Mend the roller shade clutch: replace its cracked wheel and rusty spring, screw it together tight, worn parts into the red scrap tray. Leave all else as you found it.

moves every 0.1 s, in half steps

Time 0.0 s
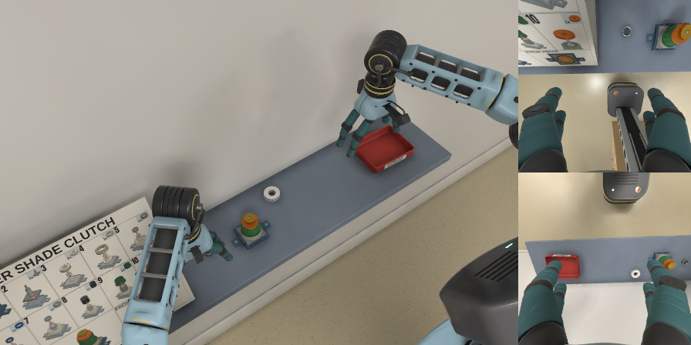C551 R552691427500600500415500447112t519434631i519566631m481566631r481434631e618650390 L457715360500600500585500553112t519566631i519434631m481434631r481566631e454671284

R502500499t500501500i500499500m500499500r500501500 L502498499
Rt500512500i500488500m500488500r500512500 L504498494500502500500
L507500488500506500500
R503498496t500511499i500489499m500489499r500511499 L513500476500514500500
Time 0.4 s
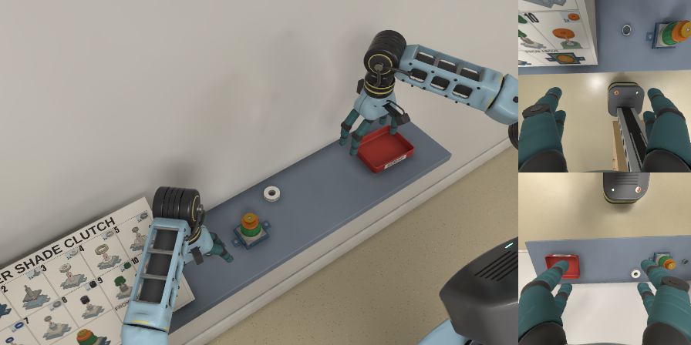C551 R552691427500600500415500447094t519445631i519556632m481556632r481444632e617650390 L457715359500600500586500551112t519566631i519434631m481434631r481566631e454671283

Rt500511499i500490499m500490499r500510499 L517500463500524500500
Rt500512500i500489500m500489500r500511500 L524502448500534500500
Rt500506500i500488500m500488500r500512500 L528502435500542500500
Rt500510500i500484500m500484500r500516500 L534504425500548500500
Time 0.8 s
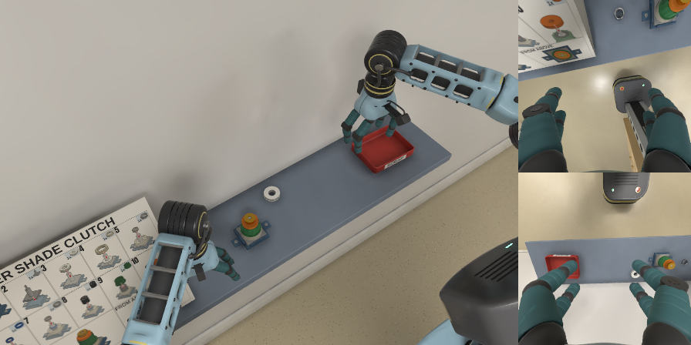C551 R552691427500600500415500447071t519456631i519543631m481543631r481457631e618650390 L461715350500600500594500533112t519566631i519434631m481434631r481566631e453672276

Rt500504500i500496500m500496500r500504500 L535504418500552500500
Rt500512499i500484498m500484498r500516498 L537504417499554498500
Rt500499500i500502500m500502500r500498500 L535504418497552499500
L534504423497548499500
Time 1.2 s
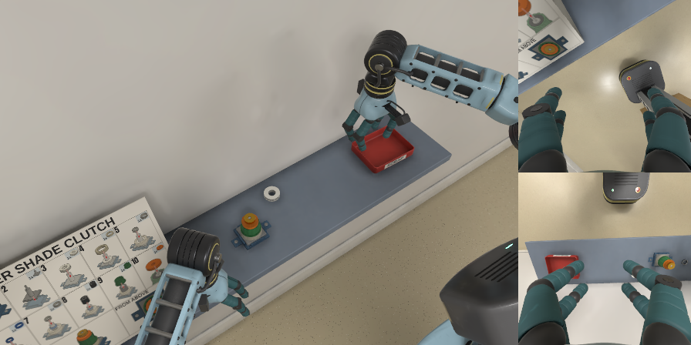C551 R552691427500600500415500447055t519463631i519534631m481534631r481466631e617650390 L466716337499600501600501504112t519566631i519434631m481434631r481566631e452676264

L531504431497544499500
Ri500504500m500504500r500496500 L527504442499538498500
L522502454499530498500
L518502464499522498500
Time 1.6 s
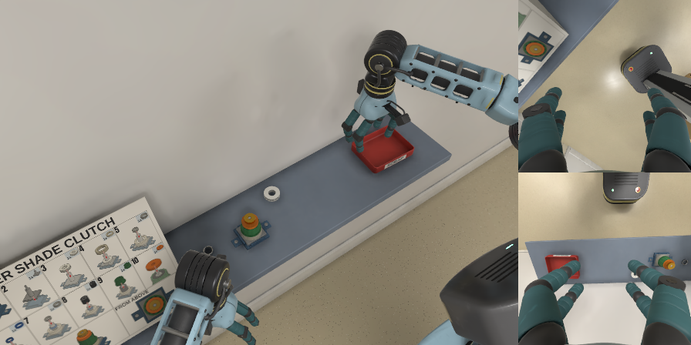C551 R552691427500600500415500447063t519460631i519539631m481539631r481461631e617650390 L470717329500600501599500485112t519566631i519434631m481434631r481566631e453679256

L514500473497516499500
L509500482498510501500
L505500491
hold
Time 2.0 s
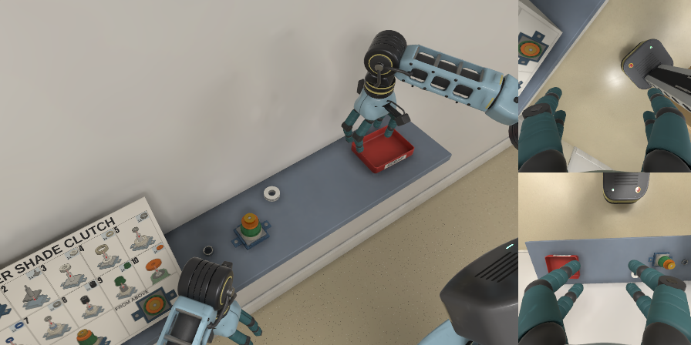C551 R552691427500600500415500447064t519460631i519540631m481540631r481460631e617650390 L471717325500600500597500477112t519566631i519434631m481434631r481566631e453680253

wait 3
R504498498 L504498498
R505498497 L505498497
hold
hold
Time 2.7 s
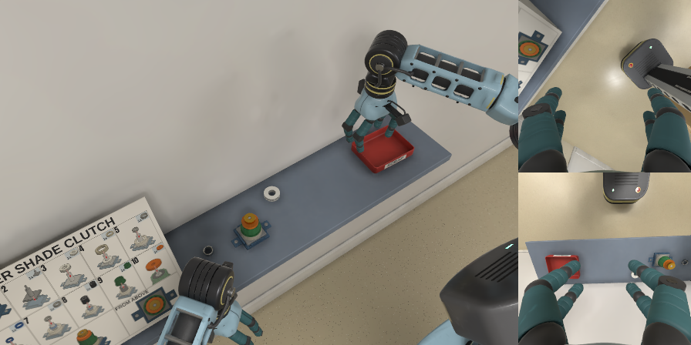C551 R552691427500600500415500447064t519460631i519540631m481540631r481460631e618650390 L472717325500600500597500477112t519566631i519434631m481434631r481566631e453680253

hold
hold
R498506492
R487528473497492495500e488514508
R466564436496478487500e475534521
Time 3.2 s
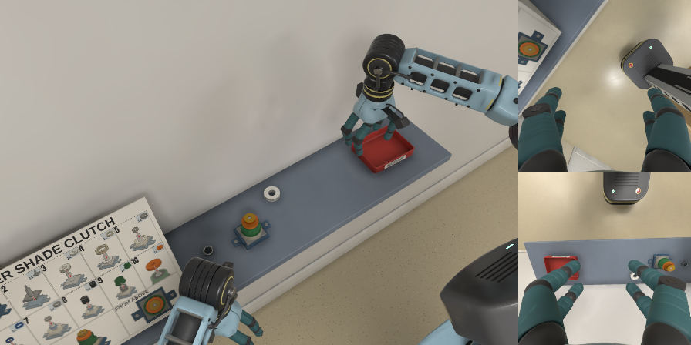C551 R551692426501600500415500447064t519460631i519540631m481540631r481460631e618650390 L472717325500600500597500477112t519566631i519434631m481434631r481566631e453680253

R447602392492460479500e460562533
R436624351492446479500e452586539
R439624321494438487500e451606540
R448604309496436500500e453620536
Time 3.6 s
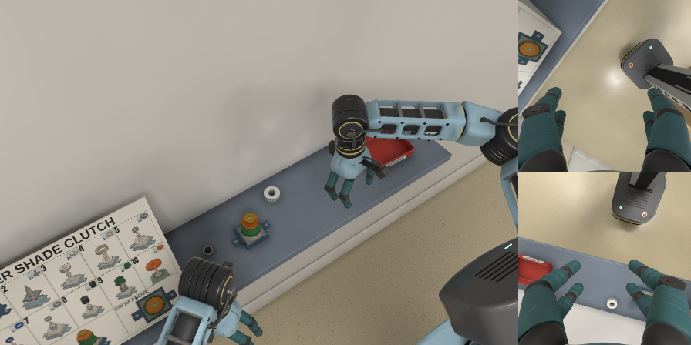C551 R540713401513599498437507423064t519460631i519540631m481540631r481460631e611662395 L471717325500600500597500477112t519566631i519434631m481434631r481566631e453680253

R464574317497442513500e463622529
R479544343497452521500e472616520
R490522385498468523500e483590511
R496508428498480519500e491562504 Le500496500
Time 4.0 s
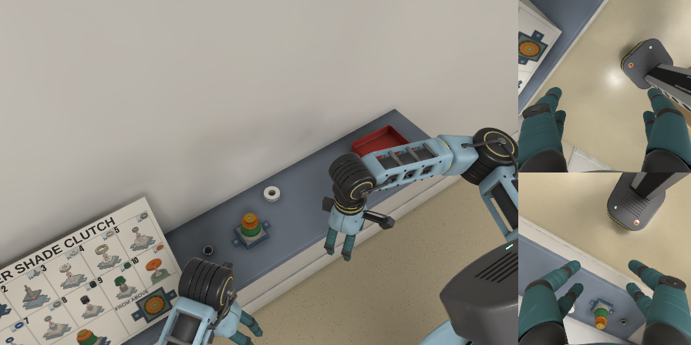C551 R536721376503600501458502409064t519460631i519540631m481540631r481460631e605680399 L472717325500600500597500477112t519566631i519434631m481434631r481566631e453680253

hold
hold
hold
hold
hold
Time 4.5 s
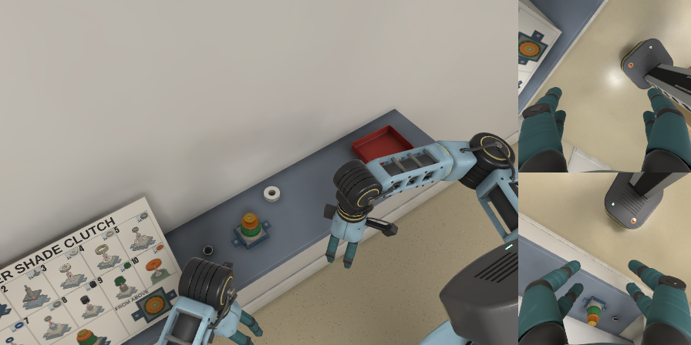C551 R535721374500600500461500408064t519460631i519540631m481540631r481460631e605684400 L472717325500600500597500477112t519566631i519434631m481434631r481566631e453679253

B504502501
B514506502
B526512503
L494502505499500498500 B537517504
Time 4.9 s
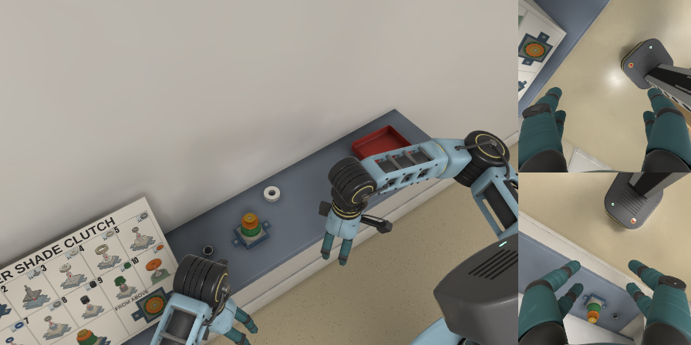C551 R531720376500600500461500408064t519460631i519540631m481540631r481460631e599684403 L468716327499600500598501478112t519566631i519434631m481434631r481566631e448679256

B545520504
B549522505
B549522505
B545520505
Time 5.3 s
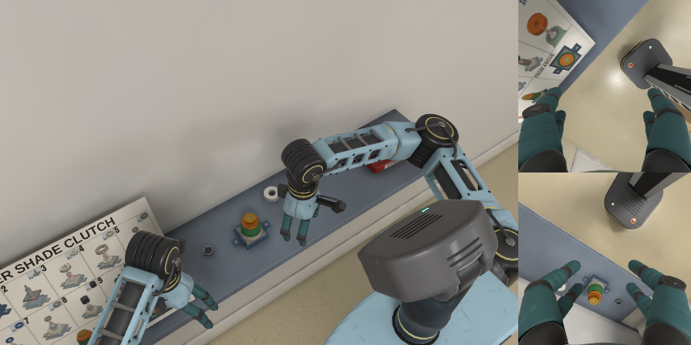C551 R512721388500600500462500407064t519460631i519540631m481540631r481460631e579684416 L449717338500600500598500479112t519566631i519434631m481434631r481566631e431679266

B538517504
B528513503
B516508502
hold
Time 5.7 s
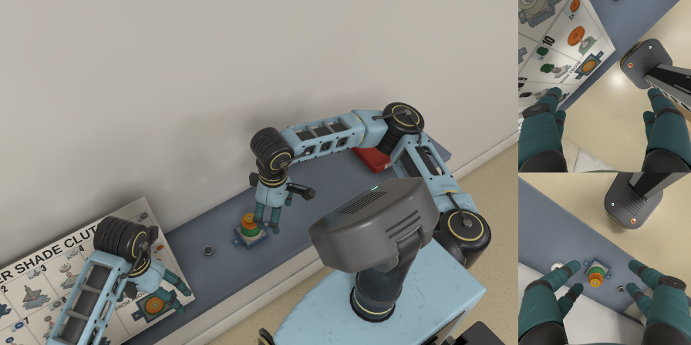C551 R498721396500600500463500407064t519460631i519540631m481540631r481460631e567684423 L435717345500600500598500480112t519566631i519434631m481434631r481566631e419679272

hold
hold
hold
hold
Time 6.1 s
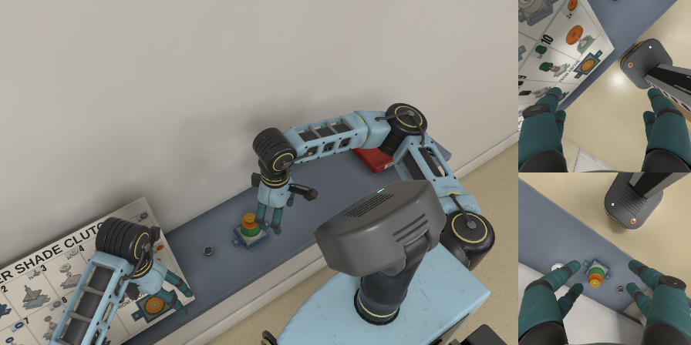C551 R498721395500600500463500407064t519460631i519540631m481540631r481460631e567684423 L436717345500600500598500480112t519566631i519434631m481434631r481566631e419679272

hold
hold
hold
hold
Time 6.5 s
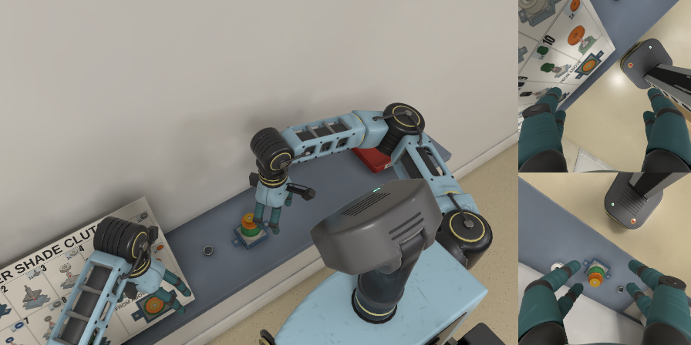C551 R498721395500600500463500407064t519460631i519540631m481540631r481460631e566684423 L435717345500600500598500480112t519566631i519434631m481434631r481566631e419679272

hold
hold
R492506506500488500500t500511500i500489500m500489500r500511500e495494498
R479514512500472500500t500512500i500488500m500488500r500512500e489488496
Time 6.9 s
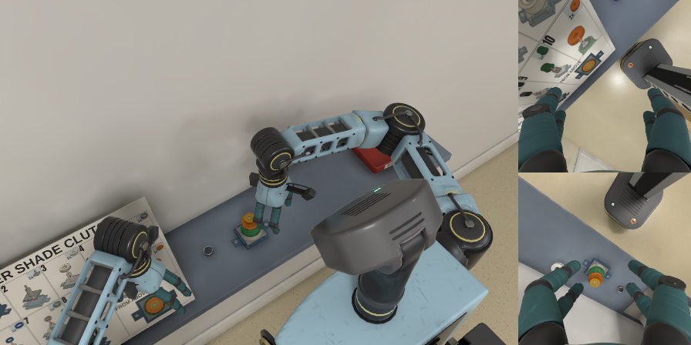C551 R497721396500600500465500406060t519462631i519538631m481538631r481462631e566684423 L435717345500600500598500480112t519566631i519434631m481434631r481566631e419679272

R456526524500448500500t500508500i500493500m500493500r500507500e474494493
R435538536500426500500t500509498i500486497m500486497r500514497e458504487
R420548546499410503500t500503500i500497500m500497500r500503500
R417554550499404503500t500511498i500483496m500483496r500517496
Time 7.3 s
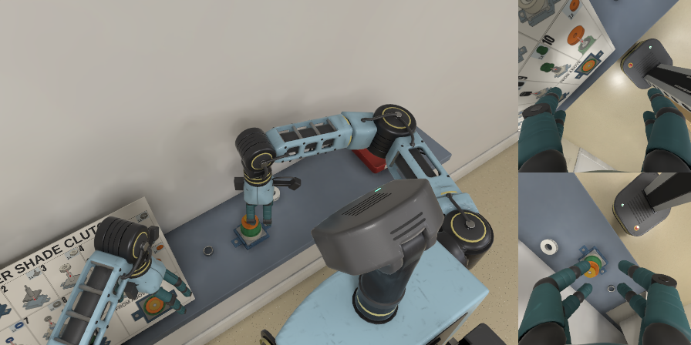C551 R488727401501600499500499400035t519474630i519525630m481525630r481475630e560684421 L435717345500600500598500480112t519566631i519434631m481434631r481566631e419679272

R433558544502418504500t500499501i500502501m500502501r500498501
R451560533502438504500
R474552520502464504500
R489540510
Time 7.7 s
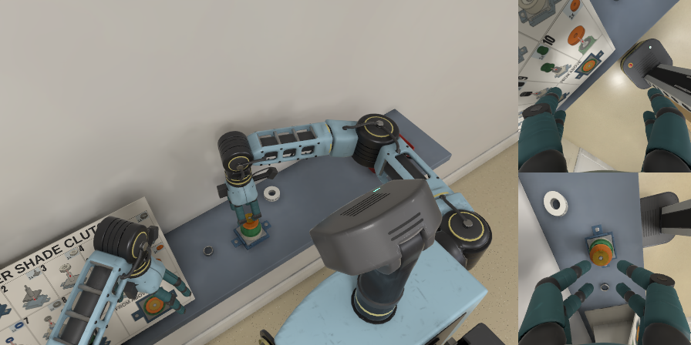C551 R478736407501600499539499408035t519474631i519525631m481525631r481475631e553688419 L435717345500600500598500480112t519566631i519434631m481434631r481566631e419679272

R496524502
hold
hold
hold
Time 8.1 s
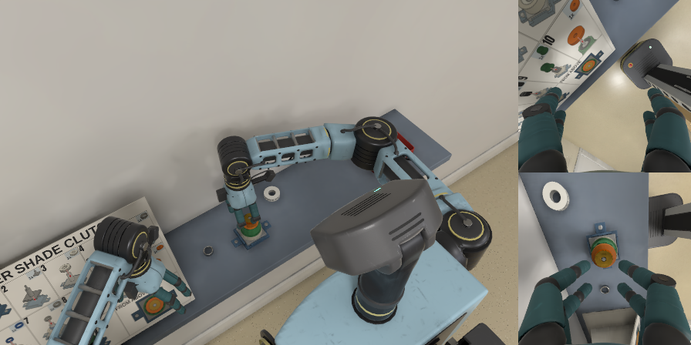C551 R477739407500600500541500409037t519473631i519526631m481526631r481474631e553689419 L435717345500600500598500480112t519566631i519434631m481434631r481566631e419679272

hold
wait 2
R503510501
R501520502
R501528502
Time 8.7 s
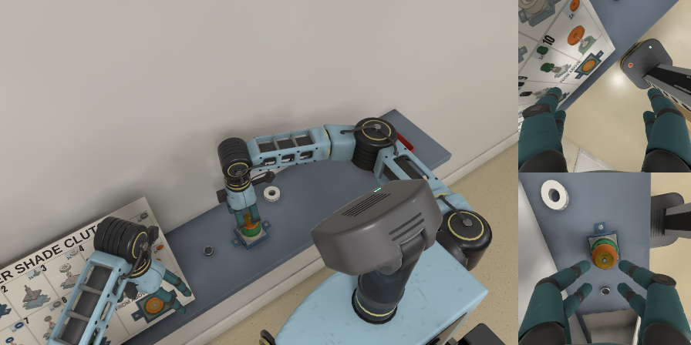C551 R477741408500600500541500409037t519473631i519526631m481526631r481474631e553690419 L435717345500600500598500480112t519566631i519434631m481434631r481566631e419679272

R503528501
R503524501
R503520501t500506500i500494500m500494500r500506500
Rt500502500i500498500m500498500r500502500
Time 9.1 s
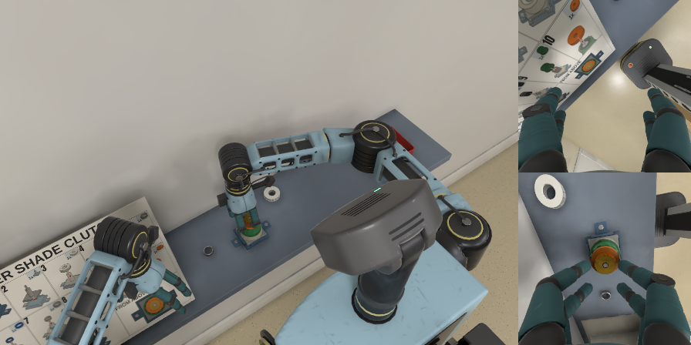C551 R477746408500600500541500409032t519476631i519524631m481524631r481476631e553692419 L435717345500600500598500480112t519566631i519434631m481434631r481566631e419679272

R504506498t500506499i500490498m500490498r500510498
Rt500505500i500495500m500495500r500505500
Ri500501500
Rt500499500m500497501r500503501
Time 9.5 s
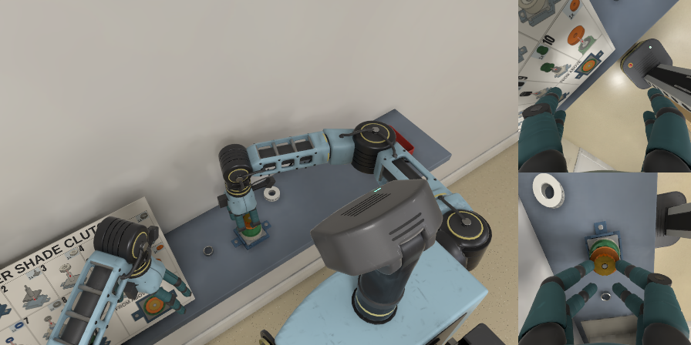C551 R477746408500600500541500409027t519479631i519522631m481519631r481481631e553692419 L435717345500600500598500480112t519566631i519434631m481434631r481566631e419679272

Rt500503499i500494499m500496499r500504499
Rt500509497i500485496m500489496r500511496
Rt500514495i500478492m500482492r500518492
Rt500514495i500479492
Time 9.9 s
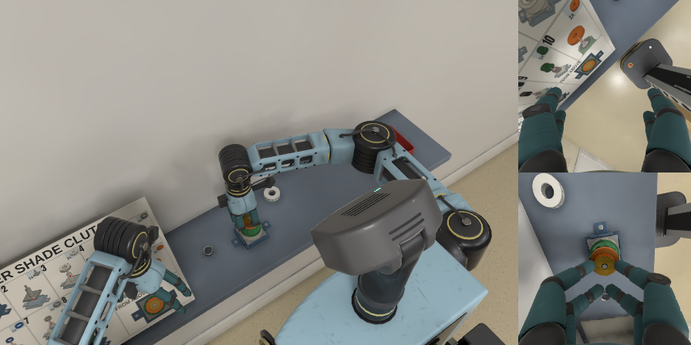C551 R477746408500600500541500409024t519481630i519520631m481506627r481494627e553692419 L435717345500600500598500480112t519566631i519434631m481434631r481566631e419679272

Rt500515495i500478492m500489495r500511495
hold
hold
R504498498500490500500
R505498496500478500500
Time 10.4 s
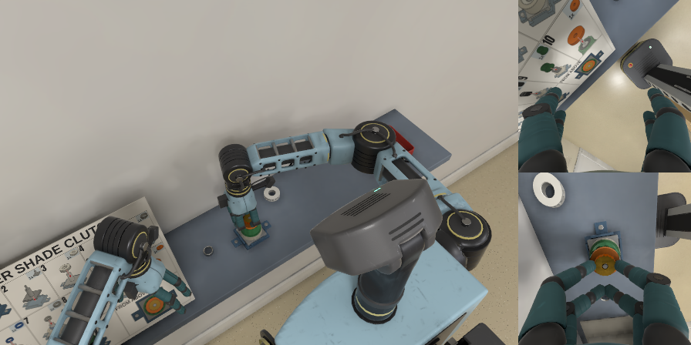C551 R477746408500600499543499410023t519481630i519521631m481506626r481494626e553692419 L435717345500600500598500480112t519566631i519434631m481434631r481566631e419679272

R505498496500468500500
R506500495500462500500
R508500494500456500500
R507498492500450500500
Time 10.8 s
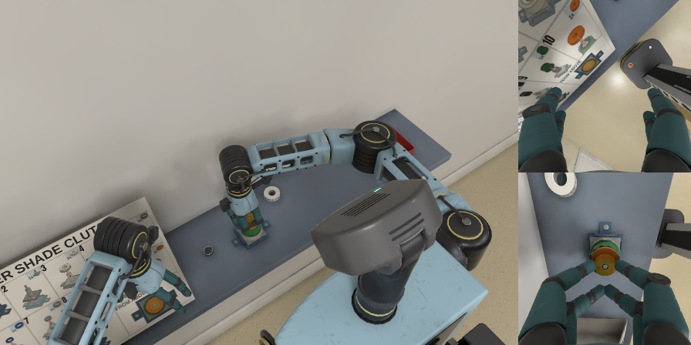C551 R478746407500600499562499422023t519481630i519521631m481506626r481494626e553692419 L435717345500600500598500480112t519566631i519434631m481434631r481566631e419679272

R510498493501442502500
R512498492501432502500
R514500493501420502500
R516500492500412500500
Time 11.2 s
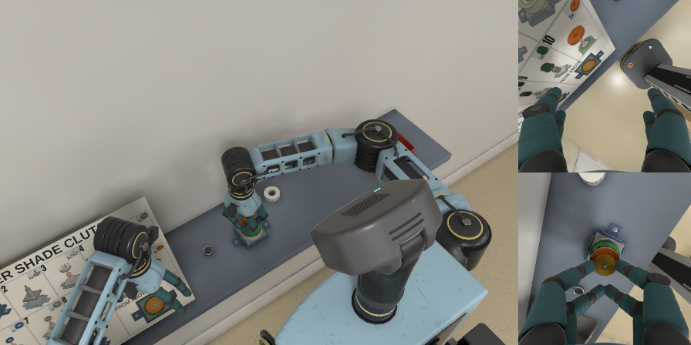C551 R479746406500600500588500453023t519481630i519521631m481506626r481494626e554692419 L435717345500600500598500480112t519566631i519434631m481434631r481566631e419679272

R515500495500420500500
R514498497500428500500
R517498498500412500500
R522498500500386500500
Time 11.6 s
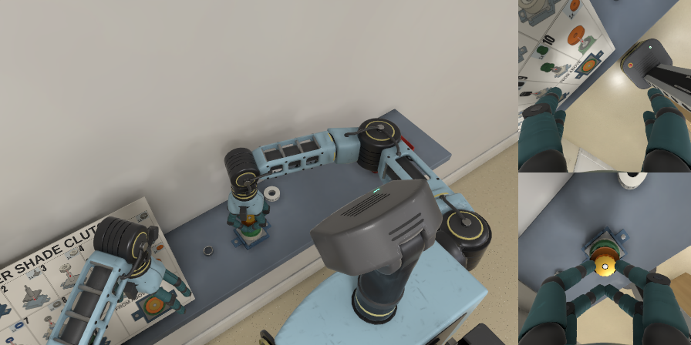C551 R481746405500600500600500491023t519481630i519521631m481506626r481494626e556692420 L435717345500600500598500480112t519566631i519434631m481434631r481566631e419679272

R525500506500362500500i500477491
R525500510500352500500
R522500514500348500500
R520500519500346500500
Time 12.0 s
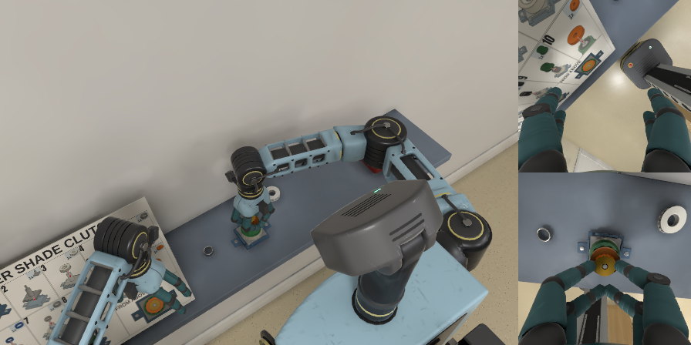C551 R485746406500600500567500574023t519481631i519520631m481506626r481494626e559692421 L435717345500600500598500480112t519566631i519434631m481434631r481566631e419679272

R515500522498346501500
R510500524498346501500
R503500525500346500500
R499500525500346500500
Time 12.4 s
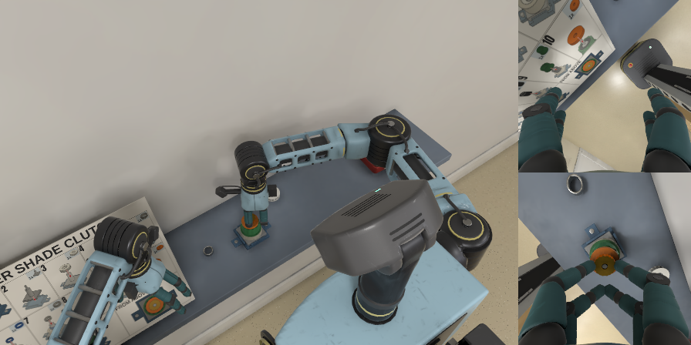C551 R486746410500600500485500599023t519481631i519520631m481506626r481494626e562691422 L435717345500600500598500480112t519566631i519434631m481434631r481566631e419679272

R494500523500346500500
R490500521500346500500
R486500518500346500500
R482500513501352502500
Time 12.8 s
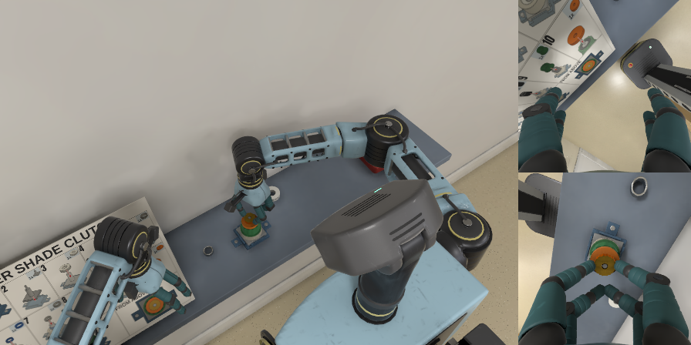C551 R484746414500600500414500551023t519481631i519520631m481506626r481494626e560691422 L435717345500600500598500480112t519566631i519434631m481434631r481566631e419679272

R484500508500380500500
R489500505500416500500t500511497i500483494m500494498r500506498
R496500502500452500500t500504499i500494498m500498499r500502499
Rt500499500i500501500m500501500r500499500
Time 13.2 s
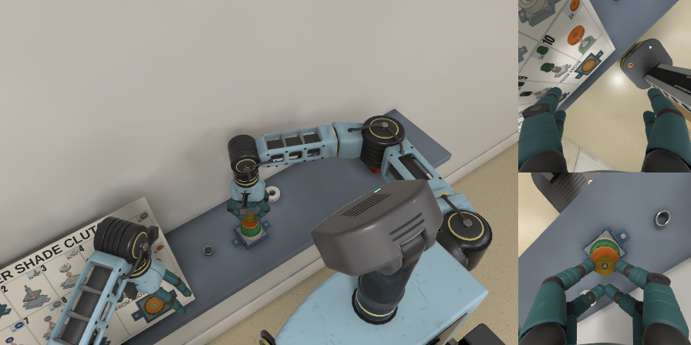C551 R482746414500600500400500506025t519480631i519521631m481506627r481494627e558691421 L435717345500600500598500480112t519566631i519434631m481434631r481566631e419679272

Rt500497500i500503500m500503500r500497500
Rt500495500i500505500m500505500r500495500
Rt500493500i500507500m500513503r500487503
R502498499t500496500i500503500m500514503r500486503
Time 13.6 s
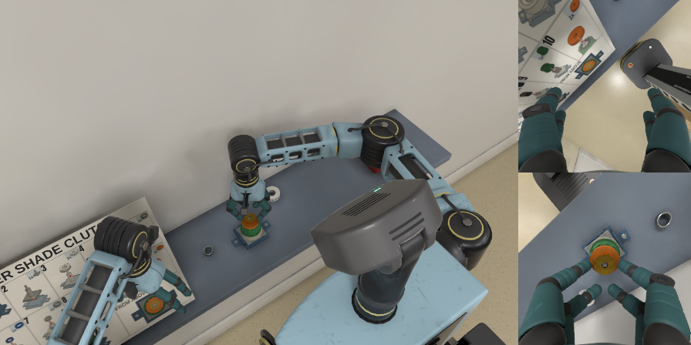C551 R482746415500600500400500505037t519474631i519527631m481515628r481485628e558691421 L435717345500600500598500480112t519566631i519434631m481434631r481566631e419679272

Rt500499500m500513503r500487503
Ri500499500m500508502r500492502
R504498498500508500500m500505501r500495501
R506500499500522500500
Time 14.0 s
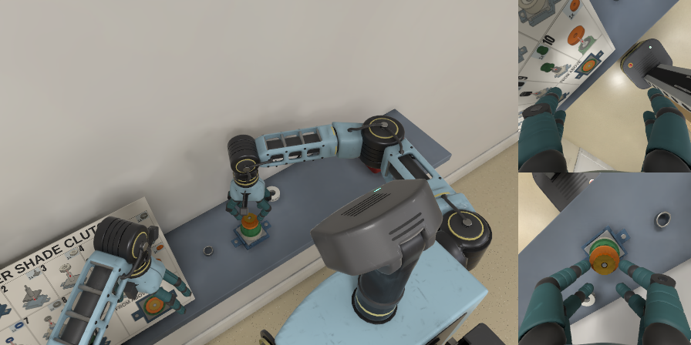C551 R482746414500600500400500506037t519474631i519527631m481524631r481476631e558691421 L435717345500600500598500480112t519566631i519434631m481434631r481566631e419679272

R512500496500552500500
R517500494500592500500
R522498489501626502500
R522498487500644500500
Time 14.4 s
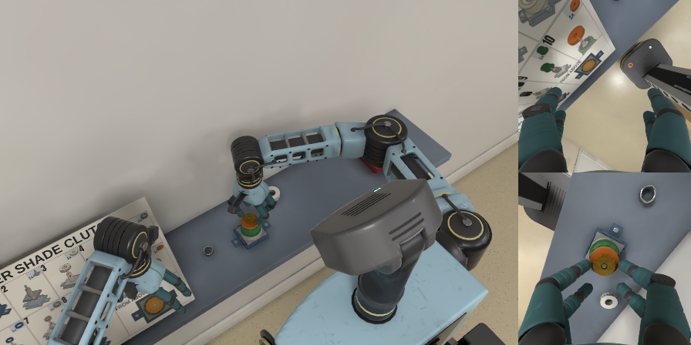C551 R483746414500600500412500547036t519474631i519526631m481525631r481475631e560691421 L435717345500600500598500480112t519566631i519434631m481434631r481566631e419679272

R520498481500650500500
R514500480500652500500
R511500477500652500500e505496502
R506498475500652500500
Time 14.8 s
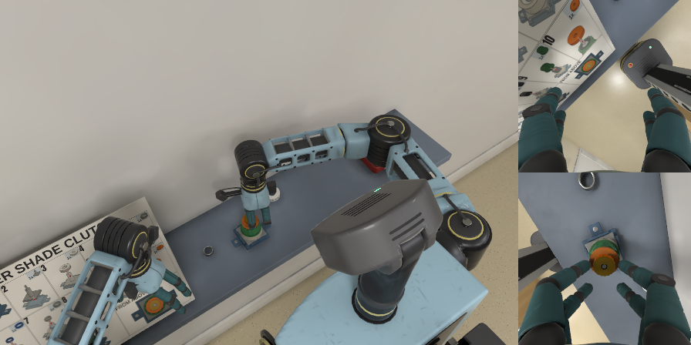C551 R486746410500600500490500599036t519474631i519526631m481525631r481475631e562691422 L435717345500600500598500480112t519566631i519434631m481434631r481566631e419679272

R501498475500652500500
R495498476500652500500
R489500478500652500500
R487500482500652500500
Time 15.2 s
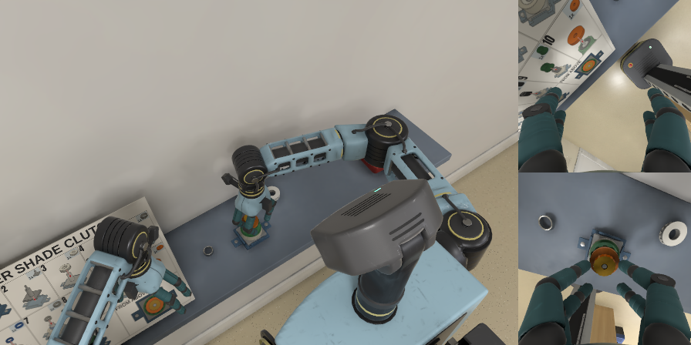C551 R484746406500600500570500572036t519474631i519526631m481525631r481475631e560691422 L435717345500600500598500480112t519566631i519434631m481434631r481566631e419679272

R484500486500652500500
R481498489500652500500
R479498495500652500500
R478498500500650500500
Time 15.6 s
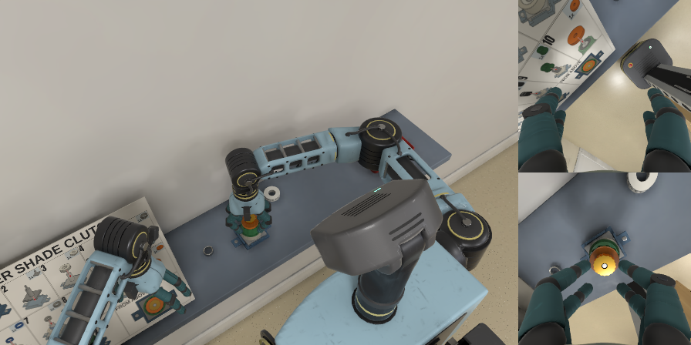C551 R481746405500600500600500504036t519474631i519526631m481525631r481475631e557692420 L435717345500600500598500480112t519566631i519434631m481434631r481566631e419679272

R479500508500650500500
R481500512500652500500
R485498514500652500500
R488498517502652499500
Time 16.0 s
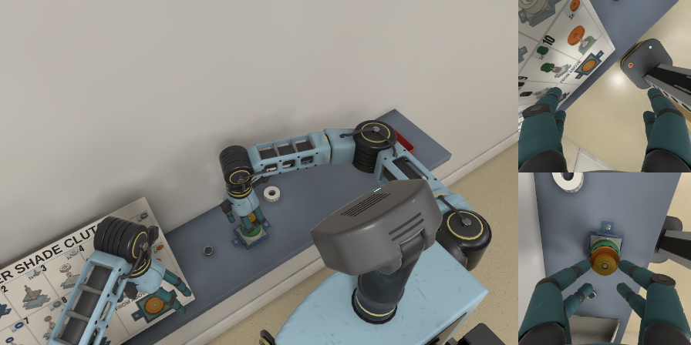C551 R477746407500600499559499419036t519474631i519526631m481525631r481475631e553692419 L435717345500600500598500480112t519566631i519434631m481434631r481566631e419679272

R495498521502652499500
R498500523502652499500
R504500522500652500500
R509500522501652502500
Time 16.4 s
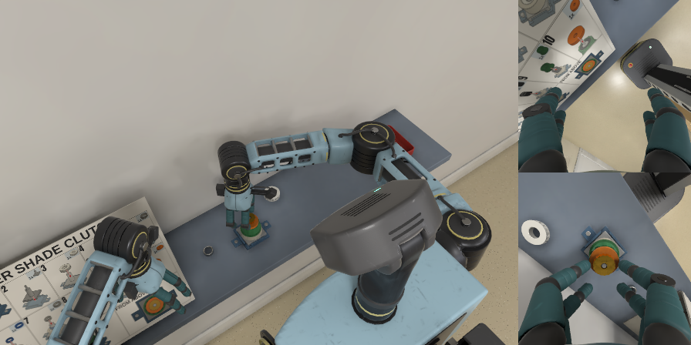C551 R477746410501600500486500401036t519474631i519526631m481525631r481475631e553693418 L435717345500600500598500480112t519566631i519434631m481434631r481566631e419679272

R512500519501634502500
R511498513500600500500
R508498507500562500500t500510500i500490500m500491500r500509500
Rt500504499i500494498m500495499r500505499
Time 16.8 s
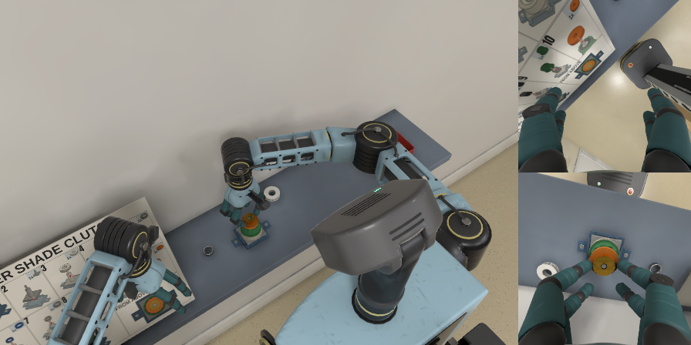C551 R478746413500600500430500429033t519476631i519525631m481524631r481476631e554693419 L435717345500600500598500480112t519566631i519434631m481434631r481566631e419679272

Rt500503500i500496500m500497500r500503500
Rm500496501r500504501
Rt499500500i500501500m500497501r500503501
Rm500496500r500504500
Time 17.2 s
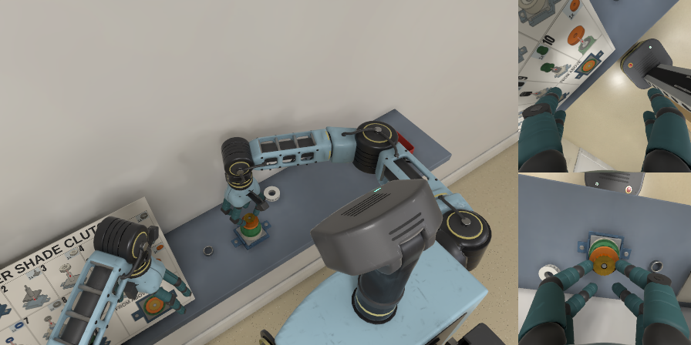C551 R478746413500600500426500432028t518478631i519522631m481518631r481482631e554693419 L435717345500600500598500480112t519566631i519434631m481434631r481566631e419679272

R501498497500484500500t500505499i500492498m500495498r500505498
R497498495500454500500t500511497i500484495m500488495r500512495
R496498487500418500500t500515495i500478492m500482492r500518492
R494498483500384500500m500486493r500514493
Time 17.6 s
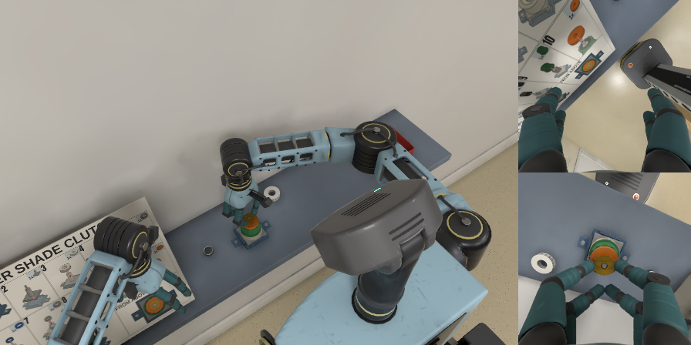C551 R477746412500600500442500418024t518480631i519520631m481508627r481492627e554693419 L435717345500600500598500480112t519566631i519434631m481434631r481566631e419679272

R496498478500362500500t500515495i500478492m500490496r500510496
R501498475500352500500m500492497r500508497
R506498475498348501500
R510498475498346501500
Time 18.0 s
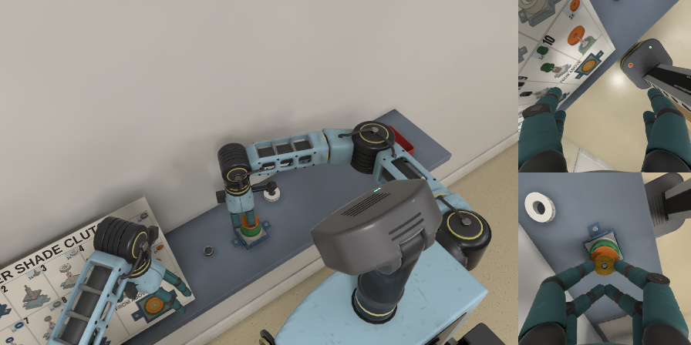C551 R477746408500600500530500405023t518480631i519520631m481506627r481494627e553692418 L435717345500600500598500480112t519566631i519434631m481434631r481566631e419679272

R515498477500346500500
R520498481501346502500
R524498486500346500500
R526498489500344500500
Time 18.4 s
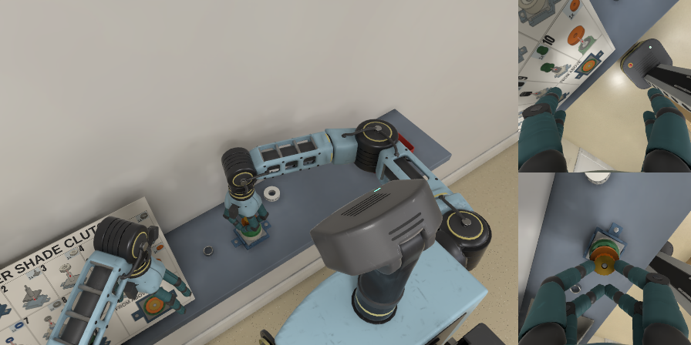C551 R479746405500600500593500463023t519480631i519520631m481506627r481494627e555692419 L435717345500600500598500480112t519566631i519434631m481434631r481566631e419679272

R527498496500344500500
R527498500500346500500
R525498506500346500500i500477491
R523498511500346500500
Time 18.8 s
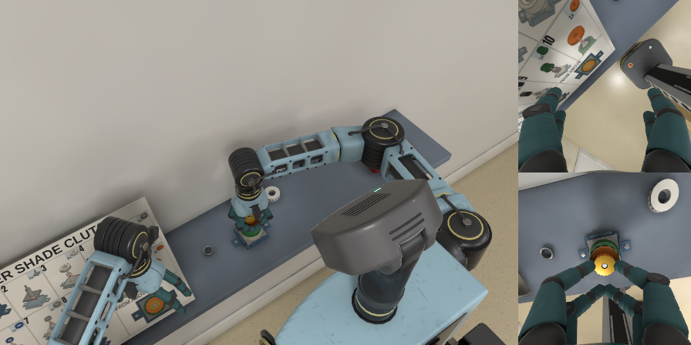C551 R483746405500600500587500549023t519481631i519520631m481506627r481494627e558692421 L435717345500600500598500480112t519566631i519434631m481434631r481566631e419679272

R520498517498346501500
R516498519498346501500
R511498522500346500500
R507498523500346500500
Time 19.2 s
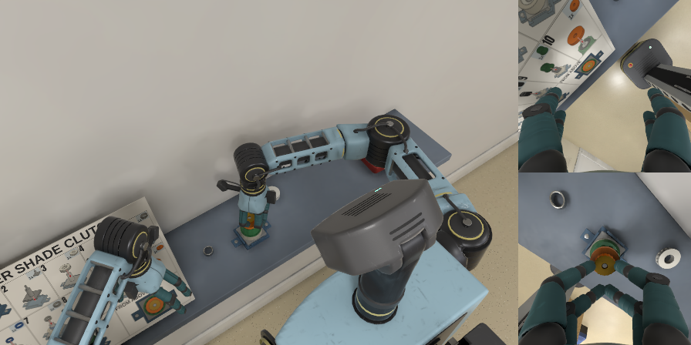C551 R486746409500600500517500598023t518481631i519520631m481506627r481494627e561691422 L435717345500600500598500480112t519566631i519434631m481434631r481566631e419679272

R501500524500346500500
R495500522500344500500
R490500521500344500500
R486498518498344501500
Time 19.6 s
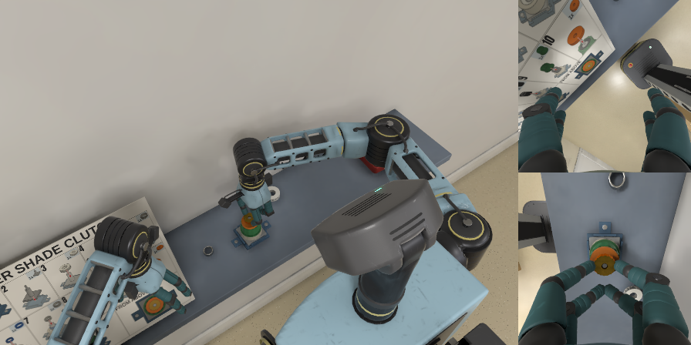C551 R485746412500600500434500575023t518481631i519520631m481506627r481494627e561691422 L435717345500600500598500480112t519566631i519434631m481434631r481566631e419679272

R484498512498356501500
R484498508500374500500
R488498504501408502500t500507498i500488496m500496498r500504498
R494500501501446502500t500501500i500501500m500499500r500501500
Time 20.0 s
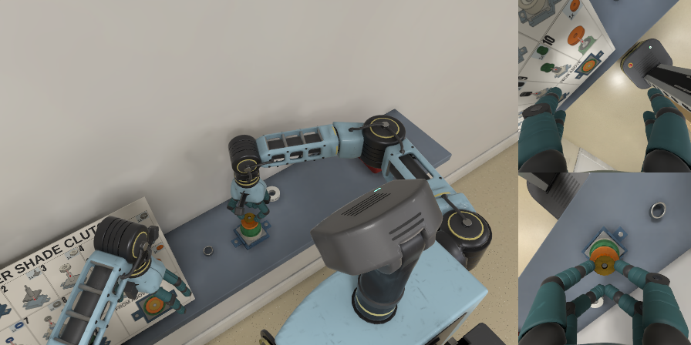C551 R482746414500600500402500522024t518480631i519520631m481506627r481494627e558691421 L435717345500600500598500480112t519566631i519434631m481434631r481566631e419679272

R500500500t500498500i500502500m500502500r500498500
Rt500496500i500504500m500504500r500496500
Rt500493500i500507500m500513502r500487502
Rt500493500i500506500m500515503r500485503
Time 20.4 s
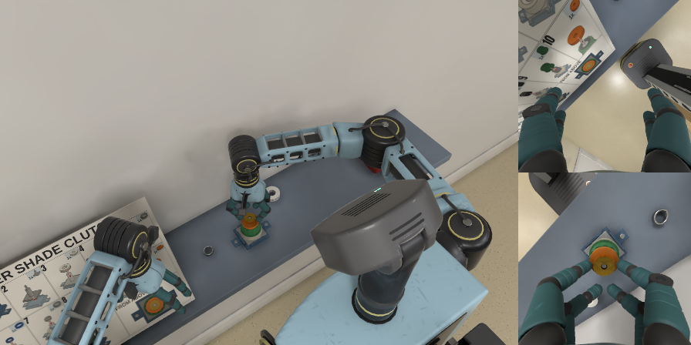C551 R482746414500600500401500512035t518474631i519525631m481514628r481486628e558691421 L435717345500600500598500480112t519566631i519434631m481434631r481566631e419679272

Rt500498500i500502500m500513503r500487503
Rt500501500m500509502r500491502
R504498498500504500500
R506498499500516500500
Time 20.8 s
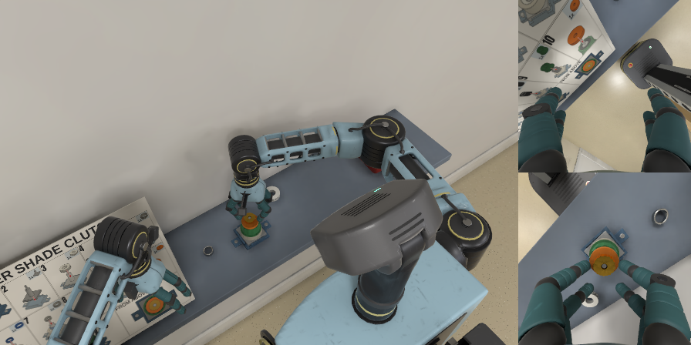C551 R482746414500600500401500513037t518474631i519527631m481524631r481476631e558691421 L435717345500600500598500480112t519566631i519434631m481434631r481566631e419679272

R508498498500538500500m500502500r500498500
R515498495500576500500
R520500490500614500500
R522500485500638500500
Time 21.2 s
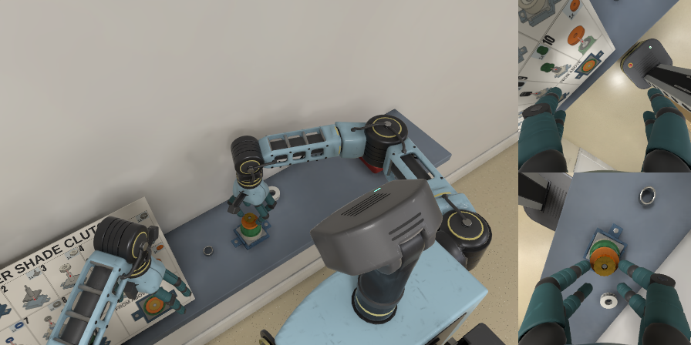C551 R483746413500600500412500547037t518474631i519526631m481526631r481474631e560691421 L435717345500600500598500480112t519566631i519434631m481434631r481566631e419679272

R518500482500650500500
R514498480500654500500e508496503
R511498477500654500500
R506498477500654500500
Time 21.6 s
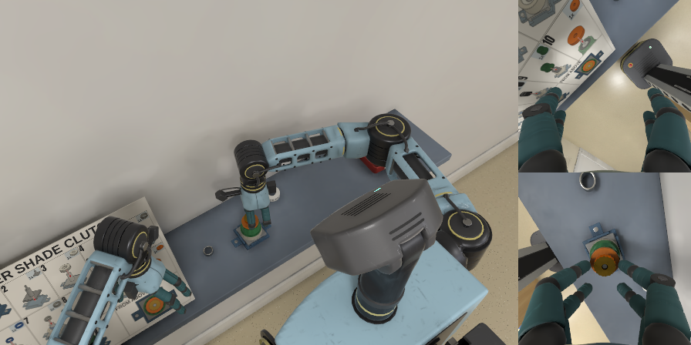C551 R486746410500600500489500599037t518474631i519526631m481526631r481474631e561691422 L435717345500600500598500480112t519566631i519434631m481434631r481566631e419679272

R501500475500654500500
R496500478500654500500
R489500478500654500500
R487500482500654500500
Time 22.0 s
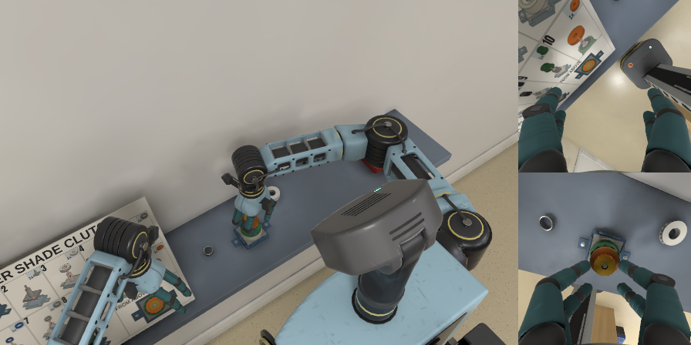C551 R484746406500600500570500571037t518474631i519526631m481526631r481474631e560691421 L435717345500600500598500480112t519566631i519434631m481434631r481566631e419679272

R482500486500654500500
R480498492500654500500
R480498496500654500500
R480498501500654500500
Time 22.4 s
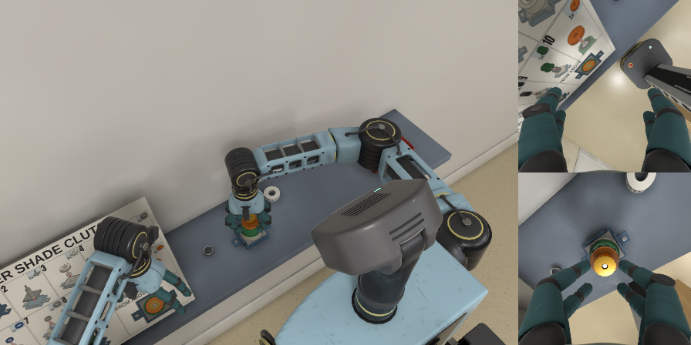C551 R481746405500600500600500491037t518474631i519526631m481526631r481474631e556692420 L435717345500600500598500480112t519566631i519434631m481434631r481566631e419679272

R480500505500654500500
R481500512500654500500
R486500516500654500500
R489500519502654499500
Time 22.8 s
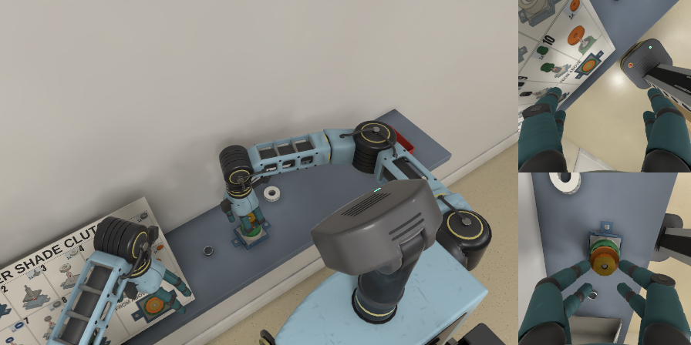C551 R477746407500600499556499417037t518474631i519526631m481526631r481474631e553692419 L435717345500600500598500480112t519566631i519434631m481434631r481566631e419679272

R493500521502654499500
R500500522502654499500
R505498524501654502500
R511498523501654502500
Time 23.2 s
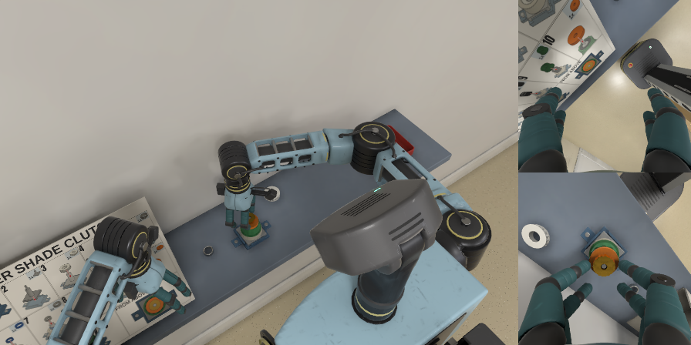C551 R477746411500600500471500404037t518474631i519526631m481526631r481474631e553693418 L435717345500600500598500480112t519566631i519434631m481434631r481566631e419679272

R513498522501650502500
R514500515500622500500
R512500510500588500500t500506500i500495500m500495500r500505500
R509500505500548500500t500510500m500490500r500510500
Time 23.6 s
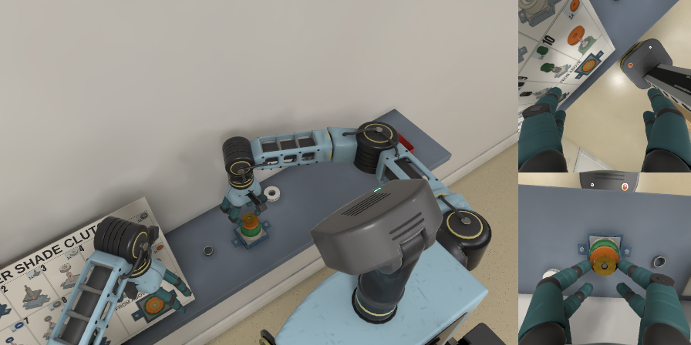C551 R478746413500600500420500440034t518475631i519525631m481525631r481475631e555694419 L435717345500600500598500480112t519566631i519434631m481434631r481566631e419679272

Rt500505500i500495500m500496500r500504500
Rt500499500i500495500m500496500r500504500
Rt500504499i500495499m500497499r500503499
Rt500510497i500488496m500489496r500511496
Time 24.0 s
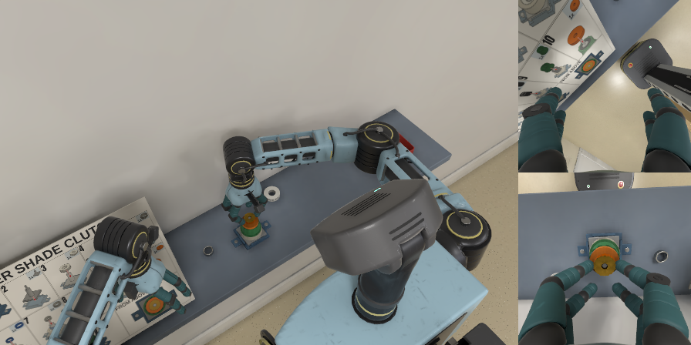C551 R479746414500600500415500448026t518479631i519521631m481518630r481482630e555694419 L435717345500600500598500480112t519566631i519434631m481434631r481566631e419679272

R502498499500496500500t500516495i500481493m500482493r500518493
R501498497500484500500t500516494i500479492m500483493r500517493
R497498495500462500500t500516494i500478491m500488495r500512495
R493498490500422500500m500493497r500507497
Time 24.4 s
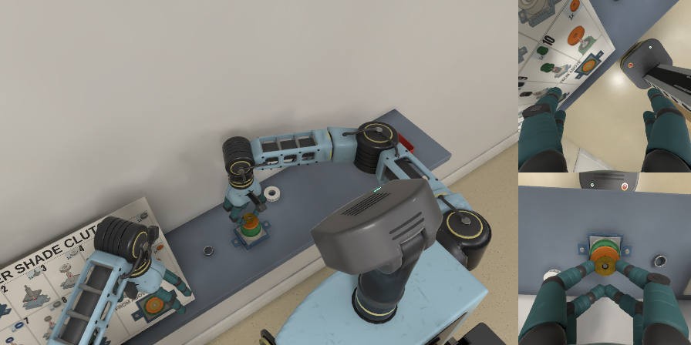C551 R479746413500600500420500441024t519481631i519521631m481506626r481494626e555694419 L435717345500600500598500480112t519566631i519434631m481434631r481566631e419679272

R490498485500386500500
R492498479500362500500
R495498476500350500500
R500498473500346500500
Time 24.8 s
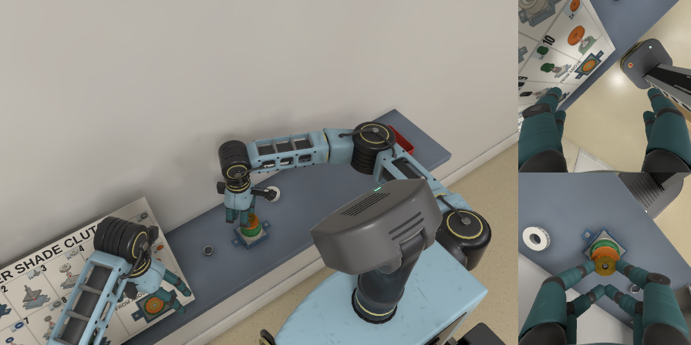C551 R477746410500600500489500401024t519481631i519521631m481506626r481494626e553693418 L435717345500600500598500480112t519566631i519434631m481434631r481566631e419679272

R506498475498346501500
R511498477498346501500
R516498479498346501500
R521498483501346502500
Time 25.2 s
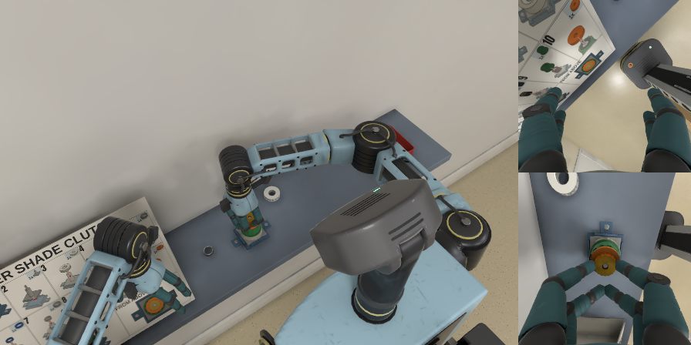C551 R478746406500600500570500428024t519481631i519521631m481506626r481494626e553693419 L435717345500600500598500480112t519566631i519434631m481434631r481566631e419679272

R524498486501346502500
R527498491500346500500
R527498496500346500500
R528498502500346500500
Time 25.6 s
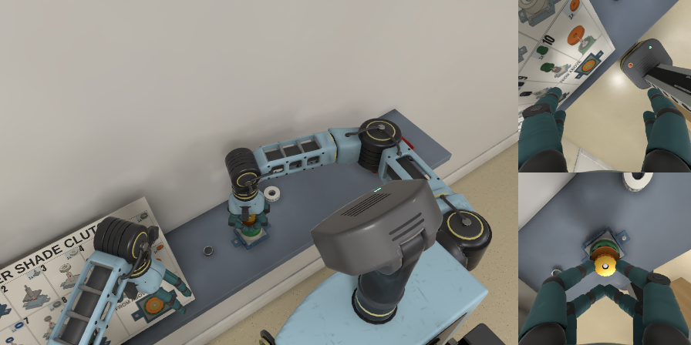C551 R482746405500600500600500509023t519481631i519521631m481506626r481494626e556692420 L435717345500600500598500480112t519566631i519434631m481434631r481566631e419679272

R526498507500346500500
R524498513500346500500
R521498516500346500500
R517498521500346500500
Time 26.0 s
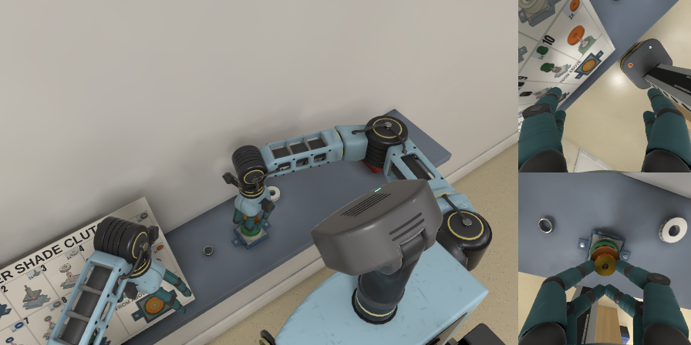C551 R485746407500600500556500583023t519481631i519521631m481506626r481494626e560692421 L435717345500600500598500480112t519566631i519434631m481434631r481566631e419679272

R511498522500346500500
R505498524500346500500
R501498524500346500500
R495498522500346500500
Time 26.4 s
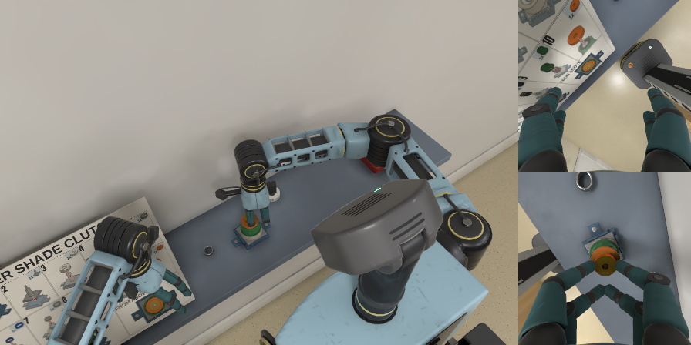C551 R486746411500600500472500596023t519481631i519521631m481506626r481494626e561691422 L435717345500600500598500480112t519566631i519434631m481434631r481566631e419679272

R490498521500344500500
R486498516500344500500
R484498512498350501500
R486498507499378503500
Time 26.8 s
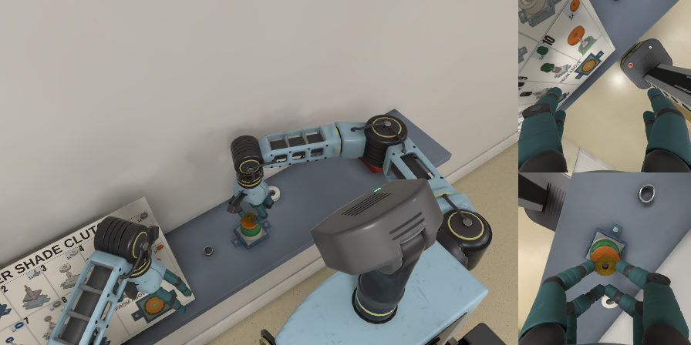C551 R483746414501600499408501540023t519481631i519521631m481506626r481494626e560691421 L435717345500600500598500480112t519566631i519434631m481434631r481566631e419679272

R489498505501412502500t500511497i500483494m500495498r500505498
R495498503501450502500t500504499i500494498m500498499r500502499
Rt500499500i500501500m500501500r500499500
R502500499500494500500t500497500i500503500m500503500r500497500
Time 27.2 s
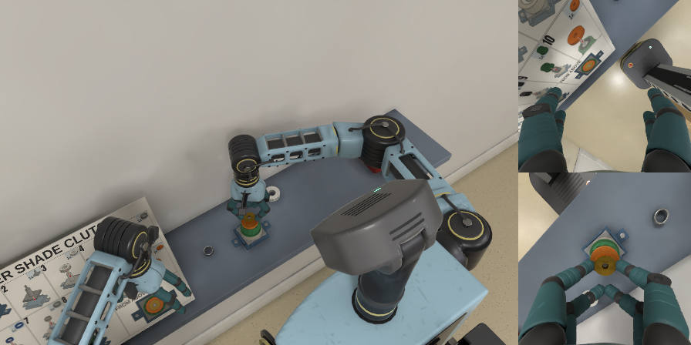C551 R482746414500600500401500512026t519480631i519522631m481507627r481493627e558691421 L435717345500600500598500480112t519566631i519434631m481434631r481566631e419679272

Rt500495500i500505500m500505500r500495500
Rt500494500i500506500m500513503r500487503
Ri500503500m500514504r500486504
Rt500499500m500512504r500488504
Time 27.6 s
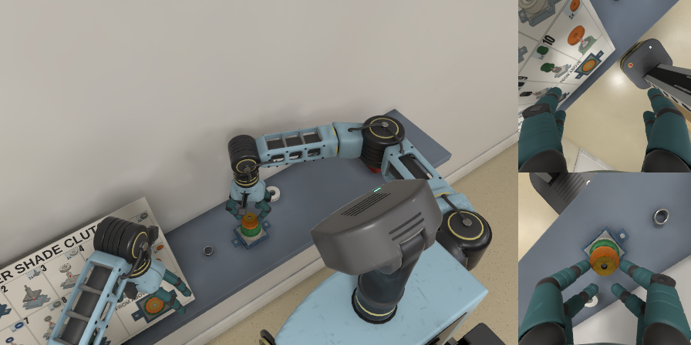C551 R482746414500600500401500511038t519473631i519527631m481519630r481481630e558691421 L435717345500600500598500480112t519566631i519434631m481434631r481566631e419679272

Ri500499500m500508502r500492502
R504498500500508500500m500505501r500495501
R506498499500522500500
R512498496500554500500
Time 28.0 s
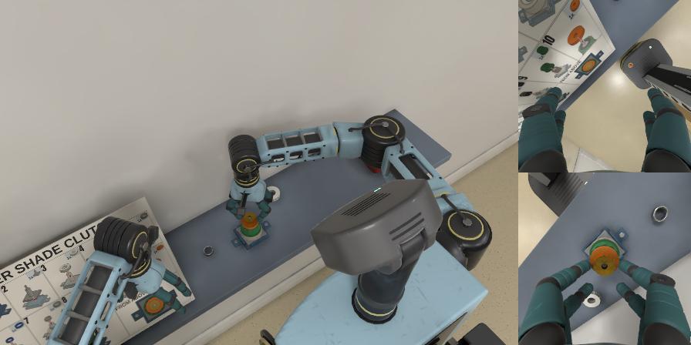C551 R482746414500600500402500519036t519474631i519526631m481525631r481475631e558691421 L435717345500600500598500480112t519566631i519434631m481434631r481566631e419679272

R517498494500594500500
R522500489500626500500m500501500r500499500
R522500485500642500500
R517500480500648500500e511498504
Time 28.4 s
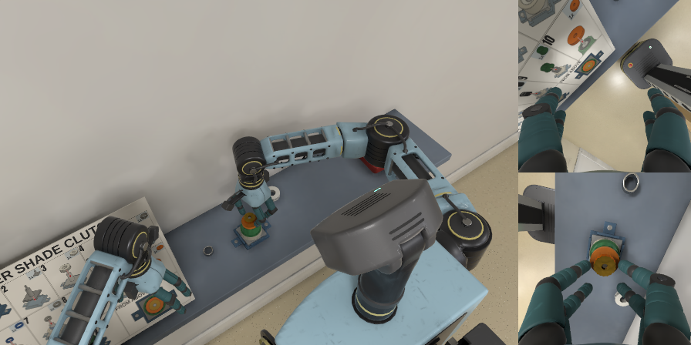C551 R485746412500600500436500577036t519474631i519526631m481526631r481474631e561691422 L435717345500600500598500480112t519566631i519434631m481434631r481566631e419679272

R514498478500652500500e508496503
R508498476500652500500
R504500476500652500500
R499500476500652500500
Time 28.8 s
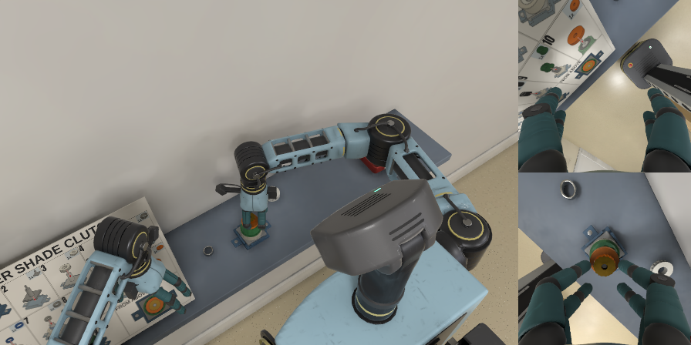C551 R486746409500600500507500600036t519474631i519526631m481526631r481474631e561691422 L435717345500600500598500480112t519566631i519434631m481434631r481566631e419680272

R493500477500652500500
R489498478500652500500
R485498483500652500500
R482498486500652500500
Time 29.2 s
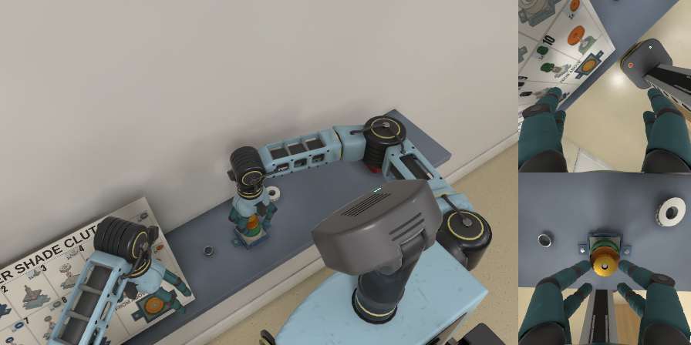C551 R483746405500600500587500549036t519474631i519526631m481526631r481474631e559691421 L435717345500600500598500480112t519566631i519434631m481434631r481566631e419679272

R480500492500654500500
R479500497500652500500
R479500503500652500500
R481500507500652500500
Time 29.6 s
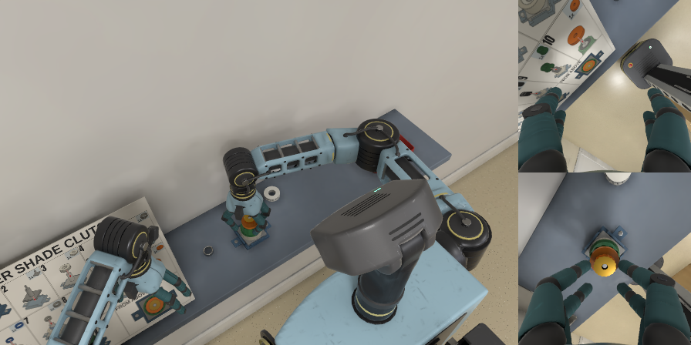C551 R479746405500600499593500464036t519474631i519526631m481526631r481474631e555692420 L435717345500600500598500480112t519566631i519434631m481434631r481566631e419679272

R484498512500652500500
R486498516500652500500
R489500519500652500500
R495500521502652499500
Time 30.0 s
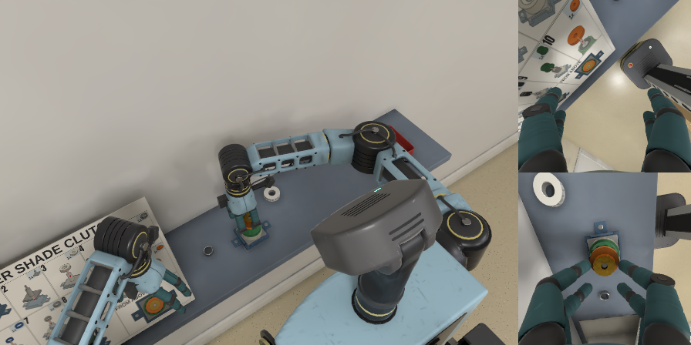C551 R477746408500600499533499405036t519474631i519526631m481526631r481474631e553693418 L435717345500600500598500480112t519566631i519434631m481434631r481566631e419679272

R501500524502652499500
R507498523500652500500
R511500523500652500500
R513500518500634500500
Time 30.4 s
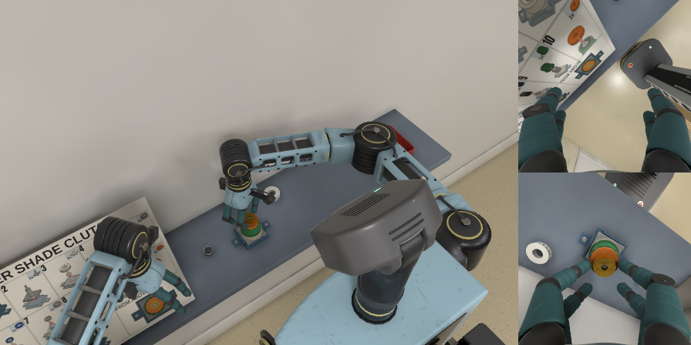C551 R477746412500600500449500414036t519474631i519526631m481526631r481474631e554693419 L435717345500600500598500480112t519566631i519434631m481434631r481566631e419679272

R511498513500602500500
R508498507500564500500t500505500i500494500m500495500r500505500
hold
Rt500505500i500494500m500495500r500505500
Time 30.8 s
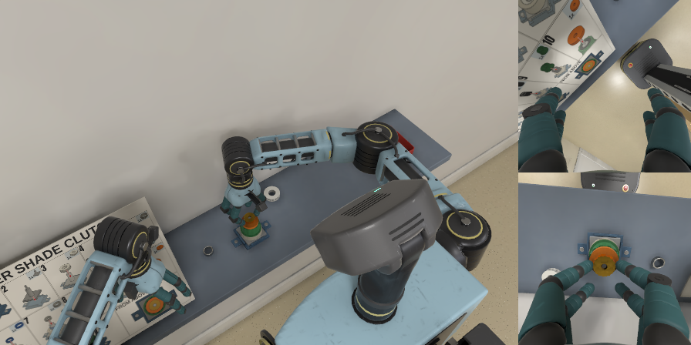C551 R478746413500600499421500439028t519478631i519522631m481522631r481478631e555694419 L435717345500600500598500480112t519566631i519434631m481434631r481566631e419679272

Ri500494500m500495500r500505500
Rt500500499i500499500m500495500r500505500
Rt500502499i500497499m500499500r500501500
R502500499501492502500t500508498i500489496m500493497r500507497
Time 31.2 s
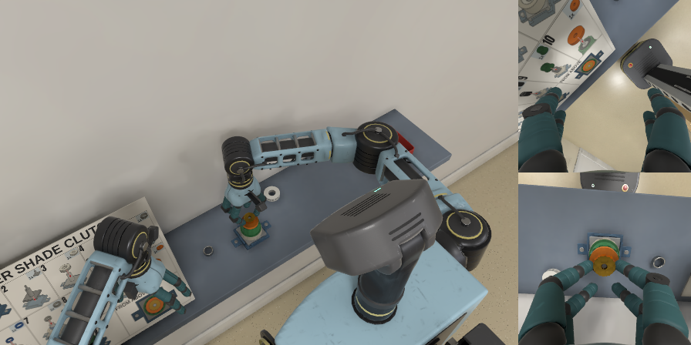C551 R478746413500600499421500439027t519478631i519521632m481518631r481482631e555694419 L435717345500600500598500480112t519566631i519434631m481434631r481566631e419679272

R501500497501478502500t500513496i500481493m500485494r500515494
R498498492500446500500t500515495i500477491m500481492r500519492
R493498486500406500500m500487494r500513494
R493498481500374500500t500515495i500476491
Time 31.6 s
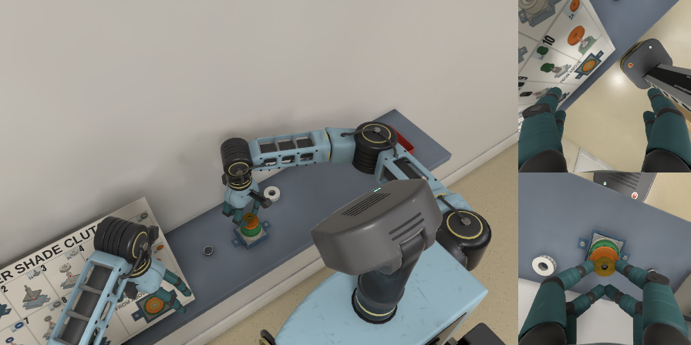C551 R477746412500600499447500415023t519480631i519520631m481506626r481494626e554693419 L435717345500600500598500480112t519566631i519434631m481434631r481566631e419679272

R495498476501356502500m500493497r500507497
R501498475501350502500
R506498475500348500500
R511498477500348500500
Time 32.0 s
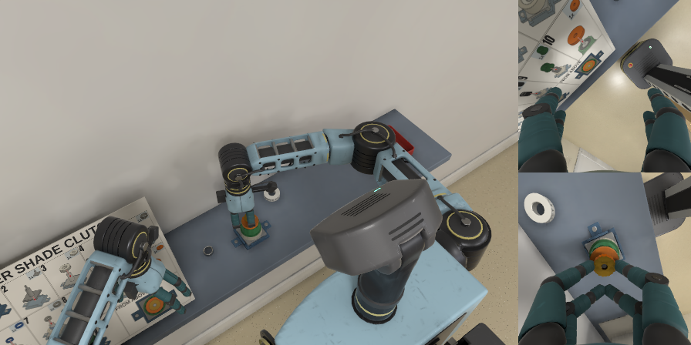C551 R477746409500600500518500402023t519480631i519520631m481506626r481494626e553693418 L435717345500600500598500480112t519566631i519434631m481434631r481566631e419679272

R514498478500348500500
R520498481500348500500
R523498484500348500500
R526498489500348500500
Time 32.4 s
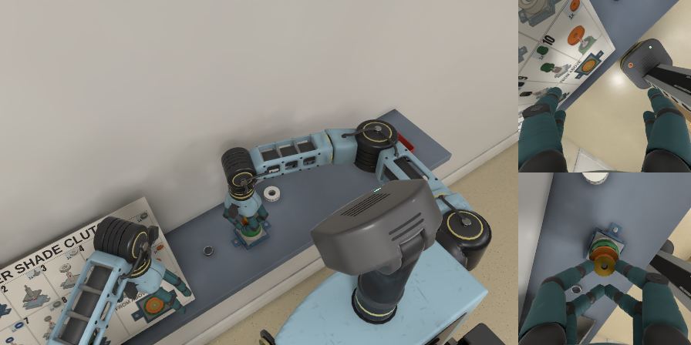C551 R479746405500600500592500461023t519480631i519520631m481506626r481494626e554692419 L435717345500600500598500480112t519566631i519434631m481434631r481566631e419679272

R527498496500348500500
R527498500500348500500
R525498506500348500500
R523498511500348500500
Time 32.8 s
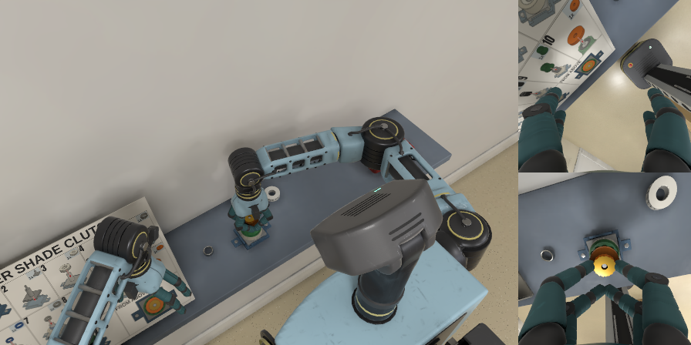C551 R483746405500600500589500545023t519480631i519520632m481506626r481494626e558692421 L435717345500600500598500480112t519566631i519434631m481434631r481566631e419679272

R520498514500348500500
R516498519498348501500
R512498521498348501500
R507498523500348500500
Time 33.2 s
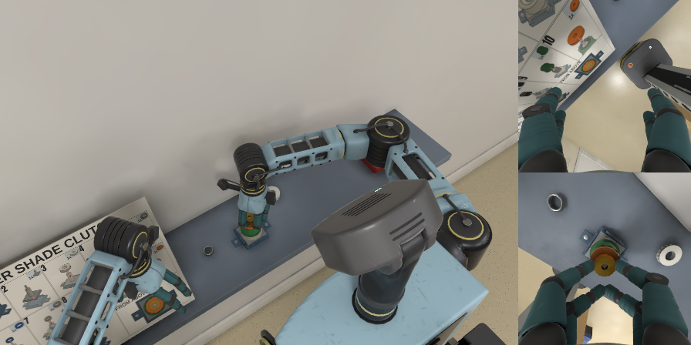C551 R486746408500600500523500597023t519480631i519520632m481506626r481494626e561692422 L435717345500600500598500480112t519566631i519434631m481434631r481566631e419680272

R503498523500348500500
R497498521500346500500
R492498520500346500500
R488498517498346501500
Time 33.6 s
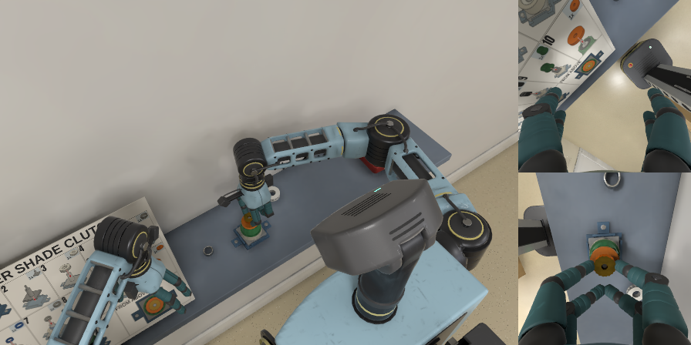C551 R485746412500600500449500586023t519480631i519520632m481506626r481494626e561691422 L435717345500600500598500480112t519566631i519434631m481434631r481566631e419680272

R485500514498348501500
R485500510498366501500
R487498506501398502500
R492498502501436502500t500507498i500488496m500497499r500503499
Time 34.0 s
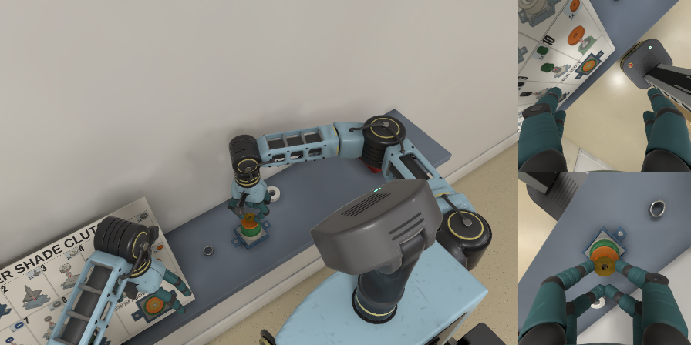C551 R482746414500600499402500520023t519480631i519520632m481506626r481494627e559691421 L435717345500600500598500480112t519566631i519434631m481434631r481566631e419679272

Rt500501500i500501500m500499500r500501500
Rt500498500i500502500m500502500r500498500
Rt500496500i500504500m500504500r500496500
Rt500493500i500506500m500512502r500488502
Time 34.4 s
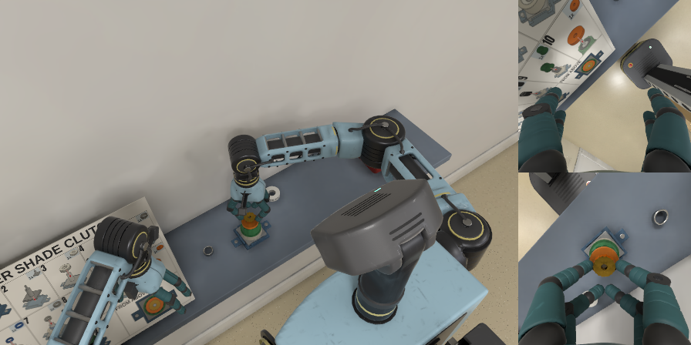C551 R482746414500600500401500511030t519477631i519523632m481509627r481491627e558691421 L435717345500600500598500480112t519566631i519434631m481434631r481566631e419680272

Rt500493500m500514503r500486503
Rt500498500i500503499m500513503r500487503
Rt500501500i500500499m500509502r500491502
R504500500500504500500m500506501r500494501
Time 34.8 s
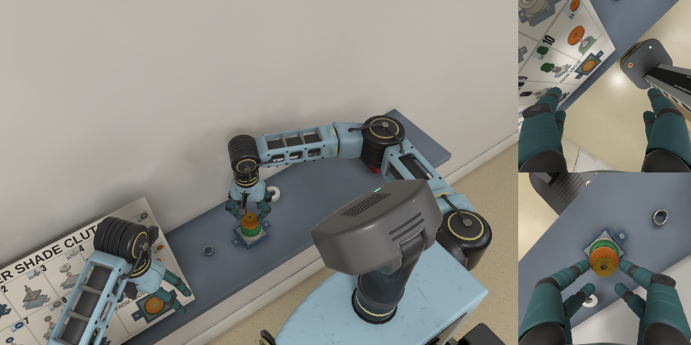C551 R482746414500600500401500511038t519473631i519527631m481522630r481478630e558691421 L435717345500600500598500480112t519566631i519434631m481434631r481566631e419679272

R506500499500518500500
R510500497500540500500m500502501r500498501
R515498495500580500500
R520498490500616500500
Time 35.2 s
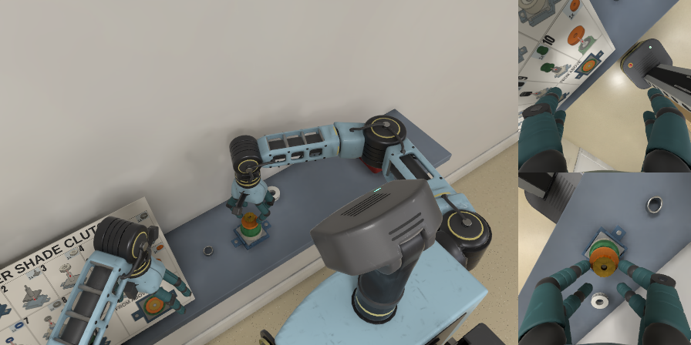C551 R483746414500600500408500539036t519474631i519526631m481526631r481474631e559691421 L435717345500600500598500480112t519566631i519434631m481434631r481566631e419679272

R522498487500640500500e516498505
R520500481500650500500e513496505
R516500479500654500500
R511500477500654500500
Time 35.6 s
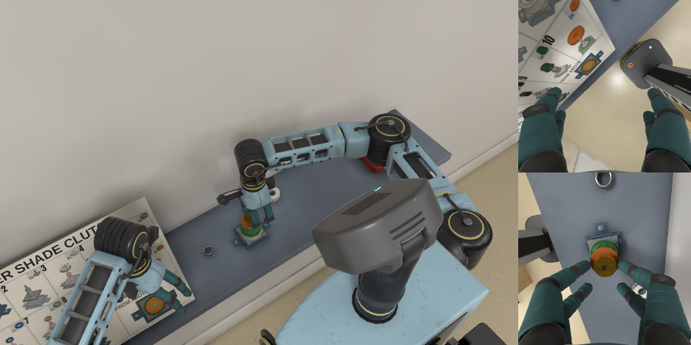C551 R486746411500600500469500595036t519474631i519526631m481526631r481474631e562691422 L435717345500600500598500480112t519566631i519434631m481434631r481566631e419679272

R506498475500654500500
R499498476500654500500
R495500476500654500500
R489500478500654500500
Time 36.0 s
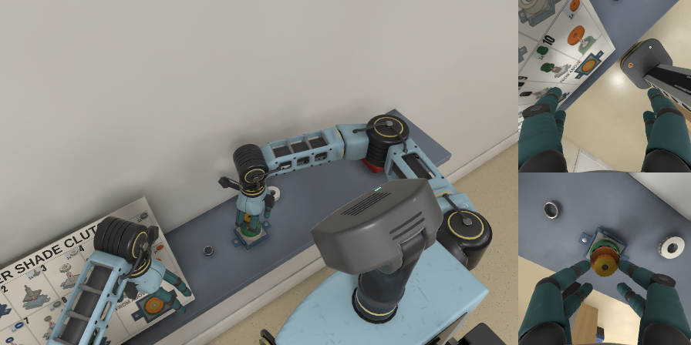C551 R485746407500600500554500584036t519474631i519526631m481526631r481474631e561691422 L435717345500600500598500480112t519566631i519434631m481434631r481566631e419679272

R487500482500654500500
R482498486500654500500
R480498492500654500500
R479498497500654500500
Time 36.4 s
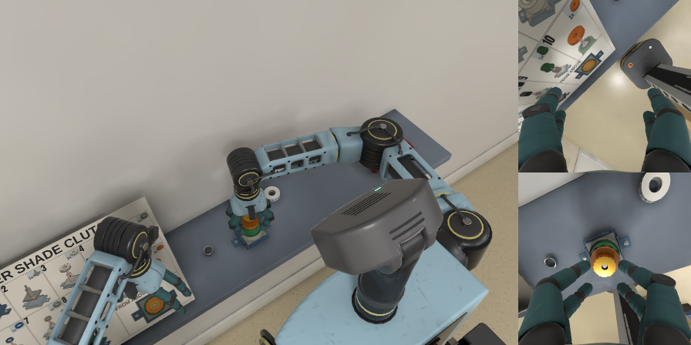C551 R482746405500600500599500511036t519474631i519526631m481526631r481474631e557692420 L435717345500600500598500480112t519566631i519434631m481434631r481566631e419679272

R479500502500654500500
R481500507500654500500
R483500511500654500500
R486500516500654500500
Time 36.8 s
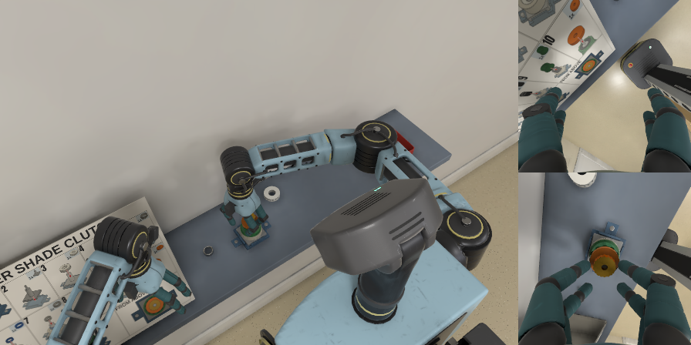C551 R478746406500600499572499430036t519474631i519526631m481526631r481474631e554693419 L435717345500600500598500480112t519566631i519434631m481434631r481566631e419679272

R489500519500654500500
R495498522502654499500
R501498524502654499500
R505498524502654499500e505498502
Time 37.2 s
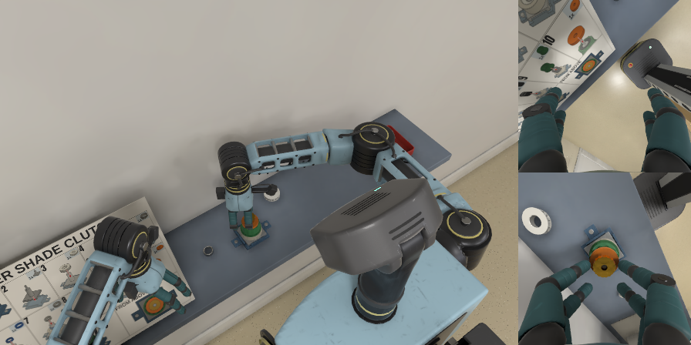C551 R477746410501600500491500400036t519474631i519526631m481526631r481474631e553693418 L435717345500600500598500480112t519566631i519434631m481434631r481566631e419679272

R510500524501654502500e512498505
R514500520501650502500
R514500515500624500500
R513498509500590500500t500506500i500494500m500495500r500506500
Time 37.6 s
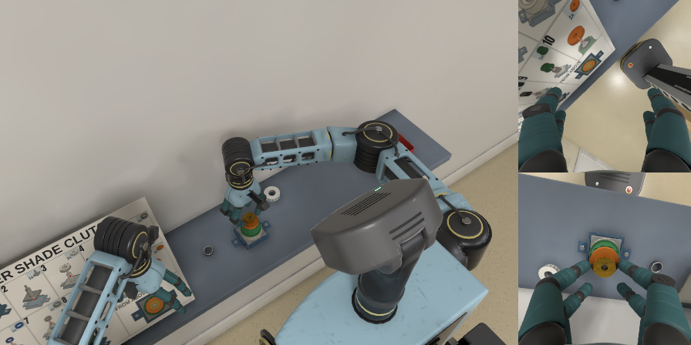C551 R478746413500600500422500437036t519474631i519526631m481526631r481474631e555693419 L435717345500600500598500480112t519566631i519434631m481434631r481566631e419679272

R509498505500552500500t500510500i500490500
Rt500505500i500496500m500495500
Rt500501500i500501500m500494500r500506500
Rt500502500i500499500m500497500r500502500
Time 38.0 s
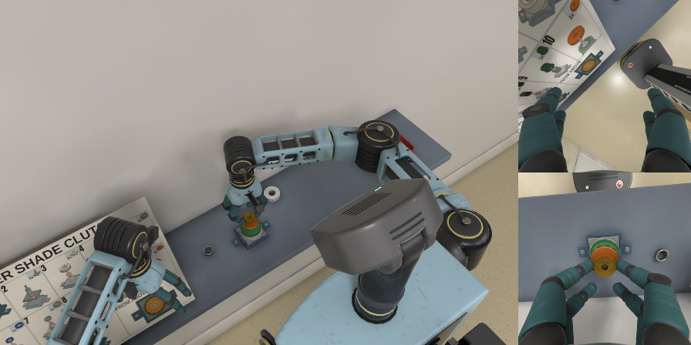C551 R479746414500600500413500450028t519479632i519523631m481519631r481481631e556693420 L435717345500600500598500480112t519566631i519434631m481434631r481566631e419679272

Rt500507498i500490497m500492497r500508497
R502500499500496500500t500513496i500482494m500486494r500514494
R501500497500482500500t500516494i500477491m500482492r500519492
R497498495500458500500r500514494
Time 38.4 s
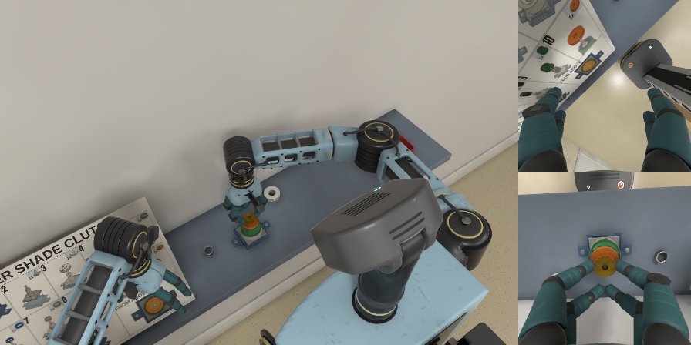C551 R479746413500600500416500446023t519481631i519521631m481506626r481494626e555693420 L435717345500600500598500480112t519566631i519434631m481434631r481566631e419679272

R493498490500420500500t500516494i500477491
R490498485500384500500m500493497
R492498479500360500500
R495498476501350502500
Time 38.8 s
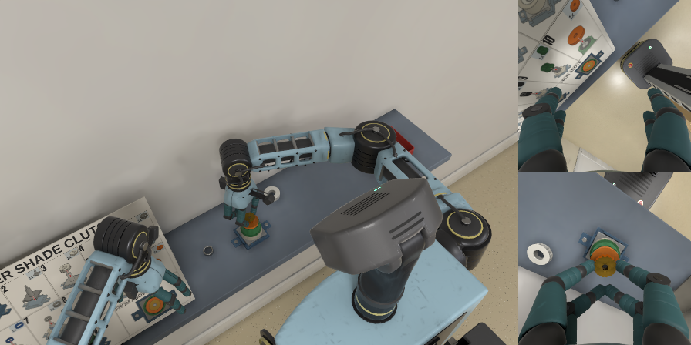C551 R477746411500600500466500406023t519481631i519521631m481506626r481494626e553693419 L435717345500600500598500480112t519566631i519434631m481434631r481566631e419679272

R500498473500346500500
R506498475500346500500
R511498477500346500500
R516498479498346501500
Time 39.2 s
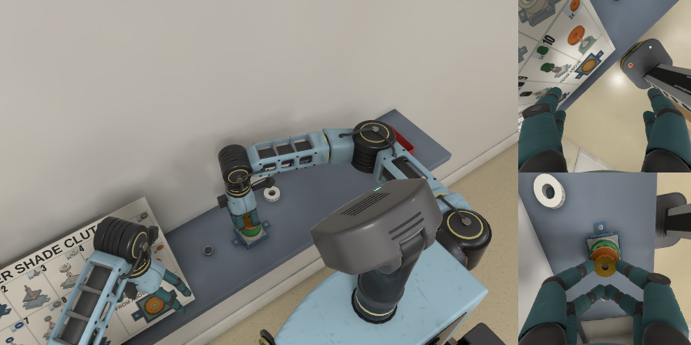C551 R477746407500600500551500414023t519481631i519521631m481506626r481494626e553692418 L435717345500600500598500480112t519566631i519434631m481434631r481566631e419679272

R520498481498346501500
R524498486500346500500
R527498491500346500500
R527498496500346500500
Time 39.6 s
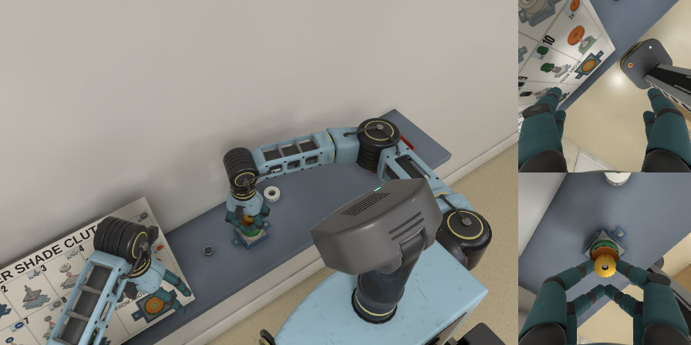C551 R481746405500600500599500485023t519481631i519521631m481506626r481494626e556692420 L435717345500600500598500480112t519566631i519434631m481434631r481566631e419679272

R527498500500346500500
R528498506500346500500
R524498513500346500500
R521498516500346500500
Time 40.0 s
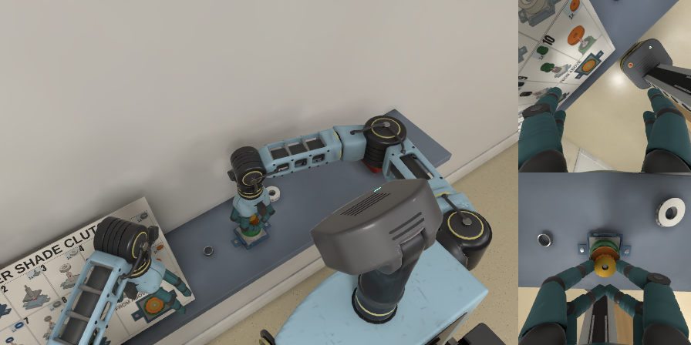C551 R484746406500600500574500567023t519481631i519521631m481506626r481494626e559691421 L435717345500600500598500480112t519566631i519434631m481434631r481566631e419679272

R516498519500346500500
R512500521500346500500
R507498523500346500500
R501498524500346500500
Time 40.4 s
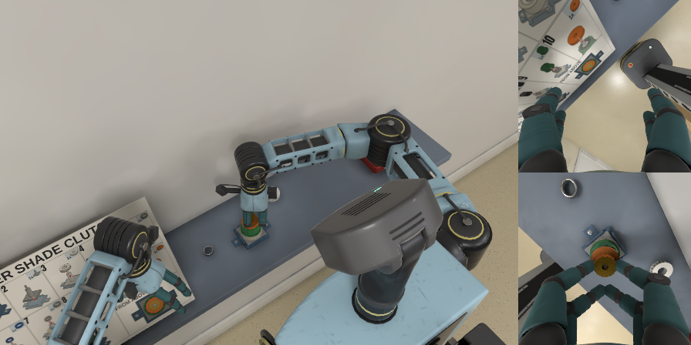C551 R486746410500600500495500600023t519481631i519521631m481506626r481494626e562691422 L435717345500600500598500480112t519566631i519434631m481434631r481566631e419679272

R496498524500346500500
R491498522500346500500
R486498518498344501500
R485498514498350501500
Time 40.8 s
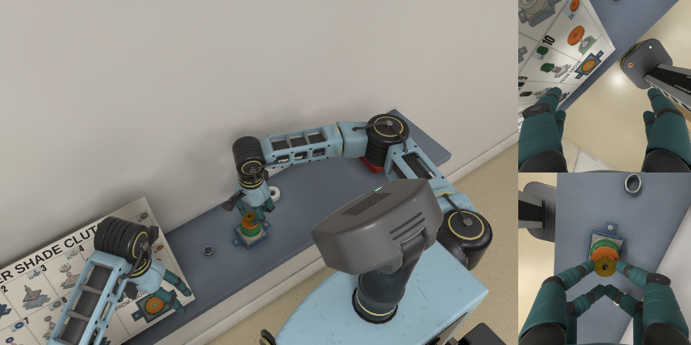C551 R484746413500600499419501559023t519481631i519521631m481506626r481494626e560691422 L435717345500600500598500480112t519566631i519434631m481434631r481566631e419679272

R487498509500376500500
R488498504501410502500
R494496501501448502500
R500492500
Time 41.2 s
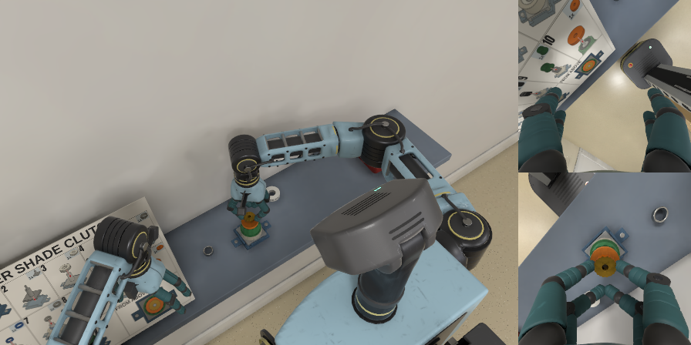C551 R482745414500600500401500513023t519481631i519521631m481506626r481494626e558690421 L435717345500600500598500480112t519566631i519434631m481434631r481566631e419679272

R502492499
R502494499500498500500
hold
hold
hold
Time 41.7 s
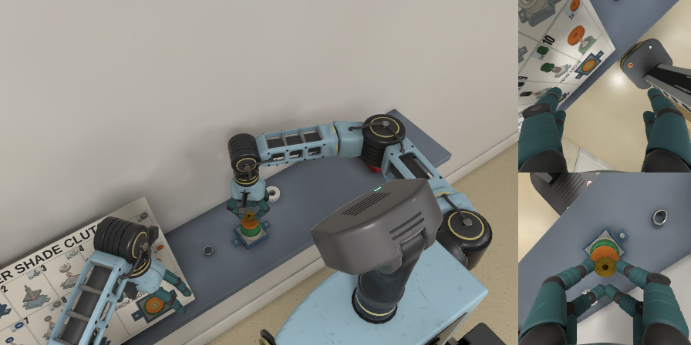C551 R482745414500600500401500511023t519481631i519521631m481506626r481494626e558690421 L435717345500600500598500480112t519566631i519434631m481434631r481566631e419679272

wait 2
R506482499500510500500
R510466497500522500500
R524456490500548500500
R540460482500572500500
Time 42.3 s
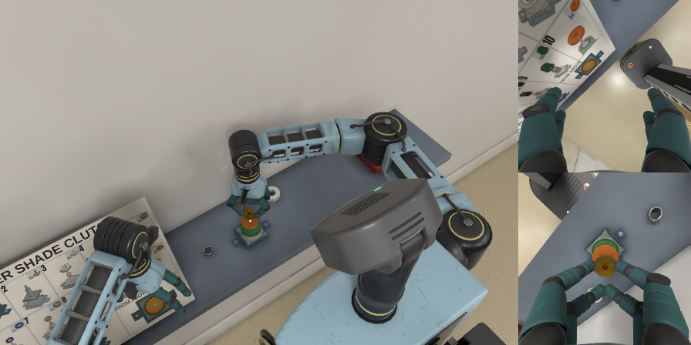C551 R483741414500600500403500522023t519481631i519521631m481506626r481494626e559688421 L435717345500600500598500480112t519566631i519434631m481434631r481566631e419679272

R561488470500596500500
R576522460500614500500
R583550452500624500500
R581566451499626498500e562528512
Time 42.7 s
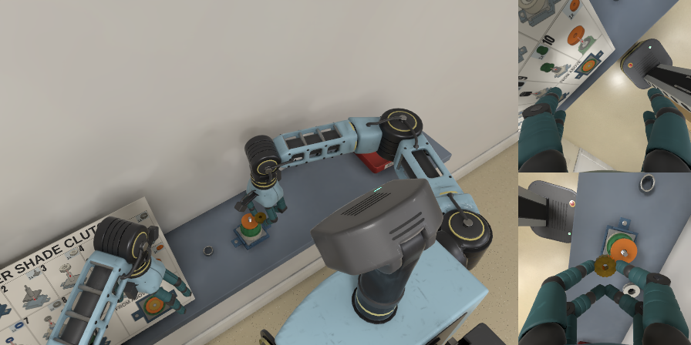C551 R494742408499600500432499574023t519481631i519521631m481506626r481494626e569689424 L435717345500600500598500480112t519566631i519434631m481434631r481566631e419679272

R567578456497612499500e548528507
R555586462497588499500e535532503
R536584473497556499500e522536500
R523574484
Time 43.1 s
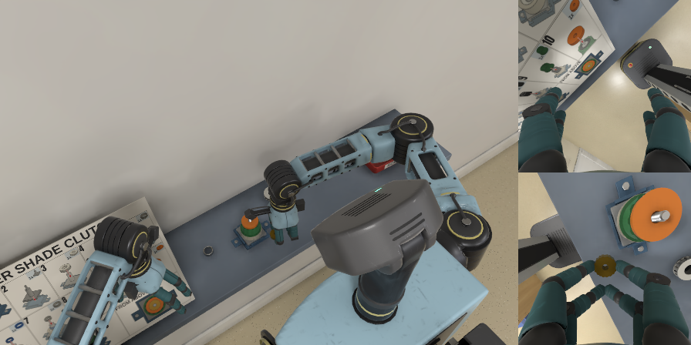C551 R503755402500600500480500598023t519481631i519521631m481506626r481494626e576694425 L435717345500600500598500480112t519566631i519434631m481434631r481566631e419679272

R512556492500510500500
R507538496
R504520498
hold
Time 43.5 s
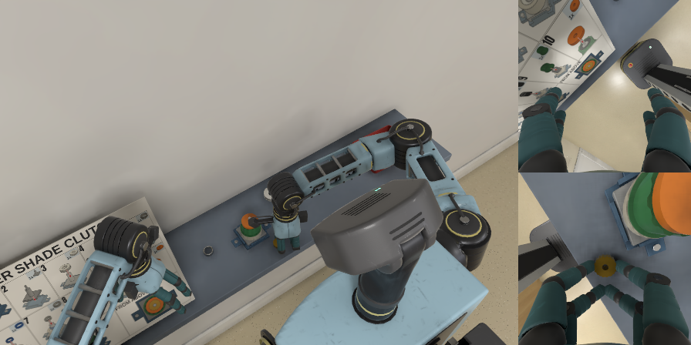C551 R504763401500600500485500599023t519481631i519521631m481506626r481494626e576698425 L435717345500600500598500480112t519566631i519434631m481434631r481566631e419679272

R502502499
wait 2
Rt500507498i500488496m500496499r500504499
Rt500499500i500499500m500501500r500501500
Rt500498500i500502500m500502500r500498500
Rt500496500i500504500m500504500r500496500
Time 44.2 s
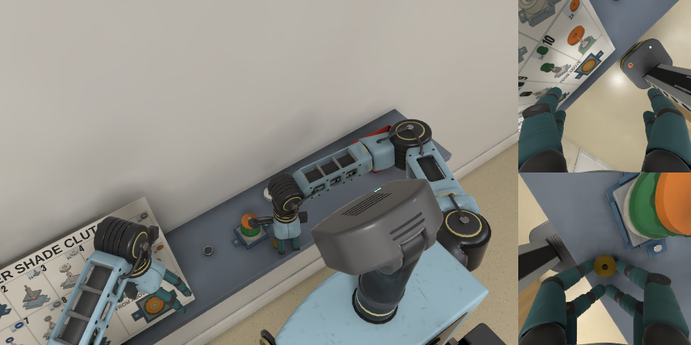C551 R504764401500600500485500599027t519479631i519522631m481508627r481493627e576698424 L435717345500600500598500480112t519566631i519434631m481434631r481566631e419679272

R504488498500506500500t500493500i500508500m500512502r500487502
R502476499500518500500t500493500i500509500m500514503r500485503
R502464499500550500500t500497500i500503500m500514503r500486503
R500460500500584500500i500499500r500490502
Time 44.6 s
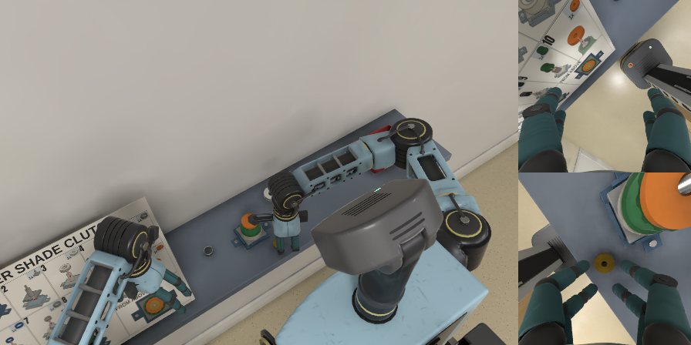C551 R504761401500600500495500600041t519472631i519529631m481520629r481480629e576697425 L435717345500600500598500480112t519566631i519434631m481434631r481566631e419679272

R496458502500610500500m500506502
R495458503500620500500r500496501
R491458504500624500500
R488460504500624500500t500499500i500501500m500503500r500497501
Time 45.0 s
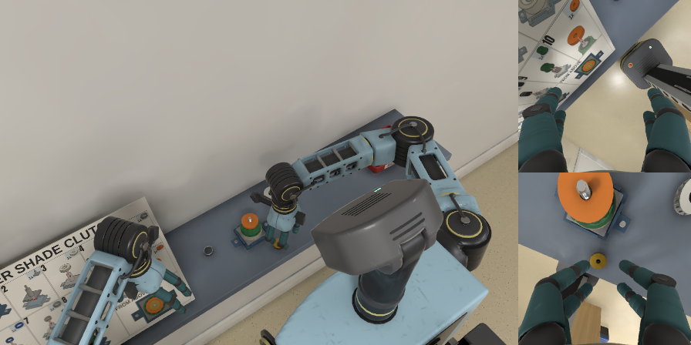C551 R503755401500600500549500587038t519473631i519527631m481526631r481474631e576696425 L435717345500600500598500480112t519566631i519434631m481434631r481566631e419679272

R485462505500624500500
R481464507500624500500r500498500
R479466508500624500500t500499500
R475468508500624500500e474484497
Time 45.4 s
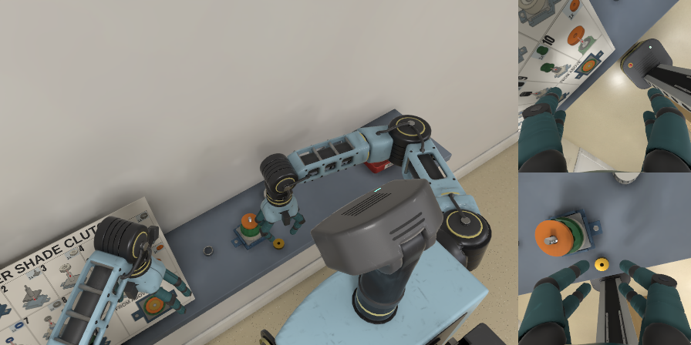C551 R500748402500600500597500525040t519472631i519528631m481528631r481472631e573695425 L435717345500600500598500480112t519566631i519434631m481434631r481566631e419679272

R474470511500624500500
R471470510500624500500
R471472510500624500500
R470474511500624500500
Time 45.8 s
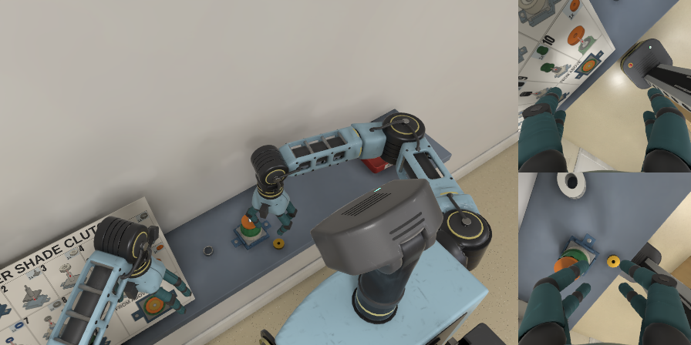C551 R495743404500600500590500455041t519472631i519528631m481529631r481471631e569692424 L435717345500600500598500480112t519566631i519434631m481434631r481566631e419679272

R470474512500624500500
R470476511500624500500
R470476512500624500500
R468480511500624500500
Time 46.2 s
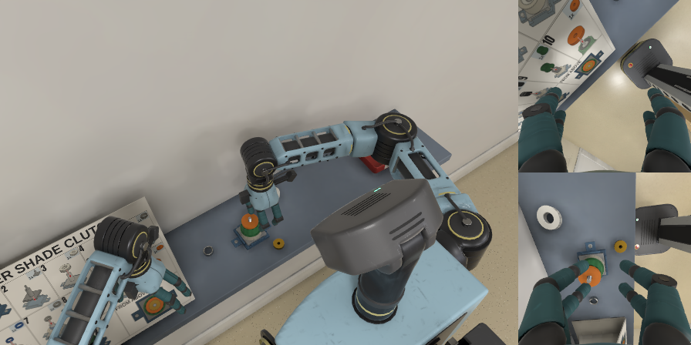C551 R489739406500600499538499408041t519472631i519528631m481529631r481471631e564691423 L435717345500600500598500480112t519566631i519434631m481434631r481566631e419679272

R466486512500624500500
R466498512502618499500
R470518512502588499500
R476540510501552502500
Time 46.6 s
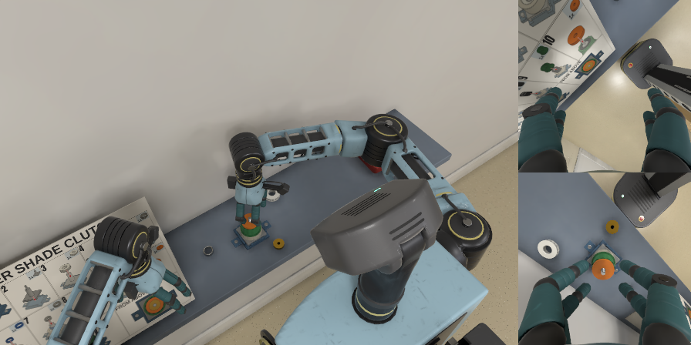C551 R483738408501600500473500404041t519472631i519528631m481529631r481471631e558690421 L435717345500600500598500480112t519566631i519434631m481434631r481566631e419679272

R486552507501524502500
R495552503
R500544500
R502534499t500506500i500494500m500494500r500506500
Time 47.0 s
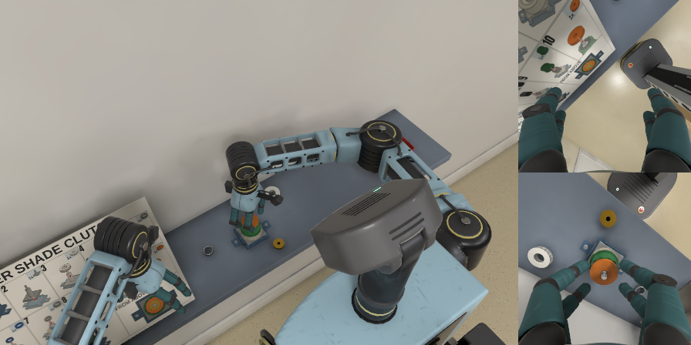C551 R481747409501600500463500407041t519472631i519528631m481529631r481471631e557694420 L435717345500600500598500480112t519566631i519434631m481434631r481566631e419679272

Rt500502500i500498500m500498500r500502500
Rt500505499i500492498m500492498r500508498
Rt500505500i500495500m500495500r500505500
R504500500
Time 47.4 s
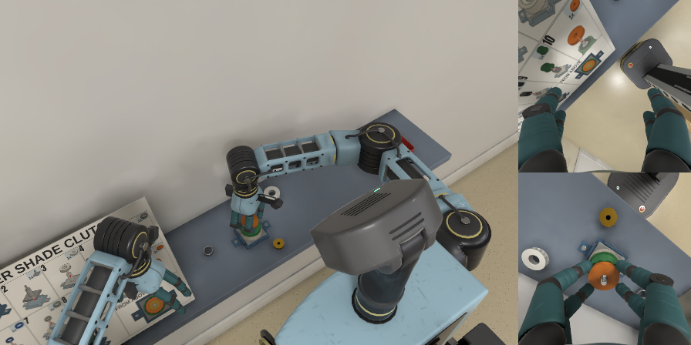C551 R481749409500600500463500407029t519477631i519522630m481522630r481478630e557695420 L435717345500600500598500480112t519566631i519434631m481434631r481566631e419679272

Rt500504501i500497501m500497501r500503501
Rt500501500i500498500m500498500r500502500
Rt500505498i500492497m500492497r500508497
Rt500508496i500486495m500486495r500513495
Rt500507497i500489496m500489496r500510496
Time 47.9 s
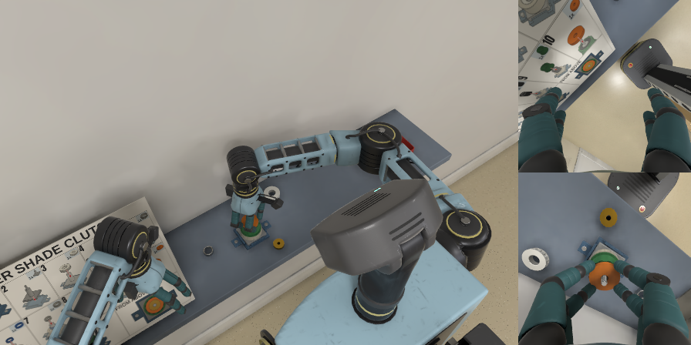C551 R481749409500600500463500407024t519480631i519520631m481521631r481480631e557695420 L435717345500600500598500480112t519566631i519434631m481434631r481566631e419679272

Rr500509497
R502490499t499505499
R502476499
R504454498m500491497
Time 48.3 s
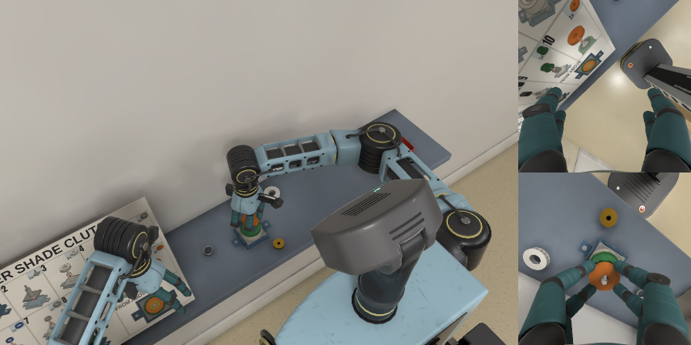C551 R481748409500600500463500407023t519480630i519519630m481520630r481480630e557695420 L435717345500600500598500480112t519566631i519434631m481434631r481566631e419679272

R507428496
R518422491
R539432483
R562464472t500507498i500488496m500488496r500512496
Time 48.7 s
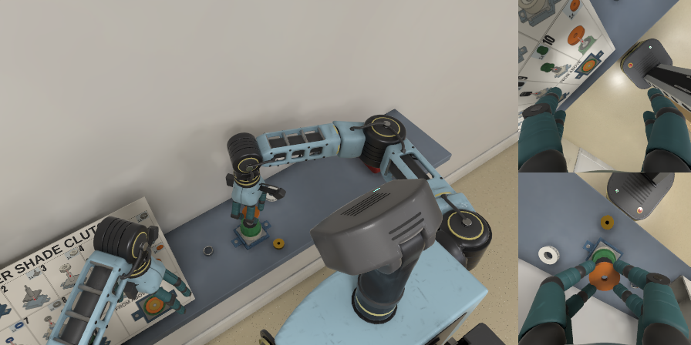C551 R483738409500600500463500407023t519480630i519519630m481520630r481480630e559690421 L435717345500600500598500480112t519566631i519434631m481434631r481566631e419679272

R583500461t500508497i500486495m500487495r500513495
R587530459t500509497m500486495r500514495
R576550465
R552554474i500486495
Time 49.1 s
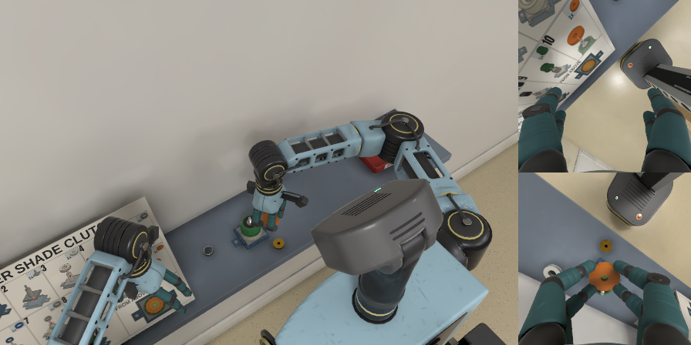C551 R495738403499600501463500407022t519481630i519519630m481519630r481481630e569692424 L435717345500600500598500480112t519566631i519434631m481434631r481566631e419679272

R530548483
R514534493
hold
hold
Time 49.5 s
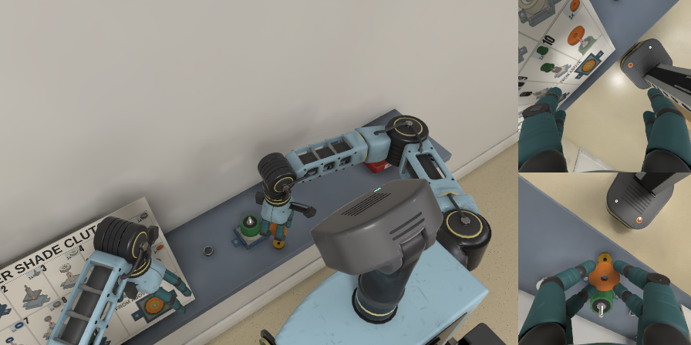C551 R499746400500600500463500407022t519481630i519519630m481519630r481481630e572695424 L435717345500600500598500480112t519566631i519434631m481434631r481566631e419679272

hold
hold
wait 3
R502512499
R502528499
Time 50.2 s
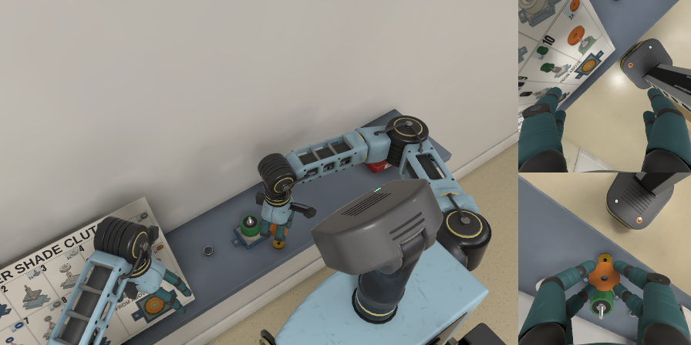C551 R500746400500600500463500407022t519481630i519519630m481519630r481481630e572695424 L435717345500600500598500480112t519566631i519434631m481434631r481566631e419679272

R501550497
R501564497
R501564497
R504554498
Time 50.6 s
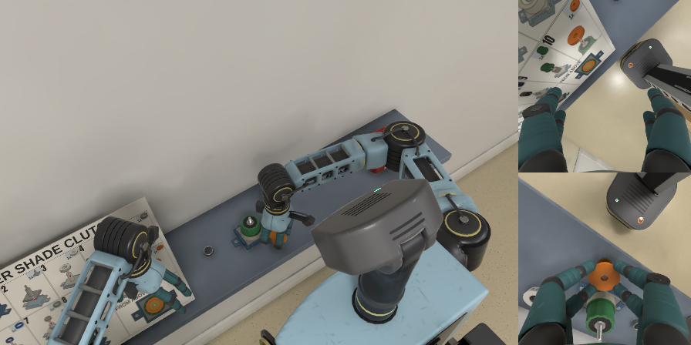C551 R499754400501600500463500407022t519481630i519519630m481519630r481481630e572699424 L435717345500600500598500480112t519566631i519434631m481434631r481566631e419679272

R504540498
R504528498
hold
R502506499
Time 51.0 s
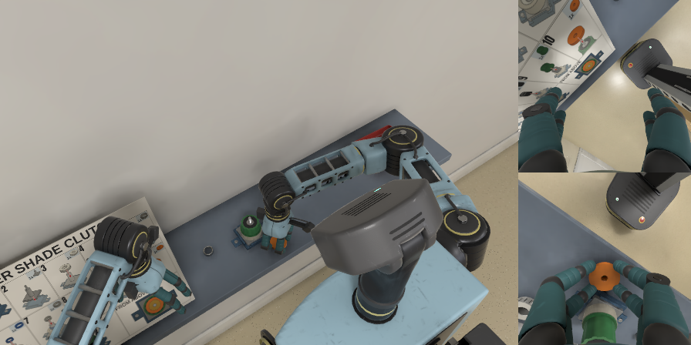C551 R499761400500600500463500407022t519481630i519519630m481519630r481481630e572702423 L435717345500600500598500480112t519566631i519434631m481434631r481566631e419679272

hold
hold
Rt500506499i500489497m500490497r500510497
R503500501500498500500t500502500i500496499m500496499r500504499
Rt500499500i500501500m500501500r500499500
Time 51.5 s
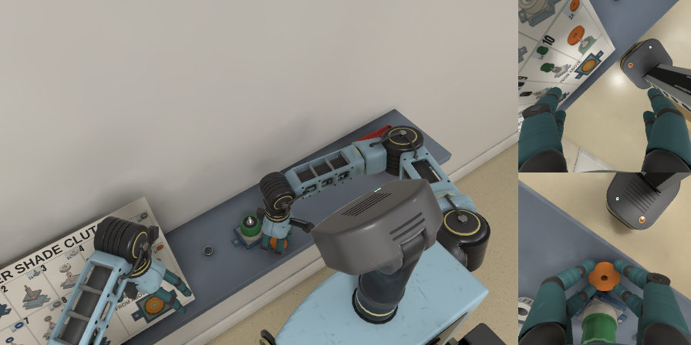C551 R499761400500600500464500407023t519480631i519520631m481520630r481480630e572702423 L435717345500600500598500480112t519566631i519434631m481434631r481566631e419679272

R503498501t500497500i500503500m500503500r500497500
R503486501t500495500i500505500m500505500r500495500
R498468501t500498500i500502500m500502500r500498500e497480504
R486438507t500494500i500507500m500506500r500494500
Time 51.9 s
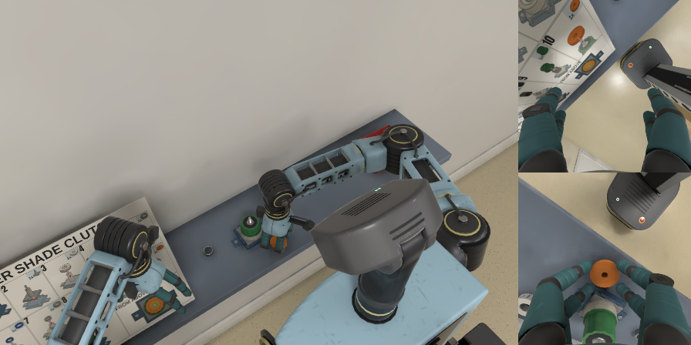C551 R499759400500600500464500407031t519476631i519524631m481524630r481476630e572701424 L435717345500600500598500480112t519566631i519434631m481434631r481566631e419679272

R468418516t500494500
R443414528m500505500r500495500
R426428536
R423462538m500502501r500498501
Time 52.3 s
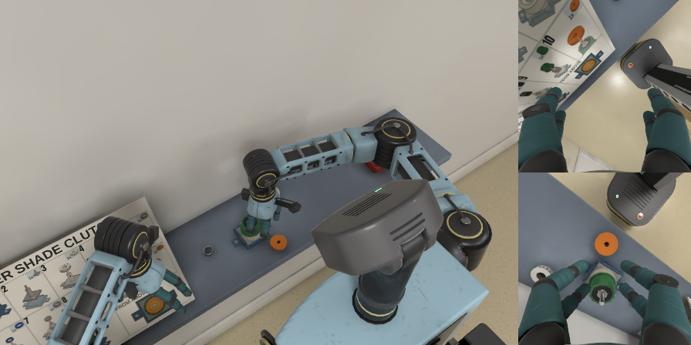C551 R489746405501600500464500407042t519471631i519529631m481529630r481471630e565694423 L435717345500600500598500480112t519566631i519434631m481434631r481566631e419679272

R432496534501502502500
R453528523i500501500
R476546514
R490546507
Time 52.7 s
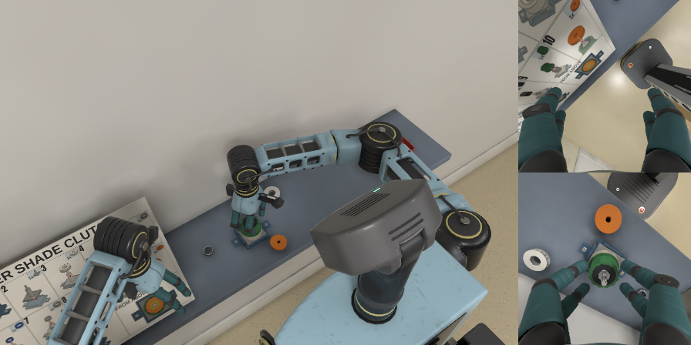C551 R481750409501600499463500407043t519470631i519530631m481530631r481470631e557695420 L435717345500600500598500480112t519566631i519434631m481434631r481566631e419679272

R498538501t499505501i500494501m500494500r500506500
R502522499t499501500i500498500m500497499r500502499
Rt500505499i500492499m500492498r500508498
Rt500505500i500495500m500495500r500505500
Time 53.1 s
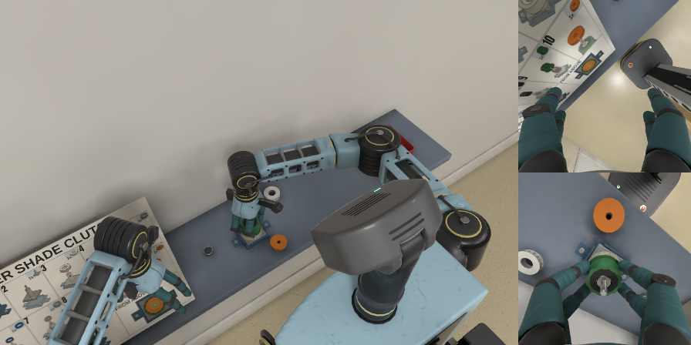C551 R481754409500600500464500407035t519474630i519525631m481525630r481475630e557697420 L435717345500600500598500480112t519566631i519434631m481434631r481566631e419679272

Rt500504500
R503500501t500499500i500500501m500500501r500500501
Rt500503499i500493498m500494498r500506498
Rt500508498i500487496m500487496r500512496
Rt500510497i500484494m500484495r500516495
Ri500485495
hold
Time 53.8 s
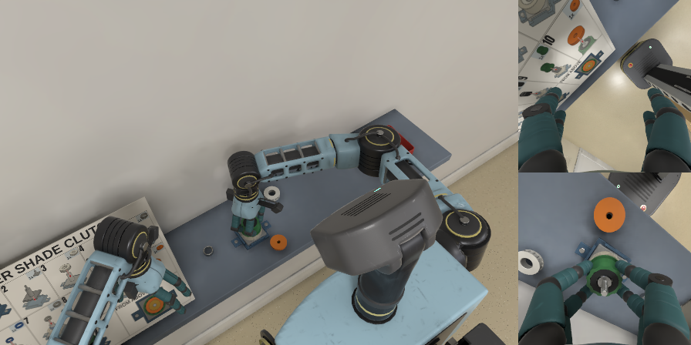C551 R481754409500600500463500407029t519477630i519522630m481522630r481478630e557697420 L435717345500600500598500480112t519566631i519434631m481434631r481566631e419679272

R504492498
R504478498
R502454499
R502428499
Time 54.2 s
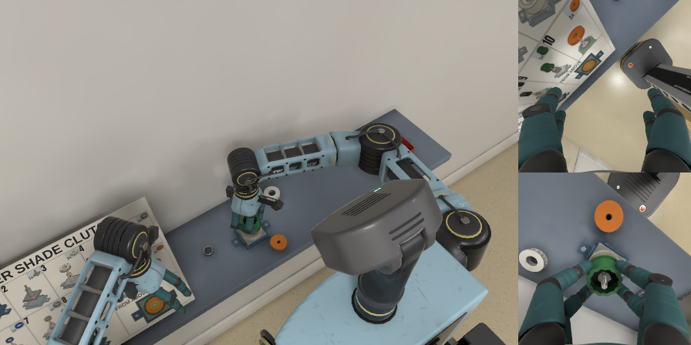C551 R481749409500600500463500407029t519477630i519522630m481522630r481478630e557696420 L435717345500600500598500480112t519566631i519434631m481434631r481566631e419679272

R504410500
R507404501
R518420505
R532450511
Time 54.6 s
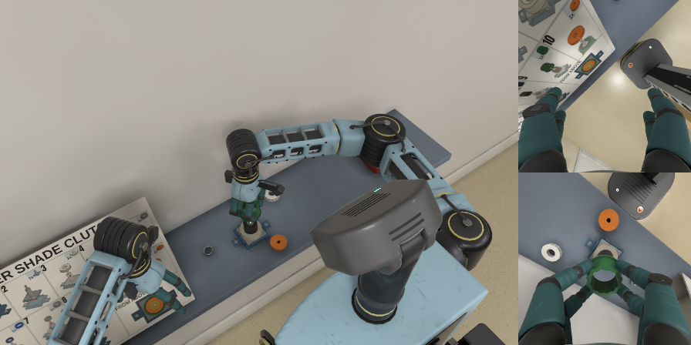C551 R482735410500600500463500407028t519477630i519522630m481522630r481478630e558689421 L435717345500600500598500480112t519566631i519434631m481434631r481566631e419679272

R551492517
R568532525
R578564526
R586584529
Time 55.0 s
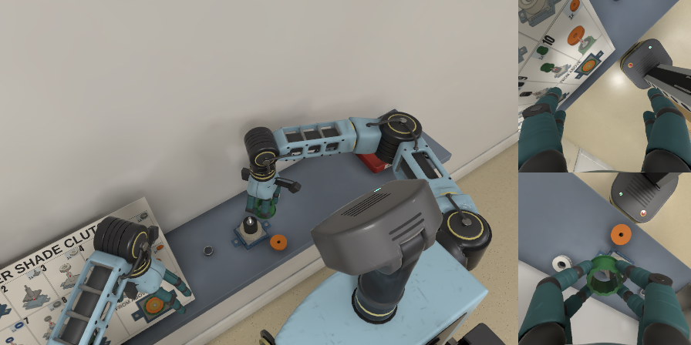C551 R493740414499600500463500407028t519477630i519522630m481522630r481478630e567691424 L435717345500600500598500480112t519566631i519434631m481434631r481566631e419679272

R582588526
R574588524
R558580518
R538570510
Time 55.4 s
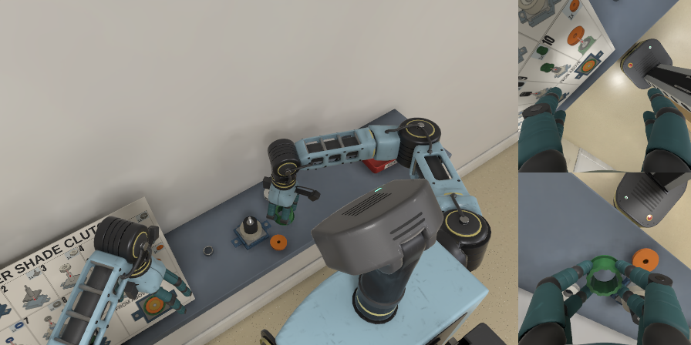C551 R504755418499600500463500407028t519477630i519522630m481522630r481478630e580697425 L435717345500600500598500480112t519566631i519434631m481434631r481566631e419679272

R521556505
R510540502
R504524500
hold
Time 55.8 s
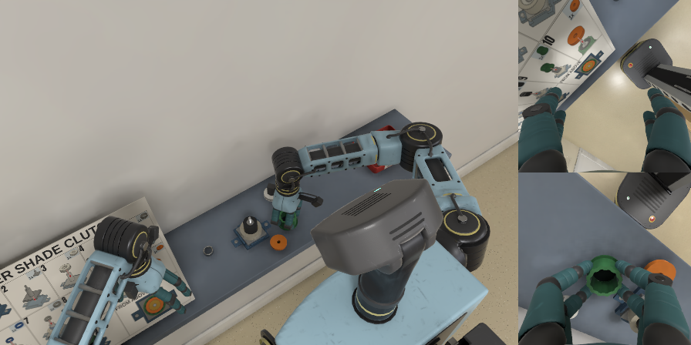C551 R506761418500600500463500407028t519477630i519522630m481522630r481478630e582700424 L435717345500600500598500480112t519566631i519434631m481434631r481566631e419679272

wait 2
Rt500506499i500489497m500489497r500511497
R502500499500498500500t500502500i500496499m500496499r500504499
Rt500499500i500501500m500501500r500499500
R502498499t500497500i500503500m500503500r500497500
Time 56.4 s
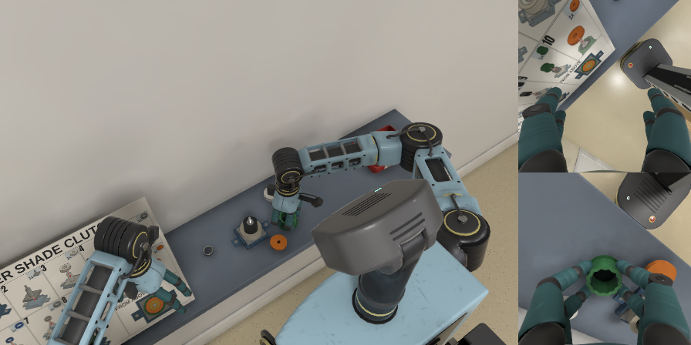C551 R506762418500600500464500407031t519476630i519523631m481523630r481477630e582701424 L435717345500600500598500480112t519566631i519434631m481434631r481566631e419679272

R502488499t500495500i500505500m500505500r500496500
R499472498t500496500
R488444493t500498500
R471422487i500503500m500503500r500497500
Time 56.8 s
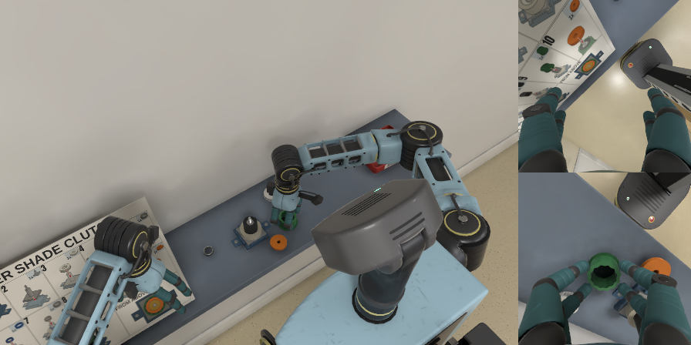C551 R505758418500600500464500407039t519472630i519527631m481527631r481473631e582699425 L435717345500600500598500480112t519566631i519434631m481434631r481566631e419679272

R446412477t500499500
R426414472t499503501i500497501m500497501r500502501e417458494
R415420468t499502500i500495499m500495499r500505499
R414432466500502500500t500503500i500497500m500497500r500503500
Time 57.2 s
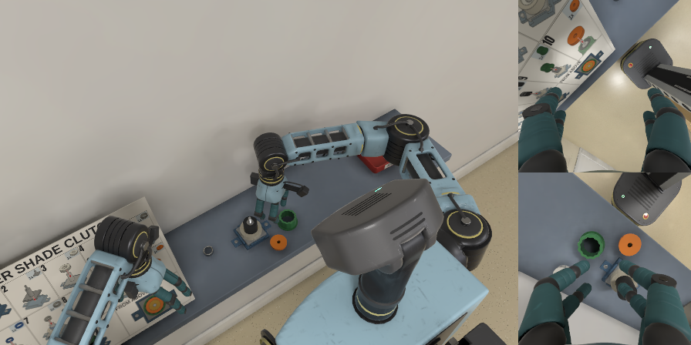C551 R494744414500600500464500407037t518473631i519526631m481526631r481474631e570693424 L435717345500600500598500480112t519566631i519434631m481434631r481566631e419679272

R424460468t500503499i500495499m500495499r500505499
R438492473t500500501i500501501m500501501r500499501
R458530483t500503499i500495499m500495499r500505499
R477558489t500500501i500501501m500501501r500499501
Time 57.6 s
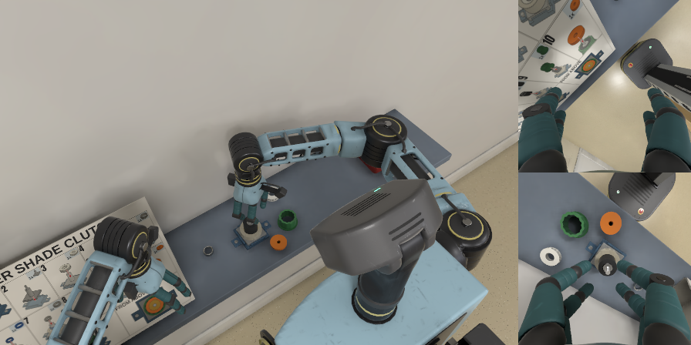C551 R483740410501600500464500407033t519475631i519524631m481524631r481476631e558691421 L435717345500600500598500480112t519566631i519434631m481434631r481566631e419679272

R491568495
R499562498
R502546499
R504532498t500507500i500494500m500494500r500506500
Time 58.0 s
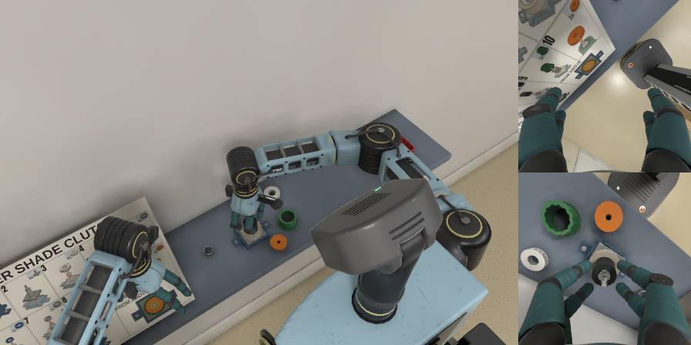C551 R481751409500600500464500407033t519475631i519524631m481524631r481476631e557696420 L435717345500600500598500480112t519566631i519434631m481434631r481566631e419679272

R502518499t500503499i500497499m500497499r500503499
R503508501t500505498i500491498m500492498r500508498
Rt500505500i500495500m500495500r500505500
Rt500504501
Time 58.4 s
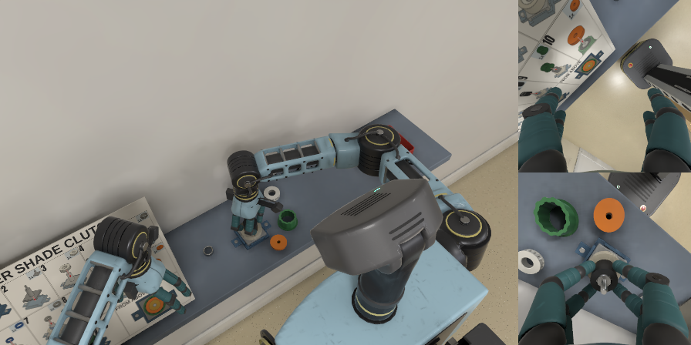C551 R481753409500600500463500407022t519480630i519518630m481519630r481481630e557697420 L435717345500600500598500480112t519566631i519434631m481434631r481566631e419679272

Rt500503501i500500501m500497501r500503501
Rt500501500m500500501r500500501
Rt500504498i500493498m500494498r500505498
Rt500507497i500488496m500489496r500511496
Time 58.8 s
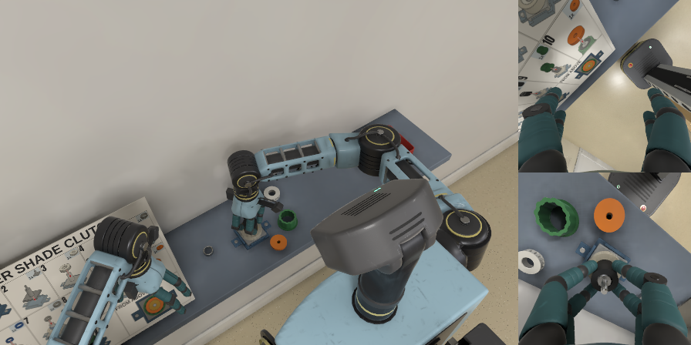C551 R481753409500600500463500407018t519483631i519517631m481517631r481483631e557697420 L435717345500600500598500480112t519566631i519434631m481434631r481566631e419679272

Rt500508497i500486495m500487495r500513495
hold
R504490498
R504476498
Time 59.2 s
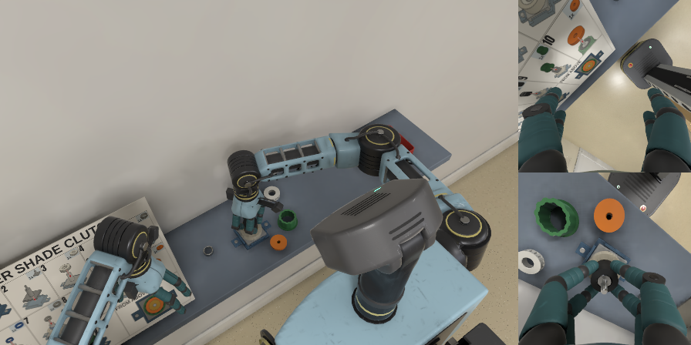C551 R481753409500600500464500407015t519484630i519515631m481515631r481485631e557697420 L435717345500600500598500480112t519566631i519434631m481434631r481566631e419679272

R504450498
R502424499
R505410502
R511414508i500488495r500512495
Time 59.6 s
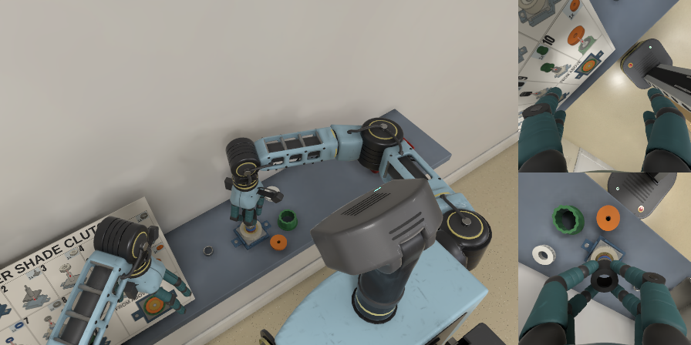C551 R481741410500600500463500407015t519484630i519515631m481515631r481485631e557692420 L435717345500600500598500480112t519566631i519434631m481434631r481566631e419679272

R524440522t500508497i500487494m500488494
R540478541m500488495r500513495
R560516558
R575544575
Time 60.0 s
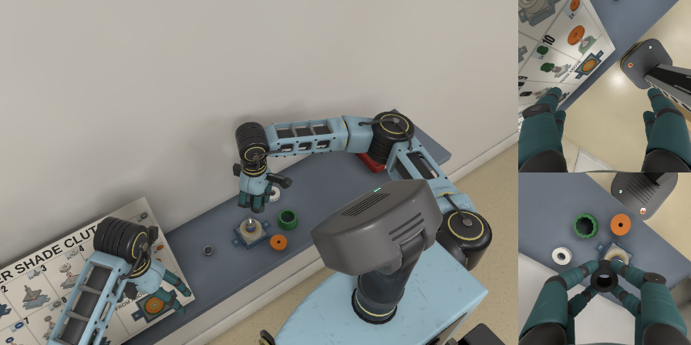C551 R488738416500600500464500407014t519485630i519515630m481514630r481485631e563690422 L435717345500600500598500480112t519566631i519434631m481434631r481566631e419679272

R584558584
R588564588
R587566586
R583564582
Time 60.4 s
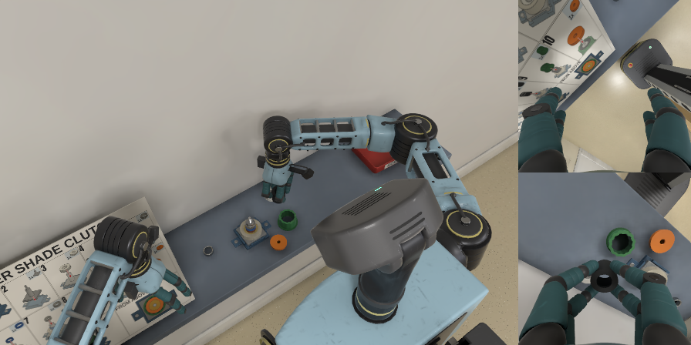C551 R500747429500600500464499407014t519485630i519515630m481514630r481485631e577694425 L435717345500600500598500480112t519566631i519434631m481434631r481566631e419679272

R569562568
R550562547
R531554527
R514542511
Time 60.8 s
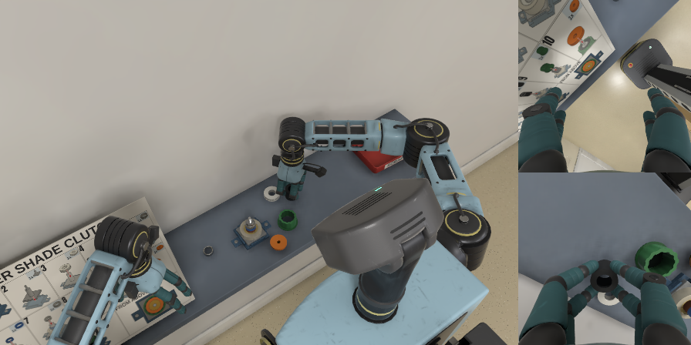C551 R509757439500600500464499407014t519485630i519515630m481514630r481485631e585698425 L435717345500600500598500480112t519566631i519434631m481434631r481566631e419679272

R506526504
hold
hold
hold
hold
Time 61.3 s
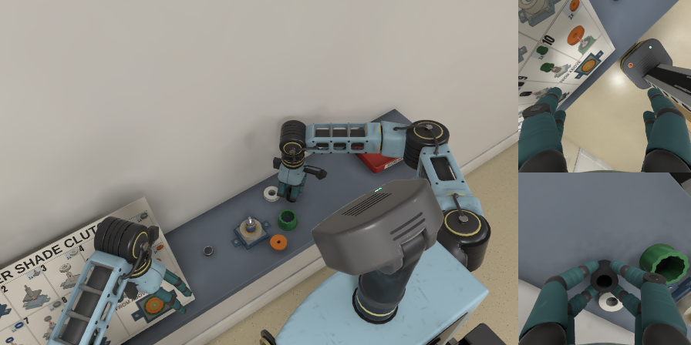C551 R510760439500600500464500407014t519485630i519515630m481514630r481485630e585699425 L435717345500600500598500480112t519566631i519434631m481434631r481566631e419679272

Rt499505498i500491497m500491497r500510496
R504502498500498500500t500502500i500497499m500497499r500503499
Rt500499500i500501500m500501500r500499500
R502500499t500497500i500503500m500503500r500497500
R501488497t500495500i500505500m500505500r500495500
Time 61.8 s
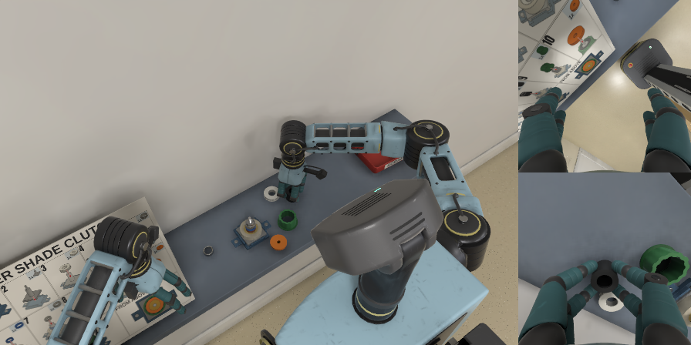C551 R510761439500600500464500407019t519482630i519518630m481517630r481483631e585699425 L435717345500600500598500480112t519566631i519434631m481434631r481566631e419679272

R500472496t500491500i500508500m500509500r500491500
R488446486i500508500m500508500
R473430473
R448428454
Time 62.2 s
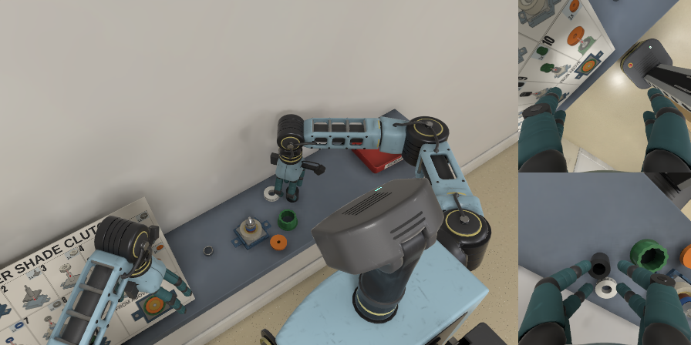C551 R507752437500600500464500407035t519474630i519525631m481525631r481475631e584697425 L436717345500600500598500480112t519566631i519434631m481434631r481566631e419679272

R427438438
R414448424t500500501
R408454418m500501501
R408458416498502501500
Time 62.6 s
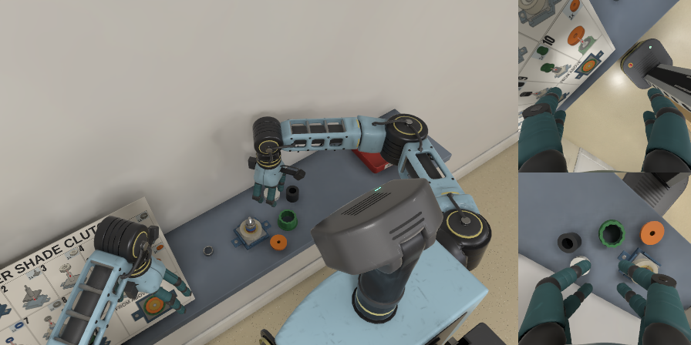C551 R493743425500600500464500407036t519474631i519526631m481526631r481474631e571693424 L435717345500600500598500480112t519566631i519434631m481434631r481566631e419679272

R409466420
R420486428
R434510439
R455538458
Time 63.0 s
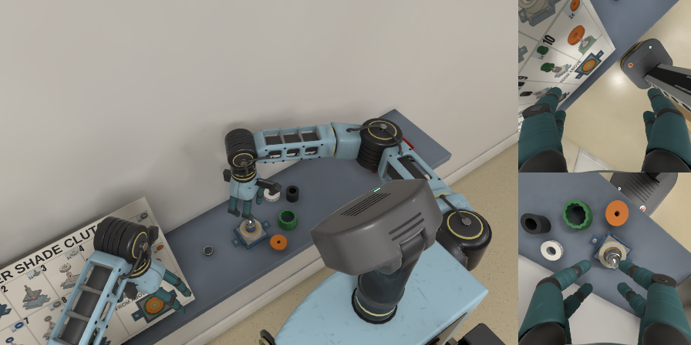C551 R479742413501600499463500407036t519474631i519526631m481526631r481474631e557692420 L435717345500600500598500480112t519566631i519434631m481434631r481566631e419679272

R473556473
R489554487501500502500
R497542495
hold
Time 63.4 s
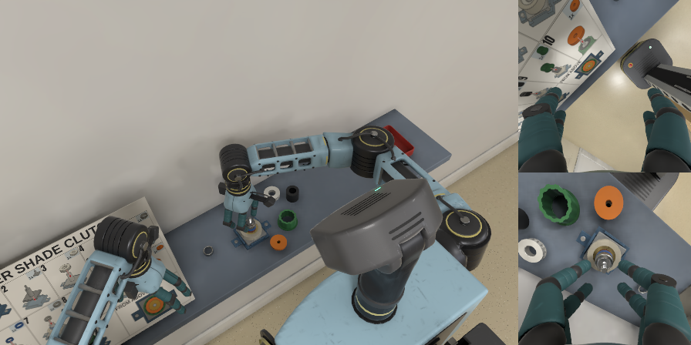C551 R477750411500600500463500407036t519474631i519526631m481526631r481474631e553696418 L435717345500600500598500480112t519566631i519434631m481434631r481566631e419679272

R504510498
R504502498
hold
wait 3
R502508499
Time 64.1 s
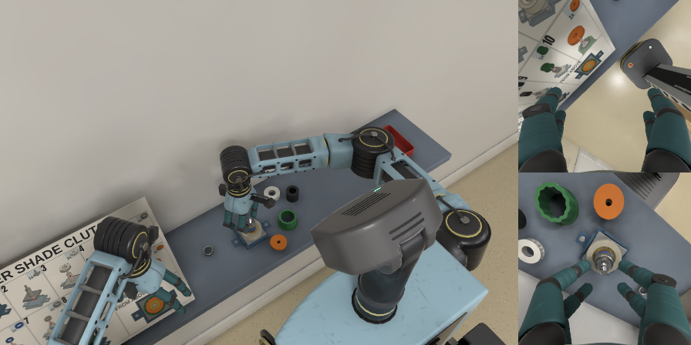C551 R477751411500600500463500407036t519474631i519526631m481526631r481474631e553696418 L435717345500600500598500480112t519566631i519434631m481434631r481566631e419679272

R502516499
R502520499
R504518500t500506500i500495501m500493500r500505501
R504512500i500489501m500489500r500510501
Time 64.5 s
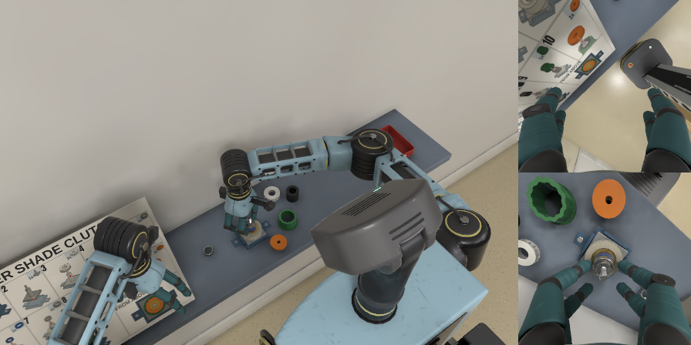C551 R477754411500600500464500407031t519477631i519524631m481523632r481476631e553698418 L435717345500600500598500480112t519566631i519434631m481434631r481566631e419679272

R504506500500498500500t500506499m500494499r500507500
Rt500506500i500494500m500494500r500506500
Rt500504499i500496498m500496498r500503498
Rt500507498i500491496m500491497r500508497
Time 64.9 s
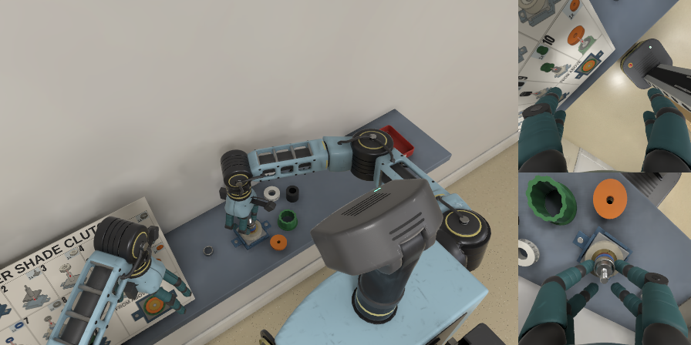C551 R477755411500600499464500407024t519480632i519520632m481516631r481484631e553698418 L435717345500600500598500480112t519566631i519434631m481434631r481566631e419679272

Rt499510496i500485494m500487495r500513495
Ri500484494
R502500499t500511497i500483494m500492497r500508497
Rt500510497
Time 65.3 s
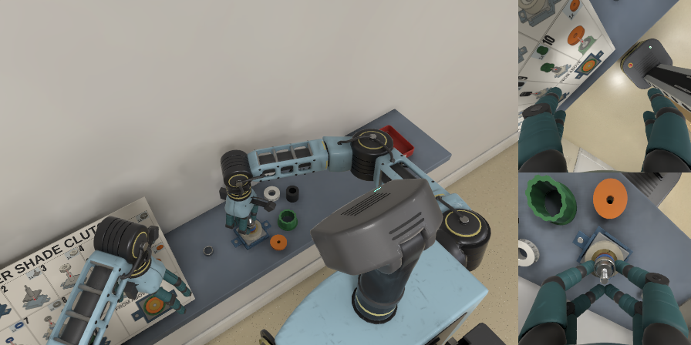C551 R477755411500600500464500407022t519481631i519519631m481506627r481493627e553698418 L435717345500600500598500480112t519566631i519434631m481434631r481566631e419679272

hold
R502492499
R502480499
R502462499
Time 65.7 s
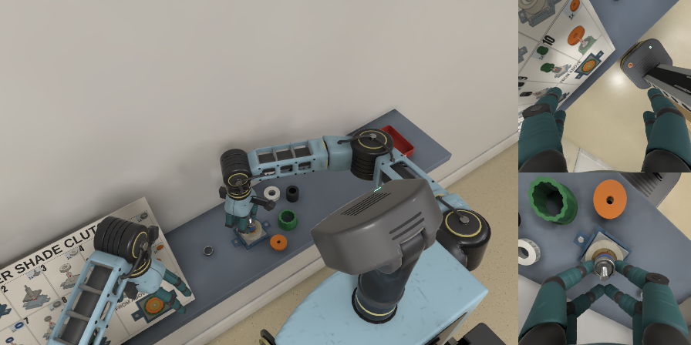C551 R477753411500600500464500407022t519481631i519519631m481506627r481493627e553698418 L435717345500600500598500480112t519566631i519434631m481434631r481566631e419679272

R504444498
R504440498
R504450498
R503466501
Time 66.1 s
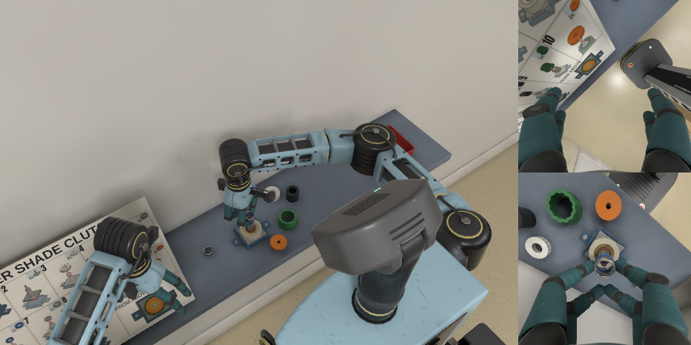C551 R477744411500600500464500407022t518481631i519519631m481506627r481493627e553694418 L435717345500600500598500480112t519566631i519434631m481434631r481566631e419679272

hold
hold
hold
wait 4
R504486500
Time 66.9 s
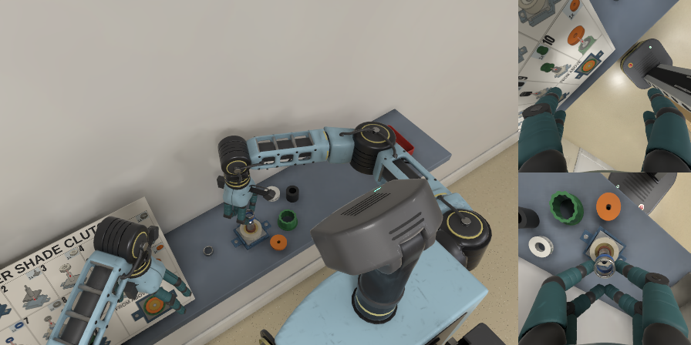C551 R477743411500600500464500407022t518481631i519519631m481506627r481493627e553693418 L435717345500600500598500480112t519566631i519434631m481434631r481566631e419679272

R509474505
R522470518
R538480537
R560494559
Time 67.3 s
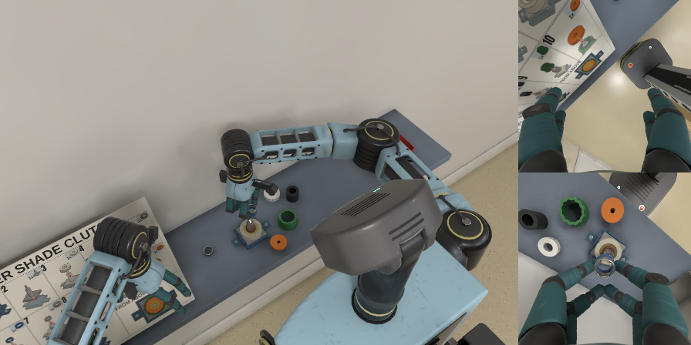C551 R479739414500600500464500407022t518481631i519519631m481506627r481493627e556691420 L435717345500600500598500480112t519566631i519434631m481434631r481566631e419679272

R576504577
R588510588500502500500i499483494
R592514593i499483494
R591514589i499483494
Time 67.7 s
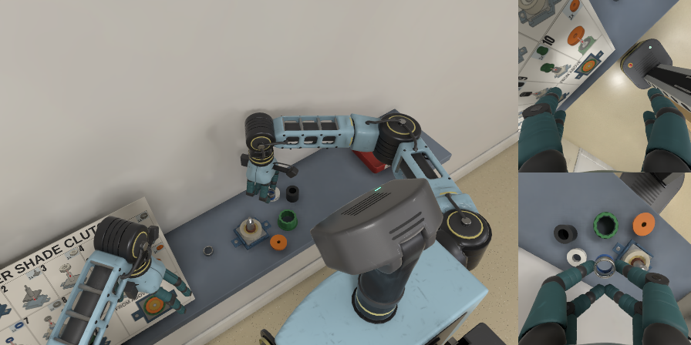C551 R492741427500600499464499407022t518481631i519519631m481506627r481493627e569692424 L435717345500600500598500480112t519566631i519434631m481434631r481566631e419679272

R584516584i498484494
R568524565i498484494e556502506
R550534547i498483494
R528538526i498483494
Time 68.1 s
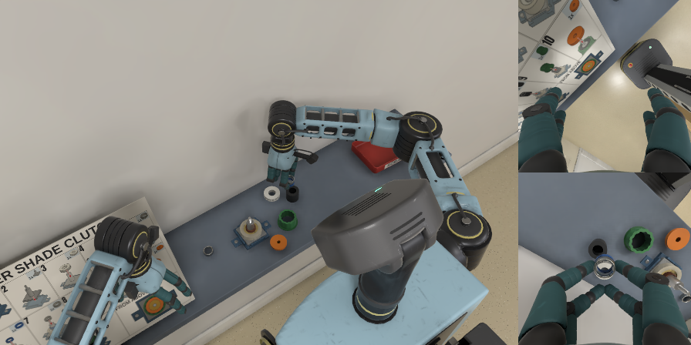C551 R504745439500600499464499407022t518481631i519519631m481506627r481493627e580693425 L435717345500600500598500480112t519566631i519434631m481434631r481566631e419680272

R514532511i498483494
R506522504i498483494
Ri498483494
R502502499i498483494
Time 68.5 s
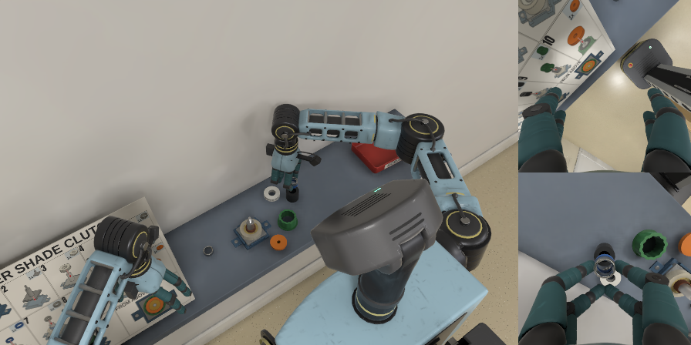C551 R506749441500600500464500407022t518481631i519519631m481506627r481493627e581694425 L435717345500600500598500480112t519566631i519434631m481434631r481566631e419680272

Ri498483494
Ri498483494
Ri498483494
Ri498483494
Ri498483494
Ri498483494
Ri498483494
Ri498483494
Ri498483494
R502506499i497483494
R502516499i497483494
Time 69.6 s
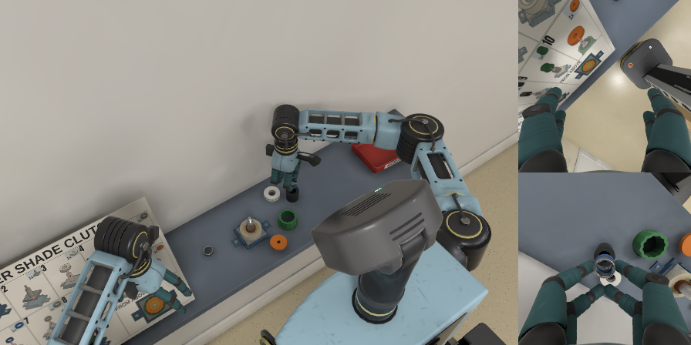C551 R506750441500600500464500407022t518481631i519519631m481506627r481493627e581695425 L435717345500600500598500480112t519566631i519434631m481434631r481566631e419680272

R502526499i497483494
R502532499i497483494
R502532499i497483494
R502526499i497483494
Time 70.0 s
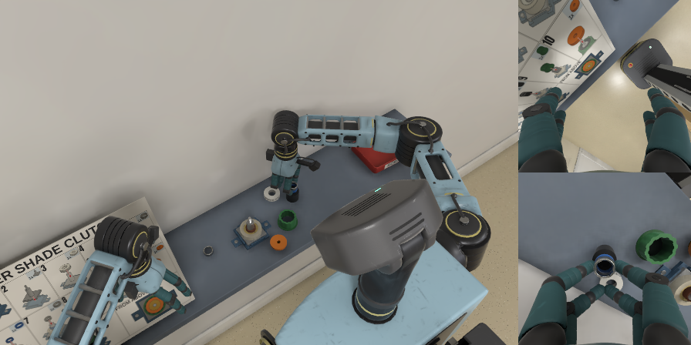C551 R505755441500600500464500407022t518481631i519519631m481506627r481493627e580697425 L435717345500600500598500480112t519566631i519434631m481434631r481566631e419680272

R502518499i497483494
Ri497483494
Ri497483494
Ri497483494
Ri497483494
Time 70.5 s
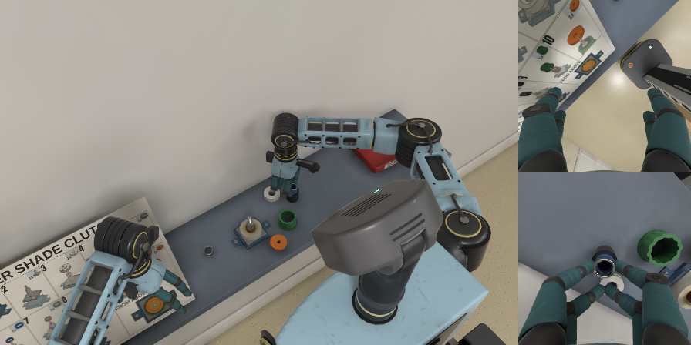C551 R505756441500600500464500407022t518481631i519519631m481506627r481493627e580697425 L435717345500600500598500480112t519566631i519434631m481434631r481566631e419680272

Ri497484494
Ri497484494 Lt500499500
Ri497484494 Lt500484506i500507503m500507503r500493503
Ri497484494 Lt500456509i500526508m500526508r500474509
Ri497484494 Lt500431502i500547509m500547509r500453509
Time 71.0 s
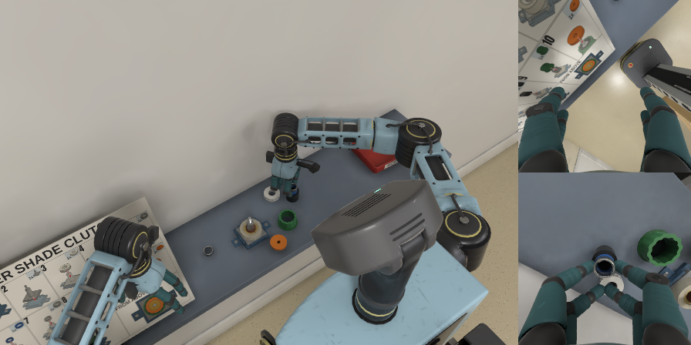C551 R505756441500600500464500407022t518481631i519519631m481506627r481493627e580697425 L435717345500600500598500480091t519549637i519441634m481441634r481559634e419680272

Ri497484494 Lt500418483i500548505m500548505r500452505
Ri496484494 Lt500440478i500535501m500535501r500466501
Ri496484494 Lt500469484i500516499m500516499r500483499
Ri496484494 Lt500485490i500508500m500501500r500498500
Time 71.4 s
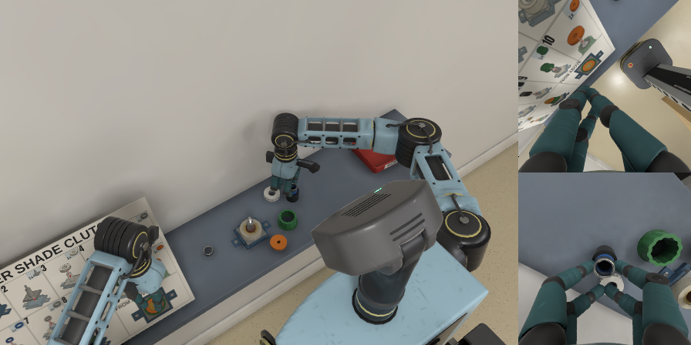C551 R505756441500600500464500407022t518481631i519519631m481506627r481493627e580697425 L435717345500600500598500480000t519481630i519471641m481485640r481515640e419680272

Rt501510497i496484494 Lt498493494i500515498m500499499r500498498
Ri496484494 Lt492501498i500517490m500500491r500498491
Ri496484494 Lt488512501i500518477m500505477r500498477
Rt500510497i496484494 Lt486516501i500513468m500502469r500501469
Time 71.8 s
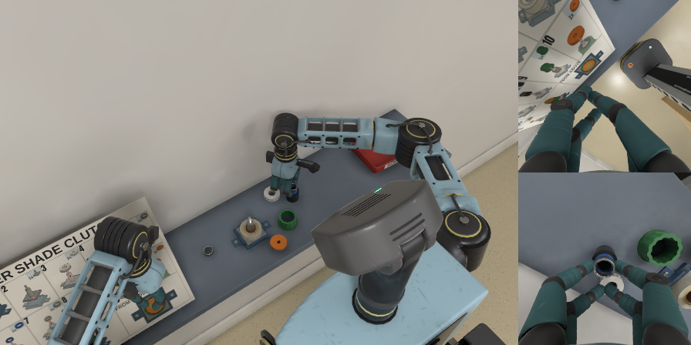C551 R505756441500600500464500407022t519481631i519519631m481506627r481493627e580697425 L435717345500600500598500480000t512485630i519477636m481489632r481510632e419680272

Ri496484494 Lt491514501i500512471m500498476r500503474
Ri496484494 Lt495510501i500501485
Ri496484494 Lt497503500i500499492r500501493
Ri496484494 Li500499496m500498497r500501497
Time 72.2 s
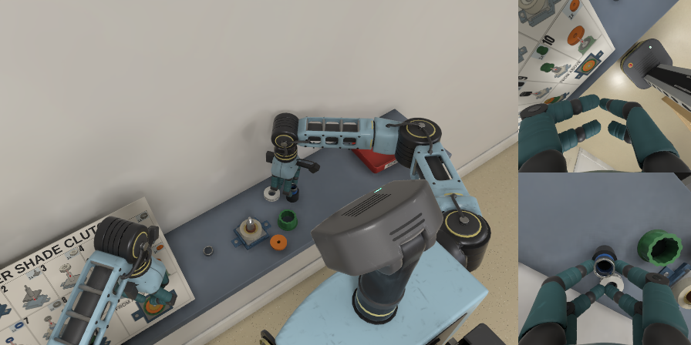C551 R505756441500600500464500407022t519481631i519519631m481506627r481493627e580697425 L435717345500600500598500480000t502500631i519486609m481488609r481512607e419680272

Rt500508498i497488496m500498499r500502499 L504500500t499499500m500500497
Rt500503500i499496499m500499500r500501500 L511510504t499499500m500500497
Rt500499500i500501500m500501500r500499500 L521522510
Rt500497500i500503500m500503500r500497500 L538544519t499500501i500501499
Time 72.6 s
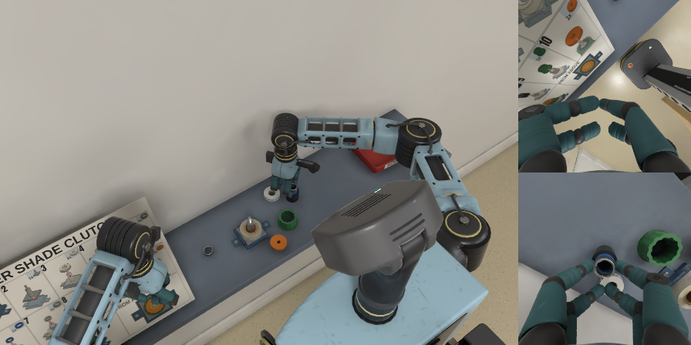C551 R505756441500600500464500407024t519481631i519521631m481507627r481493628e580697425 L436718346500600500598500480000t502499631i519487606m481487606r481513606e419680273

R504500498500496500500t500495500i500504500m500505500r500495500 L555562526
R504488498500488500500t500491500i500507500m500514502r500487502 L570578537
R500472496500472500500m500514503r500487503 L579584548502500499500
R488458479500446500500t499486500i500514500m500523503r500478503 L583580560508500498500e491494585
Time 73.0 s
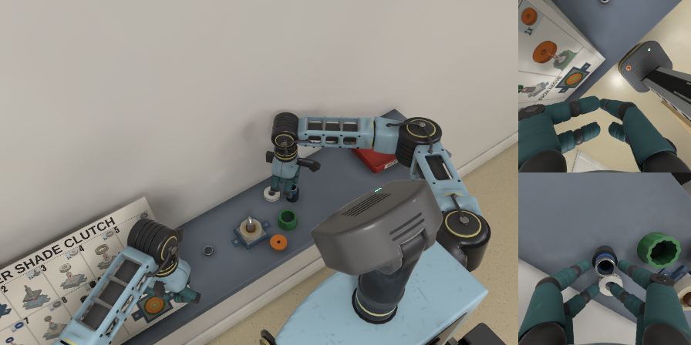C551 R506755441500600500470500405038t519472631i519527631m481517629r481483629e580697425 L446730351500600499598500480000t501499632i519487606m481487605r481513606e417680281

R472452460500420500500t499491500i500510500m500518502r500482502 L585574569516500497500
R457456441500398500500m500513501r500486501 L584560579535500494500
R447464428498386501500 L581550587553500490500
R443468421498382501500m500503500 L577538594566500485500
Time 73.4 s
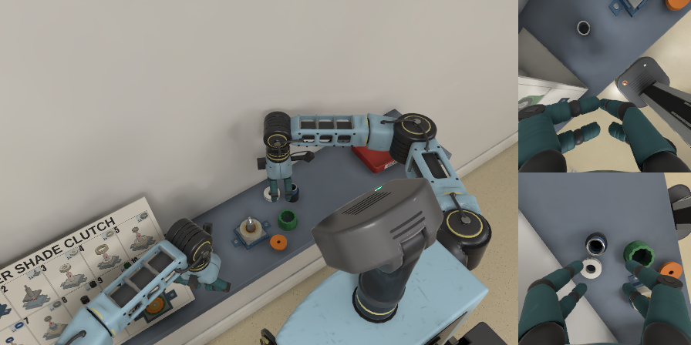C551 R501748435500600500513500401056t518464631i519536631m481534631r481466631e575694425 L458740363501600510598501481000t501499632i519487606m481487605r481513606e416680294

R441472417500380500500m500502500 L576532596571500485500
R441474417501380502500 L573528598573500484500
R440478418501380502500 L570530597571502485500
R444496423498388501500 L559534589566502485500
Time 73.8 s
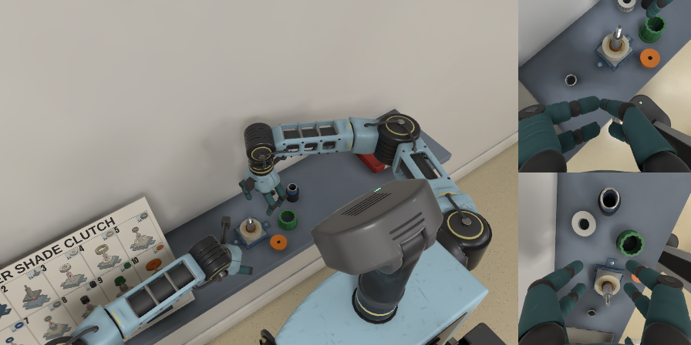C551 R489743420500600500579500438056t518464631i519536631m481536631r481464631e566692423 L471747382509586550598501481000t501499632i519487606m481487605r481513606e416687299

R449518429498400501500 L548540579558502487500e505562529
R463548447498430501500 L534542566548502490500e506562522
R479568466 L525544555537502493500
R491570482 L516542541524500495500
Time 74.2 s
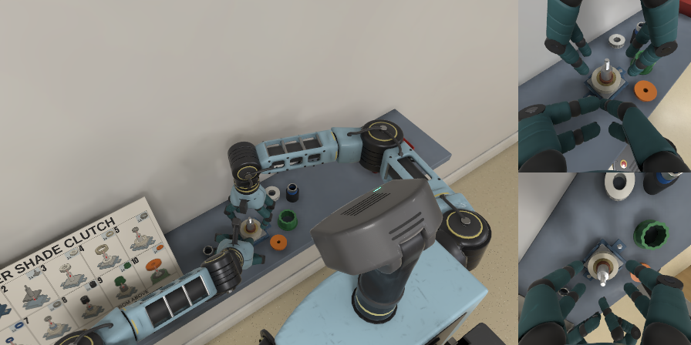C551 R482749410501600499598499480057t518464631i519536631m481536631r481464631e558694420 L478753395514568572598500481000t501499632i519487606m481487605r481513606e417697304

R498562492 L510540529
R501546497 L506532517506500499500
R502534499t500506500i500494500m500494500r500506500 L502524508
R502518499t500512500i500488500m500488500r500512500 L501518502
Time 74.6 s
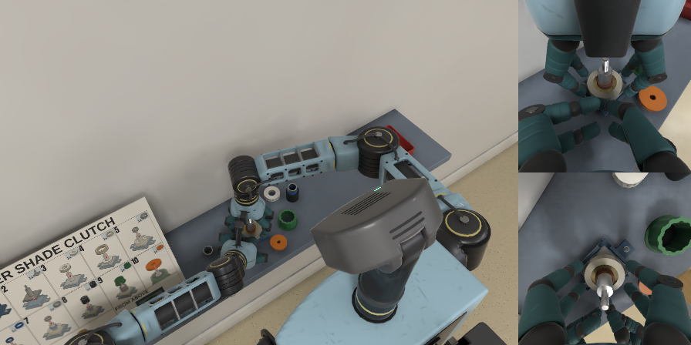C551 R481758409500600499598500481056t518464631i519536631m481536631r481464631e557698420 L479759399515564575598500481000t501499632i519487606m481487605r481513606e419702306

Rt500512500i500488500m500488500r500512500 L502514499
Rt500503499i500494499m500494499r500506499 L502514499
Rt500513496i500478493m500480494r500520494 L502514499t500501500
Rt500524491i500463484m500464485r500535485
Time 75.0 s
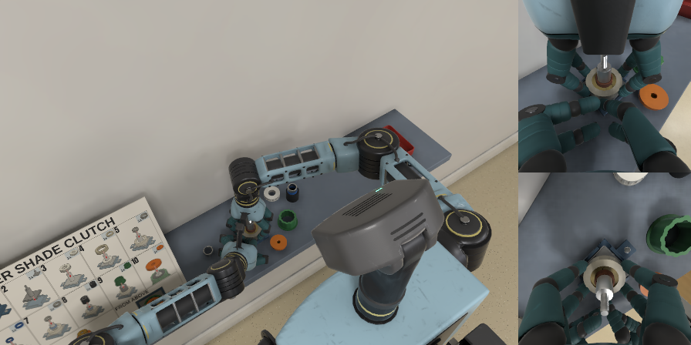C551 R481759409500600500598500481042t518471631i519529631m481528631r481472631e557699419 L479760399515563576598500480000t502497632i519487606m481487605r481513606e419703306

Rt500529488i500458479m500459480r500541479
Rm500461480 Lt498504501
hold
Rm500461480
Lt497505501
R503496501
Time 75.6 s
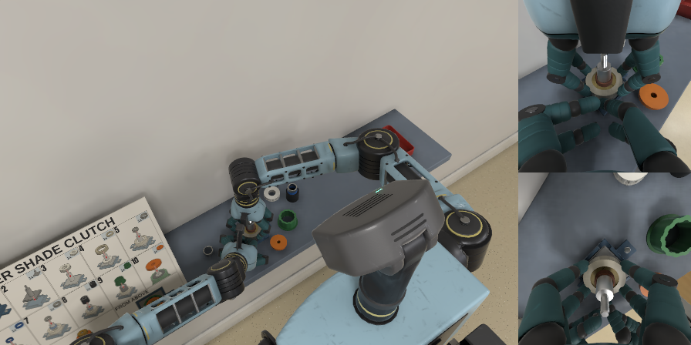C551 R481760409500600499598500481039t519473630i519528631m481527631r481473631e557699419 L479760398515563576598500480000t503498632i519487606m481487605r481513606e419704306

R503492501
R503488501 L499512503t496506501
R502482499
R500484500
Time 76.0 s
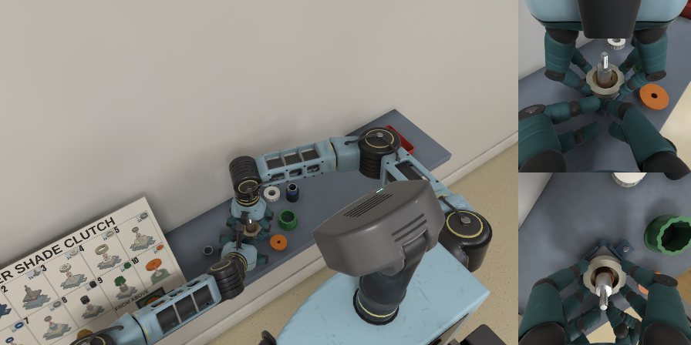C551 R481758409500600500598500481039t519473630i519528631m481527631r481473630e557698420 L479760399515563576598500480000t502498632i519487606m481487605r481513606e419704306

R500484500
R501488502 Lt496507501
Lt496507501
Lt496507500
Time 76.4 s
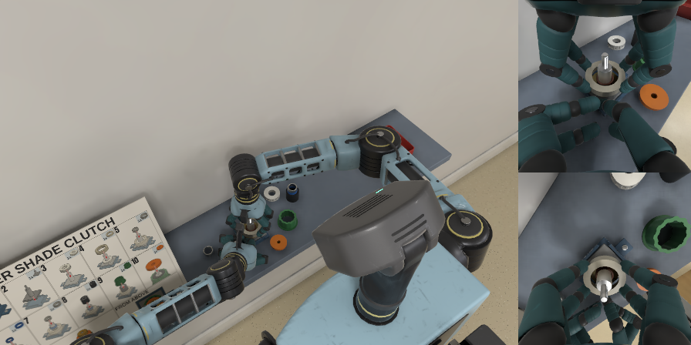C551 R481756409500600500598500481039t519473630i519528631m481527631r481473630e557698420 L479760399515563576598500480000t501498633i519487606m481487605r481513606e419703306

hold
Lt497508500
Lt497508500
hold
hold
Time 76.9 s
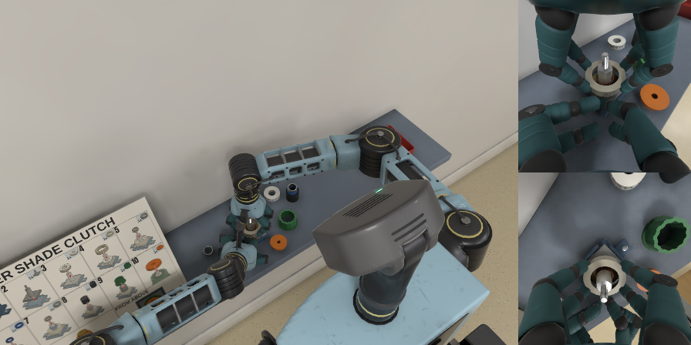C551 R481756409500600499598500481039t519473630i519528631m481527631r481473630e557697420 L479760399515563576598500480000t502500631i519487606m481487605r481513606e419704306

R500500500 Lt496508501
R498500501 Lt496509502
hold
hold
hold
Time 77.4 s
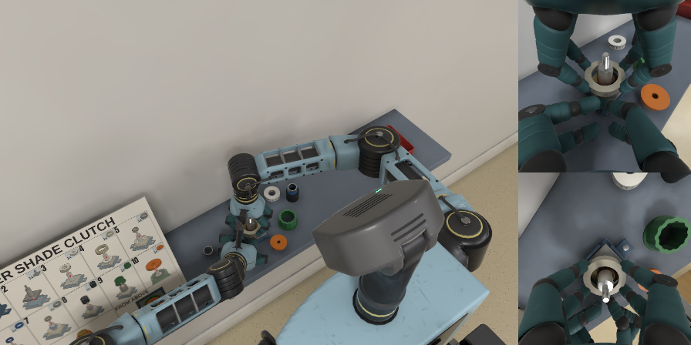C551 R481756409500600499598500481039t519473630i519528631m481527631r481473630e557697420 L479760399515563576598500480000t502500632i519487606m481487605r481513606e419704306

Rt499526490i501459479m501460480r501539480 Lt496508501
hold
R503496501t499524492i501461482m501463483r501537483 L502512499
R503484501t499521494i501466486m501468486r501532487 L501500497t495508502
R503466501t499518495i501469488m501471489r501529489 L500488496t495508502
R503440501t499517495i501472489m501474490r501526490 L499470485494500501500t496506501
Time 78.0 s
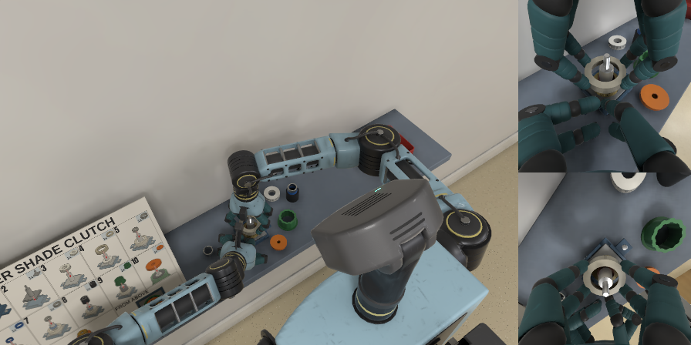C551 R481753410500600499598500481040t519472630i519528631m481527631r481473631e557697420 L479759398515564575598500481001t500504635i519487606m481487605r481513606e419703305

R502418499500506500500t499516496i501474490m501476491r501525491 L498450474492500502500t497506500
R502412499500528500500t499515496i501475491m501477492r501523492 L493430454484500503500t500498498
R501420502502556499500t499514497i502476492m502478493r502522493 L486422436474500506500t501496498
R500436513500586500500t499513497i502476492m502478493r502521493 L470420421465500506500t501496498
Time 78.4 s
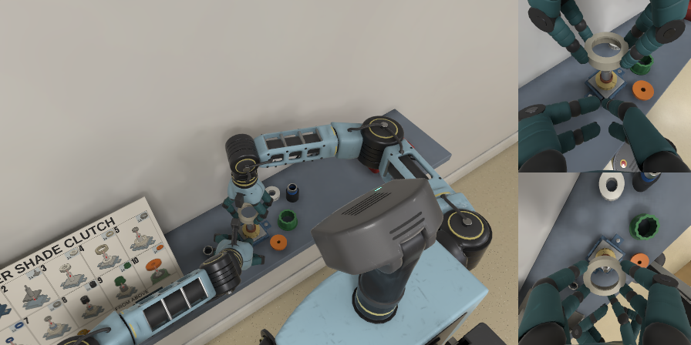C551 R481739410500600500593500462041t519472630i519528631m481527631r481473631e557691420 L477749391513571569598500481000t501503634i519487606m481487605r481513606e417695301

R495456527500608500500i502477493m502479493r502521493 L454422416460500509500t501496498
R494484538499622498500i502477493m502479493r502521493 L439426412457500508500
R493512544499628498500i502478493m502479494r502521494 L426430409455500509500e504448418
R492532546500630500500i502478493m502480494r502520494 L419432408453500508500e508460420
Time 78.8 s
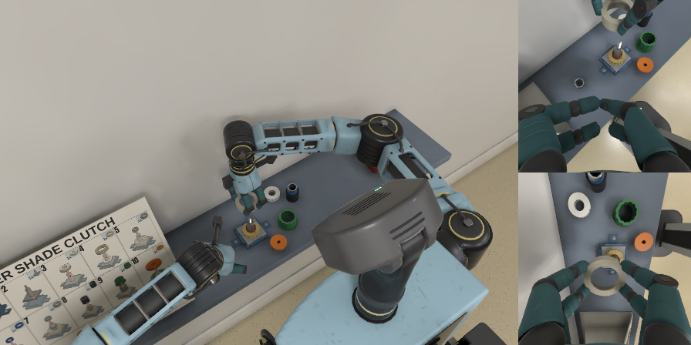C551 R480737416500600499547499412041t519472630i519528631m481527631r481473631e556689420 L466737376509586551598501482000t502500632i519487606m481487605r481513606e416684288

R492542546502630499500t499513497i502478493m502480494r502520494 L417434407453502508500e512468429
R493544546502628499500i502478493m502480494r502520494 L416434410453502508500
R493544544502628499500i502478493m502480494r502520494 L416434410453502508500
R493548541503630501500i502478493m502480494r502520494 L416436412454500507500
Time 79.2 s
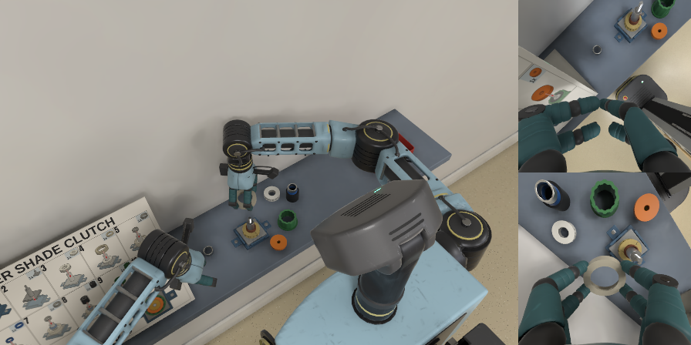C551 R478743423501600499484499401041t518472630i519528631m481527631r481473631e554692419 L453728363506595531598500481000t502500632i519487606m481487605r481513606e418681276

R496552538501626502500i502478493m502480493r502520494 L419438413455500509500
R496558533501606502500i502478493m502480493r502520494 L428444422460500509500
R498564528501580502500i502478493m502480493r502520494 L439452434464500509500
R500568522500548500500i502478493m502480494r502520494 L456466451471500505500
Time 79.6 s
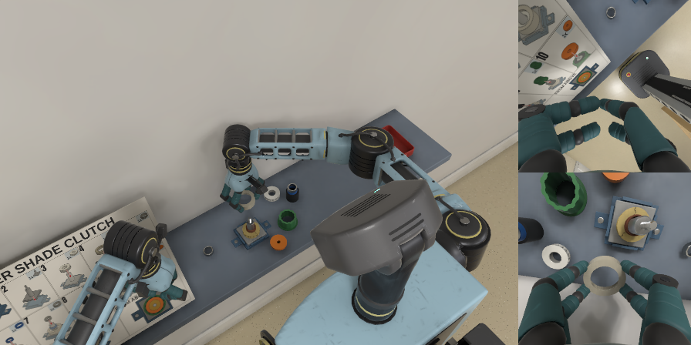C551 R477754430500600499426500433041t518472630i519528631m481528630r481473631e553696418 L439718348501600507598500481000t502500632i519487606m481487605r481513606e419680272

R501566515i502478493m502480494r502520494 L470476466479500503500
R502554508i502478493m502480494r502520494 L486486480
R503538501i502478493m502480494r502520494 L495492489
R502520499i502478493m502480494r502520494
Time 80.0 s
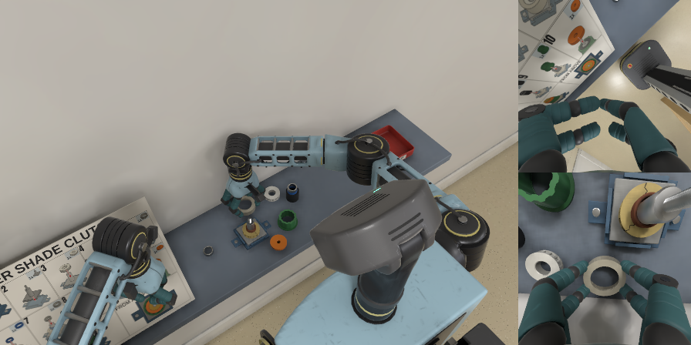C551 R476763431500600499422500438041t518472630i519528631m481528630r481473631e552701417 L435716344501600501598499481000t502500632i519487606m481487605r481513606e419680272

Rt500512497i502478493m502480494r502520494
Ri502478493m502480494r502520494
Rt500513497i502478493m502480494r502520494
R504500500t499513497i502478493m502480494r502520494
Ri502478493m502480494r502520494
Rt500506499i501489498m501490498r501510498
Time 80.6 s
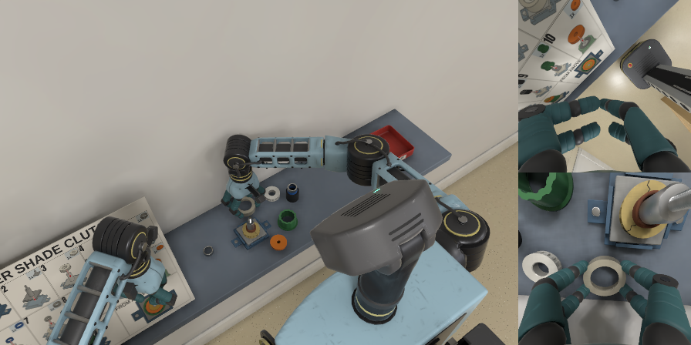C551 R477764431500600499422500437041t519471630i519529631m481528630r481473631e552701417 L435716344500600500598500481000t502500632i519487606m481487605r481513606e419680272

Rt501500500i500499500m500499500r500499500
R502500499t500498500i500502500m500502500r500498500
Rt500496500i500504500m500504500r500496500
R502492499t499493500i500506500m500507500r500493500
R502478499t499493500i500507500m500508500r500492500
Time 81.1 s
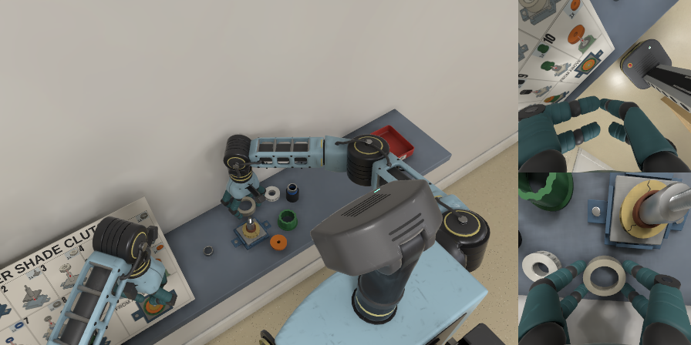C551 R476764431500600499422500437050t519467631i519533631m481532631r481468631e552701417 L435716344500600500598500481000t502500632i519487606m481487605r481513606e419680272

R504450498500494500500t500496500i500504500m500505500r500495500
R505420496500486500500t500499500
R506398481500472500500
R513392458500458500500
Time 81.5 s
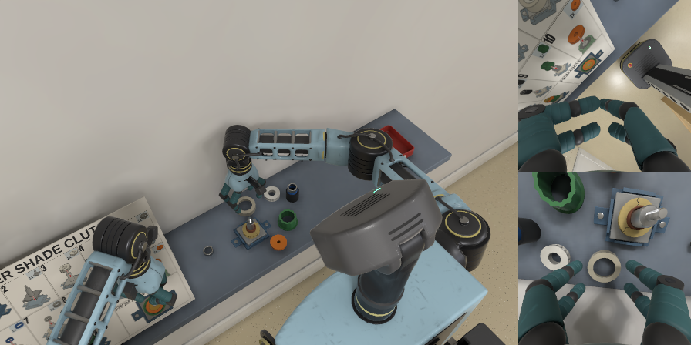C551 R477753430500600499426500432057t519463631i519536631m481536631r481463631e553696418 L435716344500600500598500481000t502500632i519487606m481487605r481513606e419680272

R517404431500446500500
R523428411500444500500e519464511
R523466406500446500500t500505500i500495500m500495500r500505500e512480507
R521510416499454498500e511504504
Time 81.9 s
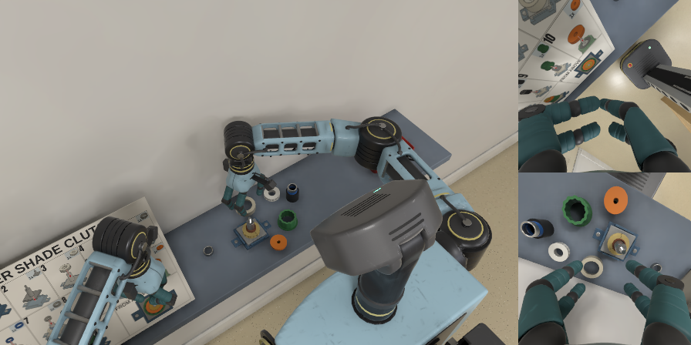C551 R479740418499600500450500414056t519464631i519536631m481536631r481464631e556690420 L435716344500600500598500481000t502500632i519487606m481487605r481513606e419680272

R516550438499466498500t500505500i500495500r500505500
R511580463t500501500i500499500m500499500r500501500
R507586483t500504499i500493499m500493499r500507499
R505578493t500502500i500498500m500498500r500503500 L503498501
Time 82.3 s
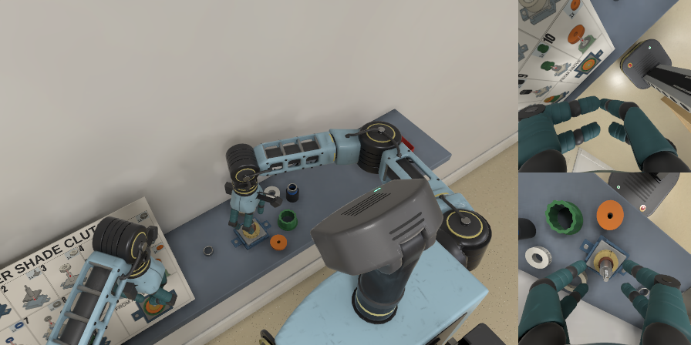C551 R481750410500600500463500407046t519469630i519531631m481531630r481469631e557695420 L435716344500600500598500481000t502500632i519487606m481487605r481513606e419679272

R505560496498498501500t500504500i500494500m500494500r500506500
R504544498t500499501i500500501m500500501r500500501
R502528499t500503500i500494499m500495499r500505499
Rt500504500i500496500m500496500r500504500
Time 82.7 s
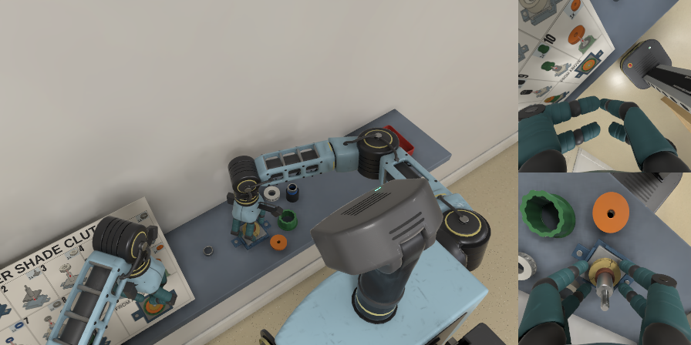C551 R481758410500600499464500407041t519471631i519528631m481528631r481472631e557699419 L435716344500600500598500481000t502500632i519487606m481487605r481513606e419679272

R502504499500502500500t500511500i500495500
Rt500504501i500496501m500497501r500504501
Ri500499501m500497501r500504501
Rt500498500i500501500m500501501r500504501
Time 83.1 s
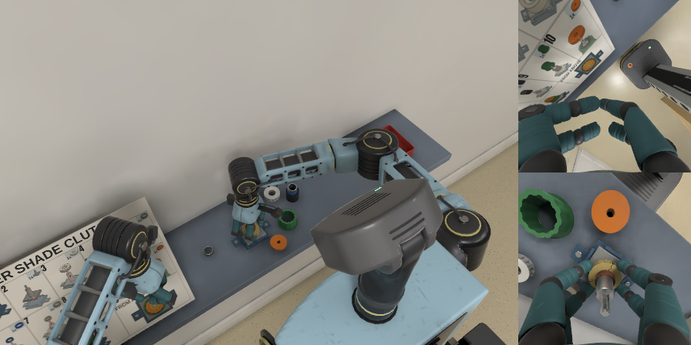C551 R481760410500600499463500407031t519477631i519524631m481524631r481477631e557699419 L435716344500600500598500481000t502500632i519487606m481487605r481513606e419679272

Rt500504499i500495498m500497499r500503499
Rt500509497i500488496m500491497r500508497
Rt500508498i500489497r500508497
Rt500508498i500488497m500490497r500509497
Rm500490497r500509497
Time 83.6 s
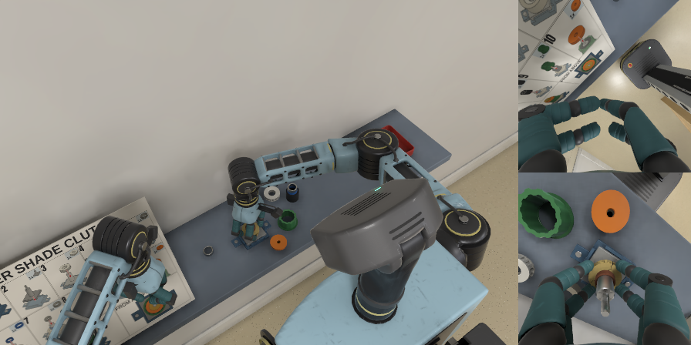C551 R481760410500600499463500407028t519478631i519522631m481522630r481480631e557700419 L435716344500600500598500481000t502500632i519487606m481487605r481513606e419679272

hold
R504498498
Rr500509497
hold
R504498500
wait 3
R502484499
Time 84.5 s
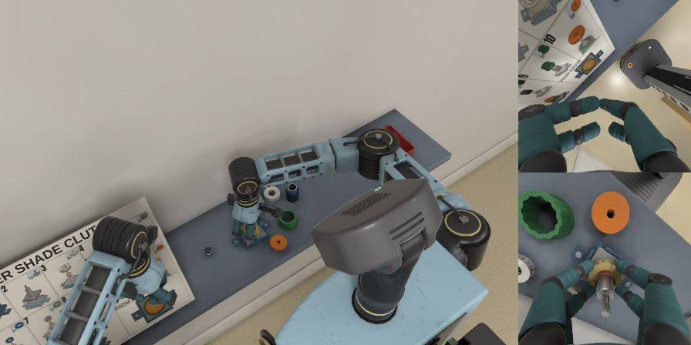C551 R481759410500600499463500407027t519479631i519522631m481522630r481480631e557699419 L435716344500600500598500481000t502500632i519487606m481487605r481513606e419679272

R502464499
R502432499
R504406500
R506390499
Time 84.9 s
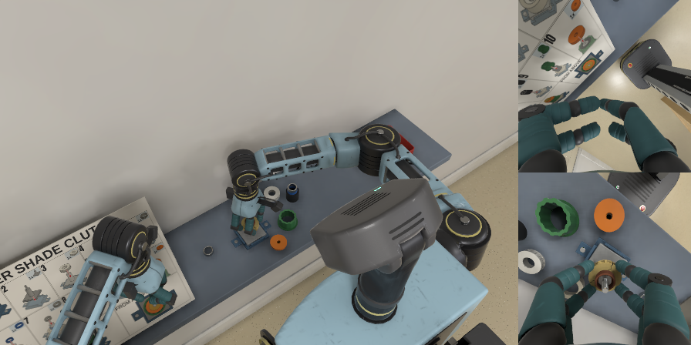C551 R481750410500600499463500407027t519479631i519522631m481522630r481480631e557696420 L435716344500600500598500481000t502500632i519487606m481487605r481513606e419679272

R512390501t500508498i500486496m500489497r500511497
R529412504t500509497i500485495m500487496r500512496
R548444507500500500500t499510496i500483494m500485495r500514495
R574490515t499510497
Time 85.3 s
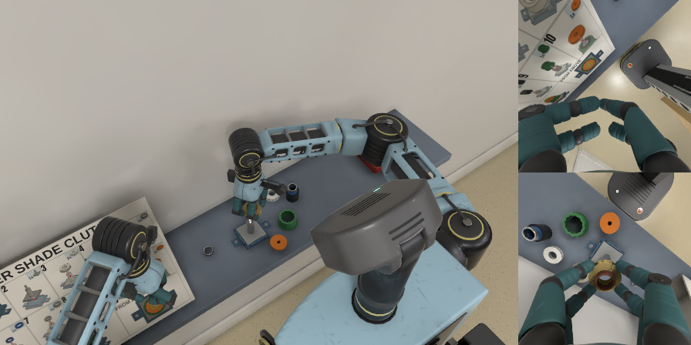C551 R485735410500600500463500407026t519479630i519522631m481521630r481480630e560689422 L435716344501600500598500481000t502500632i519487606m481487605r481513606e419679272

R596528519
R612556523
R618568522
R622574520
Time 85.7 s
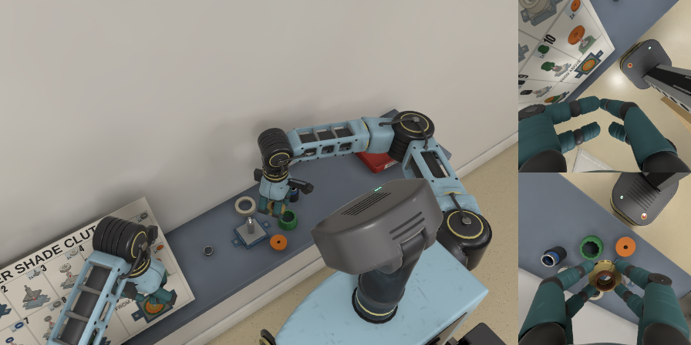C551 R501742414499600500463500407026t519479630i519521631m481521630r481480630e577693425 L435716345501600500598500481000t502500632i519487606m481487605r481513606e419679272

R622574520499498498500
R617572520
R605568519
R580566514
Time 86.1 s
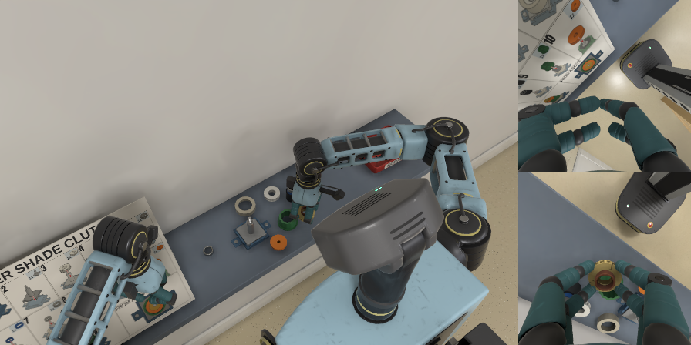C551 R520754417499600500464500407026t519479630i519521631m481521630r481480630e597697424 L436716345500600500598500481000t502500632i519487606m481487605r481513606e419679272

R553560507
R528548502
R512534501t500506499i500489497m500491498r500508498
R504520500
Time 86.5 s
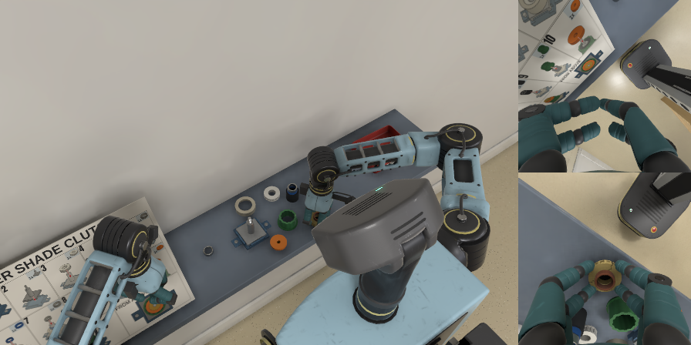C551 R527763419500600499464499407026t519479631i519522631m481521630r481480630e603700422 L436716345500600500598500481000t502500632i519487606m481487605r481513606e419679272

R502508499t500507498
Rr500509497
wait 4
R499500498
hold
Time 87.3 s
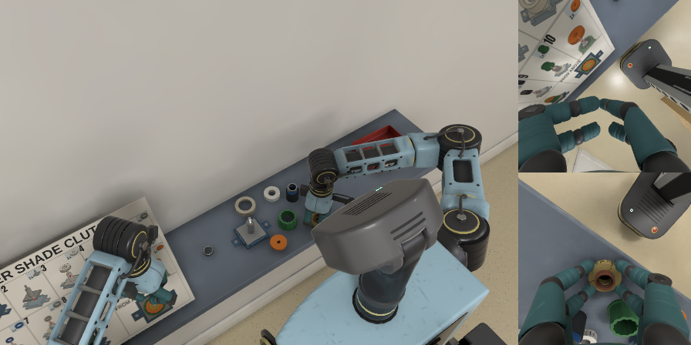C551 R527764419500600500464500407027t519479631i519522631m481521631r481480631e603700422 L436716345500600500598500481000t502500632i519487606m481487605r481513606e419679272

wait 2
Rt499505499i501491498m501493498r501507498
Rt500502499i500497499m500498499r500502499
Rt500499500i500501500m500501500r500499500
R502498499t500497500i500503500m500503500r500497500
R502484499t500495500i500505500m500505500r500495500
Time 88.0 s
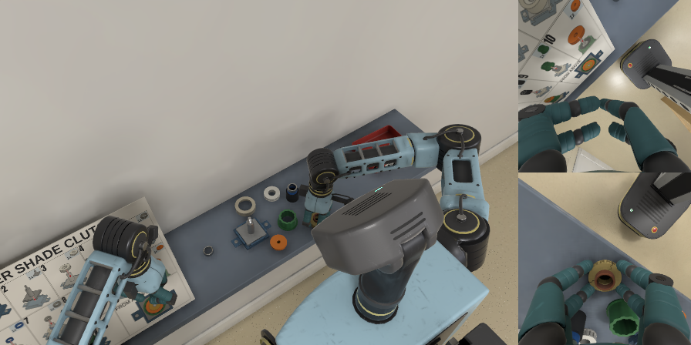C551 R526764419500600500464500407032t519476631i519524631m481524631r481478631e602700422 L435716345500600500598500481000t502500632i519487606m481487605r481513606e419679272

R500466500500502500500t500493500i500507500m500508500r500491500
R488438508500508500500m500506500r500493500e490476507
R472420520500514500500i500503500m500503500r500496500e470466512
R442422542500520500500t499499500e442468518
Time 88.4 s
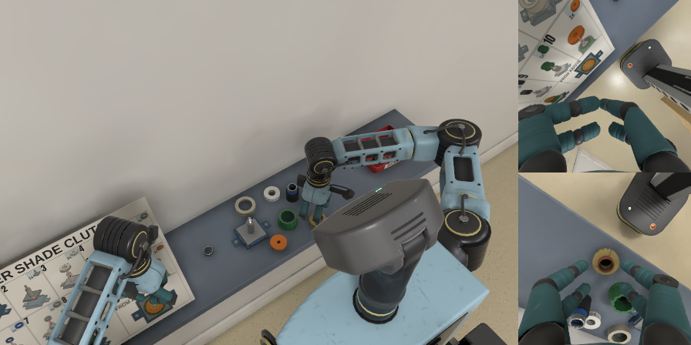C551 R524754421500600500459500409043t519470631i519530631m481530631r481471631e601697423 L436716345500600500598500481000t502500632i519487606m481487605r481513606e419679272

R418436560500522500500e413478518
R398454574500524500500
R392468580501524502500
R397490575503524501500
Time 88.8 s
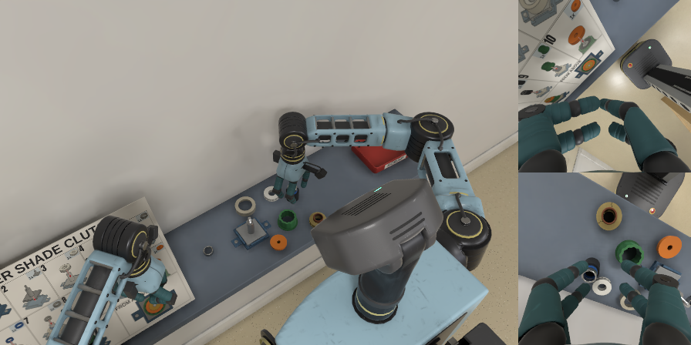C551 R510747431501600499449499414043t518470631i519530631m481530631r481471631e586694425 L435716345500600500598500481000t502500632i519487606m481487605r481513606e419679272

R408512567503520501500
R433540549503514501500
R458560532
R481562516
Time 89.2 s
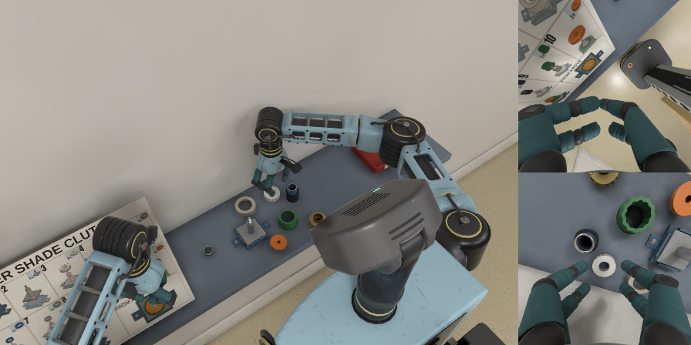C551 R496751441501600498441499419043t518470631i519530631m481530631r481471631e571695424 L435716344500600500598500481000t502500632i519487606m481487605r481513606e419679272

R495550507
R500532500
hold
R504506498
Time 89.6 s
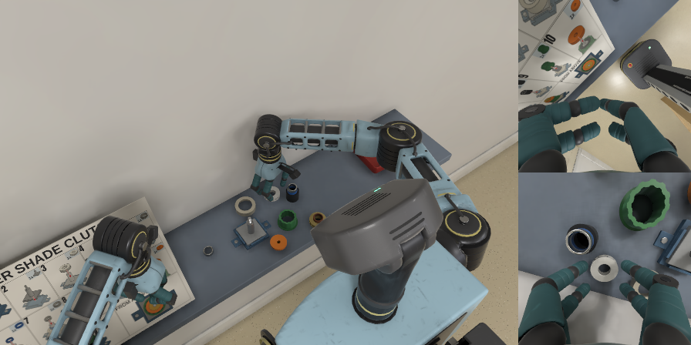C551 R495758442500600499441500419043t518470631i519530631m481530631r481471631e570698424 L435716344500600500598500481000t502500632i519487606m481487605r481513606e419679272

hold
hold
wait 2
R502506499
R504516498
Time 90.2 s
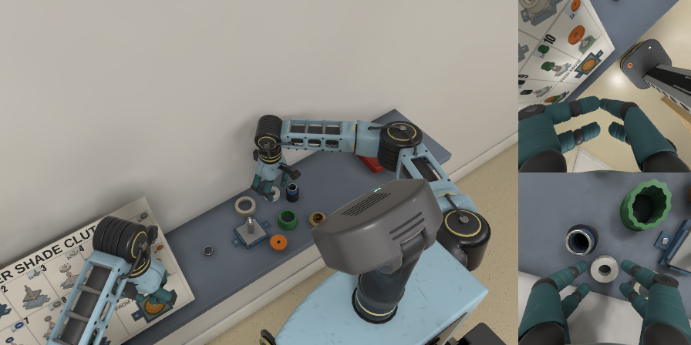C551 R496758442500600500441500419043t518470631i519530631m481530631r481471631e570698424 L435716344500600500598500481000t502500632i519487606m481487605r481513606e419679272

R504522498
R504524498
R503520501
R502518499t500505500i500494500m500495500r500505500
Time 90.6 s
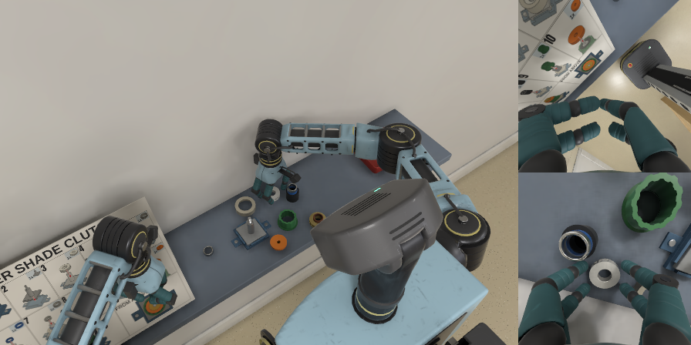C551 R496761441500600500441500419043t518470631i519530631m481530631r481471631e570700423 L435716345500600500598500481000t502500632i519487606m481487605r481513606e419679272

Rt500501500i500498500m500498500r500502500
Rt500504500i500492499m500493499r500507499
Rt500504500i500495500m500496500r500504500
Rm500496500r500504500
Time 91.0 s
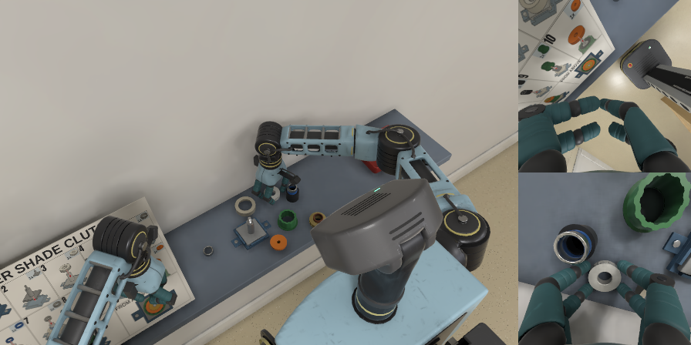C551 R496763441500600500441500419033t518475631i519524631m481524630r481476630e570700423 L435716345500600500598500481000t502500632i519487606m481487605r481513606e419679272

Rt500504501i500496501m500497501r500504501
Rt500504500i500501500m500496500r500499500
Rt500501500i500498500m500499500r500501500
Rt500504498i500491497m500493498r500508498
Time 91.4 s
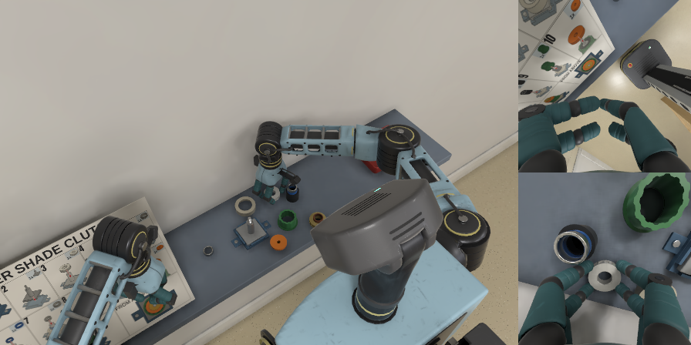C551 R496763441500600500441500419029t518477631i519523631m481523631r481476631e570700423 L435716344500600500598500481000t502500632i519487606m481487605r481513606e419679272

Rt500508497i500484495m500487496r500514496
Rt500510497i500483494m500484495r500516495
R502492499500498500500m500485495
R504478498500496500500
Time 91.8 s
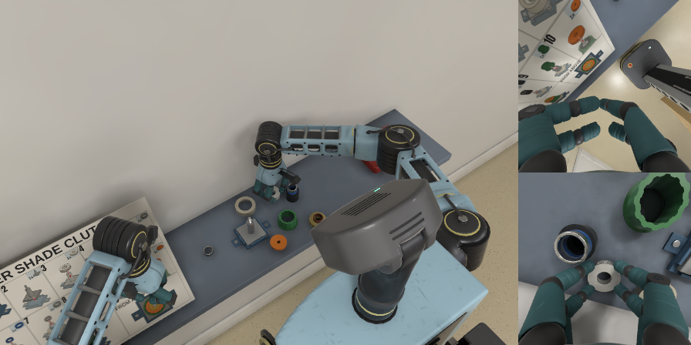C551 R496763442500600500441500419024t519480630i519520630m481521630r481478631e570700423 L435716345500600500598500481000t502500632i519487606m481487605r481513606e419679272

R497458486500492500500i500486495
R488440466500488500500r500516494
R475430441500484500500
R465426419500480500500
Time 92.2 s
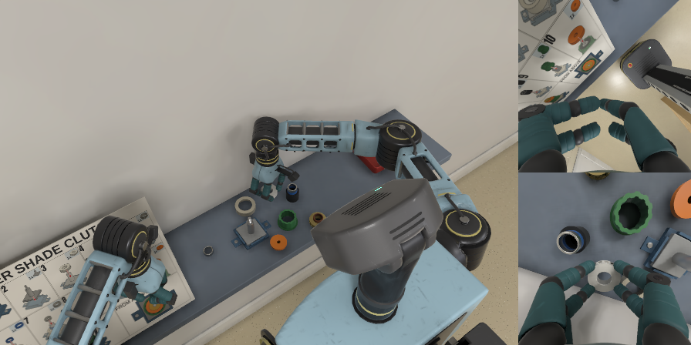C551 R493754435500600500447500415023t519480630i519520630m481521630r481479631e569697424 L435716345500600500598500481000t502500632i519487606m481487605r481513606e419679272

R459426404500480500500
R456428397500478500500
R460432401500480500500
R463438411498480501500
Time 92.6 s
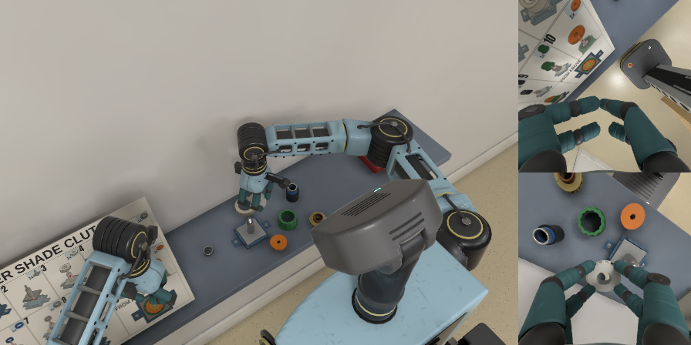C551 R485742419500600500457500409024t519480630i519520630m481520630r481479630e563693422 L435716344500600500598500481000t502500632i519487606m481487605r481513606e419679272

R470456426498484501500
R478480442
R485502461500494500500
R494516478r500514495
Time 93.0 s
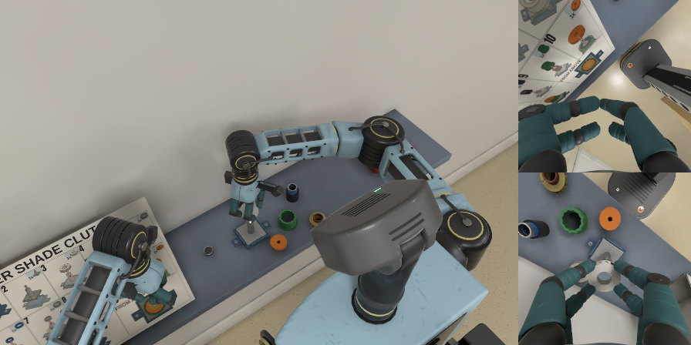C551 R481739410500600500463500407024t519480630i519520630m481520630r481479630e557691420 L435716344500600500598500481000t502500632i519487606m481487605r481513606e419679272

R499520489
R503514496498500501500
hold
hold
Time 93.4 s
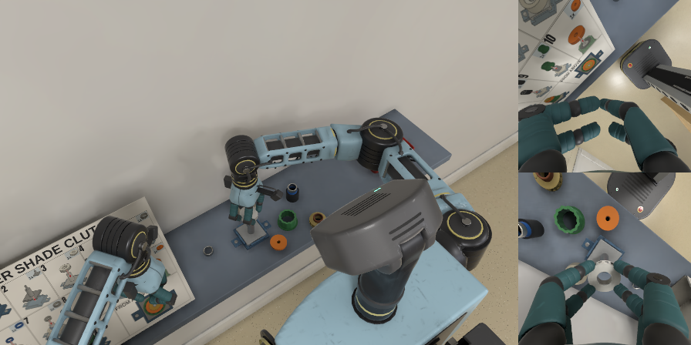C551 R481741409500600500463500407024t519480630i519520630m481520630r481479630e557692420 L435716344500600500598500481000t502500632i519487606m481487605r481513606e419679272

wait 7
R504498500
hold
hold
hold
R504512498
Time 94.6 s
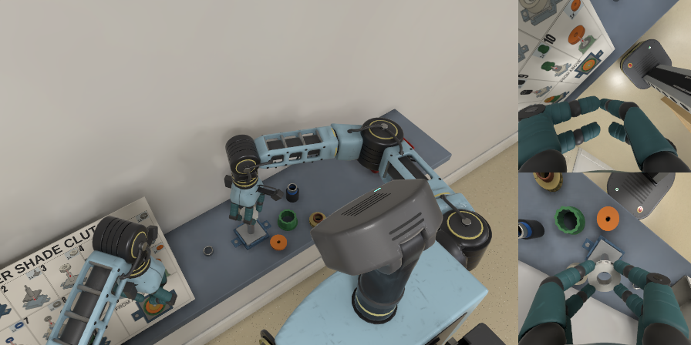C551 R481741410500600499463499407024t519480630i519520630m481520630r481479630e557692420 L435716344500600500598500481000t502500632i519487606m481487605r481513606e419679272

R504528498
R504540498
R502544499
R502550499
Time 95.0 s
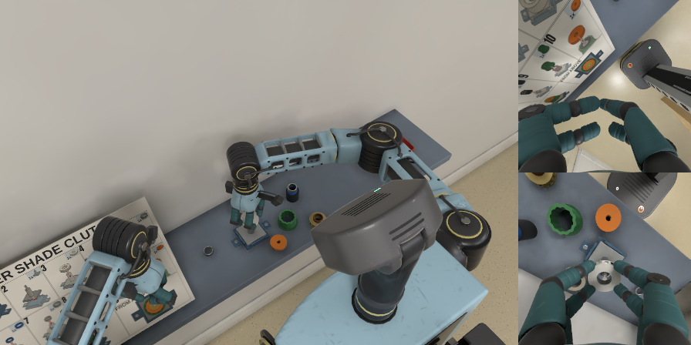C551 R481746409500600499463499407024t519480630i519520630m481520630r481479630e557694420 L435716344500600500598500481000t502500632i519487606m481487605r481513606e419679272

R504554498
R502554499i501486495m501486495r501514496
R504552498
R502542499
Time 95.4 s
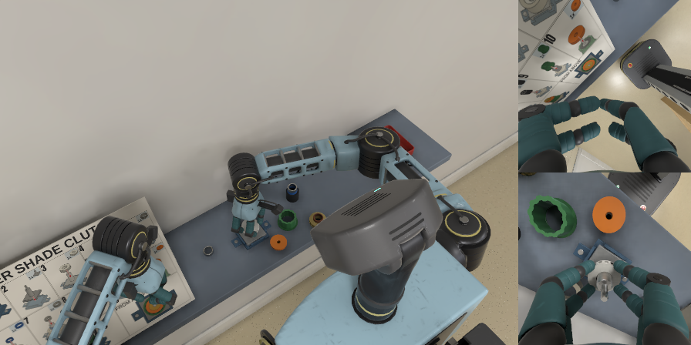C551 R481756409500600499463499407024t519480630i519520630m481520630r481479631e557698420 L435716344500600500598500481000t502500632i519487606m481487605r481513606e419679272

R504530498i501486495m501486495r501514495
R502516499i501486495m501486495r501514495
Ri501486495m501486495r501514495
R504502500i501486495m501486495r501514495
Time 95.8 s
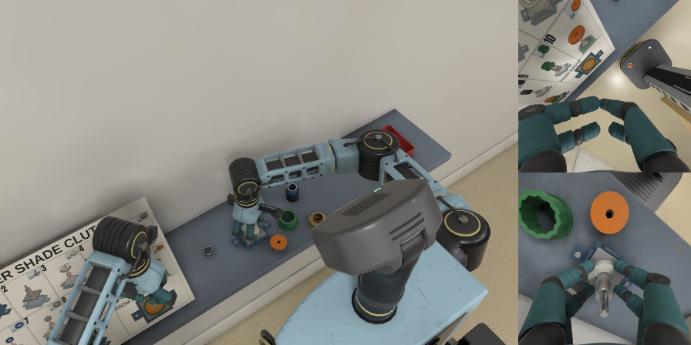C551 R481759409500600499463499407024t519480630i519520630m481520630r481479630e557700419 L435716344500600500598500481000t502500632i519487606m481487605r481513606e419679272

Ri501486495m501486495r501514495
Ri501486495m501486495r501514495
Ri501486495m501486495r501514495
R502500499t500504499i501493498m501493498r501507498
R502500499500498500500t500499500i500499500m500499500r500500501
Rt500498500i500502500m500502500r500498500
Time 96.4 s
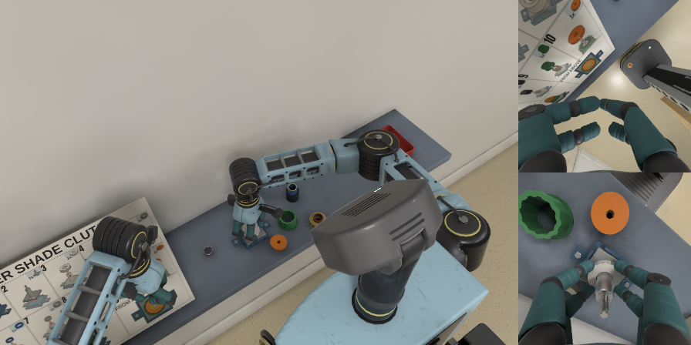C551 R481759409500600500464500407026t519479630i519520631m481521631r481478631e557700419 L435716344500600500598500481000t502500632i519487606m481487605r481513606e419679272

Rt500496500i500504500m500504500r500496500
R502492499t500493500i500508500m500508500r500493500
R502478499t499492500i500509500m500509500r500492500
R503454501500502500500m500506500r500495500
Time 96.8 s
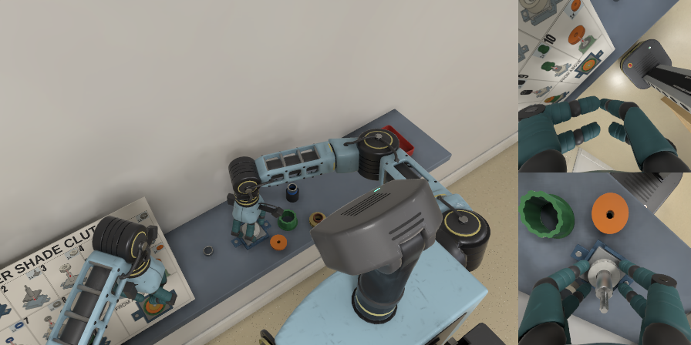C551 R481758409500600500464500407041t519471631i519528631m481529631r481471631e557700419 L435716345500600500598500481000t502500632i519487606m481487605r481513606e419679272

R502426504500508500500t499498500i500503500m500502500r500498500
R498410519500516500500t500493500i500507500m500507500r500493500
R493410541500522500500
R489430568500526500500
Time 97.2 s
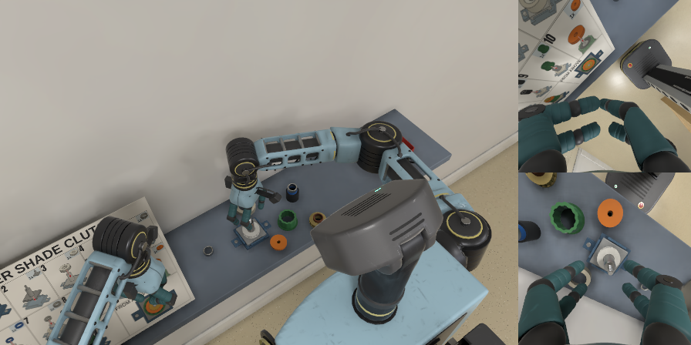C551 R480744413500600500456500410054t519465631i519534631m481535631r481465631e557694420 L435716344500600500598500481000t502500632i519487606m481487605r481513606e419679272

R485460592500528500500
R482498596500528500500
R485538583502524499500
R490564556502516499500
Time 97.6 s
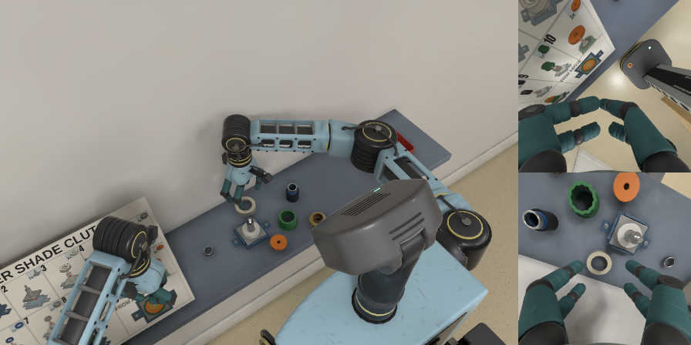C551 R477744428501600499443499418056t519464630i519536631m481536631r481464631e554692419 L435716345500600500598500481000t502500632i519487606m481487605r481513606e419679272

R495576531503510501500
R502570513
R504556503
R504536500
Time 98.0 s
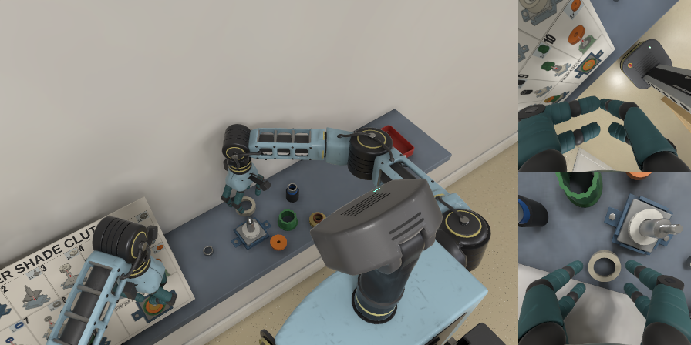C551 R477755431500600499440500420056t519464630i519536631m481536631r481464631e552697418 L435716344500600500598500481000t502500632i519487606m481487605r481513606e419679272

hold
R502506499
hold
hold
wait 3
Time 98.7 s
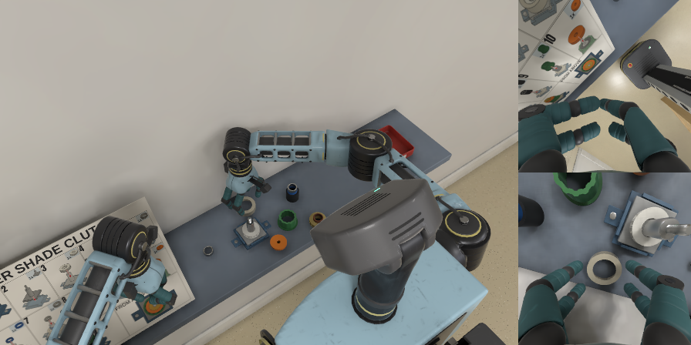C551 R477757431500600500440500420056t519464630i519536631m481536631r481464631e552698418 L435716344500600500598500481000t502500632i519487606m481487605r481513606e419679272

R504508498
R504518498
R504526498
R504526498
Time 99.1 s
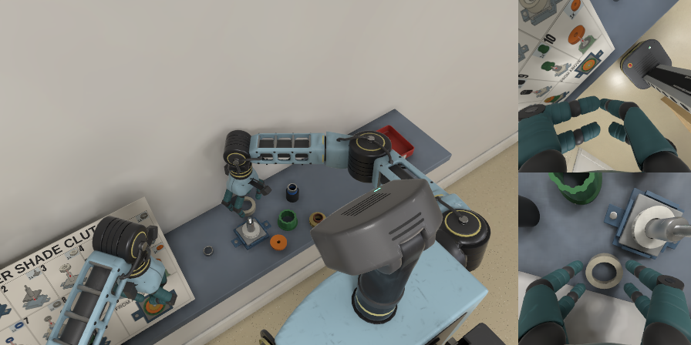C551 R477759431500600500441500420056t519464630i519536631m481536631r481464631e552699417 L435716344500600500598500481000t502500632i519487606m481487605r481513606e419679272

R502524499
R503518501t500506500i500495500m500494500r500506500
Rt500510500m500490500r500510500
R504504500500498500500t500505500i500495500m500495500r500505500
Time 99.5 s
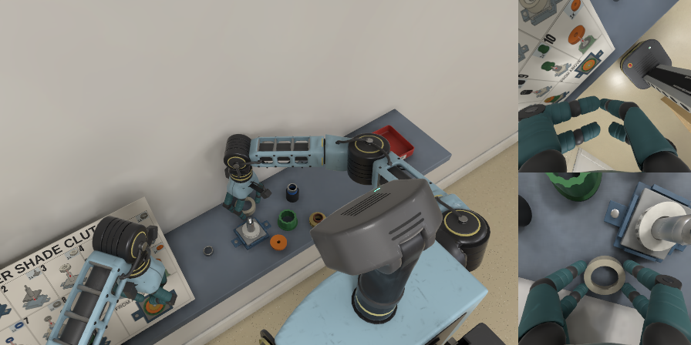C551 R477763431500600500441500420048t519469631i519533631m481532631r481468631e552701417 L435716344500600500598500481000t502500632i519487606m481487605r481513606e419679272

Rt500504500i500495500m500495500r500505500
R504500498t500498500i500495500m500501500r500499500
Rt500503500i500496500m500496500r500505500
Rt500509499i500488498m500486498r500514497
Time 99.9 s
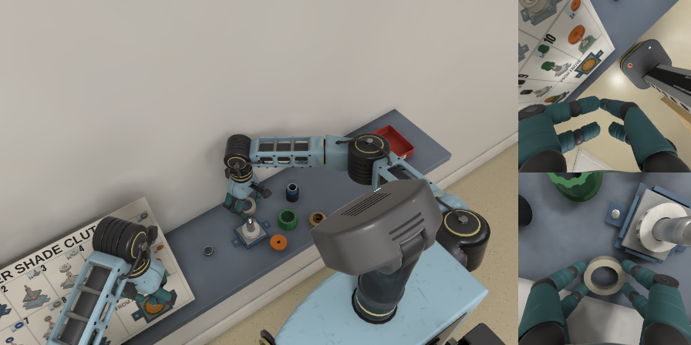C551 R477763431500600500441500419044t519470631i519530631m481531631r481470631e552701417 L435716344500600500598500481000t502500632i519487606m481487605r481513606e419679272

Rt500515497i500480495m500478495r500523494
Rt500515496i500478493m500476493r500524492
Rr500523493
hold
R502492499
R502478499500498500500m500478493
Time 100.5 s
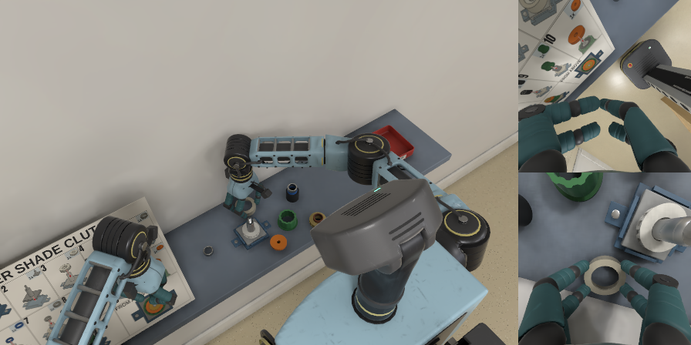C551 R477763431500600500441500419040t519473630i519529631m481529631r481472631e552701417 L435716344500600500598500481000t502500632i519487606m481487605r481513606e419679272

R504456494501494502500
R505428488501488502500
R509408473500482500500
R514396455500478500500
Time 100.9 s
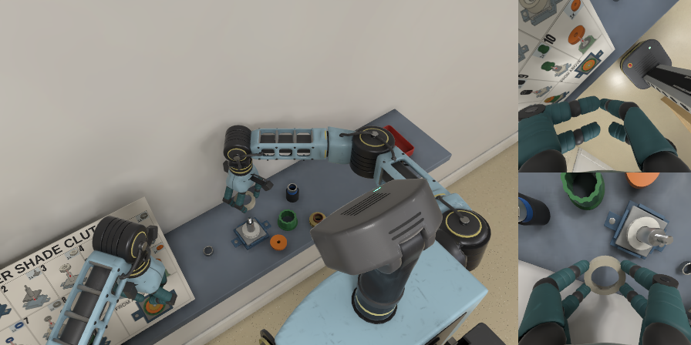C551 R477751428500600500447500415040t519473630i519529631m481529631r481472631e554696418 L435716344500600500598500481000t502500632i519487606m481487605r481513606e419679272

R516394438499476498500
R517400427500474500500
R519418426499476498500
R518442429499480498500
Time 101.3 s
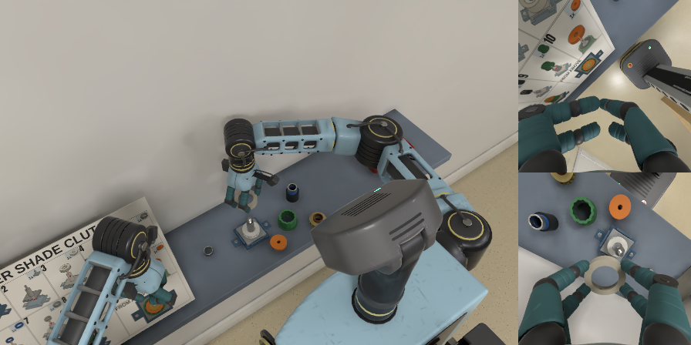C551 R480735417499600501460500409040t519473630i519529631m481529631r481472631e556690420 L435716344500600500598500481000t502500632i519487606m481487605r481513606e419679272

R516478441
R512516456497492499500
R509538473
R505540487
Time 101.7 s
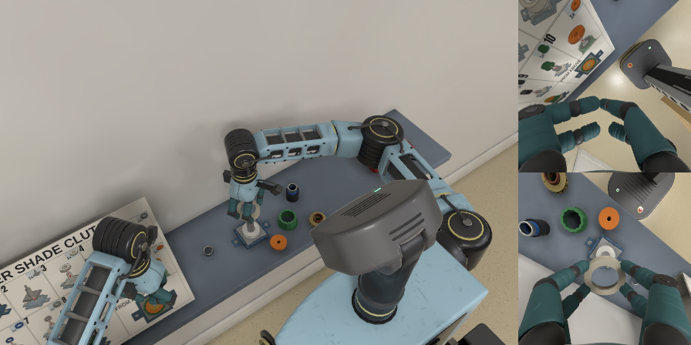C551 R481737410500600500464500407040t519473630i519529631m481529631r481472631e557690420 L435716344500600500598500481000t502500632i519487606m481487605r481513606e419679272

R505528496
R504516498
R504506498
hold
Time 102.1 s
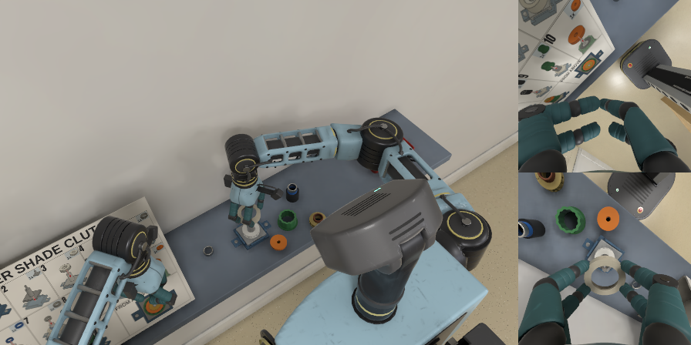C551 R481740409500600499464500407040t519473630i519529631m481529631r481472631e557692420 L435716344500600500598500481000t502500632i519487606m481487605r481513606e419679272

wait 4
R502512499t499522492i501466486m501465485r501534485
R502526499t499531487i501454475m501453474r501546474
R502538499t499531486i501453474m501453473r501547473
R503544501i501453473m501452472r501546473
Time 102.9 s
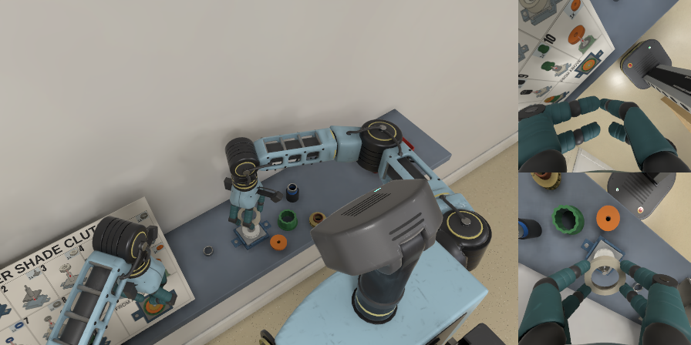C551 R481744409500600499464500407038t519474630i519528631m481528631r481473630e557693420 L435716344500600500598500481000t502500632i519487606m481487605r481513606e419679272

R503548501i501453473r501546473
R503550501i501453473m501453472r501546473
R504550498
R504550498
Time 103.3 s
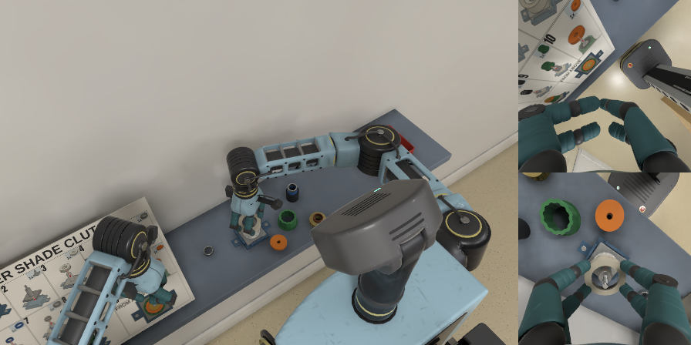C551 R481751410500600499464499407038t519474630i519528631m481528631r481473630e557697420 L435716344500600500598500481000t502500632i519487606m481487605r481513606e419679272

R504542498
R502532499
R502524499
R502520499
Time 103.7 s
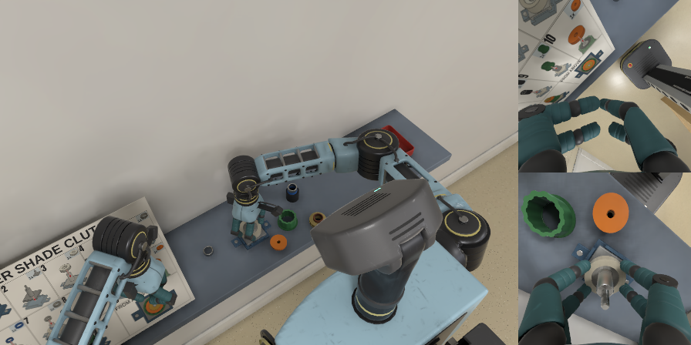C551 R481758410500600499464500407038t520474630i519528631m481528631r481473630e557700419 L435716344500600500598500481000t502500632i519487606m481487605r481513606e419679272

R502518499
R502520499
R502520499
hold
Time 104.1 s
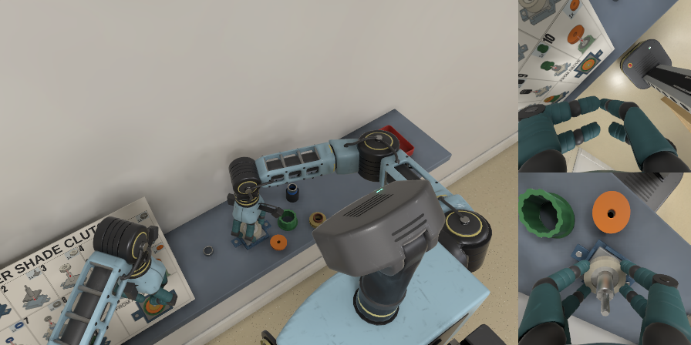C551 R481759410500600500464500407038t520474630i519528630m481528630r481473630e557700419 L436716344500600500598500481000t502500632i519487606m481487605r481513606e419679272

R502512499
R502506499
R502500499
R502496499
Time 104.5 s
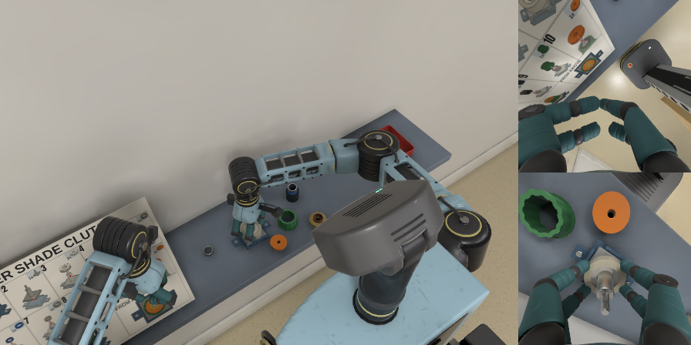C551 R481759410500600499464500407038t520474630i519528630m481528630r481473630e557700419 L435716345500600500598500481000t502500632i519487606m481487605r481513606e419679272

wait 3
Rt499516495i500474491m500473491r500527491
Rt500499500i500501500m500499500r500501500
Rt500498500i500502500m500502500r500498500
R502496499t500497500i500504500m500504500r500497500
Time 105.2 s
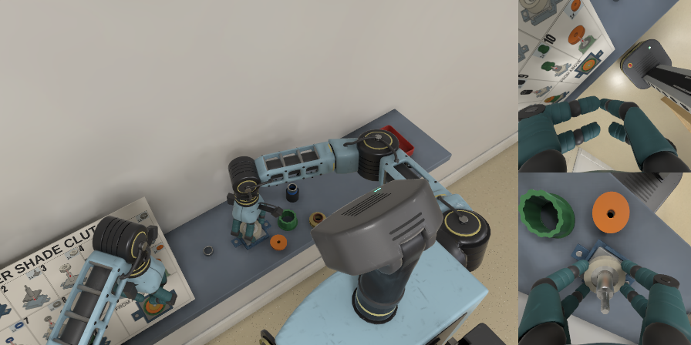C551 R481759410500600499464499407042t520471630i519530631m481530631r481471631e557700419 L435716344500600500598500481000t502500632i519487606m481487605r481513606e419679272

R502484499t500493500i500506500m500506500r500493500
R502466499t499492501i500507500m500507500r500492500
R502438499t499493501m500505500
R502416499500496500500t499498501i500502500m500502500r500498500
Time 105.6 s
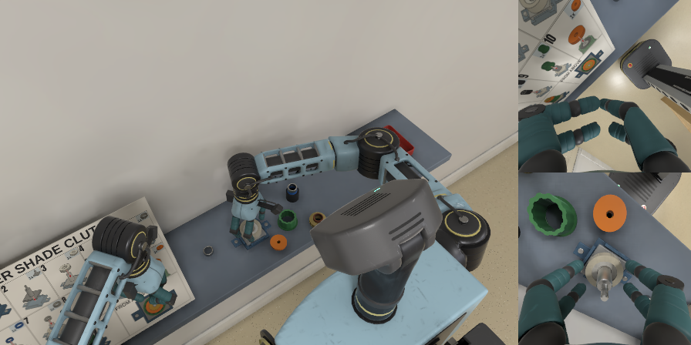C551 R481754410500600499464499407057t519463631i519536631m481536631r481464631e557698420 L435716344500600500598500481000t502500632i519487606m481487605r481513606e419679272

R495408494500488500500
R481414489500478500500
R458446478500470500500
R433480468500466500500
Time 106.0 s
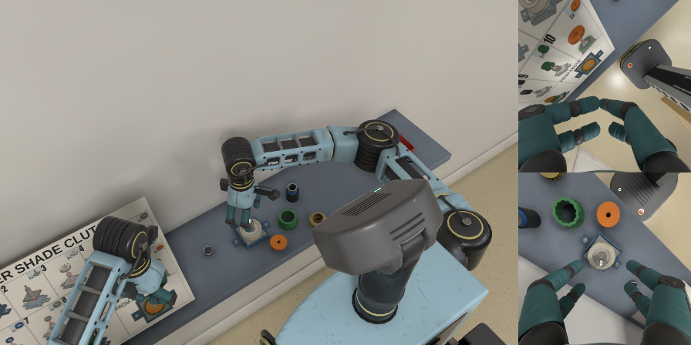C551 R478740408500600499473499404057t519464631i519537631m481537631r481463631e554692419 L435716344500600500598500481000t502500632i519487606m481487605r481513606e419679272

R413518458500460500500
R399542454500456500500t500506500i500494500m500494500r500506500
R396556451501454502500t500503500i500495500m500495500r500505500
R398558452502456504500t500515498i500478496m500478496r500522496
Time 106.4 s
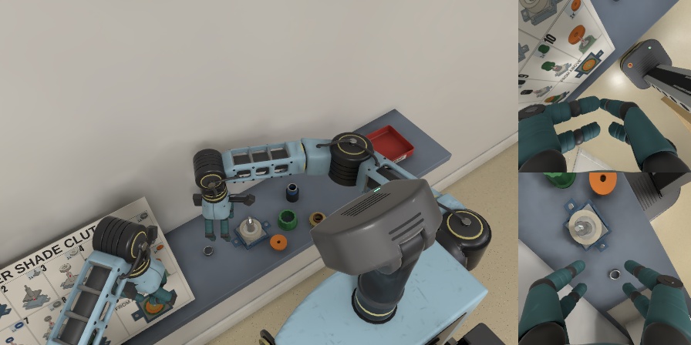C551 R462745401501600499497499400050t519467631i519533631m481533631r481467631e538693408 L435716344500600500598500481000t502500632i519487606m481487605r481513606e419679272

R418560460502464504500t500505500i500495500m500495500r500505500
R441560471502474504500t500504501i500496501m500497501r500504501
R469554482t500508499i500489498m500488498r500512498
R488540493t500519494i500473490m500472490r500528489
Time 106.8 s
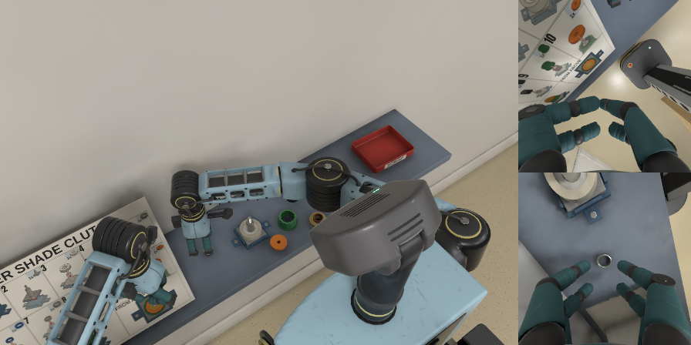C551 R450755396501600499514498401032t519475631i519523630m481523630r481477631e526696395 L435716344500600500598500481000t502500632i519487606m481487605r481513606e419679272

R496524497t500499500i500503501m500502501r500497501
R502512499m500512503r500488503
hold
hold
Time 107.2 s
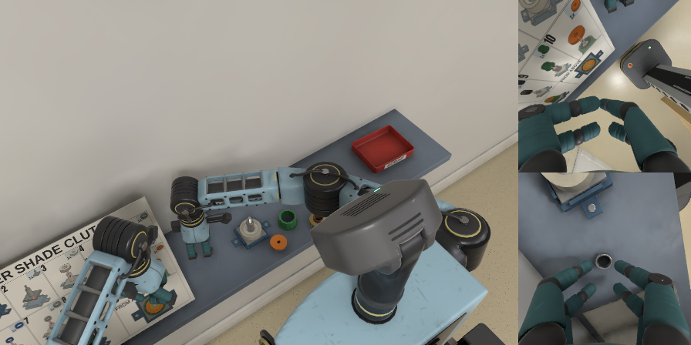C551 R449758396500600499515499401031t519476631i519523631m481522631r481478631e526697394 L435716345500600500598500481000t502500632i519487606m481487605r481513606e419679272

hold
Ri500501500
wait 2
R500506500
R498514501
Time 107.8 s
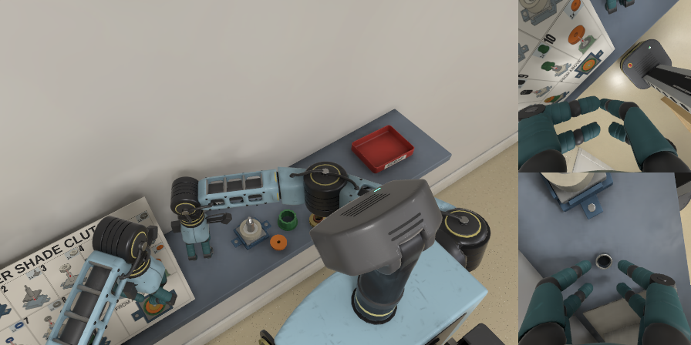C551 R449759396500600499515499401035t519475631i519525631m481525631r481475631e526698394 L435716344500600500598500481000t502500632i519487606m481487605r481513606e419679272

R497522499
R500524500
R502522499
R504518498t500506500i500494500m500494500r500506500
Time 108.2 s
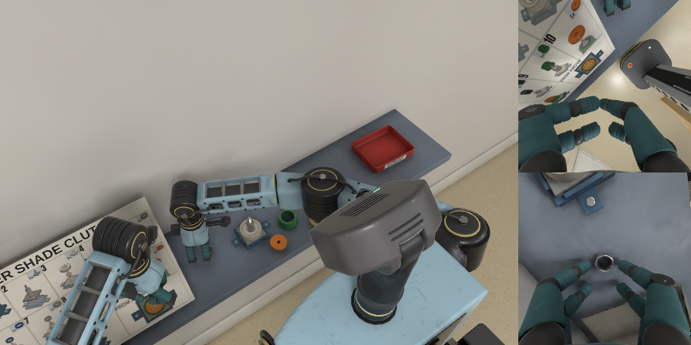C551 R448763396500600499515499401035t519475631i519525631m481525631r481475631e525699392 L435716344500600500598500481000t502500632i519487606m481487605r481513606e419679272

R504512498t500502500i500498500m500498500r500502500
Rt500505499i500492498m500492498r500508498
R504502500500498500500t500505500i500495500m500495500r500505500
Rt500504500
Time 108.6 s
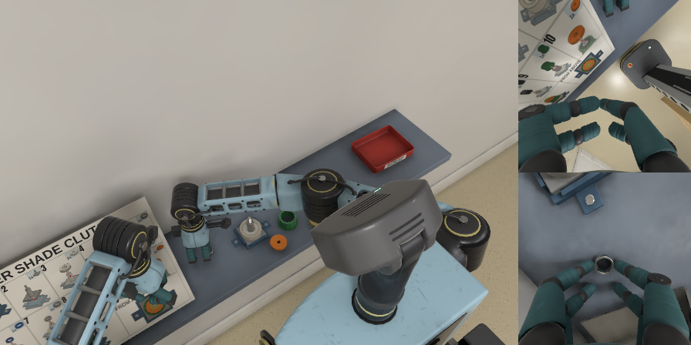C551 R448764396500600500515500401024t519479631i519520630m481519630r481481630e525700391 L435716344500600500598500481000t502500632i519487606m481487605r481513606e419679272

Rt500499501i500502501m500497501r500503501
Rt500501500i500499500m500499500r500501500
Rt500505499i500492498m500493498r500507498
R504502498t500510497i500484495m500487495r500513495
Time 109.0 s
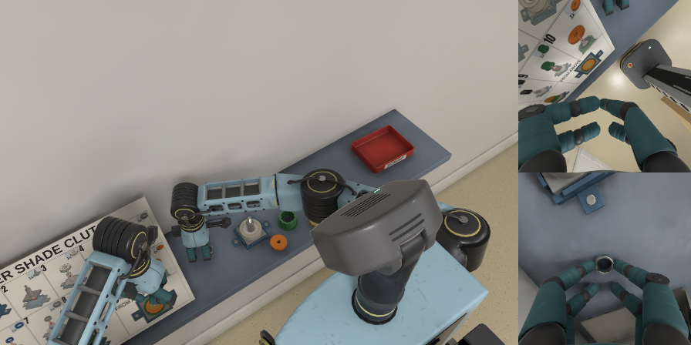C551 R448764396500600500516500401023t519480631i519519631m481514630r481485630e525700391 L435716344500600500598500481000t502500632i519487606m481487605r481513606e419679272

Rt500512495i500481492m500484493r500516493
Ri500483493m500489495r500511495
Rt500513496i500482493m500493497r500507497
hold
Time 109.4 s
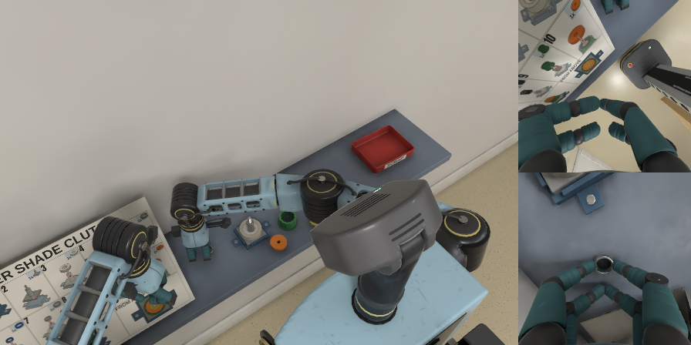C551 R448764396500600499516499401021t519481630i519518630m481506627r481494627e525700391 L435716344500600500598500481000t502500632i519487606m481487605r481513606e419679272

R504494500501502502500
R504482500501506502500
R517462507500514500500
R536444518500524500500
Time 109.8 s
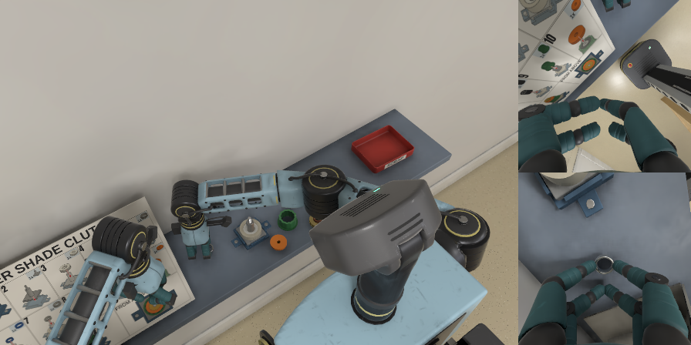C551 R449760396500600500511500401021t519482631i519518631m481506627r481494627e526699393 L435716344500600500598500481000t502500632i519487606m481487605r481513606e419679272

R557430530500532500500
R578424540500540500500
R590420547499546498500
R594422550497548499500
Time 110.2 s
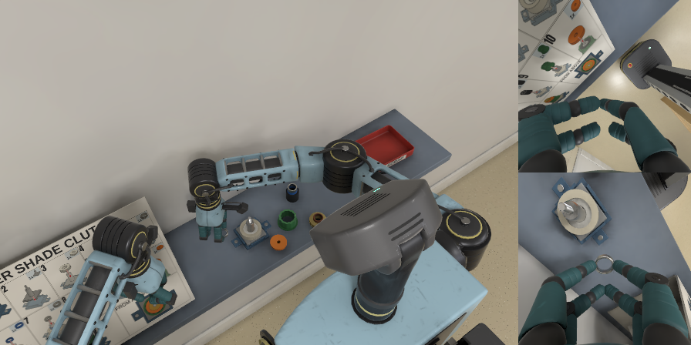C551 R461748403499600500488500401021t519482631i519518631m481506627r481494627e536694407 L435716345501600500598500481000t502500632i519487606m481487605r481513606e419679272

R590426547497544499500
R580434541499538498500
R567454532499530498500
R553480525499522498500
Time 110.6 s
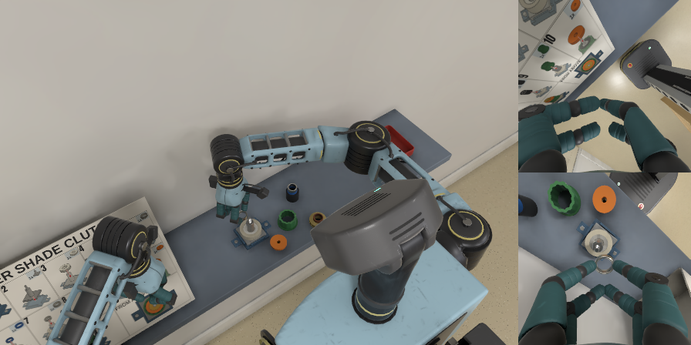C551 R472739409499600500469500405021t519482631i519518631m481506627r481494627e549690417 L435716344501600500598500481000t502500632i519487606m481487605r481513606e419679272

R535502516
R522518509498506496500
R511518504
R504512500
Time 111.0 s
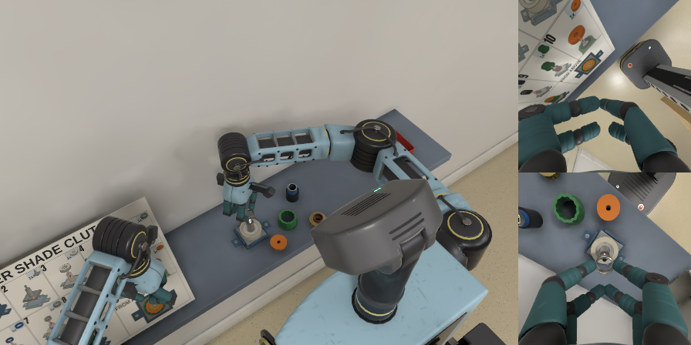C551 R477741411500600500464500407021t519482631i519518631m481506627r481494627e553691418 L435716344500600500598500481000t502500632i519487606m481487605r481513606e419679272

hold
hold
hold
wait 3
R504514500
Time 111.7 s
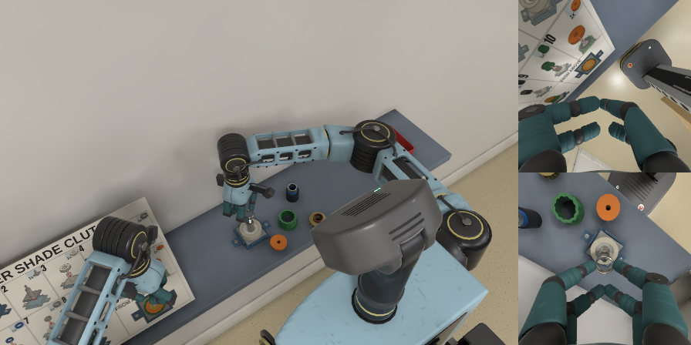C551 R477741411500600500464500407021t519482631i519518631m481506627r481494627e553692418 L435716344500600500598500481000t502500632i519487606m481487605r481513606e419679272

R503530501
R503544501
R502548499
R504550498
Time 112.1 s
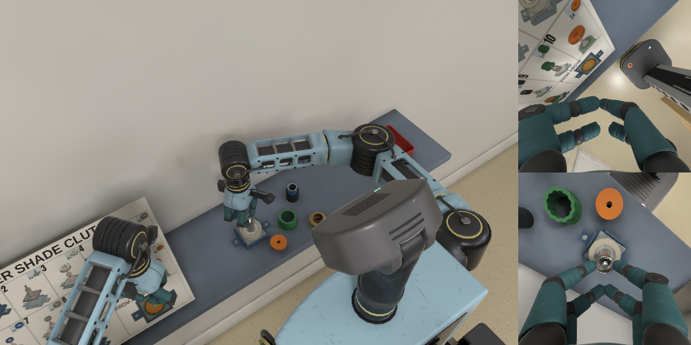C551 R477748411501600500464500407021t519482631i519518631m481506627r481494627e553694418 L435716344500600500598500481000t502500632i519487606m481487605r481513606e419679272

R504550498
R504542498
R503532501
R502518499
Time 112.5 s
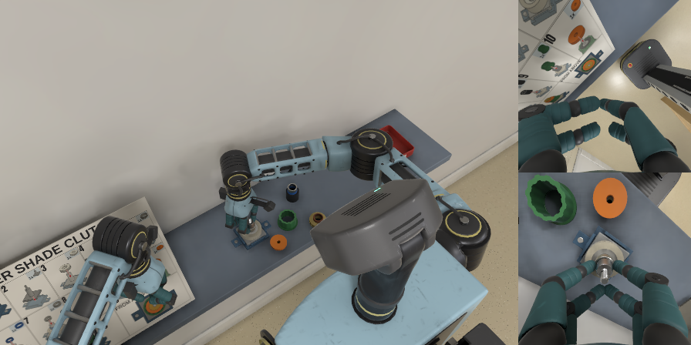C551 R477755411501600500464500407021t519482631i519518631m481506627r481494627e553698418 L435716344500600500598500481000t502500632i519487606m481487605r481513606e419679272

hold
R504502498501500502500
hold
hold
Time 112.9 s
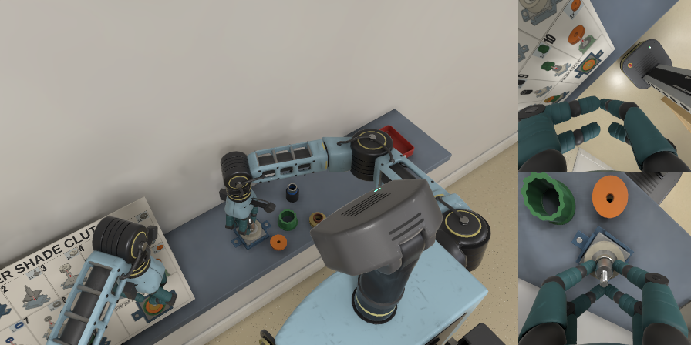C551 R477756411500600500464500407021t519482631i519518631m481506627r481494627e553698418 L435716344500600500598500481000t502500632i519487606m481487605r481513606e419679272

hold
Rt500506498i500490497m500497499r500503499
Rt500499500i500499500m500501500r500501500
Rt500498500i500502500m500502500r500498500
R502498499t500496500i500505500m500504500r500496500
R502486499t500494500i500508500m500512502r500488502
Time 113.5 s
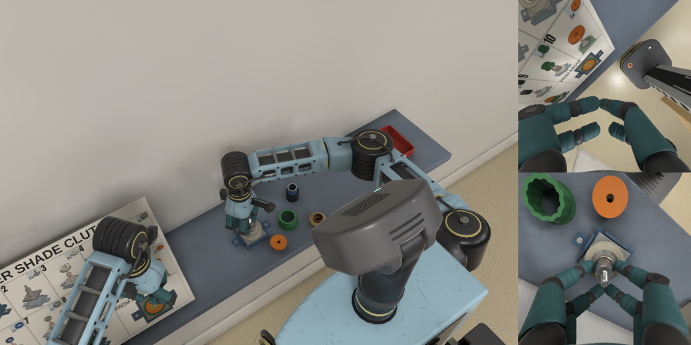C551 R477756411500600500464500407026t519479631i519520631m481508627r481492627e553698418 L435716344500600500598500481000t502500632i519487606m481487605r481513606e419679272

R503470501t500493500i500508500m500514503r500486503
R505444502t500498500i500504500m500513503r500487503
R511424508i500501500m500509502r500491502
R524422522t500501500r500494501
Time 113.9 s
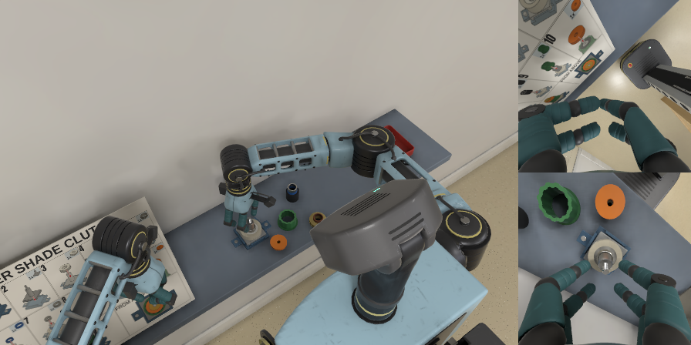C551 R477749412500600500464500407037t519474631i519527631m481522630r481478630e554695419 L435716344500600500598500481000t502500632i519487606m481487605r481513606e419679272

R542432540
R563458560m500502500
R578482577
R588500588
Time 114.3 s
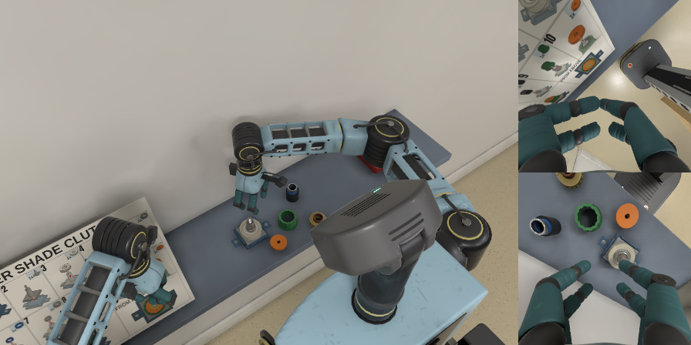C551 R485740420499600500464500407036t519474631i519527631m481525631r481475631e562691422 L435716344501600500598500481000t502500632i519487606m481487605r481513606e419679272

R592508591
R589510586
R581512578
R564522562
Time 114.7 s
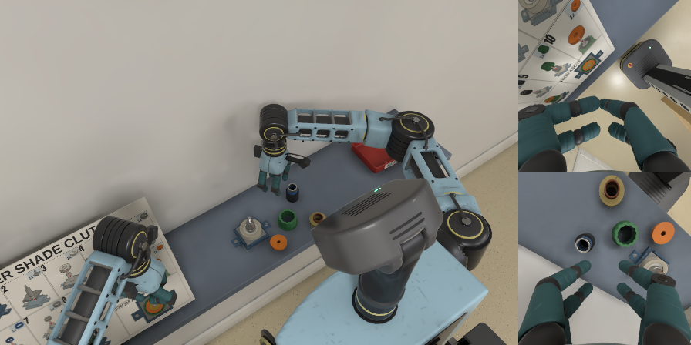C551 R500742435499600500464499407036t519474631i519527631m481526631r481475631e576692425 L435716345500600500598500481000t502500632i519487606m481487605r481513606e419679272

R547532546
R528534526
R515530513
R506520504
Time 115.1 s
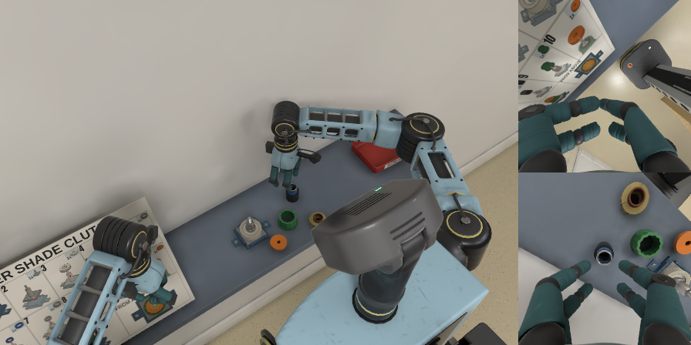C551 R506747441500600500464500407036t519474631i519527631m481526631r481475631e581694425 L435716345500600500598500481000t502500632i519487606m481487605r481513606e419679272

hold
hold
hold
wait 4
R501510497
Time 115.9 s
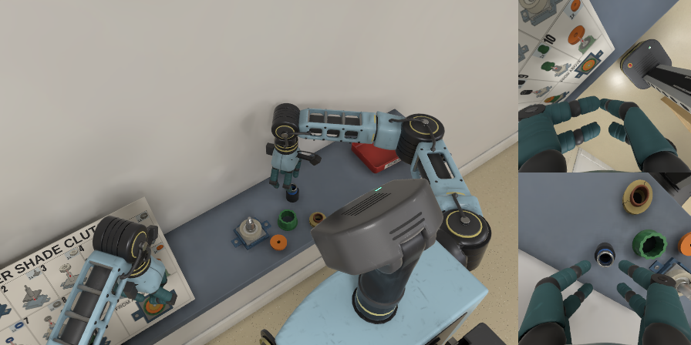C551 R506748441500600500464500407036t519474631i519527631m481526631r481475631e581695425 L435716345500600500598500481000t502500632i519487606m481487605r481513606e419679272

R500522496
R500532496
R501536497
R502532499
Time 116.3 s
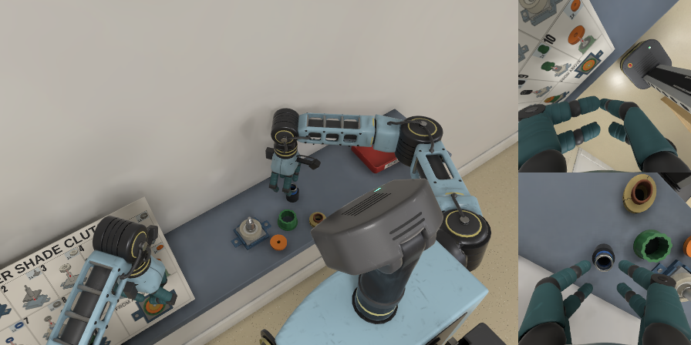C551 R505752441500600500464500407036t519474631i519527631m481526631r481475631e580696425 L435716345500600500598500481000t502500632i519487606m481487605r481513606e419679272

R502526499t500506500i500494500m500495500r500505500
R504516498t500501500i500498500m500499500r500501500
Rt500504499i500492498m500493498r500507498
Rt500505500i500495500m500496500r500504500
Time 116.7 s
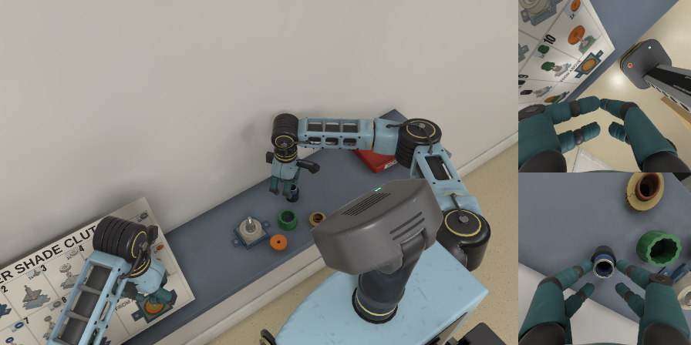C551 R505756441500600500464500407030t519477631i519523631m481523631r481477631e580698425 L435716345500600500598500481000t502500632i519487606m481487605r481513606e419679272

Rt500504500
Rt500499501i500502501m500498501r500502501
Rt500498500m500497501r500503501
Rm500496501r500504501
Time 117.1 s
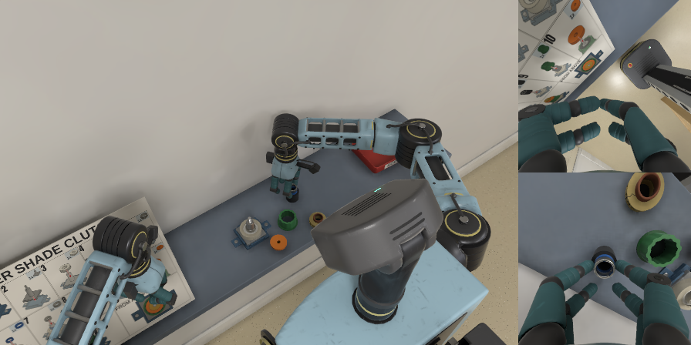C551 R505756441500600500464500407028t519478631i519522631m481518631r481482631e580698425 L435716344500600500598500481000t502500632i519487606m481487605r481513606e419679272

Rt500505498i500492498m500495498r500505498
Rt500510498i500486496m500490496r500510496
Rt500513497i500481494m500487494r500513494
R502492499t500511497i500483494
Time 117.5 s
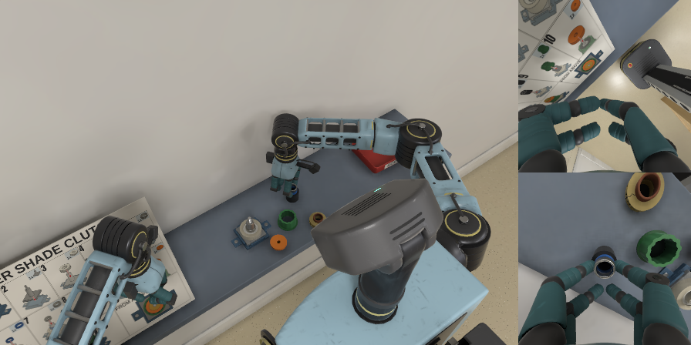C551 R505756441500600500464500407022t519481631i519519631m481508627r481493627e580698425 L435716344500600500598500481000t502500632i519487606m481487605r481513606e419679272

R499478498t500511496i500482493m500493497r500507497
R488464486i500482494
R470454466
R449450442e454478498
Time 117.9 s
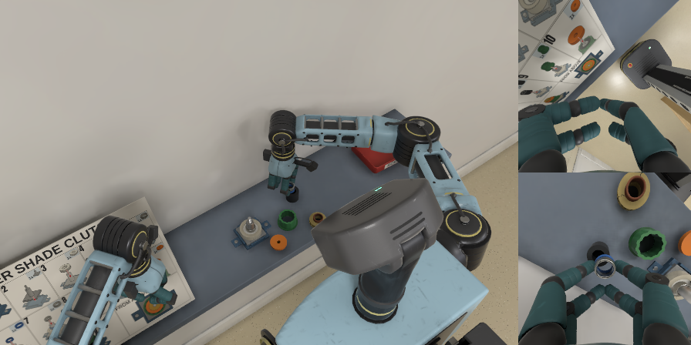C551 R503751438500600500464500407022t519482630i519519631m481506627r481494627e579696425 L436716345500600500598500481000t502500632i519487606m481487605r481513606e419679272

R430450425e435474494
R419450413e419476489
R415450408
R417452409
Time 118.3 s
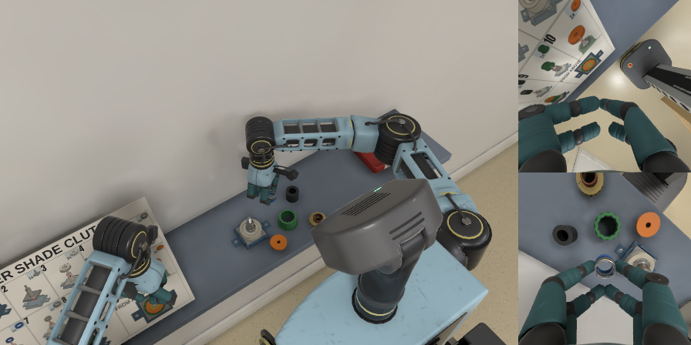C551 R489742424500600500464500407021t519482630i519519631m481506627r481494627e567692424 L435716344500600500598500481000t502500632i519487606m481487605r481513606e419679272

R425456416
R439472430
R454492447
R469512464
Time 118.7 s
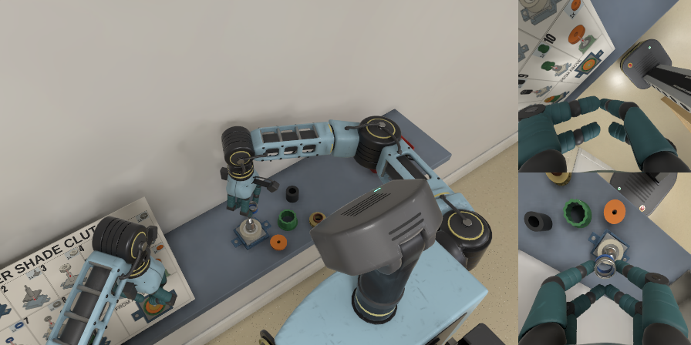C551 R478738413501600500464500407021t519482630i519519631m481507627r481494627e555690420 L435716344500600500598500481000t502500632i519487606m481487605r481513606e419679272

R483522479
R496522491
R501514497
hold
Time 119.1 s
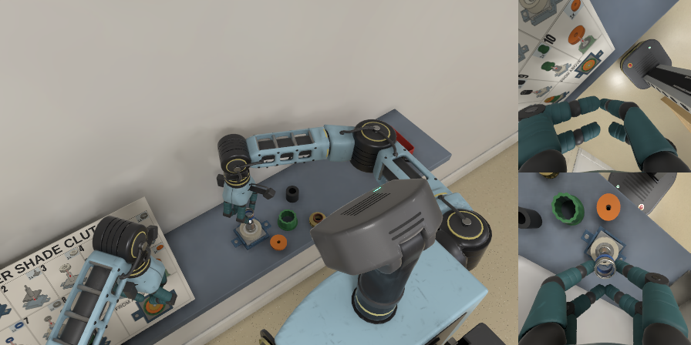C551 R477742411500600500464500407021t519482630i519519631m481506627r481494627e553691418 L435716345500600500598500481000t502500632i519487606m481487605r481513606e419679272

hold
hold
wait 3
R504512500
R504526500
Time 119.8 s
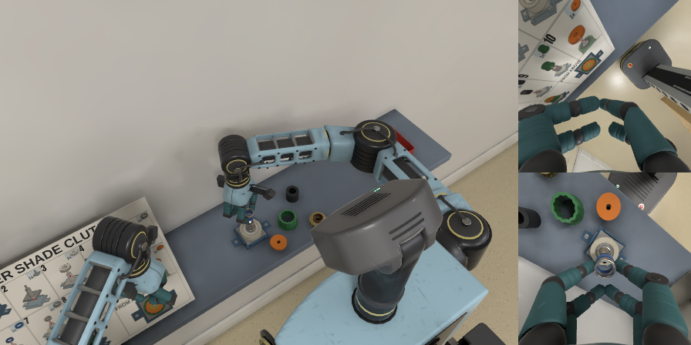C551 R477743411500600500464500407022t519482630i519519631m481506627r481494627e553692419 L435716344500600500598500481000t502500632i519487606m481487605r481513606e419679272

R504540500
R504544500
R504544500
R504542498
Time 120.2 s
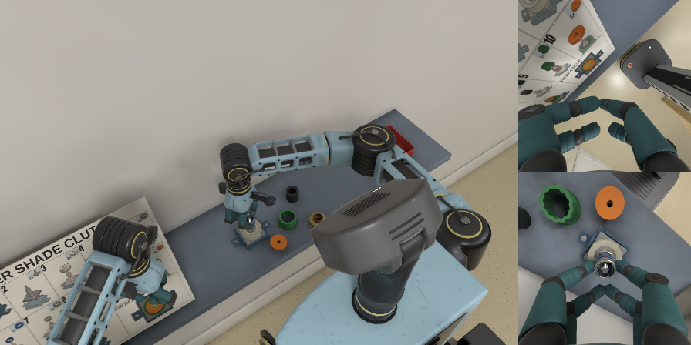C551 R477750411500600500464500407022t519482630i519519631m481506627r481494627e553695418 L435716344500600500598500481000t502500632i519487606m481487605r481513606e419679272

R504536498
R504528498
R504516498
hold
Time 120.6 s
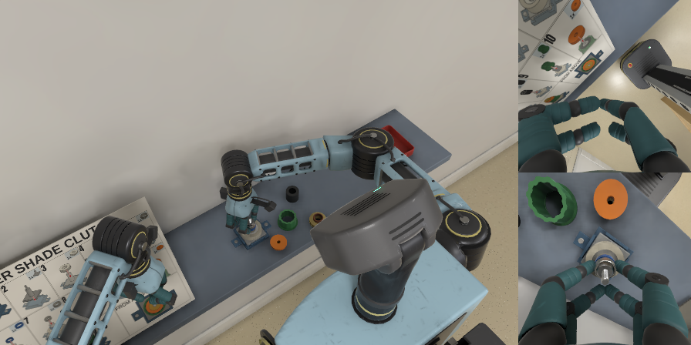C551 R477755411500600500464500407022t519482630i519519631m481506627r481494627e553697418 L435716344500600500598500481000t502500632i519487606m481487605r481513606e419679272

hold
hold
hold
Rt500505499i500490497m500498500r500502500
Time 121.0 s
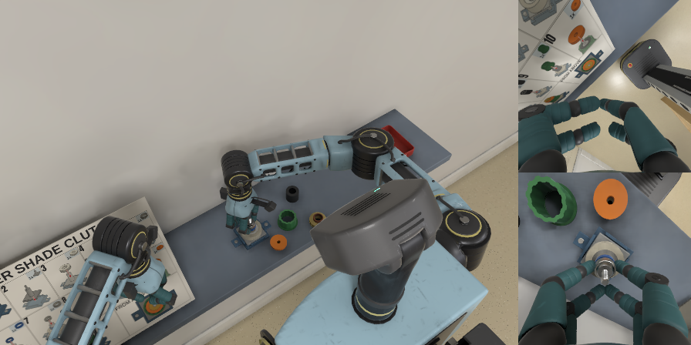C551 R477755411500600500464500407022t519482630i519519631m481507627r481494627e553697418 L435716344500600500598500481000t502500632i519487606m481487605r481513606e419679272

Rt500501500i500500501m500501500r500501500
Rt500498500i500502500m500502500r500498500
R503498501t500496500i500504500m500504500r500496500
R503486501t500493500i500506499m500511502r500488502
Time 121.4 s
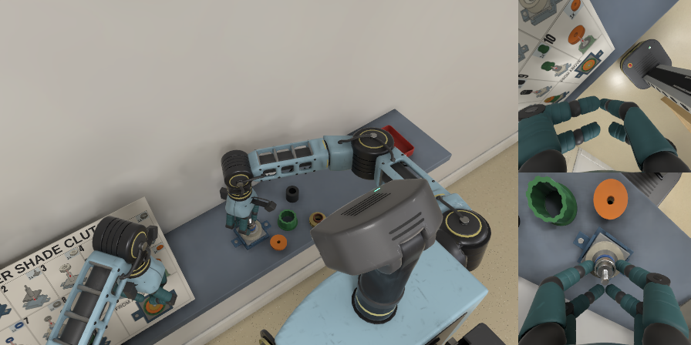C551 R477755411500600500464500407028t519478631i519523632m481510627r481491627e553697418 L435716344500600500598500481000t502500632i519487606m481487605r481513606e419679272

R503470501t500493500i500506499m500513503r500486503
R505442502t500497500i500503499m500513503r500487503
R512424505i500501500m500509502r500491502
R528424520m500506501r500494501
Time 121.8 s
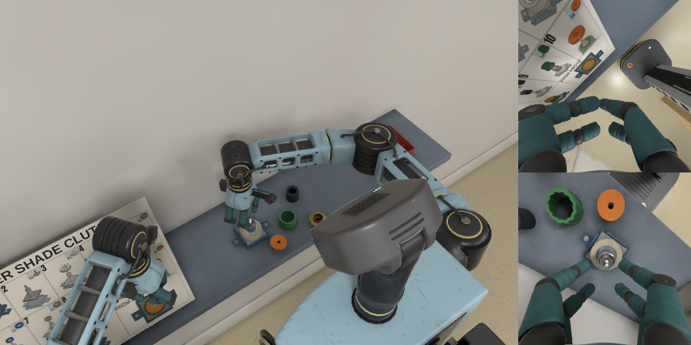C551 R478746412500600500464500407037t519474631i519527631m481523630r481477630e554694419 L435716344500600500598500481000t502500632i519487606m481487605r481513606e419679272

R547440537
R570472557
R586498571i500499499m500500501r500500501
R597516579t500503499i500493498m500494499r500506499
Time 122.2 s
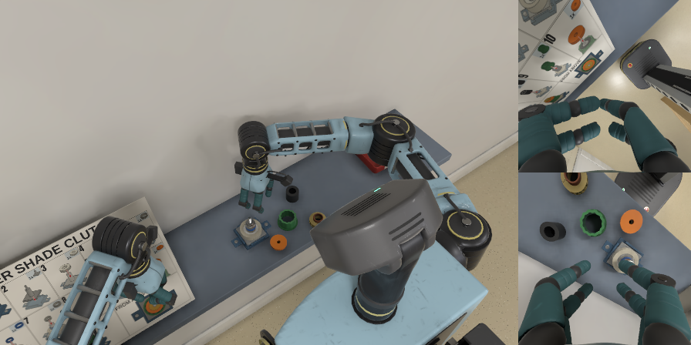C551 R489741421499600500464500407036t519474631i519526631m481525631r481475631e564691423 L435716344501600500598500481000t502500632i519487606m481487605r481513606e419679272

R601524582t500499500i500499500m500500501r500500501
R598526581t500504500i500494499m500494499r500506499
R593526577t500500501i500502501m500503501r500497501
R577534560r500498500
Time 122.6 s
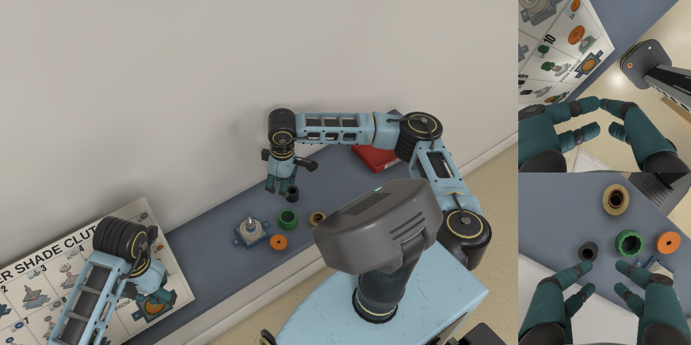C551 R503745433499600500464499407030t519476631i519522630m481522631r481478631e579693425 L435716345500600500598500481000t502500632i519487606m481487605r481513606e419679272

R558540545
R533540526m500502500r500498500
R517534512
hold
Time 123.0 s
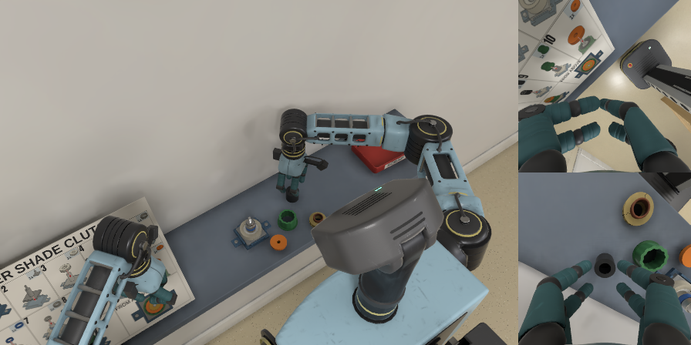C551 R510752439500600500464500407033t519475631i519525631m481525631r481475631e585696425 L436716345500600500598500481000t502500632i519487606m481487605r481513606e419679272

hold
R502502499
hold
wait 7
R501510497
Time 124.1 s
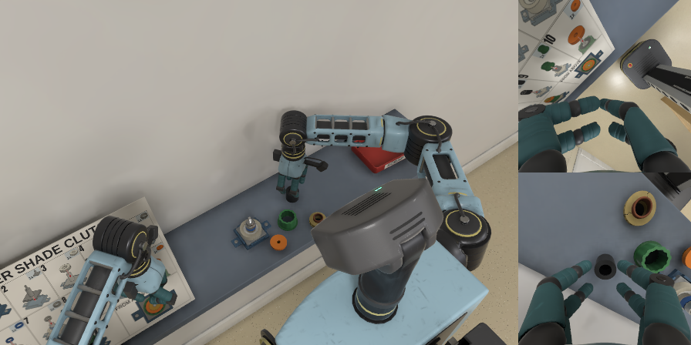C551 R510753439500600500464500407033t519475631i519525631m481525631r481475631e585696425 L435716345500600500598500481000t502500632i519487606m481487605r481513606e419679272

R500522496
R500532496
R501536497
R501530497
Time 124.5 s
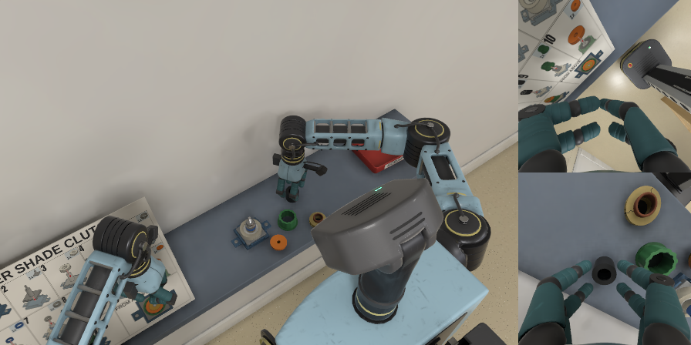C551 R510756439500600500464500407033t519475631i519525631m481525631r481475631e585698425 L435716345500600500598500481000t502500632i519487606m481487605r481513606e419679272

R504524498t500506500i500494500m500494500r500506500
Rt500503500i500498500m500498500r500502500
R502506499t500505498i500492498m500492498r500508498
Rt500505500i500495500m500495500r500505500
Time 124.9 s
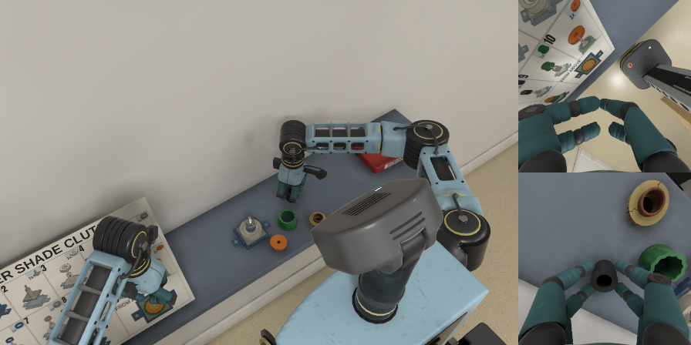C551 R510760439500600500464500407026t519479631i519521631m481522631r481479631e585699425 L435716345500600500598500481000t502500632i519487606m481487605r481513606e419679272

hold
Rt500503501i500497501m500497501r500503501
Rt500499500i500496500m500496500r500504500
Rt500502499i500498499m500498499r500502499
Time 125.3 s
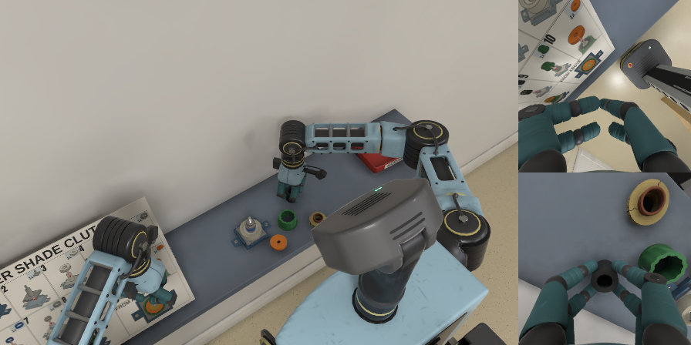C551 R510760439500600500464500407018t519483631i519517631m481518631r481483631e585699425 L435716345500600500598500481000t502500632i519487606m481487605r481513606e419679272

Rt500505498i500494498m500494498r500506498
Rt500508497i500491496m500490496r500510496
Rt500507498
R501492497i500491497
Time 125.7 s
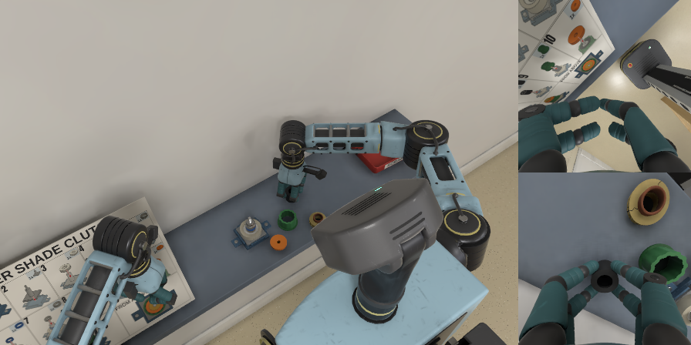C551 R510760439500600500464500407015t519485630i519516630m481516631r481484630e585699425 L435716345500600500598500481000t502500632i519487606m481487605r481513606e419679272

R500476496
R488458484
R469444464
R447434442
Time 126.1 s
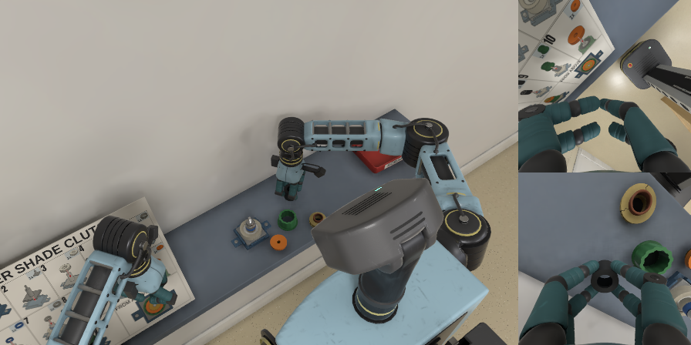C551 R508755437500600500464500407015t519485630i519516630m481516630r481485630e584697425 L436716345500600500598500481000t502500632i519487606m481487605r481513606e419679272

R430430425
R420428415
R416428410
R419430413e410464484
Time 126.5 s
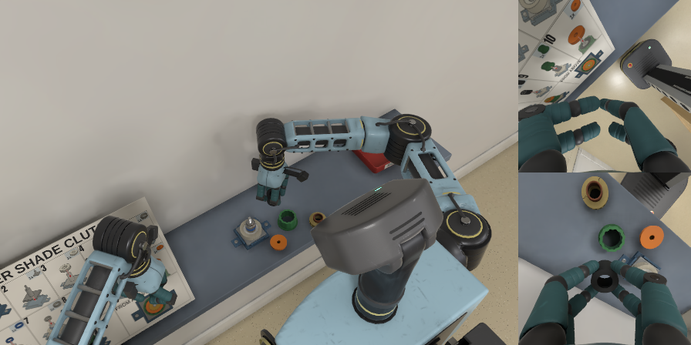C551 R495743424500600500464500407015t519485630i519516630m481516630r481485630e571693424 L435716345500600500598500481000t502500632i519487606m481487605r481513606e419679272

R427436420t500506498i500489496m500490496r500510496
R438452433t500505498i500491497m500492497r500508497
R451476446
R468500462
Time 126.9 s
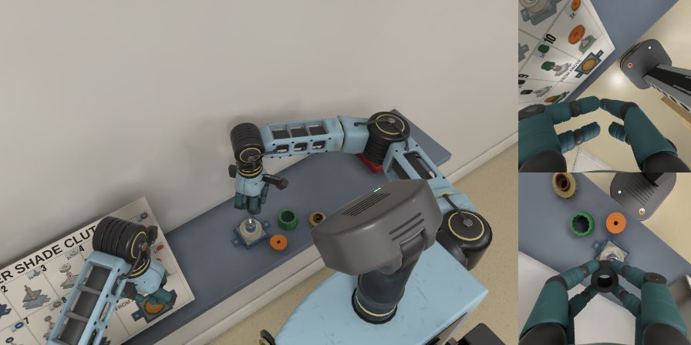C551 R483735412501600500464500407014t519485630i519516630m481515630r481485630e559689421 L435716344500600500598500481000t502500632i519487606m481487605r481513606e419679272

R485516478
R496520491
hold
hold
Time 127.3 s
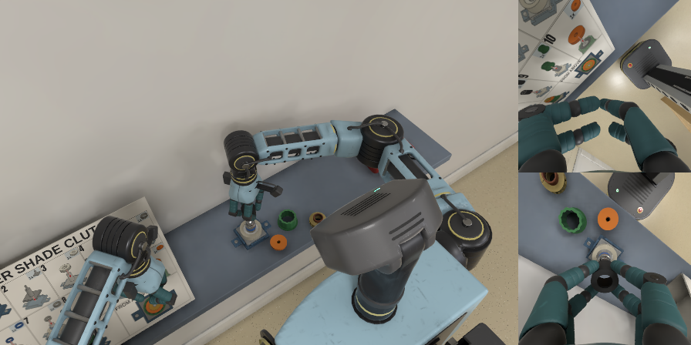C551 R481737409500600500464500407014t519485630i519516630m481515630r481485630e557690420 L435716345500600500598500481000t502500632i519487606m481487605r481513606e419679272

hold
hold
hold
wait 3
R504512500
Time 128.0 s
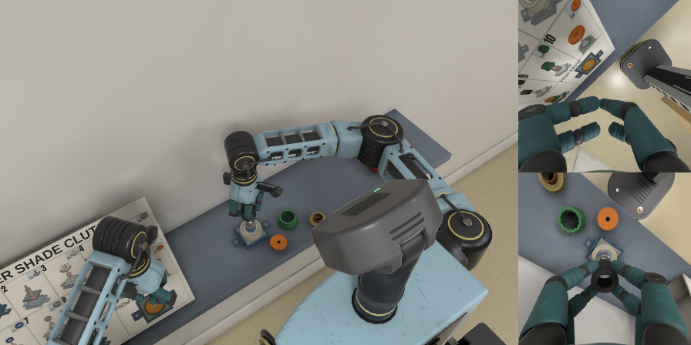C551 R481738409500600500464500407014t519485630i519516630m481515630r481485630e557690420 L435716344500600500598500481000t502500632i519487606m481487605r481513606e419679272

R504524500
R504536500
R504540500
R502544499
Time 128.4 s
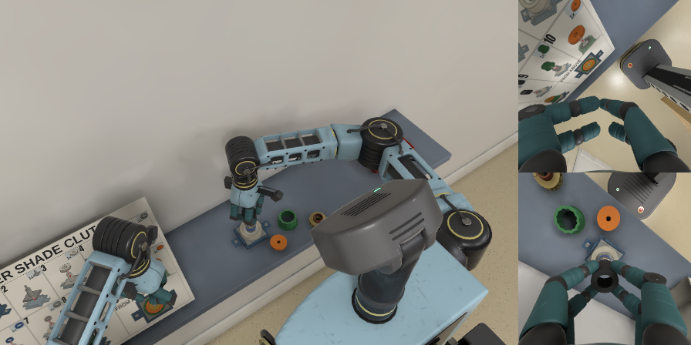C551 R481743410500600500464500407014t519485630i519516630m481515630r481485630e557692420 L435716344500600500598500481000t502500632i519487606m481487605r481513606e419679272

R504544498
R502542499
R502540499
R504534498
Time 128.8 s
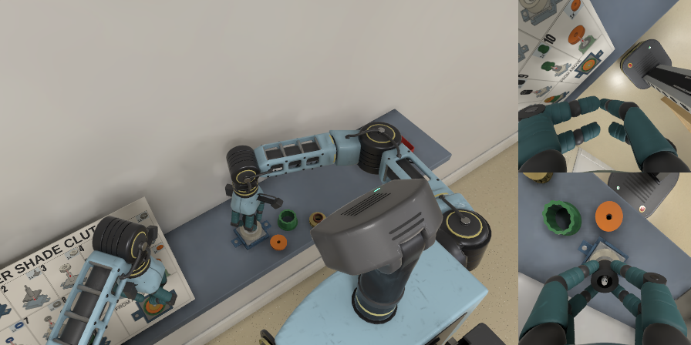C551 R481749409500600500464500407014t519485630i519516630m481515630r481485630e557695420 L435716344500600500598500481000t502500632i519487606m481487605r481513606e419679272

R504526500
hold
hold
hold
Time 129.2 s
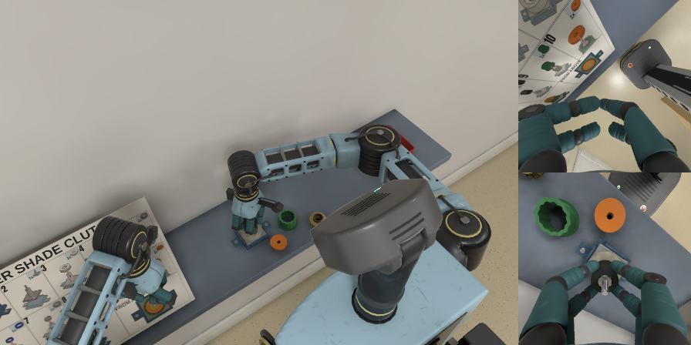C551 R481753410500600500464500407014t519485630i519516630m481515630r481485630e557697420 L435716344500600500598500481000t502500632i519487606m481487605r481513606e419679272

R502500499
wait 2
Rt500502500i500495499m500496499r500504499
Rt500500501i500501500m500501500r500499500
Rt500498500i500502500m500502500r500498500
R504498498t500496500i500504500m500504500r500496500
R504488498t500492499i500508500m500508500r500493500
R504472500t500491500i500508500m500508500r500492500
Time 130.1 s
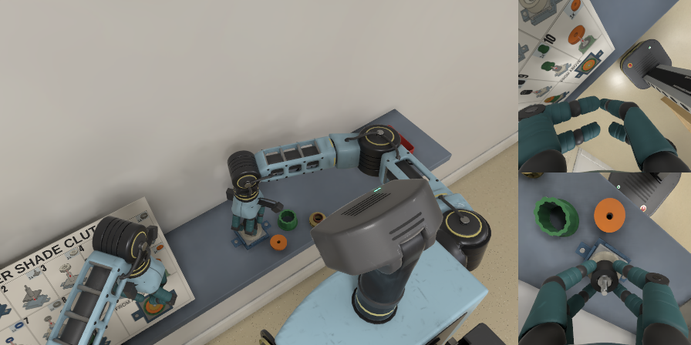C551 R481753409500600500464500407024t519480631i519520631m481520631r481480631e557697420 L435716344500600500598500481000t502500632i519487606m481487605r481513606e419679272

R504448500t499495500i500505500m500505500r500495500
R510430502t499494500i500506500m500506500r500494500
R524430508t500495500i500505500m500506500r500494500
R542446513
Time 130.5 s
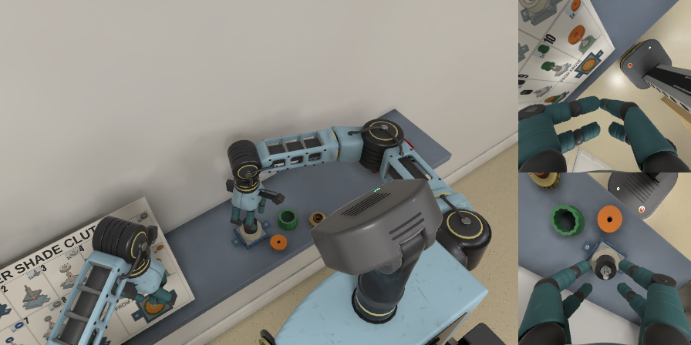C551 R482745410500600500464500407037t518473631i519526631m481526631r481474631e558693421 L435716344500600500598500481000t502500632i519487606m481487605r481513606e419679272

R567478523
R586508529
R597530535i500501500
R597542535
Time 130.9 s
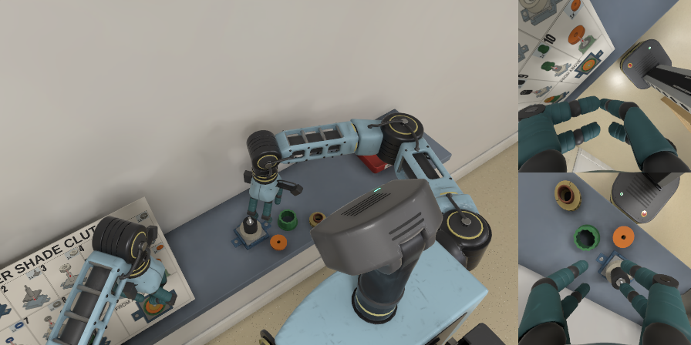C551 R494742414499600500464500407043t519471631i519529631m481530631r481470631e571693424 L435716344501600500598500481000t502500632i519487606m481487605r481513606e419679272

R580550527
R558552518
R533546508
R517536503
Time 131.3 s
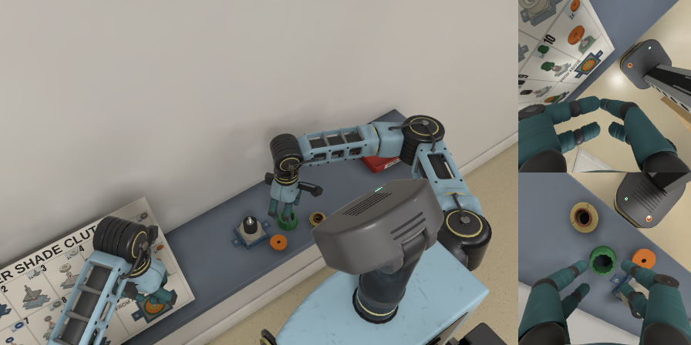C551 R505750418499600500464500407043t519470631i519530631m481530631r481470631e582696425 L436716345500600500598500481000t502500632i519487606m481487605r481513606e419679272

R506522499
hold
hold
hold
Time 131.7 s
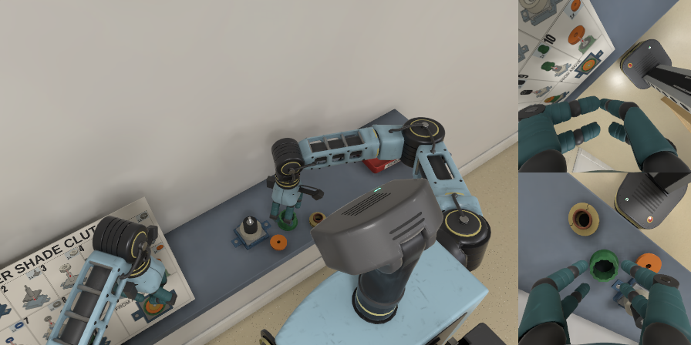C551 R506753418500600500464500407043t519470631i519530631m481530631r481470631e582697425 L435716345500600500598500481000t502500632i519487606m481487605r481513606e419679272

hold
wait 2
R503510501
R504522500
R504532500
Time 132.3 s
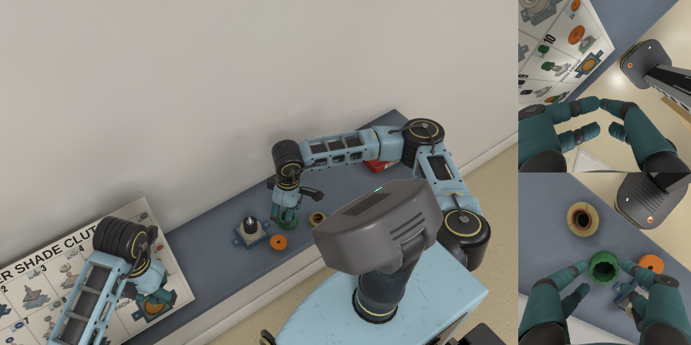C551 R506756418500600500464500407043t519470631i519530631m481530631r481470631e582698425 L435716344500600500598500481000t502500632i519487606m481487605r481513606e419679272

R503536501
R503532501
R502526499t500505500i500494500m500495500r500505500
Rt500501500i500498500m500498500r500502500
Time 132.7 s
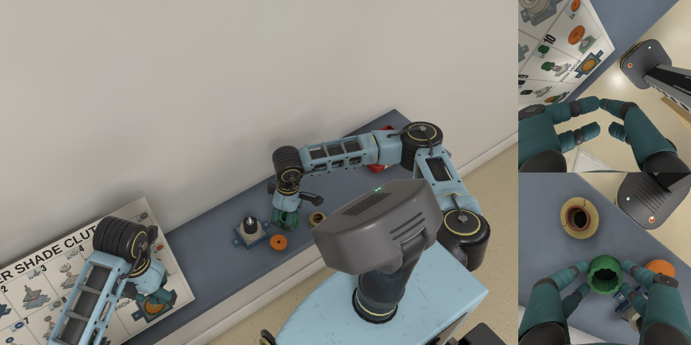C551 R506761418500600500464500407039t519473631i519528631m481528631r481472631e582700425 L435716345500600500598500481000t502500632i519487606m481487605r481513606e419679272

Rt500504500i500493499m500493499r500507499
R502502499t500504500i500496500m500496500r500504500
Ri500496500
Rt500504501i500496501m500496501r500503501
Rt500501500i500497500m500497500r500503500
Rt500505498i500490497m500490497r500509497
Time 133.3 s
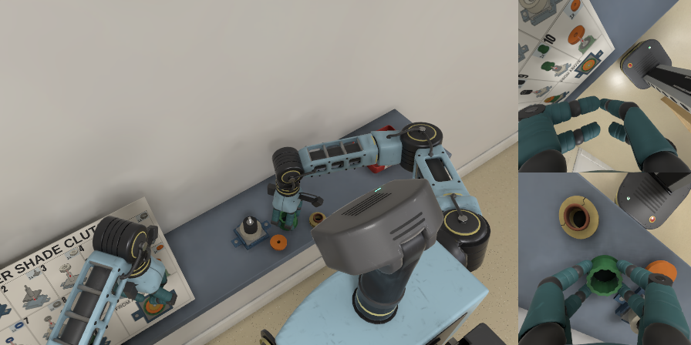C551 R506761418500600500464500407030t519476631i519523631m481523631r481477631e582700424 L435716344500600500598500481000t502500632i519487606m481487605r481513606e419679272

Rt500509497i500484495m500485495r500515495
Rt500506498i500490497m500490497r500510497
hold
R502492499
R501478497
R493458495
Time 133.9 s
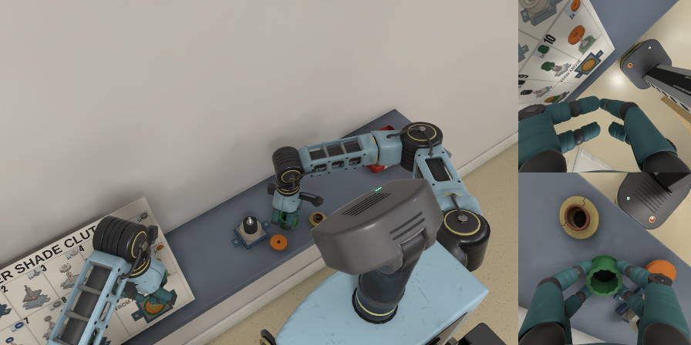C551 R506761418500600500464500407029t519477630i519522631m481522630r481477630e582700424 L435716345500600500598500481000t502500632i519487606m481487605r481513606e419679272

R477434489
R455418482
R436410474
R423408471
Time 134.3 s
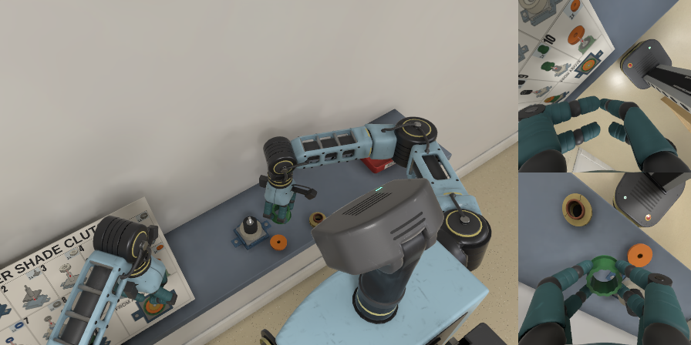C551 R500749416500600500464500407029t519477630i519522631m481522630r481477630e576696425 L436716345500600500598500481000t502500632i519487606m481487605r481513606e419679272

R421408470
R425418470
R435434472
R446466477
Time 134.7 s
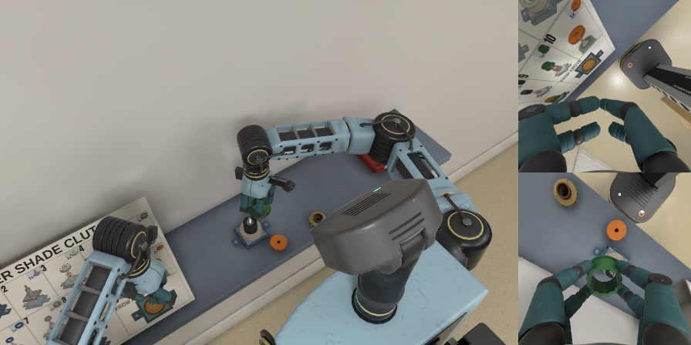C551 R488736412501600500464500407029t519477630i519522631m481522630r481477630e562690422 L435716344500600500598500481000t502500632i519487606m481487605r481513606e419679272

R461502484t499505499
R477528489t499506498i500489496m500490497r500511497
R491536495t499505499i500491497m500491498r500509498
R499528498
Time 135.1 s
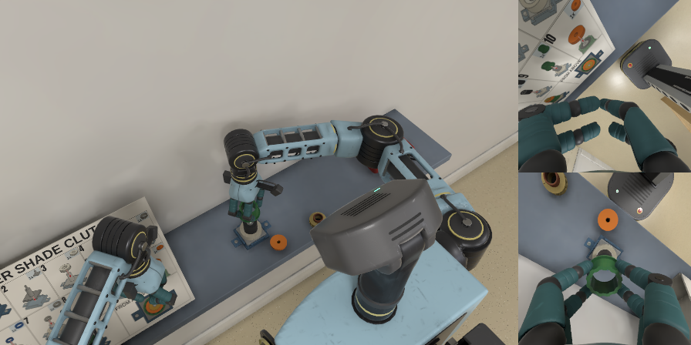C551 R481737409501600500464500407028t519477630i519522630m481522630r481477630e556690420 L435716344500600500598500481000t502500632i519487606m481487605r481513606e419679272

Rt500505499
hold
hold
hold
hold
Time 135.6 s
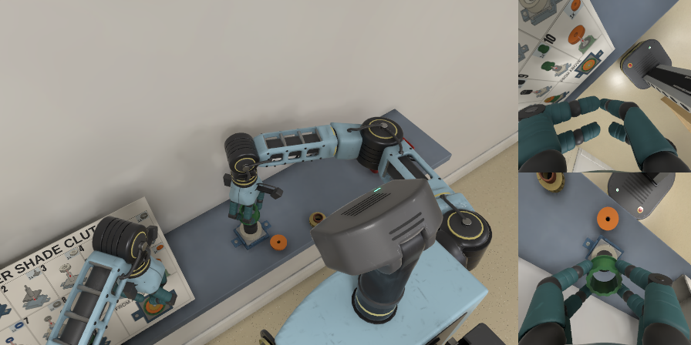C551 R481739409500600500464500407029t519477630i519522630m481522631r481477631e557691420 L435716344500600500598500481000t502500632i519487606m481487605r481513606e419679272

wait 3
R502510499
R502522499
R502534499
R504542498
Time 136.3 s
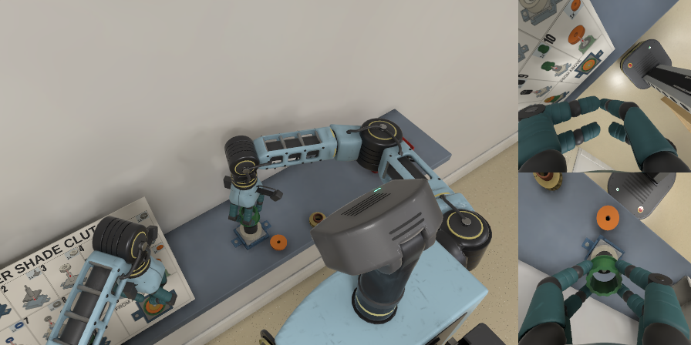C551 R481742409500600500464500407029t519477630i519522630m481522631r481477631e557693420 L435716344500600500598500481000t502500632i519487606m481487605r481513606e419679272

R504542498
R504540500
R504538500
R503536501
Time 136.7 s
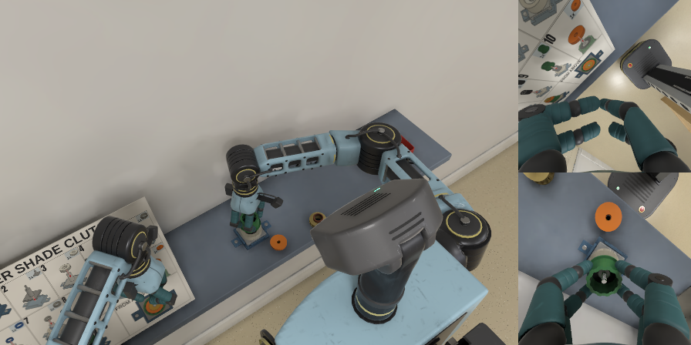C551 R481749409500600500464500407029t519477630i519522630m481522631r481477631e557696420 L435716344500600500598500481000t502500632i519487606m481487605r481513606e419679272

R502532499
R504524498
R504514498
hold
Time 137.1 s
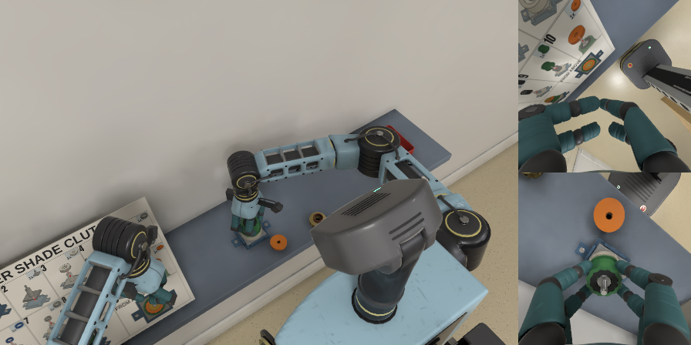C551 R481754409500600500464500407029t519477630i519522630m481522631r481477631e557698420 L435716344500600500598500481000t502500632i519487606m481487605r481513606e419679272

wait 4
R503502501
hold
hold
Rt500503500i500496499m500496499r500505499
Rt500499500i500499500m500499500r500499500
Rt500498500i500502500m500502500r500498500
R503498501t500496500i500504500m500504500r500496500
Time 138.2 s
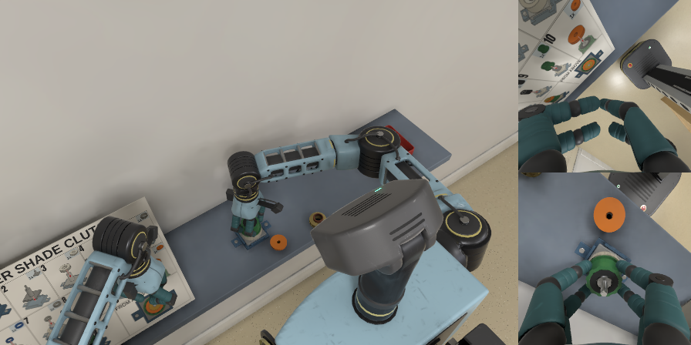C551 R481754409500600500464500407032t519475631i519523631m481524631r481475631e557698420 L435716344500600500598500481000t502500632i519487606m481487605r481513606e419679272

R504484500t500494500i500507500m500506500r500495500
R507466496t500494500i500507500m500507500r500494500
R522450489t500497500i500504500m500504500r500497500
R541446480
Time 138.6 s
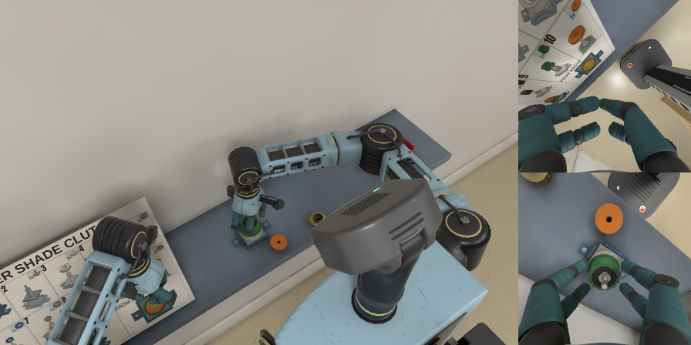C551 R483749409500600500464500407044t519470631i519530631m481530631r481470631e558696420 L435716344500600500598500481000t502500632i519487606m481487605r481513606e419679272

R570466466
R590498456m500499500r500501500e568500520
R588530457t500504499i500494499m500494499r500506499e566508517
R572550465t499500500i500500501m500500501r500500501e554522509
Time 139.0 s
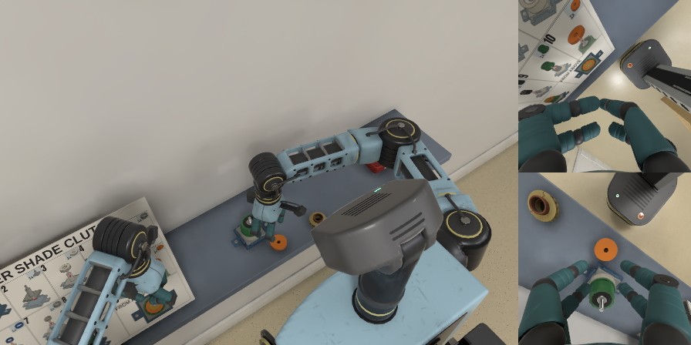C551 R495748402499600501464500407040t519471630i519528630m481527630r481473630e568695424 L436716344500600500598500481000t502500632i519487606m481487605r481513606e419679272

R545552478t500504500i500494499m500494499r500506499e533522504
R525546488t500500501i500501501m500502501r500498501
R511528495m500501500
hold
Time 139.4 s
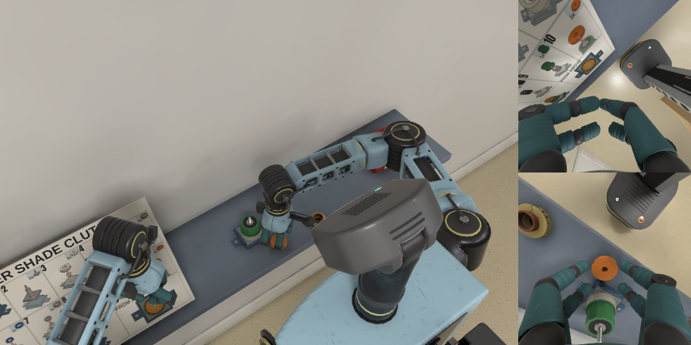C551 R499755400500600500464500407039t519472631i519527631m481527631r481472631e572698424 L435716345500600500598500481000t502500632i519487606m481487605r481513606e419679272

R504504498
Ri500501500
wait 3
R502506499
R502516499
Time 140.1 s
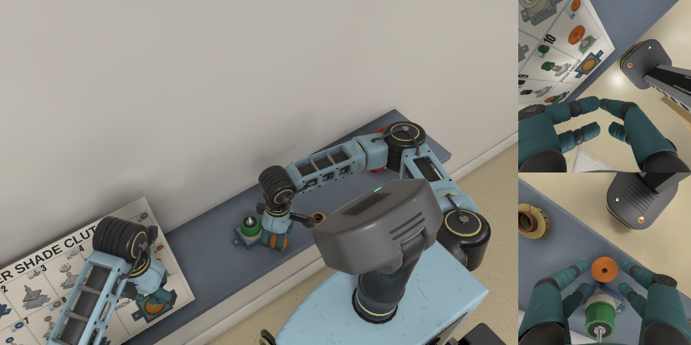C551 R499756400500600500464500407041t519472631i519528631m481528631r481472631e572699424 L435716344500600500598500481000t502500632i519487606m481487605r481513606e419679272

R502522499
R502524499
R502522499
R504518498t500506500i500494500m500494500r500507500
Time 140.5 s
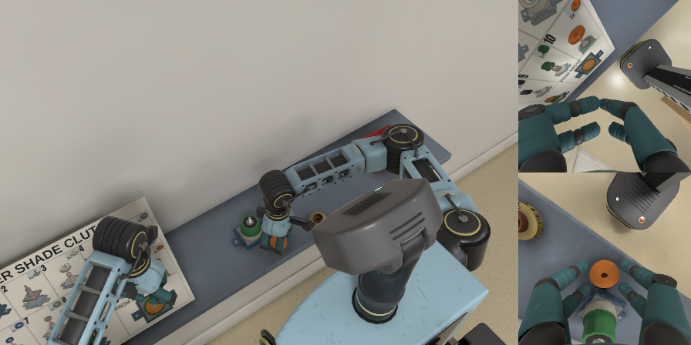C551 R499760400500600500464500407040t519472631i519528631m481528631r481472631e572700424 L435716344500600500598500481000t502500632i519487606m481487605r481513606e419679272

Rt500502500i500497500m500498500r500503500
Rt500505499i500492498m500492499r500509498
Rt500505500i500495500m500495500r500506500
Ri500495500r500505500
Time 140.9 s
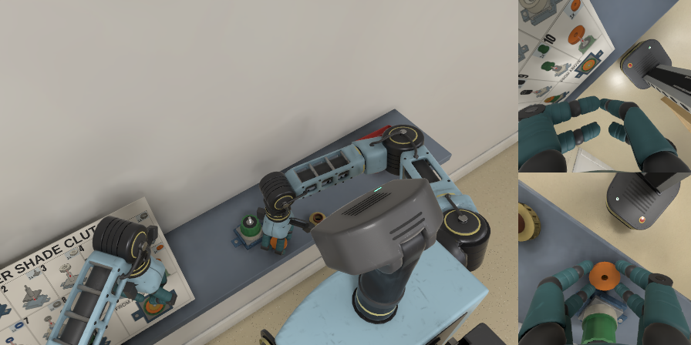C551 R499761400500600500464500407028t519478631i519522631m481522631r481479631e572701423 L435716344500600500598500481000t502500632i519487606m481487605r481513606e419679272

Rt500504500i500501500m500496500r500499500
Rt500501499i500498499m500498499r500503499
Rt500505498i500491497m500492497r500510497
Rt500509497i500484495m500486495r500516495
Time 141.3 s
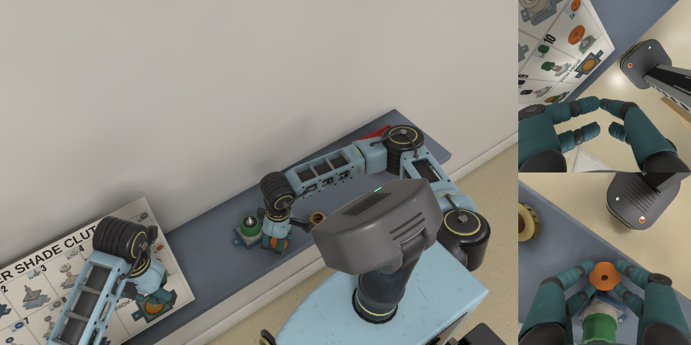C551 R499761400500600500464500407025t519480630i519521630m481520630r481480631e572701423 L435716344500600500598500481000t502500632i519487606m481487605r481513606e419679272

R502500499t500510497i500484495m500484495r500517494
hold
R502492499
R500478500
R492454506
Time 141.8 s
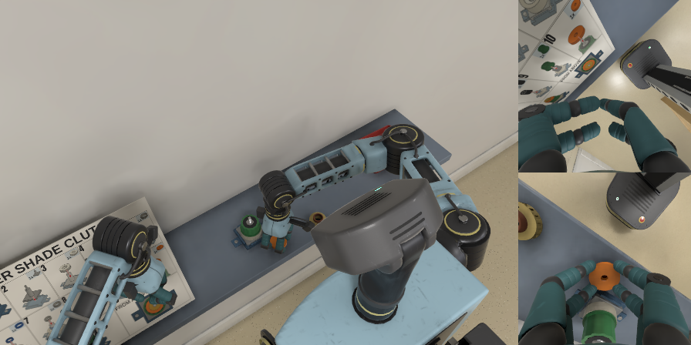C551 R499759400500600500464500407022t519481630i519519630m481519630r481481631e572701423 L435716344500600500598500481000t502500632i519487606m481487605r481513606e419679272

R476430514
R455412522
R439404530
R434408533
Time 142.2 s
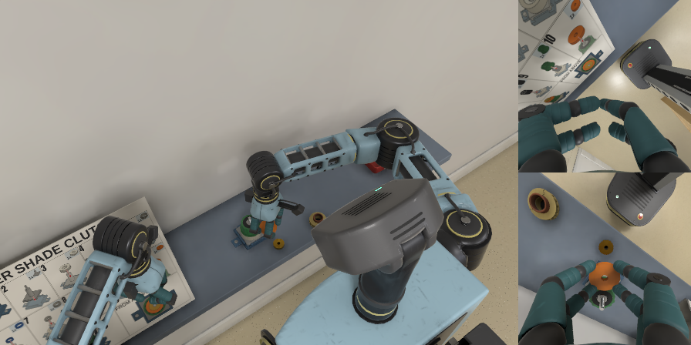C551 R491745404500600500464500407022t519481630i519519630m481519630r481481631e567695423 L435716344500600500598500481000t502500632i519487606m481487605r481513606e419679272

R435420532
R446450526
R460486522
R476516514
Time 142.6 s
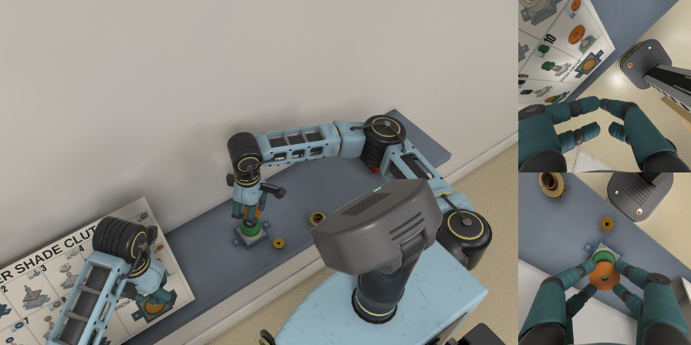C551 R483738408501600499464500407022t519481630i519519630m481519630r481481631e558690421 L435716344500600500598500481000t502500632i519487606m481487605r481513606e419679272

R488528508
R496526502
hold
hold
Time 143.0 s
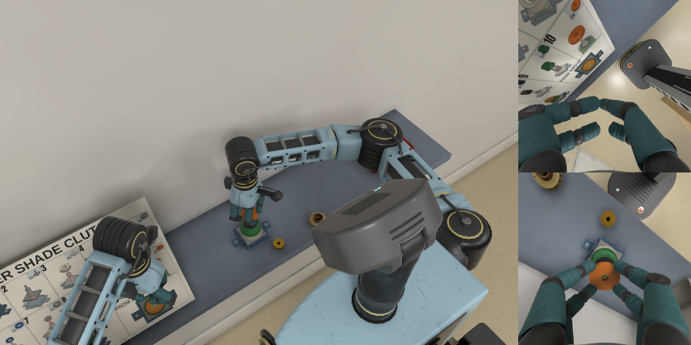C551 R481742409500600500464500407022t519481630i519519630m481519630r481481631e557692420 L435716344500600500598500481000t502500632i519487606m481487605r481513606e419679272

hold
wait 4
R503506501
R503512501
R503518501
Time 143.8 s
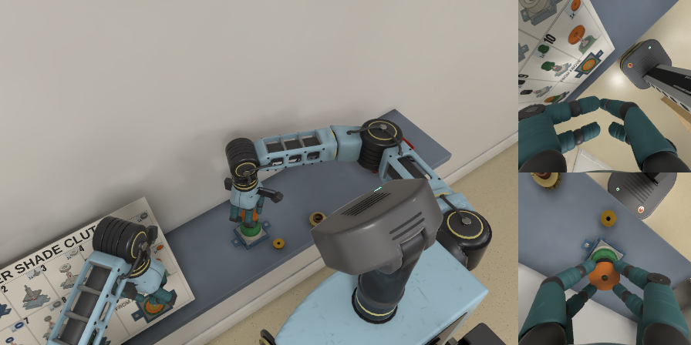C551 R481743410500600500464500407022t519481630i519519630m481519630r481481631e557693420 L435716344500600500598500481000t502500632i519487606m481487605r481513606e419679272

R502520499
R502522499
R504524498
R504522498
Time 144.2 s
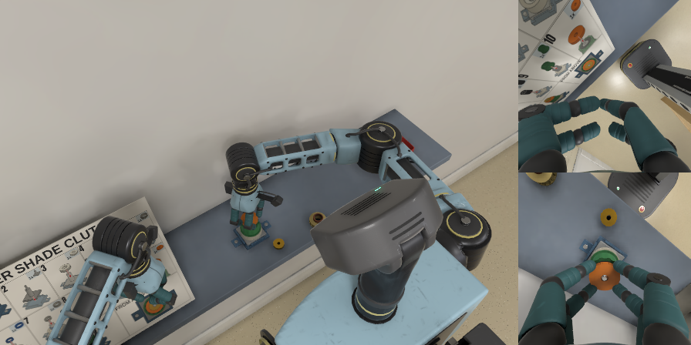C551 R481747409500600500464500407022t519481630i519519630m481519630r481481631e557694420 L435716344500600500598500481000t502500632i519487606m481487605r481513606e419679272

R504520498
R503512501
R503506501
hold
hold
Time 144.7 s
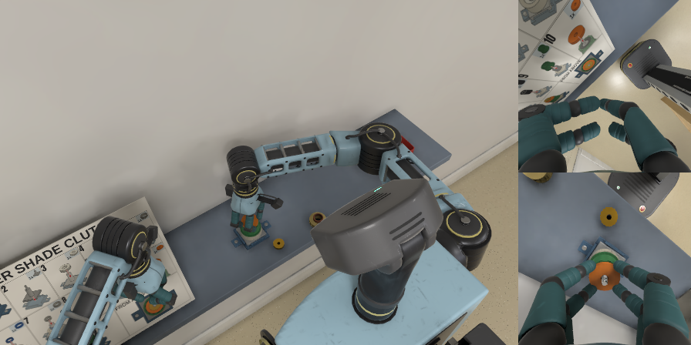C551 R481749410500600500464500407022t519481630i519519630m481519630r481481631e557695420 L435716344500600500598500481000t502500632i519487606m481487605r481513606e419679272

Rt500504499i500493498m500493498r500508498
Rt500499500i500501500m500501500r500500501
Rt500498500i500502500m500502500r500498500
R502498499t500496500i500504500m500504500r500496500
R502490499500496500500t500493500i500507500m500507500r500492499
R503480496500486500500t499492500i500508500m500508500r500491499
R503472492500452500500t499495500i500505500m500505500r500494500
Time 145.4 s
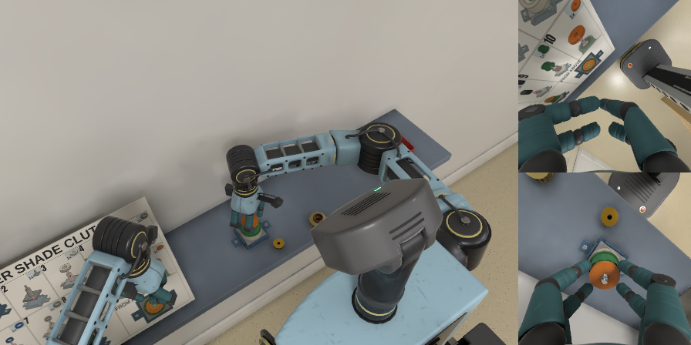C551 R481748410500600500466500406037t519473630i519527631m481526631r481473631e557695420 L435716345500600500598500481000t502500632i519487606m481487605r481513606e419679272

R504468485500418500500r500498500
R505468479500390500500t500500501
R508470476500380500500
R517474476500376500500
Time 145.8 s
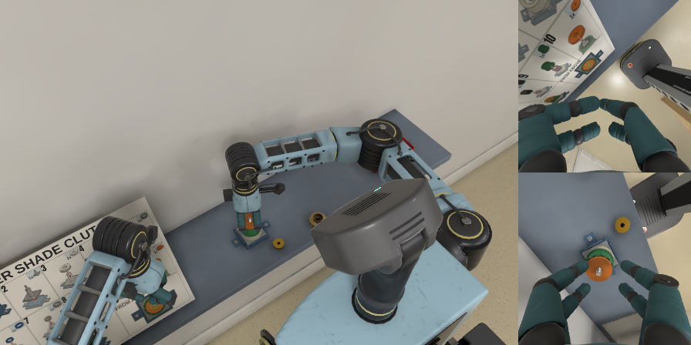C551 R481744407500600500510500401042t518471631i519529631m481528631r481471631e557692420 L435716344500600500598500481000t502500632i519487606m481487605r481513606e419679272

R525478474500376500500
R534486474498376501500
R539494474500376500500
R542504477500376500500
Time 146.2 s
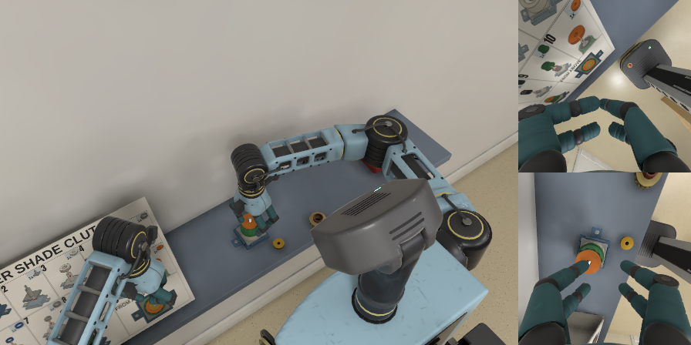C551 R486741403500600500579500438041t519471631i519529631m481528631r481471631e560691422 L435716344500600500598500481000t502500632i519487606m481487605r481513606e419679272

R543510479500376500500t500501499
R543514483499376498500t500504499i500495500m500495500r500505500
R543516488499376498500t500501500i500498501m500499501r500502501
R540518491499376498500t500504499i500495499m500495499r500505499
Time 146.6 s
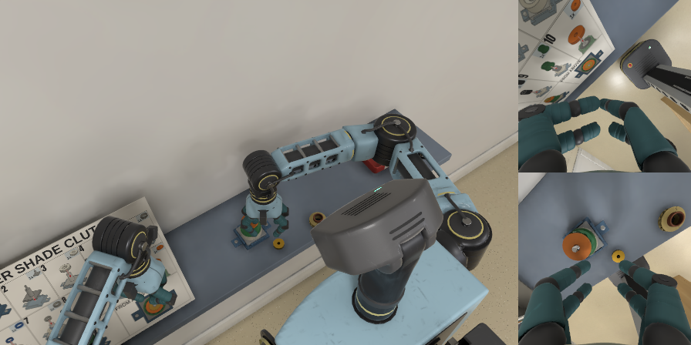C551 R492742400500600500600500496037t519474631i519527631m481527631r481473631e565692423 L435716344500600500598500481000t502500632i519487606m481487605r481513606e419679272

R540518496500376500500t500499500i500501500m500501500r500499500
R539518498500376500500
R537518502500376500500t500498501
R534520506500376500500
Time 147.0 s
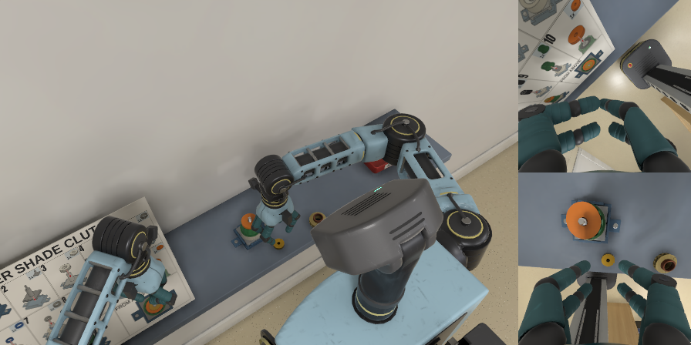C551 R499746399500600500572500570037t519473631i519527631m481527631r481473631e571693424 L435716344500600500598500481000t502500632i519487606m481487605r481513606e419679272

R530522507500376500500
R525522510499376498500
R521524510499382498500
R516532505500412500500
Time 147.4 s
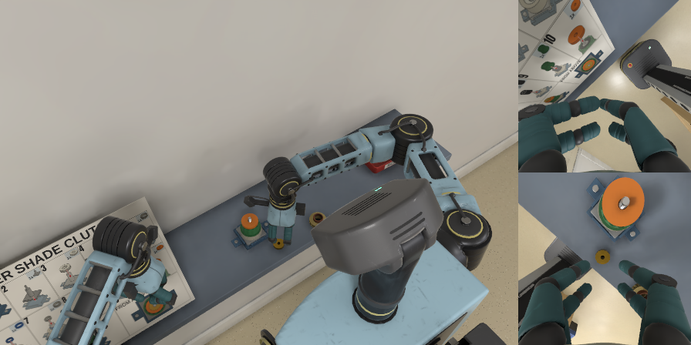C551 R502749401500600500518500598038t519473631i519527631m481527631r481473631e575694425 L435716344500600500598500481000t502500632i519487606m481487605r481513606e419679272

R514540502498446501500
R511540499500474500500
R506534499500490500500
R504522498
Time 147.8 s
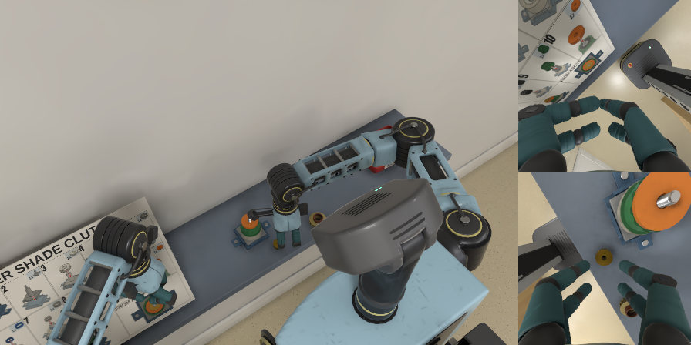C551 R504756401500600500485500599038t519473631i519527631m481527631r481473631e577697425 L435716345500600500598500481000t502500632i519487606m481487605r481513606e419679272

hold
hold
hold
hold
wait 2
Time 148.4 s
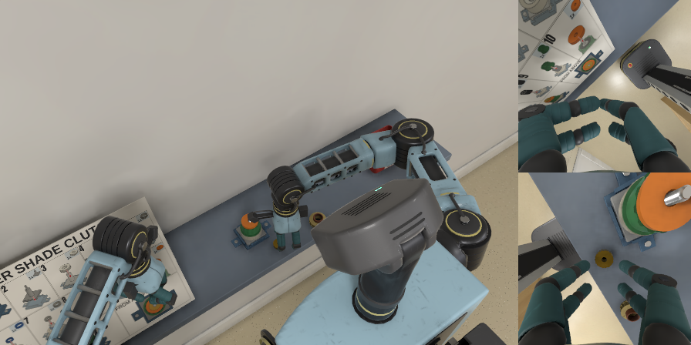C551 R504757401500600500485500599038t519473631i519527631m481527631r481473631e577697425 L435716344500600500598500481000t502500632i519487606m481487605r481513606e419679272

R504508498
R503518496
R503526496
R502528499
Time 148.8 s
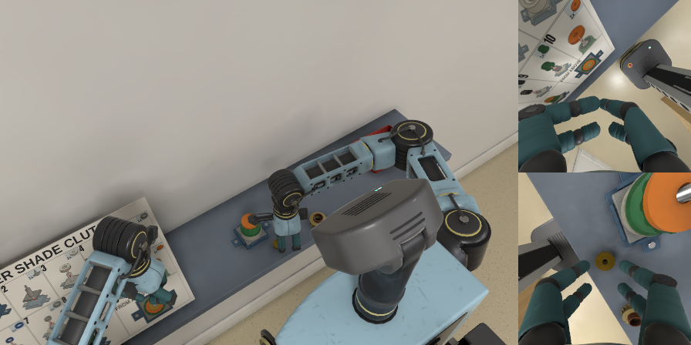C551 R504760401500600500485500599038t519473631i519527631m481527631r481473631e577699424 L435716344500600500598500481000t502500632i519487606m481487605r481513606e419679272

R502524499
R502520499t500506500i500495500m500495500r500505500
Rt500502500i500499500m500499500r500501500
Rt500506498i500492498m500492498r500508498
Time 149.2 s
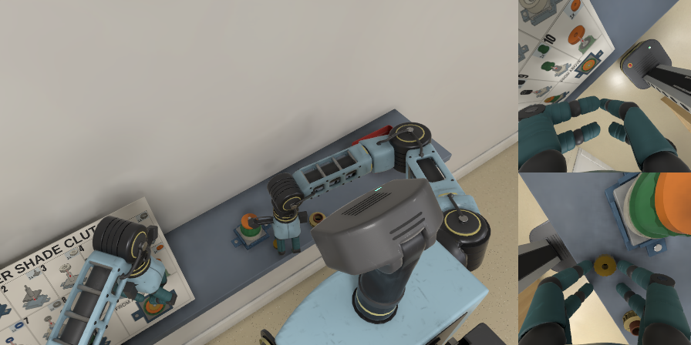C551 R504764401500600500485500599032t519476631i519525631m481525631r481475631e576700424 L435716344500600500598500481000t502500632i519487606m481487605r481513606e419679272

Rt500505499i500496500m500496500r500504500
Rt500504501
Rt500498501i500502501m500498501r500502501
Rm500497501r500503501
R503500501m500496500r500504500
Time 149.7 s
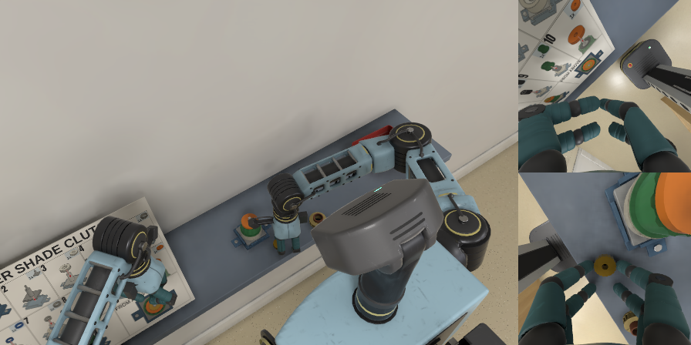C551 R504764401500600500485500599029t519478631i519523631m481520631r481480631e577700424 L435716344500600500598500481000t502500632i519487606m481487605r481513606e419679272

Rt500504499i500497499m500498499r500503499
Rt500509498i500489497m500491497r500509497
Rt500514496i500481494m500485494r500515494
Rt500513495i500481493m500484493r500515493
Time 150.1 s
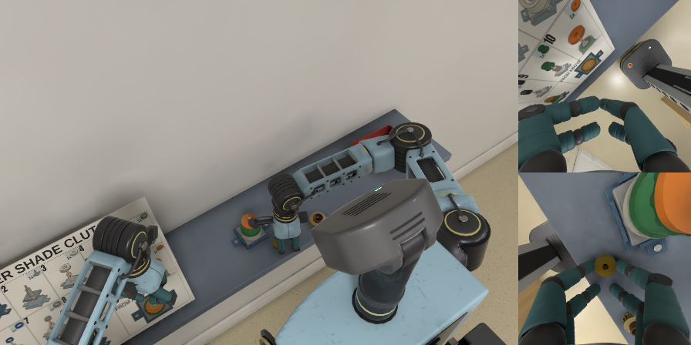C551 R504764401500600500485500599024t519481631i519521630m481511628r481489628e577700424 L435716344500600500598500481000t502500632i519487606m481487605r481513606e419679272

R502492499500498500500t500513496i500480493m500488495r500512495
R502480499500494500500t500513496i500479493
R497458504500476500500m500494498r500506498
R493434512500446500500
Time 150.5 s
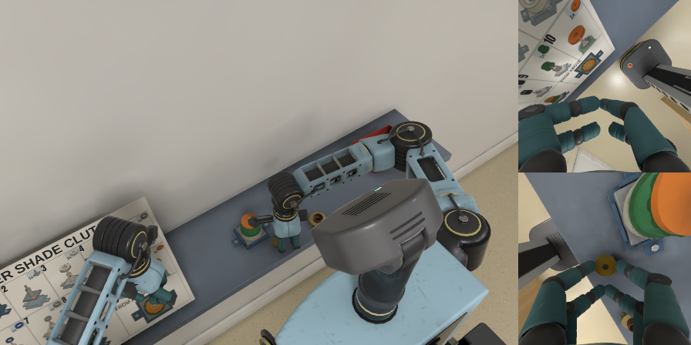C551 R504762401500600500483500599023t519482631i519521631m481506626r481494626e577699424 L435716345500600500598500481000t502500632i519487606m481487605r481513606e419679272

R479416521500418500500
R461406530500398500500
R443406537500390500500
R427412542500386500500
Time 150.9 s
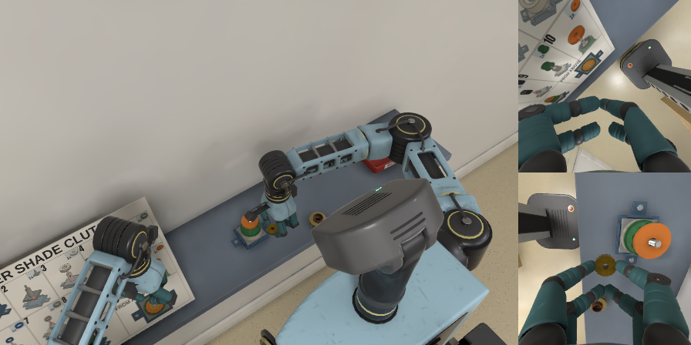C551 R500749405500600500441500581023t519482631i519521631m481506627r481494627e572692425 L436716344500600500598500481000t502500632i519487606m481487605r481513606e419679272

R423426542500392500500
R426440539498404501500
R439468530501428502500
R455502522501454502500
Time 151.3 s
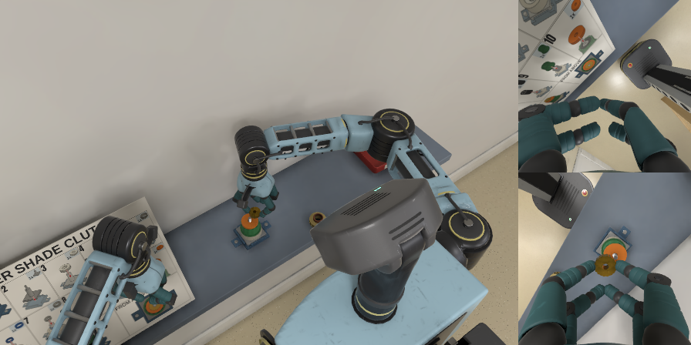C551 R486736412501600499404501529023t519482631i519521631m481506627r481494627e561687422 L435716344500600500598500481000t502500632i519487606m481487605r481513606e419679272

R475526512
R490532507
R498526501
hold
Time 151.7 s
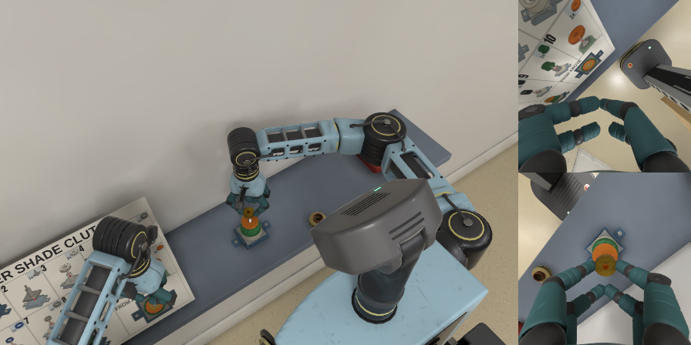C551 R482740414501600499402501520023t519482631i519521631m481506627r481494627e558689421 L435716345500600500598500481000t502500632i519487606m481487605r481513606e419679272

R502506499
hold
hold
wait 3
R506504499
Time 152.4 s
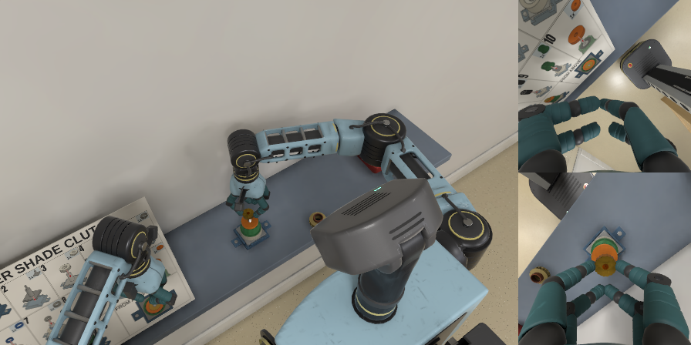C551 R482741414500600500402500520023t519482631i519521631m481506627r481494627e558689421 L435716344500600500598500481000t502500632i519487606m481487605r481513606e419679272

R508510498
R506514499
R504516500
R504516498
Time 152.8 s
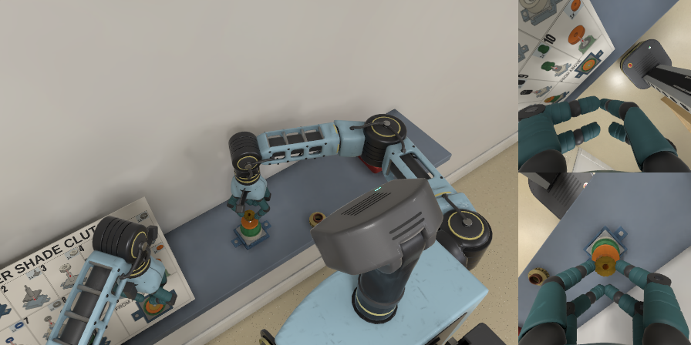C551 R482743414500600500402500520023t519482631i519521631m481506627r481494627e559690421 L435716344500600500598500481000t502500632i519487606m481487605r481513606e419679272

R504514498
R504510498
hold
hold
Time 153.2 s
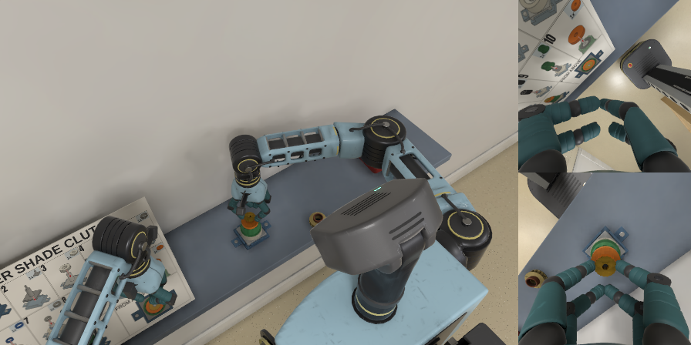C551 R483745414500600500402500520023t519482631i519521631m481506627r481494627e559691421 L435716344500600500598500481000t502500632i519487606m481487605r481513606e419679272

hold
R506500499500514500500i500478491m500493496r500508496
R508500498500536500500
R515500495500576500500
R520500490500612500500e516496505
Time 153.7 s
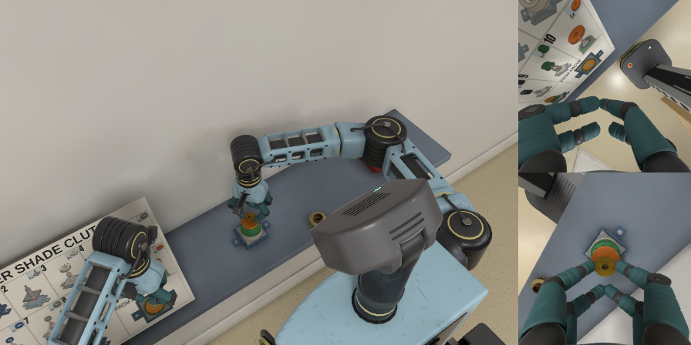C551 R483746414500600500405500531023t519481631i519521631m481506627r481494627e560691421 L435716344500600500598500481000t502500632i519487606m481487605r481513606e419679272

R520500486500638500500
R518500482500650500500
R514500478500654500500
R509500478500654500500
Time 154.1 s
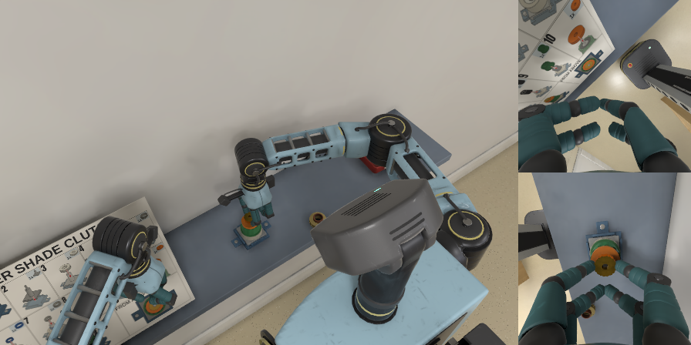C551 R486746411500600500464500593023t519481631i519521631m481506627r481494627e562691422 L435716344500600500598500481000t502500632i519487606m481487605r481513606e419679272

R504500476500654500500
R499500476500656500500
R494500478500656500500
R490500480500656500500
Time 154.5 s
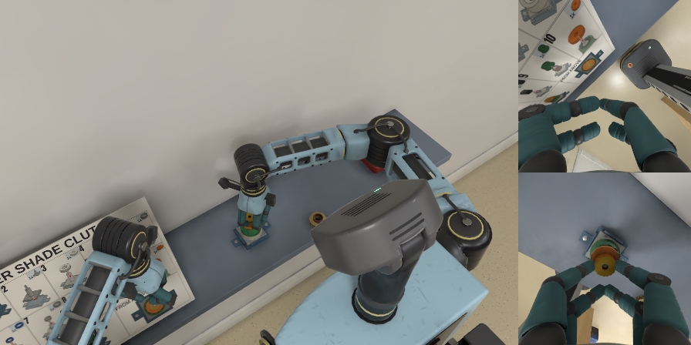C551 R486746408500600500539500592023t519481631i519520631m481506627r481494627e561692422 L435716344500600500598500481000t502500632i519487606m481487605r481513606e419679272

R486500485500654500500
R483500488500654500500
R481500494500654500500
R481500498500654500500
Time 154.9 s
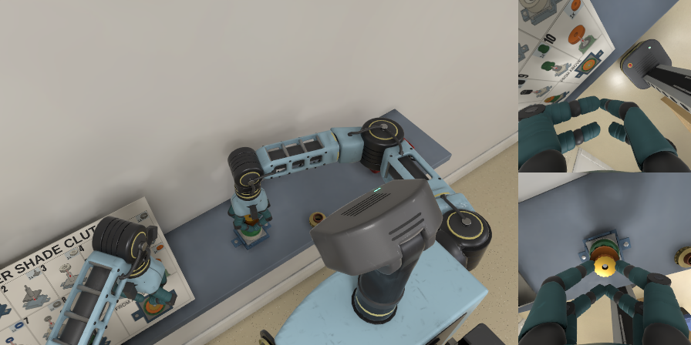C551 R482746405500600500599500517023t518481631i519520631m481506627r481494627e557692420 L435716344500600500598500481000t502500632i519487606m481487605r481513606e419679272

R481500503500654500500
R481500507500656500500
R484500512500656500500
R487500515500656500500
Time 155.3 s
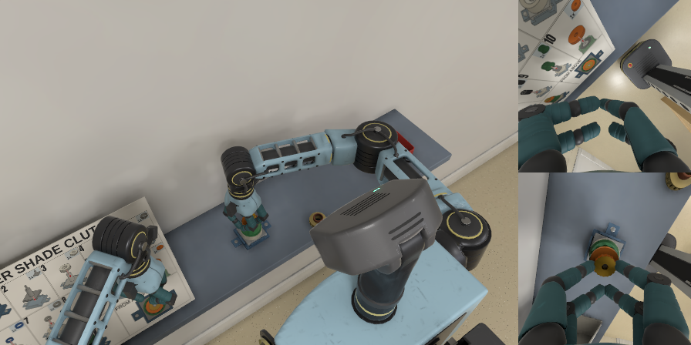C551 R478746406500600500575500434023t518481631i519520631m481506627r481494627e554693419 L435716345500600500598500481000t502500632i519487606m481487605r481513606e419679272

R492500520500654500500
R497500521500654500500
R503500523501654502500
R507500523501654502500e506496504
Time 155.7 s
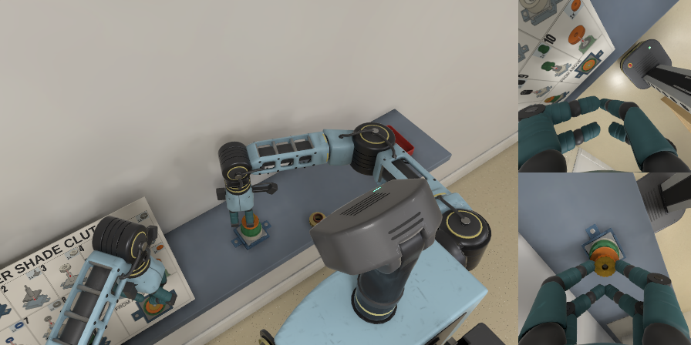C551 R477746410500600500497500400023t518481631i519520631m481506627r481494627e553694418 L435716344500600500598500481000t502500632i519487606m481487605r481513606e419679272

R513500522500654500500e509500505
R516500519500650500500e512500505
R516500514500622500500
R513500509500586500500t500511496i500483494m500494497r500506497
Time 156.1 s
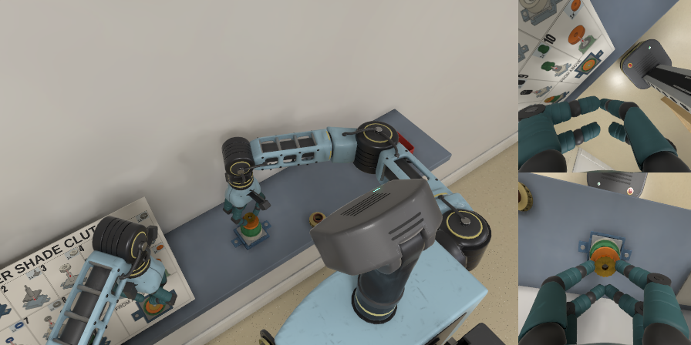C551 R478746413500600500429500430023t518481631i519520631m481506627r481494627e555694419 L435716344500600500598500481000t502500632i519487606m481487605r481513606e419679272

R509500505500546500500t500504499i500494498m500498499r500502499
Rt500499500i500501500m500501500r500499500
Rt500497500i500503500m500503500r500497500
Rt500495500i500504500m500505500r500495500
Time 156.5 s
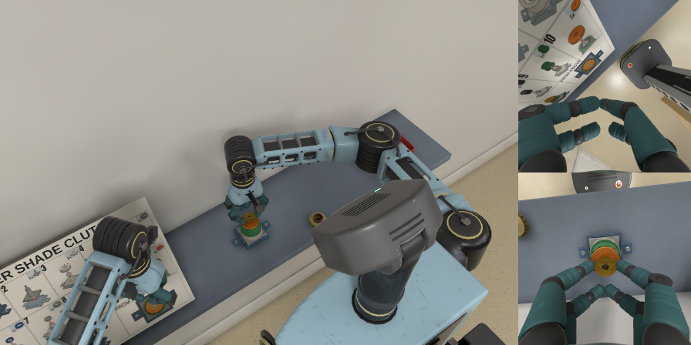C551 R479746414500600500412500452027t518479631i519523631m481508627r481492627e556694420 L435716344500600500598500481000t502500632i519487606m481487605r481513606e419679272

Rt500493500i500507500m500513503r500487503
Rt500496500i500505500m500514503r500486503
Ri500501500m500513503r500487503
Ri500498500m500508502
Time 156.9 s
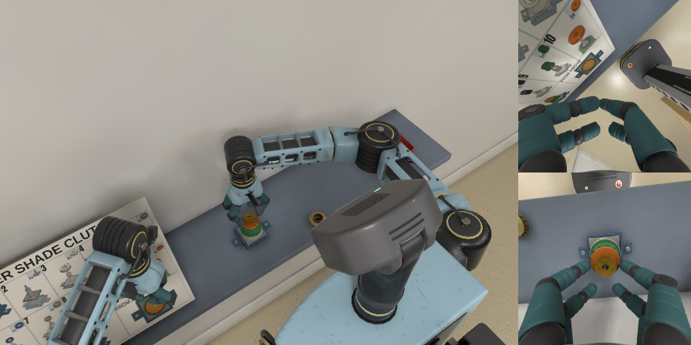C551 R479746414500600500412500452038t518474631i519528631m481521630r481479630e556694420 L435716344500600500598500481000t502500632i519487606m481487605r481513606e419679272

R501498497500490500500m500505501r500495501
R498498496500472500500m500503501r500497501
R496498491500438500500
R491500487500400500500
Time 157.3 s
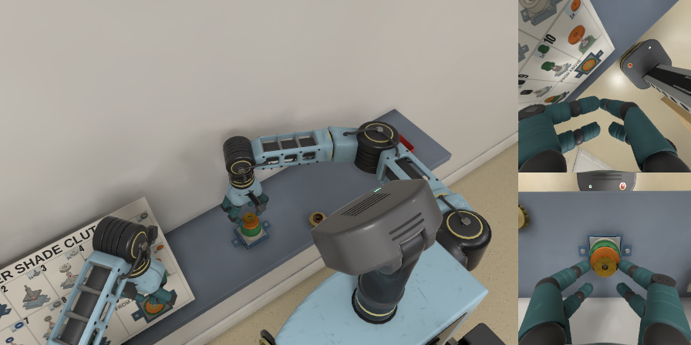C551 R479746413500600500420500440036t518474631i519526631m481525631r481475631e555694419 L435716344500600500598500481000t502500632i519487606m481487605r481513606e419679272

R491500482501370502500
R492498479501354502500
R496498478499348503500
R501498475500346500500
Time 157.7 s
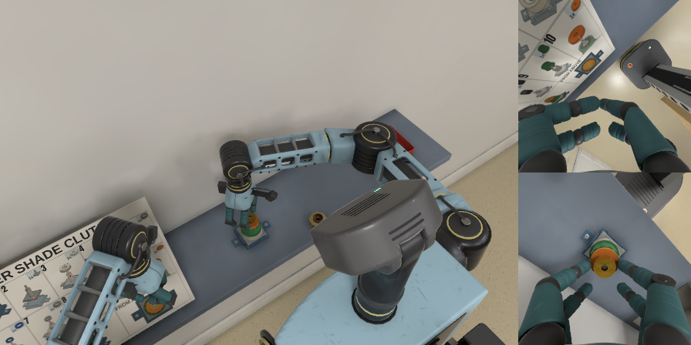C551 R477746410500600500485500401036t518474631i519526631m481526631r481474631e553693419 L435716344500600500598500481000t502500632i519487606m481487605r481513606e419679272

R506500475500346500500
R513498476500346500500
R517498480500346500500
R521498483500346500500
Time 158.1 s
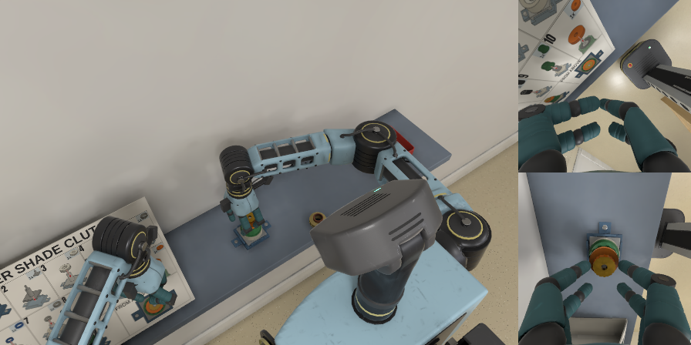C551 R478746406500600500567500426036t518474631i519526631m481526631r481474631e554692419 L435716344500600500598500481000t502500632i519487606m481487605r481513606e419679272

R523500489500346500500
R525500492500346500500
R528500497500346500500
R528498502500346500500
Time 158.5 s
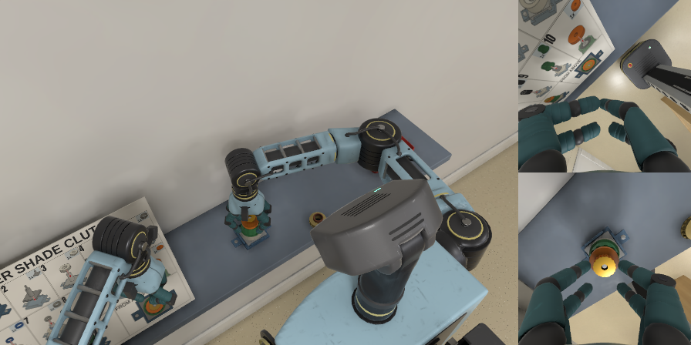C551 R482746405500600500600500506036t518474631i519526631m481526631r481474631e557692420 L435716344500600500598500481000t502500632i519487606m481487605r481513606e419679272

R525498510500346500500
R522498514500346500500
R518500518500346500500
R514500520500346500500
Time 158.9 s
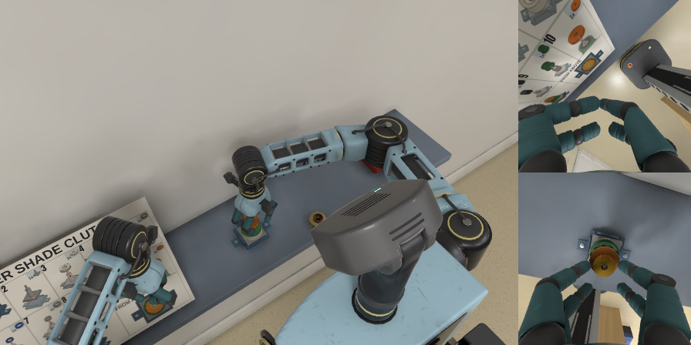C551 R485746407500600500559500581036t518474631i519526631m481526631r481474631e560692422 L435716344500600500598500481000t502500632i519487606m481487605r481513606e419679272

R509500522500346500500
R504498522500346500500
R500498522500346500500
R493498521500346500500
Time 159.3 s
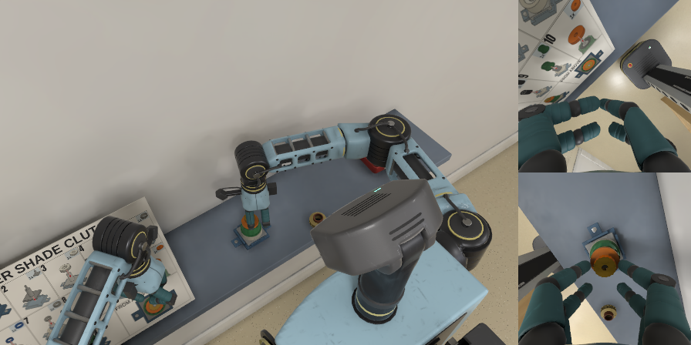C551 R486746410500600500475500597036t518474631i519526631m481526631r481474631e562691422 L435716344500600500598500481000t502500632i519487606m481487605r481513606e419679272

R489500519500346500500
R484500517500346500500
R484500512500362500500
R487498506500390500500
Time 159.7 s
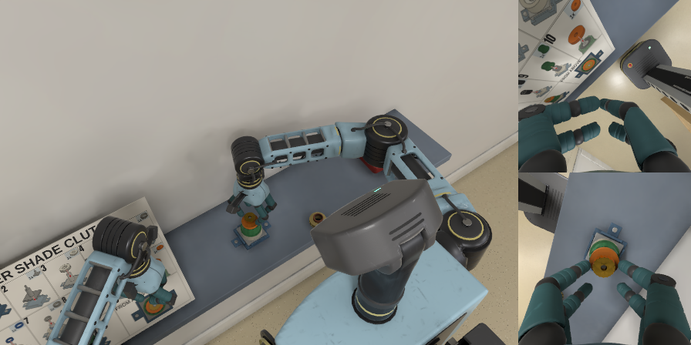C551 R483746414500600500410500543036t518474631i519526631m481526631r481474631e559691421 L435716344500600500598500481000t502500632i519487606m481487605r481513606e419679272

R492498502500426500500t500510500i500490500m500495500r500505500
R498498501500460500500
Rt500505500i500496500m500495500r500505500
Rt500498500i500501500m500495500r500505500
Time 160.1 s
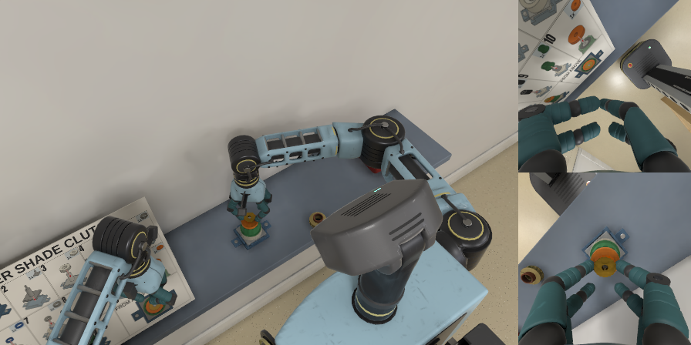C551 R482746414500600500401501512026t518480632i519522632m481522631r481479631e558691421 L435716344500600500598500481000t502500632i519487606m481487605r481513606e419679272

Rm500495500r500505500
R502500499t500504499i500495499m500497499r500503499
R504500498501512502500t500511497i500486496m500490496r500510496
R508500498501530502500t500515495i500479492m500484493r500516493
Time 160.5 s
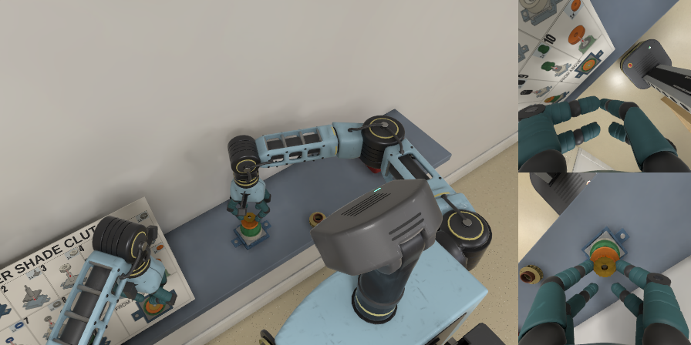C551 R482746414500600500401501512026t518479631i519521631m481517631r481483631e558691421 L435716344500600500598500481000t502500632i519487606m481487605r481513606e419679272

R513500496500564500500t500516494i500477491m500483493r500517493
R519498493500602500500i500477491
R521498488500632500500m500493497r500507497
R519498484500648500500
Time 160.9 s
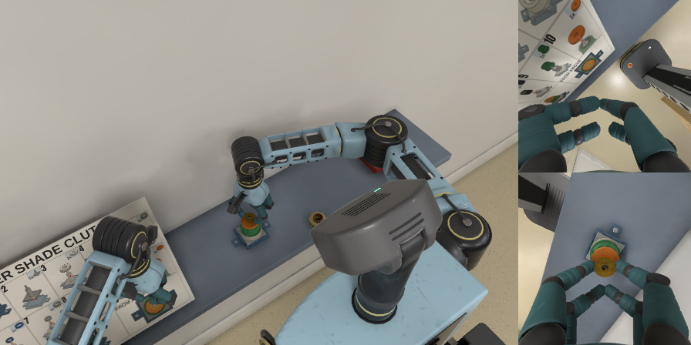C551 R484746413500600500419500558023t518481631i519520631m481506626r481494626e560691422 L435716344500600500598500481000t502500632i519487606m481487605r481513606e419679272

R517498480500652500500
R514498478500654500500
R506500477500654500500
R501500475500654500500e495496498
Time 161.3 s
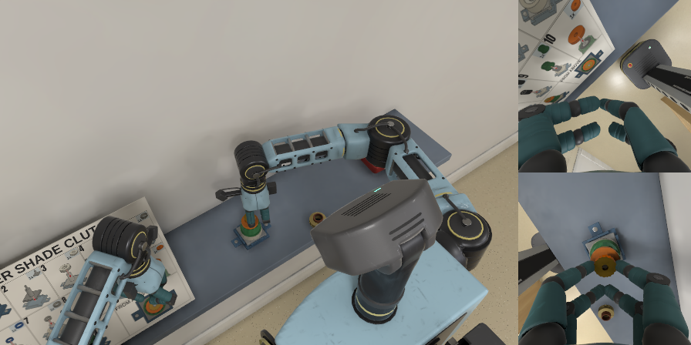C551 R486746410500600500493500600023t518481631i519520631m481506626r481494626e561692422 L435716344500600500598500481000t502500632i519487606m481487605r481513606e419679272

R497498475500654500500e489496496
R491498478500656500500
R488498481500656500500
R484498486500654500500
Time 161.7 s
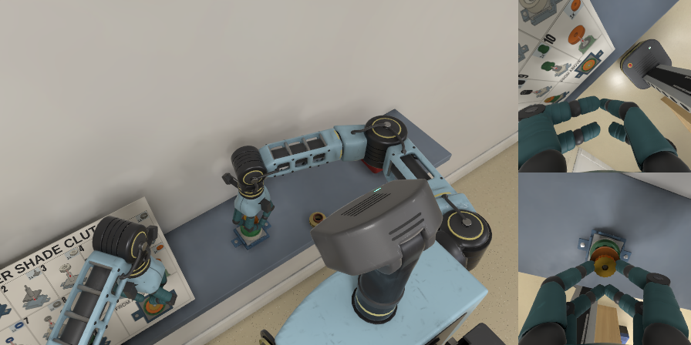C551 R484746406500600500573500569023t518481631i519520631m481506626r481494626e559691421 L435716344500600500598500481000t502500632i519487606m481487605r481513606e419679272

R481498489500654500500
R479500495500654500500
R479500499501654502500
R479498503501654502500
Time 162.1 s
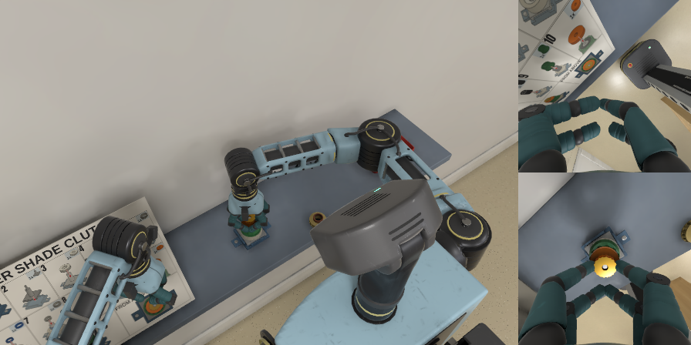C551 R481746405501600499600499498023t518481631i519520631m481506626r481494626e556692420 L435716344500600500598500481000t502500632i519487606m481487605r481513606e419679272

R482498509500654500500
R484498512500656500500
R488500517500656500500
R492500520502654499500
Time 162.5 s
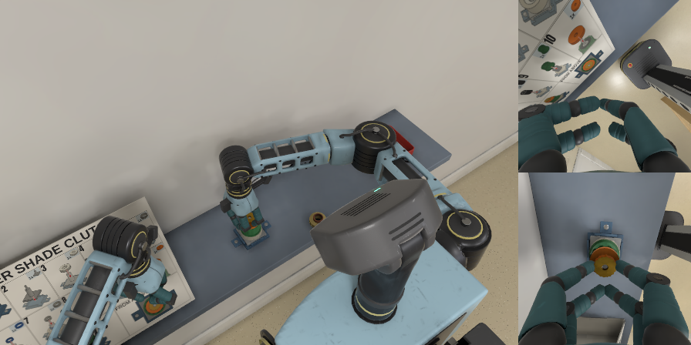C551 R477746407500600499552499415023t518481631i519520631m481506626r481494626e553693419 L435716345500600500598500481000t502500632i519487606m481487605r481513606e419679272

R497500521500654500500
R503500523500654500500
R509498522500654500500
R512498521500654500500
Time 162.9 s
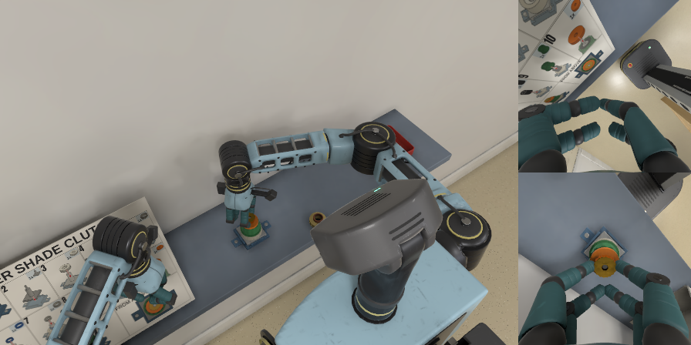C551 R477746411500600499467499405023t518481631i519520631m481506626r481494626e553693419 L435716345500600500598500481000t502500632i519487606m481487605r481513606e419679272

R515498517502640499500
R514498511502612499500
R512500505500576500500t500508498i500488496m500497499r500503499
R508500503500542500500t500499500i500499500m500499500r500501500
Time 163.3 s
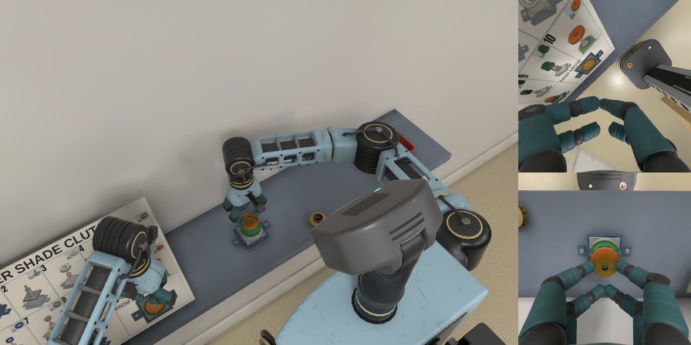C551 R479746413500600500415500448024t518481631i519520631m481506626r481494626e555694419 L435716344500600500598500481000t502500632i519487606m481487605r481513606e419679272

Rt500498500i500502500m500502500r500498500
R503500501500506500500t500496500i500504500m500504500r500496500
Rt500494500i500507500m500511502r500489502
Rt500494500m500514503r500486503
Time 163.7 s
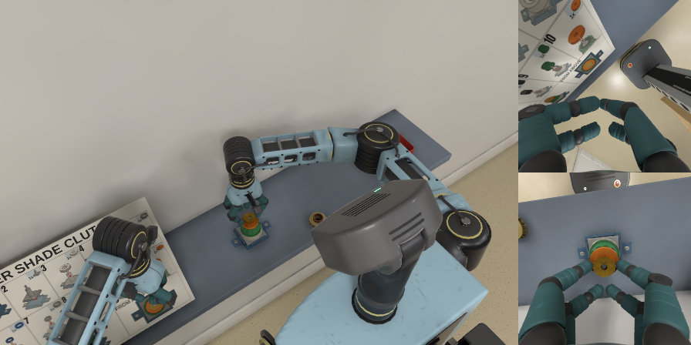C551 R479746414500600500411500455032t518476631i519524631m481511627r481489627e555694419 L435716344500600500598500481000t502500632i519487606m481487605r481513606e419679272

R504498498t500498500i500502500m500513503r500487503
Rm500509502r500490502
R504498498500498500500m500506502
R501498497500486500500r500496501
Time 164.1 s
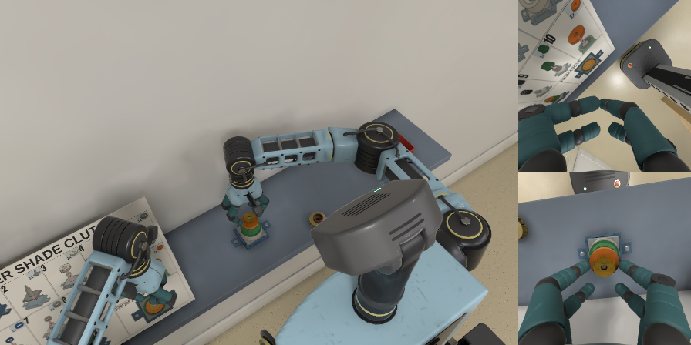C551 R479746413500600500411500455037t518473631i519527631m481523630r481476630e555694420 L435716344500600500598500481000t502500632i519487606m481487605r481513606e419679272

R498498496500466500500
R494500492501426502500
R491500487501390502500m500501500
R491498482501364502500
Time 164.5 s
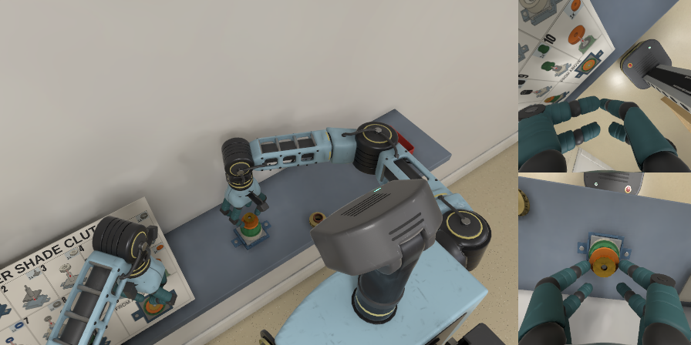C551 R478746412500600500432500427037t518474631i519527631m481525631r481474631e554694419 L435716344500600500598500481000t502500632i519487606m481487605r481513606e419679272

R491498478500352500500
R497498475500348500500
R501498475500348500500
R509498478500348500500
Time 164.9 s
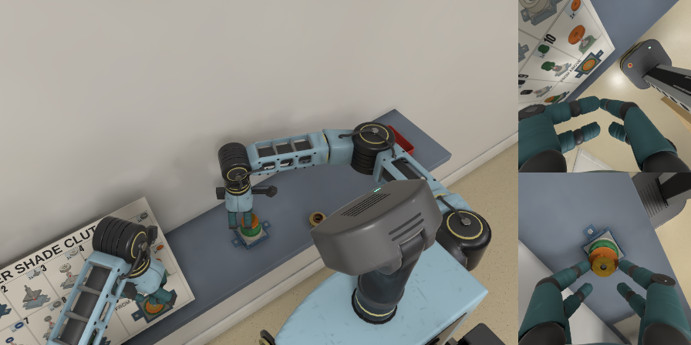C551 R477746409500600500510500401037t518474631i519527631m481526631r481474631e553693418 L435716344500600500598500481000t502500632i519487606m481487605r481513606e419679272

R514498478500348500500
R518500482500348500500
R521500483498348501500
R523500489498348501500
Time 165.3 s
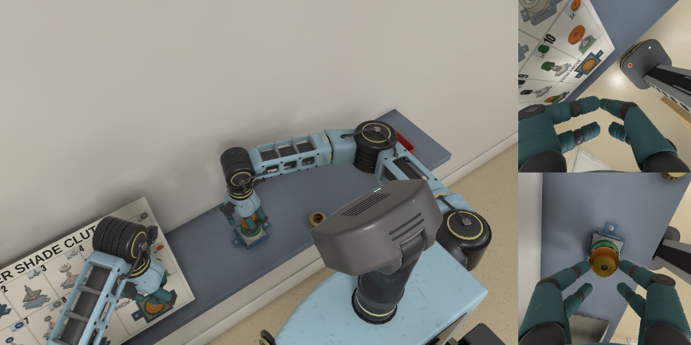C551 R479746406500600500583500444037t518474631i519527631m481526631r481474631e554693419 L435716344500600500598500481000t502500632i519487606m481487605r481513606e419679272

R527498491500348500500
R528498497500348500500
R526498503500348500500
R525500510500348500500
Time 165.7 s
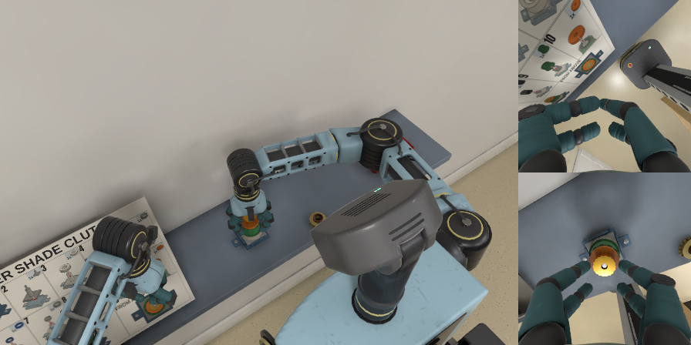C551 R483746405500600500596500528037t518474631i519527631m481526631r481474631e558692421 L435716344500600500598500481000t502500632i519487606m481487605r481513606e419679272

R522500514500346500500
R520500517500348500500
R514498520500348500500
R511498522500348500500
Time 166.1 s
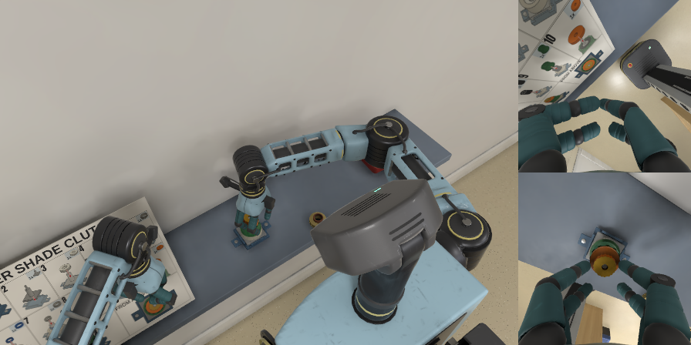C551 R485746407500600500540500592037t518474631i519527631m481526631r481474631e561692422 L435716344500600500598500481000t502500632i519487606m481487605r481513606e419679272

R505498524500348500500
R501500524500348500500
R494500523498346501500
R489500519498346501500
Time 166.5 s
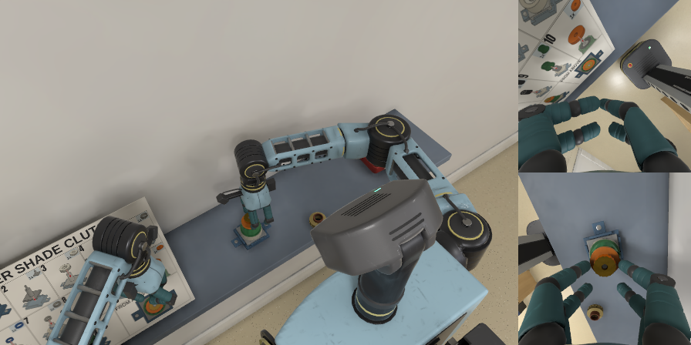C551 R485746411500600500455500589037t518474631i519527631m481526631r481474631e561691422 L435716344500600500598500481000t502500632i519487606m481487605r481513606e419679272

R486498516500352500500
R487498511501382502500
R492498506501418502500t500506500i500494500m500495500r500505500
R496500502500454500500t500510500i500490500r500510500
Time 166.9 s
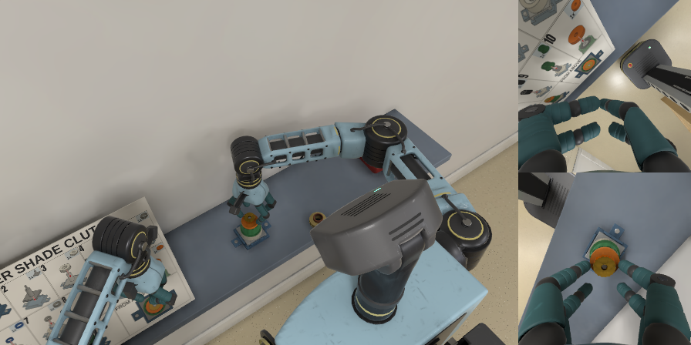C551 R483746414500600500407500538035t518475631i519526631m481525631r481475631e559691421 L435716344500600500598500481000t502500632i519487606m481487605r481513606e419679272

R500500500500478500500t500505500i500494500m500495500r500505500
Rt501500500m500495500r500505500
Ri500500499m500495500r500503500
Rt500505499i500493498m500496499r500504499
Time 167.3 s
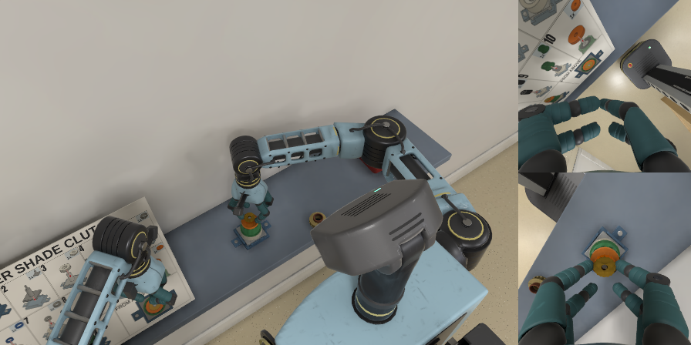C551 R483746414500600500404500529028t519478631i519522632m481519631r481482631e559691421 L435716344500600500598500481000t502500632i519487606m481487605r481513606e419679272

R504498498500502500500t500511497i500485495m500489496r500511496
R506498499500514500500t500516494i500478491m500483492r500518492
R508498498500534500500i500477491m500484493r500516493
R513498494500574500500t500516494i500476490m500489495r500511495
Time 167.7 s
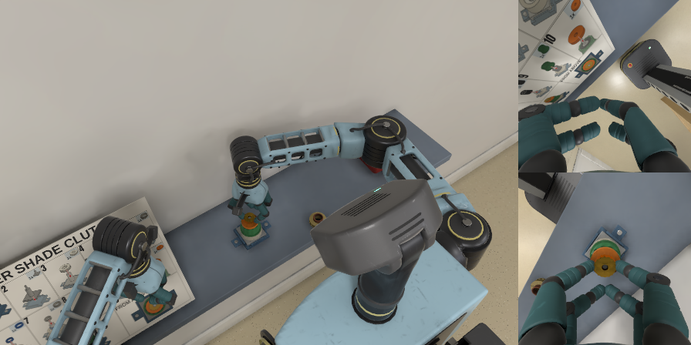C551 R483746414500600500406500535023t519481631i519520631m481507626r481495626e559691421 L435716344500600500598500481000t502500632i519487606m481487605r481513606e419679272

R517498489500610500500t500515495i500476491m500493497r500507497
R519498484500638500500
R517498480500648500500
R513498476500652500500
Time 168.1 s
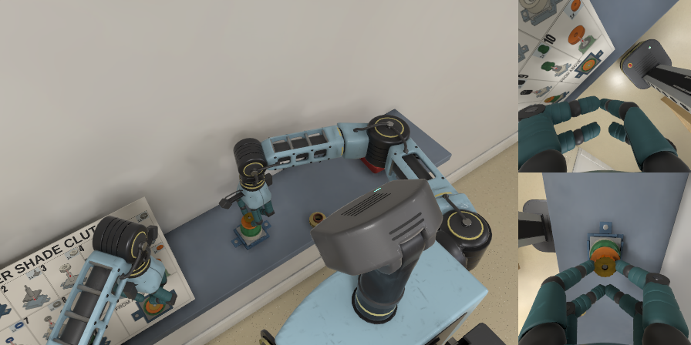C551 R485746412500600500451500587023t519481631i519520631m481507627r481495626e561692422 L435716344500600500598500481000t502500632i519487606m481487605r481513606e419679272

R507498474500652500500
R503498474500652500500e495500498
R497498477500652500500e489498496
R491498478500654500500e484496495
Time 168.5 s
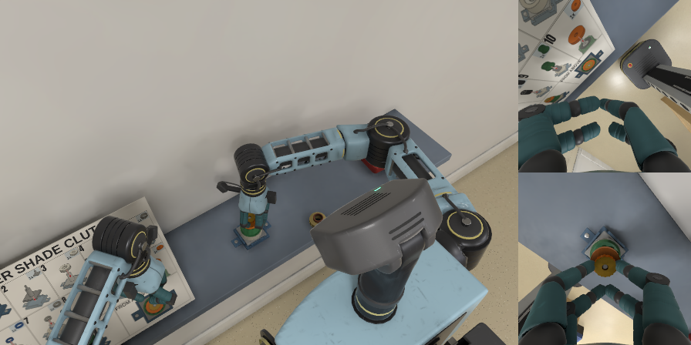C551 R486746408500600500535500594023t519481631i519521631m481507627r481495626e561692422 L435716345500600500598500481000t502500632i519487606m481487605r481513606e419679272

R488500479500654500500
R485500483500652500500
R483498488500652500500
R479498495500652500500
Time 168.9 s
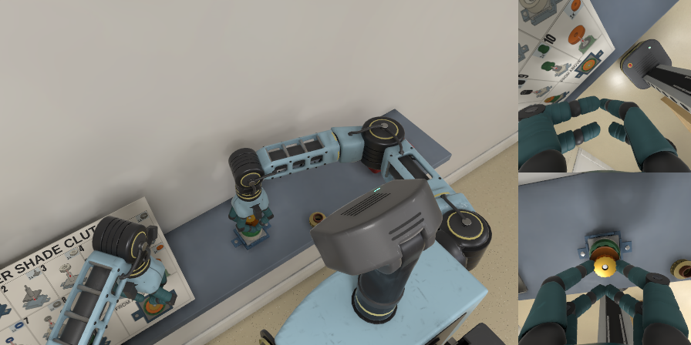C551 R483746405500600500594500533023t519481631i519520631m481507627r481495626e558692421 L435716344500600500598500481000t502500632i519487606m481487605r481513606e419679272

R479500499500654500500
R479500503500654500500
R481500507500652500500
R484498512500652500500
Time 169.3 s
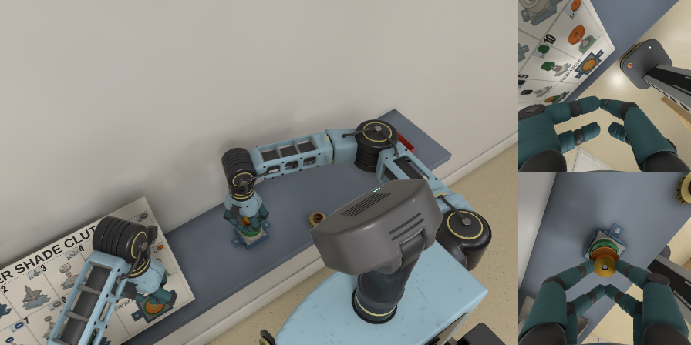C551 R479746405500600499586499448023t519481631i519520631m481507627r481495626e554692419 L435716344500600500598500481000t502500632i519487606m481487605r481513606e419679272

R488498517500652500500
R492500520502652499500i501476490
R497500521502652499500i501476490
R502500521502654499500i501476490
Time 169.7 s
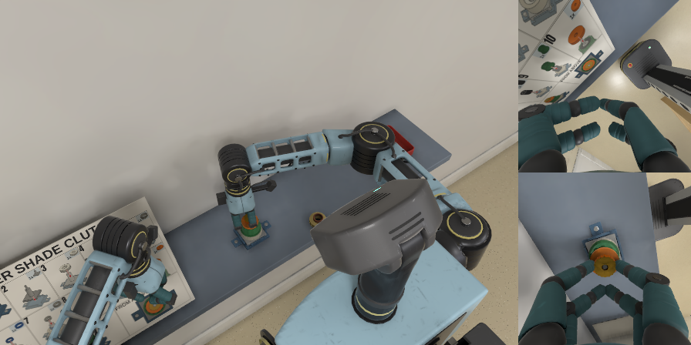C551 R477746409501600500515499401023t519481631i519520631m481507627r481495626e553693418 L435716345500600500598500481000t502500632i519487606m481487605r481513606e419679272

R506498522501654502500i501476490
R511498522501654502500i501476490
R514500520501646502500i502476490
R515500513500618500500i502476491
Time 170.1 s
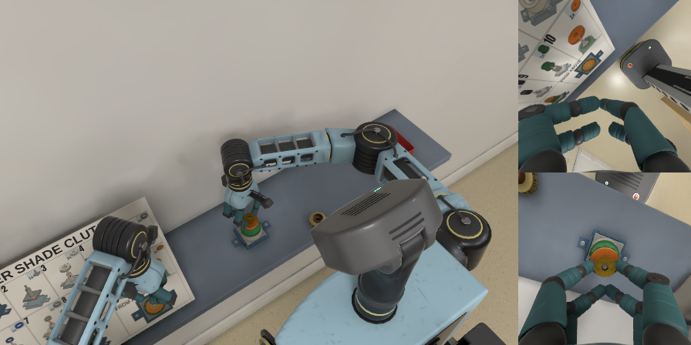C551 R478747412500600500434500425023t519481631i519520631m481507627r481495626e554694419 L435716345500600500598500481000t502500632i519487606m481487605r481513606e419679272

R512498507500584500500t500511496i501482493m500494497r500505497
R508498503500548500500t500504499i500494498m500498499r500502499
Rt500499500i500501500m500501500r500499500
Rt500497500i500503500m500503500r500497500
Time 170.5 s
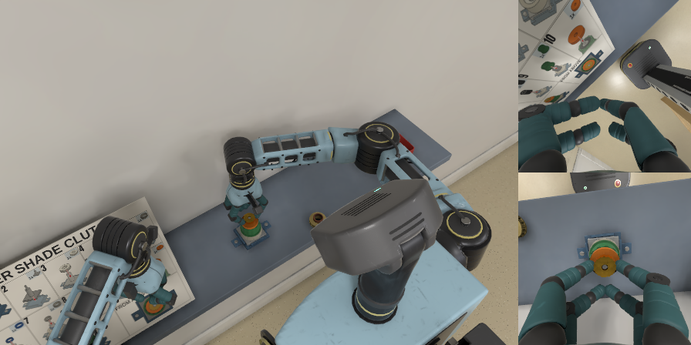C551 R479746413500600500411500453025t519480631i519521631m481507627r481494627e556694420 L435716344500600500598500481000t502500632i519487606m481487605r481513606e419679272

Rt500495500i500505500m500505501r500495501
Rt500493500i500507500m500512503r500486503
Ri500503500m500514504r500485504
R504500500t500499500m500512503r500487503
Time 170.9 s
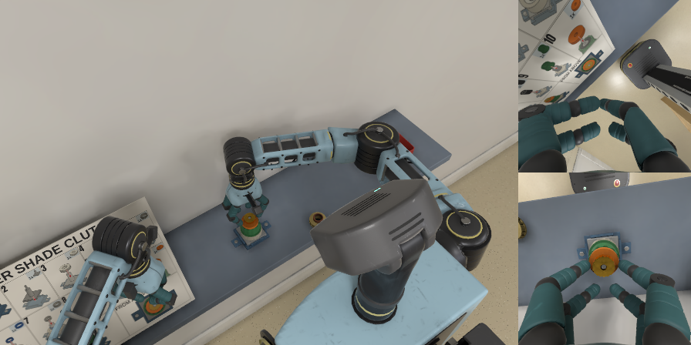C551 R479746413500600500411500455038t519473631i519527632m481517629r481483629e556694420 L435716344500600500598500481000t502500632i519487606m481487605r481513606e419679272

Rm500508502r500492502
R502500499500490500500r500495501
R498500496500470500500
R494498492500436500500m500502500
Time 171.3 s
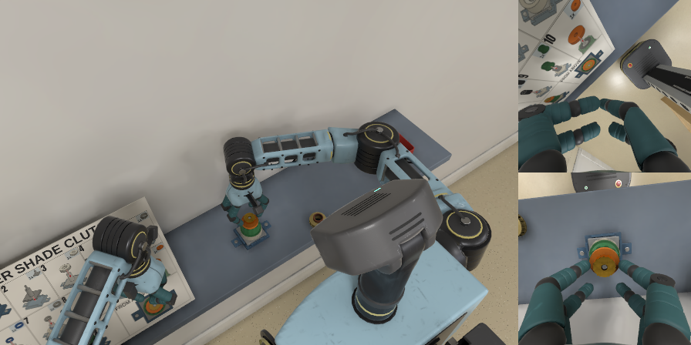C551 R479747413500600500413500450037t519474631i519527632m481525631r481475631e555694419 L435716344500600500598500481000t502500632i519487606m481487605r481513606e419679272

R491498487500396500500
R491498482500368500500
R492498479500354500500
R496498478500348500500
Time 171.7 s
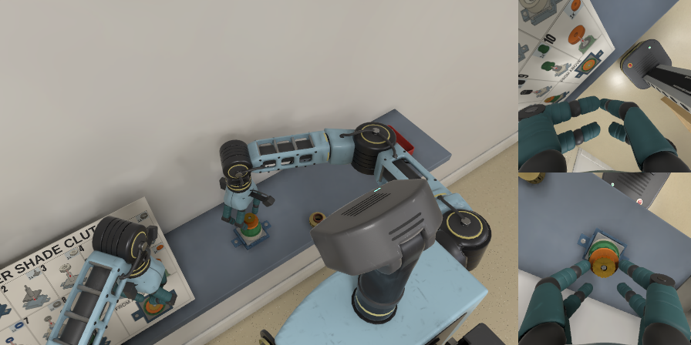C551 R477747411500600500463500407037t519474631i519527632m481526631r481475631e553693419 L435716344500600500598500481000t502500632i519487606m481487605r481513606e419679272

R502498477501346502500
R508498476499346503500
R514500478498346501500
R517500480500346500500
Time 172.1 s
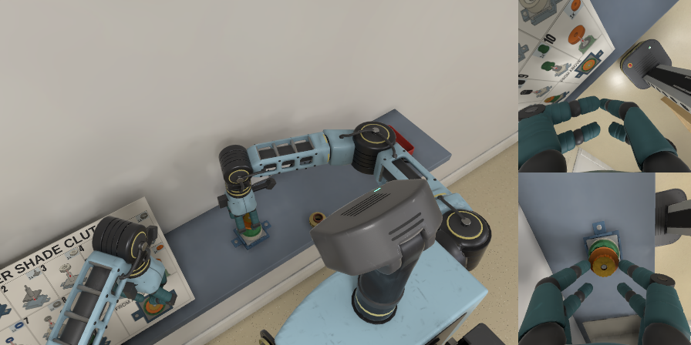C551 R477746407500600500538500408037t519474631i519527632m481526631r481475631e553693419 L435716344500600500598500481000t502500632i519487606m481487605r481513606e419679272

R521500483500346500500
R522498487500346500500
R525498492500346500500
R528498497500346500500
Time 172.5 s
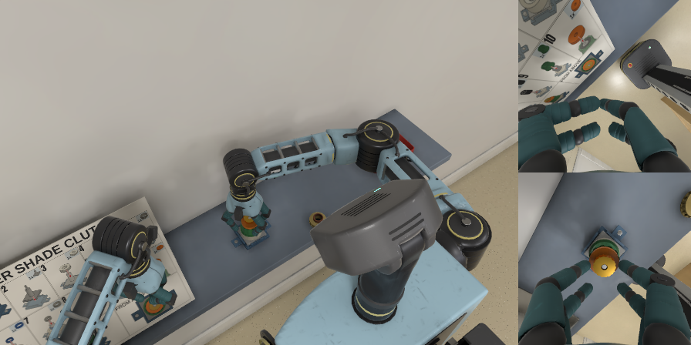C551 R480746405500600500598500482037t519474631i519527632m481526631r481475631e556692420 L435716344500600500598500481000t502500632i519487606m481487605r481513606e419679272

R529500504500346500500
R527500509500346500500
R522500514500346500500
R520498517500346500500
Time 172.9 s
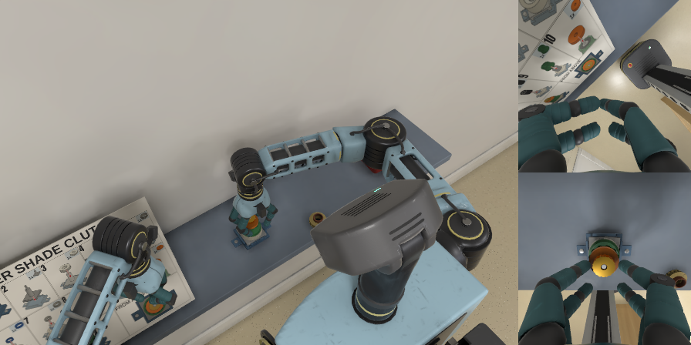C551 R484747406500600500576500565037t519474631i519527632m481526631r481475631e560692421 L435716344500600500598500481000t502500632i519487606m481487605r481513606e419679272

R514498520500346500500
R511498522500346500500
R505500524500346500500
R501500524500346500500
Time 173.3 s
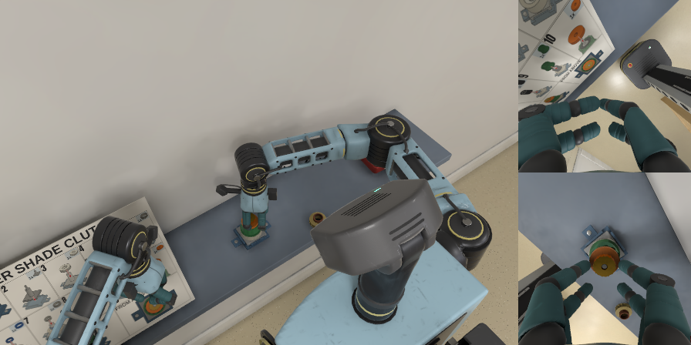C551 R486746410500600500498500600037t519474631i519527632m481526631r481475631e562692422 L435716344500600500598500481000t502500632i519487606m481487605r481513606e419679272

R494500523500346500500
R489498519500346500500
R486498516500346500500
R484498512500360500500
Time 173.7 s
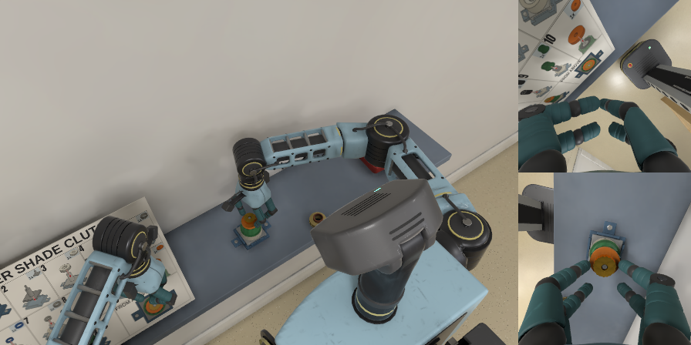C551 R484747413500600500421500562037t519474631i519527632m481526631r481475631e560691422 L435716344500600500598500481000t502500632i519487606m481487605r481513606e419679272

R487498509500388500500
R490498503500424500500t500510500i500494500m500490500r500505500
R498500501500458500500
R500500500t500505500i500494500m500495500r500505500
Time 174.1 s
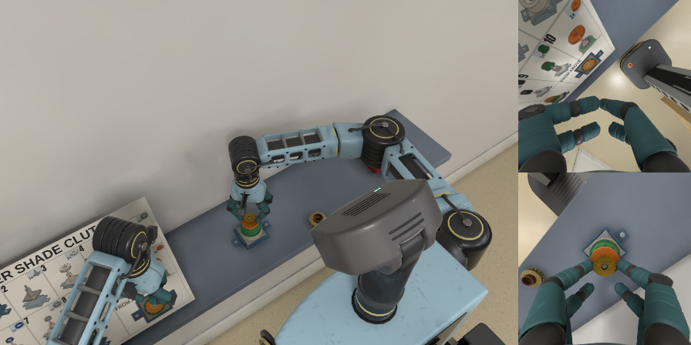C551 R482746414501600500401501514027t519480632i519523632m481520631r481478631e558691421 L435716344500600500598500481000t502500632i519487606m481487605r481513606e419679272

Rt500499500m500496500r500505500
Ri500499499r500505500
Rt500507498i500491497m500493498r500506498
R506500499500510500500t500514495i500484494m500486494r500513495
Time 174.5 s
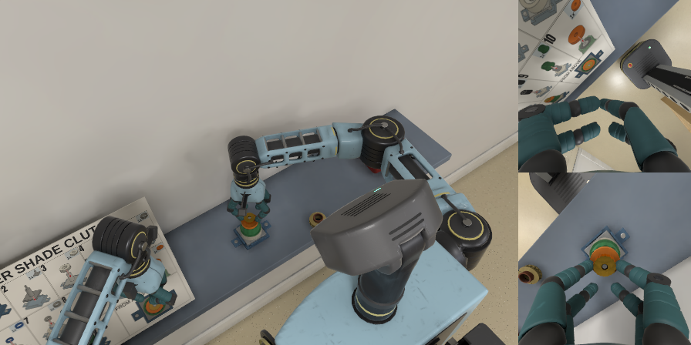C551 R482747414501600500401501511026t519479631i519521631m481516631r481483631e558691421 L435716344500600500598500481000t502500632i519487606m481487605r481513606e419679272

R510498497501530502500t500518494i500478492m500481491r500518492
R513498496501564502500t500516494i500478492r500514494
R516498492500604500500m500492496r500508496
R519498488500632500500i500478491
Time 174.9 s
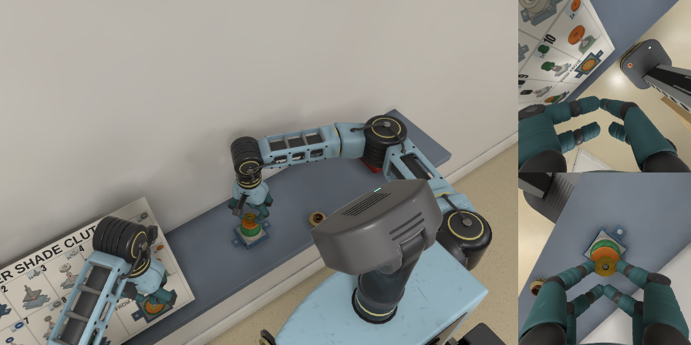C551 R483747414500600500409500541023t519482631i519521631m481505626r481493627e560691421 L435716344500600500598500481000t502500632i519487606m481487605r481513606e419679272

R519498484500648500500
R517498480500652500500
R514500478500654500500
R508500476500654500500
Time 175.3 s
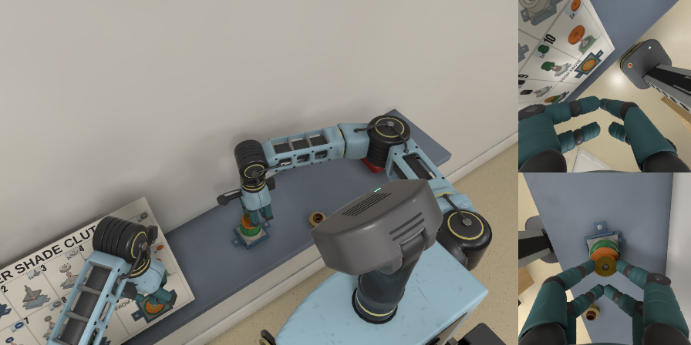C551 R486747411500600500471500596023t519482631i519521631m481505626r481493627e562692422 L435716344500600500598500481000t502500632i519487606m481487605r481513606e419679272

R502500477500654500500e495498498
R497498477500656500500
R492498479500656500500
R488498481500656500500
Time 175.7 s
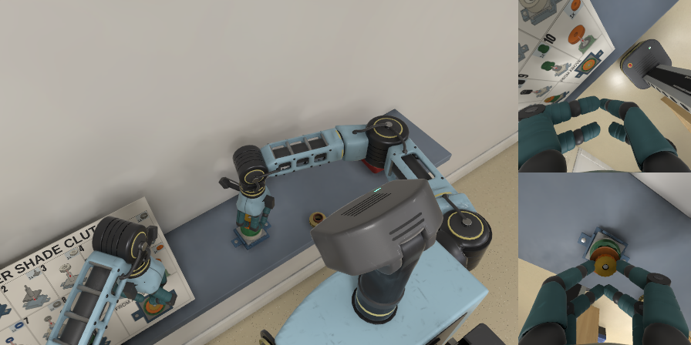C551 R485747407500600500556500583023t519482631i519521631m481505626r481493627e560692422 L435716344500600500598500481000t502500632i519487606m481487605r481513606e419679272

R484500486500654500500
R481500489500654500500
R479500495500654500500
R479500499500654500500
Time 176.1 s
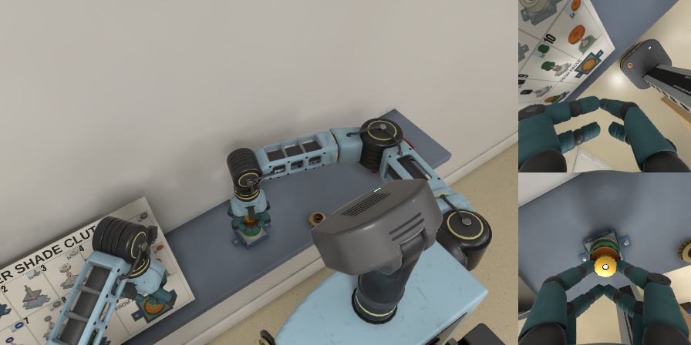C551 R482747405500600499600500510023t519482631i519521631m481505626r481493627e557692420 L435716344500600500598500481000t502500632i519487606m481487605r481513606e419679272

R480500505502656499500
R483500511502656499500
R486498513500654500500
R491498518500654500500
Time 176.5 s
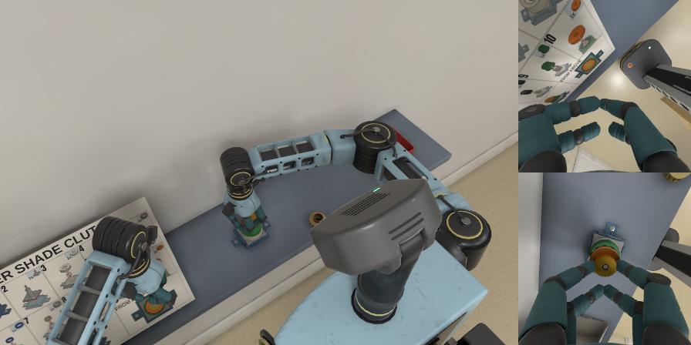C551 R478747406500600500570499429023t518482631i519521631m481505626r481493627e554693419 L435716344500600500598500481000t502500632i519487606m481487605r481513606e419679272

R495500521500654500500
R497500521502654499500
R503500523502654499500
R509498522500656500500
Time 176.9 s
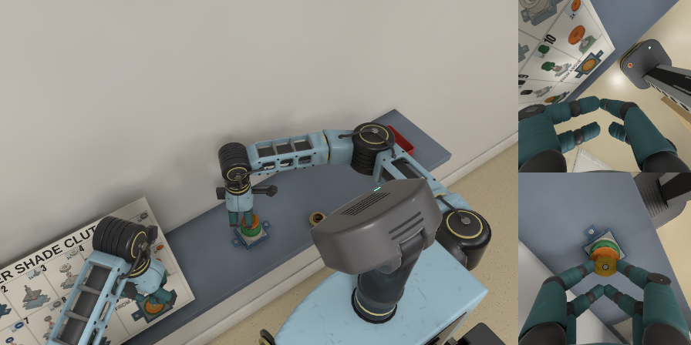C551 R477747410501600500490500401023t518482631i519521631m481505626r481493627e553694418 L435716345500600500598500481000t502500632i519487606m481487605r481513606e419679272

R514498520501656502500
R515498517500640500500
R514500511500612500500
R512500505500576500500t500507498i500488497m500496499r500503499
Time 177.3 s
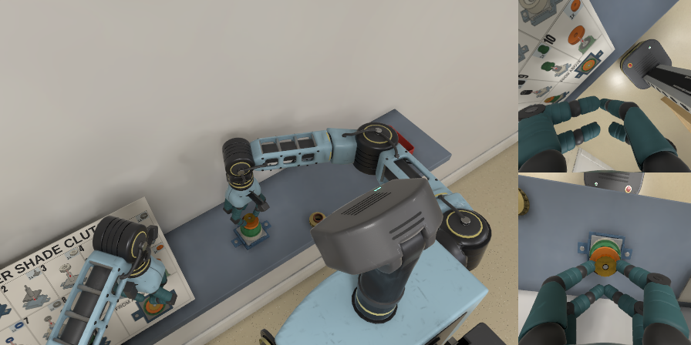C551 R479747413500600500421500439023t518482631i519521631m481505626r481493627e555695419 L435716345500600500598500481000t502500632i519487606m481487605r481513606e419679272

R508498503500542500500t500499500i500499500m500499500r500499500
Rt500498500i500502500m500502500r500498500
Rt500496500i500504500m500504500r500496500
Rt500494500i500507500m500513502r500490502
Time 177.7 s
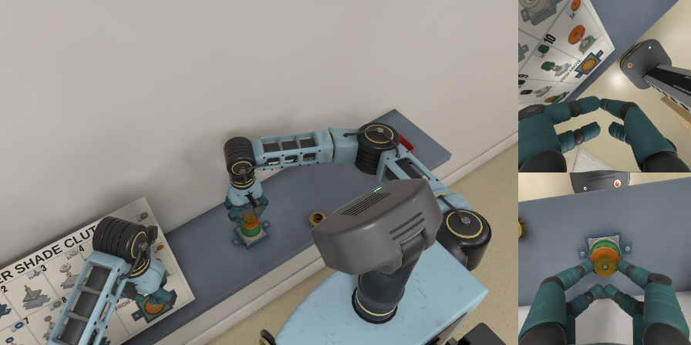C551 R479747414500600500411500455029t518479631i519523631m481507627r481490627e556695420 L435716344500600500598500481000t502500632i519487606m481487605r481513606e419679272

Rt500493500m500515503r500487503
Rt500497500i500501500m500514503r500488503
Rm500510503r500491502
R502500499500496500500
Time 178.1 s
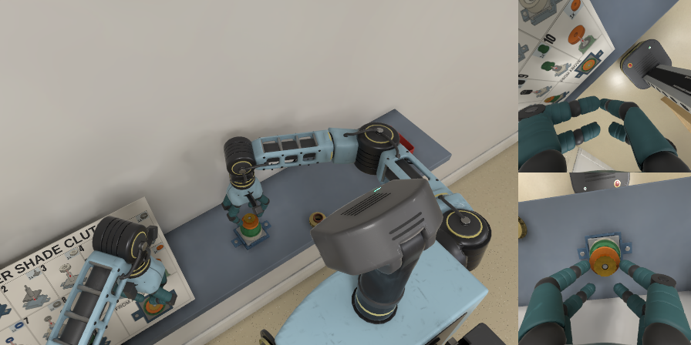C551 R479747414500600500411500455038t518473631i519527631m481522630r481478630e556695420 L435716344500600500598500481000t502500632i519487606m481487605r481513606e419679272

R498500496500470500500m500504501
R495500494500438500500
R492498488501400502500
R489498483501372502500
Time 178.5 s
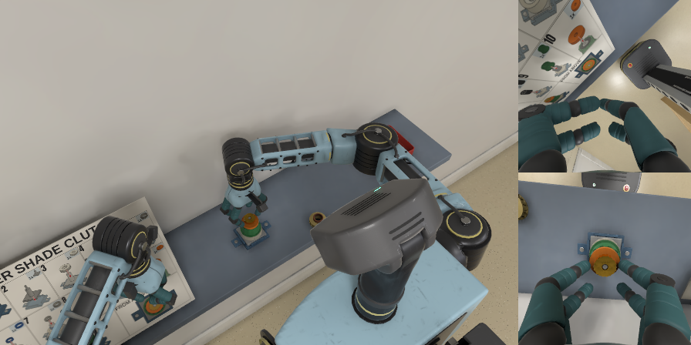C551 R478747413500600500428500431037t518474631i519526631m481526631r481475631e555694419 L435716344500600500598500481000t502500632i519487606m481487605r481513606e419679272

R491498478500356500500
R495498476500350500500
R501498475500348500500
R506498475498346501500r500499500
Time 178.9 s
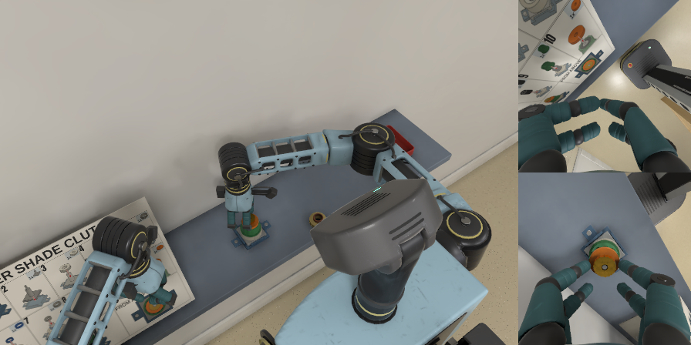C551 R477747409500600500503500400037t518474631i519526631m481526631r481475631e553694418 L435716344500600500598500481000t502500632i519487606m481487605r481513606e419679272

R513498476500346500500
R516498479500346500500
R521498483501346502500
R523498489498346501500
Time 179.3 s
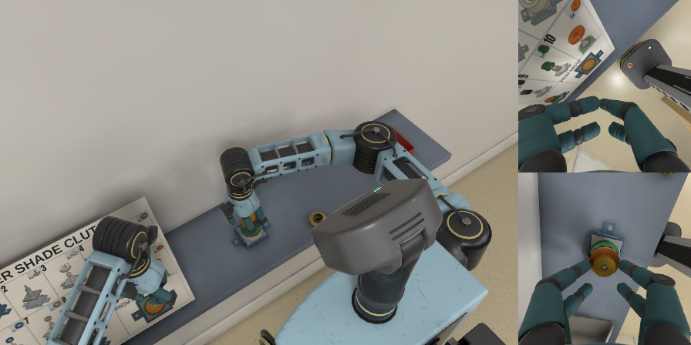C551 R478747406500600500579500439037t518474631i519526631m481526631r481474631e554693419 L435716344500600500598500481000t502500632i519487606m481487605r481513606e419679272

R525498492498346501500
R528498497500346500500
R528498502500346500500
R526498507500346500500
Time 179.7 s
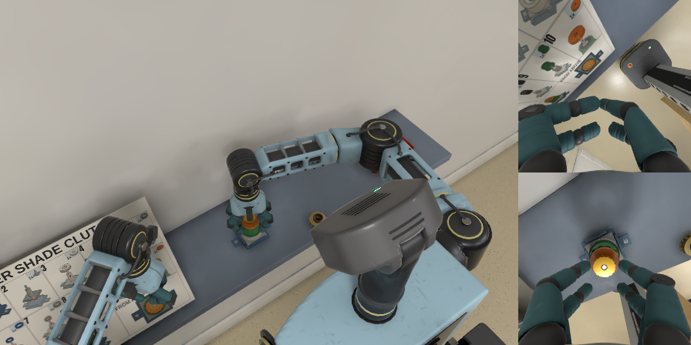C551 R482746405500600500597500523037t518474631i519526631m481526631r481474631e558692421 L435716344500600500598500481000t502500632i519487606m481487605r481513606e419679272

R523498511500346500500
R519500515500346500500
R514500520500346500500
R511498522500346500500
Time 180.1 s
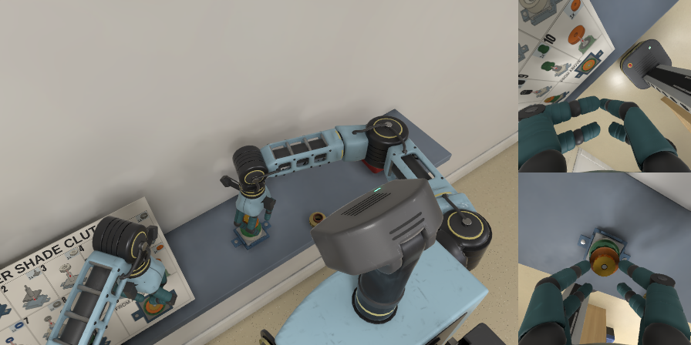C551 R485746407500600500553500585037t518474631i519526631m481526631r481474631e561692422 L435716344500600500598500481000t502500632i519487606m481487605r481513606e419679272

R505498524500346500500
R501498524500348500500
R497498521500364500500
R496498515500388500500t500506500i500493499m500494500r500505500
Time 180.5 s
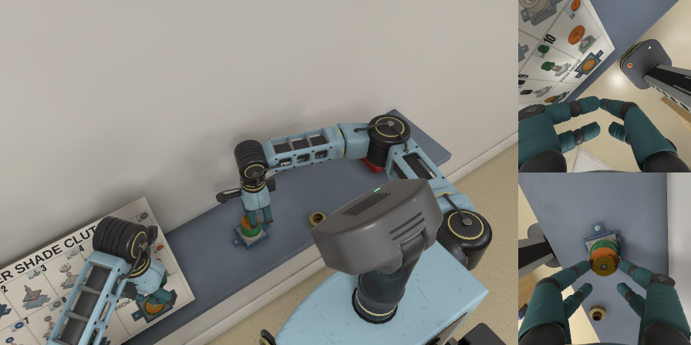C551 R485746411500600500460500592037t518474631i519526631m481526631r481474631e561691422 L435716344500600500598500481000t502500632i519487606m481487605r481513606e419679272

R497498508500428500500t500512500i500488499m500488500r500511500
R500500504500462500500t500504500i500496499m500497500r500503500
Rt500508497i500487496m500487496r500512496
Rt500519490i500469484m500473485r500527486
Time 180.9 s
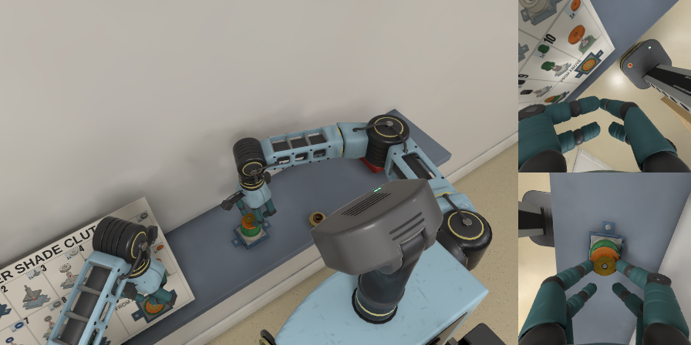C551 R485746412500600500433500574026t518479631i519521631m481518631r481482630e561691422 L435716344500600500598500481000t502500632i519487606m481487605r481513606e419679272

Rt500530484i500456471m500460472r500540473
R504498498500504500500t500530483i500455469
R505498496500526500500t500531483i500454468m500472479r500529479
R507498492500554500500
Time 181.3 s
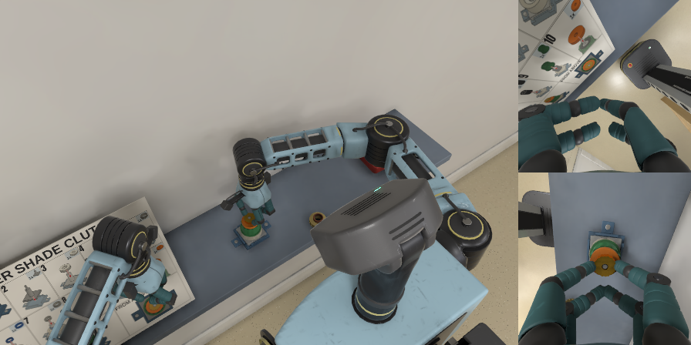C551 R485746412500600500436500577022t518482629i519520630m481504625r481495625e561691422 L435716345500600500598500481000t502500632i519487606m481487605r481513606e419679272

R509498487500592500500
R510498479500622500500
R506498477500642500500
R503498474501652502500
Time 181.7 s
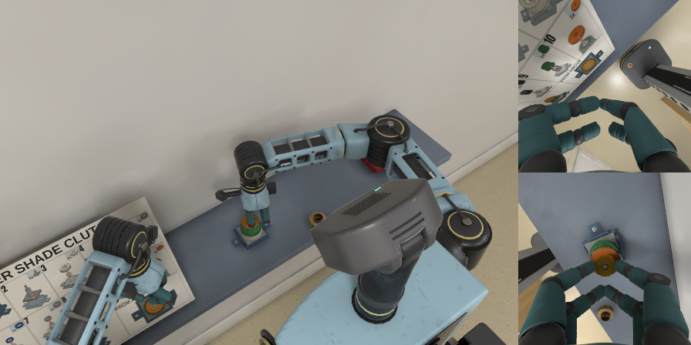C551 R486746410501600500492500600022t518482629i519520630m481505625r481495625e561692422 L435716345500600500598500481000t502500632i519487606m481487605r481513606e419679272

R497498475501654502500
R493498477500654500500e487496495
R488498481498654501500e481498494
R483498484500654500500
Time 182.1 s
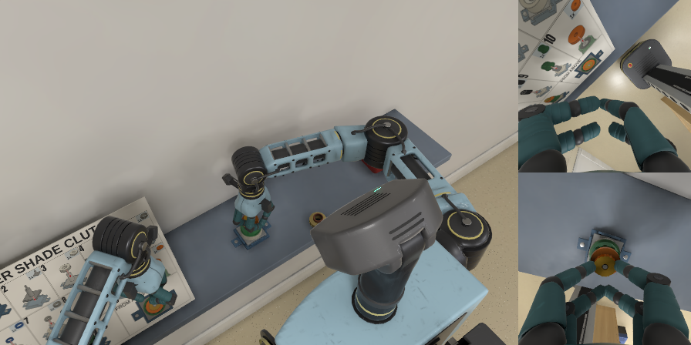C551 R484746406500600500572500570022t518482629i519520630m481505625r481495625e560692421 L435716344500600500598500481000t502500632i519487606m481487605r481513606e419679272

R481498489500656500500
R481498494500652500500
R483498497501630502500
R487498500501604502500
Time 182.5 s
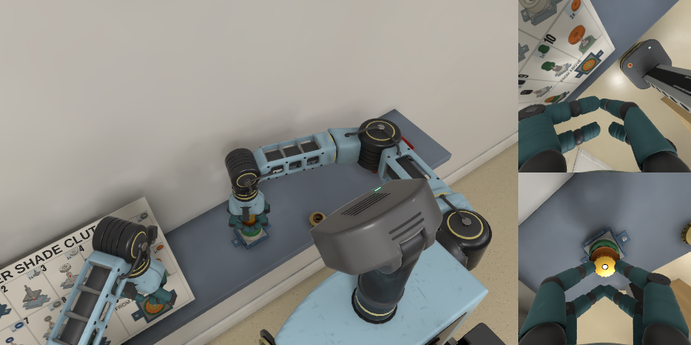C551 R481747405500600500600500492022t518482629i519520630m481505625r481495625e556692420 L435716344500600500598500481000t502500632i519487606m481487605r481513606e419679272

R493498499501564502500
R497498499500532500500
hold
hold
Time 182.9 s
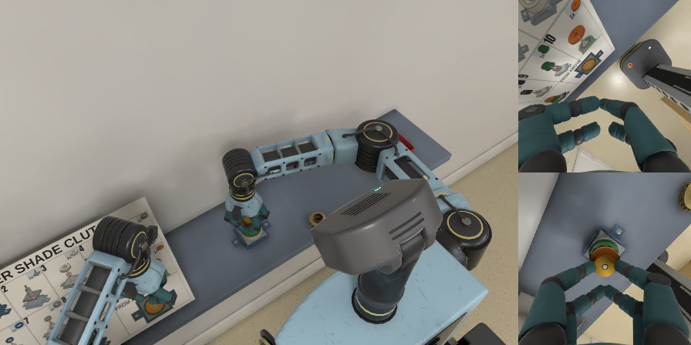C551 R480747405500600500594500465022t518482629i519520630m481505625r481495625e555692419 L435716344500600500598500481000t502500632i519487606m481487605r481513606e419679272

hold
hold
Rt501530484i500454466
R504496498
hold
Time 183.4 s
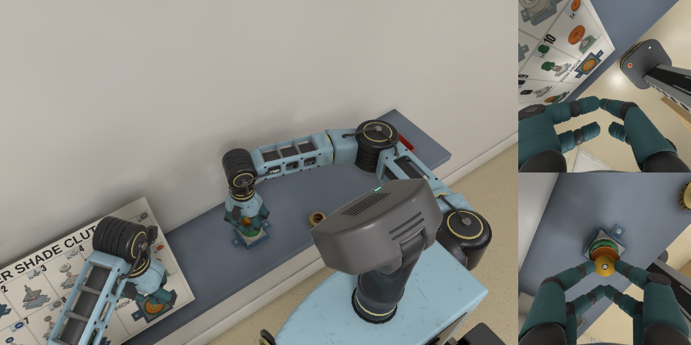C551 R480747405500600500593499464022t519482629i519520630m481505625r481495625e555692419 L435716344500600500598500481000t502500632i519487606m481487605r481513606e419679272

hold
R501496502501516502500
R499496503500532500500
R497496504500544500500
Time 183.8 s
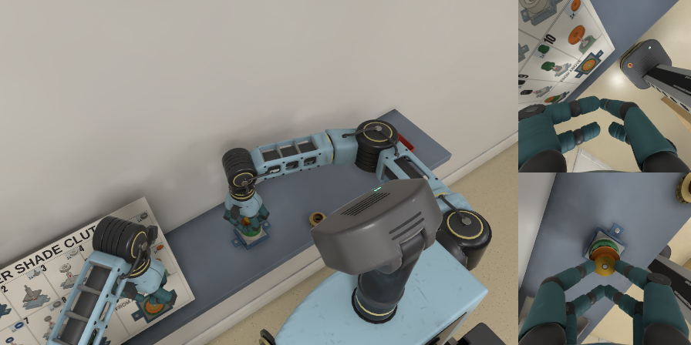C551 R479746405500600499589500455022t519482629i519520630m481505625r481495625e555692419 L435716344500600500598500481000t502500632i519487606m481487605r481513606e419679272

R496496502500546500500
R496498502500548500500
R497498504502548499500
R497498504502548499500
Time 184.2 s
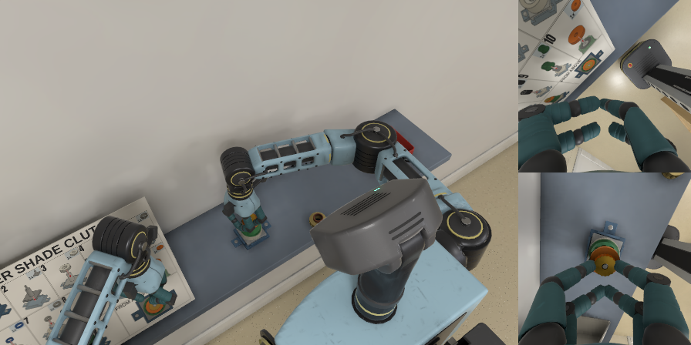C551 R478746406500600499574499432022t519482629i519520630m481505625r481495625e554693419 L435716344500600500598500481000t502500632i519487606m481487605r481513606e419679272

R498496505500546500500
R498496505501546502500
R498496505501548502500
R498498505500548500500
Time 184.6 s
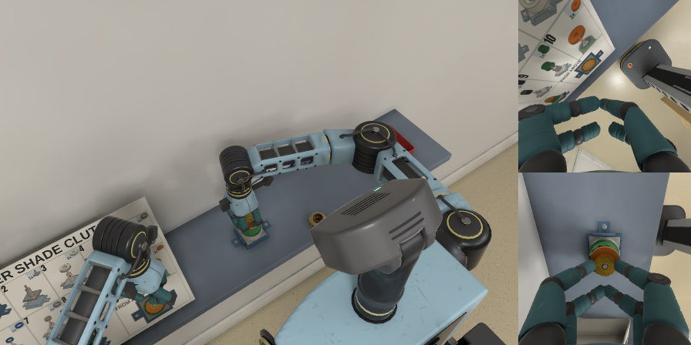C551 R477746407500600500553500415022t519482629i519520630m481505625r481495625e553693419 L435716345500600500598500481000t502500632i519487606m481487605r481513606e419679272

R498498505500548500500
R499498507500548500500
R501496506502546499500
R501496506502540499500
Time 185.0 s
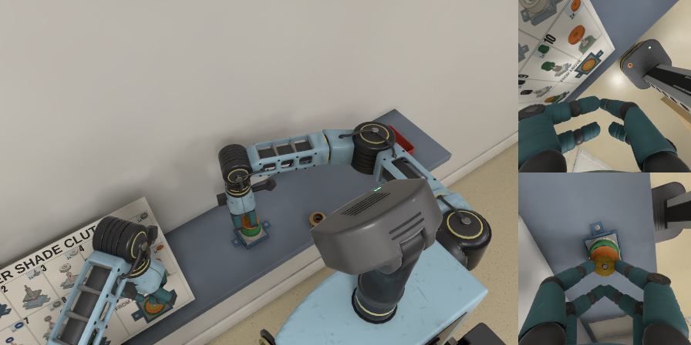C551 R477746408500600500528500404022t519482629i519520630m481505625r481495625e553693418 L435716344500600500598500481000t502500632i519487606m481487605r481513606e419679272

R503496505500534500500
R502496504500528500500
R502498504500526500500
R502498504500526500500
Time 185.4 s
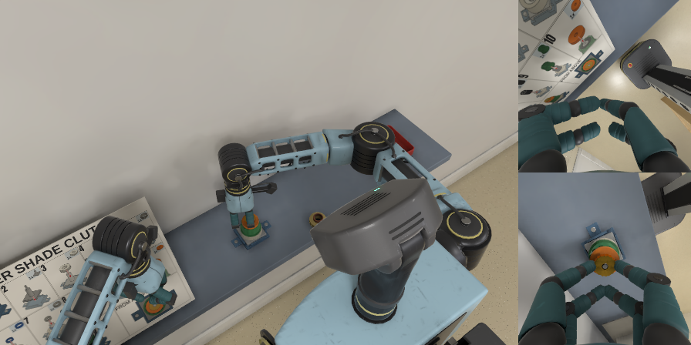C551 R477746409500600500512500401022t519482629i519520630m481505625r481495625e553693418 L435716344500600500598500481000t502500632i519487606m481487605r481513606e419679272

R502496504500526500500
R502496504500526500500
R502496504500526500500
R504498503500520500500
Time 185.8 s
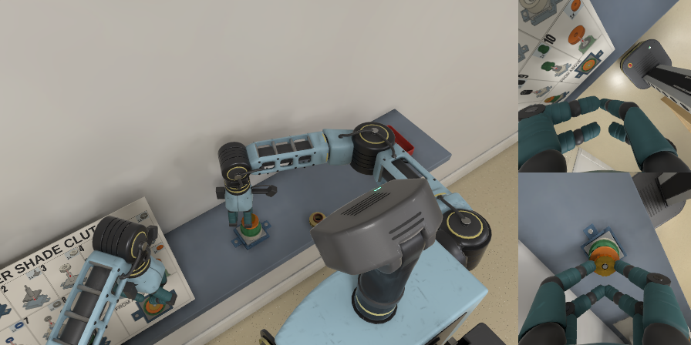C551 R476746409500600499498499400022t519482629i519520630m481505625r481495625e553693418 L435716345500600500598500481000t502500632i519487606m481487605r481513606e419679272

R503498501500516500500t500530485i501453466
R503496501500512500500
R503496501500510500500
R503498501500510500500
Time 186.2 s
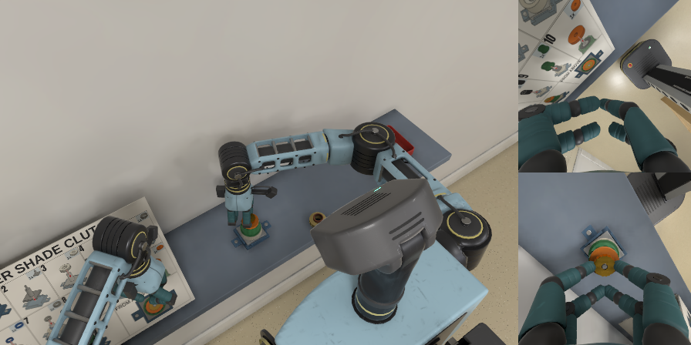C551 R477746410500600499492499400022t518481630i519519630m481505625r481495625e553693418 L435716344500600500598500481000t502500632i519487606m481487605r481513606e419679272

R503498501500510500500
R503498501500510500500
R503498501500510500500
R503498501500510500500
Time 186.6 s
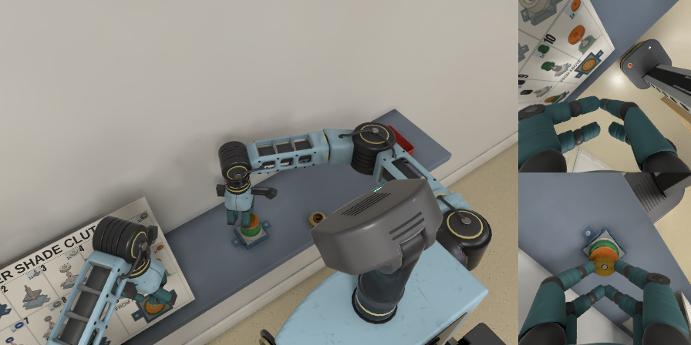C551 R477746410500600499488499401022t518481630i519519630m481505625r481495625e553693418 L435716344500600500598500481000t502500632i519487606m481487605r481513606e419679272

R503496501500510500500
R503496501500510500500
R503498501500510500500
R503498501500510500500
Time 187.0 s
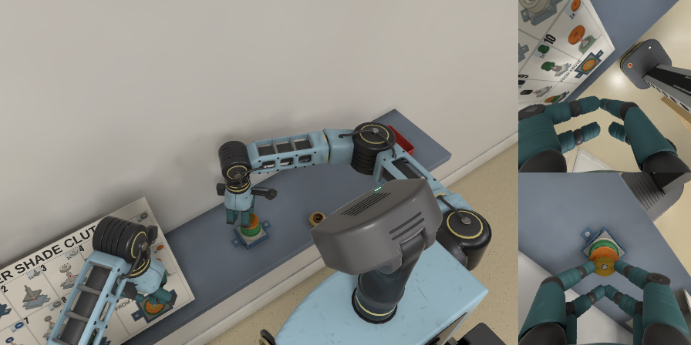C551 R477746410500600499483499402022t518481630i519519630m481505625r481495625e553693418 L435716344500600500598500481000t502500632i519487606m481487605r481513606e419679272

R503498501500510500500
R503496501500510500500
R503498501500512500500
R503498501500512500500
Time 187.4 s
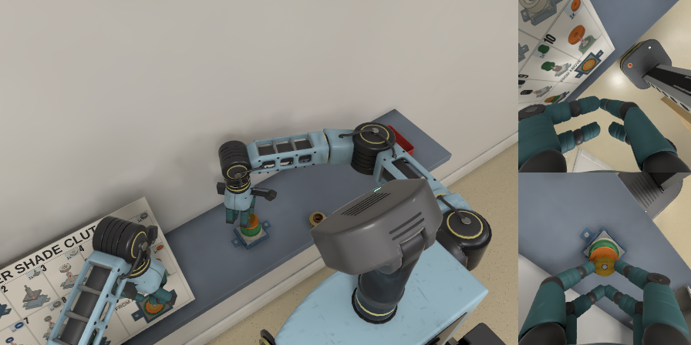C551 R477746410500600499478499402022t518481630i519519630m481505625r481495625e553693418 L435716344500600500598500481000t502500632i519487606m481487605r481513606e419679272

R503498501500510500500
R503496501500510500500
R503496501500510500500
R503498501500510500500
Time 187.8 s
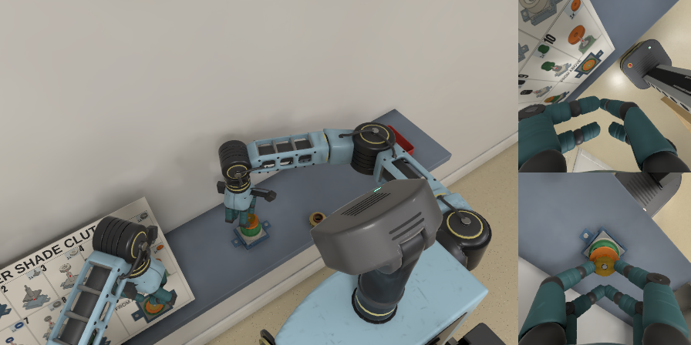C551 R477746411500600499473499404022t518481630i519519630m481505625r481495625e553693418 L435716344500600500598500481000t502500632i519487606m481487605r481513606e419679272

R503498501500512500500
R503498501500512500500
R503498501500512500500
R503498501500510500500
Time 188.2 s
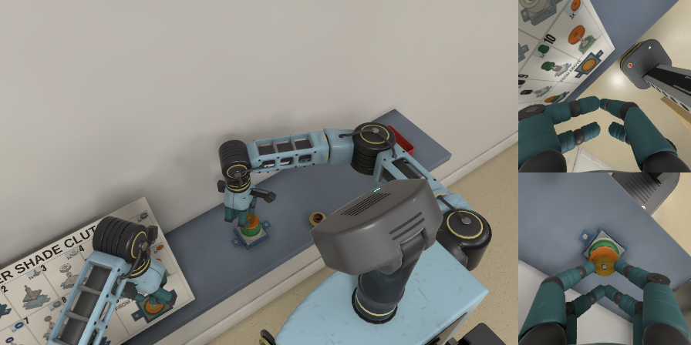C551 R477746411500600499468499405022t518481630i519519630m481505625r481495625e553693418 L435716344500600500598500481000t502500632i519487606m481487605r481513606e419679272

R503498501500510500500
R503496501500510500500
R504496503501510502500
R504498503501510502500
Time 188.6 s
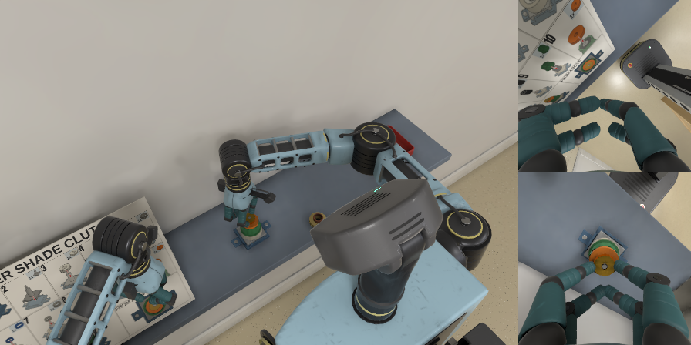C551 R477746411500600499464499407022t517481630i519519630m481505625r481495625e553693418 L435716344500600500598500481000t502500632i519487606m481487605r481513606e419679272

R504498500500512500500
R504498500500512500500
R503498501500512500500
R503498501500510500500
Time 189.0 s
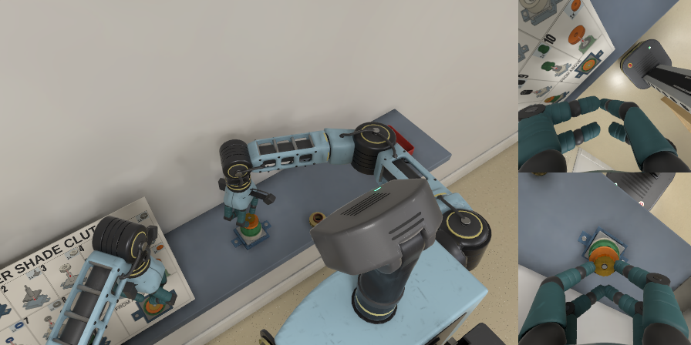C551 R477746411500600500460499409022t517481630i519519630m481505625r481495625e554694419 L435716344500600500598500481000t502500632i519487606m481487605r481513606e419679272

R504498498500500500500
hold
hold
hold
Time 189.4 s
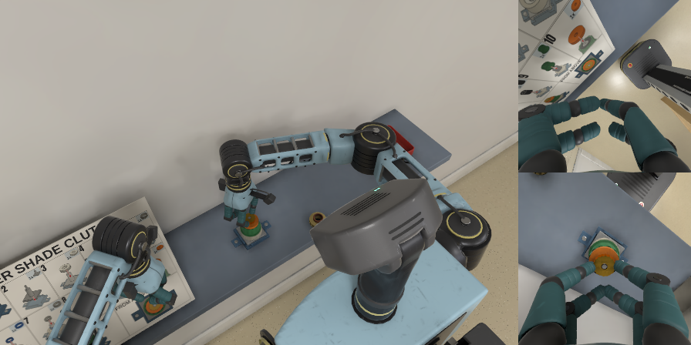C551 R477746411500600499461499408022t517481630i519519630m481505625r481495625e553694419 L435716344500600500598500481000t502500632i519487606m481487605r481513606e419679272

hold
Rt501526488i500459472m500475482r500525482
R503498501500500500500t501512496i500480492m500489494r500511494
Rt500499500i500501500m500501500r500499500
R503496501t500497500i500503500m500503500r500497500
R504484498t500496500i500504500m500504500r500496500
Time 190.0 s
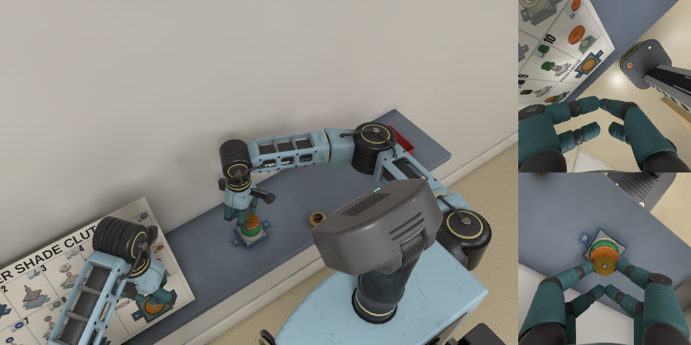C551 R477746411500600499461499408028t517478630i519522631m481508626r481492626e553693419 L435716344500600500598500481000t502500632i519487606m481487605r481513606e419679272

R506470499t501491500i500508500m500515503r500485503
R521454501t501492501i500508500m500517504r500483504
R540450505t501496501i500505500m500516504r500484504
R569466508t501499500m500511502r500489502
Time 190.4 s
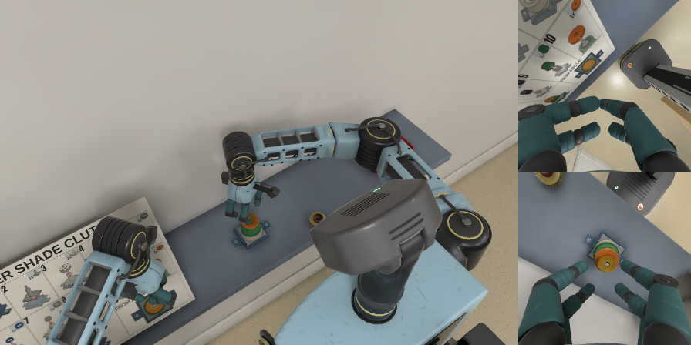C551 R480739412500600500461500408042t518471631i519529631m481524630r481476630e556691420 L435716344501600500598500481000t502500632i519487606m481487605r481513606e419679272

R596490513m500507501r500493501
R617514516m500504501r500496501
R629528517499498498500
R631536518
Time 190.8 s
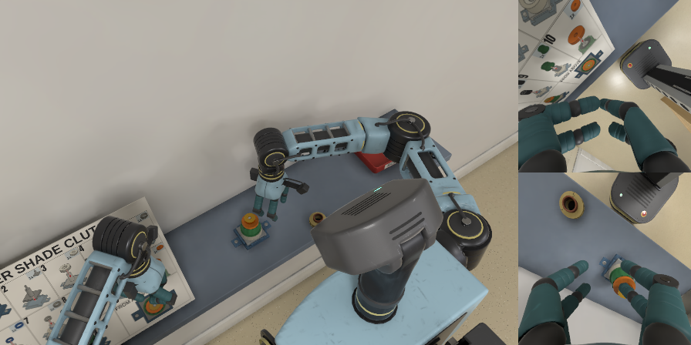C551 R496740414499600500461500408042t519471631i519529631m481529631r481471631e572692425 L435716345501600500598500481000t502500632i519487606m481487605r481513606e419679272

R633538517499498498500
R629536517
R622538513
R601542510
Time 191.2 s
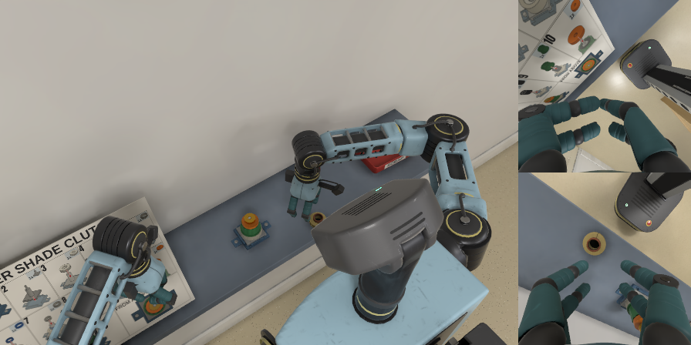C551 R519747417499600500462500408042t519471631i519529631m481529631r481471631e594694424 L436716345501600500598500481000t502500632i519487606m481487605r481513606e419679272

R575548508499498498500
R545544505
R521536501
R508524498
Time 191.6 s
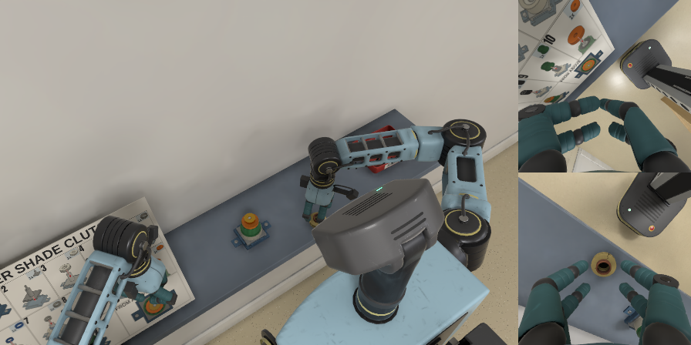C551 R526754418499600500463499407042t519471631i519529631m481529631r481471631e603696422 L436716345500600500598500481000t502500632i519487606m481487605r481513606e419679272

hold
hold
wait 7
R500500500
hold
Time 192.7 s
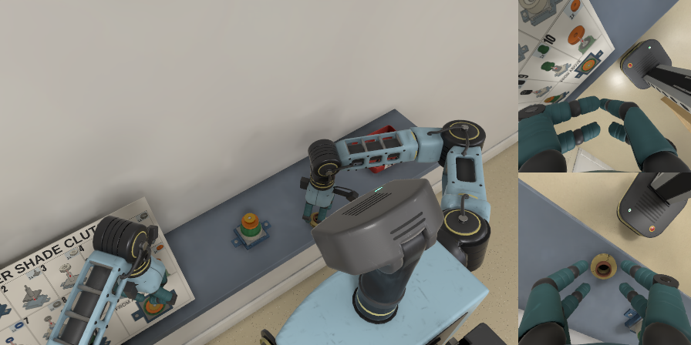C551 R526755418500600500463500407042t519471630i519529631m481529631r481471631e603697422 L436716345500600500598500481000t502500632i519487606m481487605r481513606e419679272

hold
hold
R502510499
R503522501
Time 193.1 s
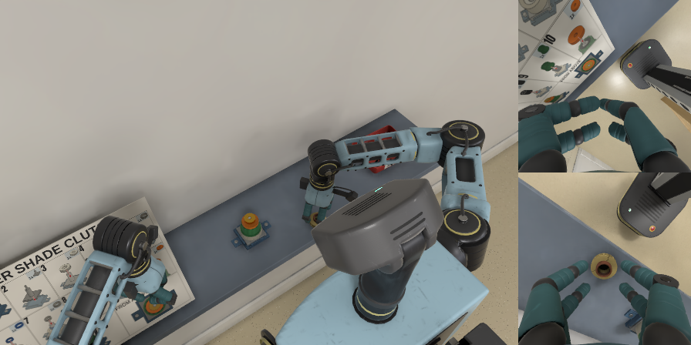C551 R526756418500600500463500407042t519471630i519529631m481529631r481471631e603697422 L436716345500600500598500481000t502500632i519487606m481487605r481513606e419679272

R503532501
R502536499
R502532499
R502526499t500505500i500495500m500494500r500506500
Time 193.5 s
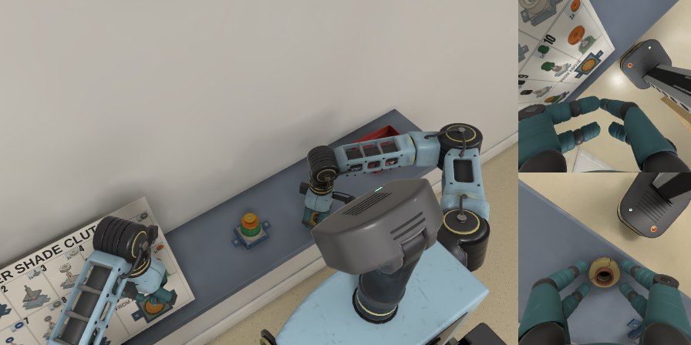C551 R526761418500600499463499407042t519471631i519529631m481529631r481471631e603699422 L436716345500600500598500481000t502500632i519487606m481487605r481513606e419679272

R502516499t500501500i500499500m500498500r500502500
Rt500504500i500493499m500493499r500508499
Rt500504500i500496500m500495500r500505500
hold
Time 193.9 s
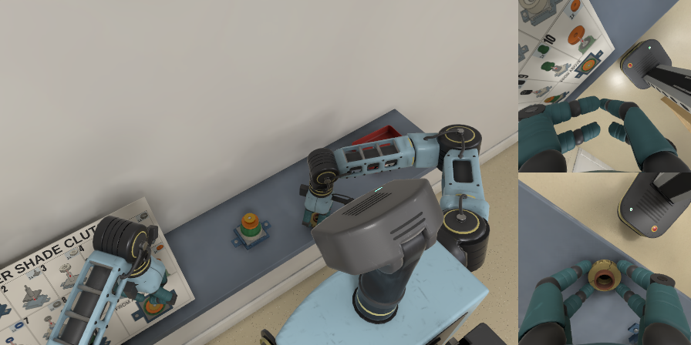C551 R526763419500600500463500407032t519476631i519524631m481523631r481478631e603700422 L436716345500600500598500481000t502500632i519487606m481487605r481513606e419679272

Rt500504501i500497501m500496501r500504501
Rt500499500i500496500m500501500r500499500
Rt500502499m500496499r500504499
Rt500506498i500491497m500489496r500510496
Rt500510497i500487496m500485495r500515495
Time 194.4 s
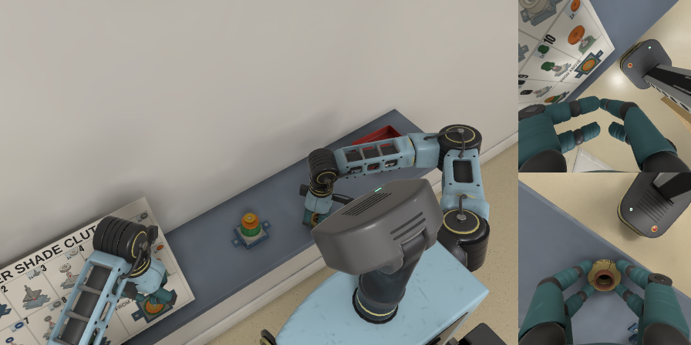C551 R526763419500600500463500407030t519477631i519523631m481522631r481478631e603700422 L436716345500600500598500481000t502500632i519487606m481487605r481513606e419679272

Rm500487496
R502492499500498500500
R503478501500494500500i500487496m500488496r500514496
R513468514500490500500m500487496
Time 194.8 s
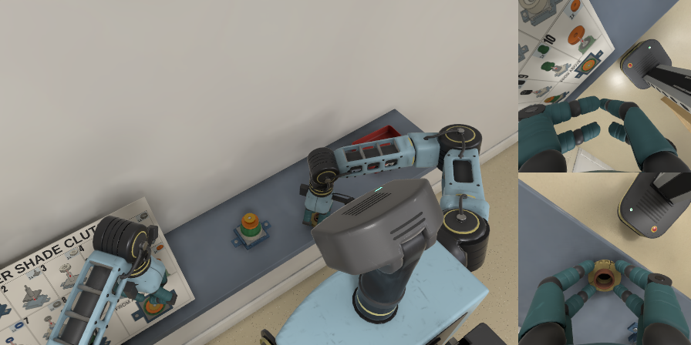C551 R526762419500600500464499407026t519479630i519521631m481520630r481480630e603700422 L436716345500600500598500481000t502500632i519487606m481487605r481513606e419679272

R530464530500482500500i500486495r500514495
R552468552500476500500
R572472574500468500500t499507498r500515495
R584474590500464500500m500486495
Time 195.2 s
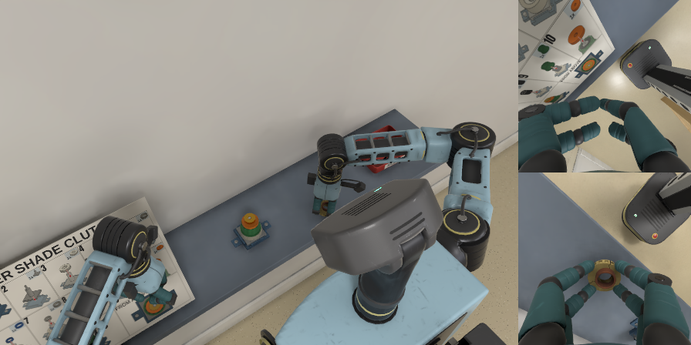C551 R532758424500600499473499404026t519479630i519521630m481520630r481480631e610697419 L435716345500600500598500481000t502500632i519487606m481487605r481513606e419679272

R590476596500462500500
R592478597500462500500
R592478597502460499500
R592478597502460499500
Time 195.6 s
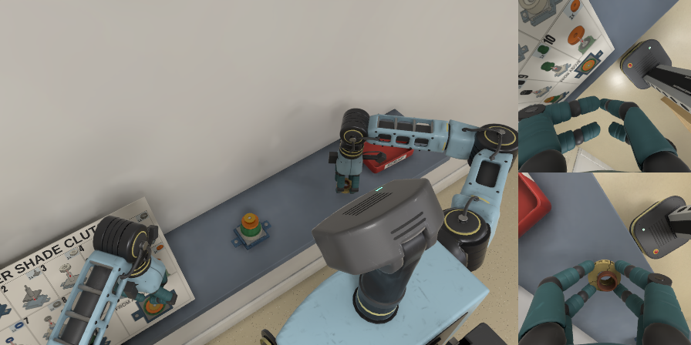C551 R546754440499600499495499400026t519479630i519521630m481520630r481480631e620694415 L436716345500600500598500481000t502500632i519487606m481487605r481513606e419679272

R592478597502460499500
R592478597502460499500e521484488
R592478597502460499500
R592476597502460499500
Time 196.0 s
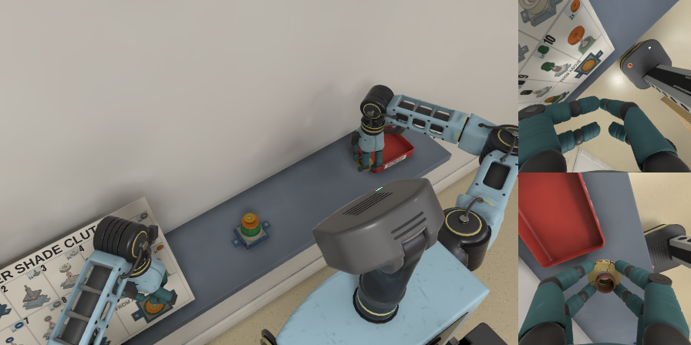C551 R563750459499600499521499402026t519479630i519521630m481520630r481480631e624691412 L436716345500600500598500481000t502500632i519487606m481487605r481513606e419679272

R592476597502460499500
R588478593502462499500
R583480586502464499500
R569490573504470498500
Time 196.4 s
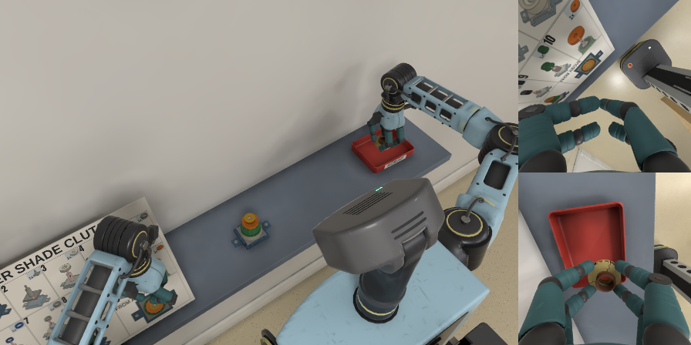C551 R578746475499600498542499409026t519479630i519521630m481520630r481480631e623691413 L436716345500600500598500481000t502500632i519487606m481487605r481513606e419679272

R552506557504478498500
R534520537
R519528520502494499500
R508524507
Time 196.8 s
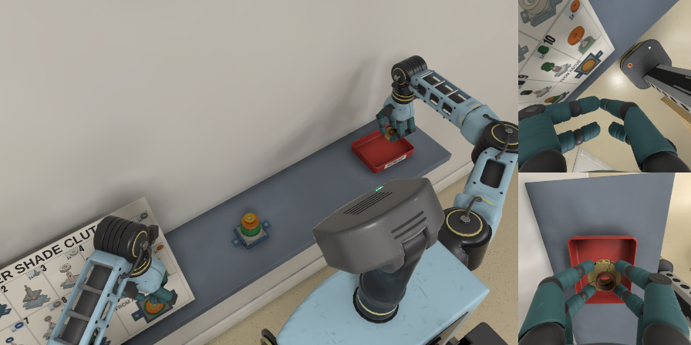C551 R586749483499600499550499414026t519479630i519521630m481520630r481480631e620692414 L436716345500600500598500481000t502500632i519487606m481487605r481513606e419679272

hold
hold
hold
hold
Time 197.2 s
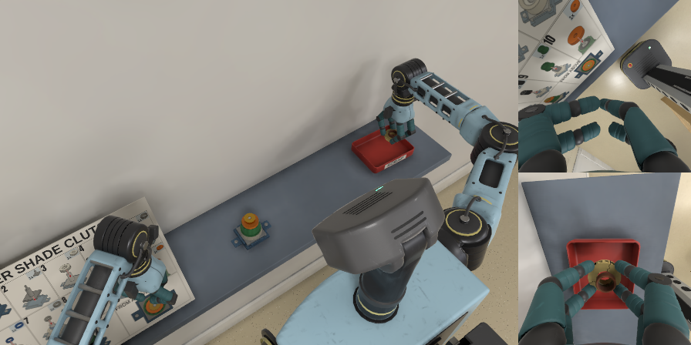C551 R586751483500600499551499414026t519479630i519521630m481520630r481480631e620692415 L436716345500600500598500481000t502500632i519487606m481487605r481513606e419679272

hold
hold
hold
hold
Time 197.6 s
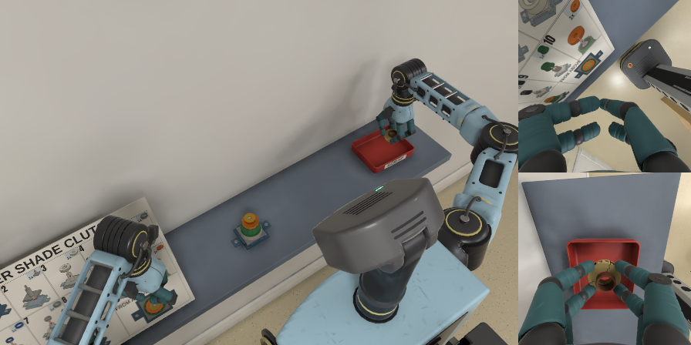C551 R586751483500600499551499414026t519479630i519521630m481520630r481480631e620692415 L436716345500600500598500481000t502500632i519487606m481487605r481513606e419679272

hold
R498498496
hold
hold
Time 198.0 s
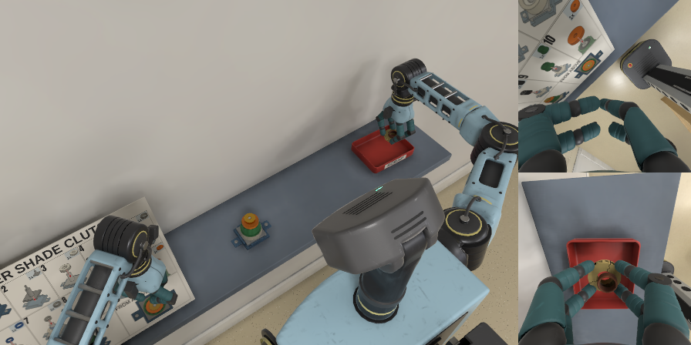C551 R586751483500600499551499414026t519479630i519521630m481520630r481480631e620692415 L436716345500600500598500481000t502500632i519487606m481487605r481513606e419679272

hold
R502508499
R504522500
R505536502
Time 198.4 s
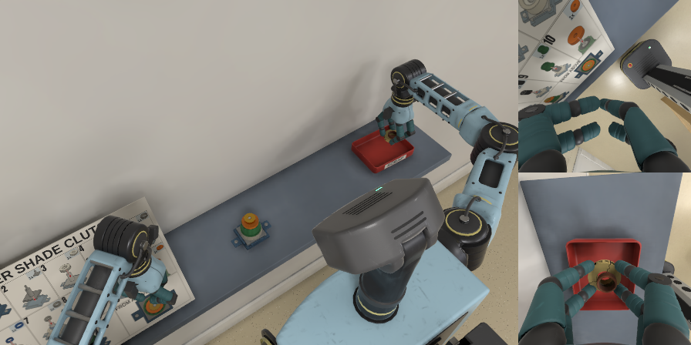C551 R586752483500600499551499414026t519479630i519521630m481520630r481480631e620692415 L436716345500600500598500481000t502500632i519487606m481487605r481513606e419679272

R505546502
R504546500
R504540498
R501530497
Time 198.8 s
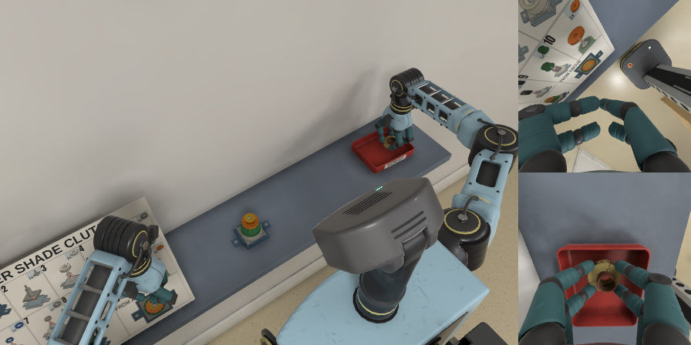C551 R586760483500600499551499414026t519479630i519521630m481520630r481480631e619694415 L436716345500600500598500481000t502500632i519487606m481487605r481513606e419679272

R501522497
hold
hold
hold
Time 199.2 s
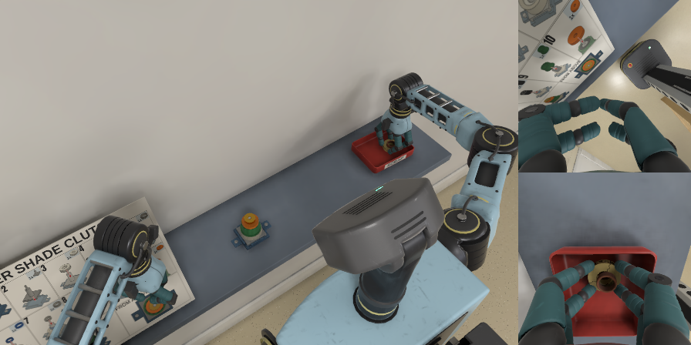C551 R587763483500600499551499414026t519479630i519521630m481520630r481480631e619695415 L436716345500600500598500481000t502500632i519487606m481487605r481513606e419679272

hold
Rt500505499i500489497m500490497r500511496
Rt500502500i500496499m500497499r500504499
Rt500499500i500501500m500501500r500499500
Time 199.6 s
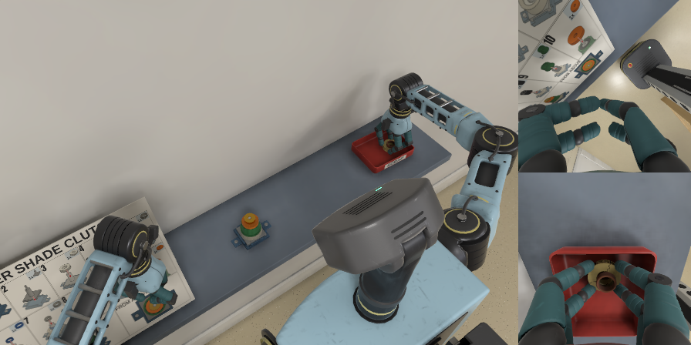C551 R587763483500600499551499414027t519479630i519521630m481520631r481479631e619695415 L436716345500600500598500481000t502500632i519487606m481487605r481513606e419679272

R499496498t500497500i500503500m500503500r500497500
R498486496t500495500i500505500m500505500r500495500
R497474495t500493500i500507500m500508500r500492500
R490460489t499494500i500506500m500507500r500493500
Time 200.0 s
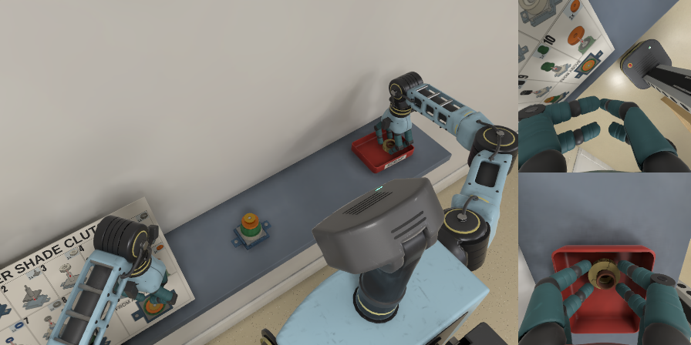C551 R586761483500600499551500414037t519473630i519526631m481525631r481474631e619695415 L436716345500600500598500481000t502500632i519487606m481487605r481513606e419679272

R482456482t499497500i500503500r500496500
R479472479
R480494481t500504500i500496500m500496500r500505500
R487512486t500504500
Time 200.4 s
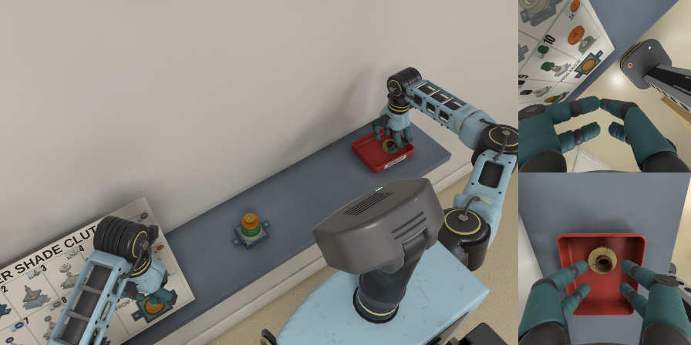C551 R583756481500600499551500414041t518471630i519529631m481529631r481471631e620694414 L436716345500600500598500481000t502500632i519487606m481487605r481513606e419679272

R492518493t500504500i500496500
R498516496t500504500i500496500m500496500r500505500
R499512498i500496500m500496500
R501508497t500499501i500500501m500499500r500501500
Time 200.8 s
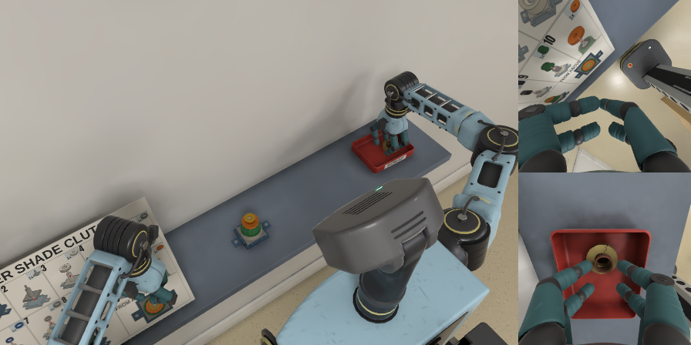C551 R582759480500600499551499414031t518476630i519524631m481524631r481477631e620694414 L436716345500600500598500481000t502500632i519487606m481487605r481513606e419679272

R501506497t500503500i500495499m500495499r500505499
R501504497t500504500i500496500m500496500r500504500
Rt500507500i500495500r500504500
Rt500504501i500496501m500497501r500504501
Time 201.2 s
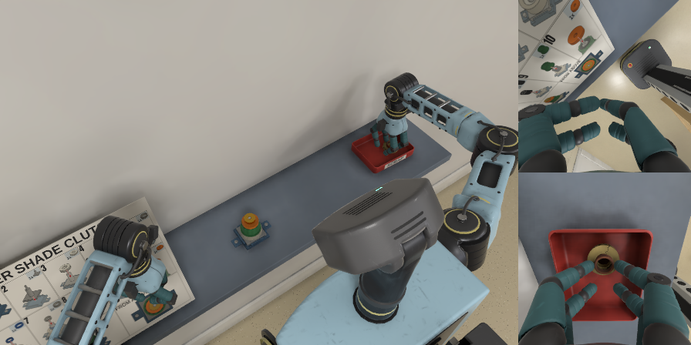C551 R582760480500600499551500414025t518479631i519520631m481520630r481481631e620694414 L436716345500600500598500481000t502500632i519487606m481487605r481513606e419679272

R501502497500502500500t500499500i500501500m500497500r500504500
Rm500496500
Rt500504499i500494498m500497499r500503499
R500502500500500500500t500508498i500487496m500491497r500509496
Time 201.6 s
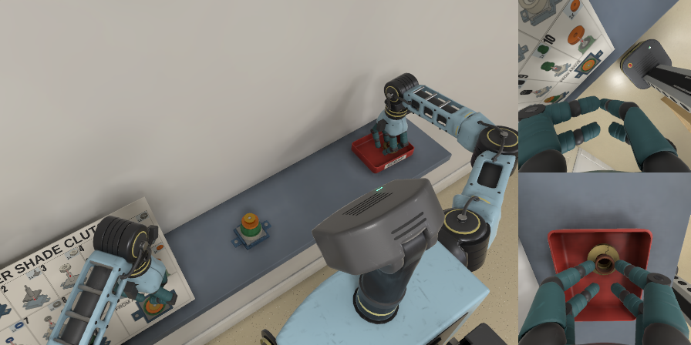C551 R582760480500600500550500413025t518480630i519521631m481516631r481485631e620694414 L436716345500600500598500481000t502500632i519487606m481487605r481513606e419679272

Rt500513496i500481493m500486494r500515493
Ri500480493m500486494r500514494
Rm500491496
R501494497i500480493r500505498
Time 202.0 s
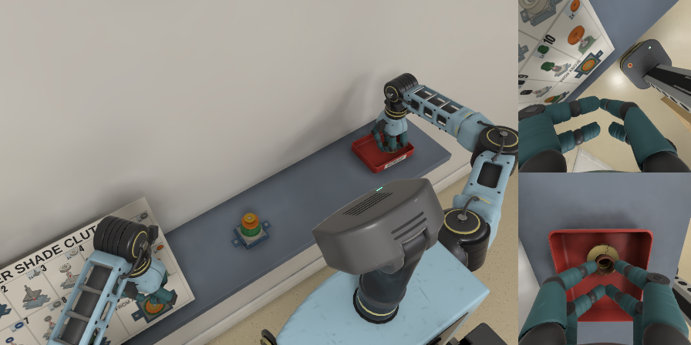C551 R582760480500600500550500414021t518483630i519520631m481507627r481495626e620695414 L436716345500600500598500481000t502500632i519487606m481487605r481513606e419679272

R501484497
R490472494
R475468486
R458478478
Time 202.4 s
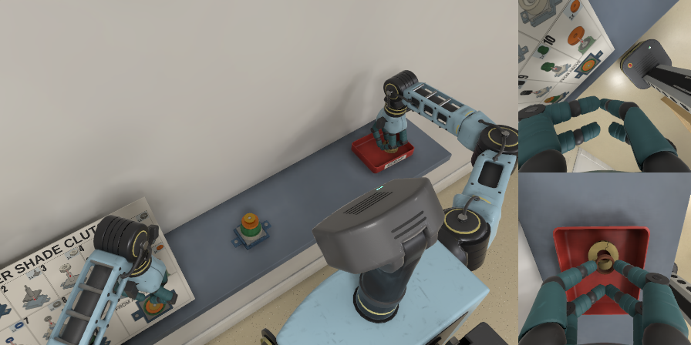C551 R581757479500600500550500414021t518482630i519519631m481507627r481495627e620694414 L436716345500600500598500481000t502500632i519487606m481487605r481513606e419679272

R449498474e490494507
R453518476500498500500
R467532483
R483536488
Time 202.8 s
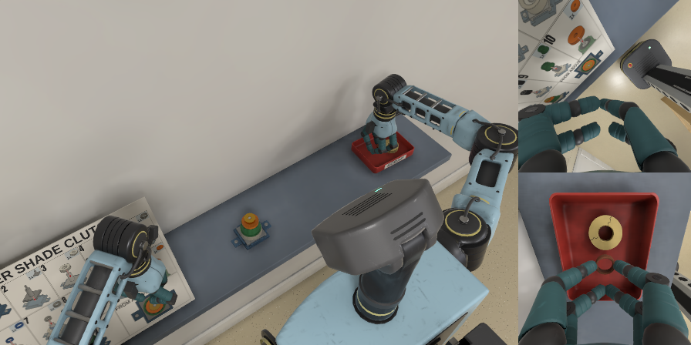C551 R573758476500600500551500414021t518482630i519519631m481507627r481495627e619694415 L436716345500600500598500481000t502500632i519487606m481487605r481513606e419679272

R492530493
R498520496
hold
hold
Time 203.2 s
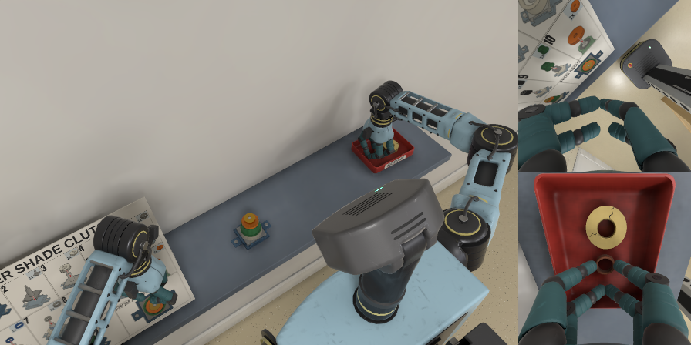C551 R572763476500600500551500414021t518482630i519519631m481507627r481495627e618695415 L436716345500600500598500481000t502500632i519487606m481487605r481513606e419679272

R501500497
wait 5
R501500497
hold
hold
Rt500506499i500490497m500497499r500503499
Rt500501500i500501500m500499500r500499500
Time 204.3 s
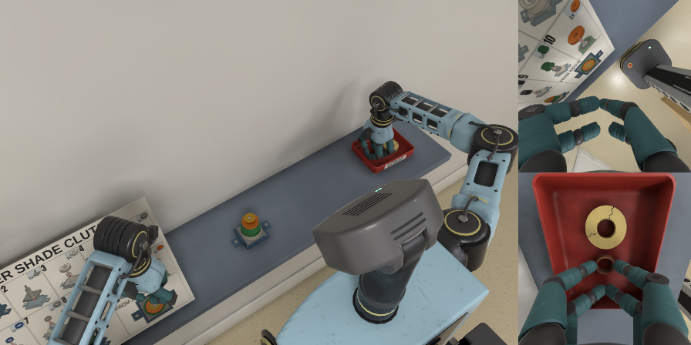C551 R572763475500600500551500414021t518482630i519519631m481507627r481495627e618695415 L436716345500600500598500481000t502500632i519487606m481487605r481513606e419679272

Rt500498500i500502500m500502500r500498500
Rt500496499i500504500m500504500r500496500
Rt500493500i500506500m500511502r500488502
R502498499t500493500i500507500m500513503r500486503
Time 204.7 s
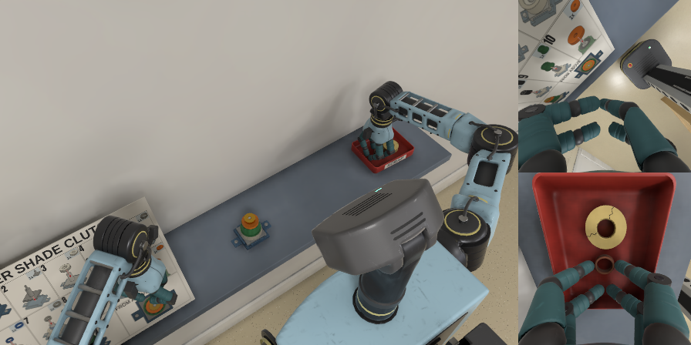C551 R572763475500600500551500414029t518477630i519522631m481512628r481490627e618695415 L436716345500600500598500481000t502500632i519487606m481487605r481513606e419679272

R502486499t500497501i500508500m500512503r500487503
R502470499i500506500m500508502r500491502
R499444498i500501500m500505501r500494501
R501420497t500494500i500504500m500509500r500490501
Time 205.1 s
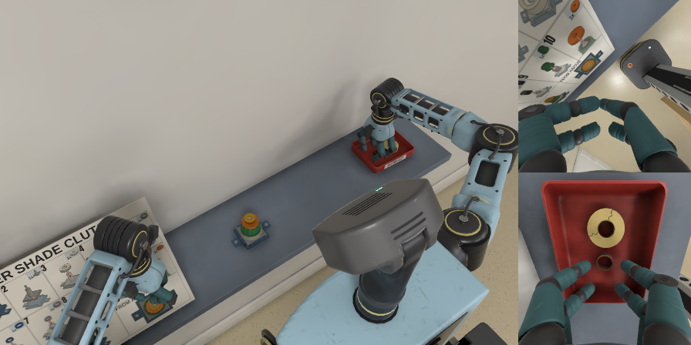C551 R572759476500600500551500414039t518474631i519529631m481523631r481477630e619694415 L436716345500600500598500481000t502500632i519487606m481487605r481513606e419679272

R505400491t500488500i500509500m500515500r500485501
R510388484
R520386468
R531392454
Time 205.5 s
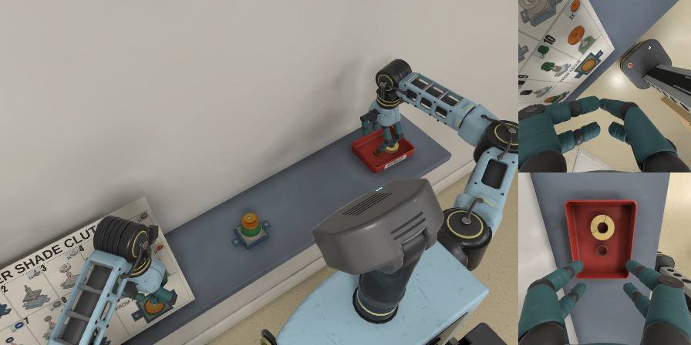C551 R574742474499600500551500414058t518463631i519537631m481536631r481463631e622690413 L436716345500600500598500481000t502500632i519487606m481487605r481513606e419679272

R538406446
R538424446
R530444456
R520464468
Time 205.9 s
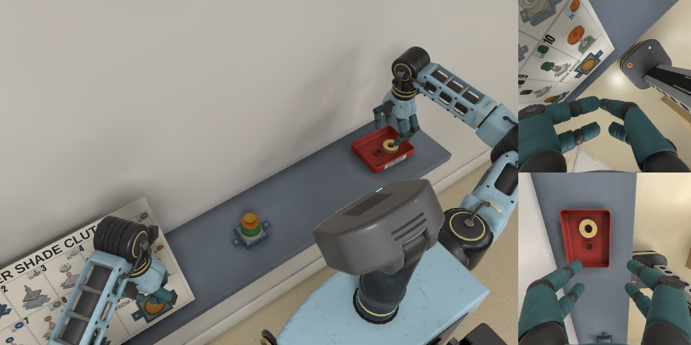C551 R579729466499600501551501414059t518462631i519538631m481538631r481462631e629687408 L436716345500600500598500481000t502500632i519487606m481487605r481513606e419679272

R511478481
hold
R502496495
hold
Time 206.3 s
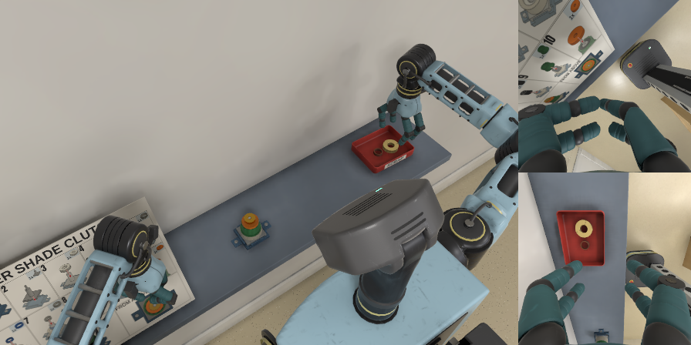C551 R581725463500600500551500414059t518462631i519538631m481538631r481462631e630687407 L436716345500600500598500481000t502500632i519487606m481487605r481513606e419679272

hold
Lt501503502i500498503m500498503r500502503
Lt504520506i500488515m500488515r500512515
Lt510542506i500468525m500468525r500532525
Lt514554499i500457522m500457522r500543522
Lt511542495i500462512m500462512r500538512
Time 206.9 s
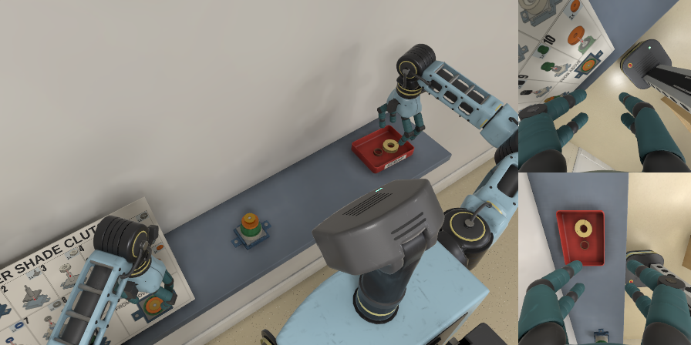C551 R581725463500600500551500414059t518462631i519538631m481538631r481462631e630687407 L436716345500600500598500481061t511538639i519461629m481461629r481539629e419679272

Lt506526493
Lt504513495i500486499m500486499r500514499
hold
hold
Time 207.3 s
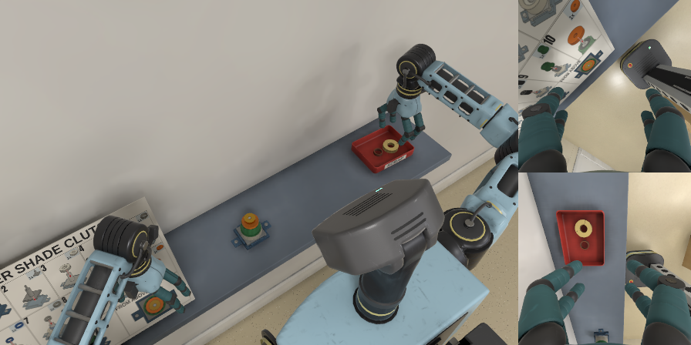C551 R581725463500600500551500414059t518462631i519538631m481538631r481462631e630687407 L436716345500600500598500481112t518565631i519436631m481436631r481564631e419679272

hold
hold
hold
hold
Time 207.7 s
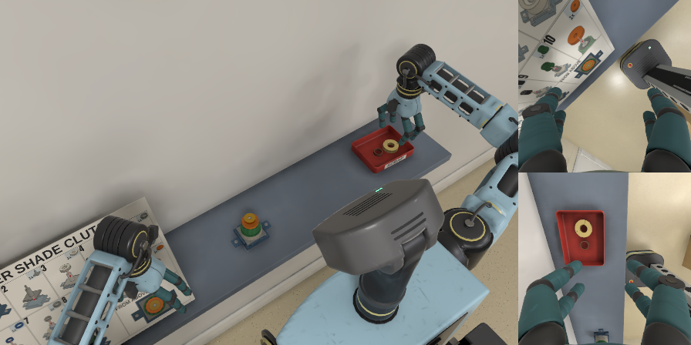C551 R581725463500600500551500414059t518462631i519538631m481538631r481462631e630687407 L436716345500600500598500481112t519566631i519434631m481434631r481566631e419679272

hold
hold
hold
hold
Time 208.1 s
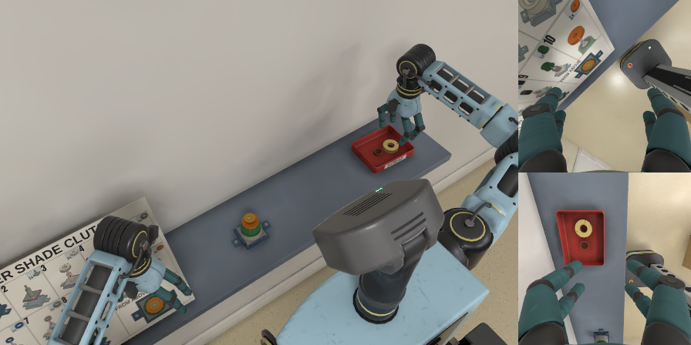C551 R581725463500600500551500414059t518462631i519538631m481538631r481462631e630687407 L436716345500600500598500481112t519566631i519434631m481434631r481566631e419679272

done
